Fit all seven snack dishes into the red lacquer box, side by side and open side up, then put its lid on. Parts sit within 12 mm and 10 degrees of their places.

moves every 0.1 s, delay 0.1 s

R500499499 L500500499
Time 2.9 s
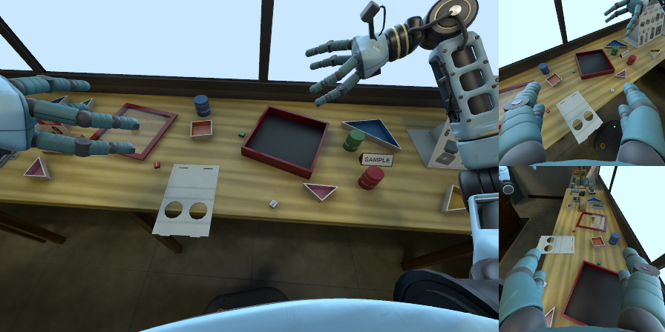C555 R540565359414549510508494599112t519434631i519566631m481566631r481434631e606576289 L448551310551558563577501436112t519566631i519434631m481434631r481566631e386582250 E491554

E510502
E535508
E567514
E590519
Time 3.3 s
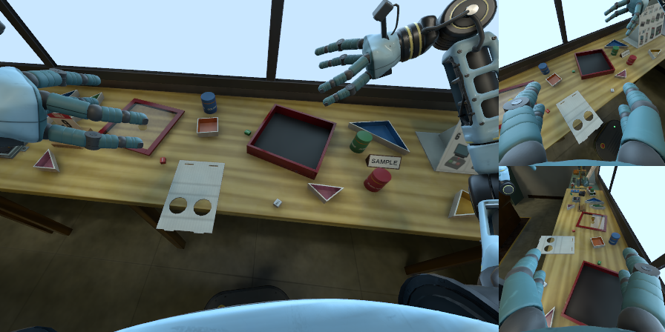C556 R553564354415549519519494598112t519434631i519566631m481566631r481434631e612575278 L457550315558558557570501428112t519566631i519434631m481434631r481566631e388582263 E497556

E594520
E574516
hold
hold
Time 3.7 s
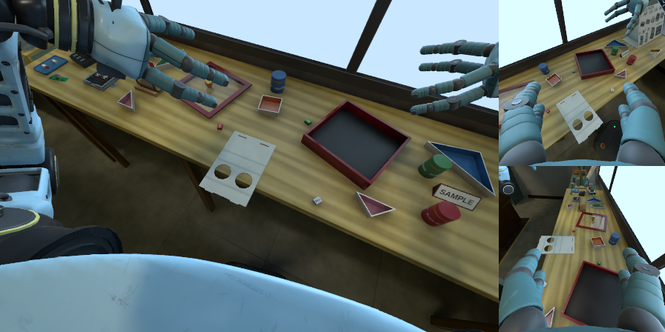C560 R590563332426549546550494587112t519434631i519566631m481566631r481434631e621574241 L486549327573558535542501409112t519566631i519434631m481434631r481566631e405581299 E517560

hold
hold
hold
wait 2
B501498499
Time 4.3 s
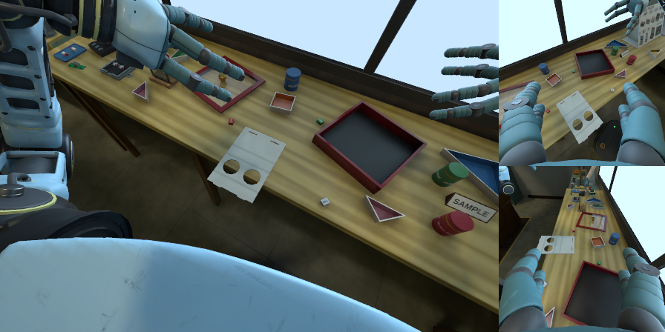C560 R593563330427549548552494585112t519434631i519566631m481566631r481434631e621574238 L489549327574558533540501408112t519566631i519434631m481434631r481566631e406581302 E518560

B503494496
B505487491
L502499499 B508479486
B511471481
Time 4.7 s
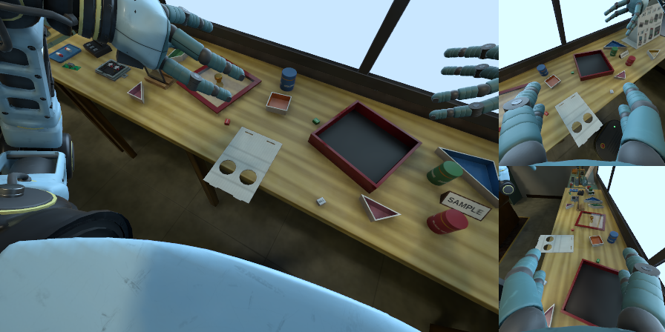C560 R593563330428550548552494585112t519434631i519566631m481566631r481434631e621574239 L489549327574558533540501408112t519566631i519434631m481434631r481566631e406581301 E518560

B515464476
B517458471
B519452468
R500500498 B520447464
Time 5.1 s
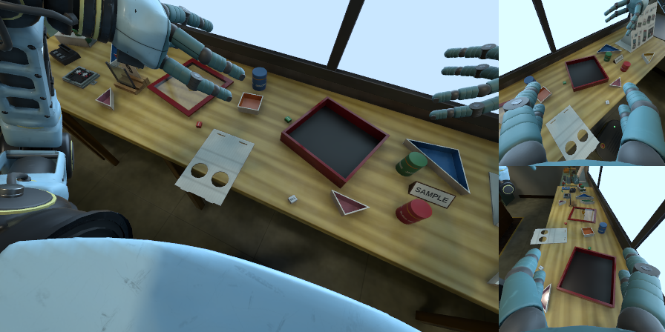C560 R593563330427550548552494585112t519434631i519566631m481566631r481434631e621574238 L489549327574558533540501408112t519566631i519434631m481434631r481566631e407580302 E518560

B522442461
B523438458
B525434456
B525432454
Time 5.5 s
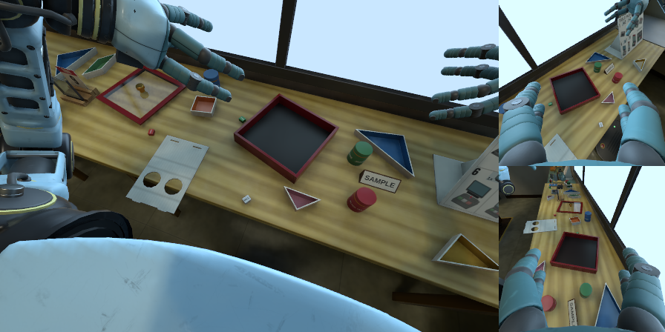C560 R593563330427550548552494585112t519434631i519566631m481566631r481434631e621574238 L489549327574558533540501408112t519566631i519434631m481434631r481566631e407580302 E518560

B526430453
B526429452
B527428452
B526429453
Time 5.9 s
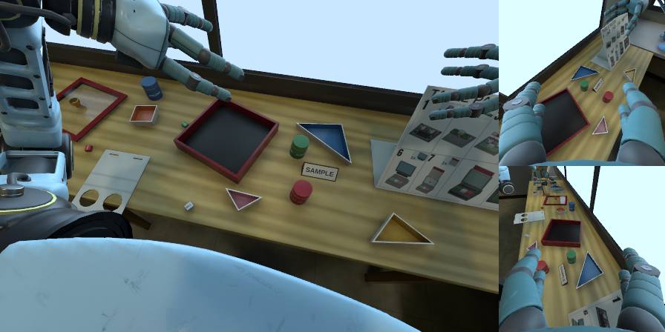C560 R592563329427550548552494585112t519434631i519566631m481566631r481434631e621574238 L489549327574558533540501408112t519566631i519434631m481434631r481566631e406580302 E518560

B526431454
B525433455
B524436457
B523440459
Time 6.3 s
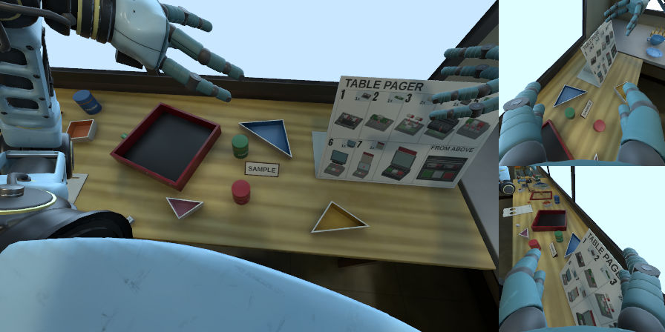C560 R592563329427549548552494585112t519434631i519566631m481566631r481434631e620574237 L489549327574558533540501408112t519566631i519434631m481434631r481566631e406580302 E518560

B521444462
B520449466
B518455470
B515462474
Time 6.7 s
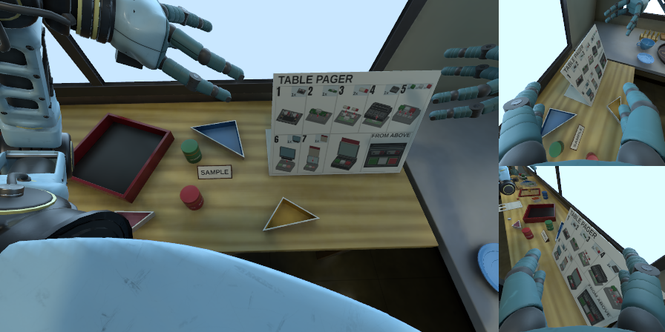C560 R592563329427549548552494585112t519434631i519566631m481566631r481434631e620574238 L488549327574558533540501408112t519566631i519434631m481434631r481566631e405580302 E518560

B512468478
B510475483
B508482488
B505490493
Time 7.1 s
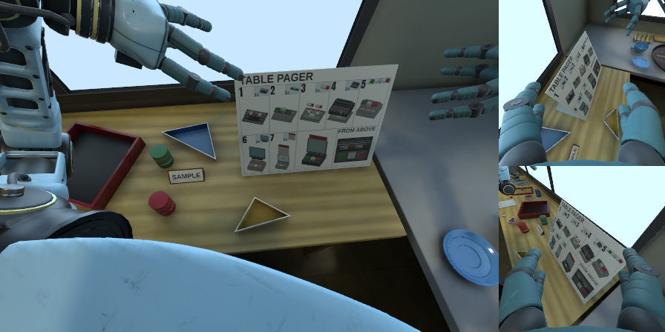C560 R592563330427549548552494585112t519434631i519566631m481566631r481434631e620574238 L488549327574558533540501408112t519566631i519434631m481434631r481566631e405581302 E518560

hold
hold
hold
hold
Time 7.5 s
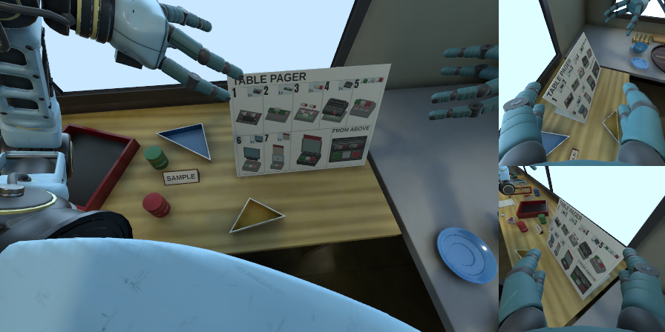C560 R592563330427550548552494585112t519434631i519566631m481566631r481434631e621574238 L489549327574558533540501408112t519566631i519434631m481434631r481566631e406581302 E518560

hold
hold
hold
hold
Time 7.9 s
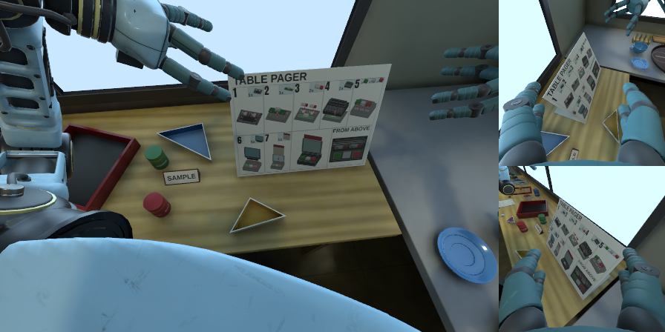C560 R592563330427549548552494585112t519434631i519566631m481566631r481434631e620574238 L489549327574558533540501408112t519566631i519434631m481434631r481566631e406580302 E518560

hold
hold
hold
R494504496500499498500t500503500i500497500m500497500r500503500 L498504501496497500500t500497500i500504500m500504500r500496500
R487509492500498495500t500512500i500488500m500488500r500512500 L495509504491494499500t500488500i500512500m500512500r500488500
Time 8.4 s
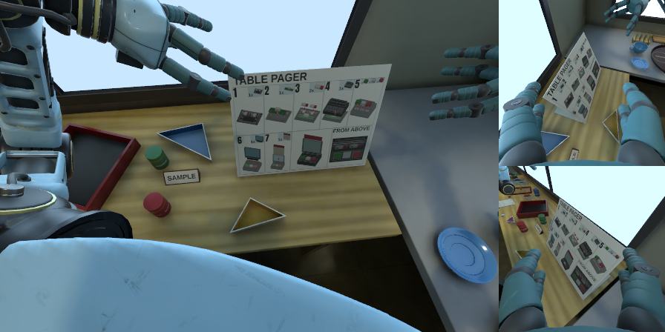C560 R592563330427549548552494585112t519434631i519566631m481566631r481434631e621574238 L489549327574558533540501408112t519566631i519434631m481434631r481566631e406581302 E518560

R476518487500497490500 L490518509484488499500t500488500i500512500m500512500r500488500
R467524482500495486500t500511500i500489500m500489500r500511500 L486525513478483499500t500489500i500511500m500511500r500489500
R457533477499493482500t500511499i500490499m500490499r500510499 L483534517471477499500t500489500i500511500m500511500r500489500
R450538473499491480500t500511500i500489500m500489500r500511500 L481539520467472499500t500489500i500511500m500511500r500489500
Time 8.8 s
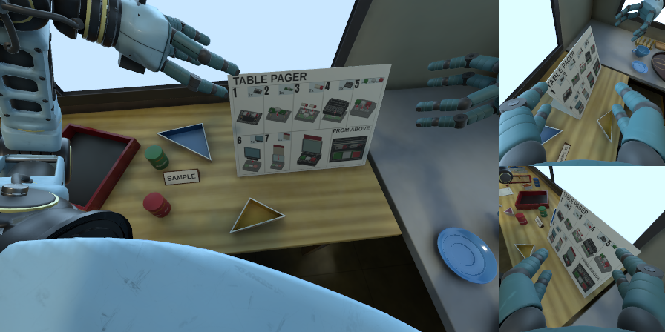C560 R585569326432558545548488587089t519448631i519553632m481553632r481447632e621575233 L486555330570564532552484416089t519552631i519447631m481447631r481553631e404583299 E518560

R445542470498490478500t500511500i500489500m500489500r500511500 L479543522464468500500t500489500i500511500m500511500r500489500
R443544469498489478500t500512500i500488500m500488500r500512500 L478544523465466501500t500489500i500511500m500511500r500489500e494505490
R443545469497488478500t500512500i500489500m500489500r500511500 L478545523466464501500t500489500i500511500m500511500r500489500
R443545469497487478500t500512500i500489500m500489500r500511500 L478545523467462502500t500489500i500511500m500511500r500489500e491497492
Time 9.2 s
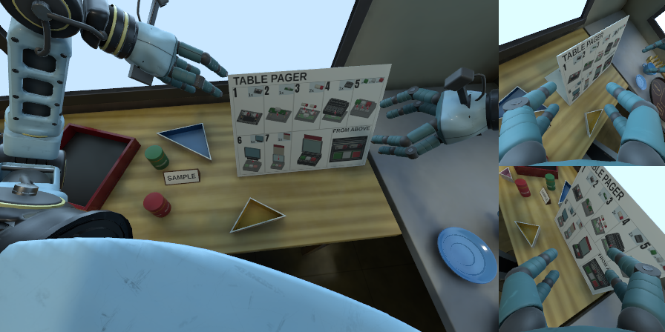C560 R569582318442572538536481591066t519460631i519542631m481542631r481458631e622576231 L480568337561574527574458447066t519540631i519458631m481458631r481542631e402584295 E518560

R444546470496487478500t500512500i500488500m500488500r500512500 L479545522469461502500t500488500i500512500m500512500r500488500e487489493
R445547470496486477500t500512500i500488500m500488500r500512500 L478544522471460503500t500488500i500512500m500512500r500488500
R446548471494485477500t500512500i500488500m500488500r500513500 L479545521472459504500t500487500i500513500m500513500r500487500
R446548472494484477500t500505500i500487500m500487500r500513500 L480545521474458505500t500494500i500513500m500513500r500487500
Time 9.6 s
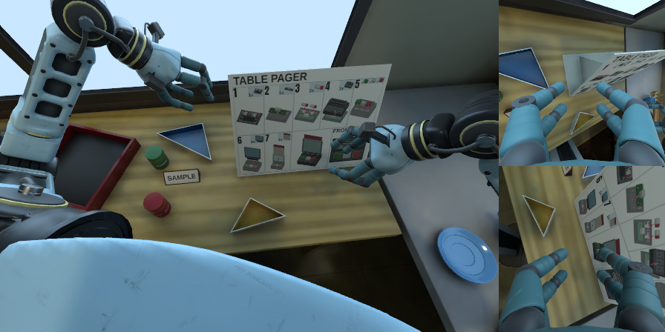C560 R548600306461588526514478597034t519477631i519527632m481527632r481473632e616582241 L472585346547586521586450509035t519524631i519473632m481473632r481527632e399582293 E518560

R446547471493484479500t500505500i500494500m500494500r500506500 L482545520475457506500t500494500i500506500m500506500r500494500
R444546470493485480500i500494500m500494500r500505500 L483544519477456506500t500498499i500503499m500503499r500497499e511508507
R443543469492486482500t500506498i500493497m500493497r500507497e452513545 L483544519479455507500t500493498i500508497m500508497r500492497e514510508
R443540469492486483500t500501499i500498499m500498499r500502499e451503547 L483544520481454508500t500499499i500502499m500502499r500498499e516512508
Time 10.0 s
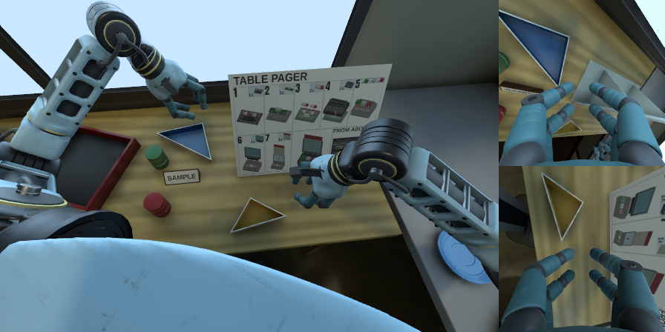C560 R530617297481597513491485599018t519483631i519518631m481518631r481482631e602588256 L465601353533594514571466562019t519517631i519481631m481481631r481519631e402584294 E518560

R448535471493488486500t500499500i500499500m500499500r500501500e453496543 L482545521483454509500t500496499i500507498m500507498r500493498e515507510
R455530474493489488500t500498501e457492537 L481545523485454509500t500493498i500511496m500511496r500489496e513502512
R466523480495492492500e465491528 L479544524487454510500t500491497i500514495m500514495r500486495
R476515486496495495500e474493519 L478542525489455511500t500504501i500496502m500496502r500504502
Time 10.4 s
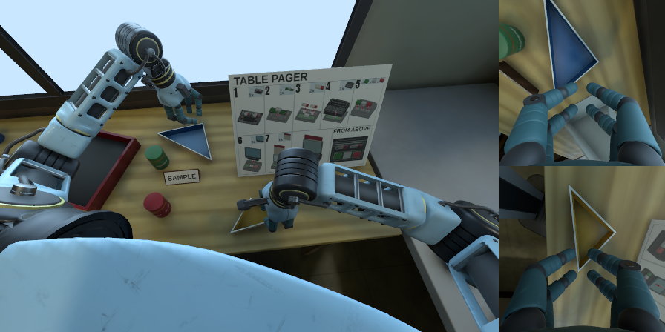C560 R514629288497600503476496597016t519484631i519516631m481516631r481484631e587587270 L459617360518598507530488595004t519510629i519491628m481491628r481509628e407585298 E518560

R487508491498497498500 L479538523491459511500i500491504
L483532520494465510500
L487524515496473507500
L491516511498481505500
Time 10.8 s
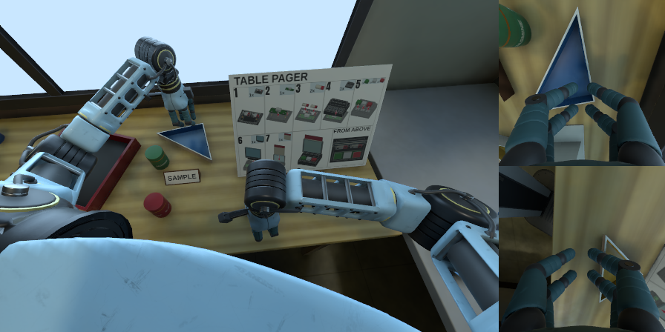C560 R509632285500600500472500596016t519483631i519516631m481516631r481484631e584586272 L451630368504600501485500599014t519516630i519485631m481486631r481514631e413587302 E518560

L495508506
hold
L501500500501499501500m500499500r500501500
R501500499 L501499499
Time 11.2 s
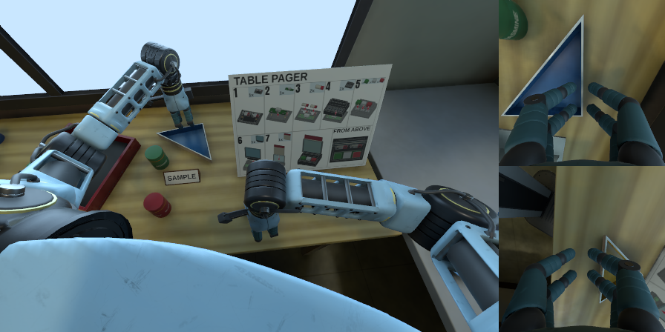C560 R509632285500600500472500596016t519483631i519516631m481516631r481484631e584586272 L449633371501600499473501596016t519516631i519484631m481485631r481515631e415588303 E518560

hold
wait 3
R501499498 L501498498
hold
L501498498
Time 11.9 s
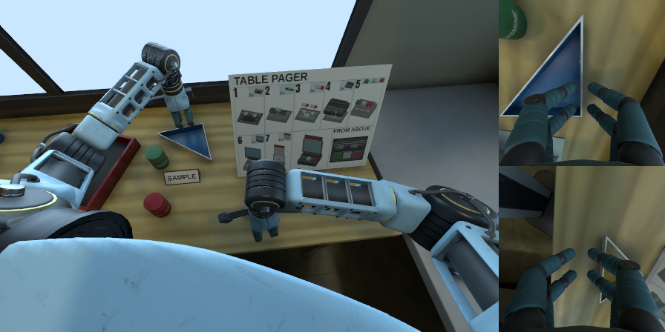C560 R509632285500600500472500596016t519483631i519516631m481516631r481484631e584586272 L449633371500600500473500596016t519516631i519484631m481484631r481516631e415588303 E518560

hold
hold
R502494502
R505487506e504488506
R509480514e508478510
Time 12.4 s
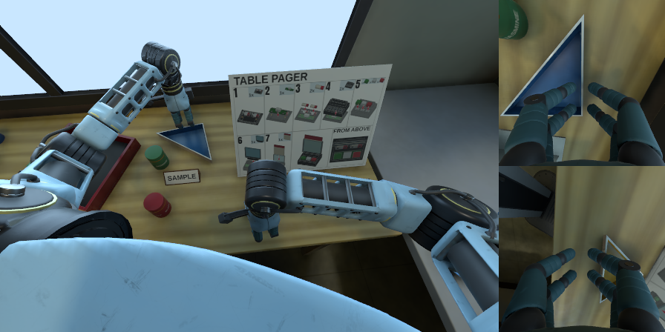C560 R509631285500600500472500596016t519483631i519516631m481516631r481484631e584585273 L449633371500600500473500596016t519516631i519484631m481484631r481516631e415588303 E518560

R513478521e511476509
R516491526
R516507526
R513518520
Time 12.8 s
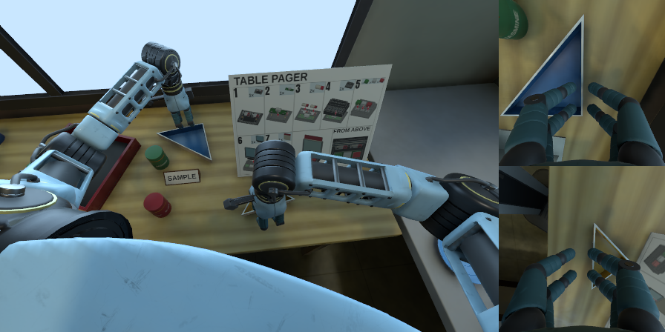C560 R513626292500600500472500596016t519483631i519516631m481516631r481484631e588579274 L449633371500600500473500596016t519516631i519484631m481484631r481516631e415588303 E518560

R509518514500499499500
R505512507
hold
hold
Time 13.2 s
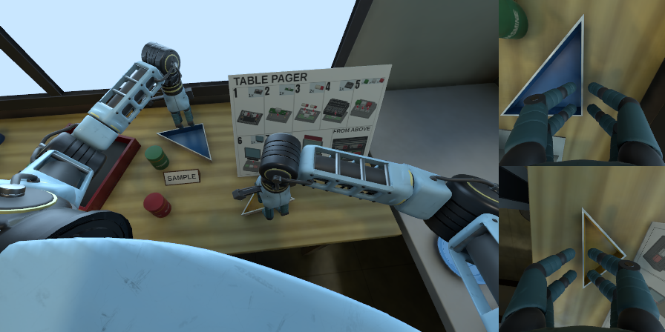C560 R516632298500600500472500596016t519483631i519516631m481516631r481484631e588579274 L449633370500600500473500596016t519516631i519484631m481484631r481516631e414588303 E518560

hold
hold
R500505499 L500504499
R500511499 L500510499
R500517499500500501500 L499516499
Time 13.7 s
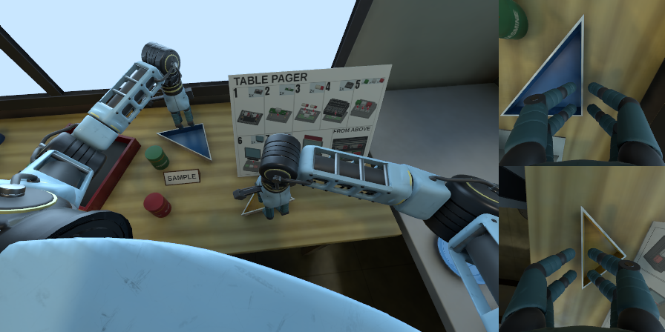C560 R516633298501600500472500596016t519483631i519516631m481516631r481484631e588580274 L449634371500600500473500596016t519516631i519484631m481484631r481516631e415588302 E518560

R500519499 L500518499
R500518499 L500517499
R501515499 L500514498
R501510498 L500509499
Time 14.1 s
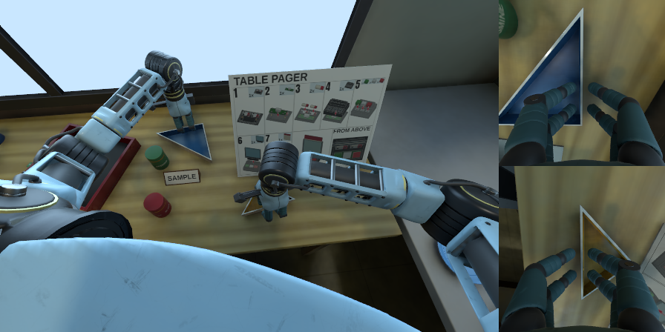C560 R516638298500600500472500596016t519483631i519516631m481516631r481484631e588582273 L449639371500600500473500596016t519516631i519484631m481484631r481516631e415589302 E518560

hold
L501500499
hold
Rt500505500i500495500m500495500r500505500 Lt500496501i500505500m500505500r500495500
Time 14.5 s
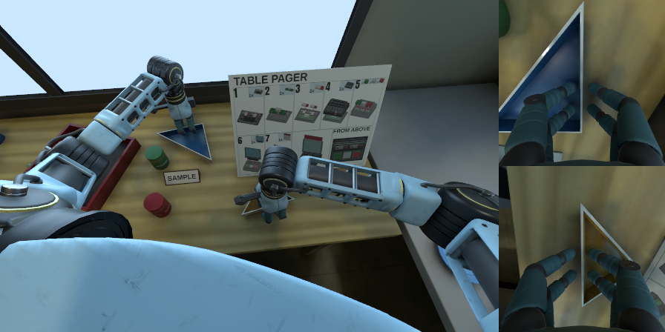C560 R516641298500600500472500596016t519483631i519516631m481516631r481484631e588582272 L449642371500600500473500596016t519516631i519484631m481484631r481516631e415590302 E518560

hold
Rt500505500i500495500m500495500r500505500 Lt500496500i500505500
Rt500505500i500495500m500495500r500505500 Lt500494500i500505500m500505500r500495500
Rt500505500i500495500m500495500r500505500 Lt500494500i500505500m500505500r500495500
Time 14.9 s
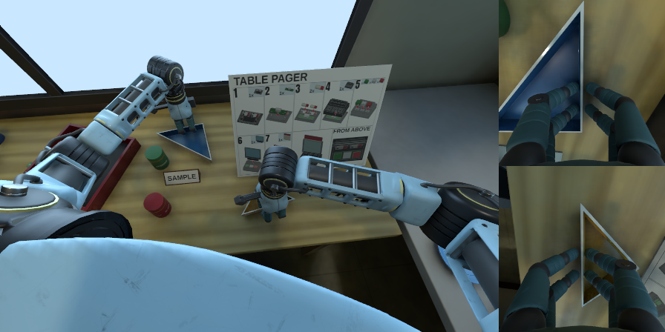C560 R516641298500600500472500596006t519489631i519511631m481511631r481489631e588582272 L449642371500600500473500596007t519512631i519489631m481488631r481512631e415590302 E518560

Rt500505500i500495500m500495500r500505500 Lt500495500i500506500m500505500r500495500
Rt500501500 Lt500499500i500503500m500505500r500495500
Rt500510495i500484492m500485492r500515492 Lt500494497i500509496m500508497r500493497
Rt500519488i500471480m500471480r500529480 Lt500483491i500523486m500522487r500478487
Rt500526482i500463470m500463470r500537470 Lt500475484i500535474m500534475r500466475
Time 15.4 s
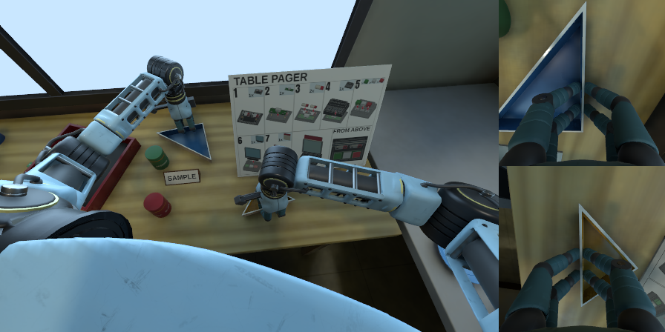C560 R516641298500600500472500596000t519493631i519507631m481507631r481493631e588582272 L449642371500600500473500596000t519507631i519493631m481493631r481507631e415590302 E518560

Rm500464472 Lt500473482i500537470m500536471r500464471
Rt500524484i500465472r500536472 Lt500474483i500536471
Rt500524485 Lm500535472
R500496499 L500495499499500500500
R500488499501500500500 L500488499497500499500
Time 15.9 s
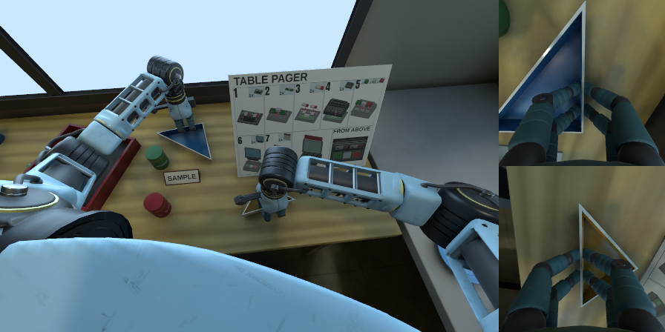C560 R516641298500600500472500596000t519494630i519506630m481506630r481494630e588582272 L449641371500600500473500596000t519506630i519494631m481494630r481506630e415590302 E518560

R503479499503501501500 L500477499494500498500
R507470498504504501500 L500467499491500497500
R518467499503509501500 L499460499490501497500
R532469500502517500500e527492488 L495455498490503498500e501477517
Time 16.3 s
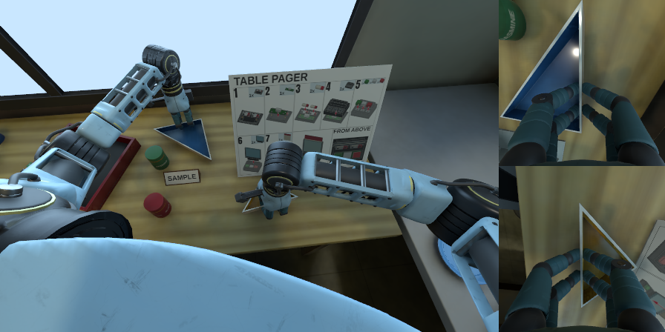C560 R518632297499600503475496597000t519494630i519506630m481506630r481494630e592579272 L449633371503600491473509596000t519506630i519493631m481493631r481506630e417586305 E518560

R548473503501525500500 L489450495493507499500t500476485i500537471r500466473e489469514
R559475504500531500500 L480443493496511500500e478461509
R567476504500535500500 L469442488498516500500e467456499
R570477504500538499500 L456445484499521500500e461451492
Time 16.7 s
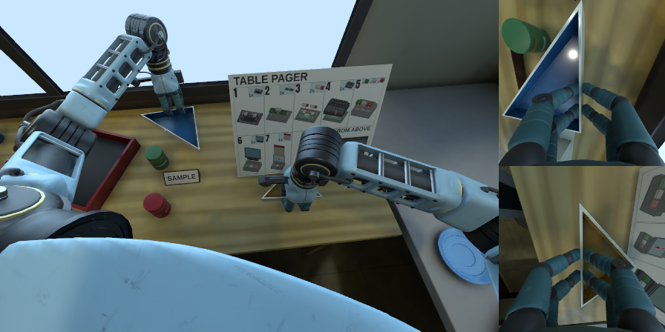C560 R535623299499600504507496600000t519494630i519506630m481506630r481494630e604576264 L443615369502599485484515598000t519506630i519493631m481493631r481506630e410575308 E518560

R573480504500539499500 L444458480499525500500e458455481
R574485505500540499500 L435472477500528499500
R574488505500541499500 L430485476499530500500
R574488505500543499500 L428493475499531500500
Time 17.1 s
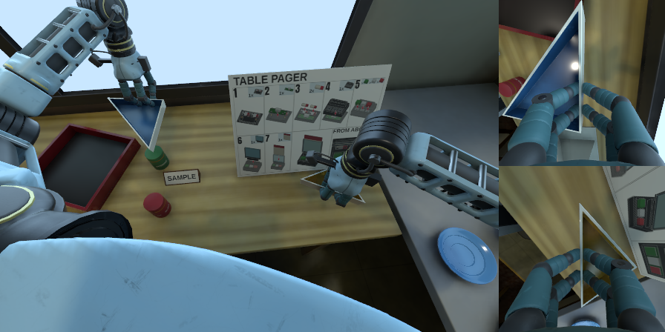C560 R559618301501600504550496586000t519494630i519506630m481506630r481494630e617571250 L423604363498599485514515598000t519506630i519493631m481493631r481506630e396562300 E518560

R574485505500545499500 L427497475499531501500
R573482505500546499500 L427498475500532500500i500537470m500536471
R573480505500544499500 L427499475500532500500
R573480505500542499500 L428500475500533501500
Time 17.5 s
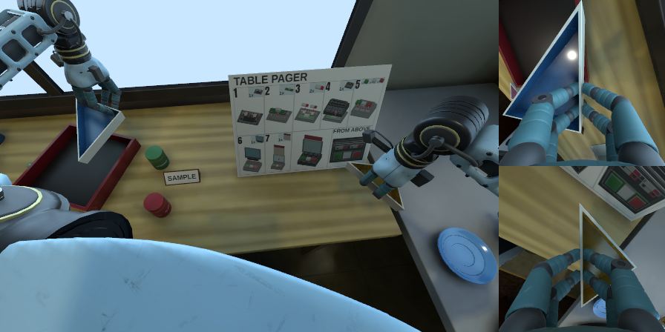C560 R584612303503600502586496550000t519494630i519506630m481506630r481494630e624565238 L398604355493599487548515586000t519506630i519493631m481493631r481506630e386552287 E518560

R572481505500538499500 L429504475500532501500
R571483505500535499500 L431511476500531501500
R566485504500530499500 L438518479500528501500
R558487504500525499500 L448524482500524502500
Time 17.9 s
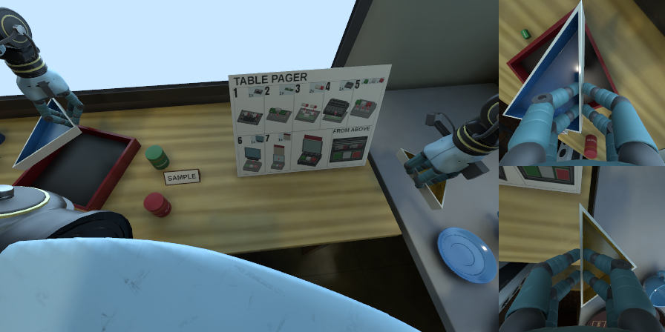C560 R607607305504600500599496511000t519494630i519506630m481506630r481494630e626561232 L375608348489599490575515564000t519506630i519493631m481493631r481506630e383542278 E518560

R546490503500520499500 L461524486500518502500
R534493502500514499500 L474521490500513501500
R521496501500509499500 L485514493t500477486r500466474
R511498500 L493507496500504501500
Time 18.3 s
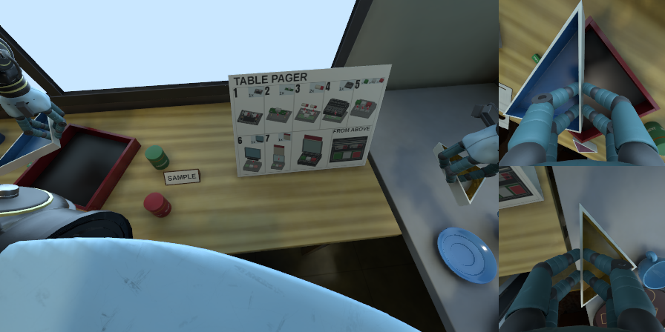C560 R620604306504600499600496491000t519494630i519506630m481506630r481494630e627560231 L363615345487599492585515550000t519506630i519493631m481493631r481506630e382540276 E518560

L498502497
hold
R500500498500500499500
Li500538469m500537470
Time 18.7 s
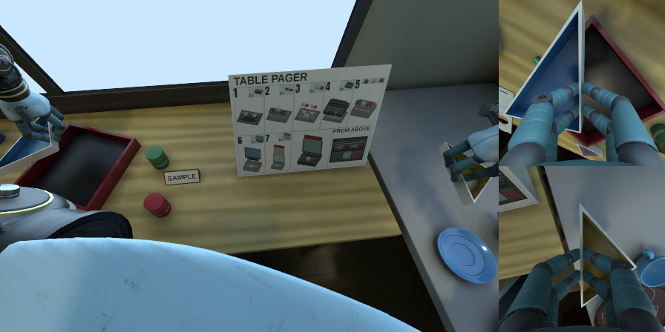C560 R621604306505600499599495490000t519494630i519506630m481506630r481494630e627560231 L363616344486599492586516549000t519506630i519493631m481493631r481506630e382540276 E518560

hold
R501499499 L501499499
R501499499 L501505499499500501500
L502512499499500502500
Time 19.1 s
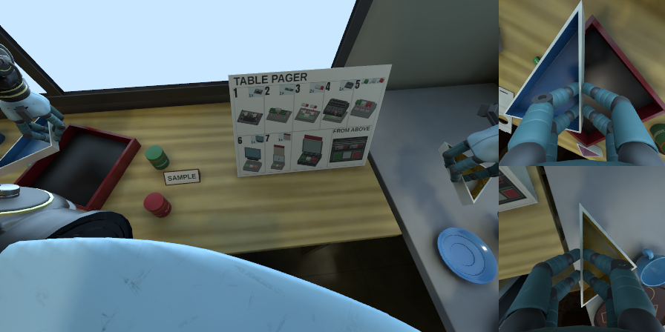C560 R621604306505600499599494490000t519494630i519506630m481506630r481494630e627560231 L363617344486599492586516549000t519506630i519493631m481493631r481506630e382540276 E518560

L502519499498500503500
L502523499498500504500
L502526499497500505500
Rt500523486r500536471 L502526499498500505500
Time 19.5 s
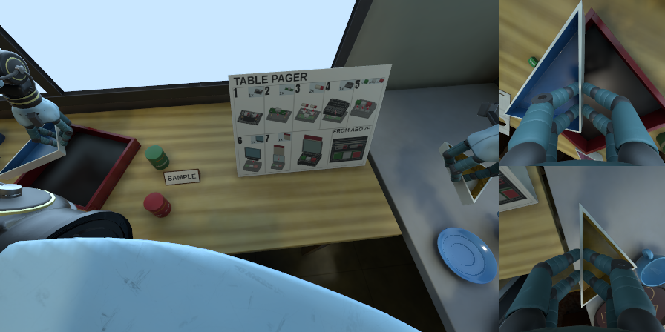C560 R621604306505600499599494490000t519494630i519506630m481506630r481494630e627560231 L363624344482598490585521548000t519506630i519493631m481493631r481506630e383544279 E518560

L503524499498500504500
L502521498
L501518498
L501517498
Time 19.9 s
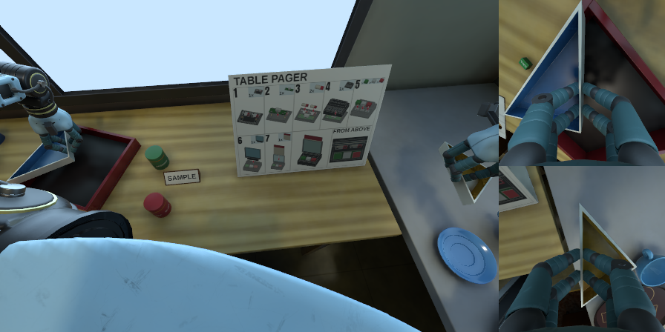C560 R621604306505600499599494490000t519494630i519506630m481506630r481494630e627560231 L364632344479597488584524548000t519506630i519493631m481493631r481506630e383548281 E518560

L501516499
L500515499
L499513500
L498510500t500478487m500537469
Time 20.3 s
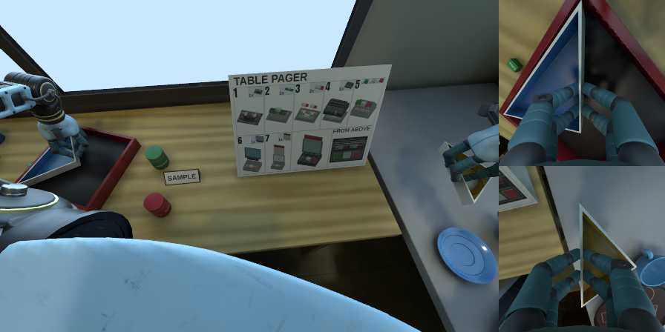C560 R621604306505600499599494490000t519494630i519506630m481506630r481494630e627560231 L363638344479597488584524548000t519506630i519493631m481493631r481506630e384550283 E518560

hold
hold
hold
hold
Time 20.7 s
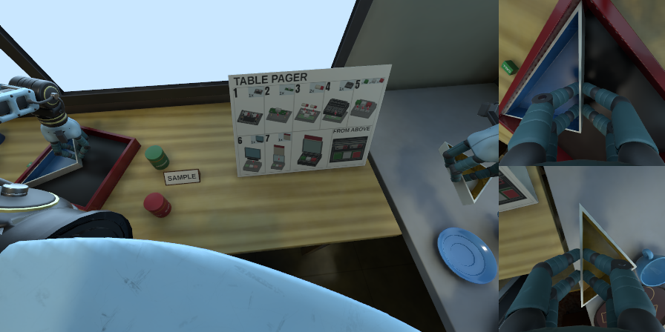C560 R621604306505600499599494490000t519494630i519506630m481506630r481494630e627560231 L363640345479597488584524548000t519506630i519493631m481493631r481506630e384552283 E518560

L500499499t500488494i500522487m500521487r500481489
Lt500499500i500499500m500501500r500501500
Lt500502500i500498500m500498500r500502500
Lt500504500i500496500m500496500r500504500
Lt500504499i500497499m500497499r500504499
Lt500503500r500503500
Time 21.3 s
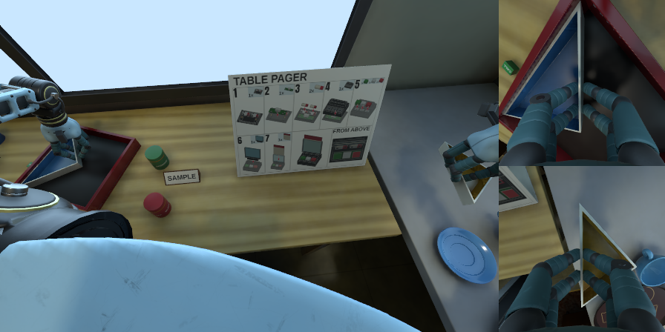C560 R621604306505600499599495490000t519494630i519506630m481506630r481494630e627560231 L363640345479597488584524548003t519509630i519489631m481489631r481509630e384552284 E518560

Lt500503501i500498500m500498500r500503501
Li500498500m500498500
Lt500502501r500502501
Lt500502500r500502500
Lr500502500
Lt500501500
hold
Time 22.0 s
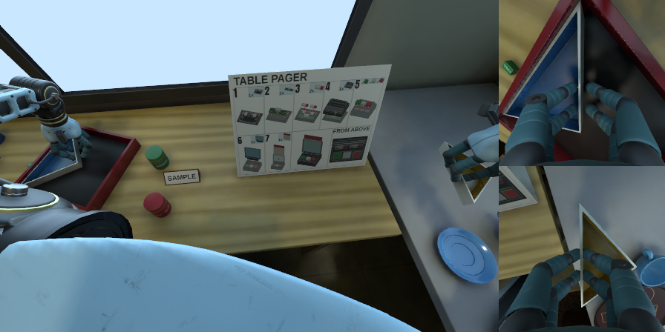C560 R621604306505600499599495490000t519494630i519506630m481506630r481494630e627560231 L363640345479597488584525548011t519514631i519486631m481487631r481514631e384552284 E518560

hold
R500493499 L500491498
R500486499 L501482499
R500474499 L503471501501499500500
R501464498 L508466504504497500500t500502500i500498500m500497500r500502500
R501454498 L520469514509492499500
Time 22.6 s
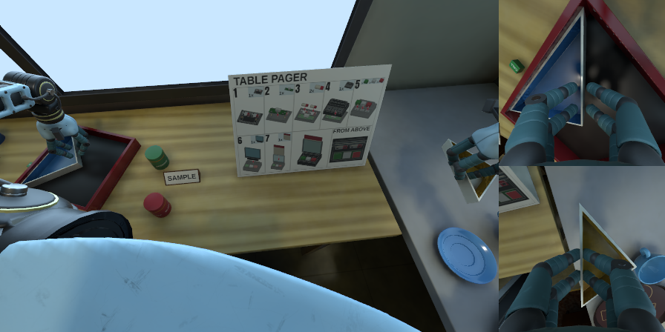C560 R621599306505600499599494490000t519494630i519506630m481506630r481494630e627558232 L363634345479597488584524548012t519514631i519486631m481486631r481514631e384548281 E518560

R501448499e499484512 L535476523515486499500i500498500
R500449499e500478510 L548481533520481497500
R500454500e500475509 L556483539524478496500
R500464499e498479506 L561483541525477494500
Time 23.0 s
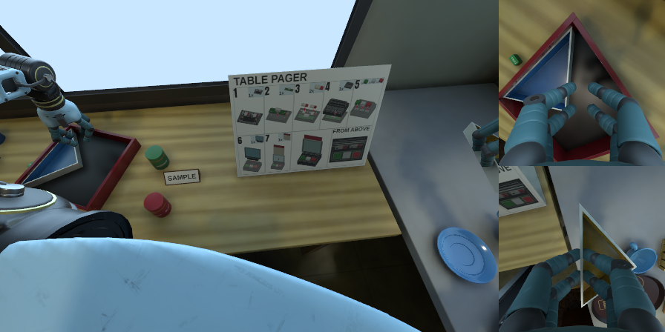C560 R621582306505600499599495490000t519494630i519506630m481506630r481494630e627552235 L375625354481598502575513564015t519516631i519484631m481484631r481516631e383546280 E518560

R501474498e499486504 L564483540525476492500
R501486498e499491503 L567486537523474490500
L570489533520473488500
R500498499 L573492525517471485500
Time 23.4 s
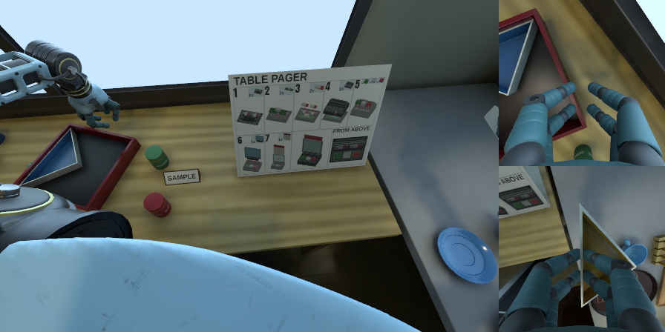C560 R621574306505600499599495490000t519494630i519506630m481506630r481494630e626548236 L396620368485596524554487583016t519516631i519484631m481484631r481516631e384549284 E518560

Rt500522487i500465471m500465471r500536470 L575495516513469483500
L576496502509465481500
L576497489505463480500
L572496475502464479500
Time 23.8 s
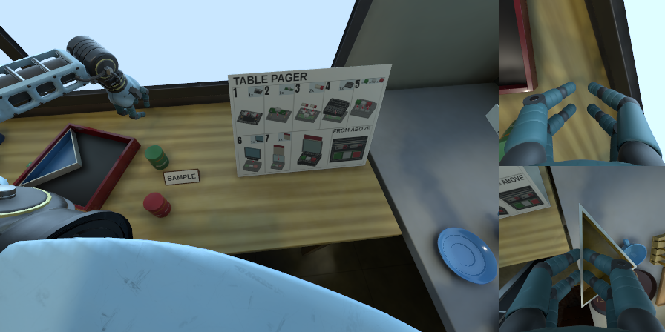C560 R621574306505600499599494490000t519493630i519506630m481506630r481494630e626547236 L422619372492594534517468593016t519516631i519484631m481484631r481516631e387556289 E518560

L569495465500467480500
L564495456498471481500
L561495451497474482500
L557495447497477483500
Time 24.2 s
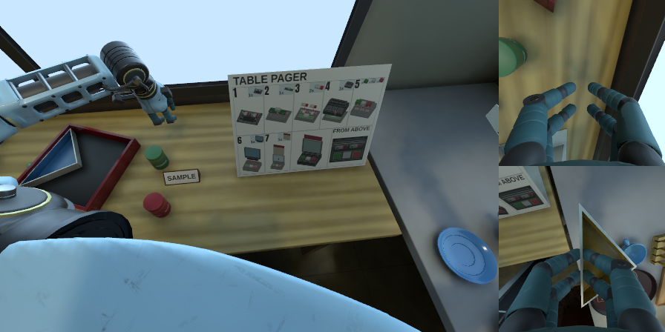C560 R621574306505600499599495490000t519493630i519506630m481506630r481494630e626547236 L445617361501594533474468591016t519516631i519484631m481484631r481516631e388559291 E518560

L555494446497479484500e504503505
L549495449497482486500
L542495456497485488500
L532497466497489491500
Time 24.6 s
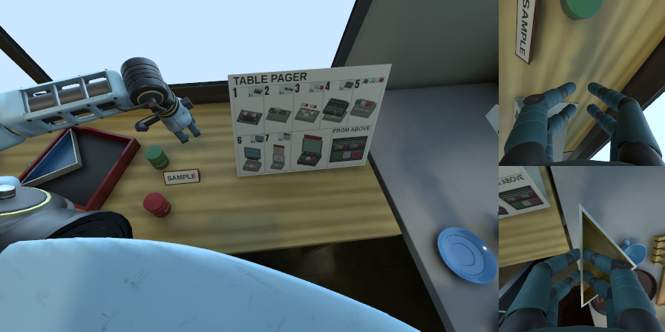C560 R621574306505600499599495490000t519493630i519506630m481506630r481494630e626547236 L463615344509594532448477582016t519516631i519484631m481484631r481516631e390560292 E518560

L522498476497493494500
L512499486
hold
hold
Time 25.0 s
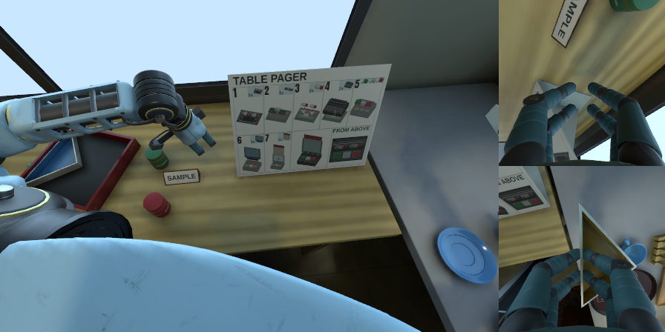C560 R621574306505600499599495490000t519493630i519506630m481506630r481494630e626547236 L470615337513594531440483578016t519516631i519484631m481484631r481516631e391563294 E518560

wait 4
R499499499 L499500499
hold
hold
B500502501
R499499499 B498506503
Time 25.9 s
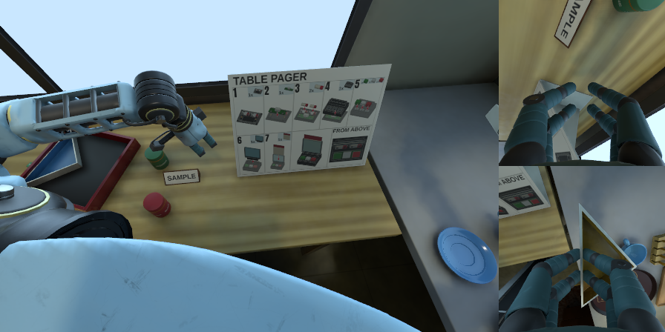C560 R621574306505600499599495490000t519493630i519506630m481506630r481494630e626547236 L470615337513594530440483578016t519516631i519484631m481484631r481516631e391563294 E518560

B497513507
B495520512
L495500500500499499500 B493528516
R495498500500500499500 B490535520
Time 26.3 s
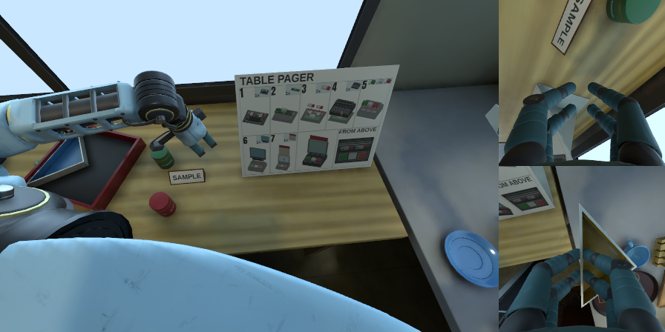C560 R620574306505600499599495490000t519493630i519506630m481506630r481494630e623547237 L470614337513594530440483578016t519516631i519484631m481484631r481516631e387562293 E518560

B489541524
B488546527
B486552530
B484557533
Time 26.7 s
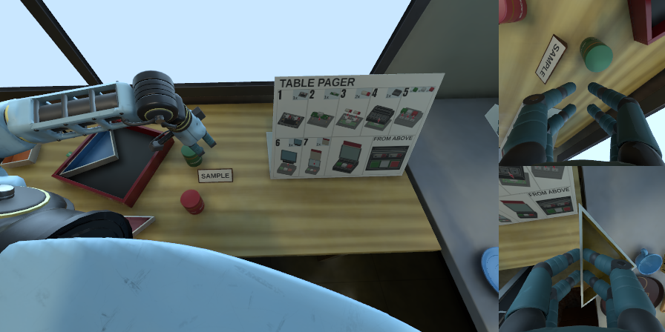C560 R621574306506600499599494490000t519493630i519506630m481506630r481494630e626547236 L470615337513594530440483578016t519516631i519484631m481484631r481516631e390562294 E518560

R498498499 B483561536
B482565538
B480568539
B479571541
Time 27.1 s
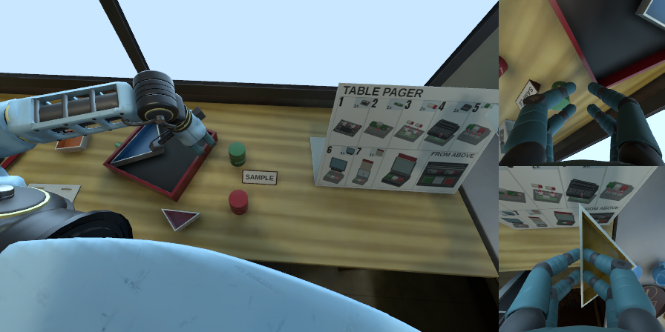C560 R621574306506600499599494490000t519493630i519506630m481506630r481494630e622547238 L470615337513594530440483578016t519516631i519484631m481484631r481516631e386562292 E518560

B479572542
L499499498 B479574543
B479574543
B479574543
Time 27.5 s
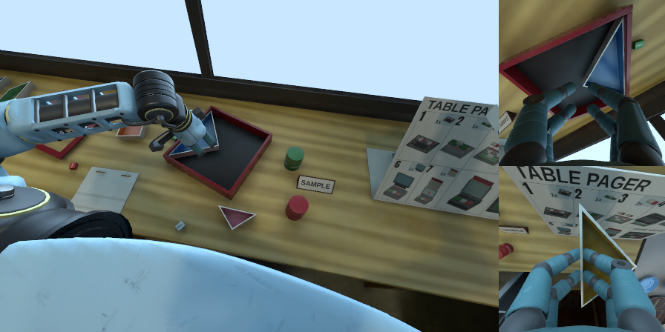C560 R621574306506600499599494490000t519493630i519506630m481506630r481494630e622547238 L470615336513594530440483578016t519516631i519484631m481484631r481516631e386562292 E518560

B479573543
B479571542
B480569540
B482566538
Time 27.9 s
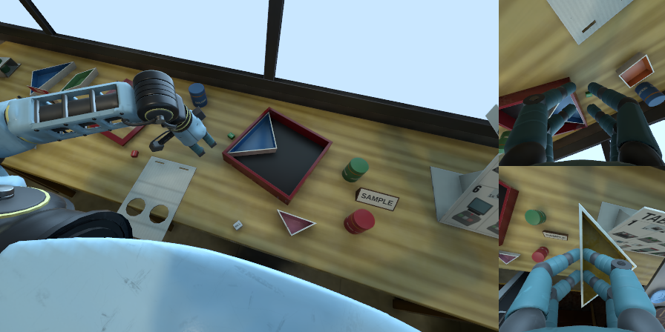C560 R621573306506600499599494490000t519493630i519506630m481506630r481494630e623547237 L470615336513594530440484578016t519516631i519484631m481484631r481516631e387562292 E518560

B483562536
B484557534
B485553531
B487548527
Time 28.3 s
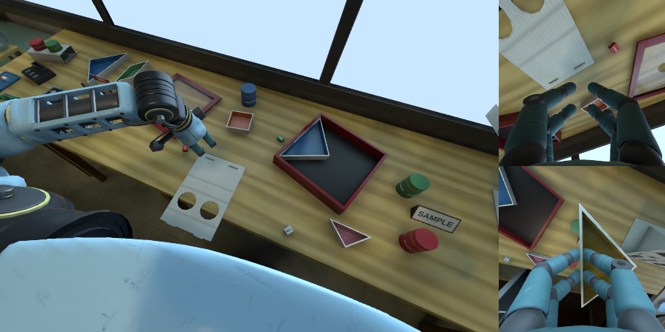C560 R621573306506600499599494490000t519493630i519506630m481506630r481494630e624547237 L470615336513594530440484578016t519516631i519484631m481484631r481516631e388562292 E518560

B489542524
B490536521
B492529517
B494522513
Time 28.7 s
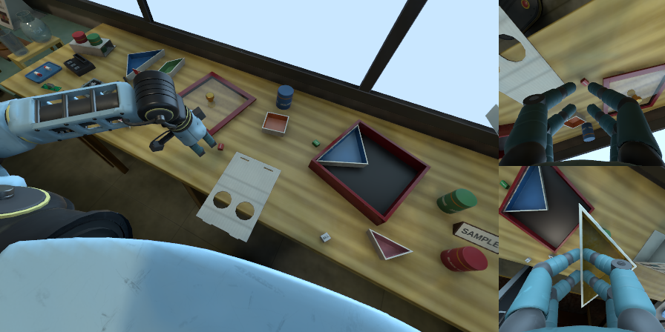C560 R621573306506600499599494489000t519493630i519506630m481506630r481494630e625547236 L471615337513594530440484578016t519516631i519484631m481484631r481516631e390562293 E518560

B496515509
B498508504
hold
hold
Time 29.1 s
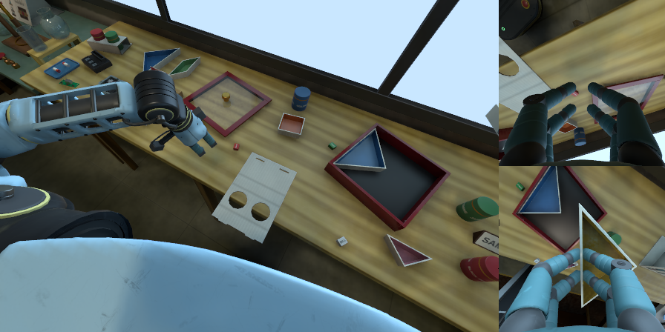C560 R621573306506600499599494489000t519493630i519506630m481506630r481494630e627547236 L471615337514594530440484578016t519516631i519484631m481484631r481516631e392562294 E518560

hold
Rt500521488m500464471
hold
hold
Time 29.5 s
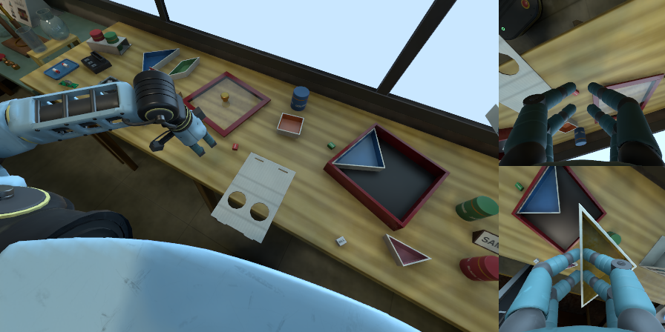C560 R621574306506600499599494490000t519493630i519506630m481506630r481494630e626547236 L470615337513594530440483578016t519516631i519484631m481484631r481516631e390562294 E518560

hold
hold
R500500499
R500506501
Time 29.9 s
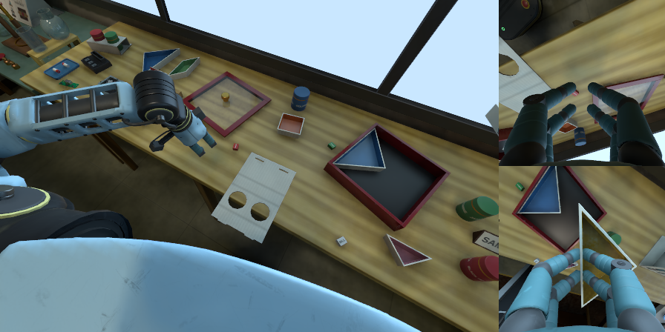C560 R621574306506600499599494490000t519493630i519506630m481506630r481494630e626547236 L470615337513594530440483578016t519516631i519484631m481484631r481516631e391562294 E518560

R501513503e500498500 Le501500501
R502525507e500501500
R504535511
R505547515
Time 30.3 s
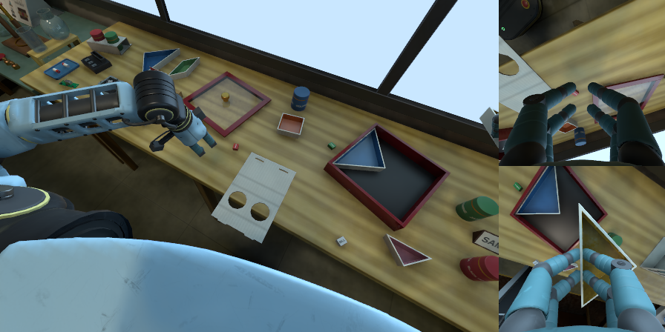C560 R622579308506600499599494489000t519493630i519506630m481506630r481494630e626548236 L470615337513594531440483578016t519516631i519484631m481484631r481516631e391562294 E518560

R506556518
R506562519
R506565519501501499500
R506565519
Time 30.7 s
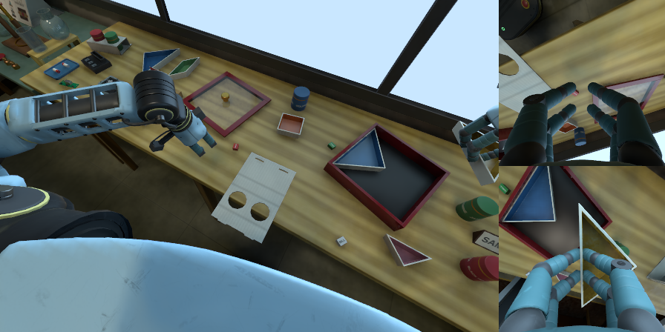C560 R624598314505600498599494489000t519493630i519506630m481506630r481494630e625554239 L470615337513594530440483578016t519516631i519484631m481484631r481516631e391562294 E518560

R506563518
R505556517
R505548516
R504536513
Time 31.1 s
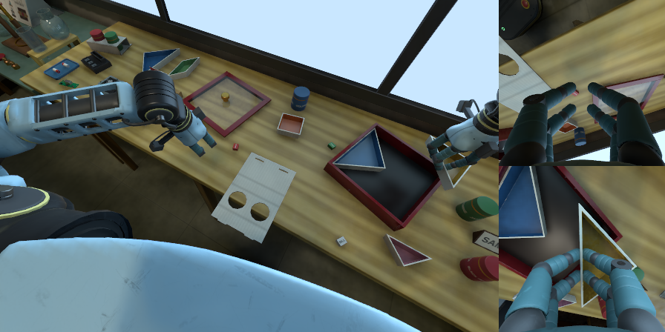C560 R626618320506600498599494489000t519493630i519506630m481506630r481494630e622560245 L470615337513594530440483578016t519516631i519484631m481484631r481516631e391562294 E518560

R503525509
R501513505
hold
hold
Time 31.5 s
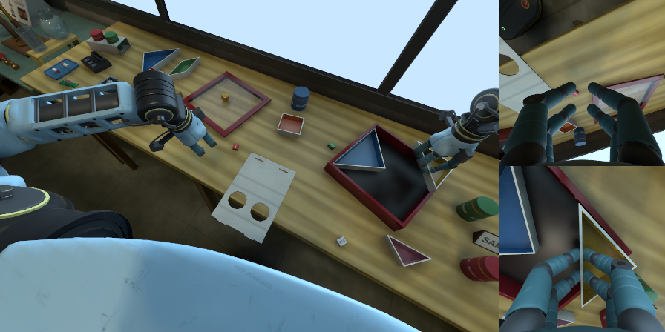C560 R627627324506600499599494489000t519493630i519506630m481506630r481494630e620563248 L470615336513594530440483578016t519516631i519484631m481484631r481516631e391562293 E518560

hold
R501504499
R502509499
R501514499
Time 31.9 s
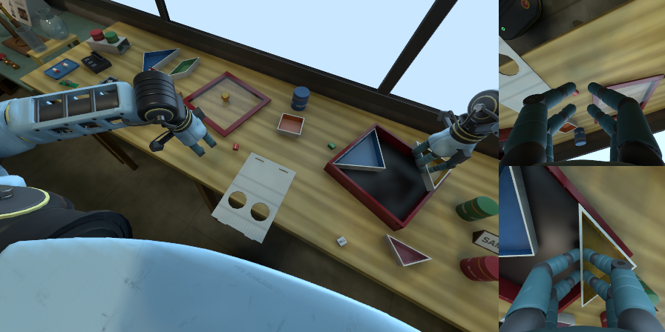C560 R627628324506600499599494489000t519493630i519506630m481506630r481494630e620563248 L470615337513594530440483578016t519516631i519484631m481484631r481516631e391562294 E518560

R500516499
R500516499501500499500
R500516498
R500515498
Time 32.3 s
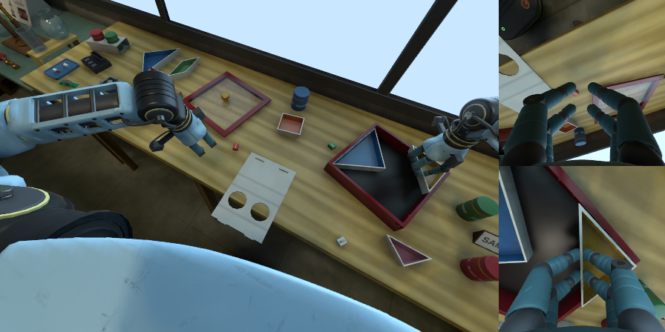C560 R628634324507600499599493488000t519493630i519506630m481506630r481494630e620565248 L470615337513594530440483578016t519516631i519484631m481484631r481516631e391562294 E518560

R500514499
R502511499
R503508499
hold
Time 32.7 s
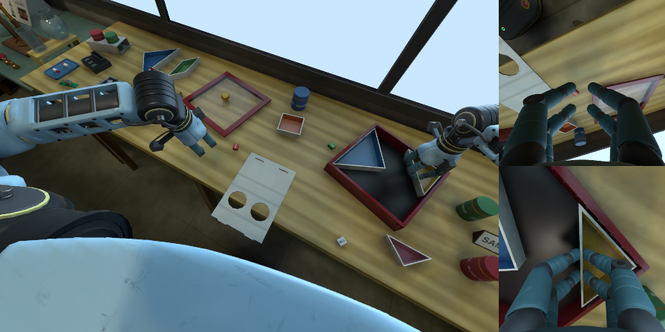C560 R628638324507600500599493488000t519493630i519506630m481506630r481494630e619567249 L470615337513594530440483578016t519516631i519484631m481484631r481516631e391562294 E518560

R502501499
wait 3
Rt500511495i500480488m500479488r500521487
Rt501500500i500501500m500501500r500501500
Rt500498500i500502500m500502500r500498500
Rt500496500i500504500m500504500r500496500
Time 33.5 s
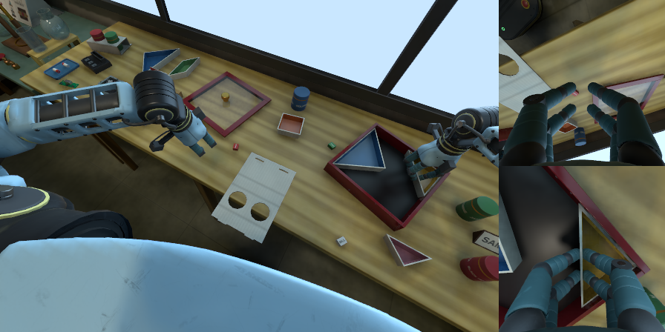C560 R629639324507600500599493488000t519492631i519508631m481508631r481492631e619567249 L470615337513594530440483578016t519516631i519484631m481484631r481516631e391562294 E518560

R500500499
hold
Ri500502500m500502500r500498500
Rt500499500i500502500m500502500
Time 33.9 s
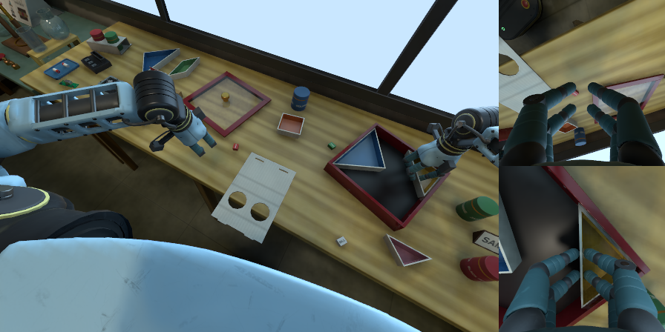C560 R629639324507600500599493488007t519488630i519511631m481512631r481488631e619567249 L470615337513594530440483578016t519516631i519484631m481484631r481516631e391562294 E518560

Rr500498500
Rt500499500i500502500
Rm500501500
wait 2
R499492499
R499484499
R499473498
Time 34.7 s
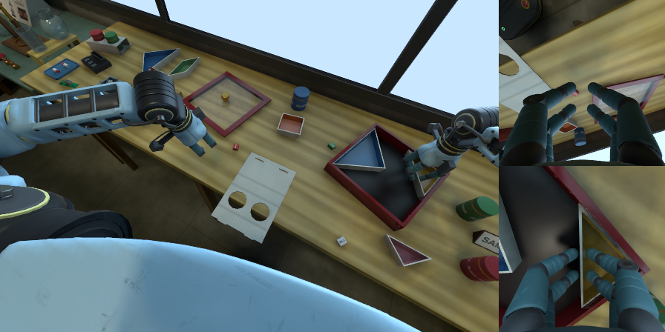C560 R629638324507600500599493488009t519488630i519513631m481513631r481487631e619566249 L470615337513594530440483578016t519516631i519484631m481484631r481516631e391562294 E518560

R496468497502500500500t500498500i500501500m500501500r500499500
R484468493507499498500
R471471488513498497500
R456474482518497495500
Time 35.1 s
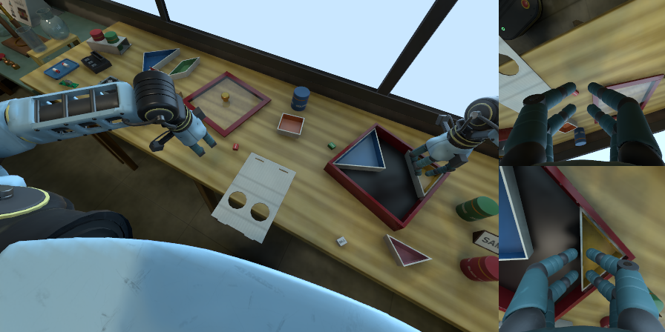C560 R626628323508600504599492489012t519486630i519514631m481514631r481486631e623562242 L470615336513594530440483578016t519516631i519484631m481484631r481516631e391562293 E518560

R446474478520496495500
R439473477516495497500
R436473477511494500500
R437473478506494502500
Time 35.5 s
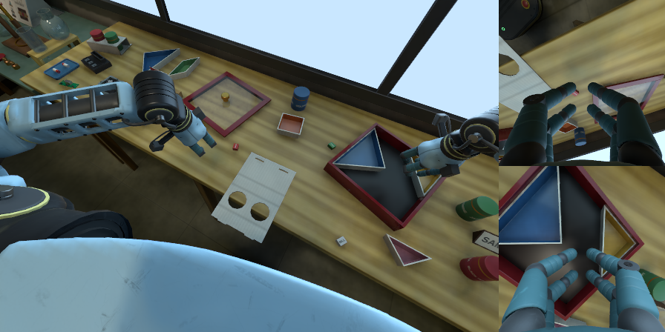C560 R609619317514596525599488491012t519486630i519514631m481514631r481486631e626560231 L470615337513594530440483578016t519516631i519484631m481484631r481516631e391562294 E518560

R439474478504495503500
R444476480503496503500
R451480482502497502500
R462486486502497502500
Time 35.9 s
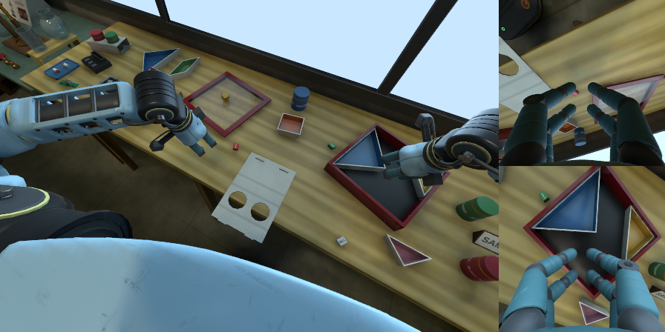C560 R589610310510595531600491496012t519486630i519514631m481514631r481486631e627559230 L470615337513594530440483578016t519516631i519484631m481484631r481516631e391562294 E518560

R473491490
R485495494
hold
R498499499
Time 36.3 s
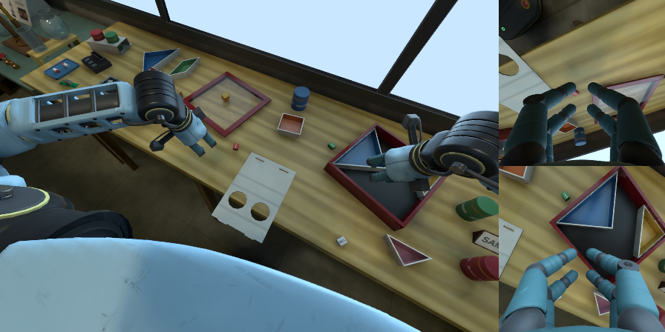C560 R580607307508594533600492498012t519486630i519514631m481514631r481486631e626559232 L470615337513594530440483578016t519516631i519484631m481484631r481516631e391562294 E518560

hold
hold
hold
B500501500
B500505499
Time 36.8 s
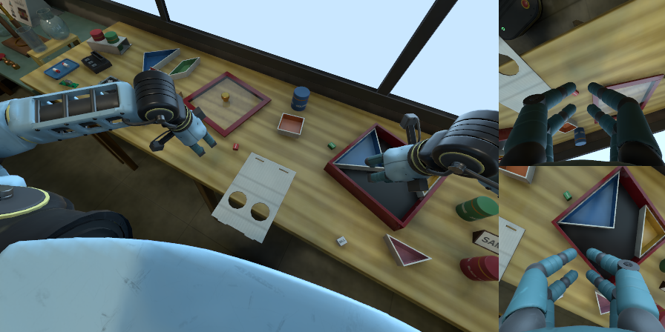C560 R580607308508594532600492498012t519486630i519514631m481514631r481486631e626559232 L470615337513594530440483578016t519516631i519484631m481484631r481516631e391562294 E518560

B501510499
B501516498
B502521497
B502527496
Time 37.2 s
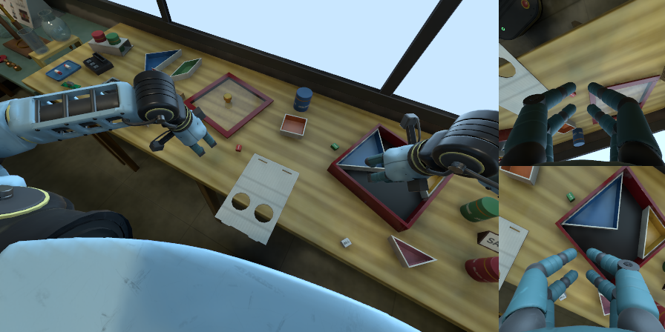C560 R580607308508594532600493498012t519486630i519514631m481514631r481486631e626559232 L470615337513594530440483578016t519516631i519484631m481484631r481516631e390562294 E518560

B503532495
B503537495
B503541494
B504546493
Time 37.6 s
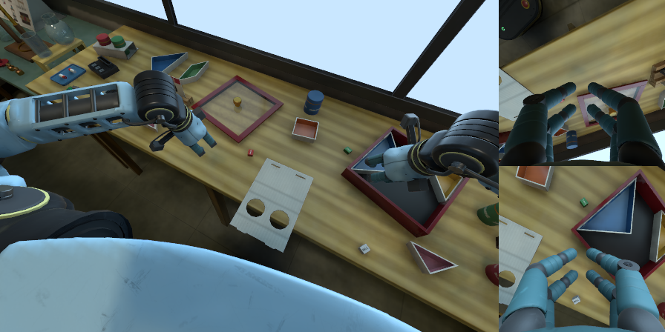C560 R580607308508594532600493498012t519486630i519514631m481514631r481486631e626559232 L470615337513594530440483578016t519516631i519484631m481484631r481516631e391562294 E518560

B504550492
B505555492
B505558492
B505562491
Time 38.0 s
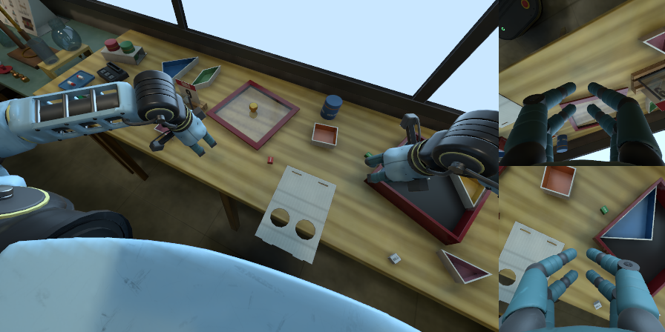C560 R580607308508594533600492498012t519486630i519514631m481514631r481486631e626559233 L470615337513594531440483578016t519516631i519484631m481484631r481516631e391562294 E518560

B505564491
B506568490
B506570490
B506572490
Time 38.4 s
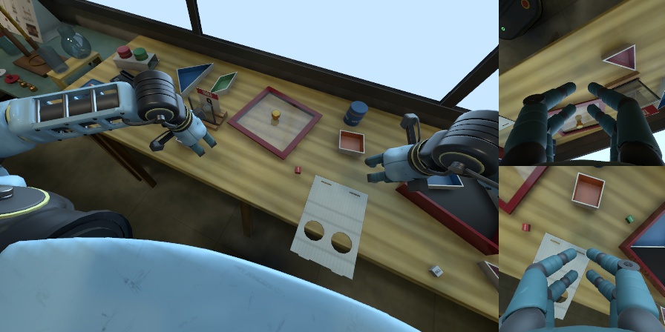C560 R580607308508594533600492498012t519486630i519514631m481514631r481486631e626559233 L470615337513594531440483578016t519516631i519484631m481484631r481516631e391562294 E518560

B506573490
B506574489
B506575489
B506576489
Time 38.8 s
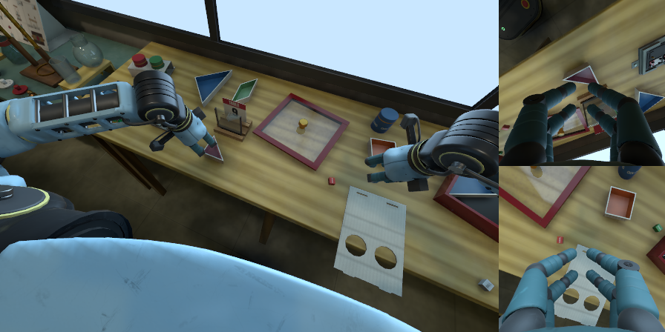C560 R580607308508594532600492498012t519486630i519514631m481514631r481486631e626559232 L470615337513594530440483578016t519516631i519484631m481484631r481516631e391562294 E518560

B507576489
B507575489
B507574489
B506573489
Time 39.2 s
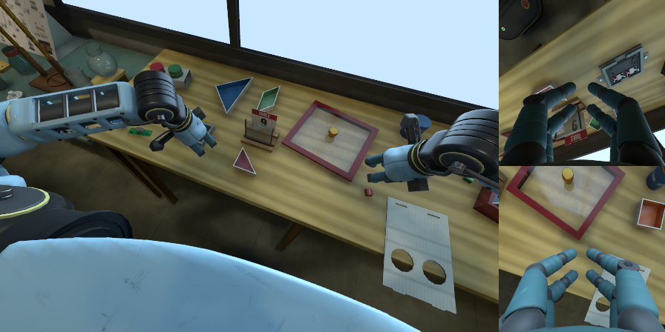C560 R580607308508594532600492498012t519486630i519514631m481514631r481486631e627559232 L470615337513594530440483578016t519516631i519484631m481484631r481516631e391562294 E518560

B506571490
B506569490
B506567491
B505564491
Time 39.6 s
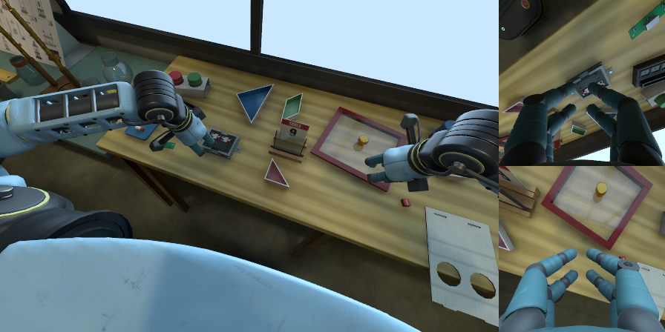C560 R580607308508594532600492498012t519486630i519514631m481514631r481486631e627559232 L470615337513594530440483578016t519516631i519484631m481484631r481516631e391562294 E518560

B505561491
B505557491
B504554492
B504549493
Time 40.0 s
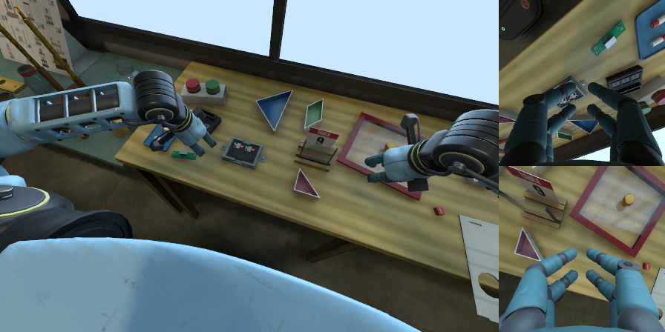C560 R580607307508594532600492498012t519486630i519514631m481514631r481486631e627559232 L470615337513594530440484578016t519516631i519484631m481484631r481516631e391562294 E518560

B503545494
B503540494
B503536495
B503530495
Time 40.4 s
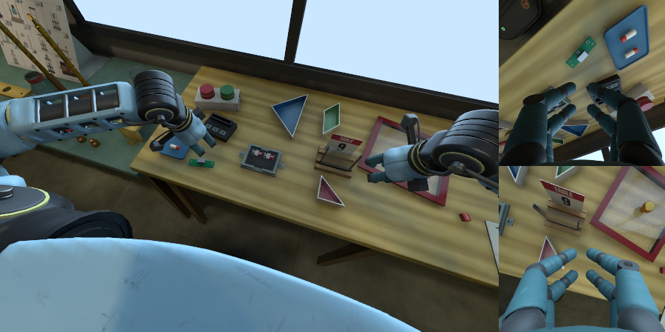C560 R580607307508594532600492498012t519486630i519514631m481514631r481486631e627559232 L471615337513594530440483578016t519516631i519484631m481484631r481516631e392562294 E518560

B502525497
B501520497
B501515498
B501509498
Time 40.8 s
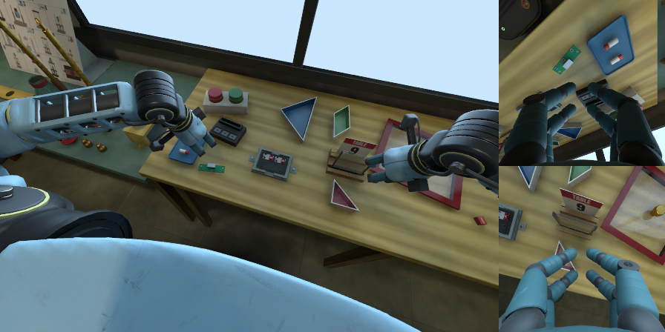C560 R580607307508594532600492498012t519486630i519514631m481514631r481486631e627559232 L471615337513594530440483578016t519516631i519484631m481484631r481516631e392562294 E518560

B502503499
B508501493
B520501482
B534503469
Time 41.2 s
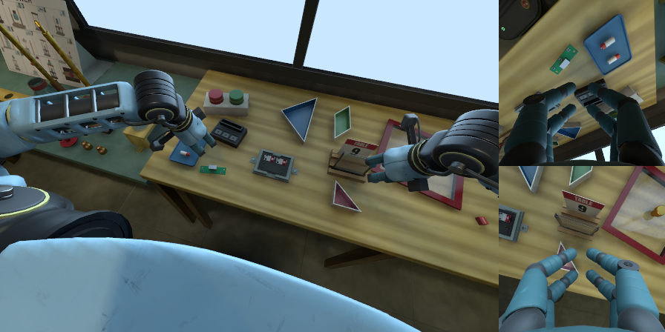C560 R580607308508594533600492498012t519486630i519514631m481514631r481486631e627559234 L471614338513594531440483578016t519516631i519484631m481484631r481516631e392563296 E518560

B545503460
B551504456
B552503455
B547503459
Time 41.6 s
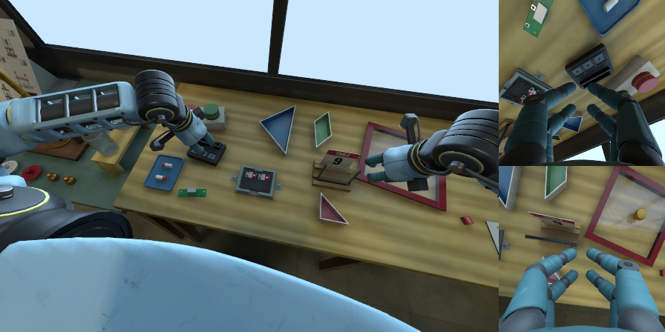C560 R580607307508594532600492498012t519486630i519514631m481514631r481486631e627559231 L470615337513594530440484578016t519516631i519484631m481484631r481516631e391562293 E518560

B537502466
B524502478
B511501490
hold
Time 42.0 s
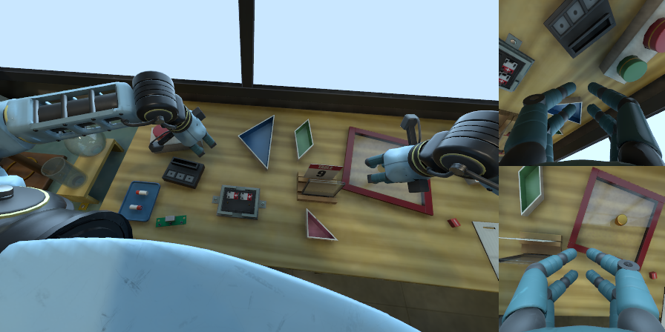C561 R580607306508594532600493498012t519486630i519514631m481514631r481486631e626559230 L470615336513594530440483578016t519516631i519484631m481484631r481516631e390562292 E518560

hold
hold
hold
hold
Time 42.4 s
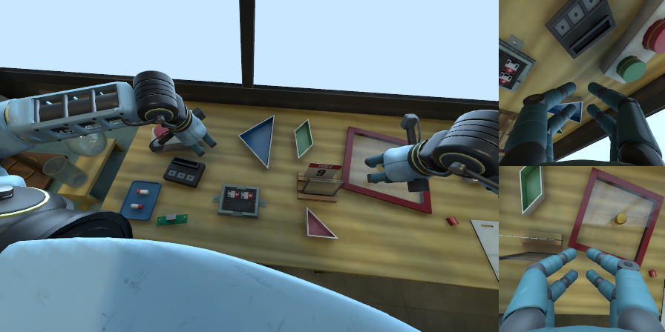C560 R580607308508594533600492498012t519486630i519514631m481514631r481486631e627559233 L470615337513594530440483578016t519516631i519484631m481484631r481516631e391562294 E518560

hold
hold
hold
R500502506 L504501506
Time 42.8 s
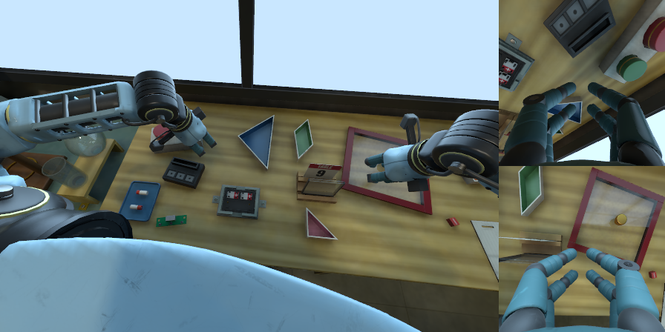C560 R580607307508594532600492498012t519486630i519514631m481514631r481486631e626559232 L470615337513594530440483578016t519516631i519484631m481484631r481516631e391562294 E518560

R501505517 L509503516500500501500
R501509532 L517505531
R501512545500500501500 L523507543501500501500
R499514557 L529509554502500501500
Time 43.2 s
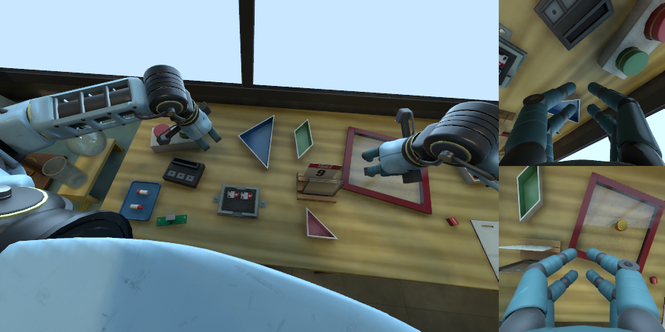C560 R581610316508594532600493498012t519486630i519514631m481514631r481486631e624561239 L475616345512595530440483578016t519516631i519484631m481484631r481516631e397569300 E518560

R495515565501499501500 L533511560503500500500
R484513568502499502500 L533510559
R472511565502499503500 L530509554504500499500
R456511554499500503500 L523505542
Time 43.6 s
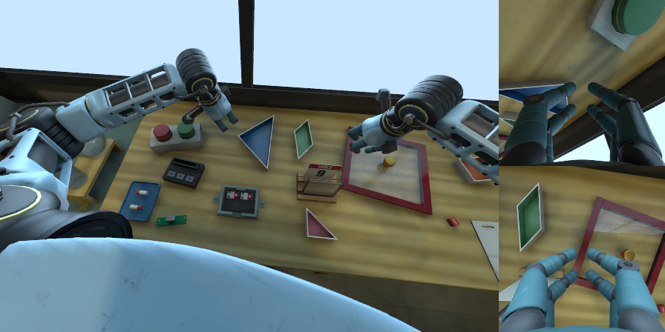C560 R577615338505595532600495499012t519486630i519514631m481514631r481486631e615565256 L485620364512594532440482578016t519516631i519484631m481484631r481516631e412576309 E518560

R444513541494500503500 L516503529
R436519527487500503500 L508501516
R434526518483499503500
R440529511482499502500
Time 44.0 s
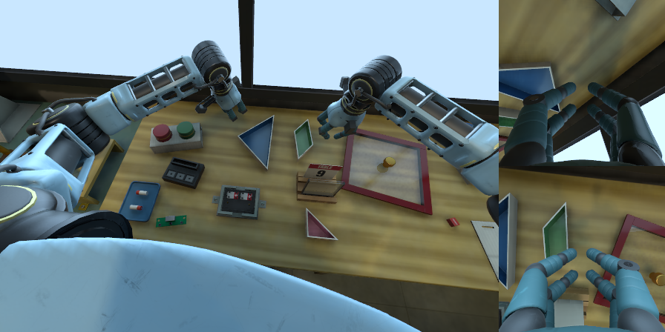C560 R558621350502598520600499499012t519486630i519514631m481514631r481486631e597567273 L490621372513593534440480577016t519516631i519484631m481484631r481516631e419578312 E518560

R449528507483500501500 L500499499
R463522503487500501500
R474515501491500501500
R486508499
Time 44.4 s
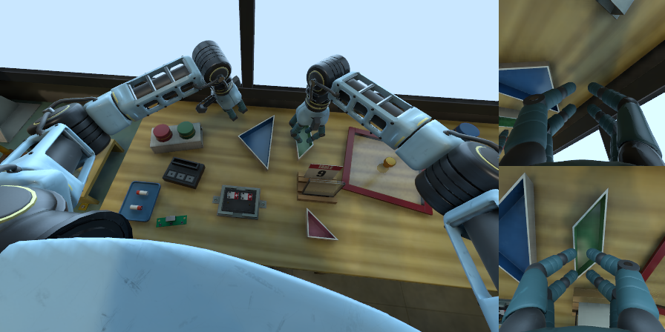C560 R544630352500600502600500500012t519486630i519514631m481514631r481486631e579568282 L490621372513593534440480577016t519516631i519484631m481484631r481516631e419578312 E518560

R494503498498500500500
hold
hold
hold
hold
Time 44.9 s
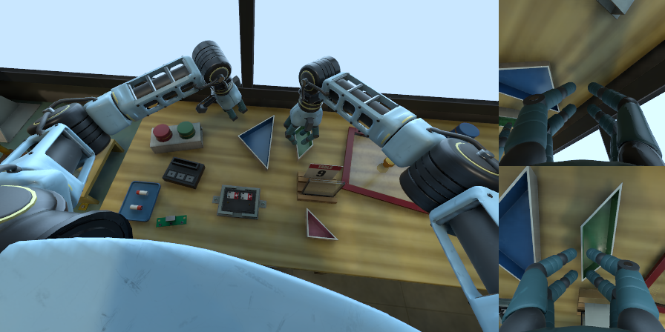C560 R542631352500600500600500500012t519486630i519514631m481514631r481486631e576569283 L490621372513593534440480577016t519516631i519484631m481484631r481516631e419578312 E518560

hold
L501499498
hold
L502499498
hold
R501499499
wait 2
R501505498
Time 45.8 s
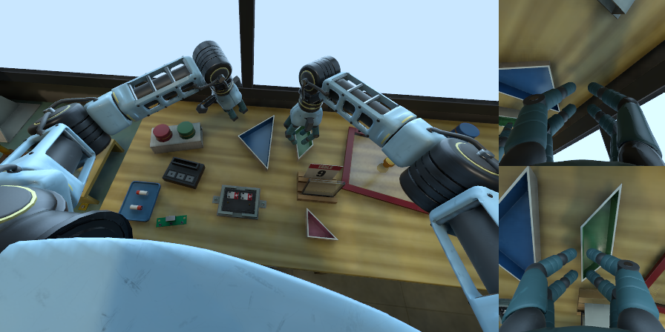C560 R542631352500600500600500500012t519486630i519514631m481514631r481486631e576568283 L490621372513593534440480577016t519516631i519484631m481484631r481516631e419578312 E518560

R501511498
R501517497
R501519498
R501518498 L500499499
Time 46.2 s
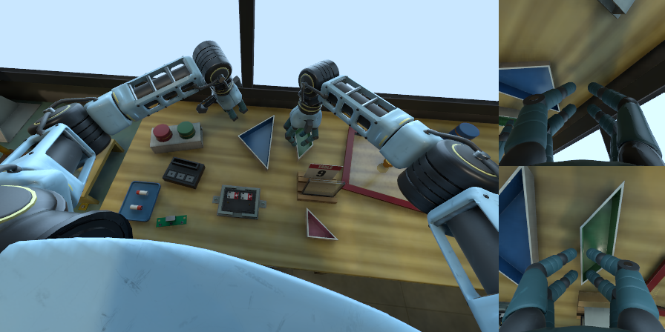C560 R542634352500600500600500500012t519486630i519514631m481514631r481486631e575570283 L490621372513593534440480577016t519516631i519484631m481484631r481516631e419578312 E518560

R501516498
R501510498
hold
hold
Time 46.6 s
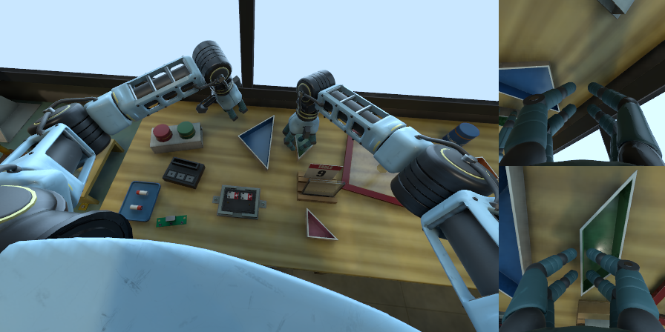C560 R542640352500600500600500500012t519486630i519514631m481514631r481486631e574572282 L490621372513593534440480577016t519516631i519484631m481484631r481516631e419578312 E518560

hold
Rt500504500i500496500m500496500r500504500
hold
Rm500496500
Rt500504500i500496500m500496500r500504500
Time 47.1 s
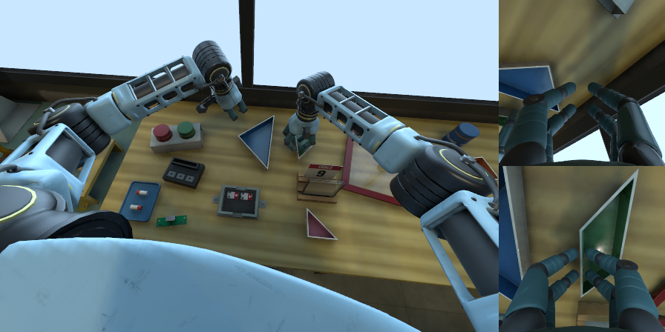C560 R542640352500600500600500500006t519489631i519511631m481511631r481489631e574572282 L490621372513593534440480577016t519516631i519484631m481484631r481516631e419578312 E518560

Ri500496500m500496500r500504500
Rt500504500i500496500m500496500r500504500
Rt500499500i500501500m500499500r500500501
Rt500509496i500486493m500485493r500515493
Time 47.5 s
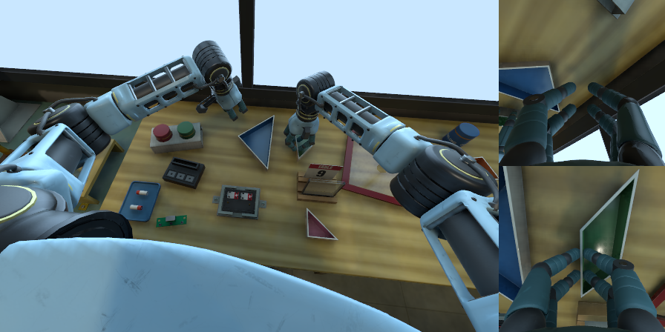C560 R542640352500600500600500500001t519492631i519509631m481508631r481491631e574572282 L490621372513593534440480577016t519516631i519484631m481484631r481516631e419578312 E518560

Rt500518489i500472482m500471481r500529481
Rt500525484i500464472m500463471r500537471
hold
Rt500523486i500466474m500465473
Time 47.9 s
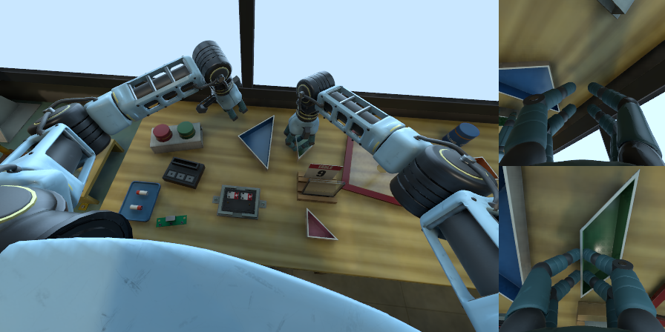C560 R542640352500600500600500500000t519494629i519506630m481506630r481493630e574572282 L490621372513593534440480577016t519516631i519484631m481484631r481516631e419578312 E518560

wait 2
R500492498500500499500
R501483498500500497500
R505473497500498495500
R512466496501496493500 L501499498
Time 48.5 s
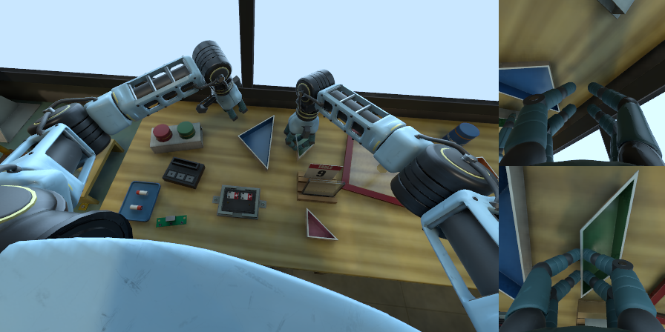C560 R542637351502600500600498500000t519494629i519506630m481506630r481494630e574570283 L490621372513593534440480577016t519516631i519484631m481484631r481516631e419578312 E518560

R527464493501492495500 L506502497497501501500
R543466490500487497500 L512505496493501503500
R558470485500482499500 L522508494486500505500
R567475480500478499500 L530509492481500507500
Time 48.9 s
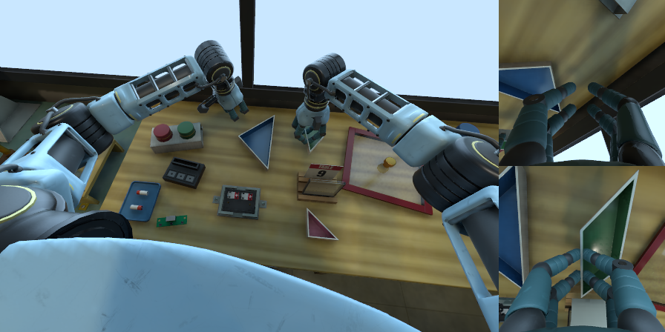C560 R552625350508600502599492510000t519494629i519506630m481506630r481494630e587565280 L492622372511595530441483579016t519516631i519484631m481484631r481516631e424578314 E518560

R568484471500475499500 L533515490479500508500
R566492462499473499500 L530521490480500508500
R559495451499473499500 L522523492485500506500
R551496444499474499500 L514519494490500504500
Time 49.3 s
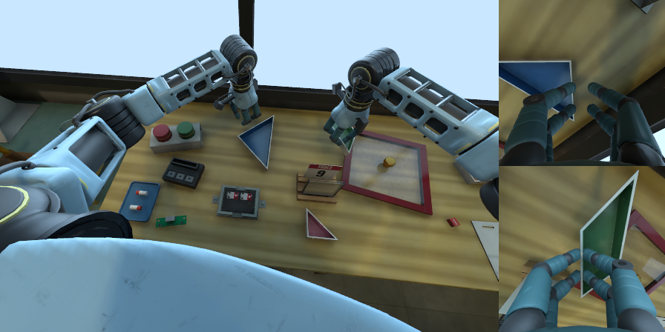C560 R573620340508600504592491537000t519494629i519506630m481506630r481494630e606563267 L501628369503600506441496581016t519516631i519484631m481484631r481516631e441578318 E518560

R541495444499478499500 L507512496
R532495449499483499500
R523496461499488500500
R516497472499492500500 L499500499
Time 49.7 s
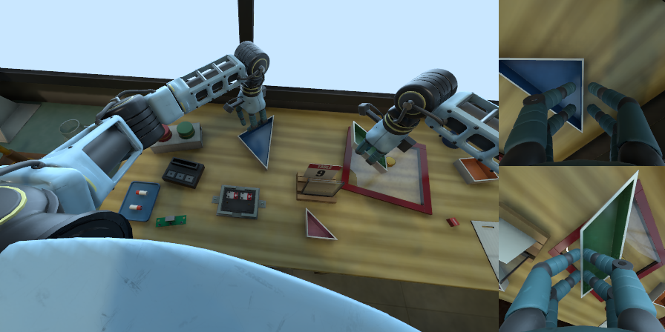C560 R587619323508599507580490559000t519494629i519506630m481506630r481494630e619561250 L504632368500600500441500581016t519516631i519484631m481484631r481516631e445578319 E518560

R509499484499495500500
R504499492
hold
hold
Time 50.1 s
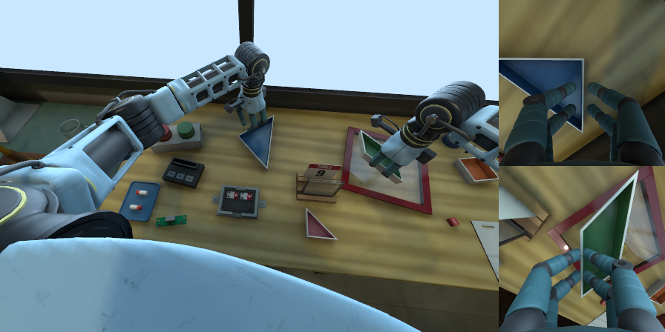C560 R590618318507600506577490563000t519494629i519506630m481506630r481494630e621561246 L504632368500600500441500581016t519516631i519484631m481484631r481516631e445578319 E518560

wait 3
R498499500 L498500499
hold
hold
R499499499
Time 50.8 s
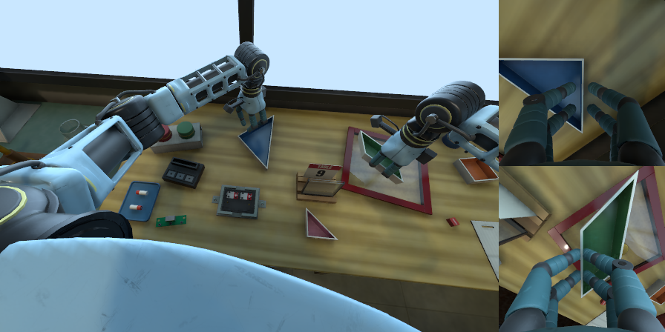C560 R590618318507600506577491563000t519494629i519506630m481506630r481494630e621561246 L504632368500600500441500581016t519516631i519484631m481484631r481516631e444578319 E518560

L499499499
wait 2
L499505499
L499511499
L499517499
Rt500522487i500466475m500465472r500536471 L499519499
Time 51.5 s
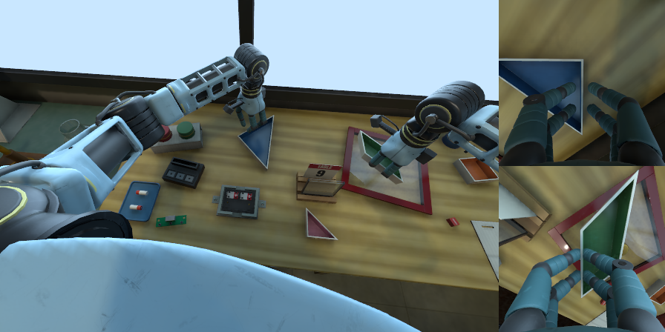C560 R590618318507600506577491563000t519494629i519506630m481506630r481494630e621561246 L504635368500600500441500581016t519516631i519484631m481484631r481516631e445579318 E518560

L499518499
L499515499
L499510499
L499505499
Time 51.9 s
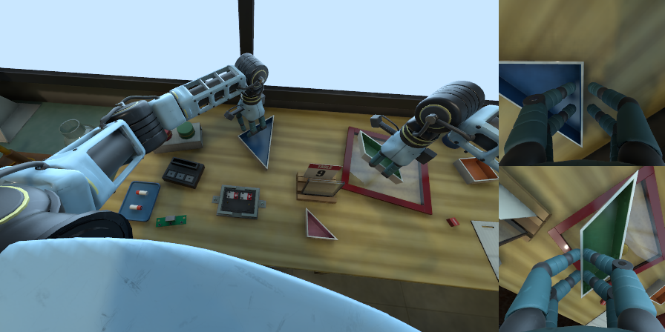C560 R590618318507600506577491563000t519494629i519506630m481506630r481494630e621561246 L504641368500600500442500581016t519516631i519484631m481484631r481516631e446581317 E518560

hold
hold
Lt500496500i500505500m500504500r500496500
hold
Lt500496500m500504500r500496500
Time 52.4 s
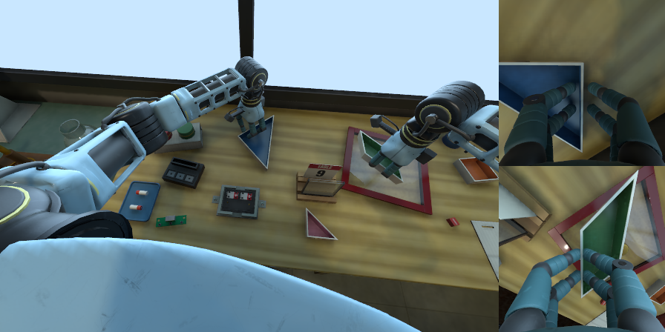C560 R590618318507600506577491563000t519494629i519506630m481506630r481494630e621561246 L504641368500600500441500581012t519514631i519486631m481485631r481514631e446581317 E518560

Lt500496500i500505500m500504500r500496500
Lt500496500i500505500m500504500r500496500
Lt500496500m500504500r500496500
Lt500495500i500499500m500504500r500496500
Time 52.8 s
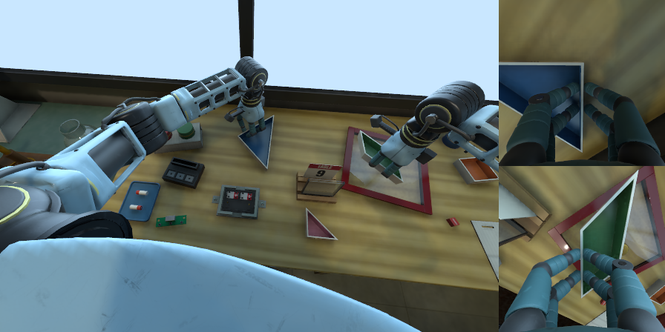C560 R590618318507600506577491563000t519494629i519506630m481506630r481494630e621561246 L504641368500600500441500581002t519509631i519491631m481490631r481510631e446581317 E518560

Lt500501500m500504500r500495500
Lt500499500i500502500m500501500r500499500
Lt500490495i500519491m500516492r500485492
Lt500479488i500531481m500529481r500471481
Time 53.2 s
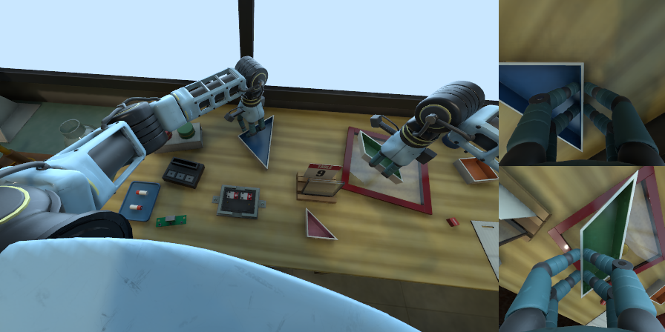C560 R590618318507600506577490563000t519494629i519506630m481506630r481494630e621561246 L504641368500600500441500581001t519508631i519491631m481491631r481508631e446581317 E518560

Lt500474483i500538471m500537472r500463471
Lm500535473
Li500536472r500465472
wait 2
R499492499 L499493499497500498500
R499484499500500501500 L499486500493500495500
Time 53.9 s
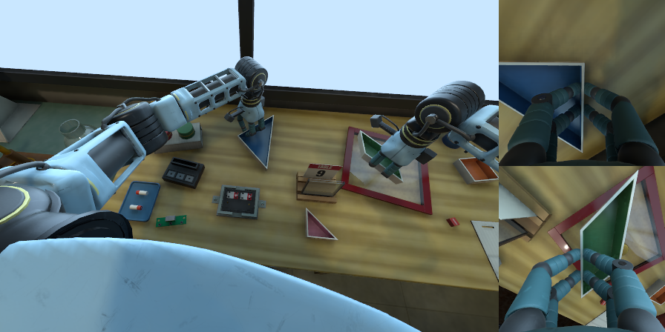C560 R590618318507600506577491563000t519494629i519506630m481506630r481494630e621561246 L504641368500600500441500581000t519506630i519493630m481493630r481506630e446581317 E518560

R499471499 L498476500488501491500
R500461499499500502500 L496469499485504489500
R500455499 L493465494487514491500
R499454499498500502500 L490466488490525494500
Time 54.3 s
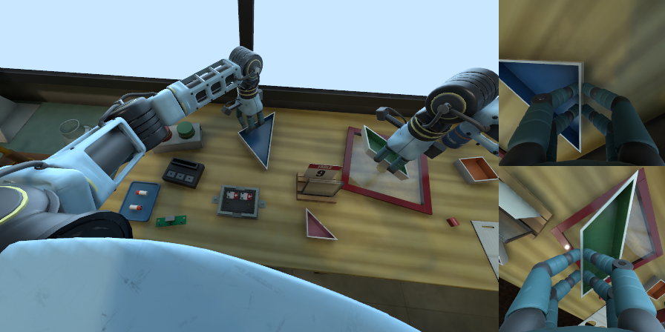C560 R590609318506600505577492563000t519494629i519506630m481506630r481494630e622557246 L504634367509599486444516581000t519505629i519493631m481493631r481505630e446578319 E518560

R499462499 L488469483495536497500t500478486i500538470m500536471r500467474
R499471499 L487472480497542499500
R499484499t500521487i500467475r500536469 L486475478499545500500
R499492499 L485477478499546500500e488484505
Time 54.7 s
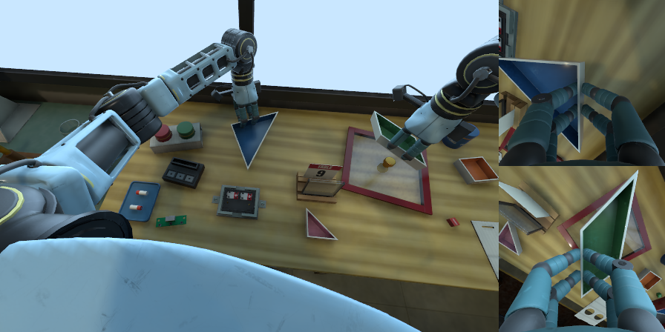C560 R590597318504600504577494563000t519494629i519506630m481506630r481494630e622554248 L500624362505597478480523595000t519505629i519493631m481493631r481505629e442574320 E518560

L485480478499547500500e485477506
L485481478499547500500e484471507
L486481478499546501500e485470506
L486480479499546501500e486473504
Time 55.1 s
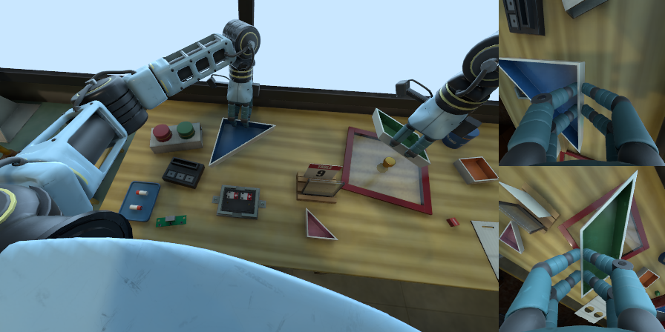C560 R590596318504600504577494563000t519494629i519506630m481506630r481494630e621554248 L495618356494597478526523594000t519505629i519493631m481493631r481505629e438569321 E518560

L487480479499546501500e486470503
L486479479499546500500e485475501
L485478478499546500500e484472500
L484478477499545501500i500538469r500467475e483477498
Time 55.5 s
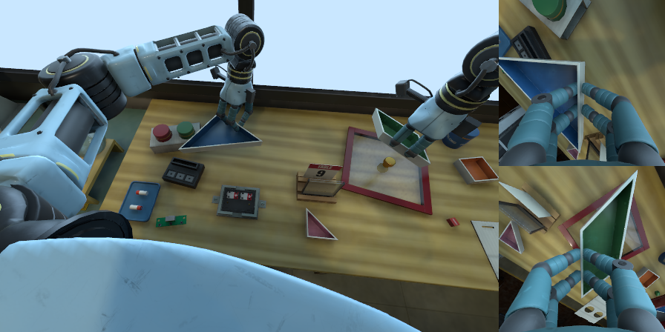C560 R590596318504600504577494563000t519494629i519506630m481506630r481494630e621554248 L490611349483597485574523564000t519505629i519493631m481493631r481505629e430558322 E518560

L485480477499542501500e483478497
L486483478499537501500e486480497
L489487483499528501500e489484497
L491490487499520502500
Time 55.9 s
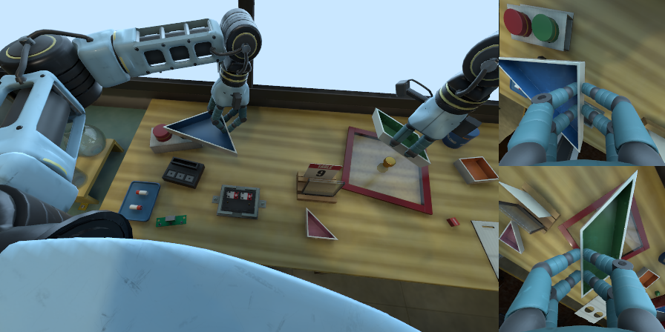C560 R590596318504600504577494563000t519494629i519506630m481506630r481494630e621553248 L486605342477597494594523523000t519505629i519493631m481493631r481505629e425550321 E518560

L495494492500512501500
hold
hold
L499499499500500501500
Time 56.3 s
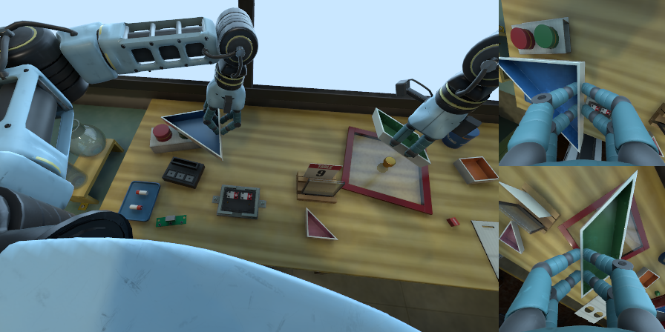C560 R590596318504600504577494563000t519494629i519506630m481506630r481494630e621553248 L484603340476597498597524509000t519505629i519493631m481493631r481505629e423549321 E518560

Rt500521488m500464471r500536470
Lt500478487i500538468m500537470r500468476
B496500504
B484498514
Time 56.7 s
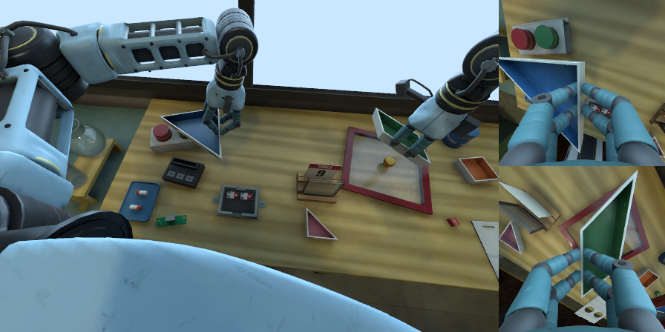C560 R590596318504600504577494563000t519494629i519506630m481506630r481494630e621553248 L484603340475597497596525510000t519505629i519493631m481493631r481505629e423549320 E518560

B468496528
B454493540
B445492547
B443492549
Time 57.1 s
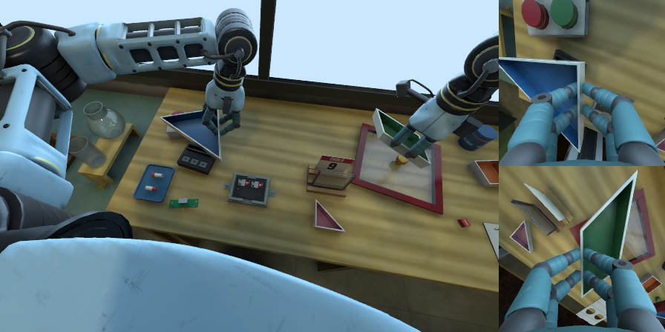C561 R589595317505600504577494563000t519494629i519506630m481506630r481494630e622553246 L483603339476597498596525510000t519505629i519493631m481493631r481505629e423549320 E518560

B449493545
B461494535
B477496521
hold
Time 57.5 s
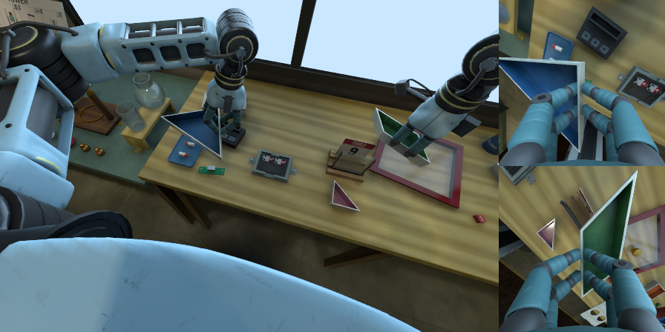C560 R590595319505600504577494563000t519494629i519506630m481506630r481494630e622554251 L484603341476597498596524510000t519505629i519493631m481493631r481505629e425549323 E518560

B500497500
B502493498
B501488500
Lt500479488i500539467m500537469r500468477 B501484500
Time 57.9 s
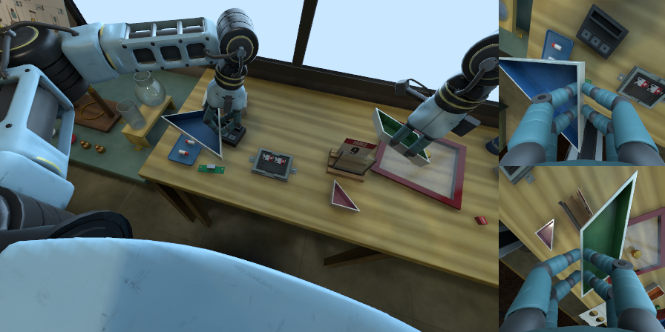C561 R590596318505600503577494563000t519494629i519506630m481506630r481494630e622553247 L484604340476597497596525510000t519505629i519493631m481493631r481505629e424549320 E518560

L501496494500500501500 B500479500
B500475500
L502499499 B501471500
B502468500
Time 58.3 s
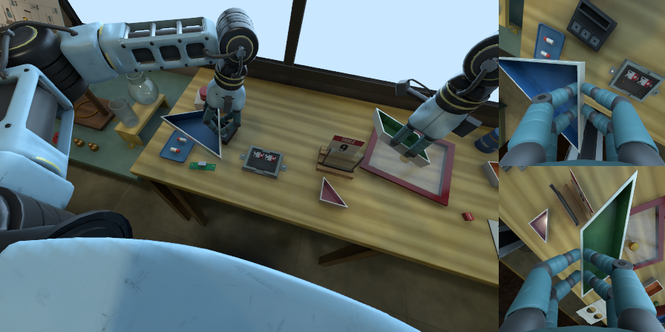C560 R590596318505600504577494563000t519494629i519506630m481506630r481494630e622554248 L484603340475597497596525510000t519505629i519493631m481493631r481505630e424549321 E518560

B502463499
B501460500
R501499497 B502456500
B502453500
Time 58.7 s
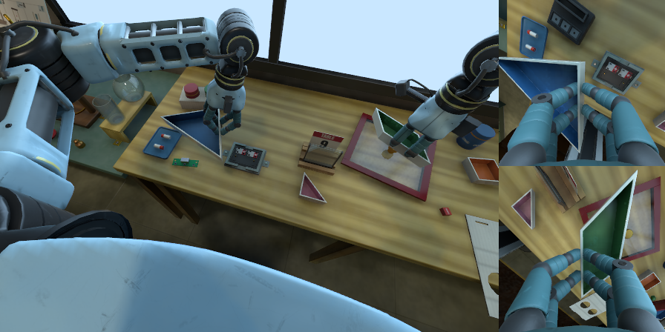C560 R590596318505600504577494563000t519494629i519506630m481506630r481494630e622553248 L484603340475597497596525510000t519505629i519493631m481493631r481505630e424549321 E518560

B502449499
B502446499
B503442499
B503440500
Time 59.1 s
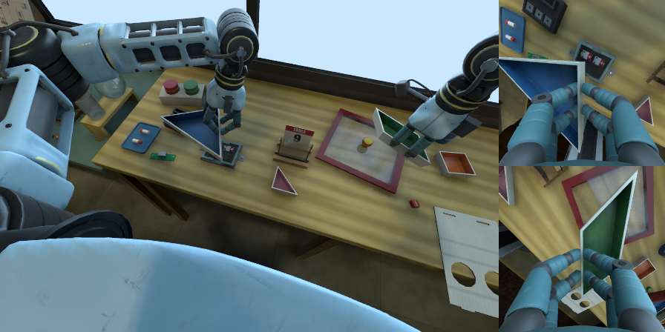C560 R590596318505600504577494563000t519494629i519506630m481506630r481494630e619553249 L484603340475597497596525510000t519505629i519493631m481493631r481505630e421549322 E518560

Li500539466r500469478 B503437500
B503435499
B503432499
B503431499
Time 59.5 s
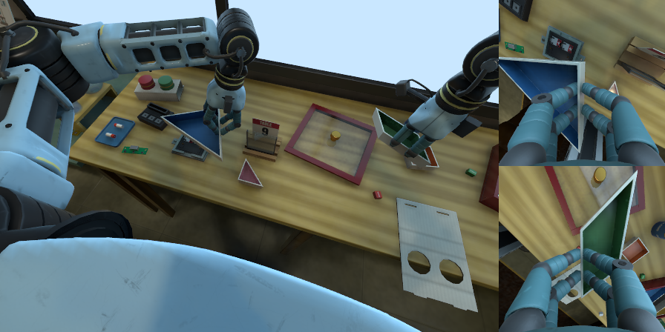C560 R590596318505600504577494563000t519494629i519506630m481506630r481494630e622553248 L484603340475597497596525510000t519505629i519493631m481493631r481505630e424549321 E518560

B503429500
B503427500
B503426500
B503425499
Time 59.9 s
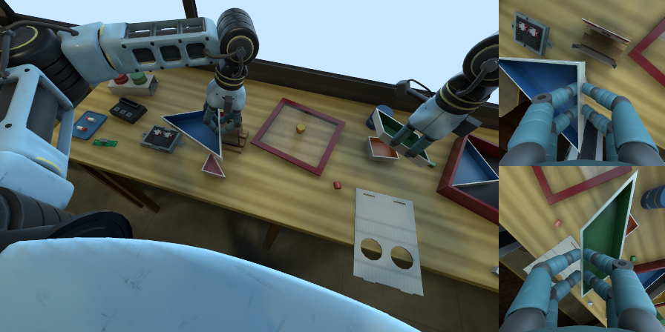C560 R590596318504600504577494563000t519494629i519506630m481506630r481494630e622553248 L484603340475597497596525510000t519505629i519493631m481493631r481505630e424549321 E518560

B503424499
B503423499
B504423499
B504423499
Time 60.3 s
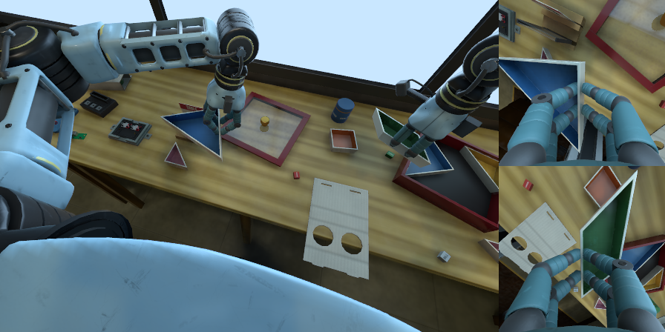C560 R590596318504600504577494563000t519494629i519506630m481506630r481494630e621553248 L484603340475597497596525510000t519505629i519493631m481493631r481505630e424549321 E518560

B504423500
Rt500520488i500467476m500464469r500536469 Li500539465m500538468r500469479 B503423500
B503423500
B503424499
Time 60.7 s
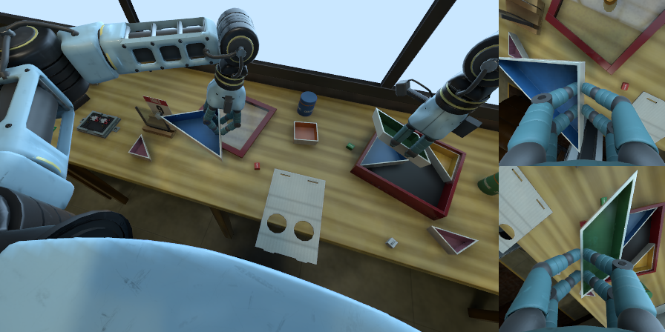C560 R590596318504600504577494563000t519494629i519506630m481506630r481494630e621553248 L484603340475597497596525510000t519505629i519493631m481493631r481506630e424549321 E518560

B503426499
B503427499
B503429500
B503430500
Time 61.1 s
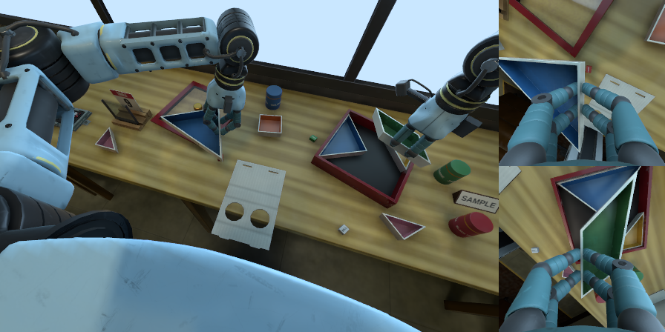C560 R590596318504600504577494563000t519494629i519506630m481506630r481494630e618553249 L484603340475597497596525510000t519505629i519493631m481493631r481506630e420549322 E518560

L499499499 B503432499
B503434499
Lt500480489 B503437499
B503440500
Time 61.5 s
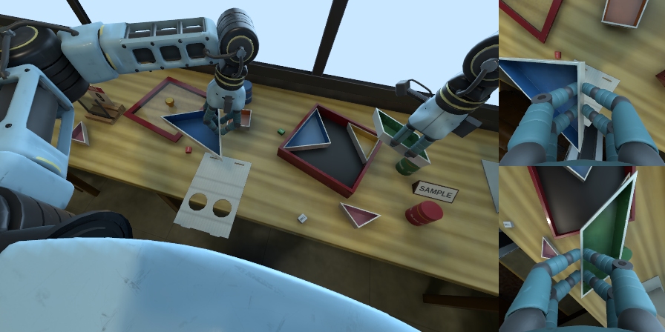C560 R590596318504600504577494563000t519494629i519506630m481506630r481494630e621554248 L484603340475597497596525510000t519505629i519493631m481493631r481506630e423549321 E518560

B503443500
B502446500
B502448499
B502452499
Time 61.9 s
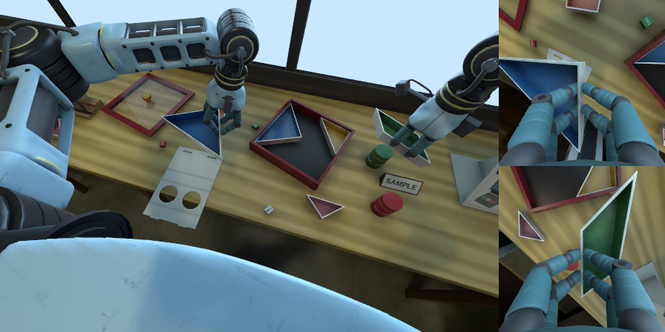C560 R590596318504600504577494563000t519494629i519506630m481506630r481494630e621553248 L484603340475597497596525510000t519506630i519493631m481493631r481506630e423549321 E518560

B502455500
B502459500
Li500540464m500538467r500469479 B502463500
B502467500
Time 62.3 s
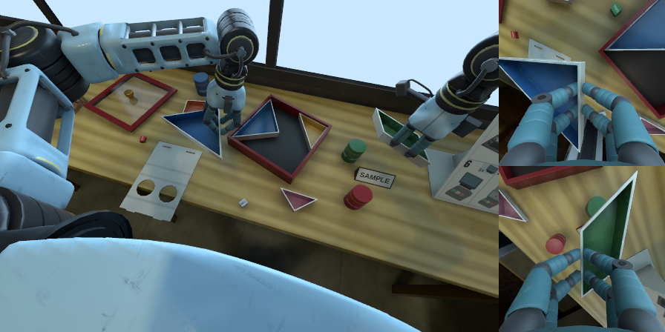C560 R590596318504600504577494563000t519494629i519506630m481506630r481494630e621554248 L484603340475597497596525510000t519506630i519493631m481493631r481506630e423549321 E518560

B501471500
B501475500
B501479499
B501483500
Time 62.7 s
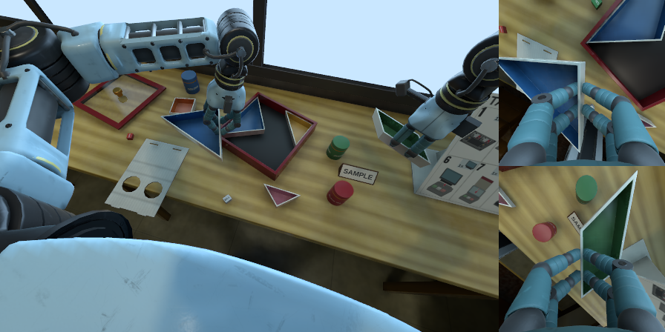C560 R590596318504600504577494563000t519494629i519506630m481506630r481494630e621554248 L484603340475597497596525510000t519506630i519493631m481493631r481506630e423549321 E518560

B500487500
B500492500
hold
hold
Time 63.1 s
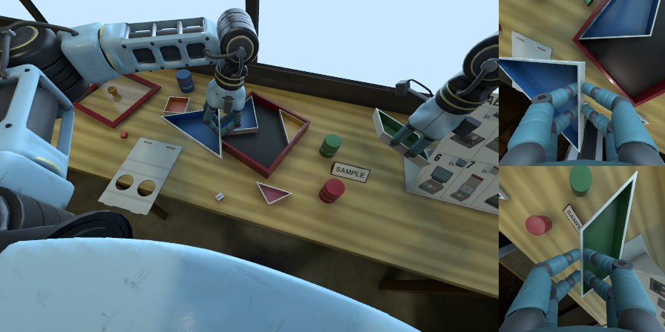C560 R590596318504600504577494563000t519494629i519506630m481506630r481494630e621554248 L484603340475597497596525510000t519506630i519493631m481493631r481506630e423549321 E518560

hold
L505504502500500501500
L513509504i500540463r500470480
L525519509500499503500
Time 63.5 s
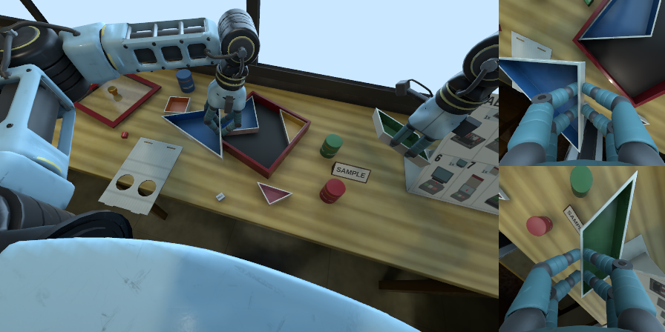C560 R590596318505600504577494563000t519494629i519506630m481506630r481494630e622553248 L485604340475597497596525510000t519506630i519493631m481493631r481506630e424549321 E518560

L534527513500499503500
L543536518500499504500
L548542520500499505500
L548540519500499505500
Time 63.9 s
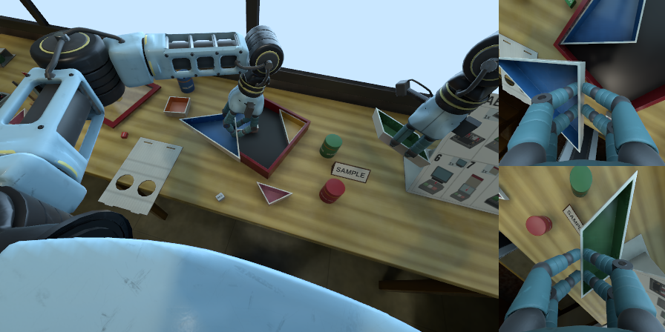C560 R590596318505600504577494563000t519494629i519506630m481506630r481494630e621553248 L498615346470595495595530511000t519506630i519493631m481493631r481506630e442554325 E518560

L544535517
L535525513501500502500
L525517509
L514509505501500501500
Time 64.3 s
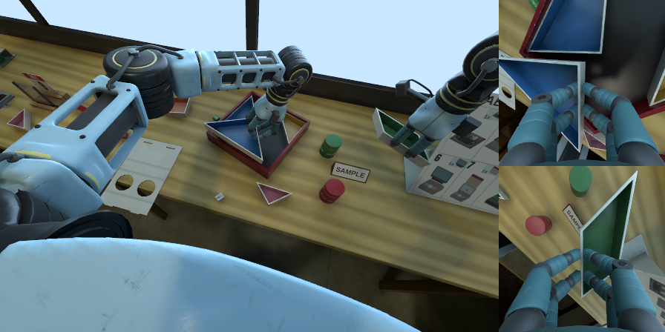C560 R590596318504600504577494563000t519494629i519506630m481506630r481494630e621553248 L510626351467594495593534511000t519506630i519493631m481493631r481506630e460559323 E518560

Rt500520489r500537468
hold
hold
hold
L499504499
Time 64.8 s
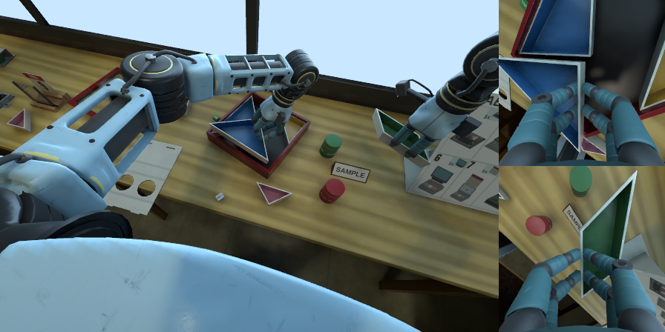C560 R590596318504600504577494563000t519493629i519506630m481506630r481494630e621553248 L512627352466594495593534512000t519506630i519493631m481493631r481506630e463560322 E518560

L499510499
L499515498
L499516499
L498516499
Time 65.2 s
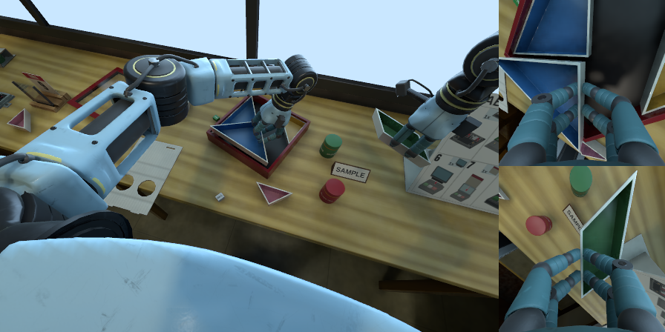C560 R590596318504600504577494563000t519493629i519506630m481506630r481494630e621553248 L513631352466594495593534512000t519506630i519493631m481493631r481506630e464562322 E518560

L498515499
L498516498
L498515499
L497512499
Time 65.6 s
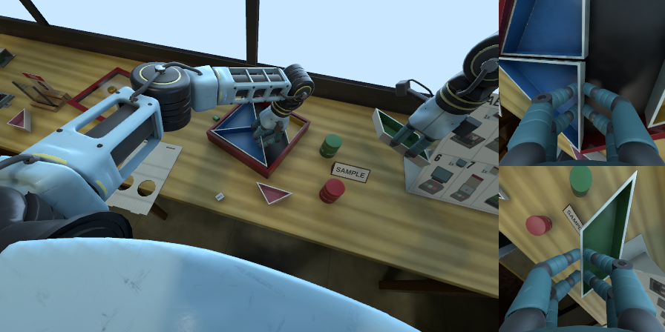C560 R590596318504600504577494563000t519493629i519506630m481506630r481494630e621553248 L512637352466594495593534512000t519506630i519493631m481493631r481506630e465565321 E518560

L497509499
hold
L497501499t500481490i500540462m500538466r500470481
hold
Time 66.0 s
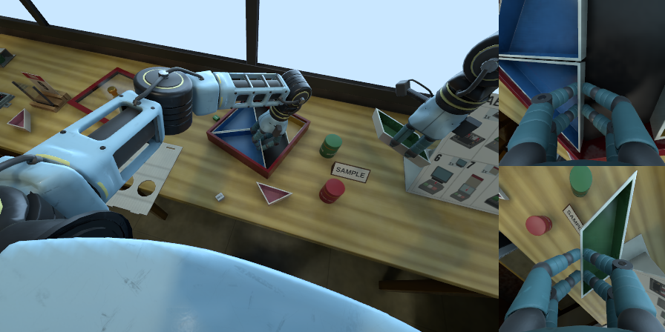C560 R590596318504600504577494563000t519493629i519506630m481506630r481494630e621553248 L512639352466594495593534512000t519506630i519493631m481493630r481506630e465566321 E518560

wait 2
L498500499t500485493i500533474m500531477r500477487
Lt500495498i500513493m500512494r500492496
Lt500501500i500499500m500499500r500501500
Lt500503500i500497500m500497500r500503500
Lt500504500i500496500m500496500r500504500
hold
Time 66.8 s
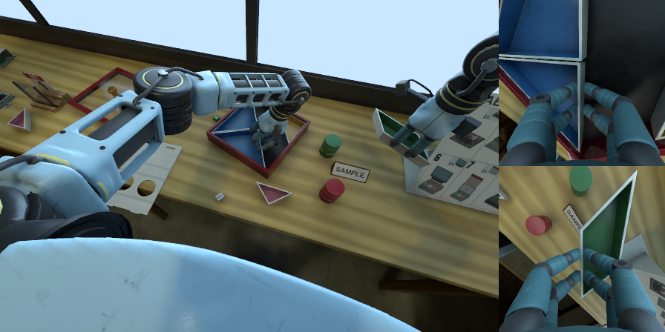C560 R590596318504600504577494563000t519493629i519506630m481506630r481494630e621553248 L511639352466594495593534512003t519509630i519490631m481490631r481509630e465566321 E518560

Lt500503500r500503500
Li500498500r500503500
Lt500502501m500499500r500503501
Lm500499500
Li500499500m500499500
L499500499t500502500
hold
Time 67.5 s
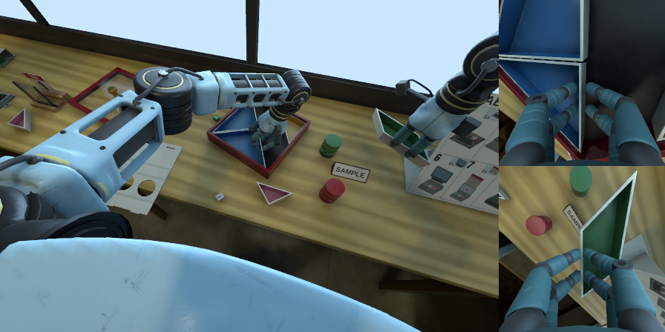C560 R590596318504600504577494563000t519493629i519506630m481506630r481494630e621554248 L512639352466594495593534512010t519512630i519487631m481487631r481513631e465566321 E518560

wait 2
L499492499t500501501r500502500
L498484499
L497473500501500499500
L493467500503499497500t500501500i500499500m500498500r500501500
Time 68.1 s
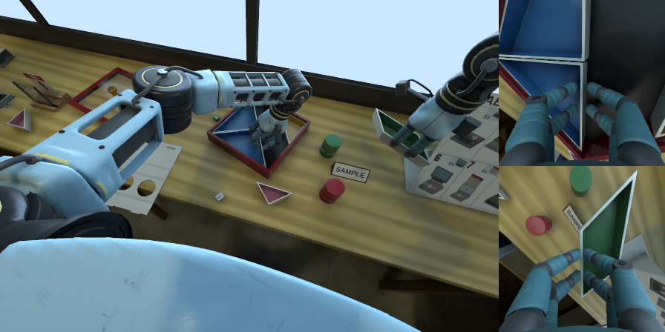C560 R590596318504600504577494563000t519493629i519506630m481506630r481494630e621553248 L511636352466594495593534512011t519514631i519486631m481487631r481514631e463564321 E518560

L481467501509496491500
L467472501514492485500
L450475503520487477500i500499500
L439477503523484472500
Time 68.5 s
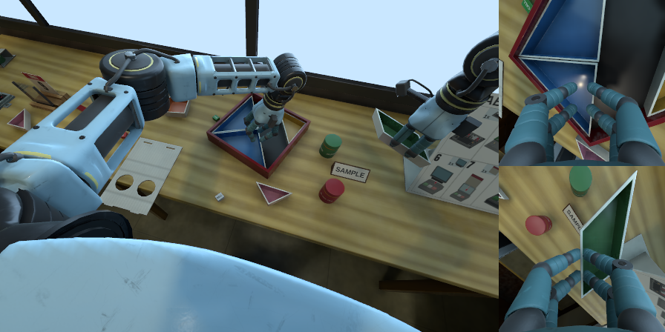C560 R590596318504600504577494563000t519493629i519506630m481506630r481494630e621553248 L505627353477597505596522519013t519515631i519486631m481485631r481515631e442558324 E518560

L431479503522481471500
L428482503519479474500
L427488504513477481500
L427494505507475488500
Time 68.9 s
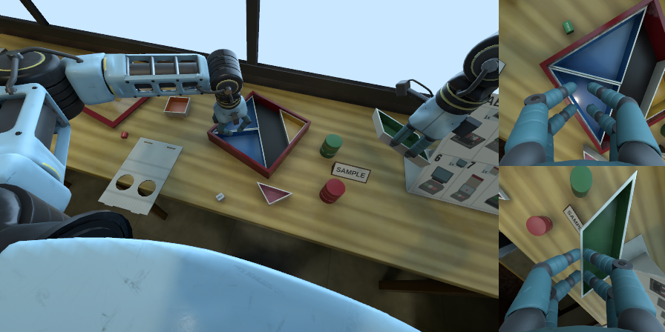C560 R590596318504600504577494563000t519493629i519506630m481506630r481494630e622554248 L484620356505596527590484541014t519515631i519485631m481485631r481515631e407556312 E518560

L427498507502473494500
L427500507500472497500
L427499507500474499500
L429499506500476499500
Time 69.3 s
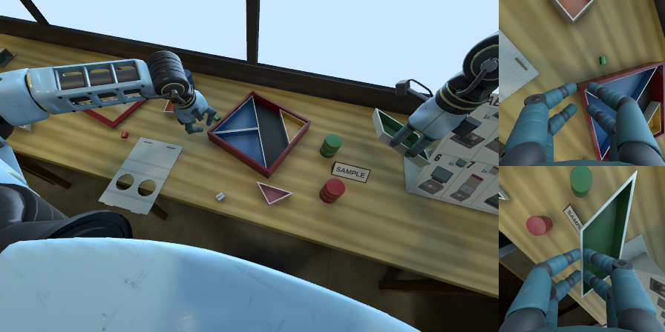C560 R590596318504600504577494563000t519493629i519506630m481506630r481494630e622554248 L460619358504595532572475565014t519515631i519485631m481485631r481515631e393554298 E518560

L437498506501480499500
L446499505501484500500
L459498504501489500500
L471498502501492500500
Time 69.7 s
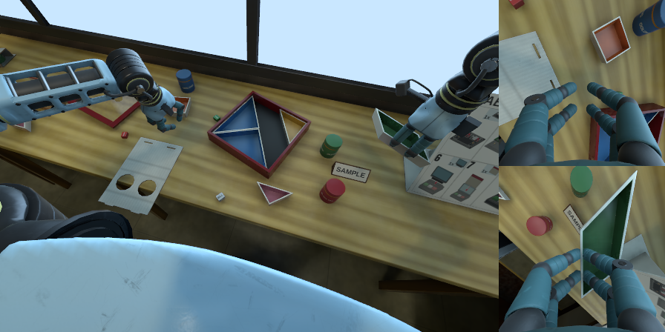C560 R590596318504600504577494563000t519493629i519506630m481506630r481494630e622554248 L439619361498594533555473579014t519515631i519485631m481485631r481515631e387552289 E518560

L484499500
L493499499
hold
hold
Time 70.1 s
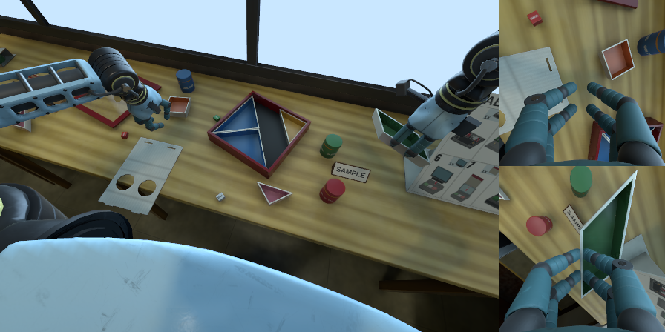C560 R590596318504600504577494563000t519493629i519506630m481506630r481494630e622554248 L433619361496594534550473582014t519515631i519485631m481485631r481515631e386551286 E518560

hold
hold
hold
L502499499
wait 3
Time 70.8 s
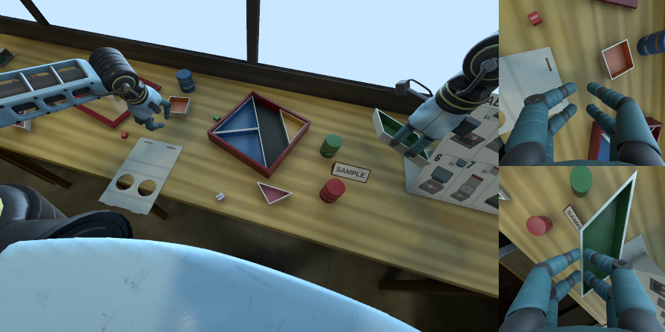C560 R590596318504600504577494563000t519493629i519506630m481506630r481494630e622554248 L434618362496594534551473582014t519515631i519485631m481485631r481515631e386551287 E518560

hold
B501503502
B503511507
B506524515
B510538523
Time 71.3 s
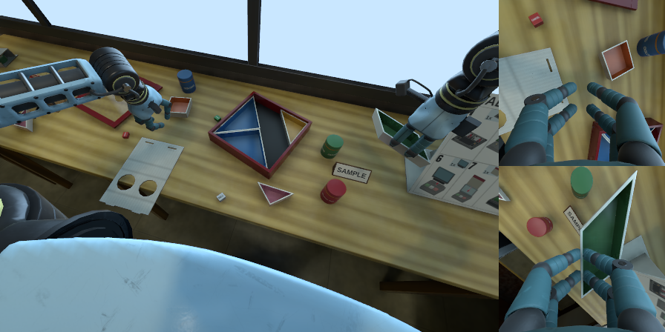C560 R590596318504600504577494563000t519493629i519506630m481506630r481494630e619554251 L433618362496594534551473582014t519515631i519485631m481485631r481515631e382551288 E518560

B513549529
Rt500519490i500468477r500537467 B514557534
B514561536
B514561537
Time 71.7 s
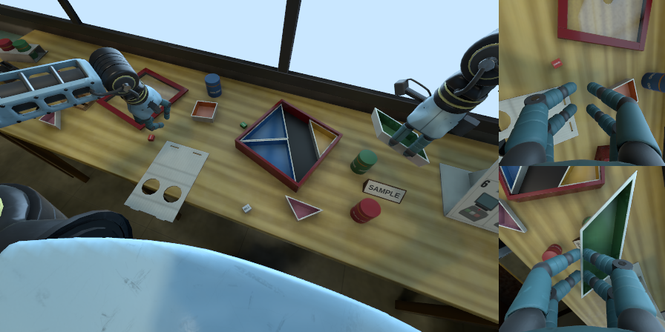C560 R590596318504600504577494563000t519493630i519506630m481506630r481494630e618553251 L433619362496594534550473582014t519515631i519485631m481485631r481515631e382551286 E518560

B514558535
B513553532
B511544526
B508533520
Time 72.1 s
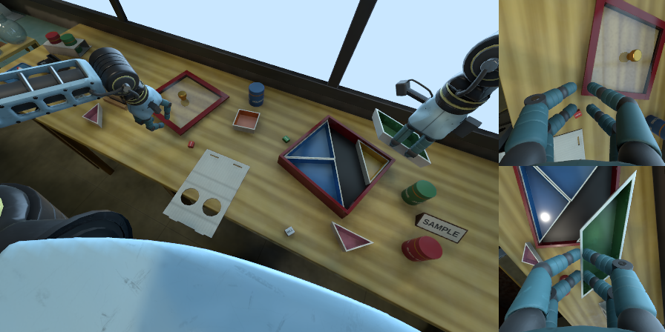C560 R590596318505600504577494563000t519493630i519506630m481506630r481494630e621553250 L434619361496594534550473582014t519515631i519485631m481485631r481515631e384551286 E518560

B505519512
hold
hold
hold
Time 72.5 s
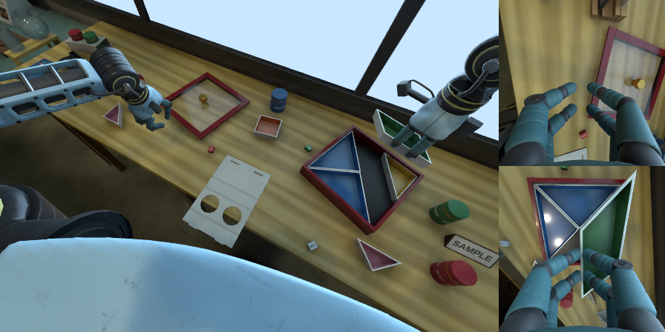C560 R591596317505600504577494563000t519493630i519506630m481506630r481494630e624553247 L435619361496594534551473582014t519515631i519485631m481485631r481515631e387551286 E518560

hold
hold
hold
hold
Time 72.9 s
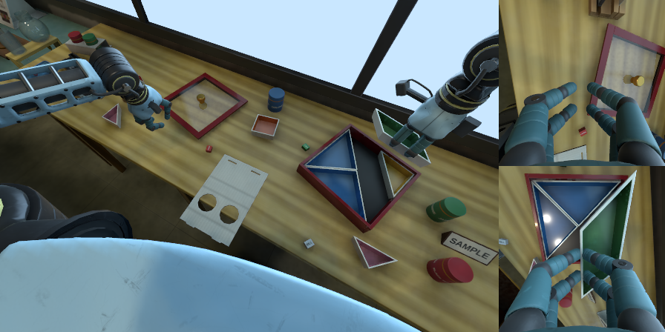C560 R590596318504600504577494563000t519493630i519506630m481506630r481494630e622554248 L434619362496594534551473582014t519515631i519485631m481485631r481515631e386551287 E518560

hold
hold
hold
hold
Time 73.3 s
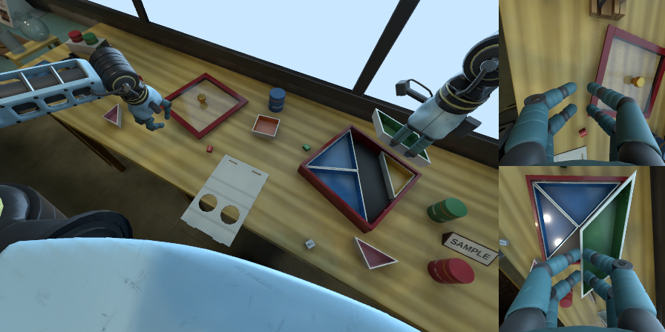C560 R590596318504600504577494563000t519493630i519506630m481506630r481494630e622554248 L434618362496594534551473582014t519515631i519485631m481485631r481515631e386551287 E518560

R501505502 L492500502500500501500
R503513506 L482501504500500502500
R505525513 L467502509500499503500
R507535519501500500500 L455503513500499504500
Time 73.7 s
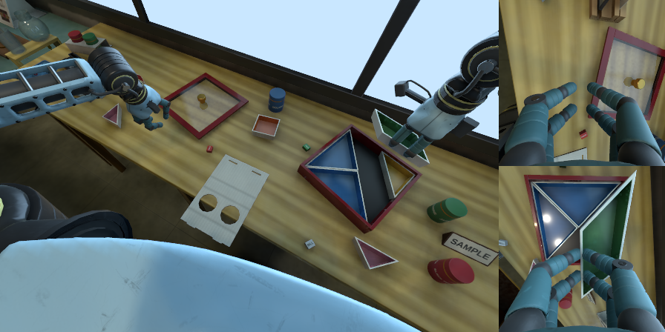C560 R591598319504600504577494563000t519493630i519506630m481506630r481494630e621555249 L430619363495594534551473582014t519515631i519485631m481485631r481515631e385551286 E518560

R509546524 L442503518500499505500
R510552527502501500500 L432503521500499507500
R510551526 L428502522500499507500
R509546524 L426502523500498509500
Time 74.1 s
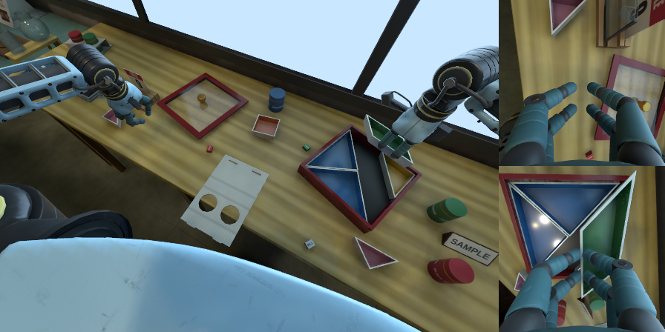C560 R593613328504600504578494563000t519493630i519506630m481506630r481494630e618561254 L411620369489594533551477583014t519515631i519485631m481485631r481515631e384551284 E518560

R508534519 L427507522498498512500
R506524514 L430513522496497515500
R504513508 L438518519494497517500
L448519516494496516500
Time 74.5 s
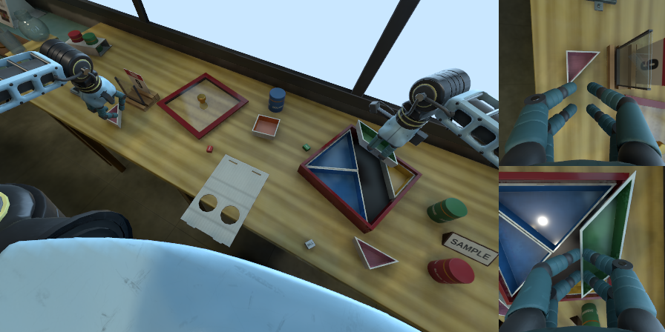C560 R596624334504600504578494563000t519493630i519506630m481506630r481494630e615564258 L390622376479593531552484584014t519515631i519485631m481485631r481515631e386552286 E518560

L462516512495497514500
L474512507496498510500
L486506504498499507500
hold
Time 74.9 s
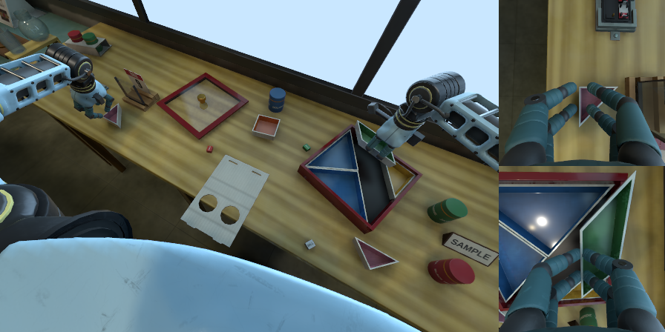C560 R596626335504600505578494563000t519493630i519506630m481506630r481494630e614564258 L374628381464590523550498586014t519515631i519485631m481485631r481515631e391556294 E518560

hold
hold
hold
hold
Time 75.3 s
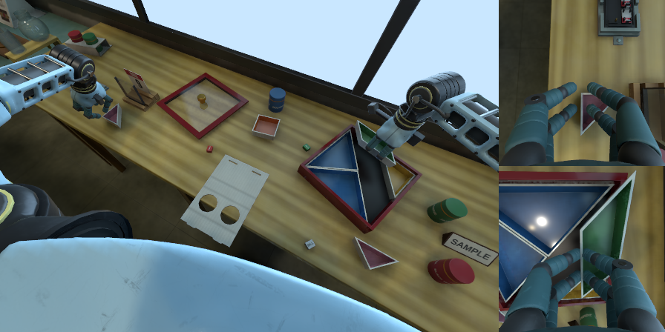C560 R596626335504600505578493563000t519493630i519506630m481506630r481494630e614564258 L372629382461589522550500587014t519515631i519485631m481485631r481515631e392556296 E518560

hold
R501499498
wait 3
R501506499
R501512499501500499500
R501517499
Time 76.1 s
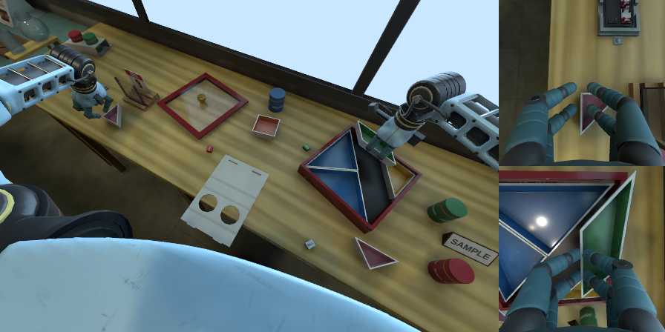C560 R596627335504600505578493563000t519493630i519506630m481506630r481494630e614565258 L373629382461589522550500587014t519515631i519485631m481485631r481515631e392556296 E518560

R501519499
R500519499
R501519498
R502516499
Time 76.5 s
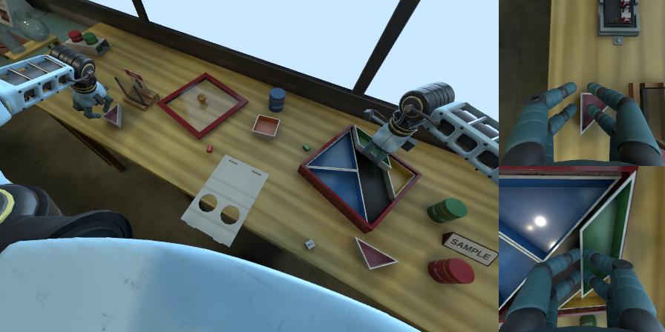C560 R596633335505600506578492563000t519493630i519506630m481506630r481494630e613567258 L373629382461589522550500587014t519515631i519485631m481485631r481515631e392556296 E518560

R503513498
R502508499
hold
hold
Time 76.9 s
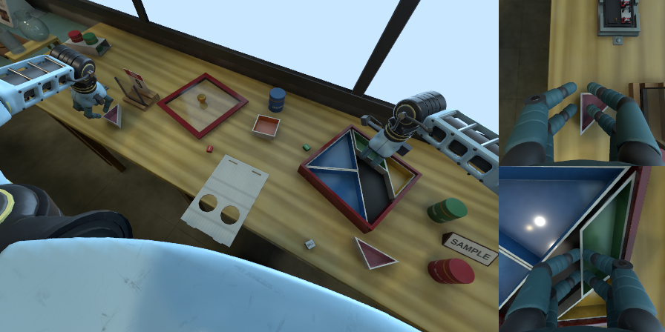C560 R597637335505600506578492563000t519493630i519506630m481506630r481494630e613568258 L373629382461589522550500587014t519515631i519485631m481485631r481515631e392556296 E518560

hold
Rt500510495i500482491m500479487r500522486 L501505498
Rt500499500i500499500m500499500r500499500 L501511498
Rt500498500i500502500m500502500r500498500 L501516498
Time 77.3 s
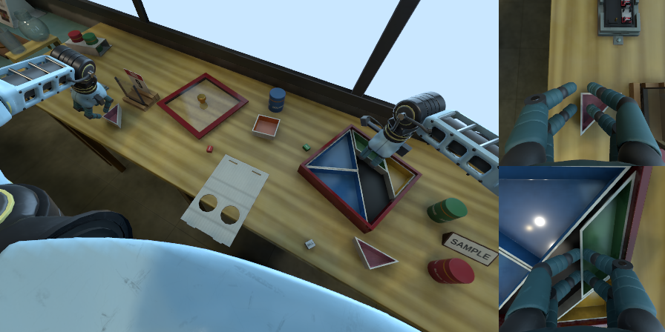C560 R597637335505600506578492563000t519493630i519507630m481507630r481494630e613569258 L373630382461589522550500587014t519515631i519485631m481485631r481515631e392556296 E518560

Rt500496500i500504500m500504500r500496500 L501518499e506503507
L501517499
R501499498 L501514499
R501494498t500499500i500502500m500502500r500498500 L501509499
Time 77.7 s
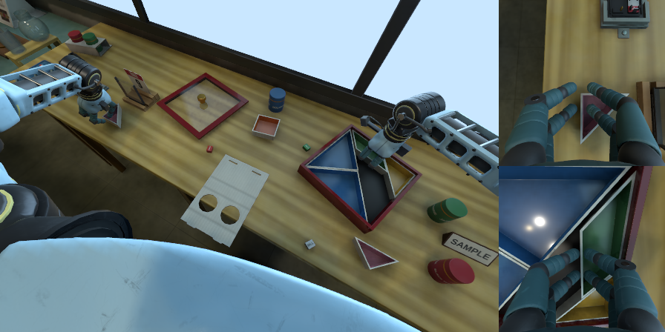C560 R597638335505600506578492563005t519489630i519511630m481511630r481489630e613569258 L373637382461589522550500587014t519515631i519485631m481485631r481515631e394558298 E518560

R501488498t500498501i500502501m500503501r500497501 Lt500495500i500505500m500505500r500496500
R500481499t500498501i500503501
R501477499t500498501 L501499498t500495500i500505500m500505500r500496500
R501477499 Lt500495500i500505500m500505500r500496500
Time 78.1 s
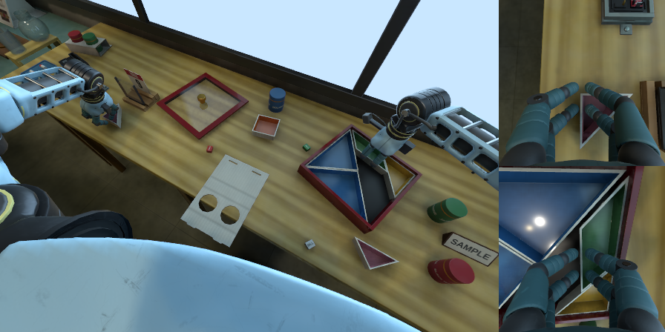C560 R597633335505600506578492563010t519487631i519513631m481513631r481487631e614567258 L373638382461589522550500587005t519510631i519489631m481489631r481511631e394558298 E518560

R501481499t500499500m500501500r500499500 Lt500495500i500505500m500505500r500496500
R500488499 Lt500495500i500505500m500505500r500496500
Rr500499500 Lt500498500i500502500m500501500r500499500
Lt500494497i500510495m500510495r500490496
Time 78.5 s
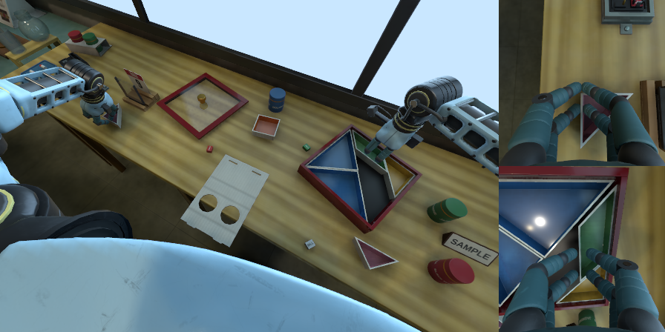C560 R597628335505600506578492563011t519486631i519514631m481514631r481486631e614565258 L373638381461589522550500587000t519506632i519492632m481492632r481509631e394558298 E518560

Lt500498498i500505497m500505497r500495498
Lr500496498
Lt500498499
R500498495501500500500t500499500i500501500m500501500r500499500 L500495498502500499500
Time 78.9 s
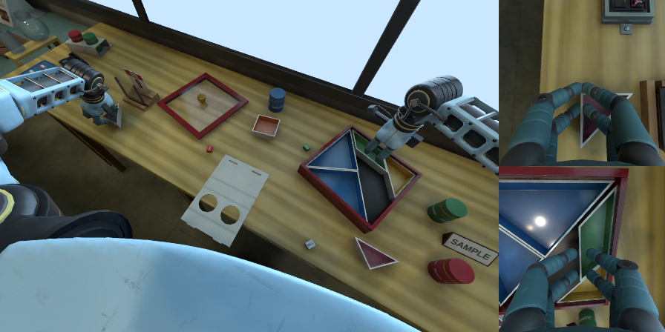C560 R597628335505600506578492563011t519486631i519514631m481514631r481486631e614565258 L373638381461589522550500587000t519506631i519493631m481492631r481509631e394558298 E518560

R498496489502502500500 L500488498505500497500
R495492479505503500500i500501500 L503478496508499496500
R492488467508506499500 L509470494510498495500
R489485454510507499500 L523468490509495495500t500498499i500503498
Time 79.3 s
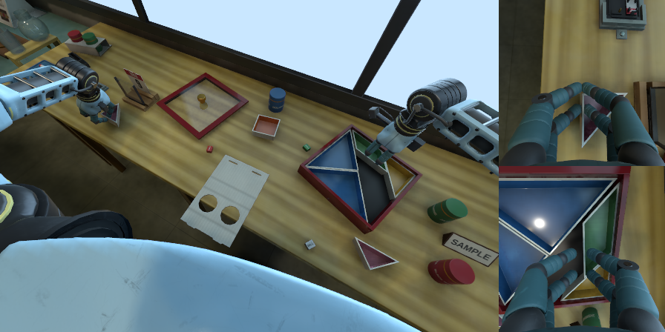C560 R596626330506599511579489560013t519485631i519515631m481515631r481485631e618564251 L374633381464589528549492587000t519506631i519493631m481493631r481509631e390556293 E518560

R485482443512509499500 L542471486505492496500
R483483436511511500500 L558476482502488498500
R481487432509512502500 L569478480500486499500
R481492431501513504500 L573480479500485500500
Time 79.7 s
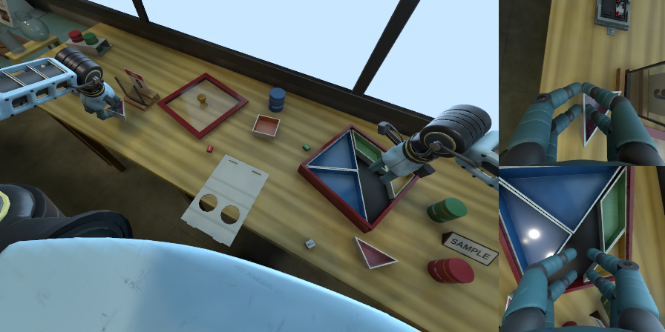C560 R590620311509597523585480548013t519485631i519515631m481515631r481485631e626561234 L390624376463588529538486591000t519506630i519493630m481493630r481510631e388553290 E518560

R480496431492514506500 L576483479500485500500
R480501431481515505500 L576487478500484500500
R480508432472515503500 L577492478499484500500
R481514435467514500500 L577495478499483500500e528506536
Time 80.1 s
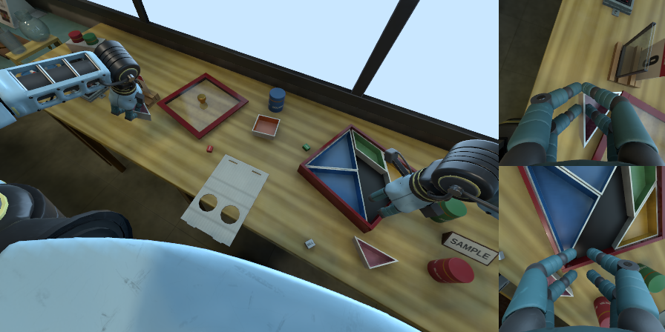C560 R583620288507599508593491535013t519485631i519515631m481515631r481485631e627559225 L414619369459588523522485597000t519506630i519493630m481493630r481510631e392555297 E518560

R482518439465512498500e495511521 L578498478499483500500e534508540
R484519445467510496500 L578498478499482500500
R486518453472508495500 L578499477499481500500
R489515463478506496500 L578499477499481500500
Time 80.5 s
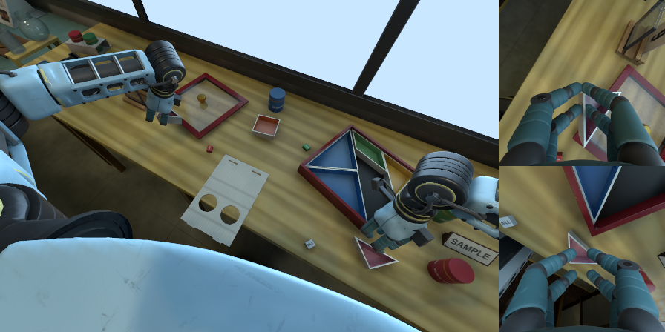C560 R577626268508595471597499525013t519485631i519515631m481515631r481485631e626563230 L440619362455588513502486599000t519506630i519493630m481493630r481510631e404558309 E518560

R492511473484504497500 L577500477499482500500e555509535
R495507482489502498500 L577500477499484500500e559499533
L577499477500486500500e562486530
L573498478500487500500e562477525
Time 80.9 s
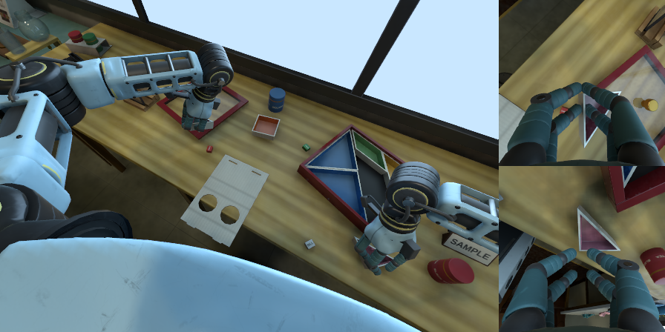C560 R575629261510589456598500522013t519485631i519515631m481515631r481485631e624567233 L465619354453588504483487598000t519506630i519493630m481493630r481510631e422558320 E518560

L565497480500489500500e560475519
L553498484500491499500e550480512
L539498488500493499500e539484507
L524499492500495499500e524489503
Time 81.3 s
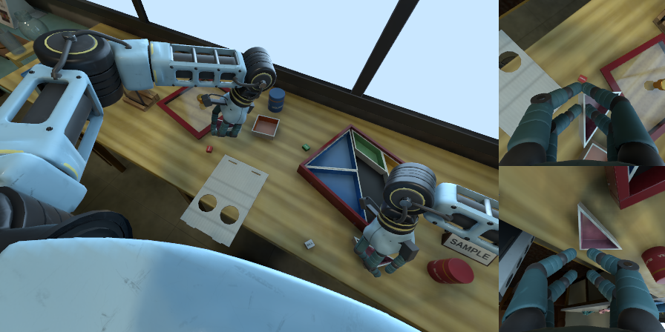C560 R575629261510589456598500522013t519485631i519515631m481515631r481485631e624567234 L484618348453588499472486595000t519506630i519493630m481493630r481510631e439551325 E518560

hold
hold
L500499499
hold
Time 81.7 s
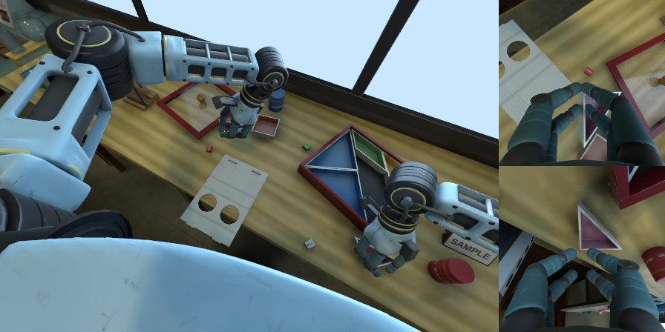C560 R575629261510589456598500522013t519485631i519515631m481515631r481485631e624567233 L487618347453588498470486594000t519506630i519493630m481493630r481510631e443549325 E518560

hold
hold
hold
R498500499 L498500500
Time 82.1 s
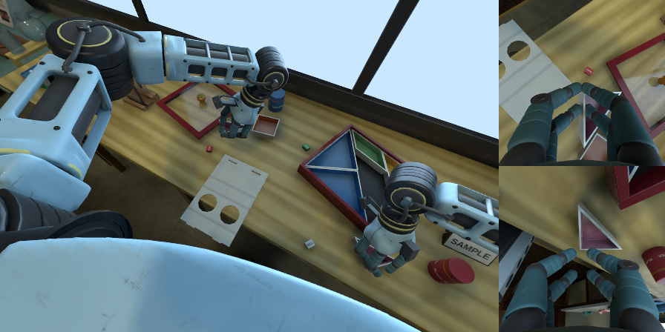C560 R575629261510589456598500522013t519485631i519515631m481515631r481485631e624567233 L488618347453588498470487594000t519506630i519493630m481493630r481510631e443549325 E518560

L497500500
hold
hold
hold
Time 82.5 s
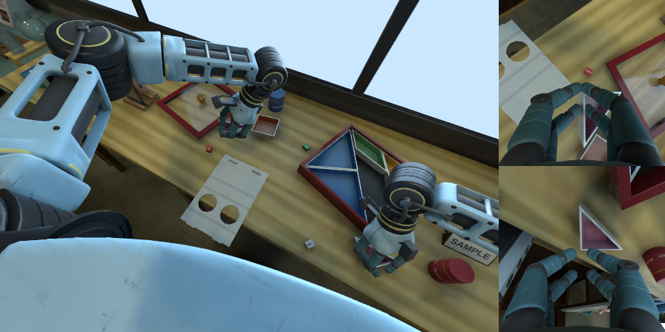C560 R575629261510589456598500522013t519485631i519515631m481515631r481485631e624567234 L487618347453588498470487594000t519506630i519493630m481493630r481510631e443549325 E518560

hold
R499505500
R499511500
R499517499
R499519499
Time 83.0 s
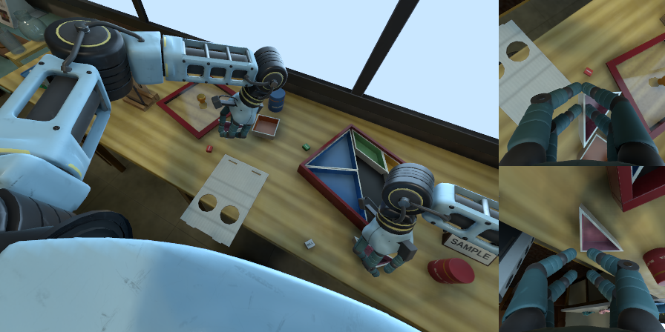C560 R574630261510589456598500522013t519485631i519515631m481515631r481485631e624567234 L487618347453588498470487594000t519506630i519493630m481493630r481510631e443549325 E518560

R499518499
R499516499
hold
R499505499
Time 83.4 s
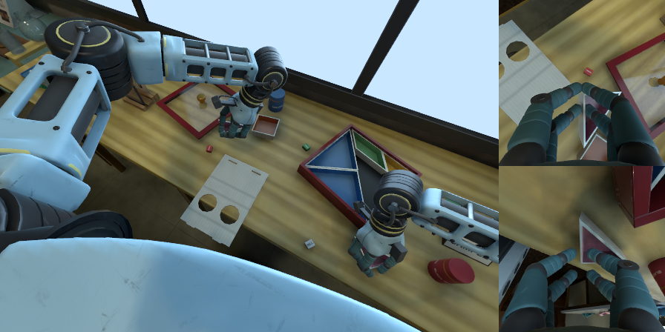C560 R574637261510589456598500522013t519485631i519515631m481515631r481485631e623570234 L487618347453588498470487594000t519506630i519493630m481493630r481510631e443549325 E518560

hold
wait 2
Rt500504500i500495500m500495500r500505500
hold
Rt500504500i500495500m500495500r500505500
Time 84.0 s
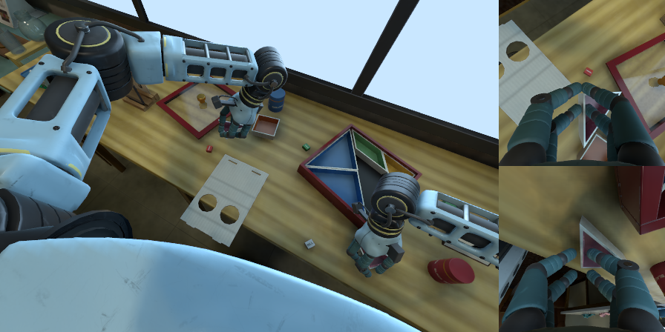C560 R574638261510589456598500522010t519487631i519513631m481513631r481487631e623570235 L487618347453588498470487594000t519506630i519493630m481493630r481510631e443549325 E518560

Rt500504500i500495500m500495500r500505500
Rt500504500i500495500m500495500r500505500
Rt500504500i500495500m500495500r500505500
Rt500504498i500493497m500494497r500506497
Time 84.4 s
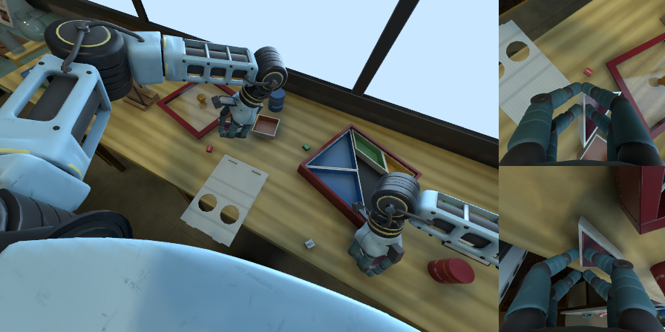C560 R574638261510589456598500522001t519491631i519508632m481507631r481492631e623570235 L487618347453588498470487594000t519506630i519493630m481493630r481510631e443549325 E518560

Rt500514493i500478487m500479488r500521488
Rt500522486i500466475m500467476r500532476
Rt500525484i500463471m500465472r500535472
Rm500465472r500535472
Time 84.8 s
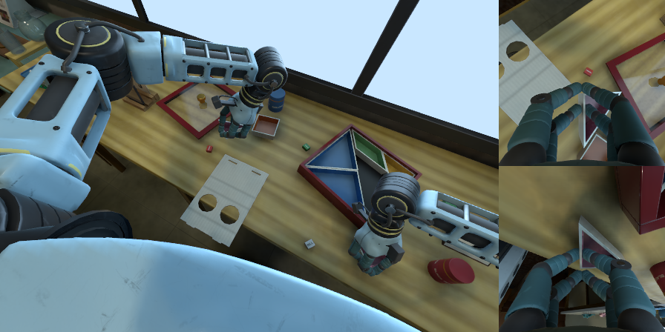C560 R574638261510589456598500522000t519493630i519506631m481505630r481495630e623570234 L487618347453588498470487594000t519506630i519493630m481493630r481510631e443549325 E518560

hold
R500498499 L499499499501500500500
R499492499501500497500 L499497499504500501500
R498485500501500494500 L499495498508501502500
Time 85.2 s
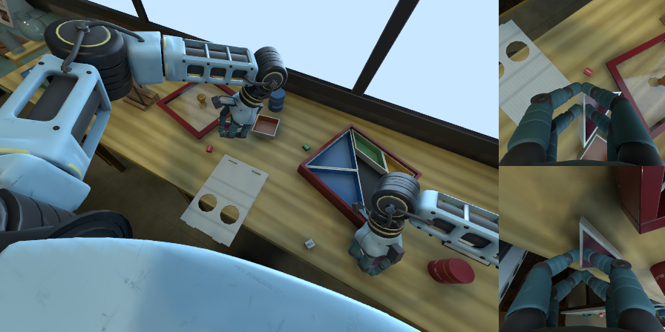C560 R574637261510589456598499521000t519493630i519506631m481505630r481495630e623570234 L487618347453588499470485594000t519506630i519493630m481493630r481510631e442549325 E518560

R496475502502502490500 L500492497513501503500
R493467507503506489500e497490520 L500491495516502504500e504488500
R489462517502515491500e496484525 L500491496516501504500e506485499
R486462527501525495500e496479527 L499493497513501504500e507485500
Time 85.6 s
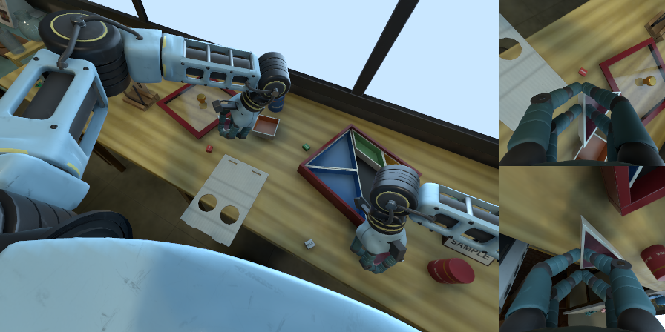C560 R573628263517589458598488515000t519494630i519506631m481505630r481495630e622567240 L487616347449585514472469591000t519506630i519493630m481493630r481510631e443546325 E518560

R484465538500534498500e495478527 L499495498
R485470544500539499500
R489478546500542500500 L499499499501500500500
R494486545501544500500
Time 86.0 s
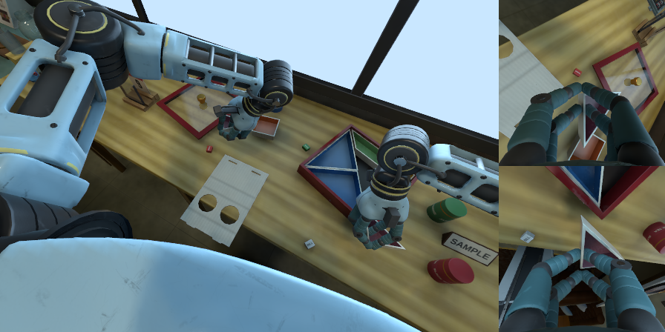C560 R568618277500589454596486474000t519494630i519506631m481505630r481495630e621562248 L487615347448583519473463589000t519506630i519493630m481493630r481510631e444544325 E518560

R501492542501544500500
R508494540501544499500
R516493540501543499500
R522491540501542499500 L500499499
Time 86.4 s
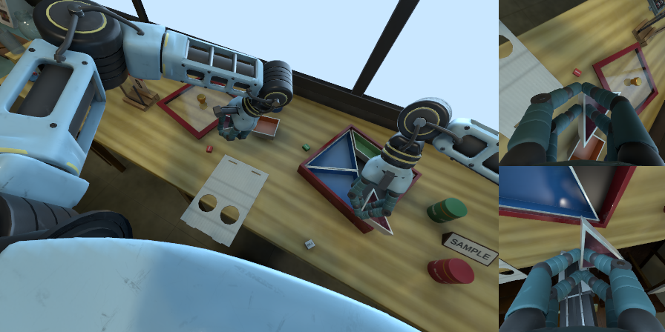C560 R569615291478589459571486431000t519494630i519506631m481505630r481495630e620561248 L487615346448583519473462589000t519506630i519493630m481493630r481510631e444544325 E518560

R525489537501537500500 Lt500499499
R525490533501531500500
R520491524501523500500
R515494517500516500500
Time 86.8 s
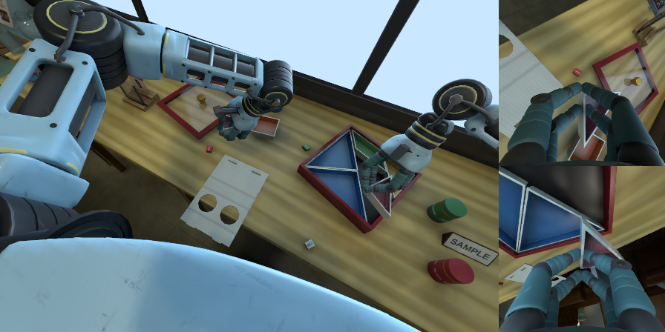C560 R577612303464589471539486409000t519494630i519506631m481505630r481495630e621560246 L487615346448583519473463589000t519506630i519493630m481493630r481510631e444544325 E518560

R508496509
Ri500463470
hold
R499499499501500499500
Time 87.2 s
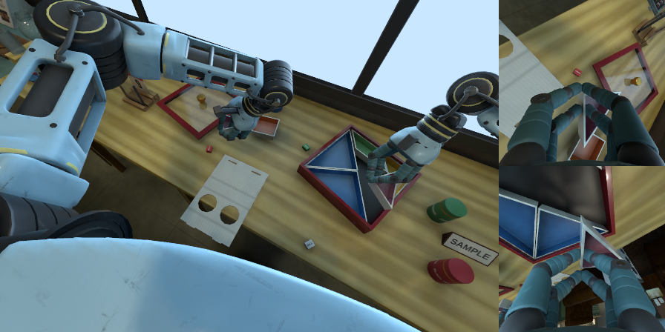C560 R579611306462589473532486406000t519494630i519506631m481505630r481495630e621560247 L487615346448583519473463589000t519506630i519493630m481493630r481510631e444544325 E518560

hold
Lt500497500i500504499
hold
B498497497
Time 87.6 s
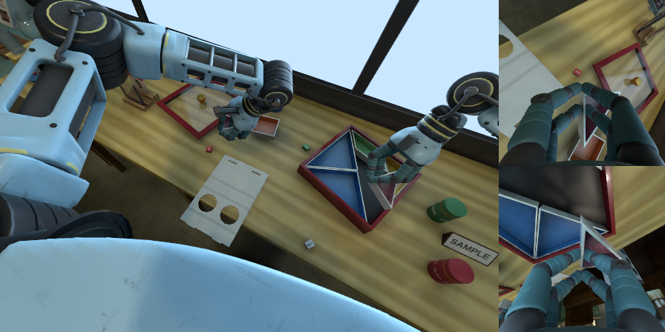C560 R579611306462589474532486406000t519494630i519506631m481505630r481495630e621560246 L487615346448583519473463589000t519506631i519493630m481493630r481510631e444544325 E518560

Lt500498499 B491488489
B482475478
B472464468
B466456460
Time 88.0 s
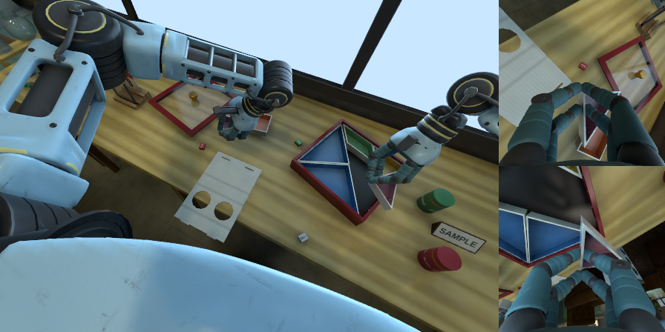C561 R580611305463589474532486406000t519494630i519506631m481505630r481495630e623559243 L488615345448583519473463589000t519506631i519493631m481493630r481510631e446543323 E518560

B463453457
B464453458
B468459463
B476469471
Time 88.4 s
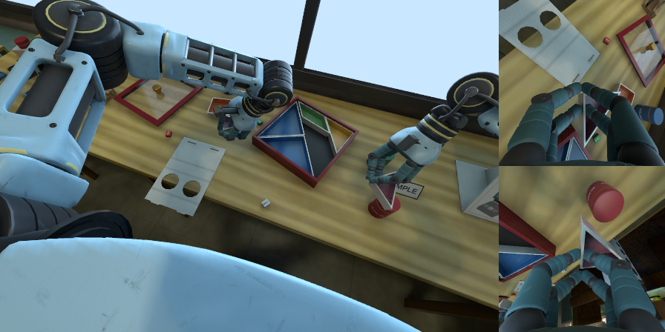C560 R578611306462589474532487406000t519494630i519506631m481505630r481495630e620560247 L486614347447583520473462589000t519506631i519493631m481493630r481510631e443544326 E518560

B485481482
hold
Rt500523486 B501500498
B504502498
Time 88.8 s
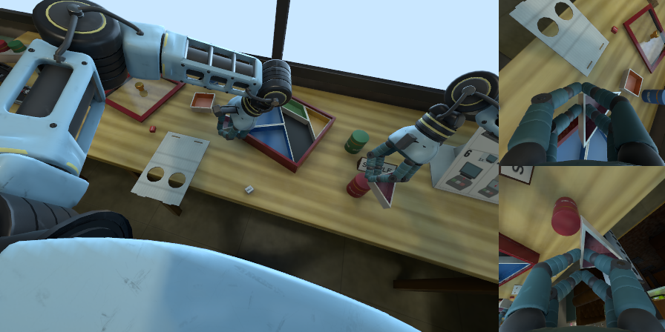C560 R578611307462589474532487406000t519493630i519506631m481505630r481495630e620560248 L486615347448583519473462589000t519506631i519493631m481493630r481510631e443544326 E518560

B505501496
Li500503499 B506500495
Lt500499499 B508500493
B509501492
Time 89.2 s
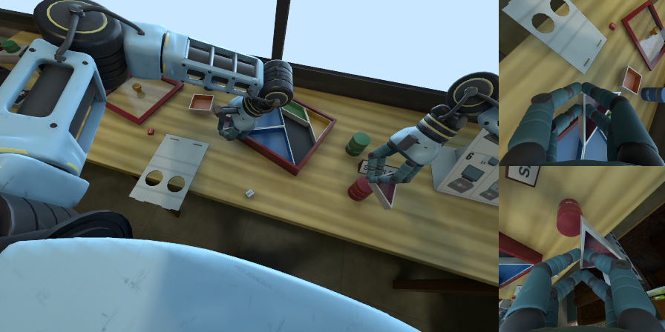C560 R579611306462589474532487406000t519493630i519506631m481505630r481495630e621560247 L487615347448583519473462589000t519506631i519493631m481493630r481510631e444544325 E518560

B509501492
Lt500498499 B510501491
B511501491
B511501490
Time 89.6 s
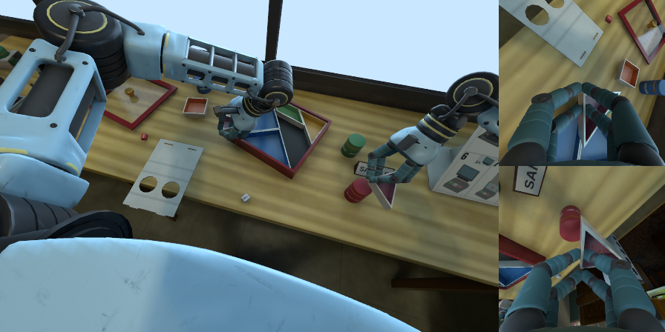C560 R579611306463589474532486406000t519493630i519506631m481505630r481495630e622560246 L487615346448583519473463589000t519506630i519493631m481493630r481510631e444544325 E518560

B510501490
B510501491
Li500504499 B510501492
B509501492
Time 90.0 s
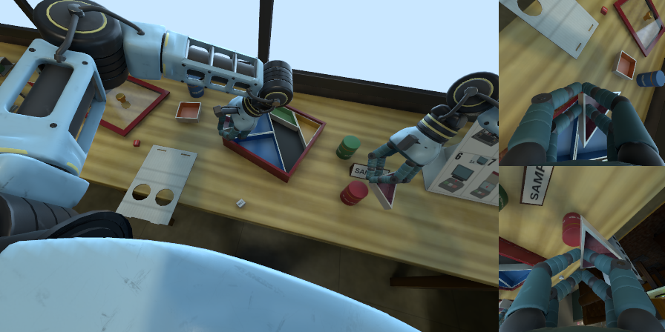C560 R579611306462589474532486406000t519493630i519506631m481505630r481495630e621560246 L487615346448583519473463589000t519506630i519493631m481493630r481510631e444544325 E518560

B507501493
Lt500497499i500504498 B506501494
B505500496
hold
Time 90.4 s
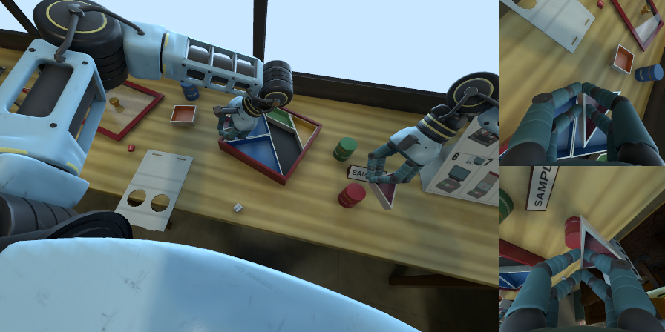C560 R579611306463589474532486406000t519493630i519506631m481505630r481495630e621560246 L487615346448583519473463589000t519506630i519494631m481493630r481510631e444544325 E518560

Lt500498499i500503498
B501500499
B502500498
B504501496
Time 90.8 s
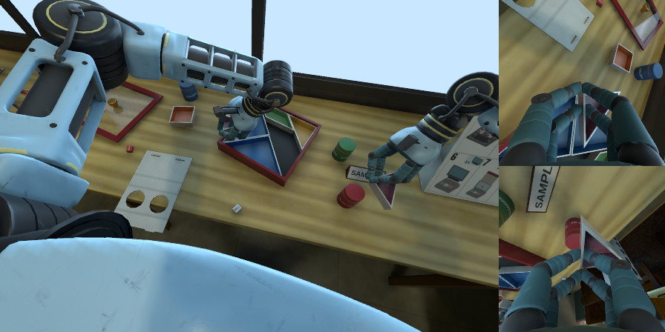C560 R579611306463589474532486406000t519493630i519506631m481505630r481495630e622560247 L487615347448583519473462589000t519506630i519493630m481493630r481510631e444544325 E518560

B506501495
Li500503499 B507501494
B508501493
Ri500463469 B509501492
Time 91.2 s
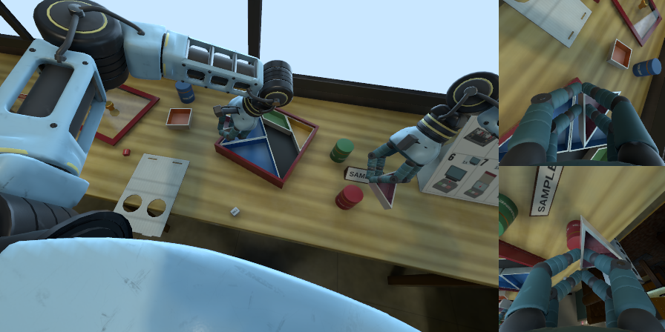C560 R579611306462589474532486406000t519493630i519506631m481505630r481495630e621560246 L487615346448583519473463589000t519506630i519493630m481493630r481510631e444544325 E518560

B510501491
B511501491
B511501490
B511501490
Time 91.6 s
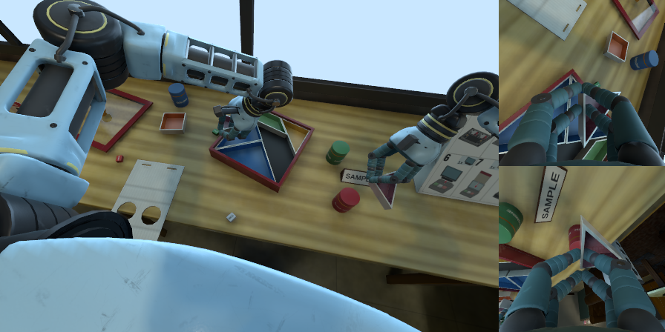C560 R579611306462589474532486406000t519493630i519506631m481505630r481495630e621560246 L487615347448583519473463589000t519506630i519493630m481493630r481510631e444544325 E518560

B510501490
B510501491
B509501492
B509501492
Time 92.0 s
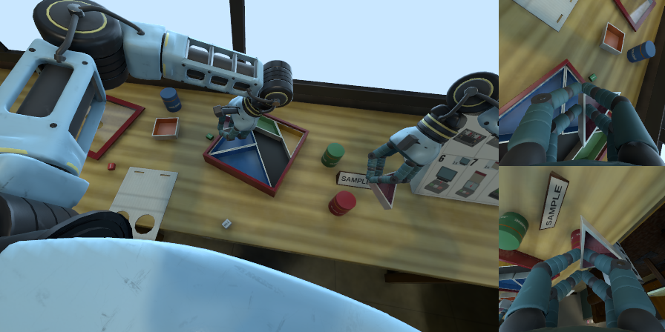C560 R579611306462589474532486406000t519493630i519506631m481505630r481495630e621560246 L487615346448583519473463589000t519506630i519493630m481493630r481510631e444544325 E518560

B508501493
B506500494
Li500504499 B504500496
B503500498
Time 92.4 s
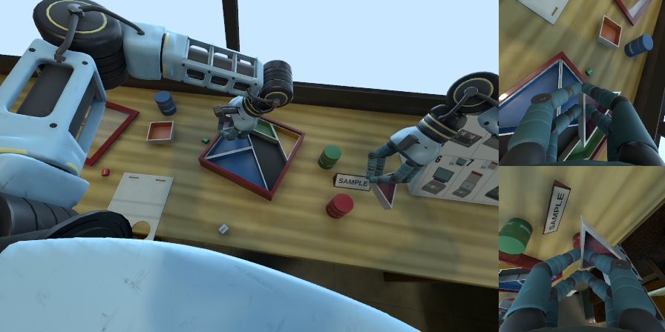C560 R579611306462589474532486406000t519493630i519506631m481505630r481495630e621560246 L487615346448583519473463589000t519506630i519493630m481493630r481510631e444544324 E518560

hold
B502500499
B503500496
B506501494
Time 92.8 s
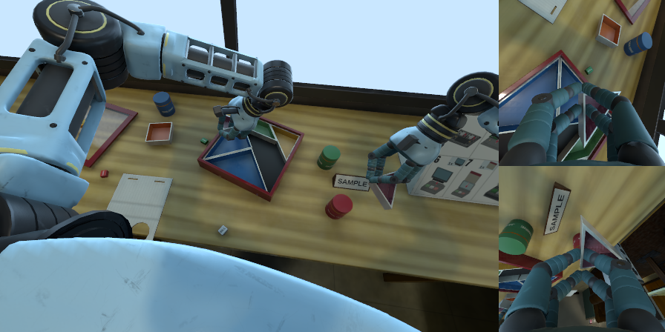C560 R579611306463589474532486406000t519493630i519506631m481505630r481495630e622560247 L487615347448583519473462589000t519506630i519493631m481493630r481510631e444544325 E518560

B508501492
Rt500522487i500462468 B510501492
B509501492
B508501493
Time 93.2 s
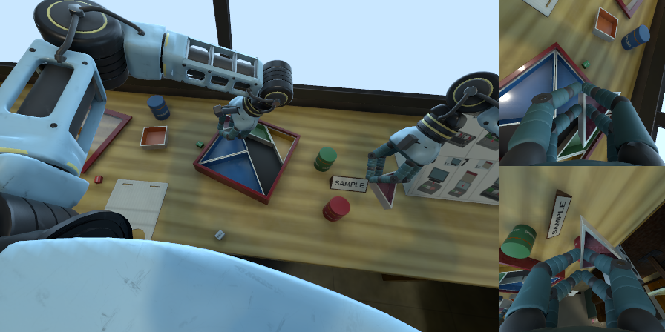C560 R579611306462589474532486406000t519493630i519506631m481505630r481495630e621560246 L487615346448583519473463589000t519506630i519493631m481493630r481510631e444544325 E518560

B505501495
R499498498500500500500
R499499498
hold
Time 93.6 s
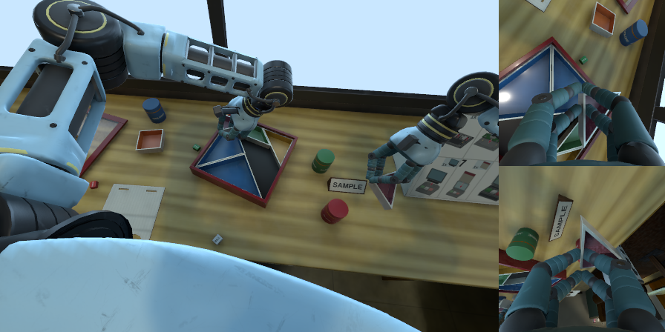C560 R579611306462589474532486406000t519493630i519506631m481505630r481495630e621560246 L487615346448583519473463589000t519506630i519493631m481493630r481510631e444544325 E518560

hold
hold
L505503498
L511506496
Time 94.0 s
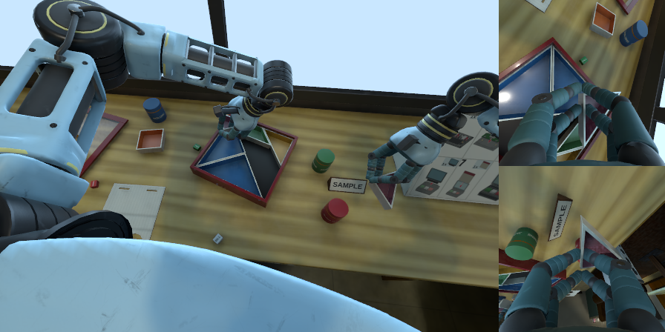C560 R579611306462589474532486406000t519493630i519506631m481505630r481495630e621560246 L487615346448583519473463589000t519506630i519493631m481493630r481510631e444544325 E518560

L520511492
L527515490
L532518489
L532518489
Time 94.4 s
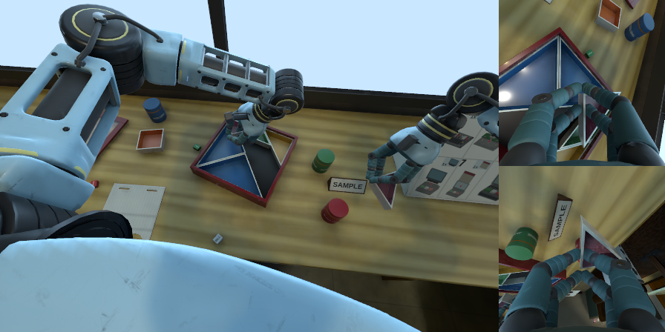C560 R579611306462589474532486406000t519493630i519506631m481505630r481495630e621560246 L495619344447583519473463589000t519506630i519493631m481493630r481510631e453547325 E518560

L527515491
L520510493
L511505495
hold
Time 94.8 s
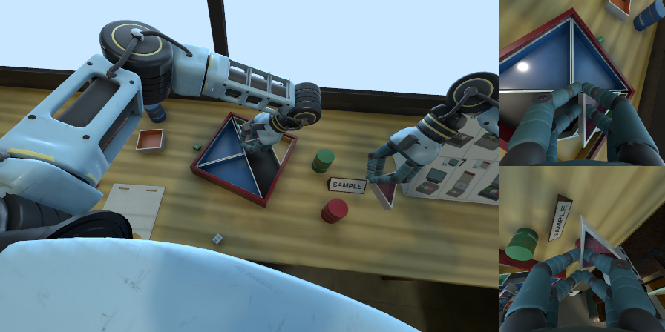C560 R579611306462589474532486406000t519493630i519506631m481505630r481495630e621560246 L503624341447583519473462589000t519506630i519493631m481493630r481510631e460551324 E518560

hold
L498500499500500499500
Li500503499
hold
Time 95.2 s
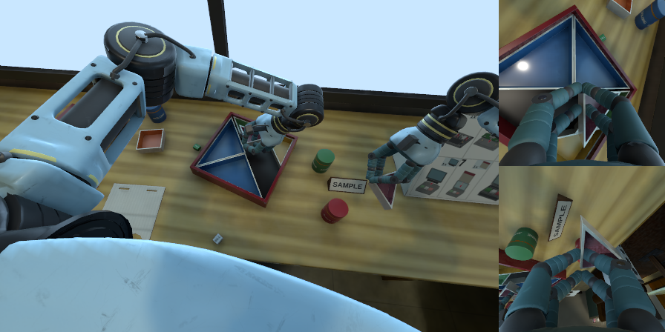C560 R579611306462589474532486406000t519493630i519506631m481505630r481495630e621560246 L503624341448583519473463589000t519506630i519493631m481493630r481510631e461551324 E518560

Li500503498
L499502499
L500506499500500501500
L500511499
L499515499
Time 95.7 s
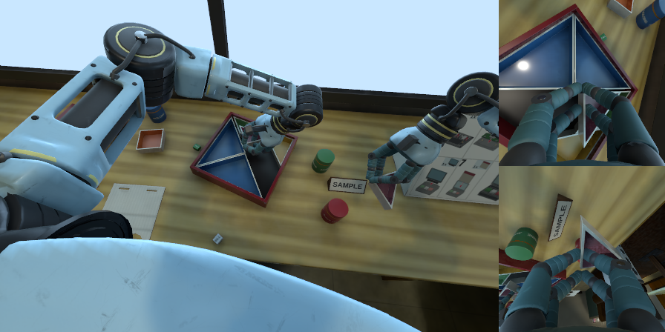C560 R579611306462589474532486406000t519493630i519506631m481505630r481495630e621560246 L504625341448583519473463589000t519506630i519493630m481493630r481510631e462552324 E518560

L499517499
L499517499500500500500
L499516499
L498516500
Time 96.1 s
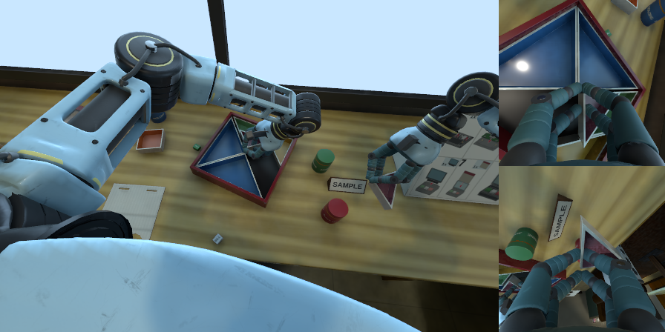C560 R579611306462589474532486406000t519493630i519506631m481505630r481495630e621560246 L504631341447583519473463589000t519506630i519493630m481493630r481510631e463555323 E518560

L498514501
L497511502
L497506503
hold
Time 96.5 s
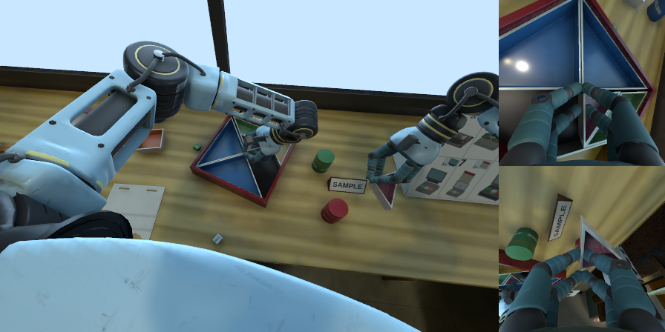C560 R579611306462589474532486406000t519493630i519506631m481505630r481495630e621560246 L503635342447583519473463589000t519507630i519494630m481493630r481510631e464557323 E518560

hold
L498502501i500501500
Lt500498500
Lt500498499
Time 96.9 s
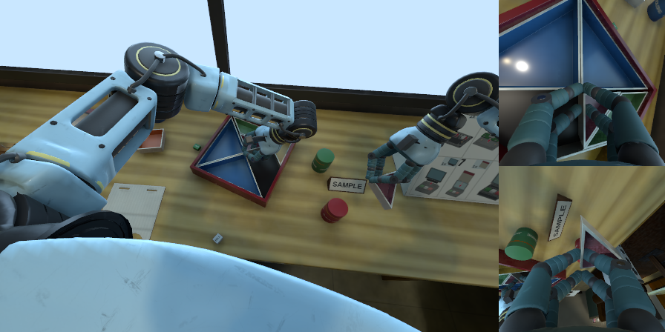C560 R579611306462589474532486406000t519493630i519506631m481505630r481495630e621560247 L503636342447583519473463589000t519507631i519495629m481493630r481510631e464557323 E518560

Lt500498499
L498503500502500500500
L497503500503500501500
Lt500498499
L497503501502500500500i500500501
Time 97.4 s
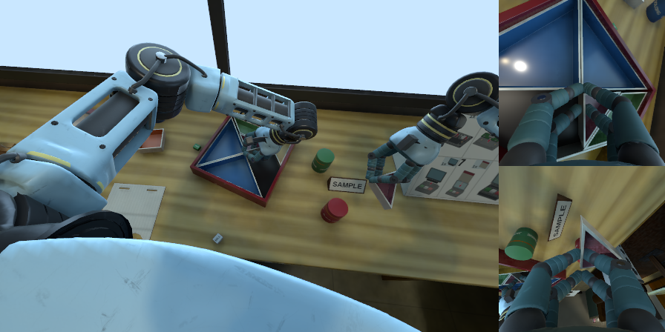C560 R579611306462589474532486406000t519493630i519506631m481505630r481495630e621560247 L503636342446582520474461588000t519508630i519495629m481493630r481510631e464558323 E518560

Lt500501499i500497501m500501499r500497498
Lt500505500i500492502m500497500r500501499
Lt500507501i500489503m500494501r500504500
Lt500506501i500488503m500494501
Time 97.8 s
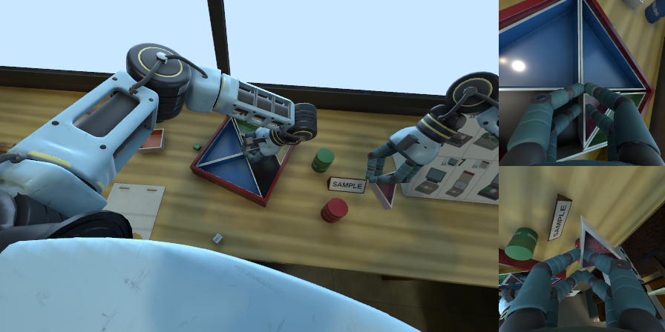C560 R579611306462589474532486406000t519493630i519506631m481505630r481495630e621560247 L503636343446581521474460588001t519512630i519495627m481490631r481511631e464558323 E518560

Rt500522488i501462467 Li500487505
Lt500501500i500486505
Li500485506
Lt500499500i500483506
Li500482507
Li500480507
Lt500499500i500479507
Li500478507
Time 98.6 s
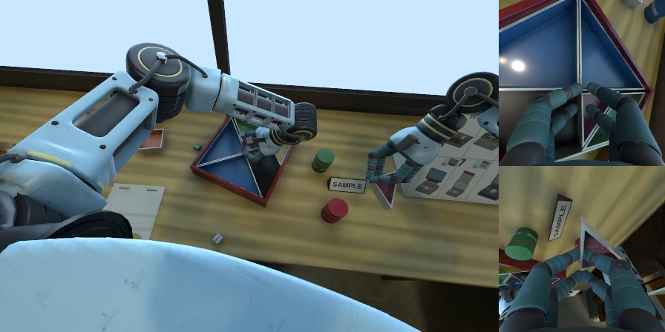C560 R579611306462589474532486406000t519493630i519506630m481505630r481495630e621560247 L503636343446581521474460588005t519514631i519493628m481486631r481514631e464558323 E518560

R495500501 L498499499i500477507
R488501502 L498492499i500475507
R476503505 L497482499i500474507
R463505508 L495472499i500476506
R450506511500499500500 L485467501497504498500t500512500i500479499m500488500r500512500
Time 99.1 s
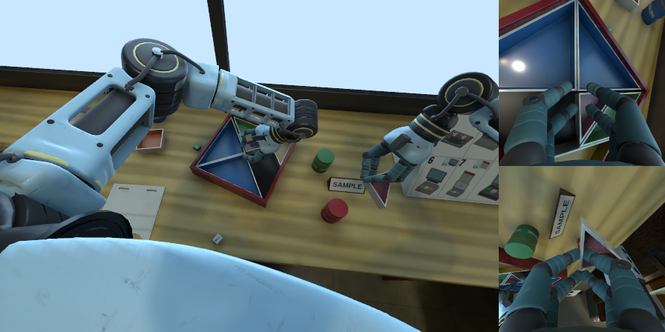C560 R573612307462589474532486406000t519493630i519506630m481505630r481495630e619561250 L502631342446582521474460588027t519514631i519471635m481486631r481514631e462555323 E518560

R440507513 L470471503492509496500t500522500i500489496m500478500r500522500
R432506515 L452477506487515494500i500497496
R428504516 L438481509484519492500
R427502516500500500500 L430483510483523491500i500503499
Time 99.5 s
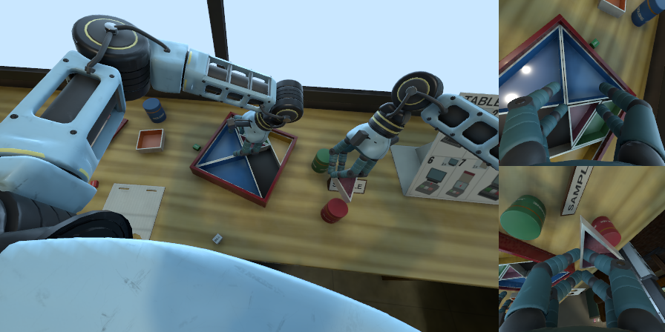C560 R552615312463589473533486407000t519493630i519506630m481505630r481495630e611564261 L490622344454587518485472595056t519535631i519463632m481466632r481533631e444547325 E518560

R427502515500499500500 L426487510483525490500
R428506515 L425491509483527489500e410492468
R430513515 L424495510484529488500e416497459
R436519514501500501500 L425500510485531487500
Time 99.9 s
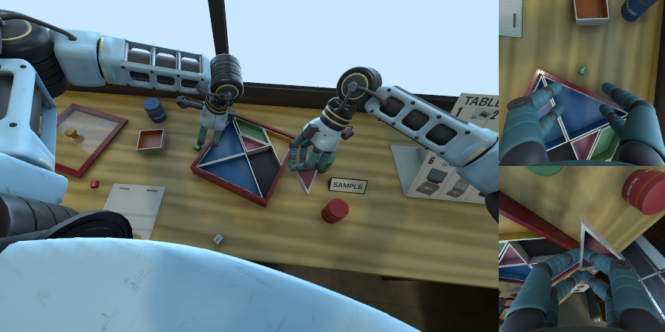C560 R529617318463589472534485407000t519493630i519506630m481505630r481495630e597566274 L466619348471595512513492599055t519536631i519464631m481464631r481535631e414544316 E518560

R444521512 L425505510486531487500
R456520509501500501500 L427511510489530487500
R469515507 L429517510491527488500
R481510504 L436521508494524489500
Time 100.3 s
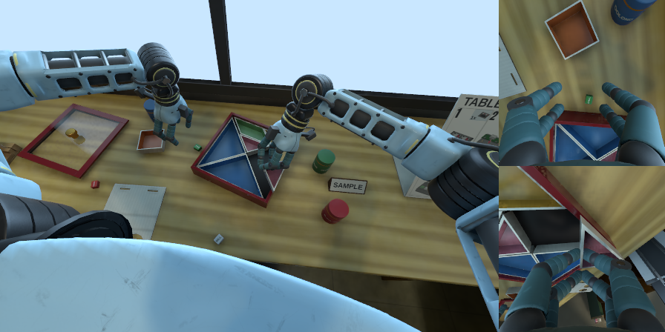C560 R513624322463588472535485408000t519493630i519506630m481505630r481495630e584569280 L442623352489599504545501589055t519536631i519464631m481464631r481535631e394548299 E518560

L444521507495520491500
L456517505497515493500
L468513504498511496500
L480508502
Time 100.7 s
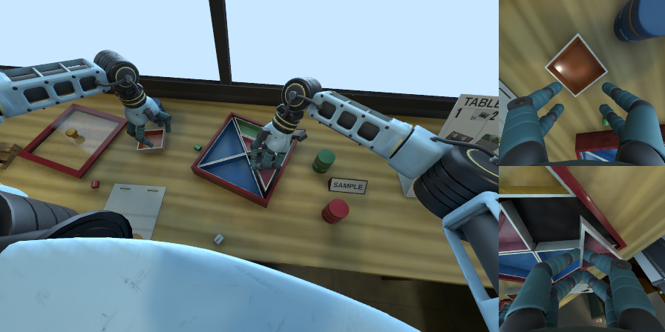C560 R510625323463589472535486407000t519493630i519506630m481505630r481495630e582570281 L427629354499600500561500580055t519536631i519464631m481464631r481535631e390550292 E518560

L490504500500503499500
hold
hold
hold
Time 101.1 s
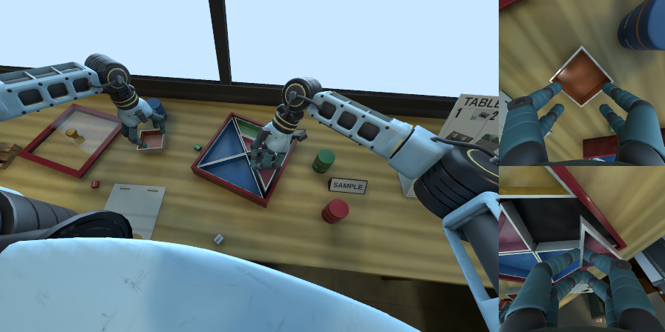C560 R510625323462589473535486407000t519493630i519506630m481505630r481495630e582570281 L423631355501600500564500577055t519536631i519464631m481464631r481535631e388551291 E518560

hold
hold
L502498499
R502499498 L503498499
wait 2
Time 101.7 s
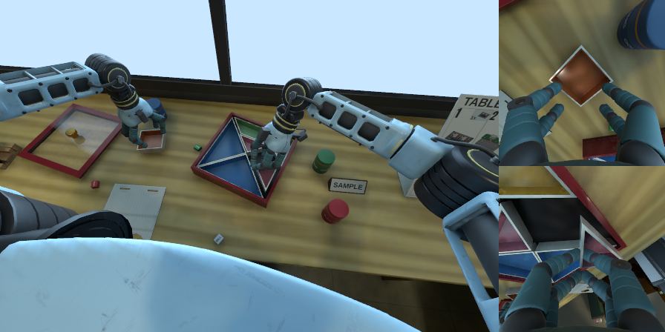C560 R510625323462589473535486407000t519493630i519506630m481505630r481495630e582570281 L424631355500600500564500577055t519536631i519464631m481464631r481535631e389551291 E518560

R501499499
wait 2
R501504498
R501510497
R501515497
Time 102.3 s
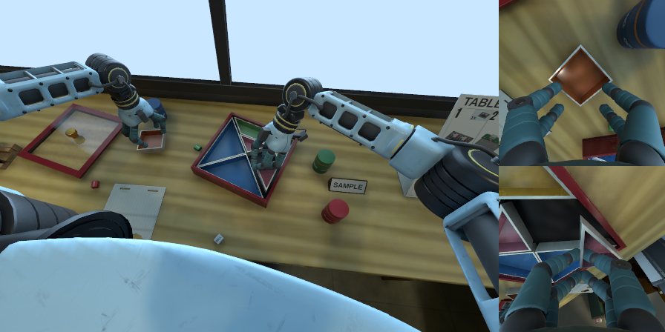C560 R510626323463589472535486407000t519493630i519506630m481505630r481495630e582570281 L424631355500600500564500577055t519536631i519464631m481464631r481535631e389551291 E518560

R501516498
R501516499
R500516498
R500516498
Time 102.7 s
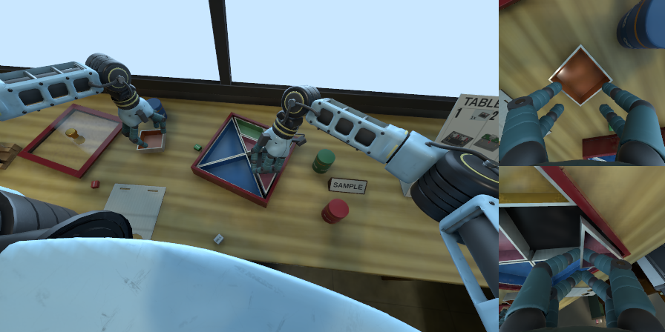C560 R511631322462588472535486407000t519493630i519506630m481505630r481495630e581573280 L424631355500600500564500577055t519536631i519464631m481464631r481535631e389551291 E518560

R501514497
R501511496
R502507494
hold
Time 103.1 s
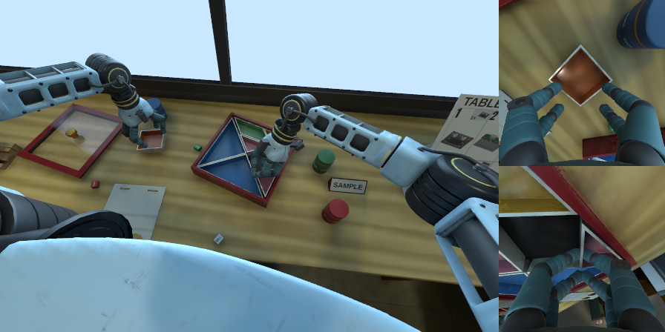C560 R511636322462588472535486407000t519493630i519506630m481505630r481495630e581575279 L424631355500600500564500577055t519536631i519464631m481464631r481535631e389551291 E518560

hold
R501500498
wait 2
Rt500512494i501478486m500480488r500520488 L500505498
Rt500499500i500499500m500499500r500499500 L500511498
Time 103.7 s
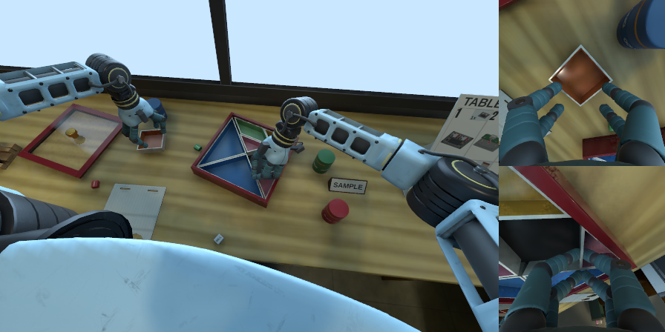C560 R511637321462588473535486407000t519493630i519506630m481505630r481495630e582575279 L424631355500600500564500577055t519536631i519464631m481464631r481535631e389551291 E518560

Rt500498500i500502500m500502500r500498500 L500516498
Rt500496500i500504500m500504500r500496500 L501518499
L501518499
R500499499 L501516499
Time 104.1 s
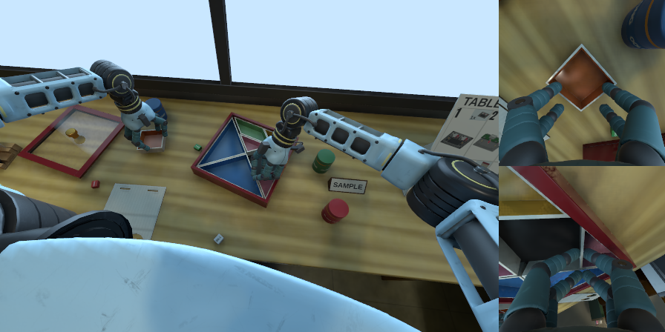C560 R511637321462588472535486407003t519490630i519509631m481508631r481493630e581575279 L424636355500600500564500577055t519536631i519464631m481464631r481535631e390552293 E518560

R501494499t500501500r500497501 L501510498
R501488499t500501500r500496501 Lt500506500i500494500m500494500r500506500
R501481499t500500501i500502500m500502500r500496501 Lt500508500i500492500m500492500r500508500
R500477498t500498501m500503500
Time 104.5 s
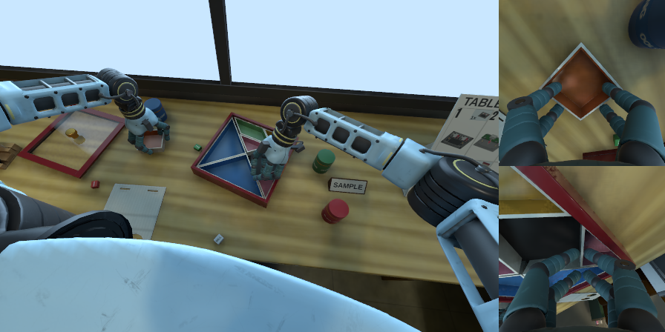C560 R511635321462589473535486407005t519489630i519510631m481509630r481490630e582574279 L424640354500600500564500577060t519538631i519462631m481462631r481538631e390552293 E518560

R500477498i500502500 Lt500504500
R501481499r500498500 Lt500505500i500494500
R501488499t500499500i500501500
Rm500501500 Lt500506500i500492499
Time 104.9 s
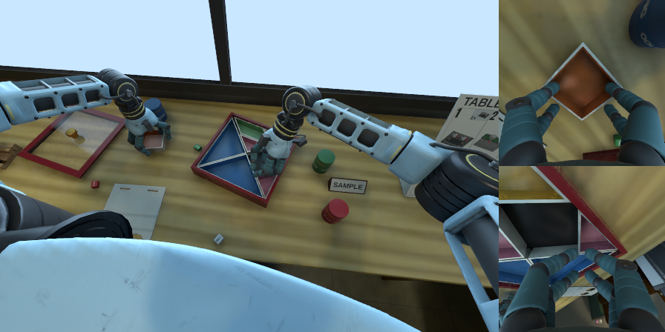C560 R511628321463589473535486407008t519488631i519512631m481512630r481488630e583571280 L424640354500600500564500577063t519540631i519461631m481457631r481543631e390552293 E518560

Lt500506500i500491499
Rm500501501r500500501 Lt500507500i500490499
Li500489499
Lt500508499i500488499
R503498497502500499500 L500494499i500487499
R508496495506501498500 L500486499t500509499i500485499
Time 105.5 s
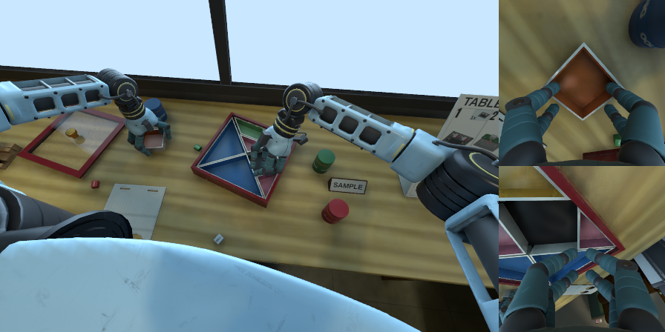C560 R511627321463589472535486407009t519487631i519513631m481513631r481487631e584571280 L424640354500600500564500577063t519541631i519462631m481457631r481543631e390552293 E518560

R516494492512502494500 L505477498500502500500
R525491489519502491500 L513469495500505500500t500510499i500483498
R536488485526503486500 L526467492500511500500i500482498
R546485481532503483500 L542468488500518500500t500511499i500481498
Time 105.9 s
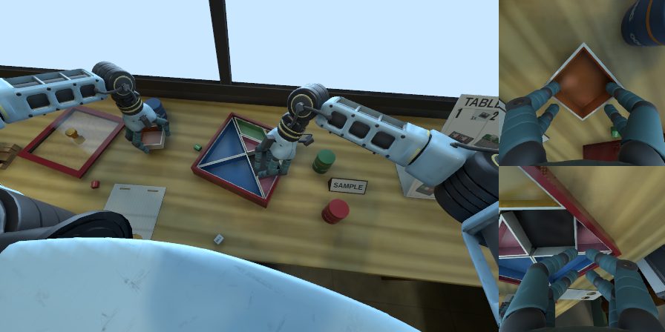C560 R516625319469594487532498405009t519487631i519513631m481513631r481487631e594567276 L426632354501600500566500575063t519541631i519462631m481457631r481543631e389551291 E518560

R555486477533504482500 L556471484500524500500i500480498
R562488475529503484500 L566473481500528500500t500512499i500479497
R567490474520503486500 L571477480500531500500i500478497
R570491475510502489500e543483452 L573483479500533500500t500513499i500477497e527486535
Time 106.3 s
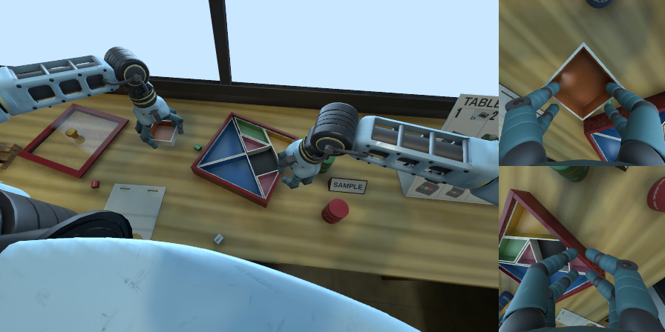C560 R532621314486597520530523408009t519487631i519513631m481513631r481487631e607560268 L441624350500600500581500558063t519541631i519461631m481457631r481543631e391550295 E518560

R571490476502501490500 L575490479500535500500
R572490476498501492500 L575495479500536500500t500514499i500475496
R568490477496501492500 L575499478500537500500t500515498i500474496
R562492479496501493500 L576502478500537499500
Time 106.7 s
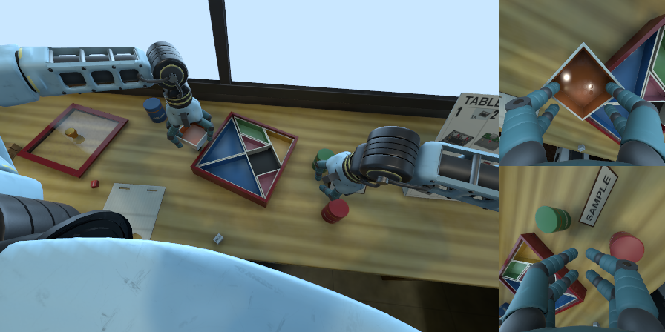C560 R558617305498596528532527409009t519487631i519513631m481513631r481487631e623554245 L468619343499600500599501517063t519541631i519461631m481457631r481543631e405545310 E518560

R550493483496501494500 L575506478500536499500t500516498i500472495
R538495487 L574509479500533499500e563499532
R524496492498500497500 L569512480500529499500t500517498i500471495
R512498495 L562512482500524499500i500470494
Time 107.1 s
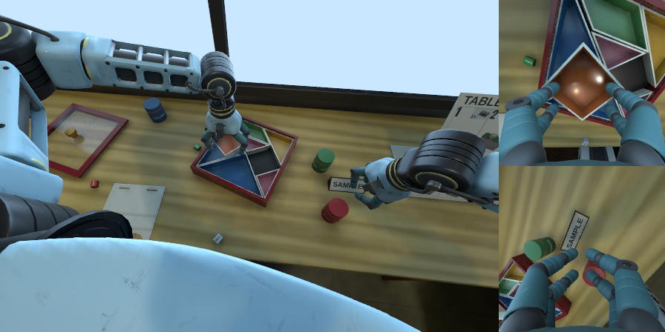C560 R573615300504597525532522408009t519487631i519513631m481513631r481487631e626552235 L490621337499600500598501481063t519541631i519461631m481457631r481543631e419544319 E518560

L549511485500518499500t500518498i500469494
L536508489500513498500t500519497i500468493
L523505493500508498500i500467493
Lt500520497i500466493
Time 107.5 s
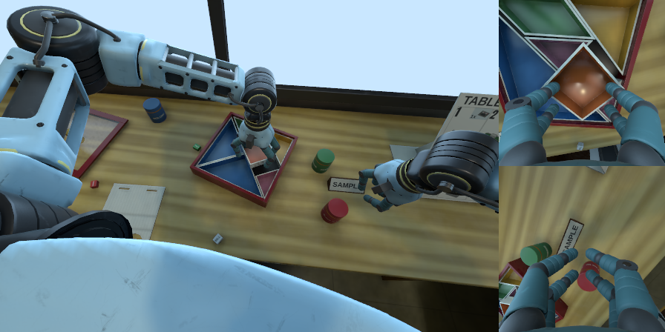C560 R576615299505597524533521408009t519487631i519513631m481513631r481487631e626552232 L509625331499600500590501456063t519541631i519461631m481457631r481543631e437546324 E518560

Li500465492
Lt500521497i500464492
Li500463491
Lt500522497
Lt500523496i500462490
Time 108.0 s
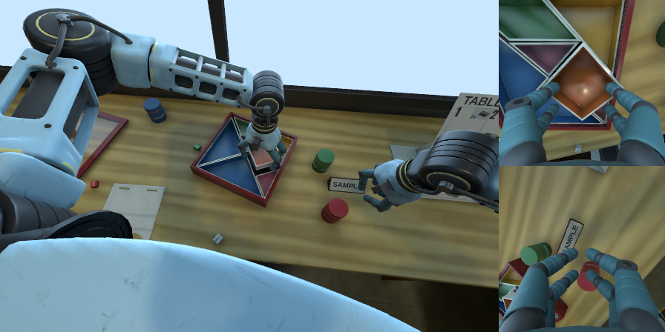C560 R576615299505597524533521408009t519487631i519513631m481513631r481487631e627552232 L511625330500600500589500454064t519541631i519461631m481457631r481543631e438547325 E518560

Li500461490
L498499500t500524496i500460489
R498500500 L497499500i500459489
Lt500525495i500458488
hold
Lt500526495i500457487
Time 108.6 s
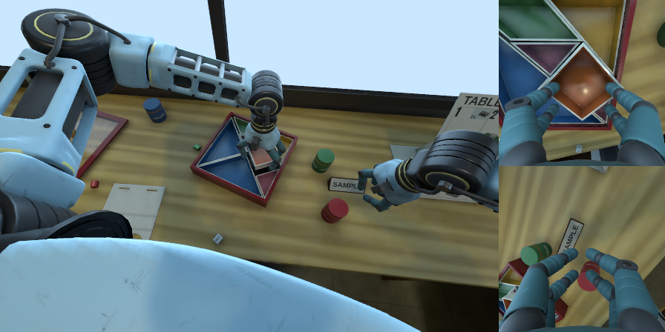C560 R576615299505597524533521408009t519487631i519513631m481513631r481487631e627552233 L511625331500600500589500454064t519541631i519461631m481457631r481543631e438547325 E518560

R499499499 Lt500527495i500456487
Li500455486
L499500499t500528495i500454486
L500504500t500529494i500454485
L500509500i500453485
L500513499t500530494
L500514499
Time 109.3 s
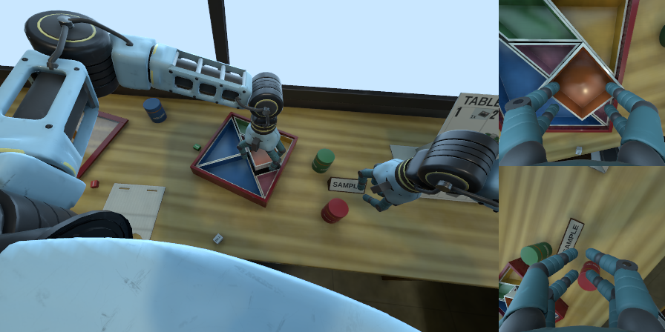C560 R576615299505597524533521408009t519487631i519513631m481513631r481487631e627552233 L511628331500600500589500454064t519541631i519461631m481457631r481543631e438548325 E518560

L500513499t500531493
L499513499
L499513499t500532493
L499514499
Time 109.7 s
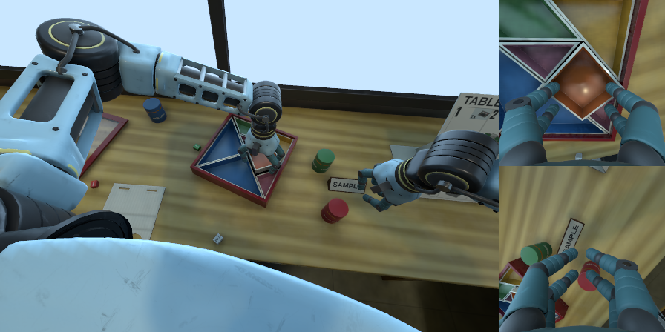C560 R576615299505597524533521408009t519487631i519513631m481513631r481487631e627552233 L511633331500600500589500454064t519541631i519461631m481457631r481543631e439550325 E518560

L499513499t500533492
L499512499
Lt500534492
hold
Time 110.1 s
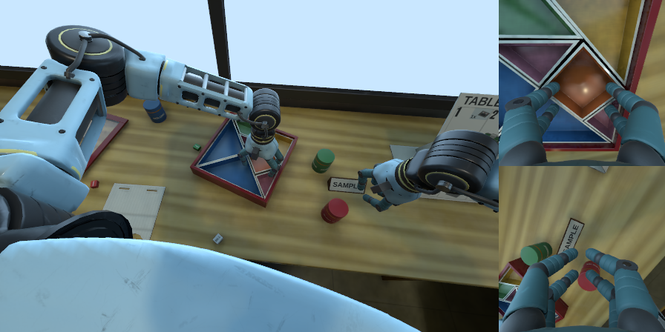C560 R576615299505597524533521408009t519487631i519513631m481513631r481487631e627552233 L511637331500600500589500454064t519541631i519461631m481457631r481543631e440552325 E518560

hold
Lt500515498i500476496m500504500r500496500
Lt500504500i500494500m500501500r500498500
Lt500500499i500499500m500501500
Lt500499500i500501500r500499500
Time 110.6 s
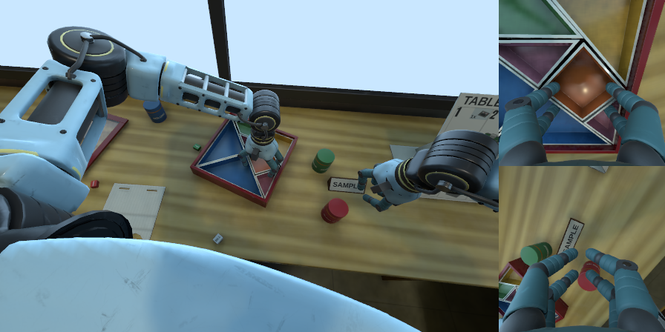C560 R576615299505597524533521408009t519487631i519513631m481513631r481487631e627552233 L511637331500600500589500454063t519541631i519462631m481458631r481541631e440552325 E518560

Lt500498500
Lm500501500
Lt500499500i500499500m500502500r500499500
hold
Lr500499500
L499496499t500501500
L499488499i500499500
L498477500
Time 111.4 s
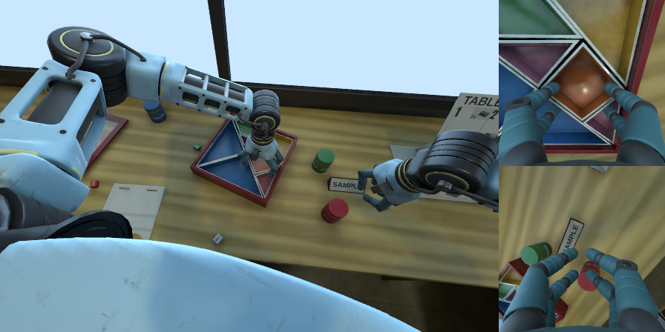C560 R576615299505597524533521408009t519487631i519513631m481513631r481487631e627552233 L511637331500600500589500454062t519539631i519461631m481460631r481540631e440552325 E518560

L494469501501498500500
L483469505503495500500t500495500i500505500m500510500r500490500
L466475511506490499500e467482493
L449483518508485498500t500495500i500505500m500505500r500495500
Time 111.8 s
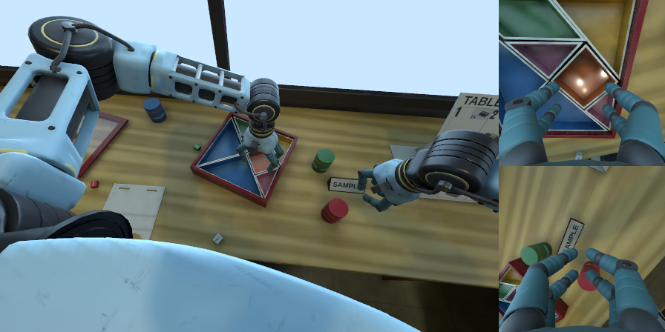C560 R576615299505597524533521408009t519487631i519513631m481513631r481487631e626552233 L508627332501600502590500457059t519538631i519463631m481464632r481536631e433547324 E518560

L435488522510481498500t500495500i500505500m500504500r500496500
L428490524511478497500t500495500i500505500
L426489524511478497500t500499500i500502500m500503500
L426490524511477496500t500499500i500502500m500503500r500497500
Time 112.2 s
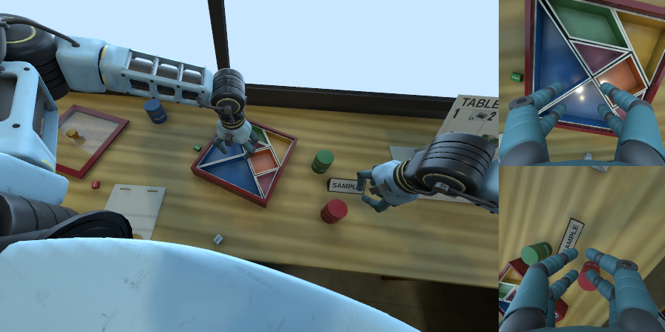C560 R576616299505597524533521408009t519487631i519513631m481513631r481487631e627552233 L488624340503599514598500478047t519532631i519468631m481469632r481531631e412546315 E518560

L426491524510478496500t500499500i500502500
L426492523509477497500t500498500
L425494522508478498500i500501500m500499500r500500499
L425496521507477498500r500501500
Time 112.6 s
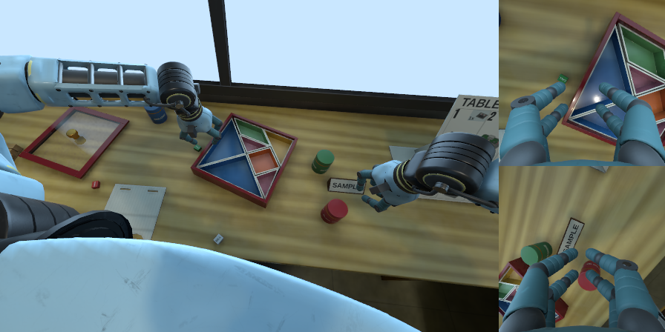C560 R576616300505597524533521408009t519487631i519513631m481513631r481487631e627552233 L463621348503597525600496504045t519531631i519470631m481471632r481529631e394548300 E518560

L424498520506477499500r500501500
L423499519504476499500e478512460
L423500517503475500500e483511465
L422500515502474500500e488510469
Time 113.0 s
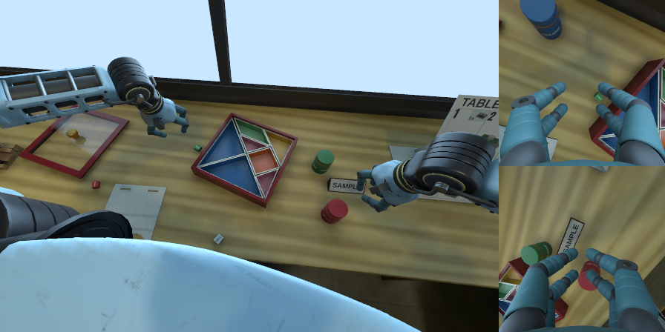C560 R576615300505597524533521408009t519487631i519513631m481513631r481487631e627553233 L438620356498595531595493530044t519530631i519470631m481470632r481530631e385551285 E518560

L423499513502472500500e491507474
L422500512501472500500e493505480
L422502510500472500500e496505485
L422503508499474501500
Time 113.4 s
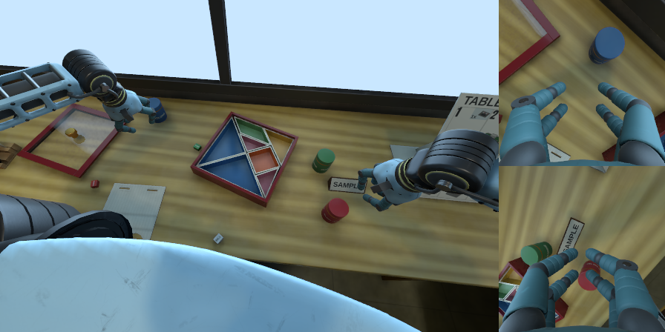C560 R576614300505597524533521408009t519487631i519513631m481513631r481487631e627552233 L412619361489595530581491557044t519530631i519470631m481470632r481530631e382553277 E518560

L422505507499475501500
L423507506498477502500
L422509505498479503500
L423509504498480504500
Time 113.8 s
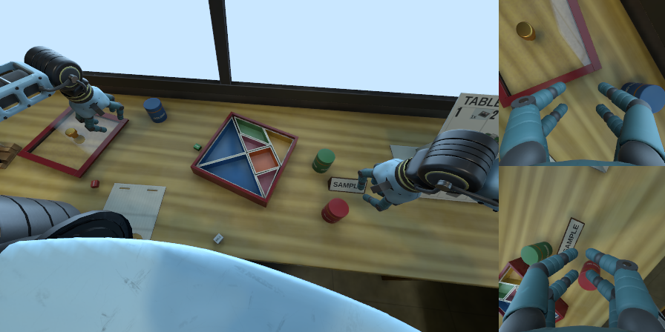C560 R576615300505597524533521408009t519487631i519513631m481513631r481487631e627552233 L386622363481595524562493578044t519530631i519470631m481470632r481530631e382553277 E518560

L423510504498481505500
L428509503498482505500
L436509503498484505500
L448506502499487504500
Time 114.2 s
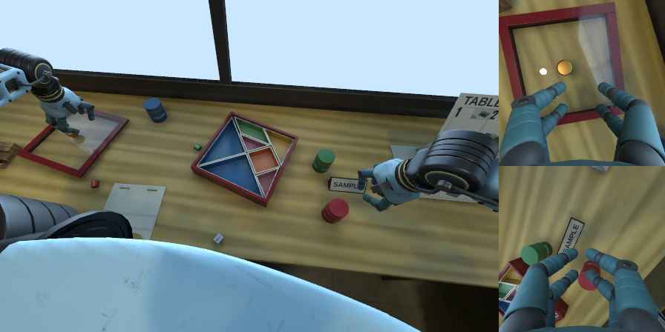C560 R576614300505597524533521408009t519487631i519513631m481513631r481487631e627552233 L361625364473595516544497590044t519530631i519470631m481470632r481530631e384552283 E518560

L462504502499491504500
L476501501500494503500
L488500501
L496499500
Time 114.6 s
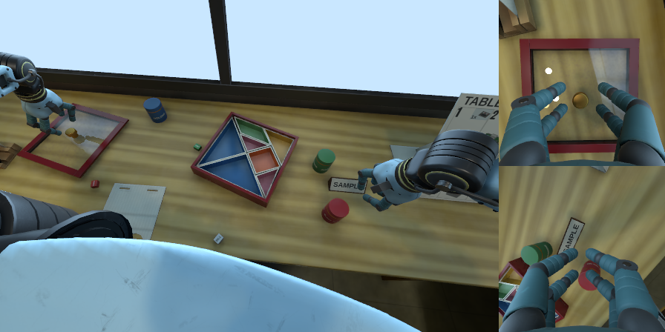C560 R576615300505597524533521408009t519487631i519513631m481513631r481487631e627552233 L348627365469594512534500594044t519530631i519470631m481470632r481530631e387552288 E518560

hold
hold
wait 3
L502499498
L503499498
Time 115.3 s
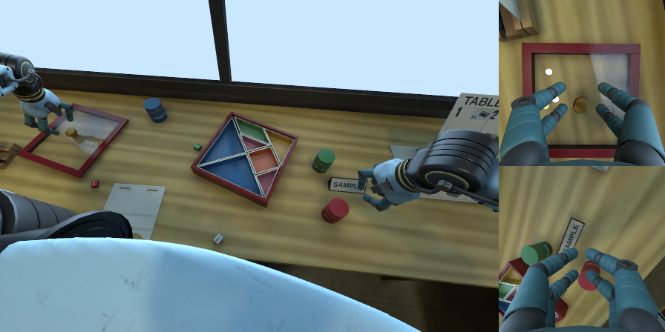C560 R576615300505597524533521408009t519487631i519513631m481513631r481487631e627552233 L348627365468594512534500594044t519530631i519470631m481470632r481530631e387552289 E518560

hold
hold
hold
L500505499
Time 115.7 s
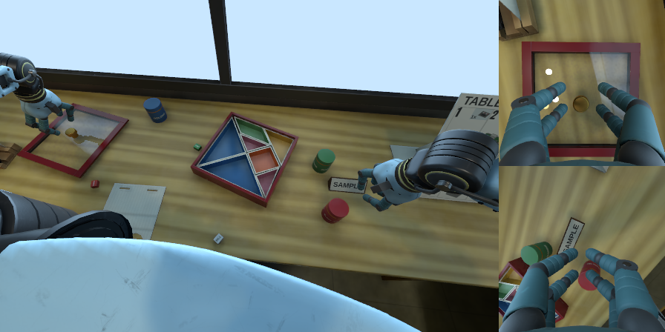C560 R576615300505597524533521408009t519487631i519513631m481513631r481487631e627552233 L348627365468594512534500594044t519530631i519470631m481470632r481530631e387552288 E518560

L500512499
L500519499
L501521499
L501520499
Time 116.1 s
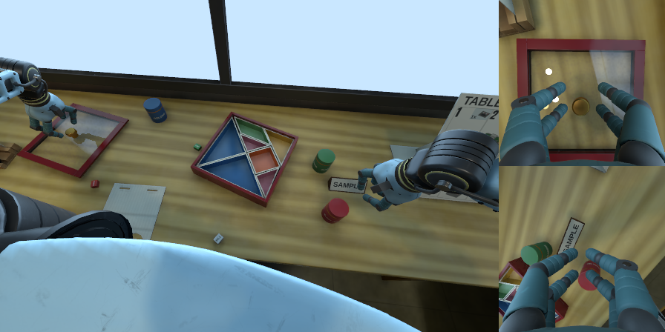C560 R576615300505597524533521408009t519487631i519513631m481513631r481487631e627552233 L348633365468594512534500594044t519530631i519470631m481470632r481530631e388552291 E518560

L501517498
L501511498
hold
hold
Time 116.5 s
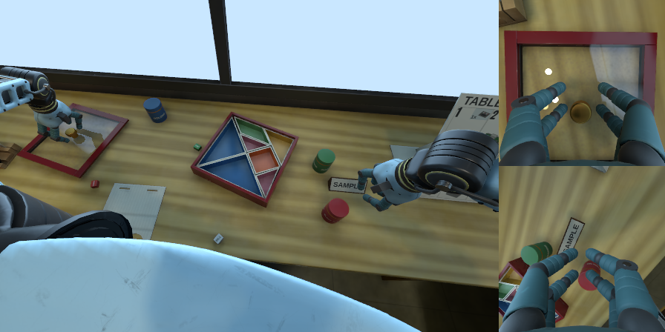C560 R576615300505597524533521408009t519487631i519513631m481513631r481487631e627552233 L348637365468594512534500594044t519530631i519470631m481470631r481530631e389554293 E518560

hold
L500500499t500488500i500512500m500513500r500488500
hold
L500500499500500500500t500494500i500506500m500507500r500494500
Lt500496499i500508498m500509498r500493498
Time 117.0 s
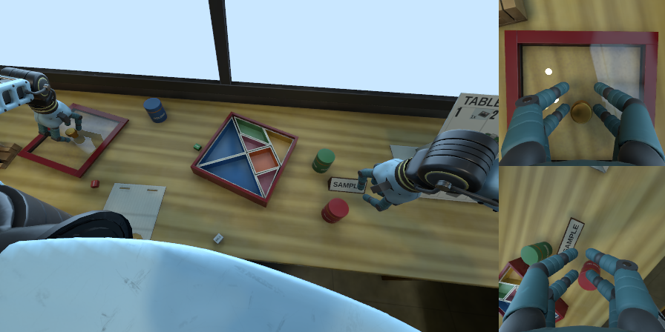C560 R576615300505597524533521408009t519487631i519513631m481513631r481487631e627552233 L348637365468594512534500594025t519520631i519479631m481478632r481521631e389554293 E518560

Lt500493497i500512496m500513495r500488496
Lt500489496i500517494m500518493r500482494
Li500513495
Lt500496499i500507497
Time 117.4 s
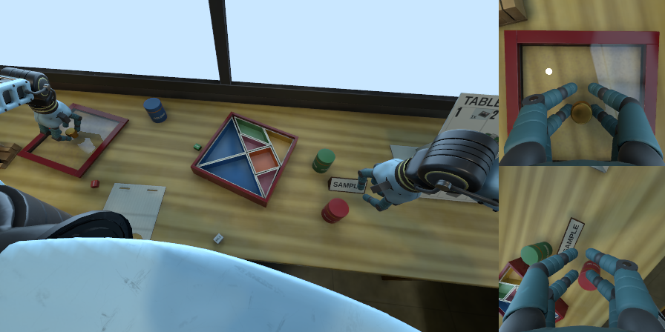C560 R576615300505597524533521408009t519487631i519513631m481513631r481487631e627552233 L348637365468594511534500594005t519512628i519491627m481480631r481519631e390554293 E518560

Li500502499
Lr500485494
Lt500501500i500499501m500516495r500486495
Lm500515495
Li500498501m500514496r500487496
Lm500514495
Li500499500m500515495r500486495
Li500501500
L501498499i500501499m500516494
L501491499t500499500i500502499r500485494
L502483499
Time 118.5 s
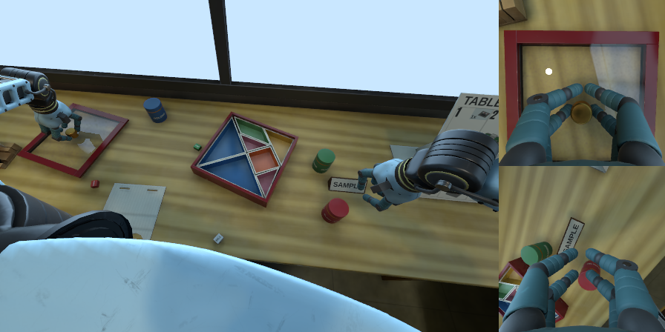C560 R576615300505597524533521408009t519487631i519513631m481513631r481487631e627552233 L348637365468594511534500594001t519511628i519494626m481480631r481519631e389554293 E518560

L505470498500501500500r500485495
L511461497500504500500i500500501
L523455495500509500500t500501500i500499500m500515495r500486495
L535452493500513499500r500487495
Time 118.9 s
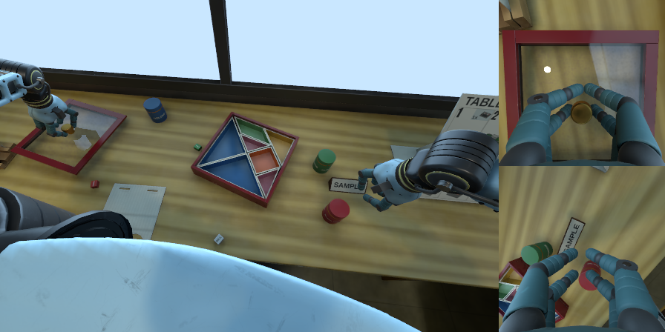C560 R576614299505597524533521408009t519487631i519513631m481513631r481487631e628552232 L350629364468594512536500593000t519510628i519494626m481480631r481519631e386552286 E518560

L548453492500517499500t500507503i500489504m500503500r500498500
L557456491500520499500i500489505m500504500r500497500
L565465491499522499500t500505503
L571474490499523499500m500506499r500495499e496503483
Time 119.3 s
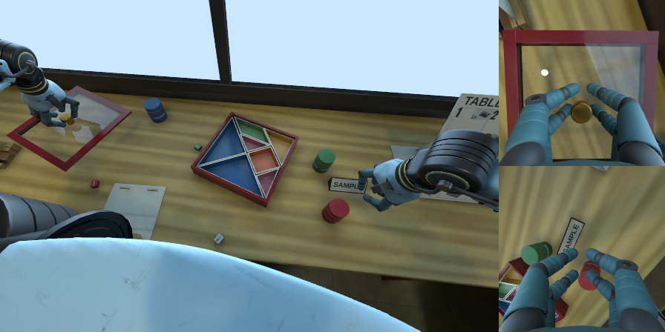C560 R576614299505597524533521408009t519487631i519513631m481513631r481487631e628552232 L365615363471594518553500585014t519516630i519486630m481478632r481521632e382552275 E518560

L574484489499523499500m500507499r500493499e498504490
L575492489499523499500m500502500r500498500e499504495
L576497489499523499500
L576500489499523499500m500499500r500501500
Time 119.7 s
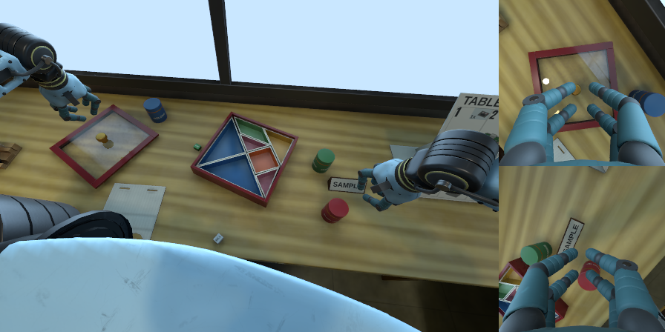C560 R576615300505597524533521408009t519487631i519513631m481513631r481487631e627552233 L389609360477594525573500568018t519517631i519483631m481484631r481516631e381553273 E518560

L577500489499523499500m500499500r500501500
L577500489499523499500
L577501488499523499500
L577501488499523499500
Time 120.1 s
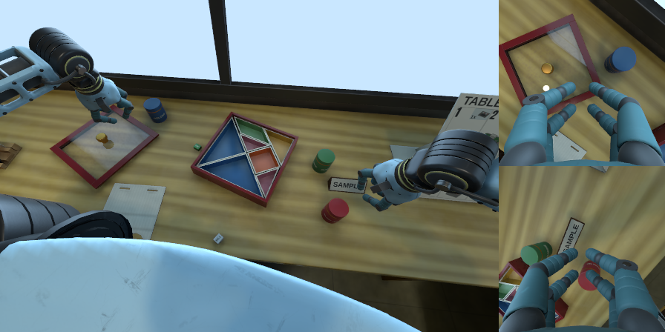C560 R576615300505597524533521408009t519487631i519513631m481513631r481487631e627552233 L414609357483594530588501547018t519517631i519483631m481483631r481517631e382552277 E518560

L577501488499523499500
L577501489499524499500
L576501489499524499500
Re501500500 L576501489498524499500e523490542
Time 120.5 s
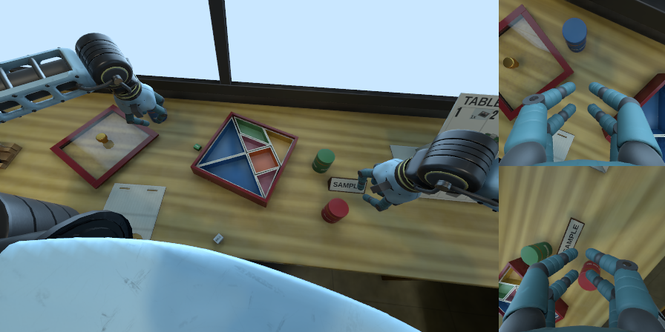C560 R576615300505597524533521408009t519487631i519513631m481513631r481487631e627552233 L439609354492594533598501522018t519517631i519483631m481483631r481517631e386550288 E518560

L576501488499524499500e528489544
L576502488499524499500e533488545
L576505488500525499500
L575509489500525499500
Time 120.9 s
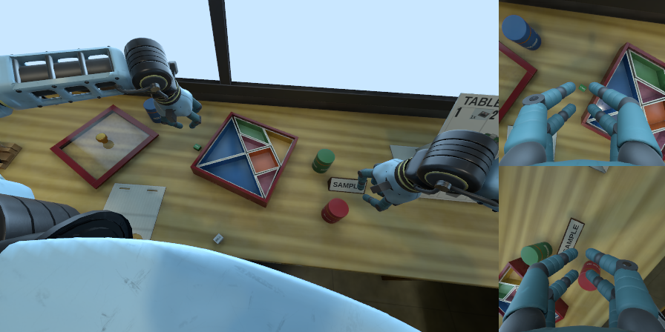C560 R576615300505597524533521408009t519487631i519513631m481513631r481487631e627552233 L464609350501594533600501495018t519517631i519483631m481483631r481517631e397546303 E518560

L573515489500524499500
L570519489500522499500
L562522490500520499500e546503531
L553522491500517498500
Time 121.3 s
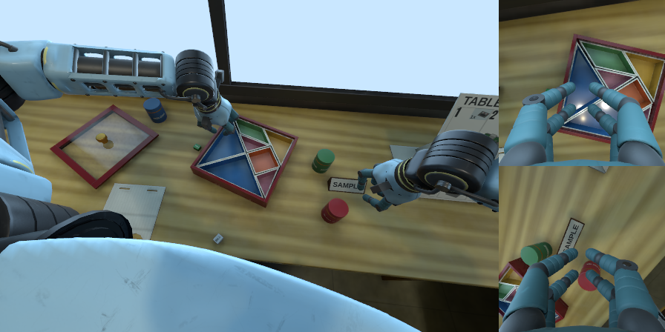C560 R576615300505597524533521408009t519487631i519513631m481513631r481487631e627552233 L488614347509594532595501469018t519517631i519483631m481483631r481517631e412546315 E518560

L539519493500513498500
L527515494500509499500
L515510496
hold
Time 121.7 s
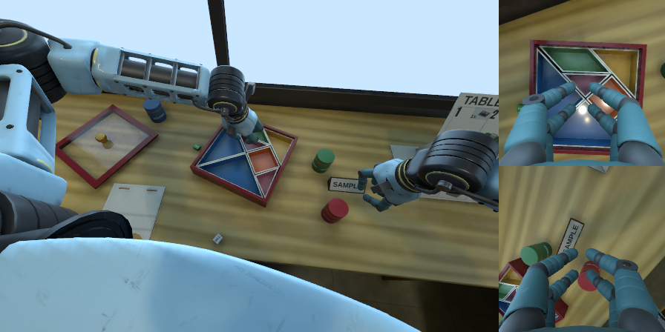C560 R576614299505597524533521408009t519487631i519513631m481513631r481487631e627552233 L501619345514594530590501455018t519517631i519483631m481483631r481517631e420547320 E518560

L502501499500501499500
L499500499
hold
L499500499
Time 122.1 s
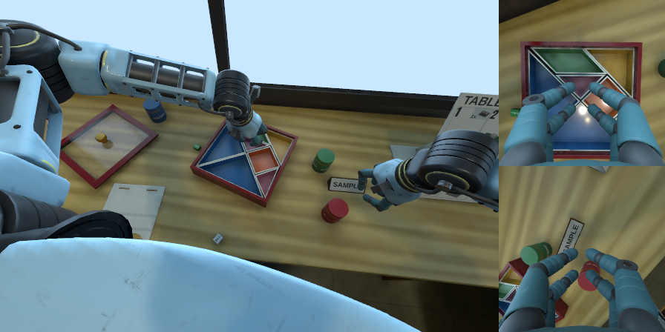C560 R576614299505597524533521408009t519487631i519513631m481513631r481487631e627552233 L503620345515594530589500454018t519517631i519483631m481483631r481517631e421548320 E518560

hold
hold
L499500499
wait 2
L498503498504500498500
L496506497508501495500
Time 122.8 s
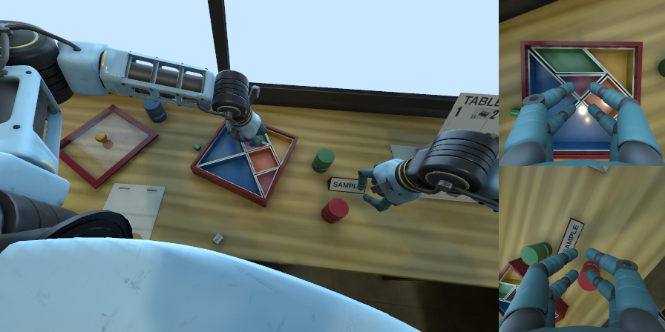C560 R576614299505597524533521408009t519487631i519513631m481513631r481487631e627552233 L502621345516594531589500454018t519517631i519483631m481483631r481517631e420548320 E518560

L495509496513501491500
L494511495515502489500
L495511494513502490500
L497510495509501493500
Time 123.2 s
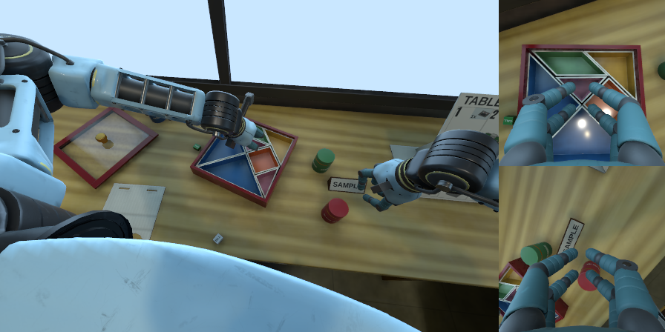C560 R576614299505597524533521408009t519487631i519513631m481513631r481487631e627552233 L501624344526586544588498453018t519517631i519483631m481483631r481517631e414552317 E518560

L499509497
L500507499502500498500
L500505499
hold
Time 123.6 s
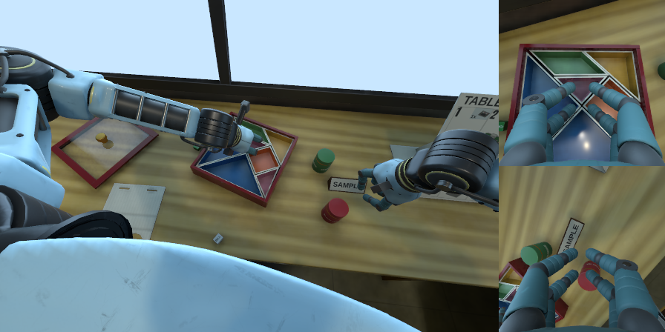C560 R576614300505597524533521408009t519487631i519513631m481513631r481487631e627552233 L501627344529583547588496452018t519517631i519483631m481483631r481517631e413554316 E518560

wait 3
L499500499
L499501499
hold
Lt500505500i500494500m500494500r500506500
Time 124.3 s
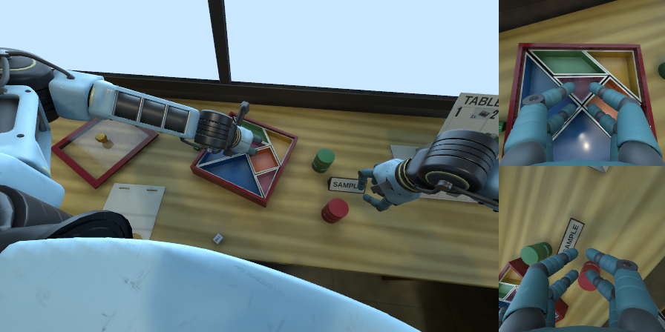C560 R576614300505597524533521408009t519487631i519513631m481513631r481487631e627552233 L501627344529583547588496452018t519517631i519483631m481483631r481517631e413554316 E518560

Lt500511500i500489500m500489500r500511500
hold
Li500493500
hold
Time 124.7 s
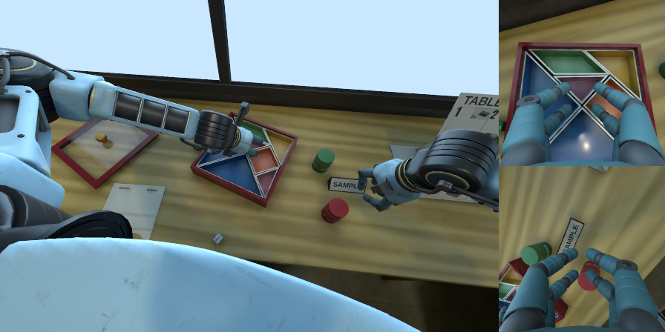C560 R576614300505597524533521408009t519487631i519513631m481513631r481487631e627552233 L501627344529583547588496452035t519526631i519475631m481475631r481525631e413554316 E518560

hold
Lm500499500
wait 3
L493498500499498500500t500502500i500498500m500498500r500502500
L484496502497495500500
L471493503494491501500
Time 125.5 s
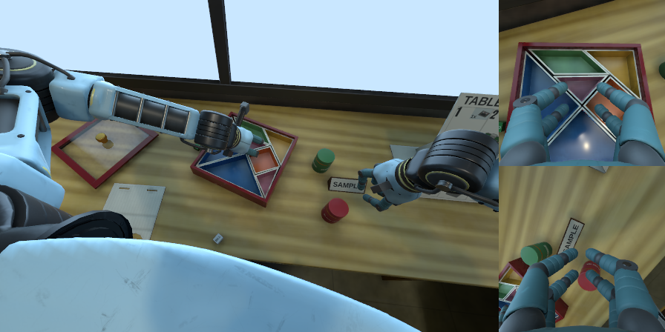C560 R576614300505597524533521408009t519487631i519513631m481513631r481487631e627552233 L500627344529583547588496452040t519529631i519472631m481472631r481528631e413554316 E518560

L459490505491487501500e474487483
L446487507489483502500
L436486508487479503500
L429486509487477503500
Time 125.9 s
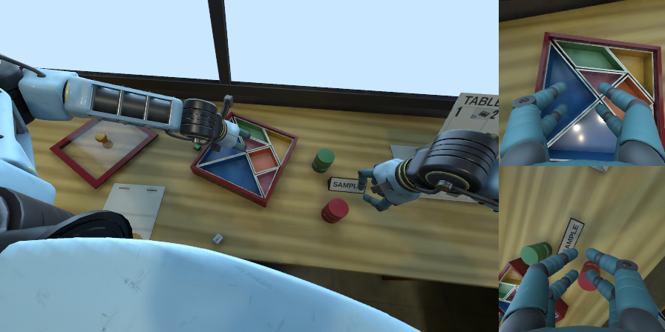C560 R576614300505597524533521408009t519487631i519513631m481513631r481487631e627552233 L486624346521588543594493467043t519530631i519471631m481471631r481529631e401550308 E518560

L426486509488475503500
L424489509491475503500
L423491509493474503500
L423495509495474502500
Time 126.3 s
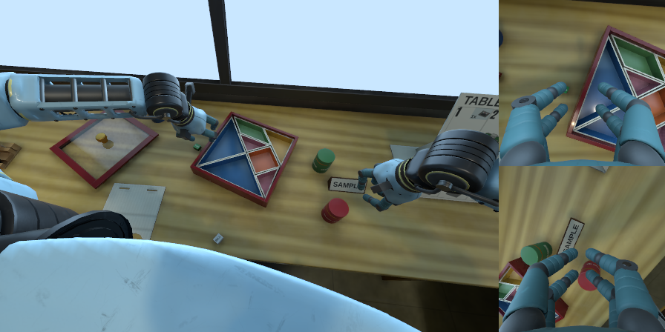C560 R576614300505597524533521408009t519487631i519513631m481513631r481487631e627552233 L461620349508593535600494496043t519530631i519471631m481470631r481529631e390550294 E518560

L423498509497473501500
L423499509499471500500
L422500508500470499500
L422501508501470500500
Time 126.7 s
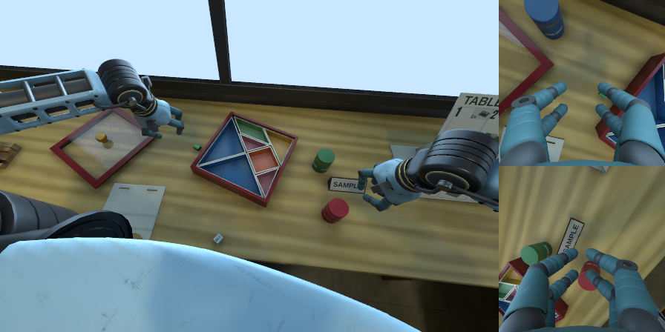C560 R576614300505597524533521408009t519487631i519513631m481513631r481487631e627552233 L439619352498595532597494522043t519530631i519471631m481470631r481529631e384551284 E518560

L423504509500470500500
L424507509500472501500e496504483
L424509509499474502500e498504490
L425511509499476504500e500505496
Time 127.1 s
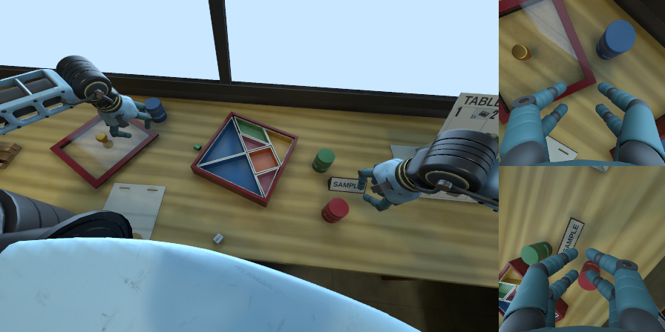C560 R576614300505597524533521408009t519487631i519513631m481513631r481487631e627552233 L410620356488595529582493557043t519530631i519471631m481470631r481529631e381552274 E518560

L426512509499478505500
L433512508499481505500
L442511506499484505500
L457508504499488504500
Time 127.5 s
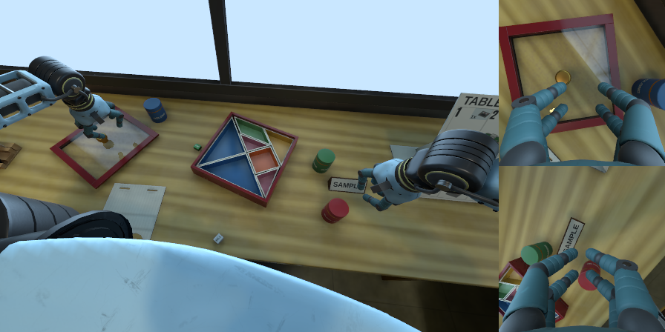C560 R576615300505597524533521408009t519487631i519513631m481513631r481487631e627552233 L386625359478595523566497575043t519530631i519471631m481470631r481529631e381553275 E518560

L470505503500491503500
L483502502
hold
hold
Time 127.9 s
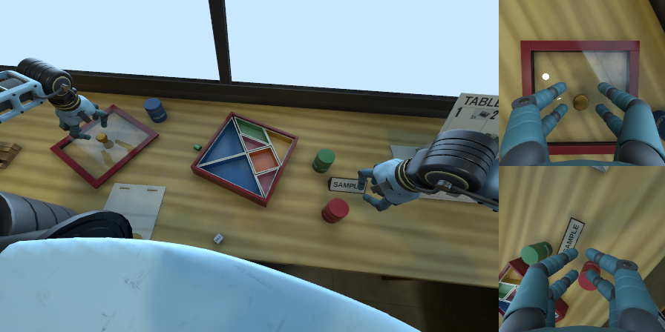C560 R576615300505597524533521408009t519487631i519513631m481513631r481487631e627552233 L376627360473594520558499581043t519530631i519471631m481470631r481529631e382552277 E518560

L501499499500500501500
hold
hold
L501506499
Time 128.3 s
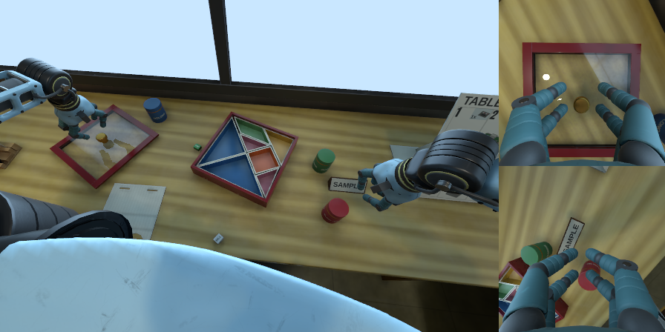C560 R576615300505597524533521408009t519487631i519513631m481513631r481487631e627552233 L376627360472594520558500581043t519530631i519471631m481470631r481529631e382552277 E518560

L501513499
L501519499
L501521498
L501521498
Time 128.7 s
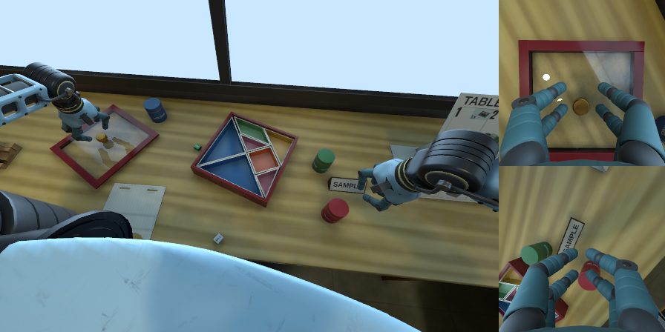C560 R576615300505597524533521408009t519487631i519513631m481513631r481487631e627552233 L376632361472594520558500581043t519530631i519471631m481470631r481529631e383552279 E518560

L500518498
L500511498
hold
L501501499
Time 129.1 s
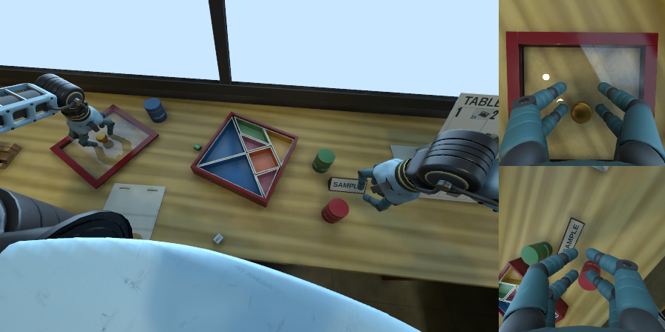C560 R576615300505597524533521408009t519487631i519513631m481513631r481487631e627552233 L376637360472594520558500581043t519530631i519471631m481470631r481529631e383552281 E518560

Lt500494500i500506500m500506500r500494500
Lt500488500i500512500m500512500r500488500
L500500499t500488500i500512500m500512500r500488500
Lt500498499i500503499m500503499r500497499
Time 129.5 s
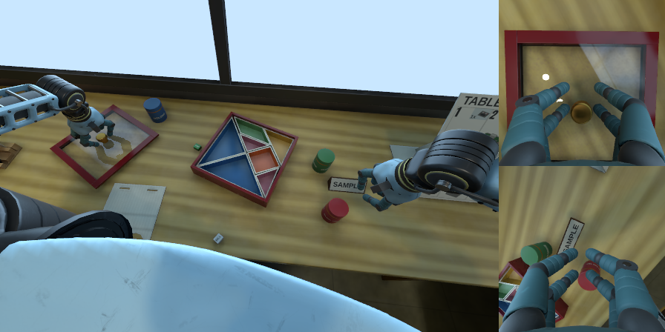C560 R576615300505597524533521408009t519487631i519513631m481513631r481487631e627552233 L376637360472594520558500581025t519520631i519479631m481478631r481522631e383553281 E518560

Lt500493498i500511497m500511497r500489497
Lt500488495i500518492m500520492r500480492
Lt500483494i500524489m500526489r500474489
Lt500489495i500518491m500525489
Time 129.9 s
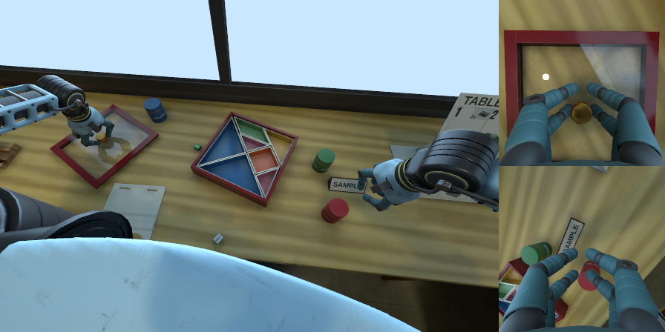C560 R576615300505597524533521408009t519487631i519513631m481513631r481487631e627552233 L376638360472594520558500581000t519509627i519495625m481480630r481519630e383553281 E518560

Lt500495498i500509496
Lt500501500i500499501m500516494r500484494
Lt500507503i500490505m500506499r500495499
Lt500509503i500487504m500503499r500497499
Lt500505502i500493503m500507498r500493498
Lt500495498i500506497m500516494r500484494
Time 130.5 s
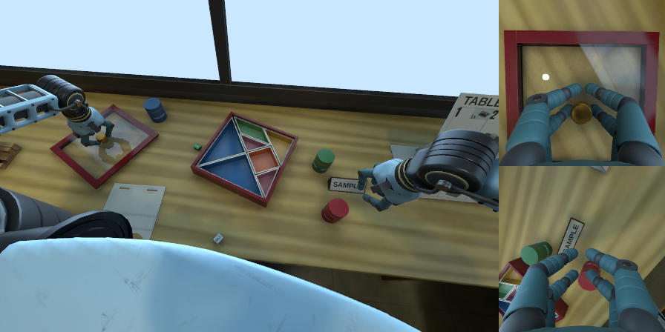C560 R576615300505597524533521408009t519487631i519513631m481513631r481487631e627552233 L376638360472594520558500581011t519515629i519488629m481480631r481519631e383553281 E518560

Lt500487494i500518491m500525489r500475489
Lt500489495i500517492
Li500510495
L500495499t500502501i500499501m500516495r500484494
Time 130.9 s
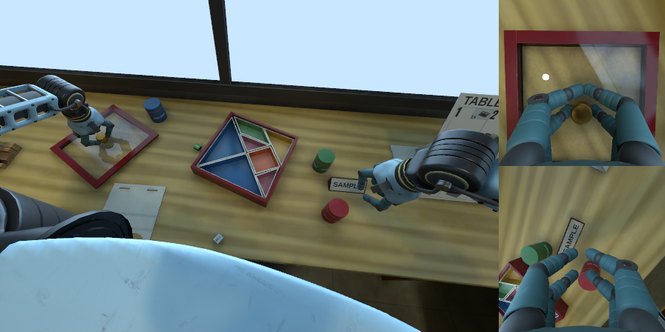C560 R576615300505597524533521408009t519487631i519513631m481513631r481487631e627552233 L376638360472594520558500581000t519508626i519496625m481481630r481519630e383553281 E518560

L500487499t500508503i500489504m500505498r500495498
L502476499t500510504i500487505m500503500r500497500
L507465498t500505502i500493503m500507498r500493498
L516456496500501500500t500495498i500507497m500518494r500483494
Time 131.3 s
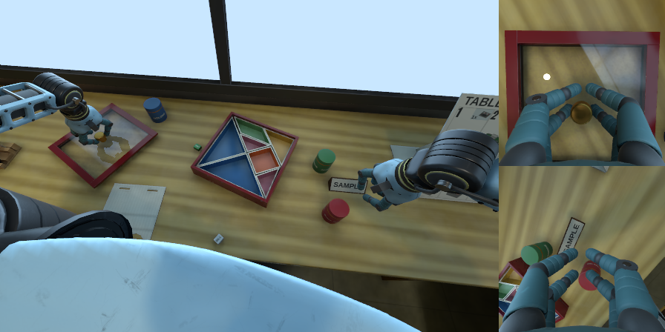C560 R576614299505597524533521408009t519487631i519513631m481513631r481487631e628552232 L376634360472594520558500581012t519516630i519487629m481479631r481520631e383552278 E518560

L528450495500502500500t500486494i500519491m500526488r500474488
L540449494500504500500t500488495
L553453494500506500500t500494498i500510495m500524489r500476489
L563462492499509499500t500502501i500498501m500515494r500484494
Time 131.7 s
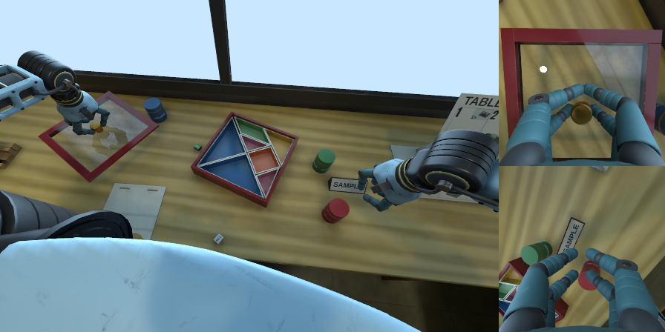C560 R576614300505597524533521408009t519487631i519513631m481513631r481487631e627552233 L383621359472594521560500580000t519508627i519497625m481481631r481519631e382552275 E518560

L571473491499511499500t500508503i500489504m500505498r500495498
L575482490499513499500t500509503i500487505m500503499r500497499
L577490490499514500500t500505502i500492503m500507498r500493498
L577494489499515499500t500496498i500506497m500516494r500484494
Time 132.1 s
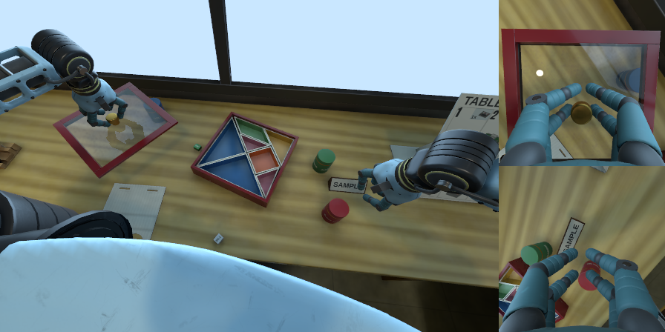C560 R576615300505597524533521408009t519487631i519513631m481513631r481487631e627552233 L405610357475594523568500573009t519514629i519489628m481480631r481520631e382551277 E518560

L577497489499516499500t500487495i500518491m500525489r500475489
L578498489499518499500t500488495i500518492m500525489r500475489
Re501500500 L578498489499520499500t500493497i500511495e520492539
L577498489499522499500t500499500i500503499m500520492r500480492e525491540
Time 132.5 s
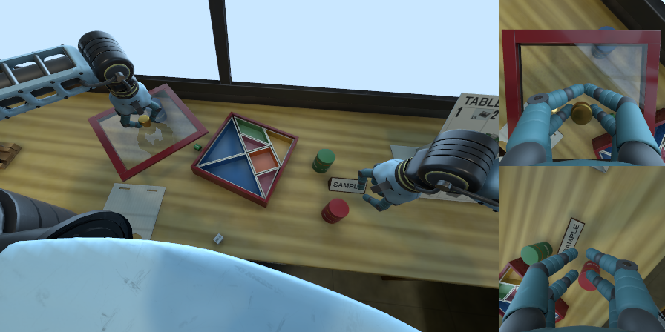C560 R576615300505597524533521408009t519487631i519513631m481513631r481487631e627552233 L433610354480594528582501557000t519508627i519497625m481481631r481519631e388550290 E518560

L577497489499524499500t500505502i500493503m500510497r500490497e528490541
Re500498501 L576498489499526499500t500510503i500486505m500503499r500497499e532491541
L576499489499528499500t500508503i500488504e535491540
L576501489499530499500t500501500i500498500m500511496r500489496
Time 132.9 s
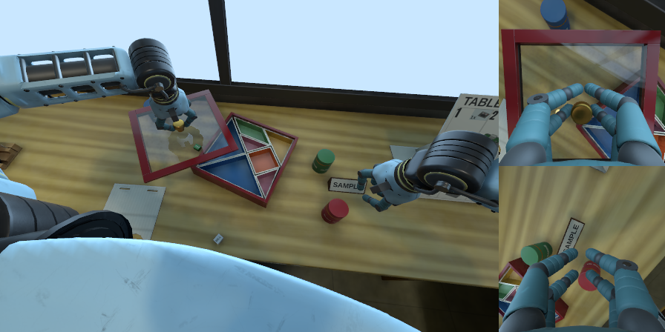C560 R576615299505597524533521408009t519487631i519513631m481513631r481487631e627552233 L458610351488594531594501533010t519515629i519489628m481479631r481520631e397546303 E518560

L575505489499533499500t500491497i500512495m500520492r500480492
L573510489500535499500t500486494i500519491m500525489r500475488
L569515490500536499500t500490496
L560519491500535498500t500495498i500508496r500476489e537505522
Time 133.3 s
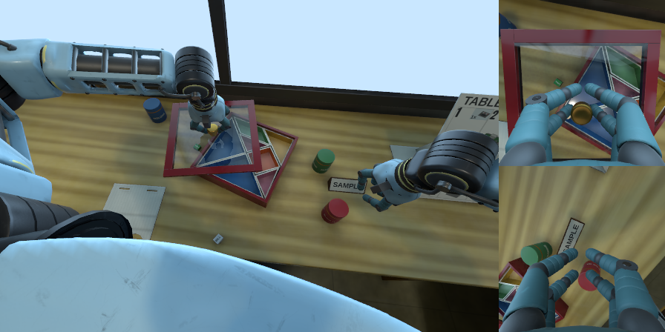C560 R576615299505597524533521408009t519487631i519513631m481513631r481487631e627552233 L483612347500594533600501496000t519508627i519496625m481481631r481519631e411546315 E518560

L549520493500532498500t500502501i500498501m500515494r500485494e529506516
L536518494501526498500t500508503i500489504m500505498r500495498e523506511
L525513495501520499500t500509503i500487505m500503499r500497499e514505507
L515508496501513499500t500505502i500493503m500507498r500493498e508503504
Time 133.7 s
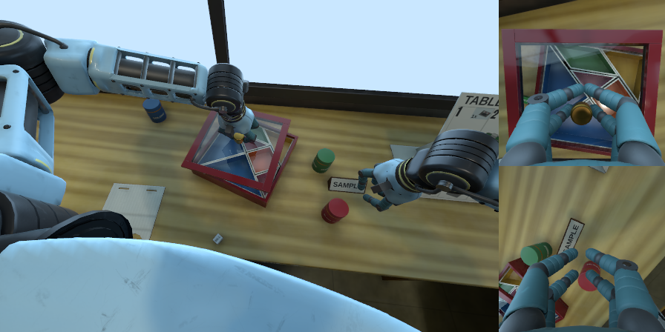C560 R576614299505597524533521408009t519487631i519513631m481513631r481487631e627551232 L499619345512594531593501462005t519513629i519492627m481480631r481519631e420547319 E518560

Lt500495498i500506497m500516494r500484494
Lt500487494i500518491m500525489r500475489
Lt500488495i500517492m500525489r500475489
Lt500494497i500511495
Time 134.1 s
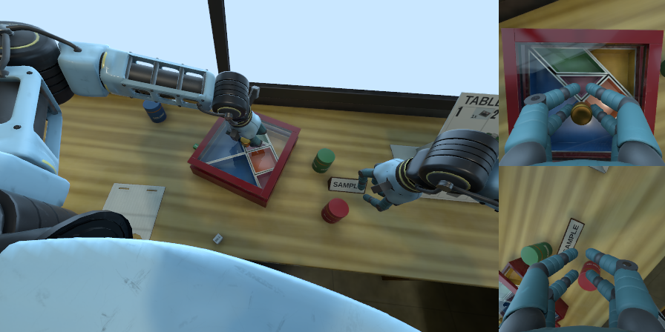C560 R576614299505597524533521408009t519487631i519513631m481513631r481487631e627551232 L502621345515594531589500455000t519508626i519496625m481481631r481519631e420548320 E518560

Lt500499500i500503499m500520492r500480492
L500499499499500500500t500505502i500494503m500510496r500490496
L500504499498500501500t500510504i500487505m500503499r500497499
L501510499496501502500t500508503
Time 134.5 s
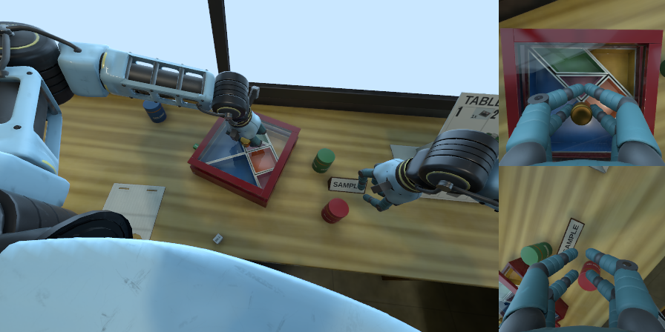C560 R576614299505597524533521408009t519487631i519513631m481513631r481487631e627551232 L502621345515594530589500455004t519513628i519492627m481480631r481519631e421548320 E518560

L501514499496501502500t500499500i500499500m500512496r500488496
L500513500497500502500t500490496i500513494m500522491r500479491
L500511499498500501500t500487494i500519491m500525489r500475489
L499508499t500491496i500514493
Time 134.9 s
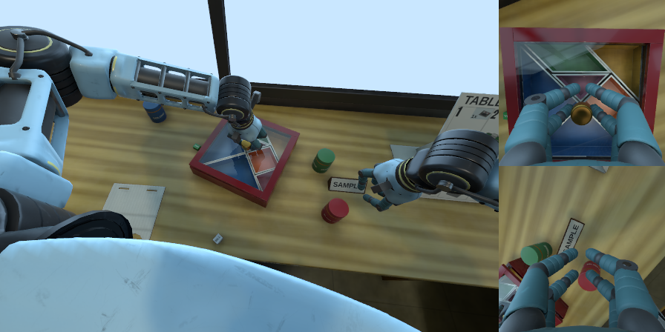C560 R576614299505597524533521408009t519487631i519513631m481513631r481487631e627551232 L503627345513596526589500454000t519508627i519496625m481481631r481519631e423550321 E518560

Lt500496499i500507497m500523490r500477490
Lt500502501i500498501m500515494r500485494
Lt500509503i500488504m500505498r500496498
Lt500509503i500487504m500503499r500497499
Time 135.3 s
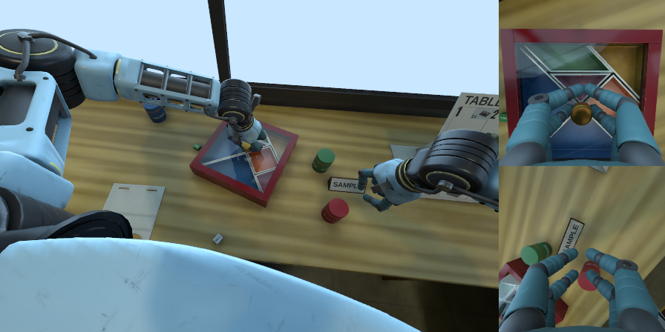C560 R576614299505597524533521408009t519487631i519513631m481513631r481487631e627551233 L503628345513596526589500454001t519511628i519494626m481480631r481519631e423551321 E518560

Lt500505502i500493503m500506498r500494498
Lt500495498i500507497m500516494r500484494
Lt500487494i500518491m500525489r500475489
Lt500488495i500517492
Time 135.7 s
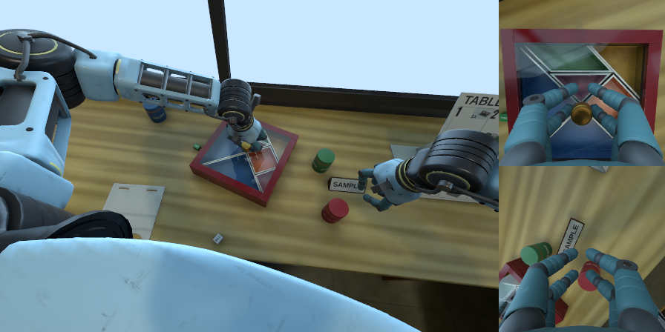C560 R576614299505597524533521408009t519487631i519513631m481513631r481487631e627551233 L503628345513596526589500454001t519511627i519493626m481481630r481519630e423551321 E518560

Lt500493497i500511495
L500499498t500499500i500503500m500520492r500480492
L500500498t500505502i500494503m500510496r500489496
Lt500510503i500487505m500503499r500497499
L499500499t500508503
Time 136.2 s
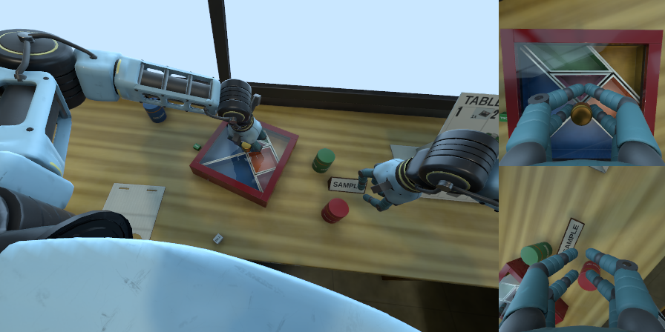C560 R576614299505597524533521408009t519487631i519513631m481513631r481487631e627551233 L503628345513596526589500454004t519513628i519492627m481480630r481519630e423551321 E518560

Lt500506502i500490503m500502499r500498499
Lt500506501i500491502m500499500r500502500
Lt500509501i500489501m500494500r500507500
Lt500509501i500489501m500493501r500508501
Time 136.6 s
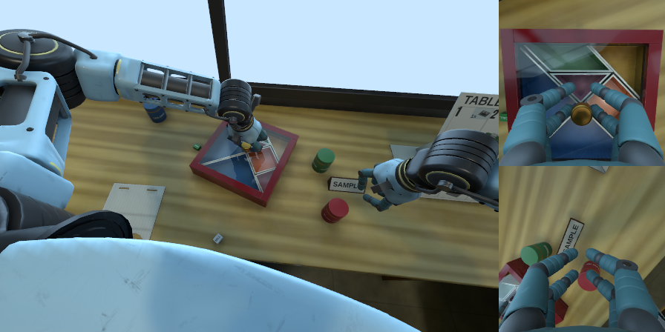C560 R576614300505597524533521408009t519487631i519513631m481513631r481487631e627551233 L503628345513596526589500454026t519522630i519480630m481479630r481521630e423551321 E518560

Lm500492501r500508501
Lm500493501r500507501
Lr500506500
Lm500495500r500505500
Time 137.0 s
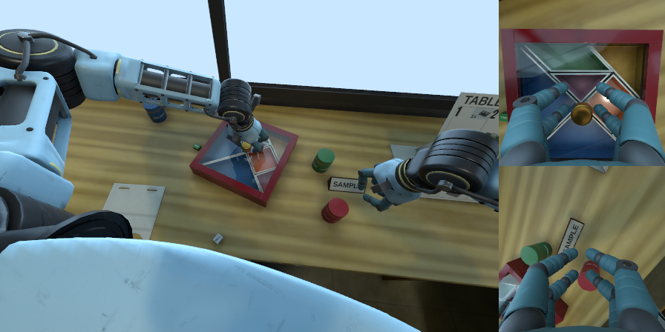C560 R576614300505597524533521408009t519487631i519513631m481513631r481487631e627551233 L503628345513596526589500454039t519528631i519473631m481472631r481528631e423551321 E518560

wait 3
Lm500499501r500501501
Lm500500501r500500501
hold
Lm500501500r500499500
Lr500499500
L500500499m500502500
L500493499r500498500
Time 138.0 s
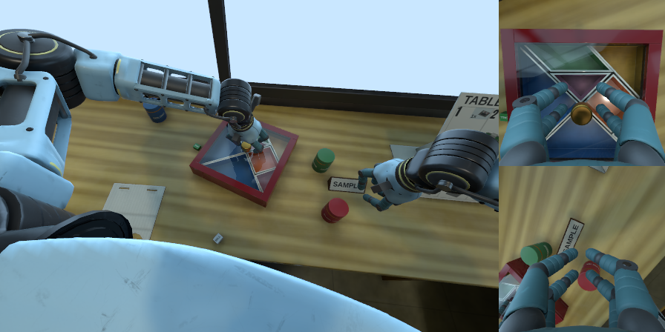C560 R576614300505597524533521408009t519487631i519513631m481513631r481487631e627551233 L503628345513596526589500454039t519528631i519472631m481470631r481530631e423551321 E518560

L499483499m500503500
L496472498m500502500
L494466497500499499500m500501500
Re500500500 L494474496e488504495
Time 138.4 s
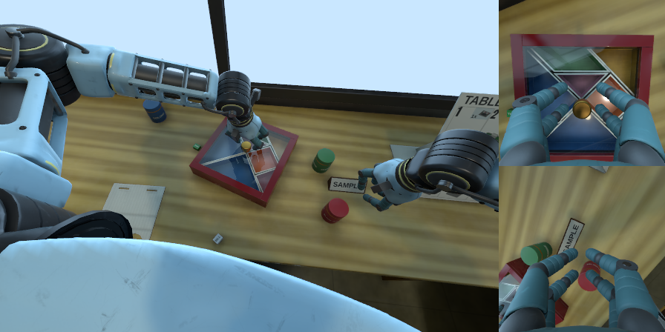C560 R576614299505597524533521408009t519487631i519513631m481513631r481487631e627551233 L502621345513596526589500454039t519528631i519472631m481472631r481528631e421548320 E518560

Le490522495
L498496499e492541494
Le496546493
L499500500500500500500e499548491
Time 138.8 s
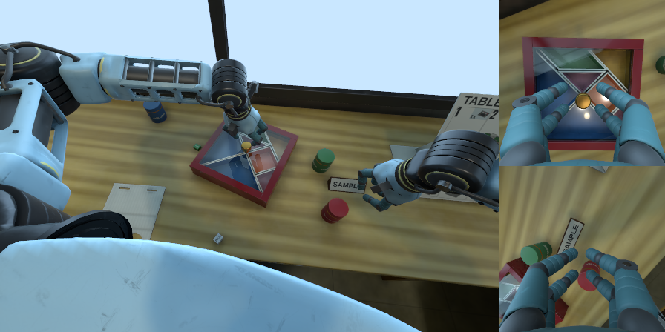C560 R576615300505597524533521408009t519487631i519513631m481513631r481487631e627552233 L501617344514596525589499455039t519528631i519472631m481472631r481528631e418558318 E518560

Le501548489
Le505548487
Le508548485
Le512548483
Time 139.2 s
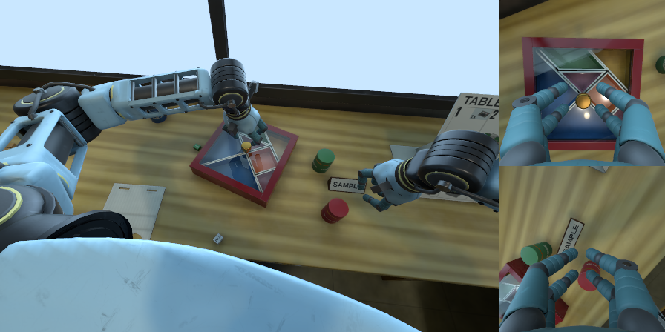C560 R576615300505597524533521408009t519487631i519513631m481513631r481487631e627552233 L501617345514596525589499454039t519528631i519472631m481472631r481528631e419574314 E518560

Le516549481
Le520549478
L492498497500499499500t500509500i500491500m500491500r500509500e511539477
L474494490499497496500t500518500i500482500m500482500r500517500e484520475
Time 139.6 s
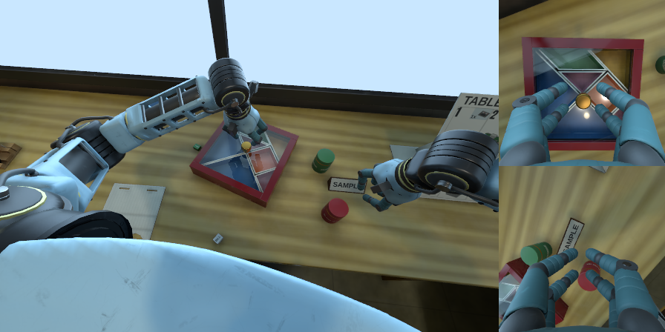C560 R576615299505597524533521408009t519487631i519513631m481513631r481487631e627552233 L500617344514596525589498455042t519529631i519471631m481471631r481529631e424589307 E518560

L454488483499495493500e454501471
L437484477498494490500e431484463
L432483474497494489500e423469455
L435484475496494490500e428461450
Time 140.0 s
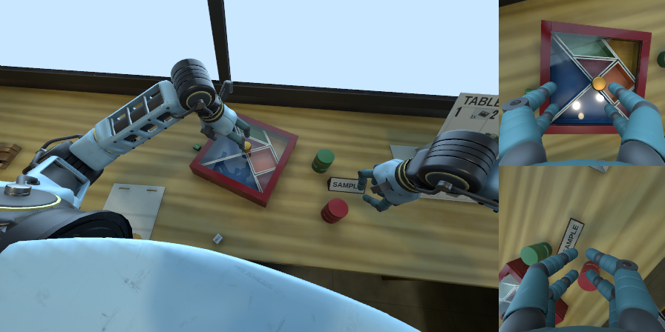C560 R576614299505597524533521408009t519487631i519513631m481513631r481487631e627552233 L483613338523594524591488460074t519545631i519455631m481455632r481544632e405587295 E518560

L442484476496495491500e440460446
L448484478496495491500e459479440
L449484478496496491500e479506434
L445485478496495492500e497528430
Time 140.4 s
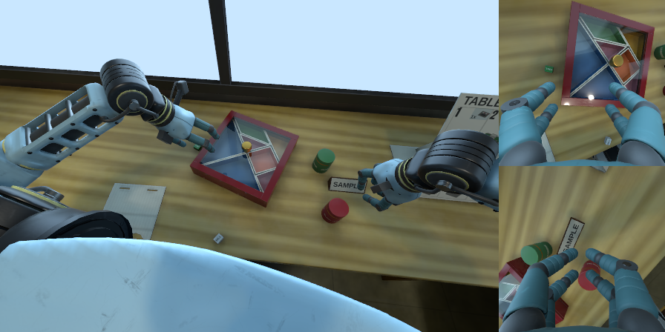C560 R576615300505597524533521408009t519487631i519513631m481513631r481487631e627552233 L465608331532592522591476466075t519546631i519455631m481455631r481545631e389580276 E518560

L437485476495494491500
L432485473495493491500
L429486470494493492500e510513438
L429488467493493495500e503495444
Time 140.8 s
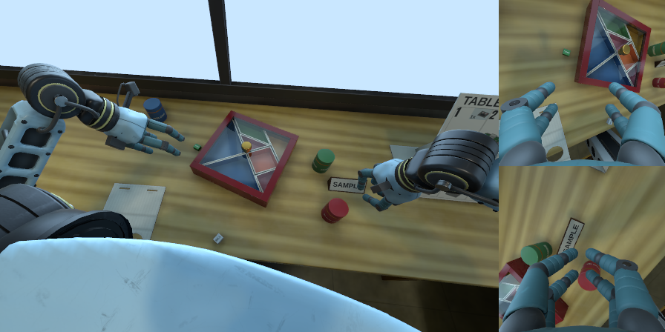C560 R576615300505597524533521408009t519487631i519513631m481513631r481487631e627552233 L443603324541589520590465474075t519546631i519455631m481454631r481545631e393591252 E518560

L431490464493494500500e500487451
L433492461493494504500e503487457
L436497457493494509500e504482456
L439501454492494513500e507482457
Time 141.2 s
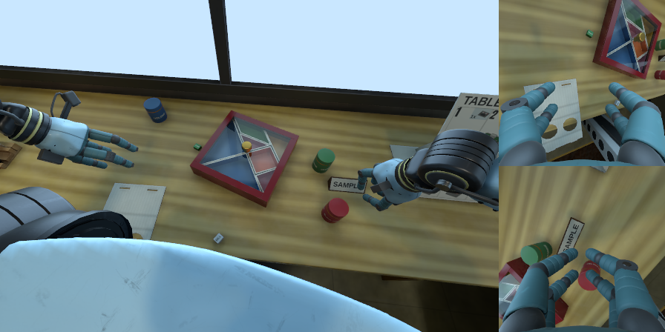C560 R576615300505597524533521408009t519487631i519513631m481513631r481487631e627552233 L420600311538591516592465484075t519546631i519455631m481454631r481545631e394586236 E518560

L442505451492494518500e511483457
L444507449492494521500e516486458
L445509449493494523500
L446509449493494523500
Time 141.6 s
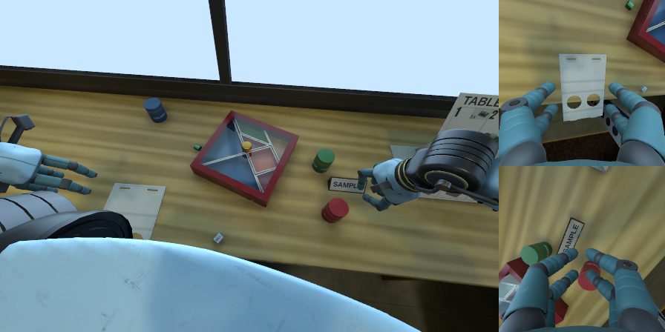C560 R576615300505597524533521408009t519487631i519513631m481513631r481487631e627552233 L400602295516598510599485493075t519546631i519455631m481454631r481545631e399581221 E518560

L451509454494495521500e527495466
L458508460495495519500e526497472
L469507470496497514500
L478505479497497510500
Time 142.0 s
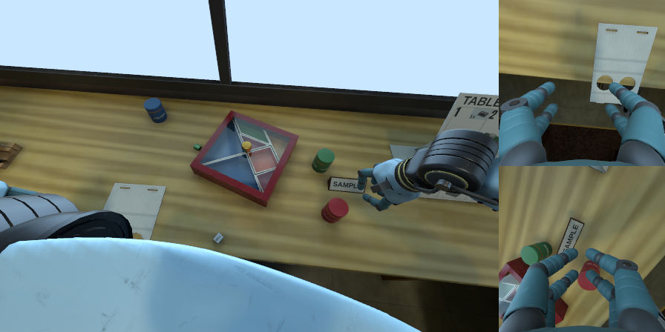C560 R576615300505597524533521408009t519487631i519513631m481513631r481487631e627552234 L385605281493600505600507499075t519546631i519455631m481454631r481545631e407580211 E518560

L488503489499499506500
hold
L499501498500500501500
hold
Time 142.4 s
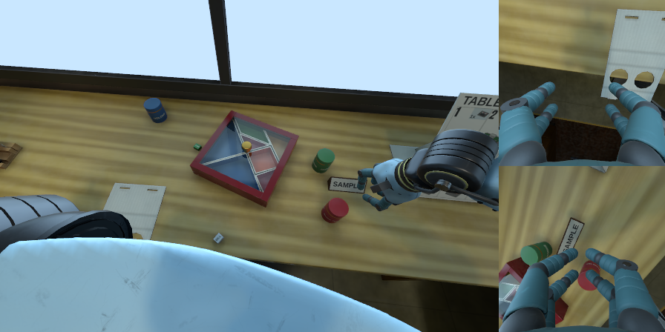C560 R576615300505597524533521408009t519487631i519513631m481513631r481487631e627552234 L381606278488599504599512500075t519546631i519455631m481454631r481545631e409579208 E518560

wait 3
B496502501
B489505503
B480509505
B472512507
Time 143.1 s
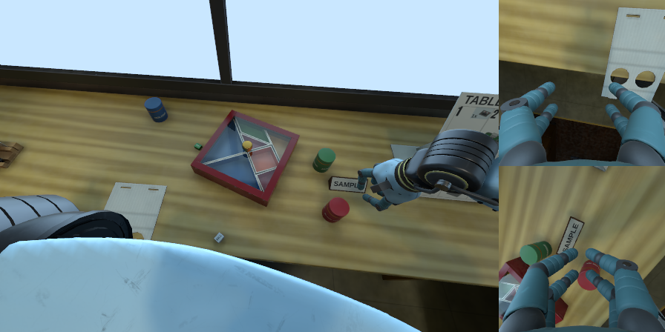C560 R576615300505597524533521408009t519487631i519513631m481513631r481487631e625552231 L381606278488599503599512500075t519546631i519455631m481454631r481545631e407579206 E518560

B465515509
B458518511
B451521513
B445524514
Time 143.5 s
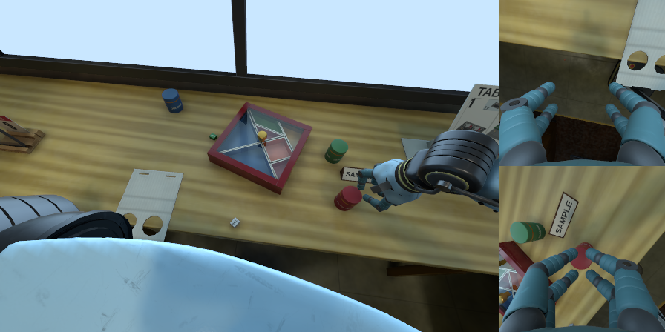C560 R576615300505597524533521408009t519487631i519513631m481513631r481487631e625552231 L381606278488599504599512500075t519546631i519455631m481454631r481545631e407579205 E518560

B441525515
B437527516
B434528518
B432529518
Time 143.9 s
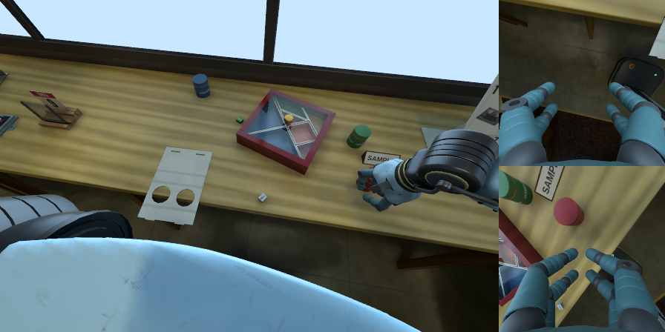C560 R576615300505597524533521408009t519487631i519513631m481513631r481487631e624552231 L381606278488599504599512500075t519546631i519455631m481454631r481545631e407579205 E518560

B431529518
B431529518
B432529518
B435528517
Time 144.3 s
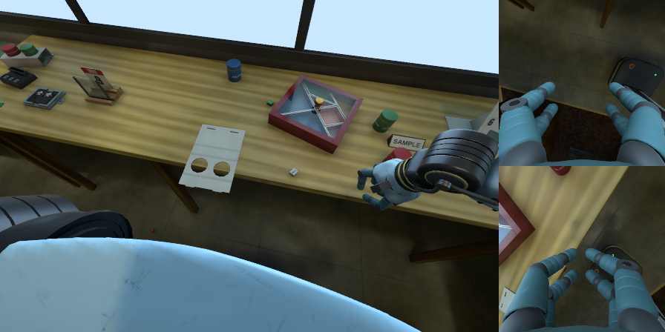C560 R576615300505597524533521408009t519487631i519513631m481513631r481487631e625552232 L381606278488599504599512500075t519546631i519455631m481454631r481545631e407579205 E518560

B438527516
B443524515
B448522513
B454520512
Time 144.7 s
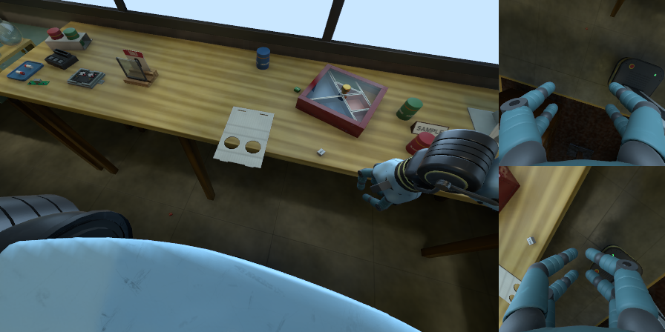C560 R576614300505597524533521408009t519487631i519513631m481513631r481487631e626552233 L382606278489599504599511500075t519546631i519455631m481454631r481545631e408579207 E518560

B460518510
B467514509
B475511506
B484507504
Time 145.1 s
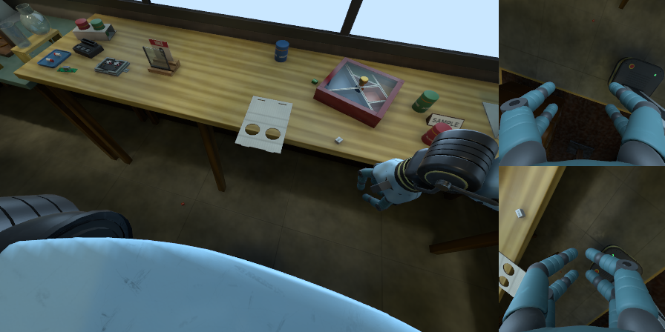C560 R576614300506597524533521408009t519487631i519513631m481513631r481487631e627552234 L382606278489599504599511500075t519546631i519455631m481454631r481545631e409579208 E518560

B492504502
hold
hold
hold
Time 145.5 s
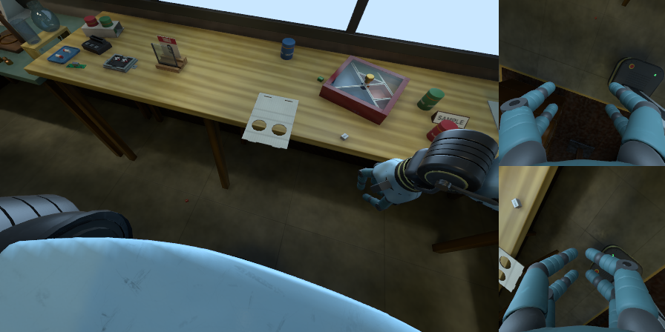C560 R576615300505597524533521408009t519487631i519513631m481513631r481487631e627552234 L381606279488599504599512500075t519546631i519455631m481454631r481545631e409579209 E518560

hold
hold
hold
B501504501
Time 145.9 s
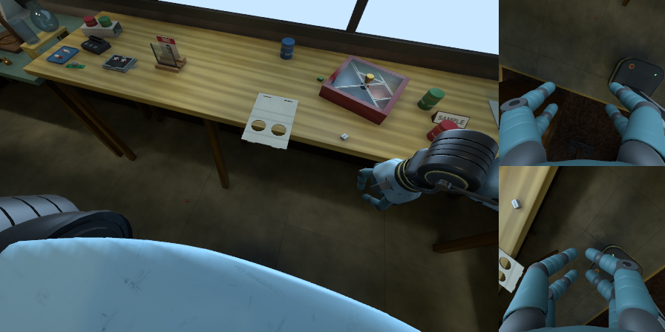C560 R576615300505597524533521408009t519487631i519513631m481513631r481487631e627552234 L381606278488599504599512500075t519546631i519455631m481454631r481545631e409579209 E518560

B502511503
B503518506
B503525508
B504531509
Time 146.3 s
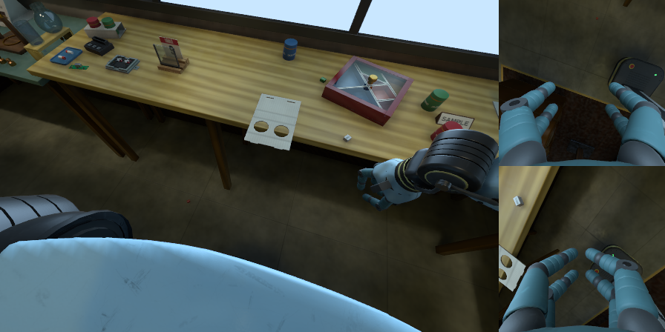C560 R576615300505597524533521408009t519487631i519513631m481513631r481487631e626552234 L381605278488599504599512500075t519546631i519455631m481454631r481545631e408579209 E518560

B506538511
B507543513
B507549515
B507554516
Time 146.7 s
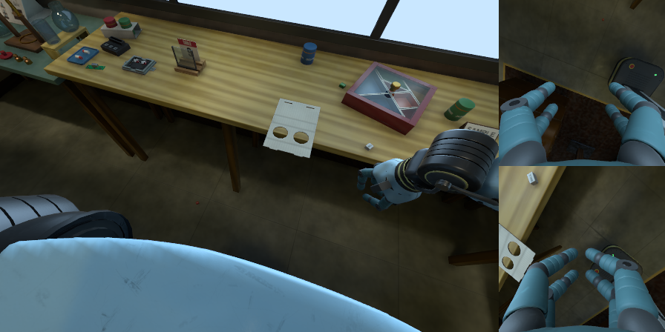C560 R576615300505597524533521408009t519487631i519513631m481513631r481487631e624552236 L381606278488599504599512500075t519546631i519455631m481454631r481545631e406579209 E518560

B508559518
B509563519
B510566520
B510569521
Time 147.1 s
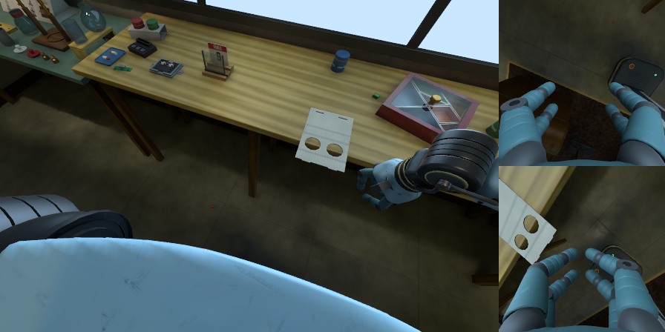C560 R576615300505597524533521408009t519487631i519513631m481513631r481487631e624552236 L381606278488599504599512500075t519546631i519455631m481454631r481545631e406579210 E518560

B510571522
B510573522
B510574522
B510575523
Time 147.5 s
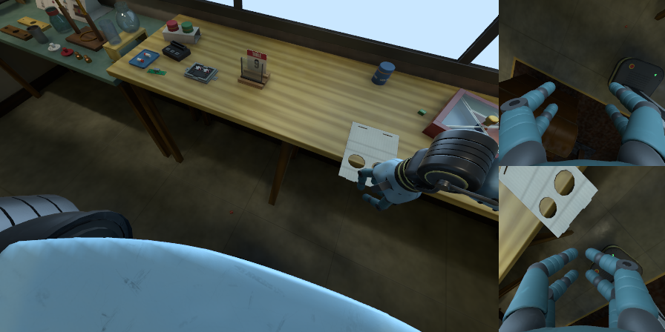C560 R576615300505597524533521408009t519487631i519513631m481513631r481487631e623552236 L381606278488599504599512500075t519546631i519455631m481454631r481545631e406579209 E518560

B510574523
B510573522
B510571521
B510569521
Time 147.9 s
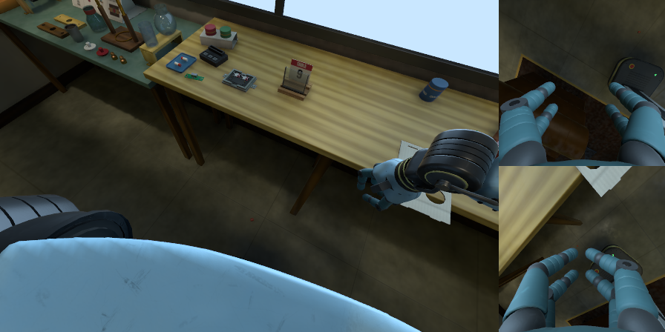C560 R576615300505597524533521408009t519487631i519513631m481513631r481487631e624552236 L381606278488599504599512500075t519546631i519455631m481454631r481545631e406579209 E518560

B509565520
B509562519
B508558518
B508553516
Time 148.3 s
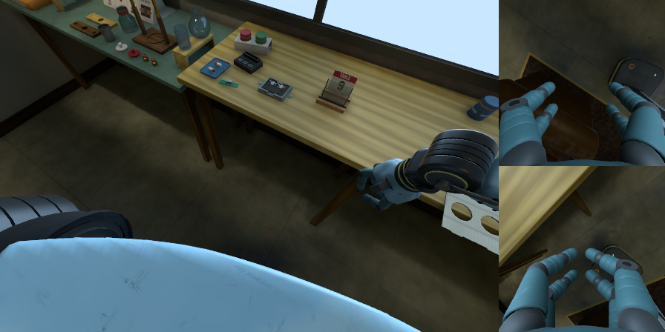C560 R576615300505597524533521408009t519487631i519513631m481513631r481487631e625552236 L381606278488599504599512500075t519546631i519455631m481454631r481545631e407579209 E518560

B507548514
B506542513
B505537511
B504530509
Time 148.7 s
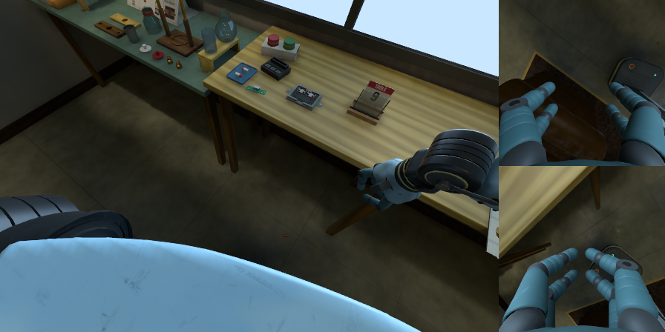C560 R576615300505597524533521408009t519487631i519513631m481513631r481487631e626552234 L382606278489599503599511500075t519546631i519455631m481454631r481545631e408579208 E518560

B504524507
B503516506
B502509503
hold
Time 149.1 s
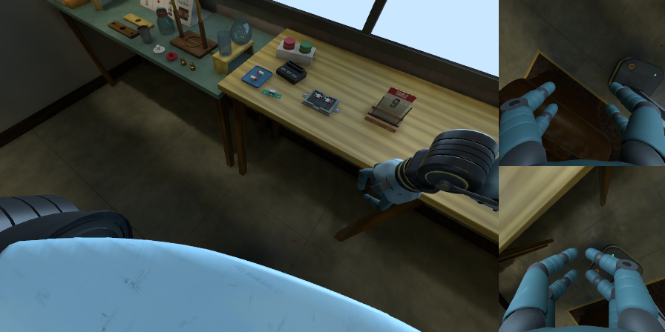C560 R576615300505597524533521408009t519487631i519513631m481513631r481487631e628552233 L382606278489599504599511500075t519546631i519455631m481454631r481545631e410579208 E518560

hold
hold
hold
hold
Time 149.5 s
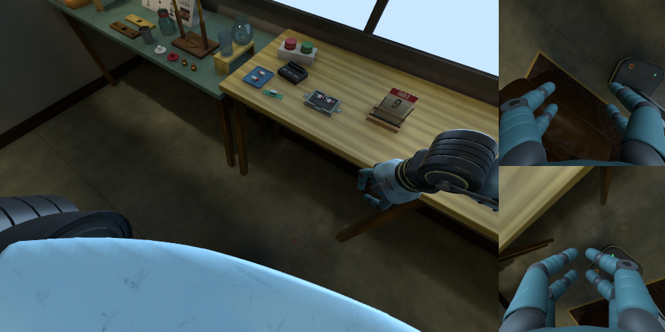C560 R576615300505597524533521408009t519487631i519513631m481513631r481487631e627552234 L381606278488599504599512500075t519546631i519455631m481454631r481545631e409579209 E518560

hold
R500501499 L500501499
R500504499e500504500 L500503499e500504500
R500508499e500508500 L500507499e500508500
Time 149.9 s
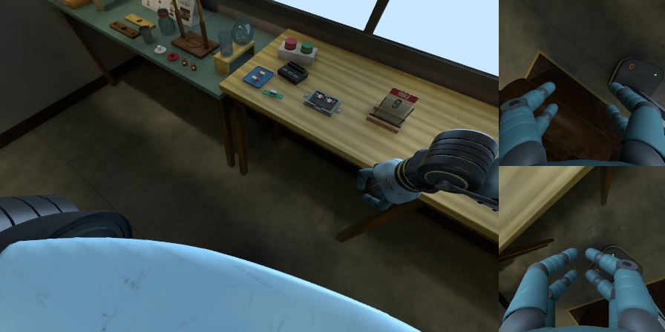C560 R576615300505597524533521408009t519487631i519513631m481513631r481487631e627552233 L381606278488599504599512500075t519546631i519455631m481454631r481545631e409579208 E518560

R500512500e500513500 L500512500e499513500
R500516500e500517500 L500516500e500517500
R500520500e500521500 L500520500e500521500
R500524499e500523500 L500524499e500524500
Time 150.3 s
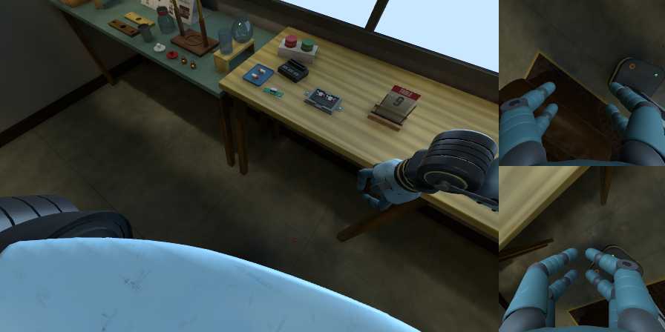C560 R576615300505597524533521408009t519487631i519513631m481513631r481487631e627553234 L381606278488599504599512500075t519546631i519455631m481454631r481545631e409580208 E518560

R500528499e500527500 L500528499e500527499
R500531499e500529500 L500531499e501529499
R500533500e500531500 L500533500e502529499
R500530500e500528500 L500531500e502528499
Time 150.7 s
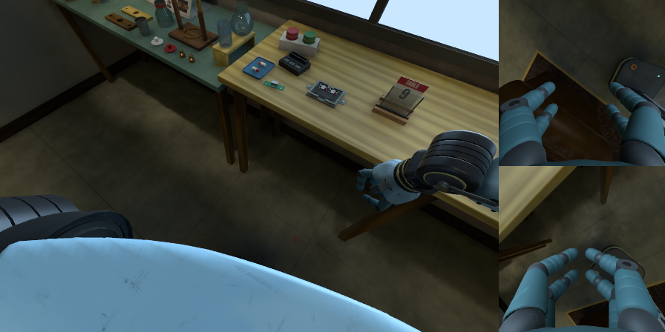C560 R576615300505597524533521408009t519487631i519513631m481513631r481487631e627553234 L381606278488599504599512500075t519546631i519455631m481454631r481545631e410580208 E518560

R500527500e500527500 L501528500e501526500
R500525499e500525500 L500526499e500526500
R500527499e500527500 L500527499e500527500
R500528499e500528500 L500528499e500528500
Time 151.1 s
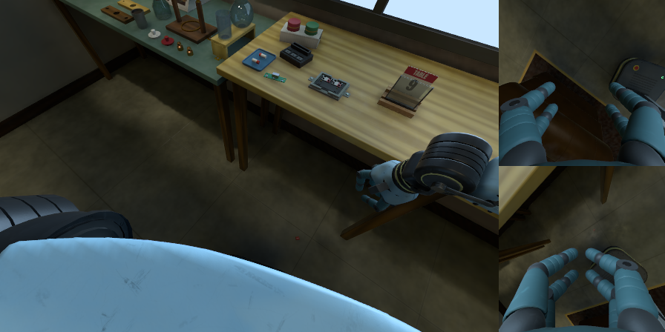C560 R576616300505597524533521408009t519487631i519513631m481513631r481487631e627554234 L381608278488599504599512500075t519546631i519455631m481454631r481545631e410580208 E518560

R500529500e500529500 L500528499e500528500
R500527500e500528500 L500526499e500528500
R500527500e500527500 L500527500e500527500
R500526499e500526499 L500526500e500526500
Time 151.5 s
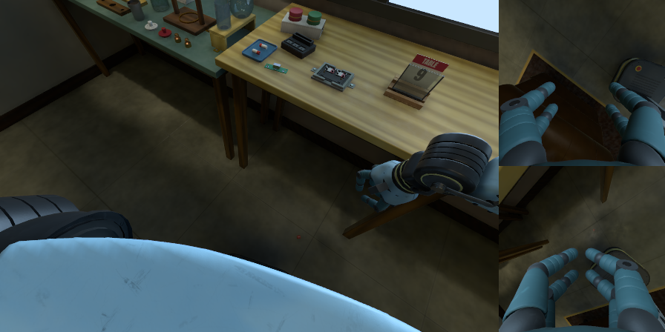C560 R576616300505597524533521408009t519487631i519513631m481513631r481487631e627554234 L381607278488599504599512500075t519546631i519455631m481454631r481545631e410580208 E518560

R500525499e500526499 L500526500e500526500
R500525499e500526499 L500525499e500526500
R501525500e500526500 L500525499e500526500
R501525500e500526500 L500525499e500526500
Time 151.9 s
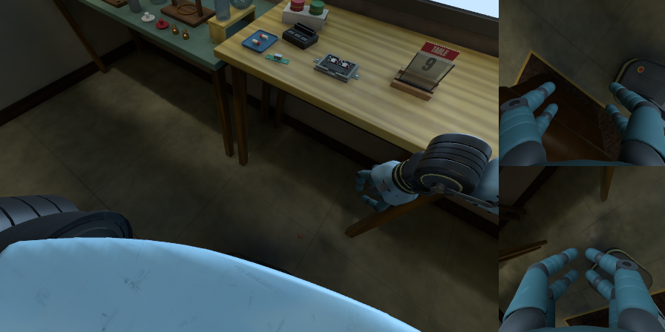C560 R576616300505597524533521408009t519487631i519513631m481513631r481487631e627554234 L381608278488599504599512500075t519546631i519455631m481454631r481545631e410580208 E518560

R500525500e500525500 L500525500e500526500
R500525499e500525500 L500526500e500525500
R500526499e500525500 L500526500e500525500
R500526499e500525500 L500526499e500525500
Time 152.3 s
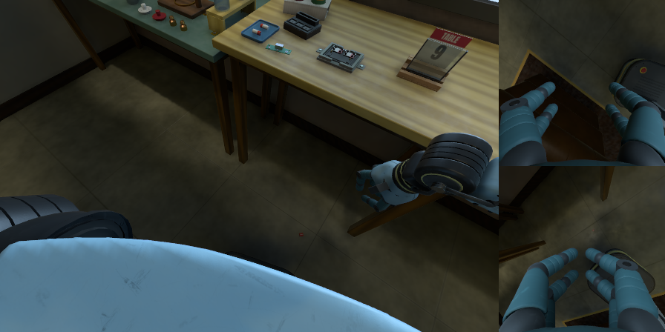C560 R576616300505597524533521408009t519487631i519513631m481513631r481487631e627553234 L381608278488599504599512500075t519546631i519455631m481454631r481545631e410579208 E518560

R500525500e500526500 L500525499e500526500
R500525500e500526500 L500525499e500526500
R500525500e500526500 L500525500e499526500
R500527499e500527500 L500526500e500527500
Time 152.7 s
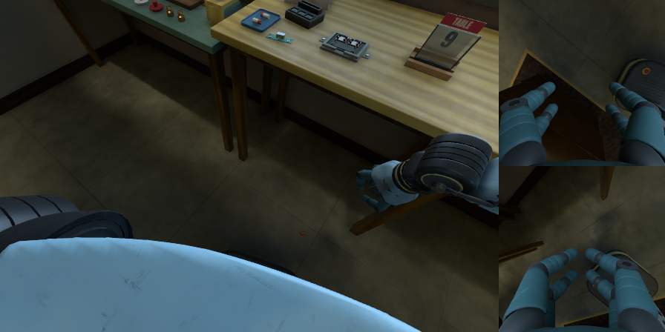C560 R576616300505597524533521408009t519487631i519513631m481513631r481487631e627554234 L381608278488599504599512500075t519546631i519455631m481454631r481545631e410580208 E518560

R500526499e500527500 L500526500e500526500
R500525499e500526500 L500525500e500526500
R500524500e500525500 L500524499e500525500
R500525500e500525500 L500525499e500526500
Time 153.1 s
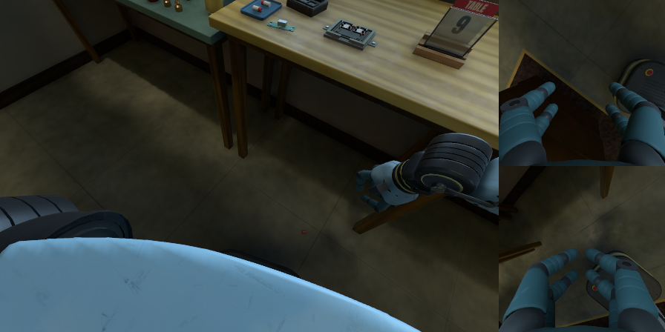C560 R576616300505597524533521408009t519487631i519513631m481513631r481487631e627554234 L381608278488599504599512500075t519546631i519455631m481454631r481545631e410580208 E518560

R500526500e500526500 L500526499e500526500
R500527500e500527500 L500527500e500527500
R500526500e500526500 L500526500e500526500
R500525500e500525500 L500525500e500525500
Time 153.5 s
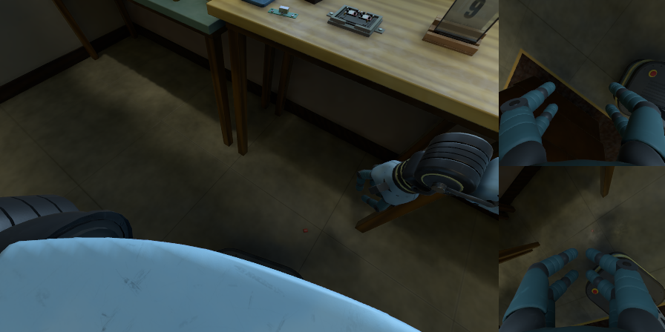C560 R576616300505597524533521408009t519487631i519513631m481513631r481487631e627554234 L381608278488599504599512500075t519546631i519455631m481454631r481545631e410580208 E518560

R500524499e500524500 L500524500e500525500
R500524499e500525500 L500525499e500525500
R500526499e500526500 L500526499e500526500
R500526500e500527500 L500526499e500526500
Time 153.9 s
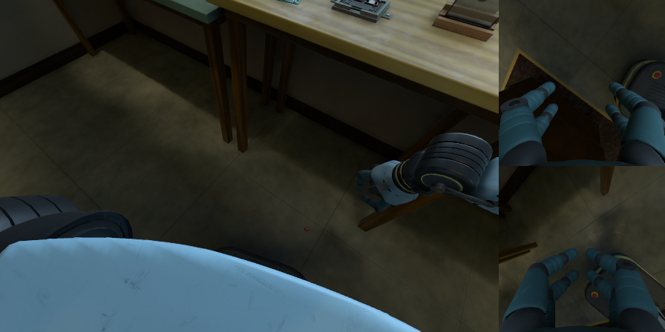C560 R576616300505597524533521408009t519487631i519513631m481513631r481487631e627554234 L381608278488599504599512500075t519546631i519455631m481454631r481545631e410580208 E518560

R500526500e500526500 L500526500e500526500
R500524500e500525500 L500524500e499525500
R500523500e500525500 L500523500e499526501
R500521499e500524500 L500521500e498525501
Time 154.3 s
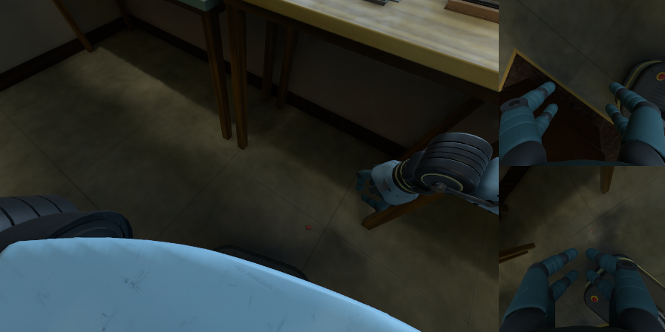C560 R576616300505597524533521408009t519487631i519513631m481513631r481487631e627553234 L381607278488599504599512500075t519546631i519455631m481454631r481545631e410580208 E518560

R500518499e500522499 L500518500e498523501
R500514499e500516500 L500513500e498517501
R500509500e500510500 L500509500e499511500
hold
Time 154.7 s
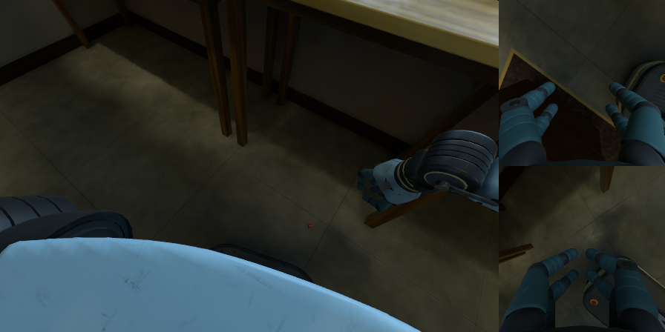C560 R576615300505597524533521408009t519487631i519513631m481513631r481487631e627552234 L381606278488599504599512500075t519546631i519455631m481454631r481545631e409579209 E518560

hold
hold
L500500499
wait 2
R500501499 L500501500
R500504499e500505500 L500504500e500504500
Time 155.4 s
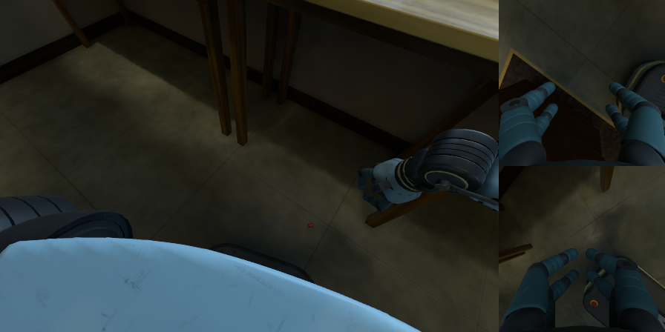C560 R576615300505597524533521408009t519487631i519513631m481513631r481487631e627552234 L381606278488599504599512500075t519546631i519455631m481454631r481545631e409579209 E518560

R500509500e500510500 L500509500e500509500
R500514500e500515500 L500515500e500515500
R500520500e500520500 L500520500e500521500
R500525499e500524500 L500525499e500524500
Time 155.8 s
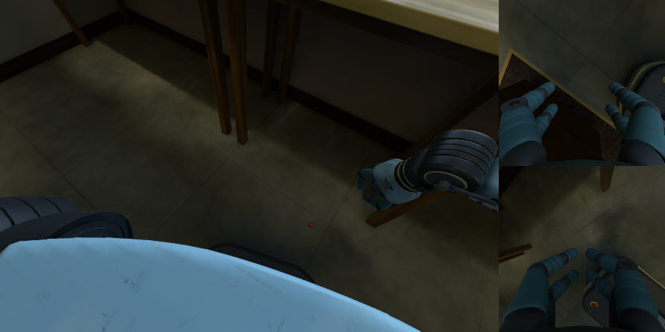C560 R576615300505597524533521408009t519487631i519513631m481513631r481487631e627552234 L381606278488599504599512500075t519546631i519455631m481454631r481545631e409579209 E518560

R500530499e500528500 L500529499e501528499
R500534500e500531500 L500534499e502529499
R500533500e500531501 L500533500e502530499
R500530500e500529500 L500531500e501529500
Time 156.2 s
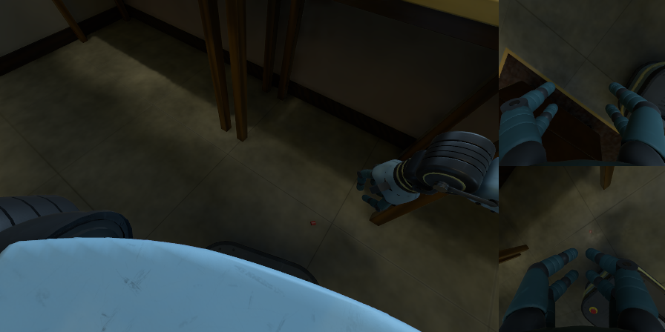C560 R576616300505597524533521408009t519487631i519513631m481513631r481487631e627552234 L381607278488599504599512500075t519546631i519455631m481454631r481545631e410579208 E518560

R500527500e500528500 L501528500e500528500
R500528500e500528500 L500529500e500528500
R500528500e500528500 L500527500e500528500
R500527499e500527500 L500526499e500527500
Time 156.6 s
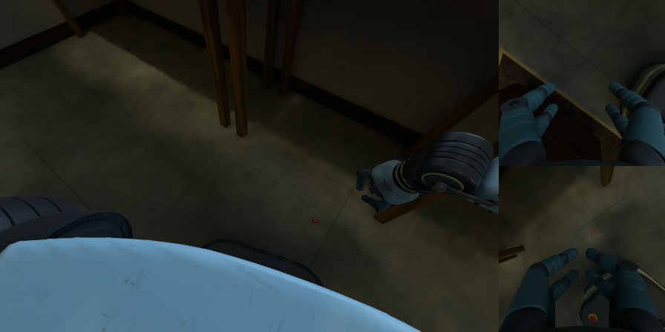C560 R576616300505597524533521408009t519487631i519513631m481513631r481487631e627552234 L381608278488599504599512500075t519546631i519455631m481454631r481545631e410579208 E518560

R500526499e500527500 L500526499e500527500
R500527499e500528500 L500528499e500528500
R500529500e500529500 L500529500e500529500
R500530500e500529500 L500529500e500529500
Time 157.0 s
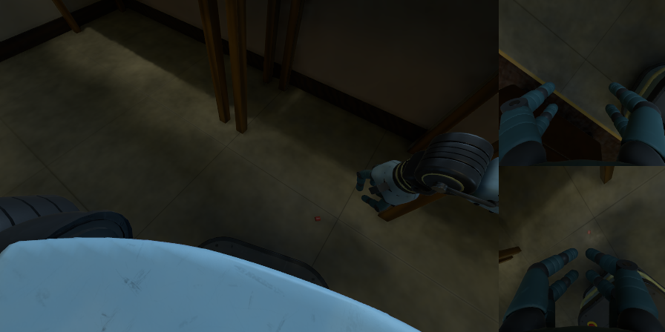C560 R576616300505597524533521408009t519487631i519513631m481513631r481487631e627552234 L381607278488599504599512500075t519546631i519455631m481454631r481545631e410579208 E518560

R500528500e500528500 L500528500e500528500
R500528500e500528500 L500528500e500528500
R500527500e500528500 L500528500e500528500
R500528500e500528500 L500528500e500528500
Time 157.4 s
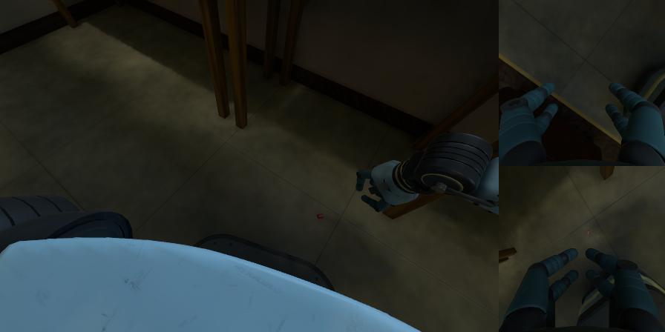C560 R576616300505597524533521408009t519487631i519513631m481513631r481487631e627552234 L381608278488599504599512500075t519546631i519455631m481454631r481545631e410579208 E518560

R500526500e500527500 L500526500e500527500
R500526500e500526500 L500525500e500526500
R500525500e500526500 L500525499e500525500
R500525500e500526500 L500525499e500526500
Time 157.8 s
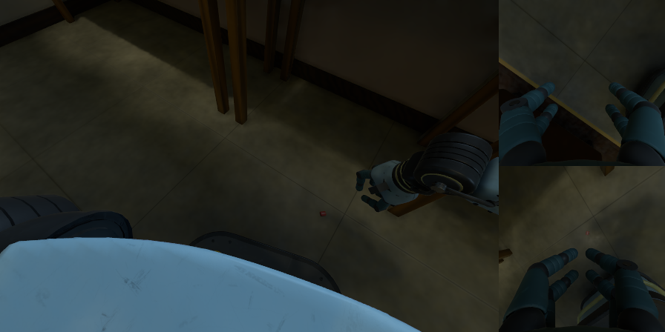C560 R576617300505597524533521408009t519487631i519513631m481513631r481487631e627553234 L381608278488599504599512500075t519546631i519455631m481454631r481545631e410579208 E518560

R500525499e500526500 L500526499e500527500
R500526499e500527500 L500526500e500527500
R500527499e500527500 L500527500e500526500
R500526500e500526500 L500526500e500526500
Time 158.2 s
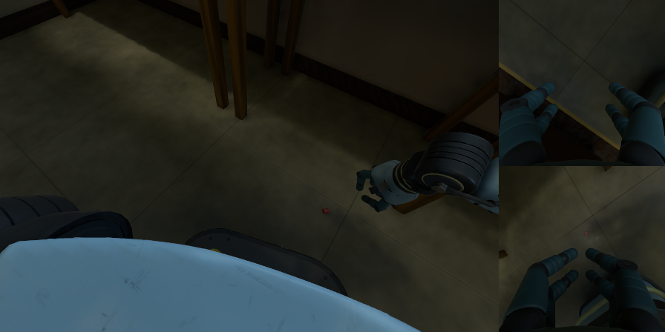C560 R576616300505597524533521408009t519487631i519513631m481513631r481487631e627553234 L381607278488599504599512500075t519546631i519455631m481454631r481545631e410579208 E518560

R500525500e500525500 L500525500e499526500
R500521500e500525500 L500521500e498526501
R500517500e500522499 L500517500e497523501
R500512500e500515499 L500512500e498516501
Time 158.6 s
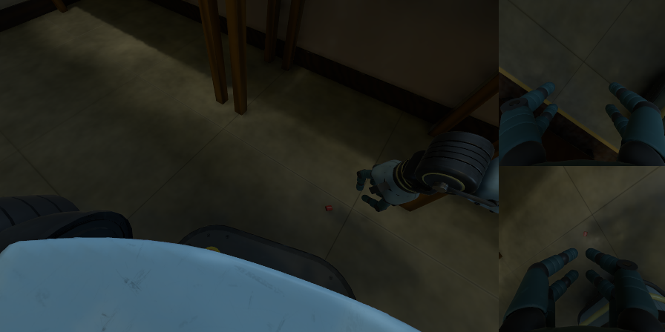C560 R576615300505597524533521408009t519487631i519513631m481513631r481487631e627552234 L381606278488599504599512500075t519546631i519455631m481454631r481545631e409579208 E518560

hold
hold
hold
hold
R500506501500496499500t500488500i500512500m500511500r500488500
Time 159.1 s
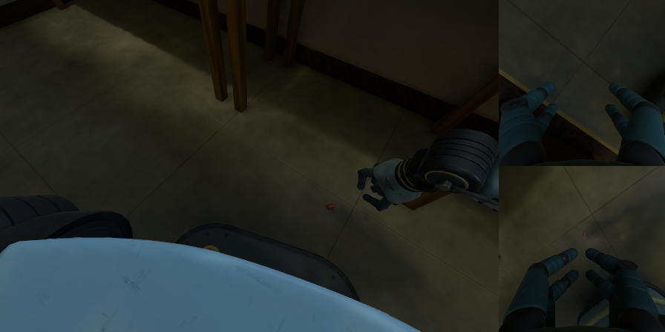C560 R576615300505597524533521408009t519487631i519513631m481513631r481487631e627552234 L381606278488599504599512500075t519546631i519455631m481454631r481545631e409579209 E518560

R501512503500492498500t500486500i500514500m500513500r500486500
R501522506501485497500
R501531509501479496500
R501542512501472495500
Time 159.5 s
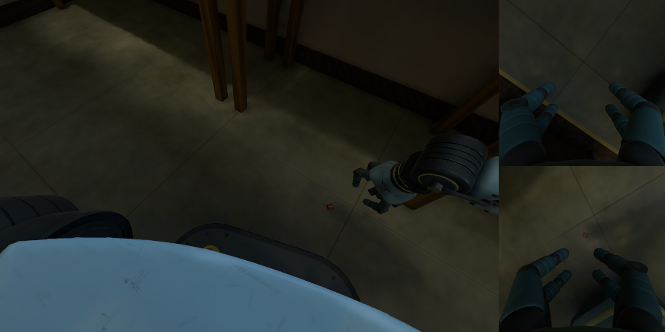C560 R576621302505597525546520414036t519474631i519526631m481525632r481474631e627554235 L381606278488599504599512500075t519546631i519455631m481454631r481545631e409579209 E518560

R501549515502467494500
R501554516502463493500
R501556516503462492500
R502557516504461491500e491516519
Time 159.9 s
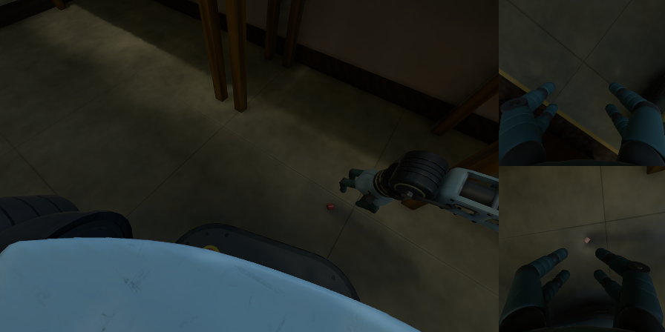C560 R576638307501596527577516439037t519473631i519527631m481526631r481473631e625559240 L381606278488599504599512500075t519546631i519455631m481454631r481545631e409579209 E518560

R502558516504461491500e490516520
R502557516504462490500e488516522
R502555516504463491500e486519522
R501549514504467491500e487515520
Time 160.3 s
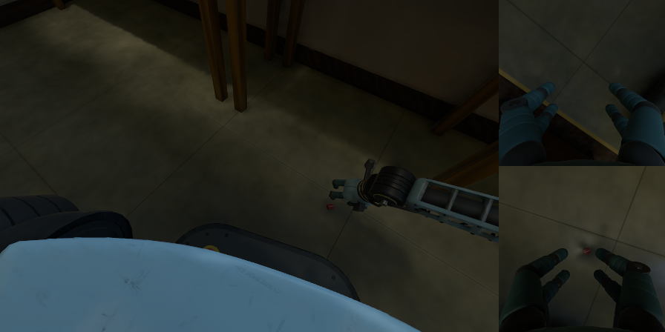C560 R577657313499595531597508478037t519473631i519527631m481526631r481473631e621565247 L381606278488599504599512500075t519546631i519455631m481454631r481545631e409579208 E518560

R501541512504472493500
R500531509504479494500
R501521507503485496500
R500512503
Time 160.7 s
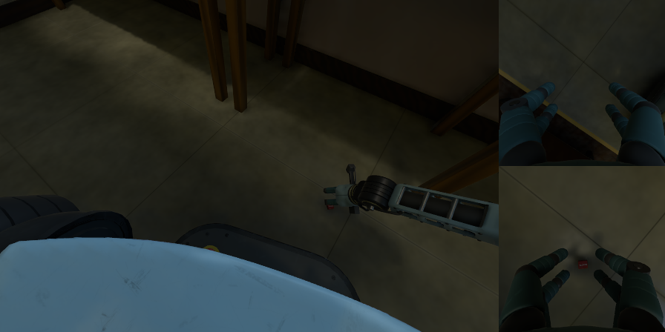C560 R577669316497594534600501506037t519473631i519527631m481526631r481473631e617569252 L381606278488599504599512500075t519546631i519455631m481454631r481545631e409579208 E518560

R500505502501496499500
hold
hold
hold
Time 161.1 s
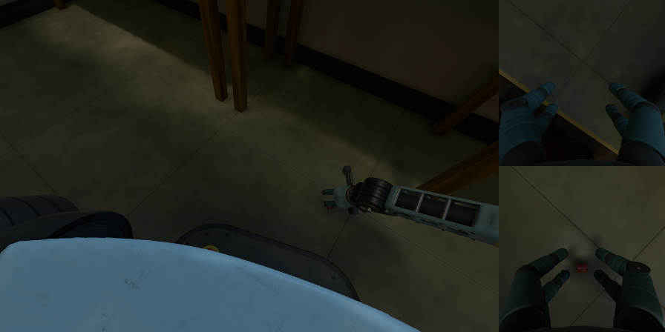C560 R577670317497594534600500510037t519473631i519527631m481526631r481473631e617570253 L381606278488599504599512500075t519546631i519455631m481454631r481545631e409579208 E518560

hold
hold
R501500500
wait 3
R500505500
R500511500
R500517500
R500519500
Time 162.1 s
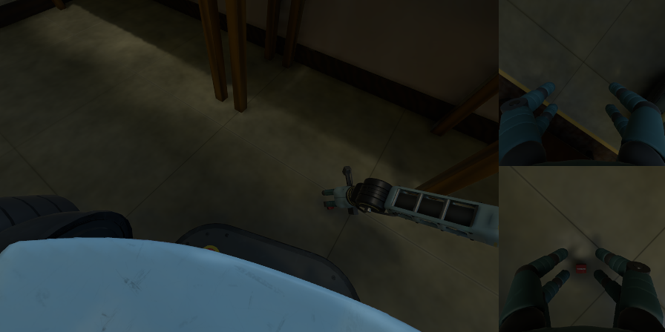C560 R577672317496594534600500510037t519473631i519527631m481526631r481473631e616570253 L381606278488599504599512500075t519546631i519455631m481454631r481545631e409579209 E518560

R500518500
R500516500
R501514500
R500512499
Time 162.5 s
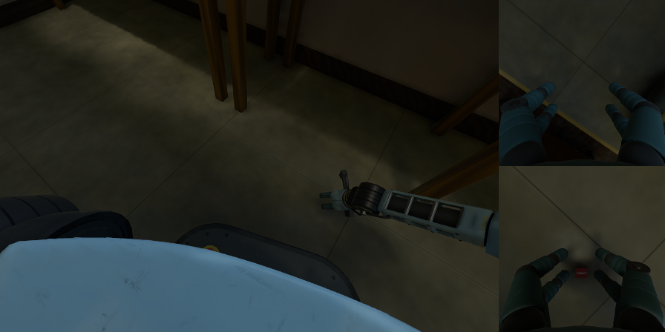C560 R578679317497594534600500510037t519473631i519527631m481526631r481473631e613575254 L381606278488599504599512500075t519546631i519455631m481454631r481545631e409579208 E518560

R499508500
R500504500
hold
hold
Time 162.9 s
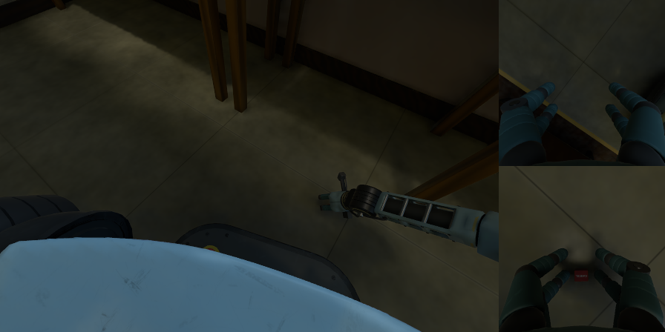C560 R577681317497594534600500510037t519473631i519527631m481526631r481473631e613576255 L381606278488599504599512500075t519546631i519455631m481454631r481545631e409579209 E518560

Rt500512500i500488500m500489500r500512500
Rt500503499i500495499m500495499r500505499
Rt500506498i500490497m500487497r500513497
Rt500510497i500484495m500481494r500520494
Rt500511497i500485495m500482494r500520494
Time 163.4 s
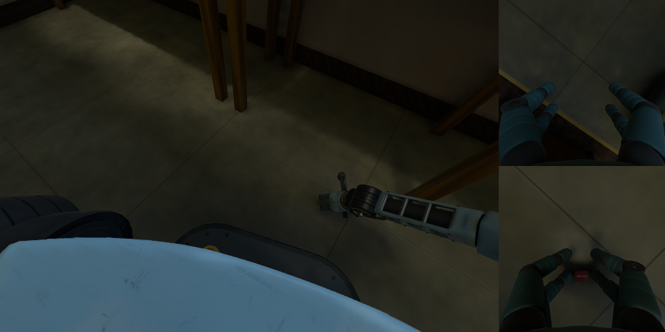C560 R577681317496594534600500510018t519482629i519516629m481516629r481482630e613576255 L381606278488599504599512500075t519546631i519455631m481454631r481545631e409579209 E518560

hold
Ri500495498
Ri500499500
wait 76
R501493500
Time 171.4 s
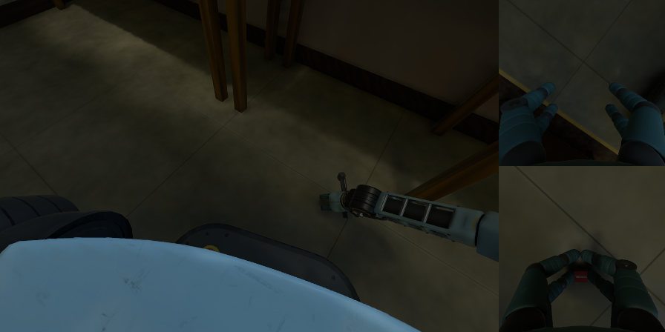C560 R577681317496594534600500510000t519490627i519506626m481515629r481482630e613576255 L381606278488599504599512500075t519546631i519455631m481454631r481545631e409579209 E518560

R501485499
R501476499499503500500
R502471498498507501500
R505468495496516501500e511483493
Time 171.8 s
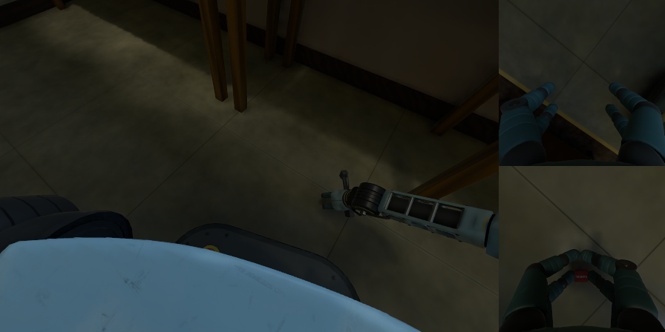C560 R578675316497594534600500507000t519490627i519506626m481515629r481483630e615573253 L381606278488599504599512500075t519546631i519455631m481454631r481545631e409579208 E518560

R507464492495526502500e511483492
R510459489494536502500e511483490
R512453488493543502500e511483489
R513450487494547501500e510483490
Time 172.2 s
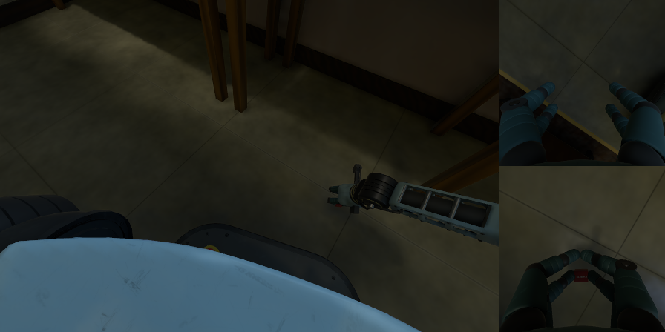C560 R581662313506596527596502472000t519490627i519506626m481515629r481483630e619567250 L381606278488599504599512500075t519546631i519455631m481454631r481545631e409579208 E518560

R513449486495549500500e508484492
R514448486496550498500e507485493
R514448486498550497500e505484496
R514449486500550496500
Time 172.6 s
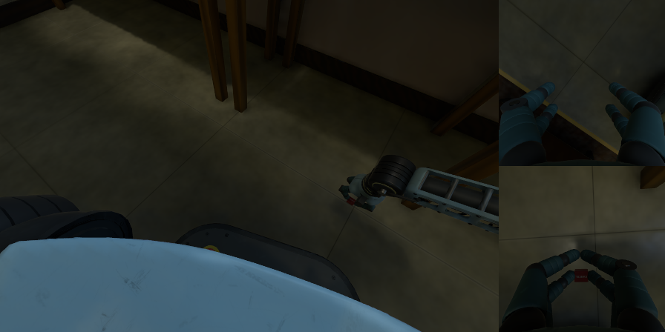C560 R586645308519597516566500425000t519490627i519506626m481515629r481483630e622562247 L381606278488599504599512500075t519546631i519455631m481454631r481545631e409579208 E518560

R513450486501548494500
R512454487502544494500
R511460488502538493500
R508470491502530494500
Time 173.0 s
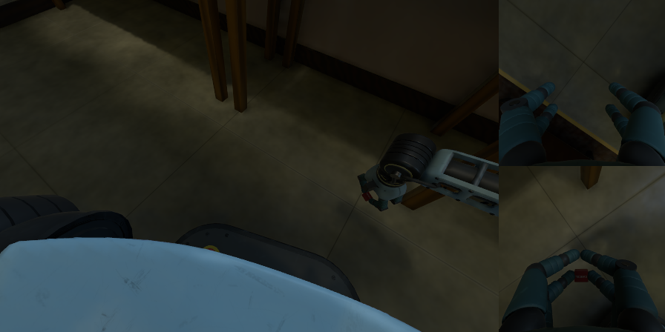C560 R590629303530595506520500402000t519490627i519506626m481515629r481483630e623557246 L381606278488599504599512500075t519546631i519455631m481454631r481545631e409579209 E518560

R506479494502521495500
R503488497501512497500
hold
hold
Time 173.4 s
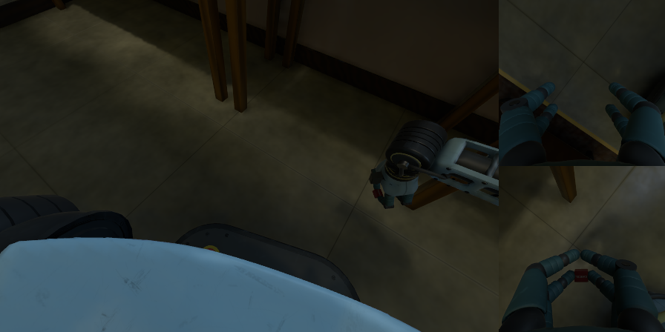C560 R592624302535594501501501400000t519490627i519506626m481515629r481483630e623556246 L381606278488599504599512500075t519546631i519455631m481454631r481545631e409579209 E518560

hold
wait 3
R500498500 L500498500
R500495500e500494500 L500495500e500496500
R500491500e500489500 L500491500e500491500
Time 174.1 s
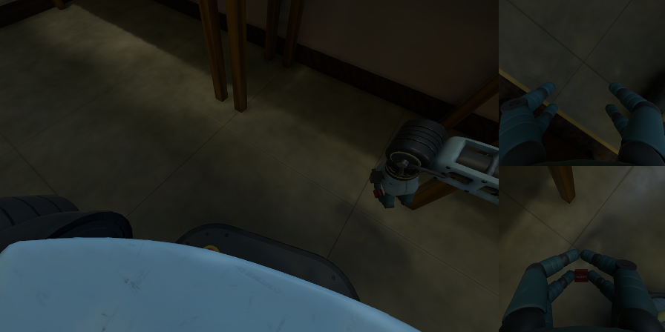C560 R592623302535594501501500400000t519490627i519506626m481515629r481483630e623556246 L381606278488599504599512500075t519546631i519455631m481454631r481545631e409579209 E518560

R500486500e500485500 L500487499e501486500
R500483500e500482500 L500483499e501483500
R500479500e500479500 L500479499e500479500
R500475499e500476499 L500474500e499476500
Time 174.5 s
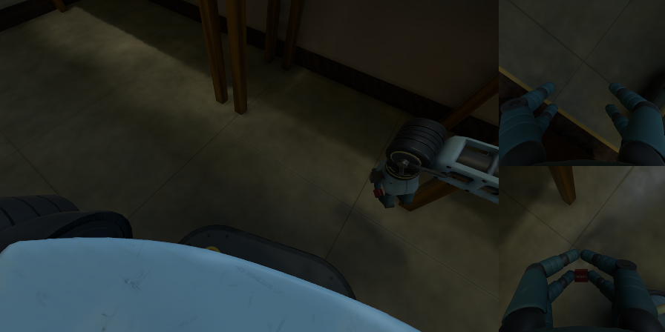C560 R592623302535594501501500400000t519490627i519506626m481515629r481483630e623556246 L381606278488599504599512500075t519546631i519455631m481454631r481545631e409579209 E518560

R500471499e500473499 L500471500e498473501
R500467500e501471499 L500467500e497472501
R500470500e500472499 L500470500e498473501
R500471500e500473500 L501471500e499473500
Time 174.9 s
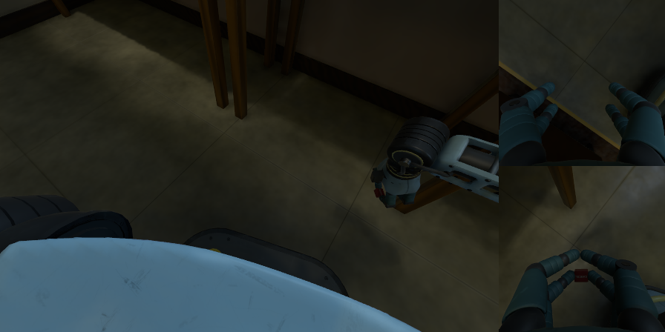C560 R592622302535594501501501400000t519490627i519506626m481515629r481483630e623555246 L381604278488599504599512500075t519546631i519455631m481454631r481545631e408578209 E518560

R500473500e500474500 L500474500e500474500
R500473500e500474500 L500474499e501474500
R500474500e500474500 L500474499e501474500
R500473500e500473500 L500473499e500473500
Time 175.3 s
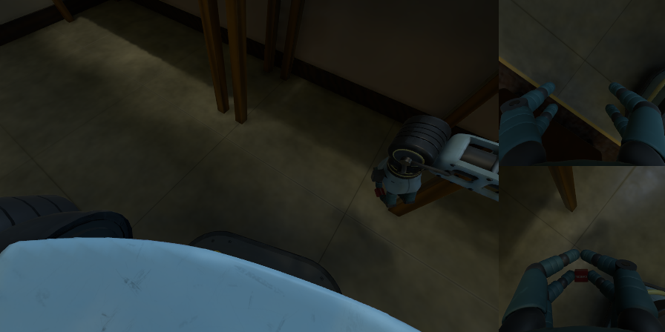C560 R592622302535594501501500400000t519490627i519506626m481515629r481483630e623555246 L381604278488599504599512500075t519546631i519455631m481454631r481545631e408579209 E518560

R500474500e500474500 L500474500e500474500
R500473500e500473499 L500473500e500473500
R500472499e500473499 L500472500e500472500
R500471499e500471499 L500471500e500471500
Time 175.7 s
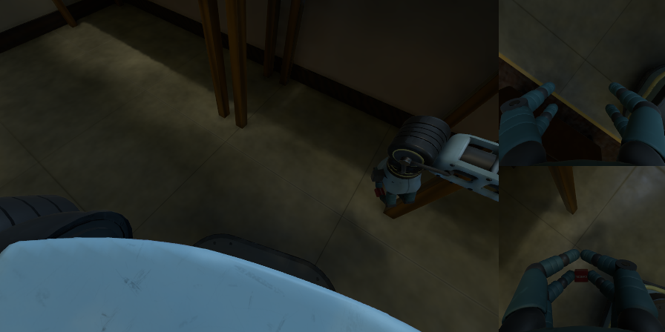C560 R592622302535594501501501400000t519490627i519506626m481515629r481483630e623555246 L381604278488599504599512500075t519546631i519455631m481454631r481545631e408579209 E518560

R500472499e500471500 L500472500e500471500
R500472500e500471500 L500472500e500472500
R500472500e500472500 L500473499e500472500
R500473500e500473500 L500473499e500473500
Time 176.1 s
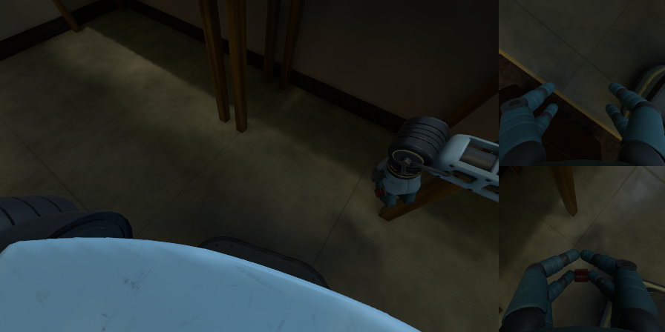C560 R592622302535594501501501400000t519490627i519506626m481515629r481483630e623555246 L381604278488599504599512500075t519546631i519455631m481454631r481545631e408578209 E518560

R500474500e500474500 L500474499e500474500
R500474500e500475500 L500474500e500475500
R500474500e500474500 L500474500e500474500
R500474499e500474499 L500474500e500474500
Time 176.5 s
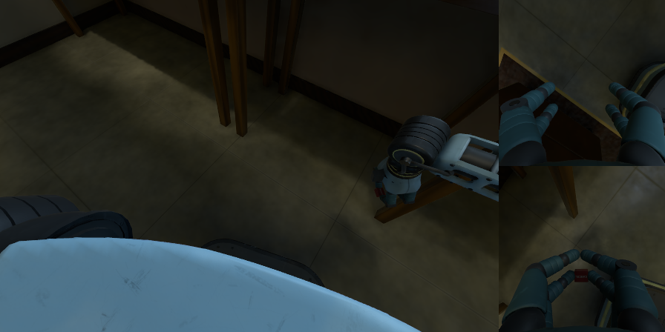C560 R592622302535594501501500400000t519490627i519506626m481515629r481483630e623555246 L381604278488599504599512500075t519546631i519455631m481454631r481545631e408578209 E518560

R500474499e500474499 L500474499e501474500
R500472500e500473499 L500473499e500473500
R500473500e500473500 L500473499e500473500
R500473500e500473500 L500473500e500473500
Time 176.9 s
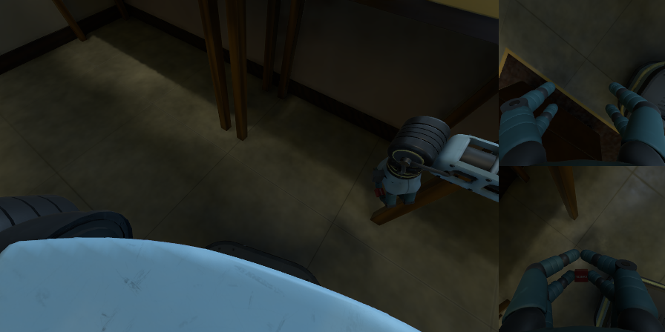C560 R592622302535594501501501400000t519490627i519506626m481515629r481483630e623555246 L381604278488599504599512500075t519546631i519455631m481454631r481545631e408578209 E518560

R500473499e500473500 L500473500e500473500
R500472500e500473499 L500472500e500473500
R500472500e500472499 L500472499e500472500
R500472500e500472500 L500472499e500472500
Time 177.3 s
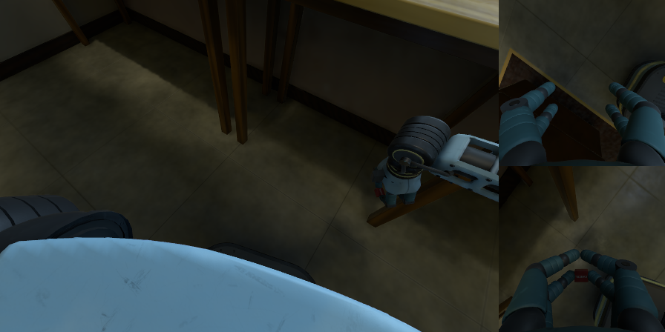C560 R592622302535594501501501400000t519490627i519506626m481515629r481483630e623555246 L381604278488599504599512500075t519546631i519455631m481454631r481545631e408579209 E518560

R500472499e500472500 L500472499e500473500
R500473499e500473499 L500473500e500473500
R500473499e500473499 L500472500e500473500
R500473500e500472500 L500472500e500472500
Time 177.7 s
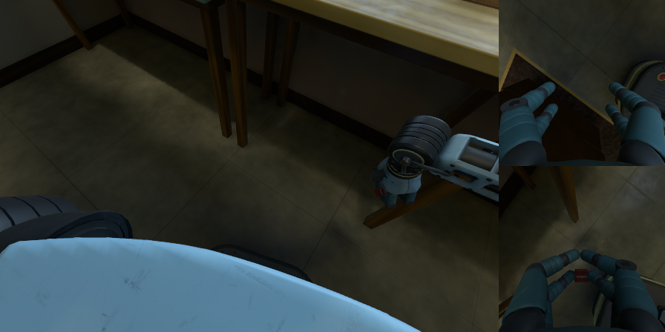C560 R592622302535594501501500400000t519490627i519506626m481515629r481483630e623555246 L381604278488599504599512500075t519546631i519455631m481454631r481545631e408579209 E518560

R500471500e500471500 L500471499e500472500
R500471500e500472500 L500472499e500472500
R500472499e500473499 L500473499e500473500
R500474499e500474499 L500474500e500473500
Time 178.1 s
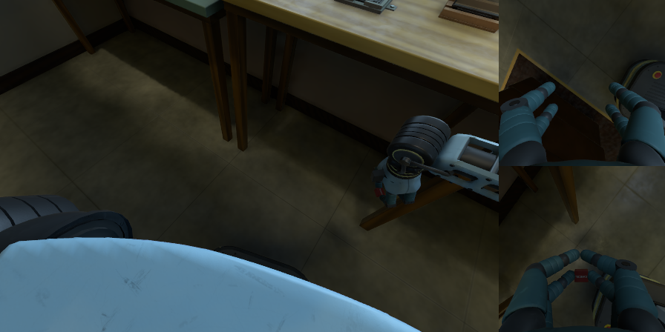C560 R592622302535594501501501400000t519490627i519506626m481515629r481483630e623555246 L381604278488599504599512500075t519546631i519455631m481454631r481545631e408578209 E518560

R500474500e500473500 L500474500e501473500
R500476500e500473500 L500476500e502473499
R500479500e500475500 L500479499e503475499
R500483499e500480500 L501483499e502480499
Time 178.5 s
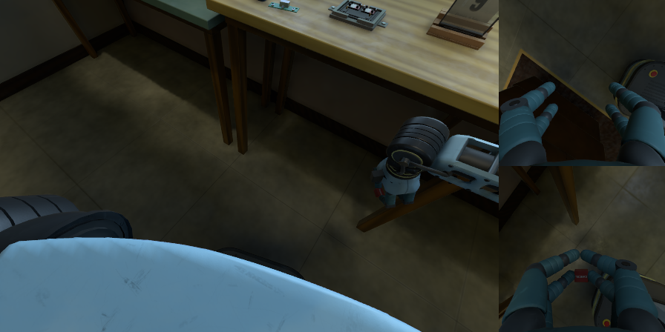C560 R592623302535594501501501400000t519490627i519506626m481515629r481483630e623556246 L381605278488599504599512500075t519546631i519455631m481454631r481545631e409579209 E518560

R500487499e500486500 L500487499e501486499
R500491499e500491500 L500491500e499491500
hold
hold
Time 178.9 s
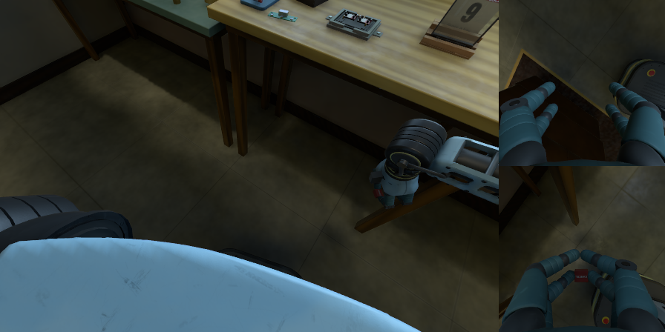C560 R592623302535594501501500400000t519490627i519506626m481515629r481483630e623556246 L381606278488599504599512500075t519546631i519455631m481454631r481545631e409579208 E518560

hold
L500499499
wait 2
R500498500 L500498499
R500494500e500495500 L500494499e500495500
R500489500e500489500 L500489500e500490500
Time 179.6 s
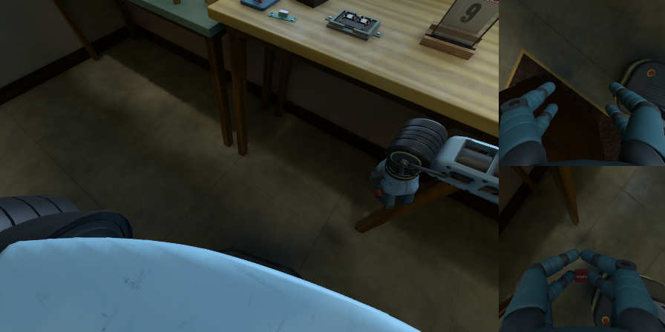C560 R592623302535594501501500400000t519490627i519506626m481515629r481483630e623556246 L381605278488599504599512500075t519546631i519455631m481454631r481545631e409579208 E518560

R500483499e500483500 L500483500e500483500
R500479499e500478499 L500479500e500478500
R500474499e500475499 L500473499e500475500
R500469500e500472499 L500469499e499472501
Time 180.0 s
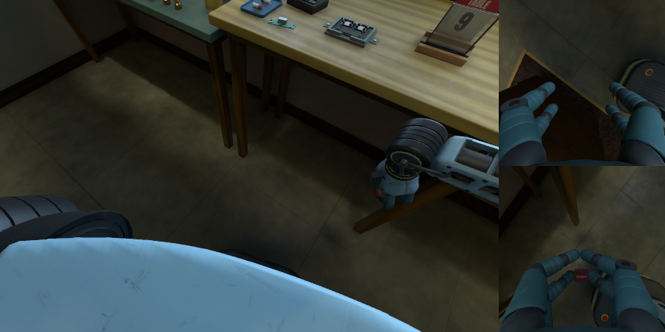C560 R592623302535594501501501400000t519490627i519506626m481515629r481483630e623556246 L381606278488599504599512500075t519546631i519455631m481454631r481545631e409579208 E518560

R500466500e501470499 L500466499e498471501
R500468499e500471499 L500468499e498471501
R500470499e500472499 L500471499e499472500
R500472499e500473500 L500473499e500473500
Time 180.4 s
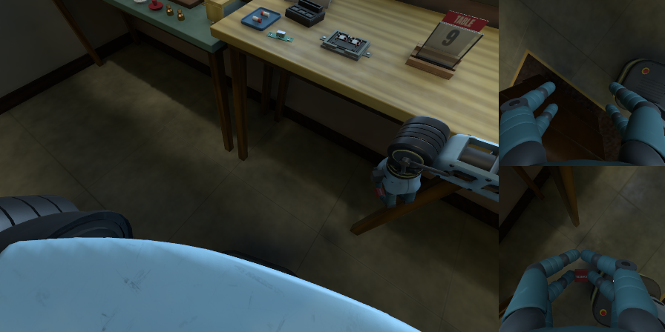C560 R592622302535594501501501400000t519490627i519506626m481515629r481483630e623555246 L381604278488599504599512500075t519546631i519455631m481454631r481545631e409578209 E518560

R500472500e500473500 L500473500e500473500
R500472500e500472500 L500472500e500472500
R500471500e500471500 L500471500e500471500
R500471499e500470500 L500470499e500471500
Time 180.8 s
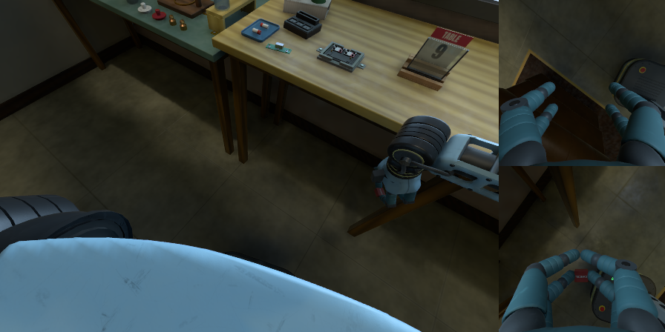C560 R592622302535594501501500400000t519490627i519506626m481515629r481483630e623555246 L381604278488599504599512500075t519546631i519455631m481454631r481545631e408579209 E518560

R500472499e500471500 L500472499e500472500
R500472499e500472499 L501472499e500473500
R501473500e500473500 L500473499e500473500
R501473500e500474500 L500474499e500473500
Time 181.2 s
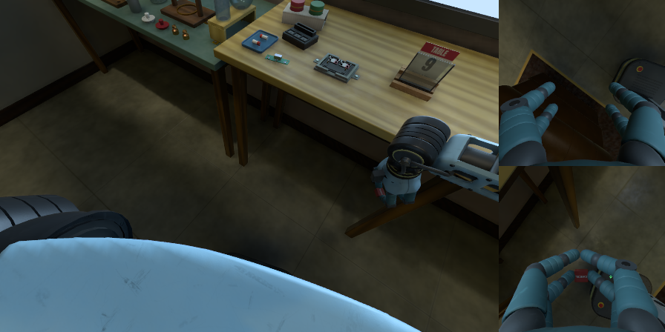C560 R592622302535594501501501400000t519490627i519506626m481515629r481483630e623555246 L381604278488599504599512500075t519546631i519455631m481454631r481545631e408578209 E518560

R500475499e500475500 L500475499e500474500
R500475499e500475500 L500475499e500475500
R500474499e500475500 L500474499e500475500
R500474500e500475500 L500474500e500475500
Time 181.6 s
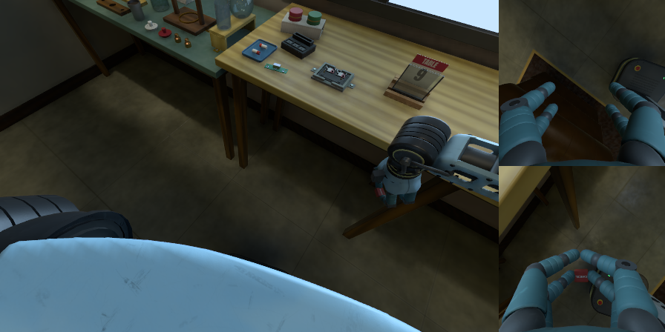C560 R592622302535594501501500400000t519490627i519506626m481515629r481483630e623555246 L381604278488599504599512500075t519546631i519455631m481454631r481545631e408578209 E518560

R500474499e500474500 L500474500e500474500
R500474499e500474500 L500474500e500474500
R500473499e500473500 L500473499e500473500
R500472500e500473500 L500472499e500473500
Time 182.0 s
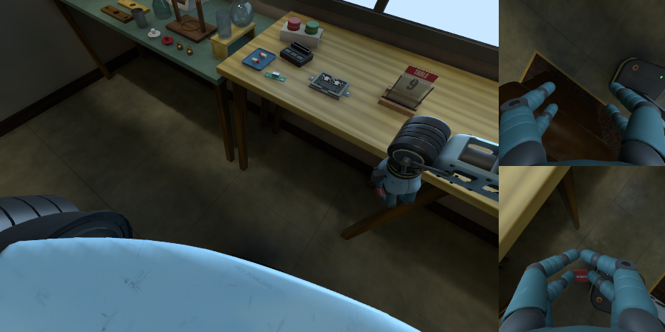C560 R592622302535594501501500400000t519490627i519506626m481515629r481483630e623555246 L381604278488599504599512500075t519546631i519455631m481454631r481545631e408578209 E518560

R500473500e500473500 L500473499e500473500
R500473499e500473500 L500473499e500474500
R500474499e500474500 L500474499e500474500
R500474499e500474500 L500475499e500474500
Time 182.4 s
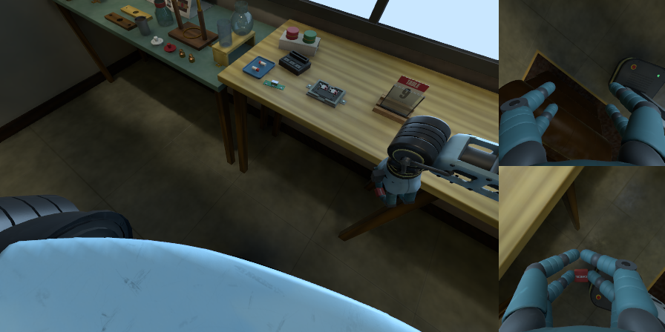C560 R592622302535594501501501400000t519490627i519506626m481515629r481483630e623555246 L381604278488599504599512500075t519546631i519455631m481454631r481545631e408578209 E518560

R500477499e500476500 L500477499e501475499
R500481499e500477500 L500481499e503477499
R500487499e500483500 L500486499e503483499
Le502490500
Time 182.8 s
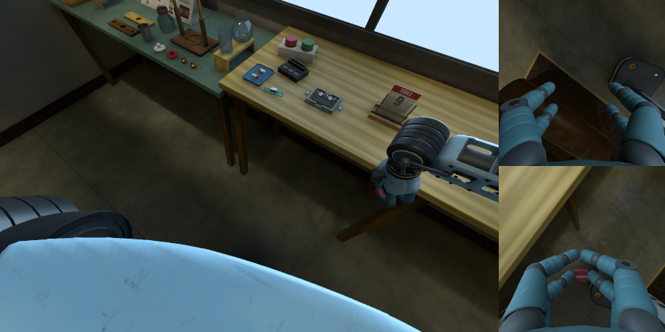C560 R592623302535594501501501400000t519490627i519506626m481515629r481483630e623556246 L381606278488599504599512500075t519546631i519455631m481454631r481545631e409579208 E518560

R500497500
hold
hold
hold
hold
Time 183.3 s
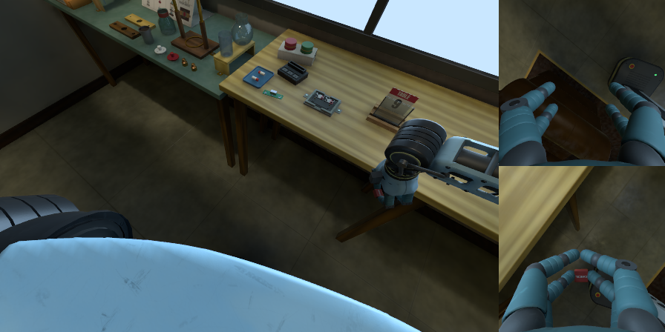C560 R592624302535594501501500400000t519490627i519506626m481515629r481483630e623556246 L381606278488599504599512500075t519546631i519455631m481454631r481545631e409579208 E518560

hold
hold
R500499499
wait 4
B504497497
B511492492
B521485486
B530478480
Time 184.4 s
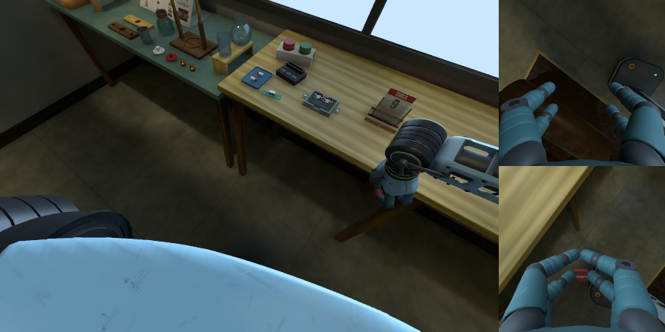C560 R592623302535594501501501400000t519490627i519506626m481515629r481483630e626556247 L382606279489599504599511500075t519546631i519455631m481454631r481545631e412579211 E518560

L505498503 B538472475
B545467470
B550463466
B553460463
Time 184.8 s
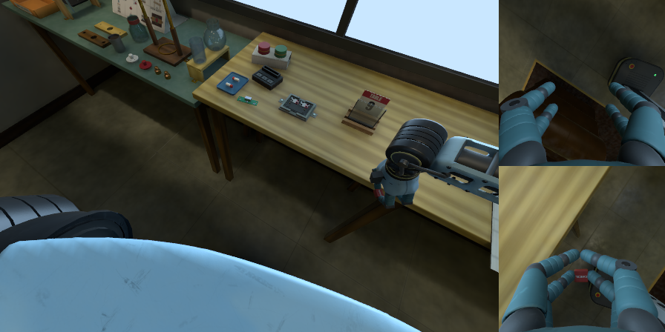C560 R592623302535594501501501400000t519490627i519506626m481515629r481483630e626556247 L382606278488599504599512500075t519546631i519455631m481454631r481545631e412579212 E518560

B556458462
B557457461
B557458461
B554459462
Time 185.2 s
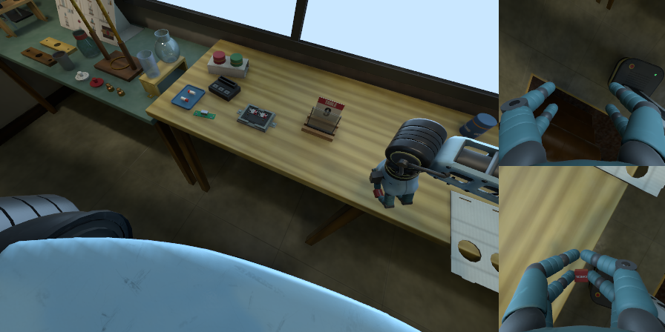C560 R592623302535594501501500400000t519490627i519506626m481515629r481483630e626556246 L381606278488599503599512500075t519546631i519455631m481454631r481545631e412579212 E518560

B551462465
B546466469
B540471473
B532476478
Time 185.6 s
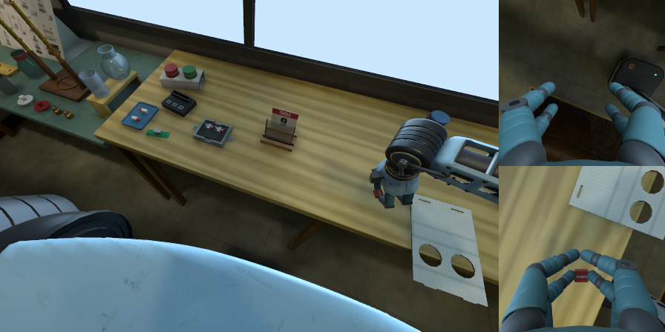C560 R591624301535594501501500400000t519490627i519506626m481515629r481483630e624556246 L381606278488599503599512500075t519546631i519455631m481454631r481545631e410579210 E518560

B524482483
B515489490
hold
hold
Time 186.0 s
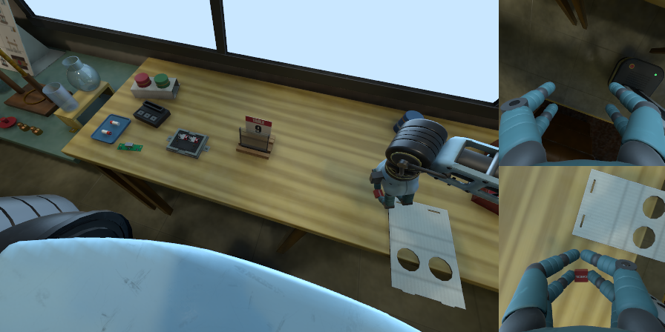C560 R591624301534594501501500400000t519490627i519506626m481515629r481483630e622556245 L381605278488599503599512500075t519546631i519455631m481454631r481545631e408579207 E518560

hold
hold
hold
hold
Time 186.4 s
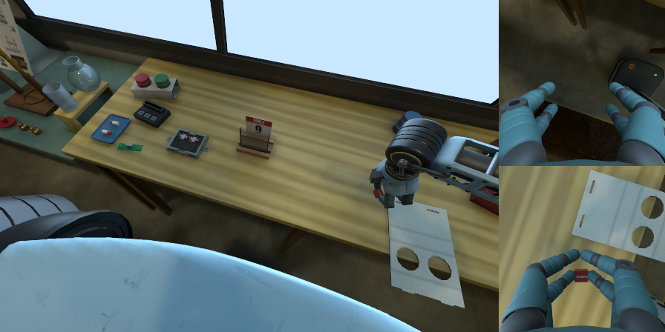C560 R592623302535594501501501400000t519490627i519506626m481515629r481483630e623556247 L382606278488599504599512500075t519546631i519455631m481454631r481545631e410579209 E518560

hold
hold
hold
hold
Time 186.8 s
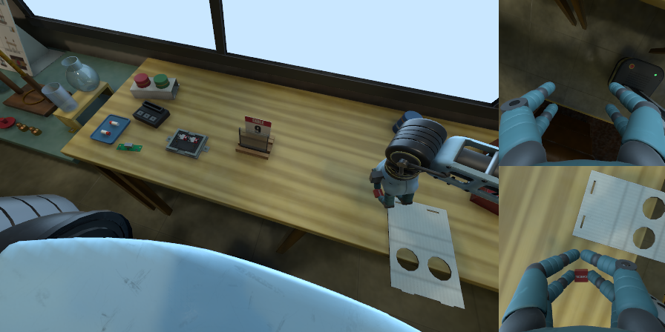C560 R592623302535594501501500400000t519490627i519506626m481515629r481483630e623556246 L381606278488599504599512500075t519546631i519455631m481454631r481545631e409579208 E518560

hold
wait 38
R502505504
R503512510
R505521519
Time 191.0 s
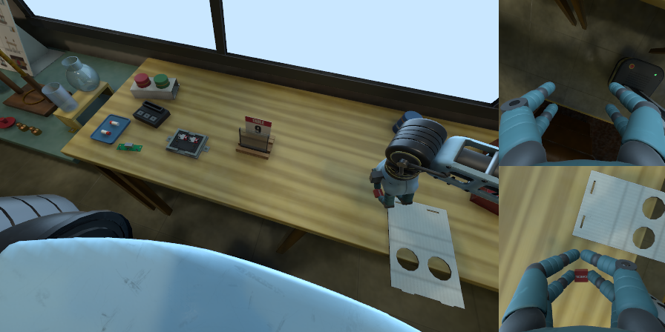C560 R592624303535594501501500400000t519490627i519506626m481515629r481483630e622556247 L381606278488599504599512500075t519546631i519455631m481454631r481545631e409579209 E518560

R507526524
R507526523
R505524517501501500500
R503520510
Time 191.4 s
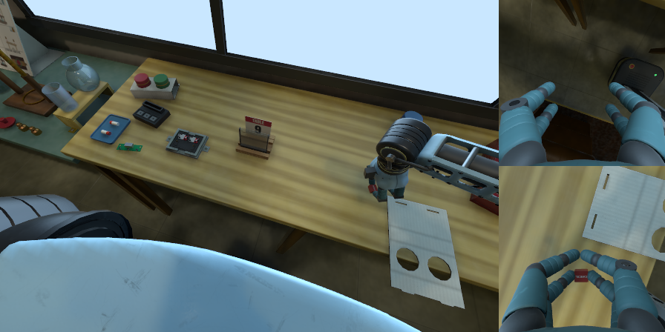C560 R594632310535594500501500400000t519490627i519506626m481515629r481483630e619560252 L381606278488599504599512500075t519546631i519455631m481454631r481545631e409579208 E518560

R501518505
R501516502
R500514500
R500510499
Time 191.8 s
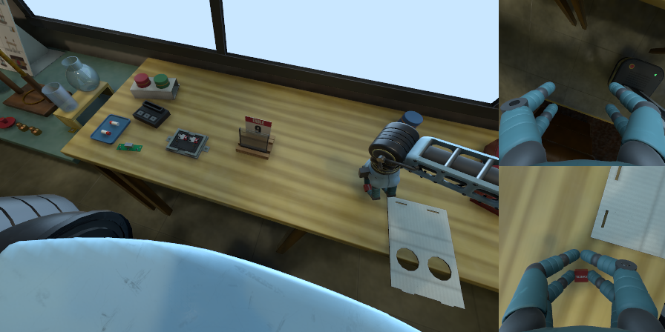C560 R595638312535594500500500400000t519490627i519506626m481515629r481483630e618562254 L381606278488599504599512500075t519546631i519455631m481454631r481545631e409579208 E518560

Rr500513495
Rt500496502i500504502m500493498r500508497
Rt500489503i500513504m500503500r500499500
Rt500485504i500519505m500510502r500492501
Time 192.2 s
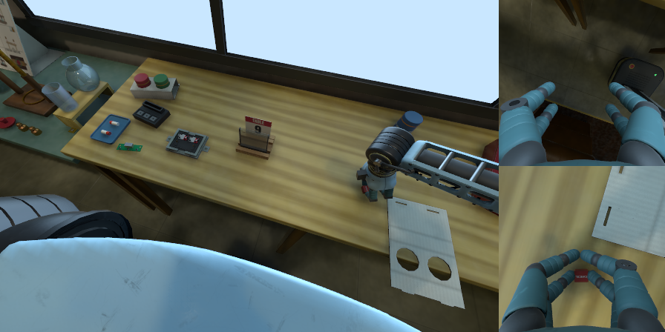C560 R595641312535594501500501400003t519488628i519507627m481516630r481482630e618563254 L381606278488599504599512500075t519546631i519455631m481454631r481545631e409579208 E518560

R500499500t500488502i500517503m500511501r500491501
Rm500509501r500492501
Rm500504500r500496500
Rr500499500
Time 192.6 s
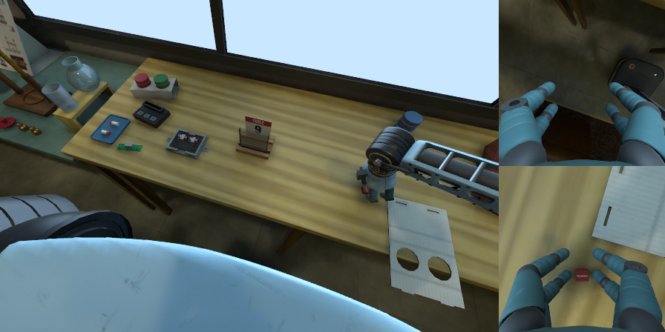C560 R595641312535594501500501400034t519474631i519525631m481526631r481474631e618563254 L381606278488599504599512500075t519546631i519455631m481454631r481545631e409579208 E518560

hold
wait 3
R500492499
R500483499
R501473497
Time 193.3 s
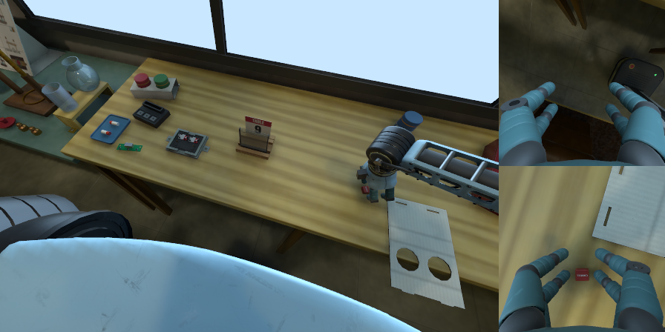C560 R594638312535594501500501400036t519474631i519526631m481526631r481474631e618562253 L381606278488599504599512500075t519546631i519455631m481454631r481545631e409579208 E518560

R501468494501500501500t500494500i500506500m500506500r500494500
R501464485502499503500t500491500i500509500m500509500r500491500
R501460477503499505500
R502457467504499506500
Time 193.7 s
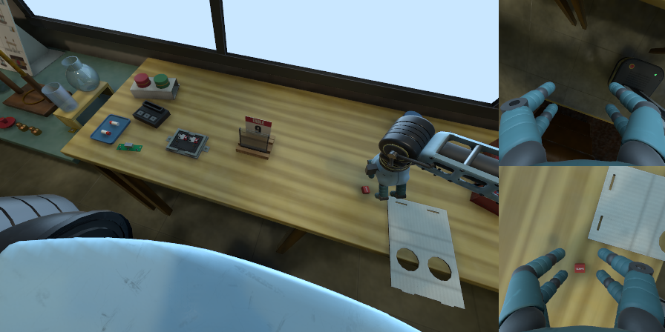C560 R595627308532595503501503400050t519466631i519533631m481533631r481467631e622558247 L381606278488599503599512500075t519546631i519455631m481454631r481545631e409579208 E518560

R503454462505499507500r500497500
R503454459506499508500
R502457462505499508500
R502465469504499506500
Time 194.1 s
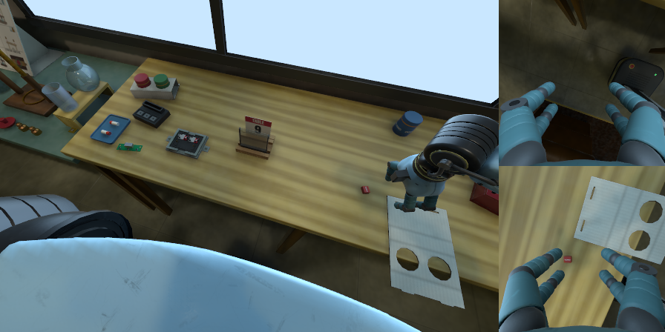C560 R595612296524596511502510401054t519465631i519535631m481535631r481465631e628552230 L381606278488599504599512500075t519546631i519455631m481454631r481545631e409579209 E518560

R501475478502500504500
R501486487
hold
R500499498500500501500
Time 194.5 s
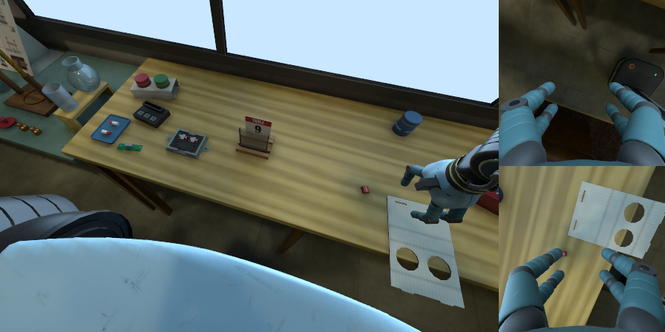C560 R595606291521597513502513401054t519465631i519535631m481535631r481465631e628550222 L381606278488599504599512500075t519546631i519455631m481454631r481545631e409579209 E518560

hold
hold
hold
hold
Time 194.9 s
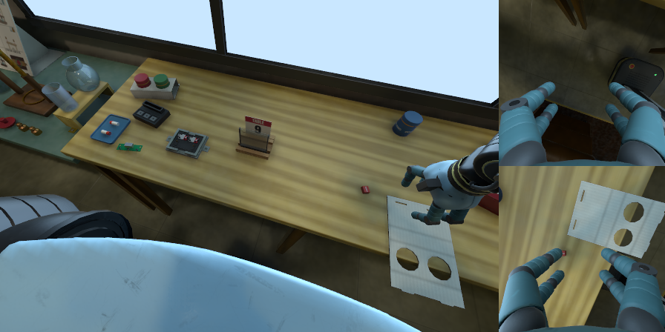C560 R595606291520597513502513401054t519465631i519535631m481535631r481465631e628550221 L381606278488599504599512500075t519546631i519455631m481454631r481545631e409579209 E518560

hold
hold
hold
hold
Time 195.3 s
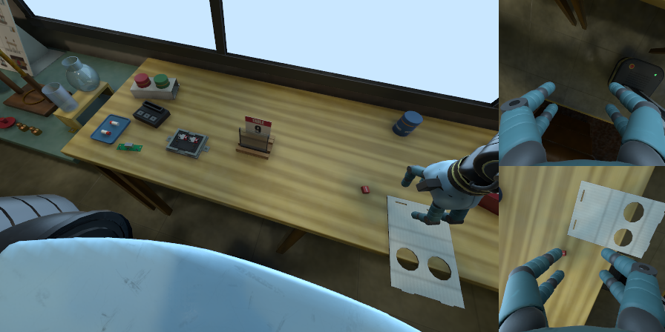C560 R595606291520597513502513401054t519465631i519535631m481535631r481465631e628550221 L381606278488599504599512500075t519546631i519455631m481454631r481545631e409579209 E518560

hold
hold
hold
hold
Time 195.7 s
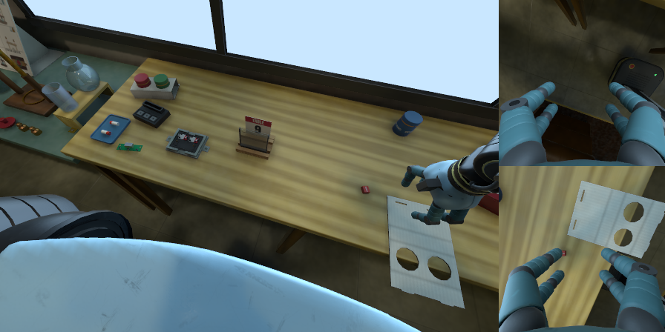C560 R595606291520597513502513401054t519465631i519535631m481535631r481465631e628550221 L381606278488599504599512500075t519546631i519455631m481454631r481545631e409579209 E518560

done
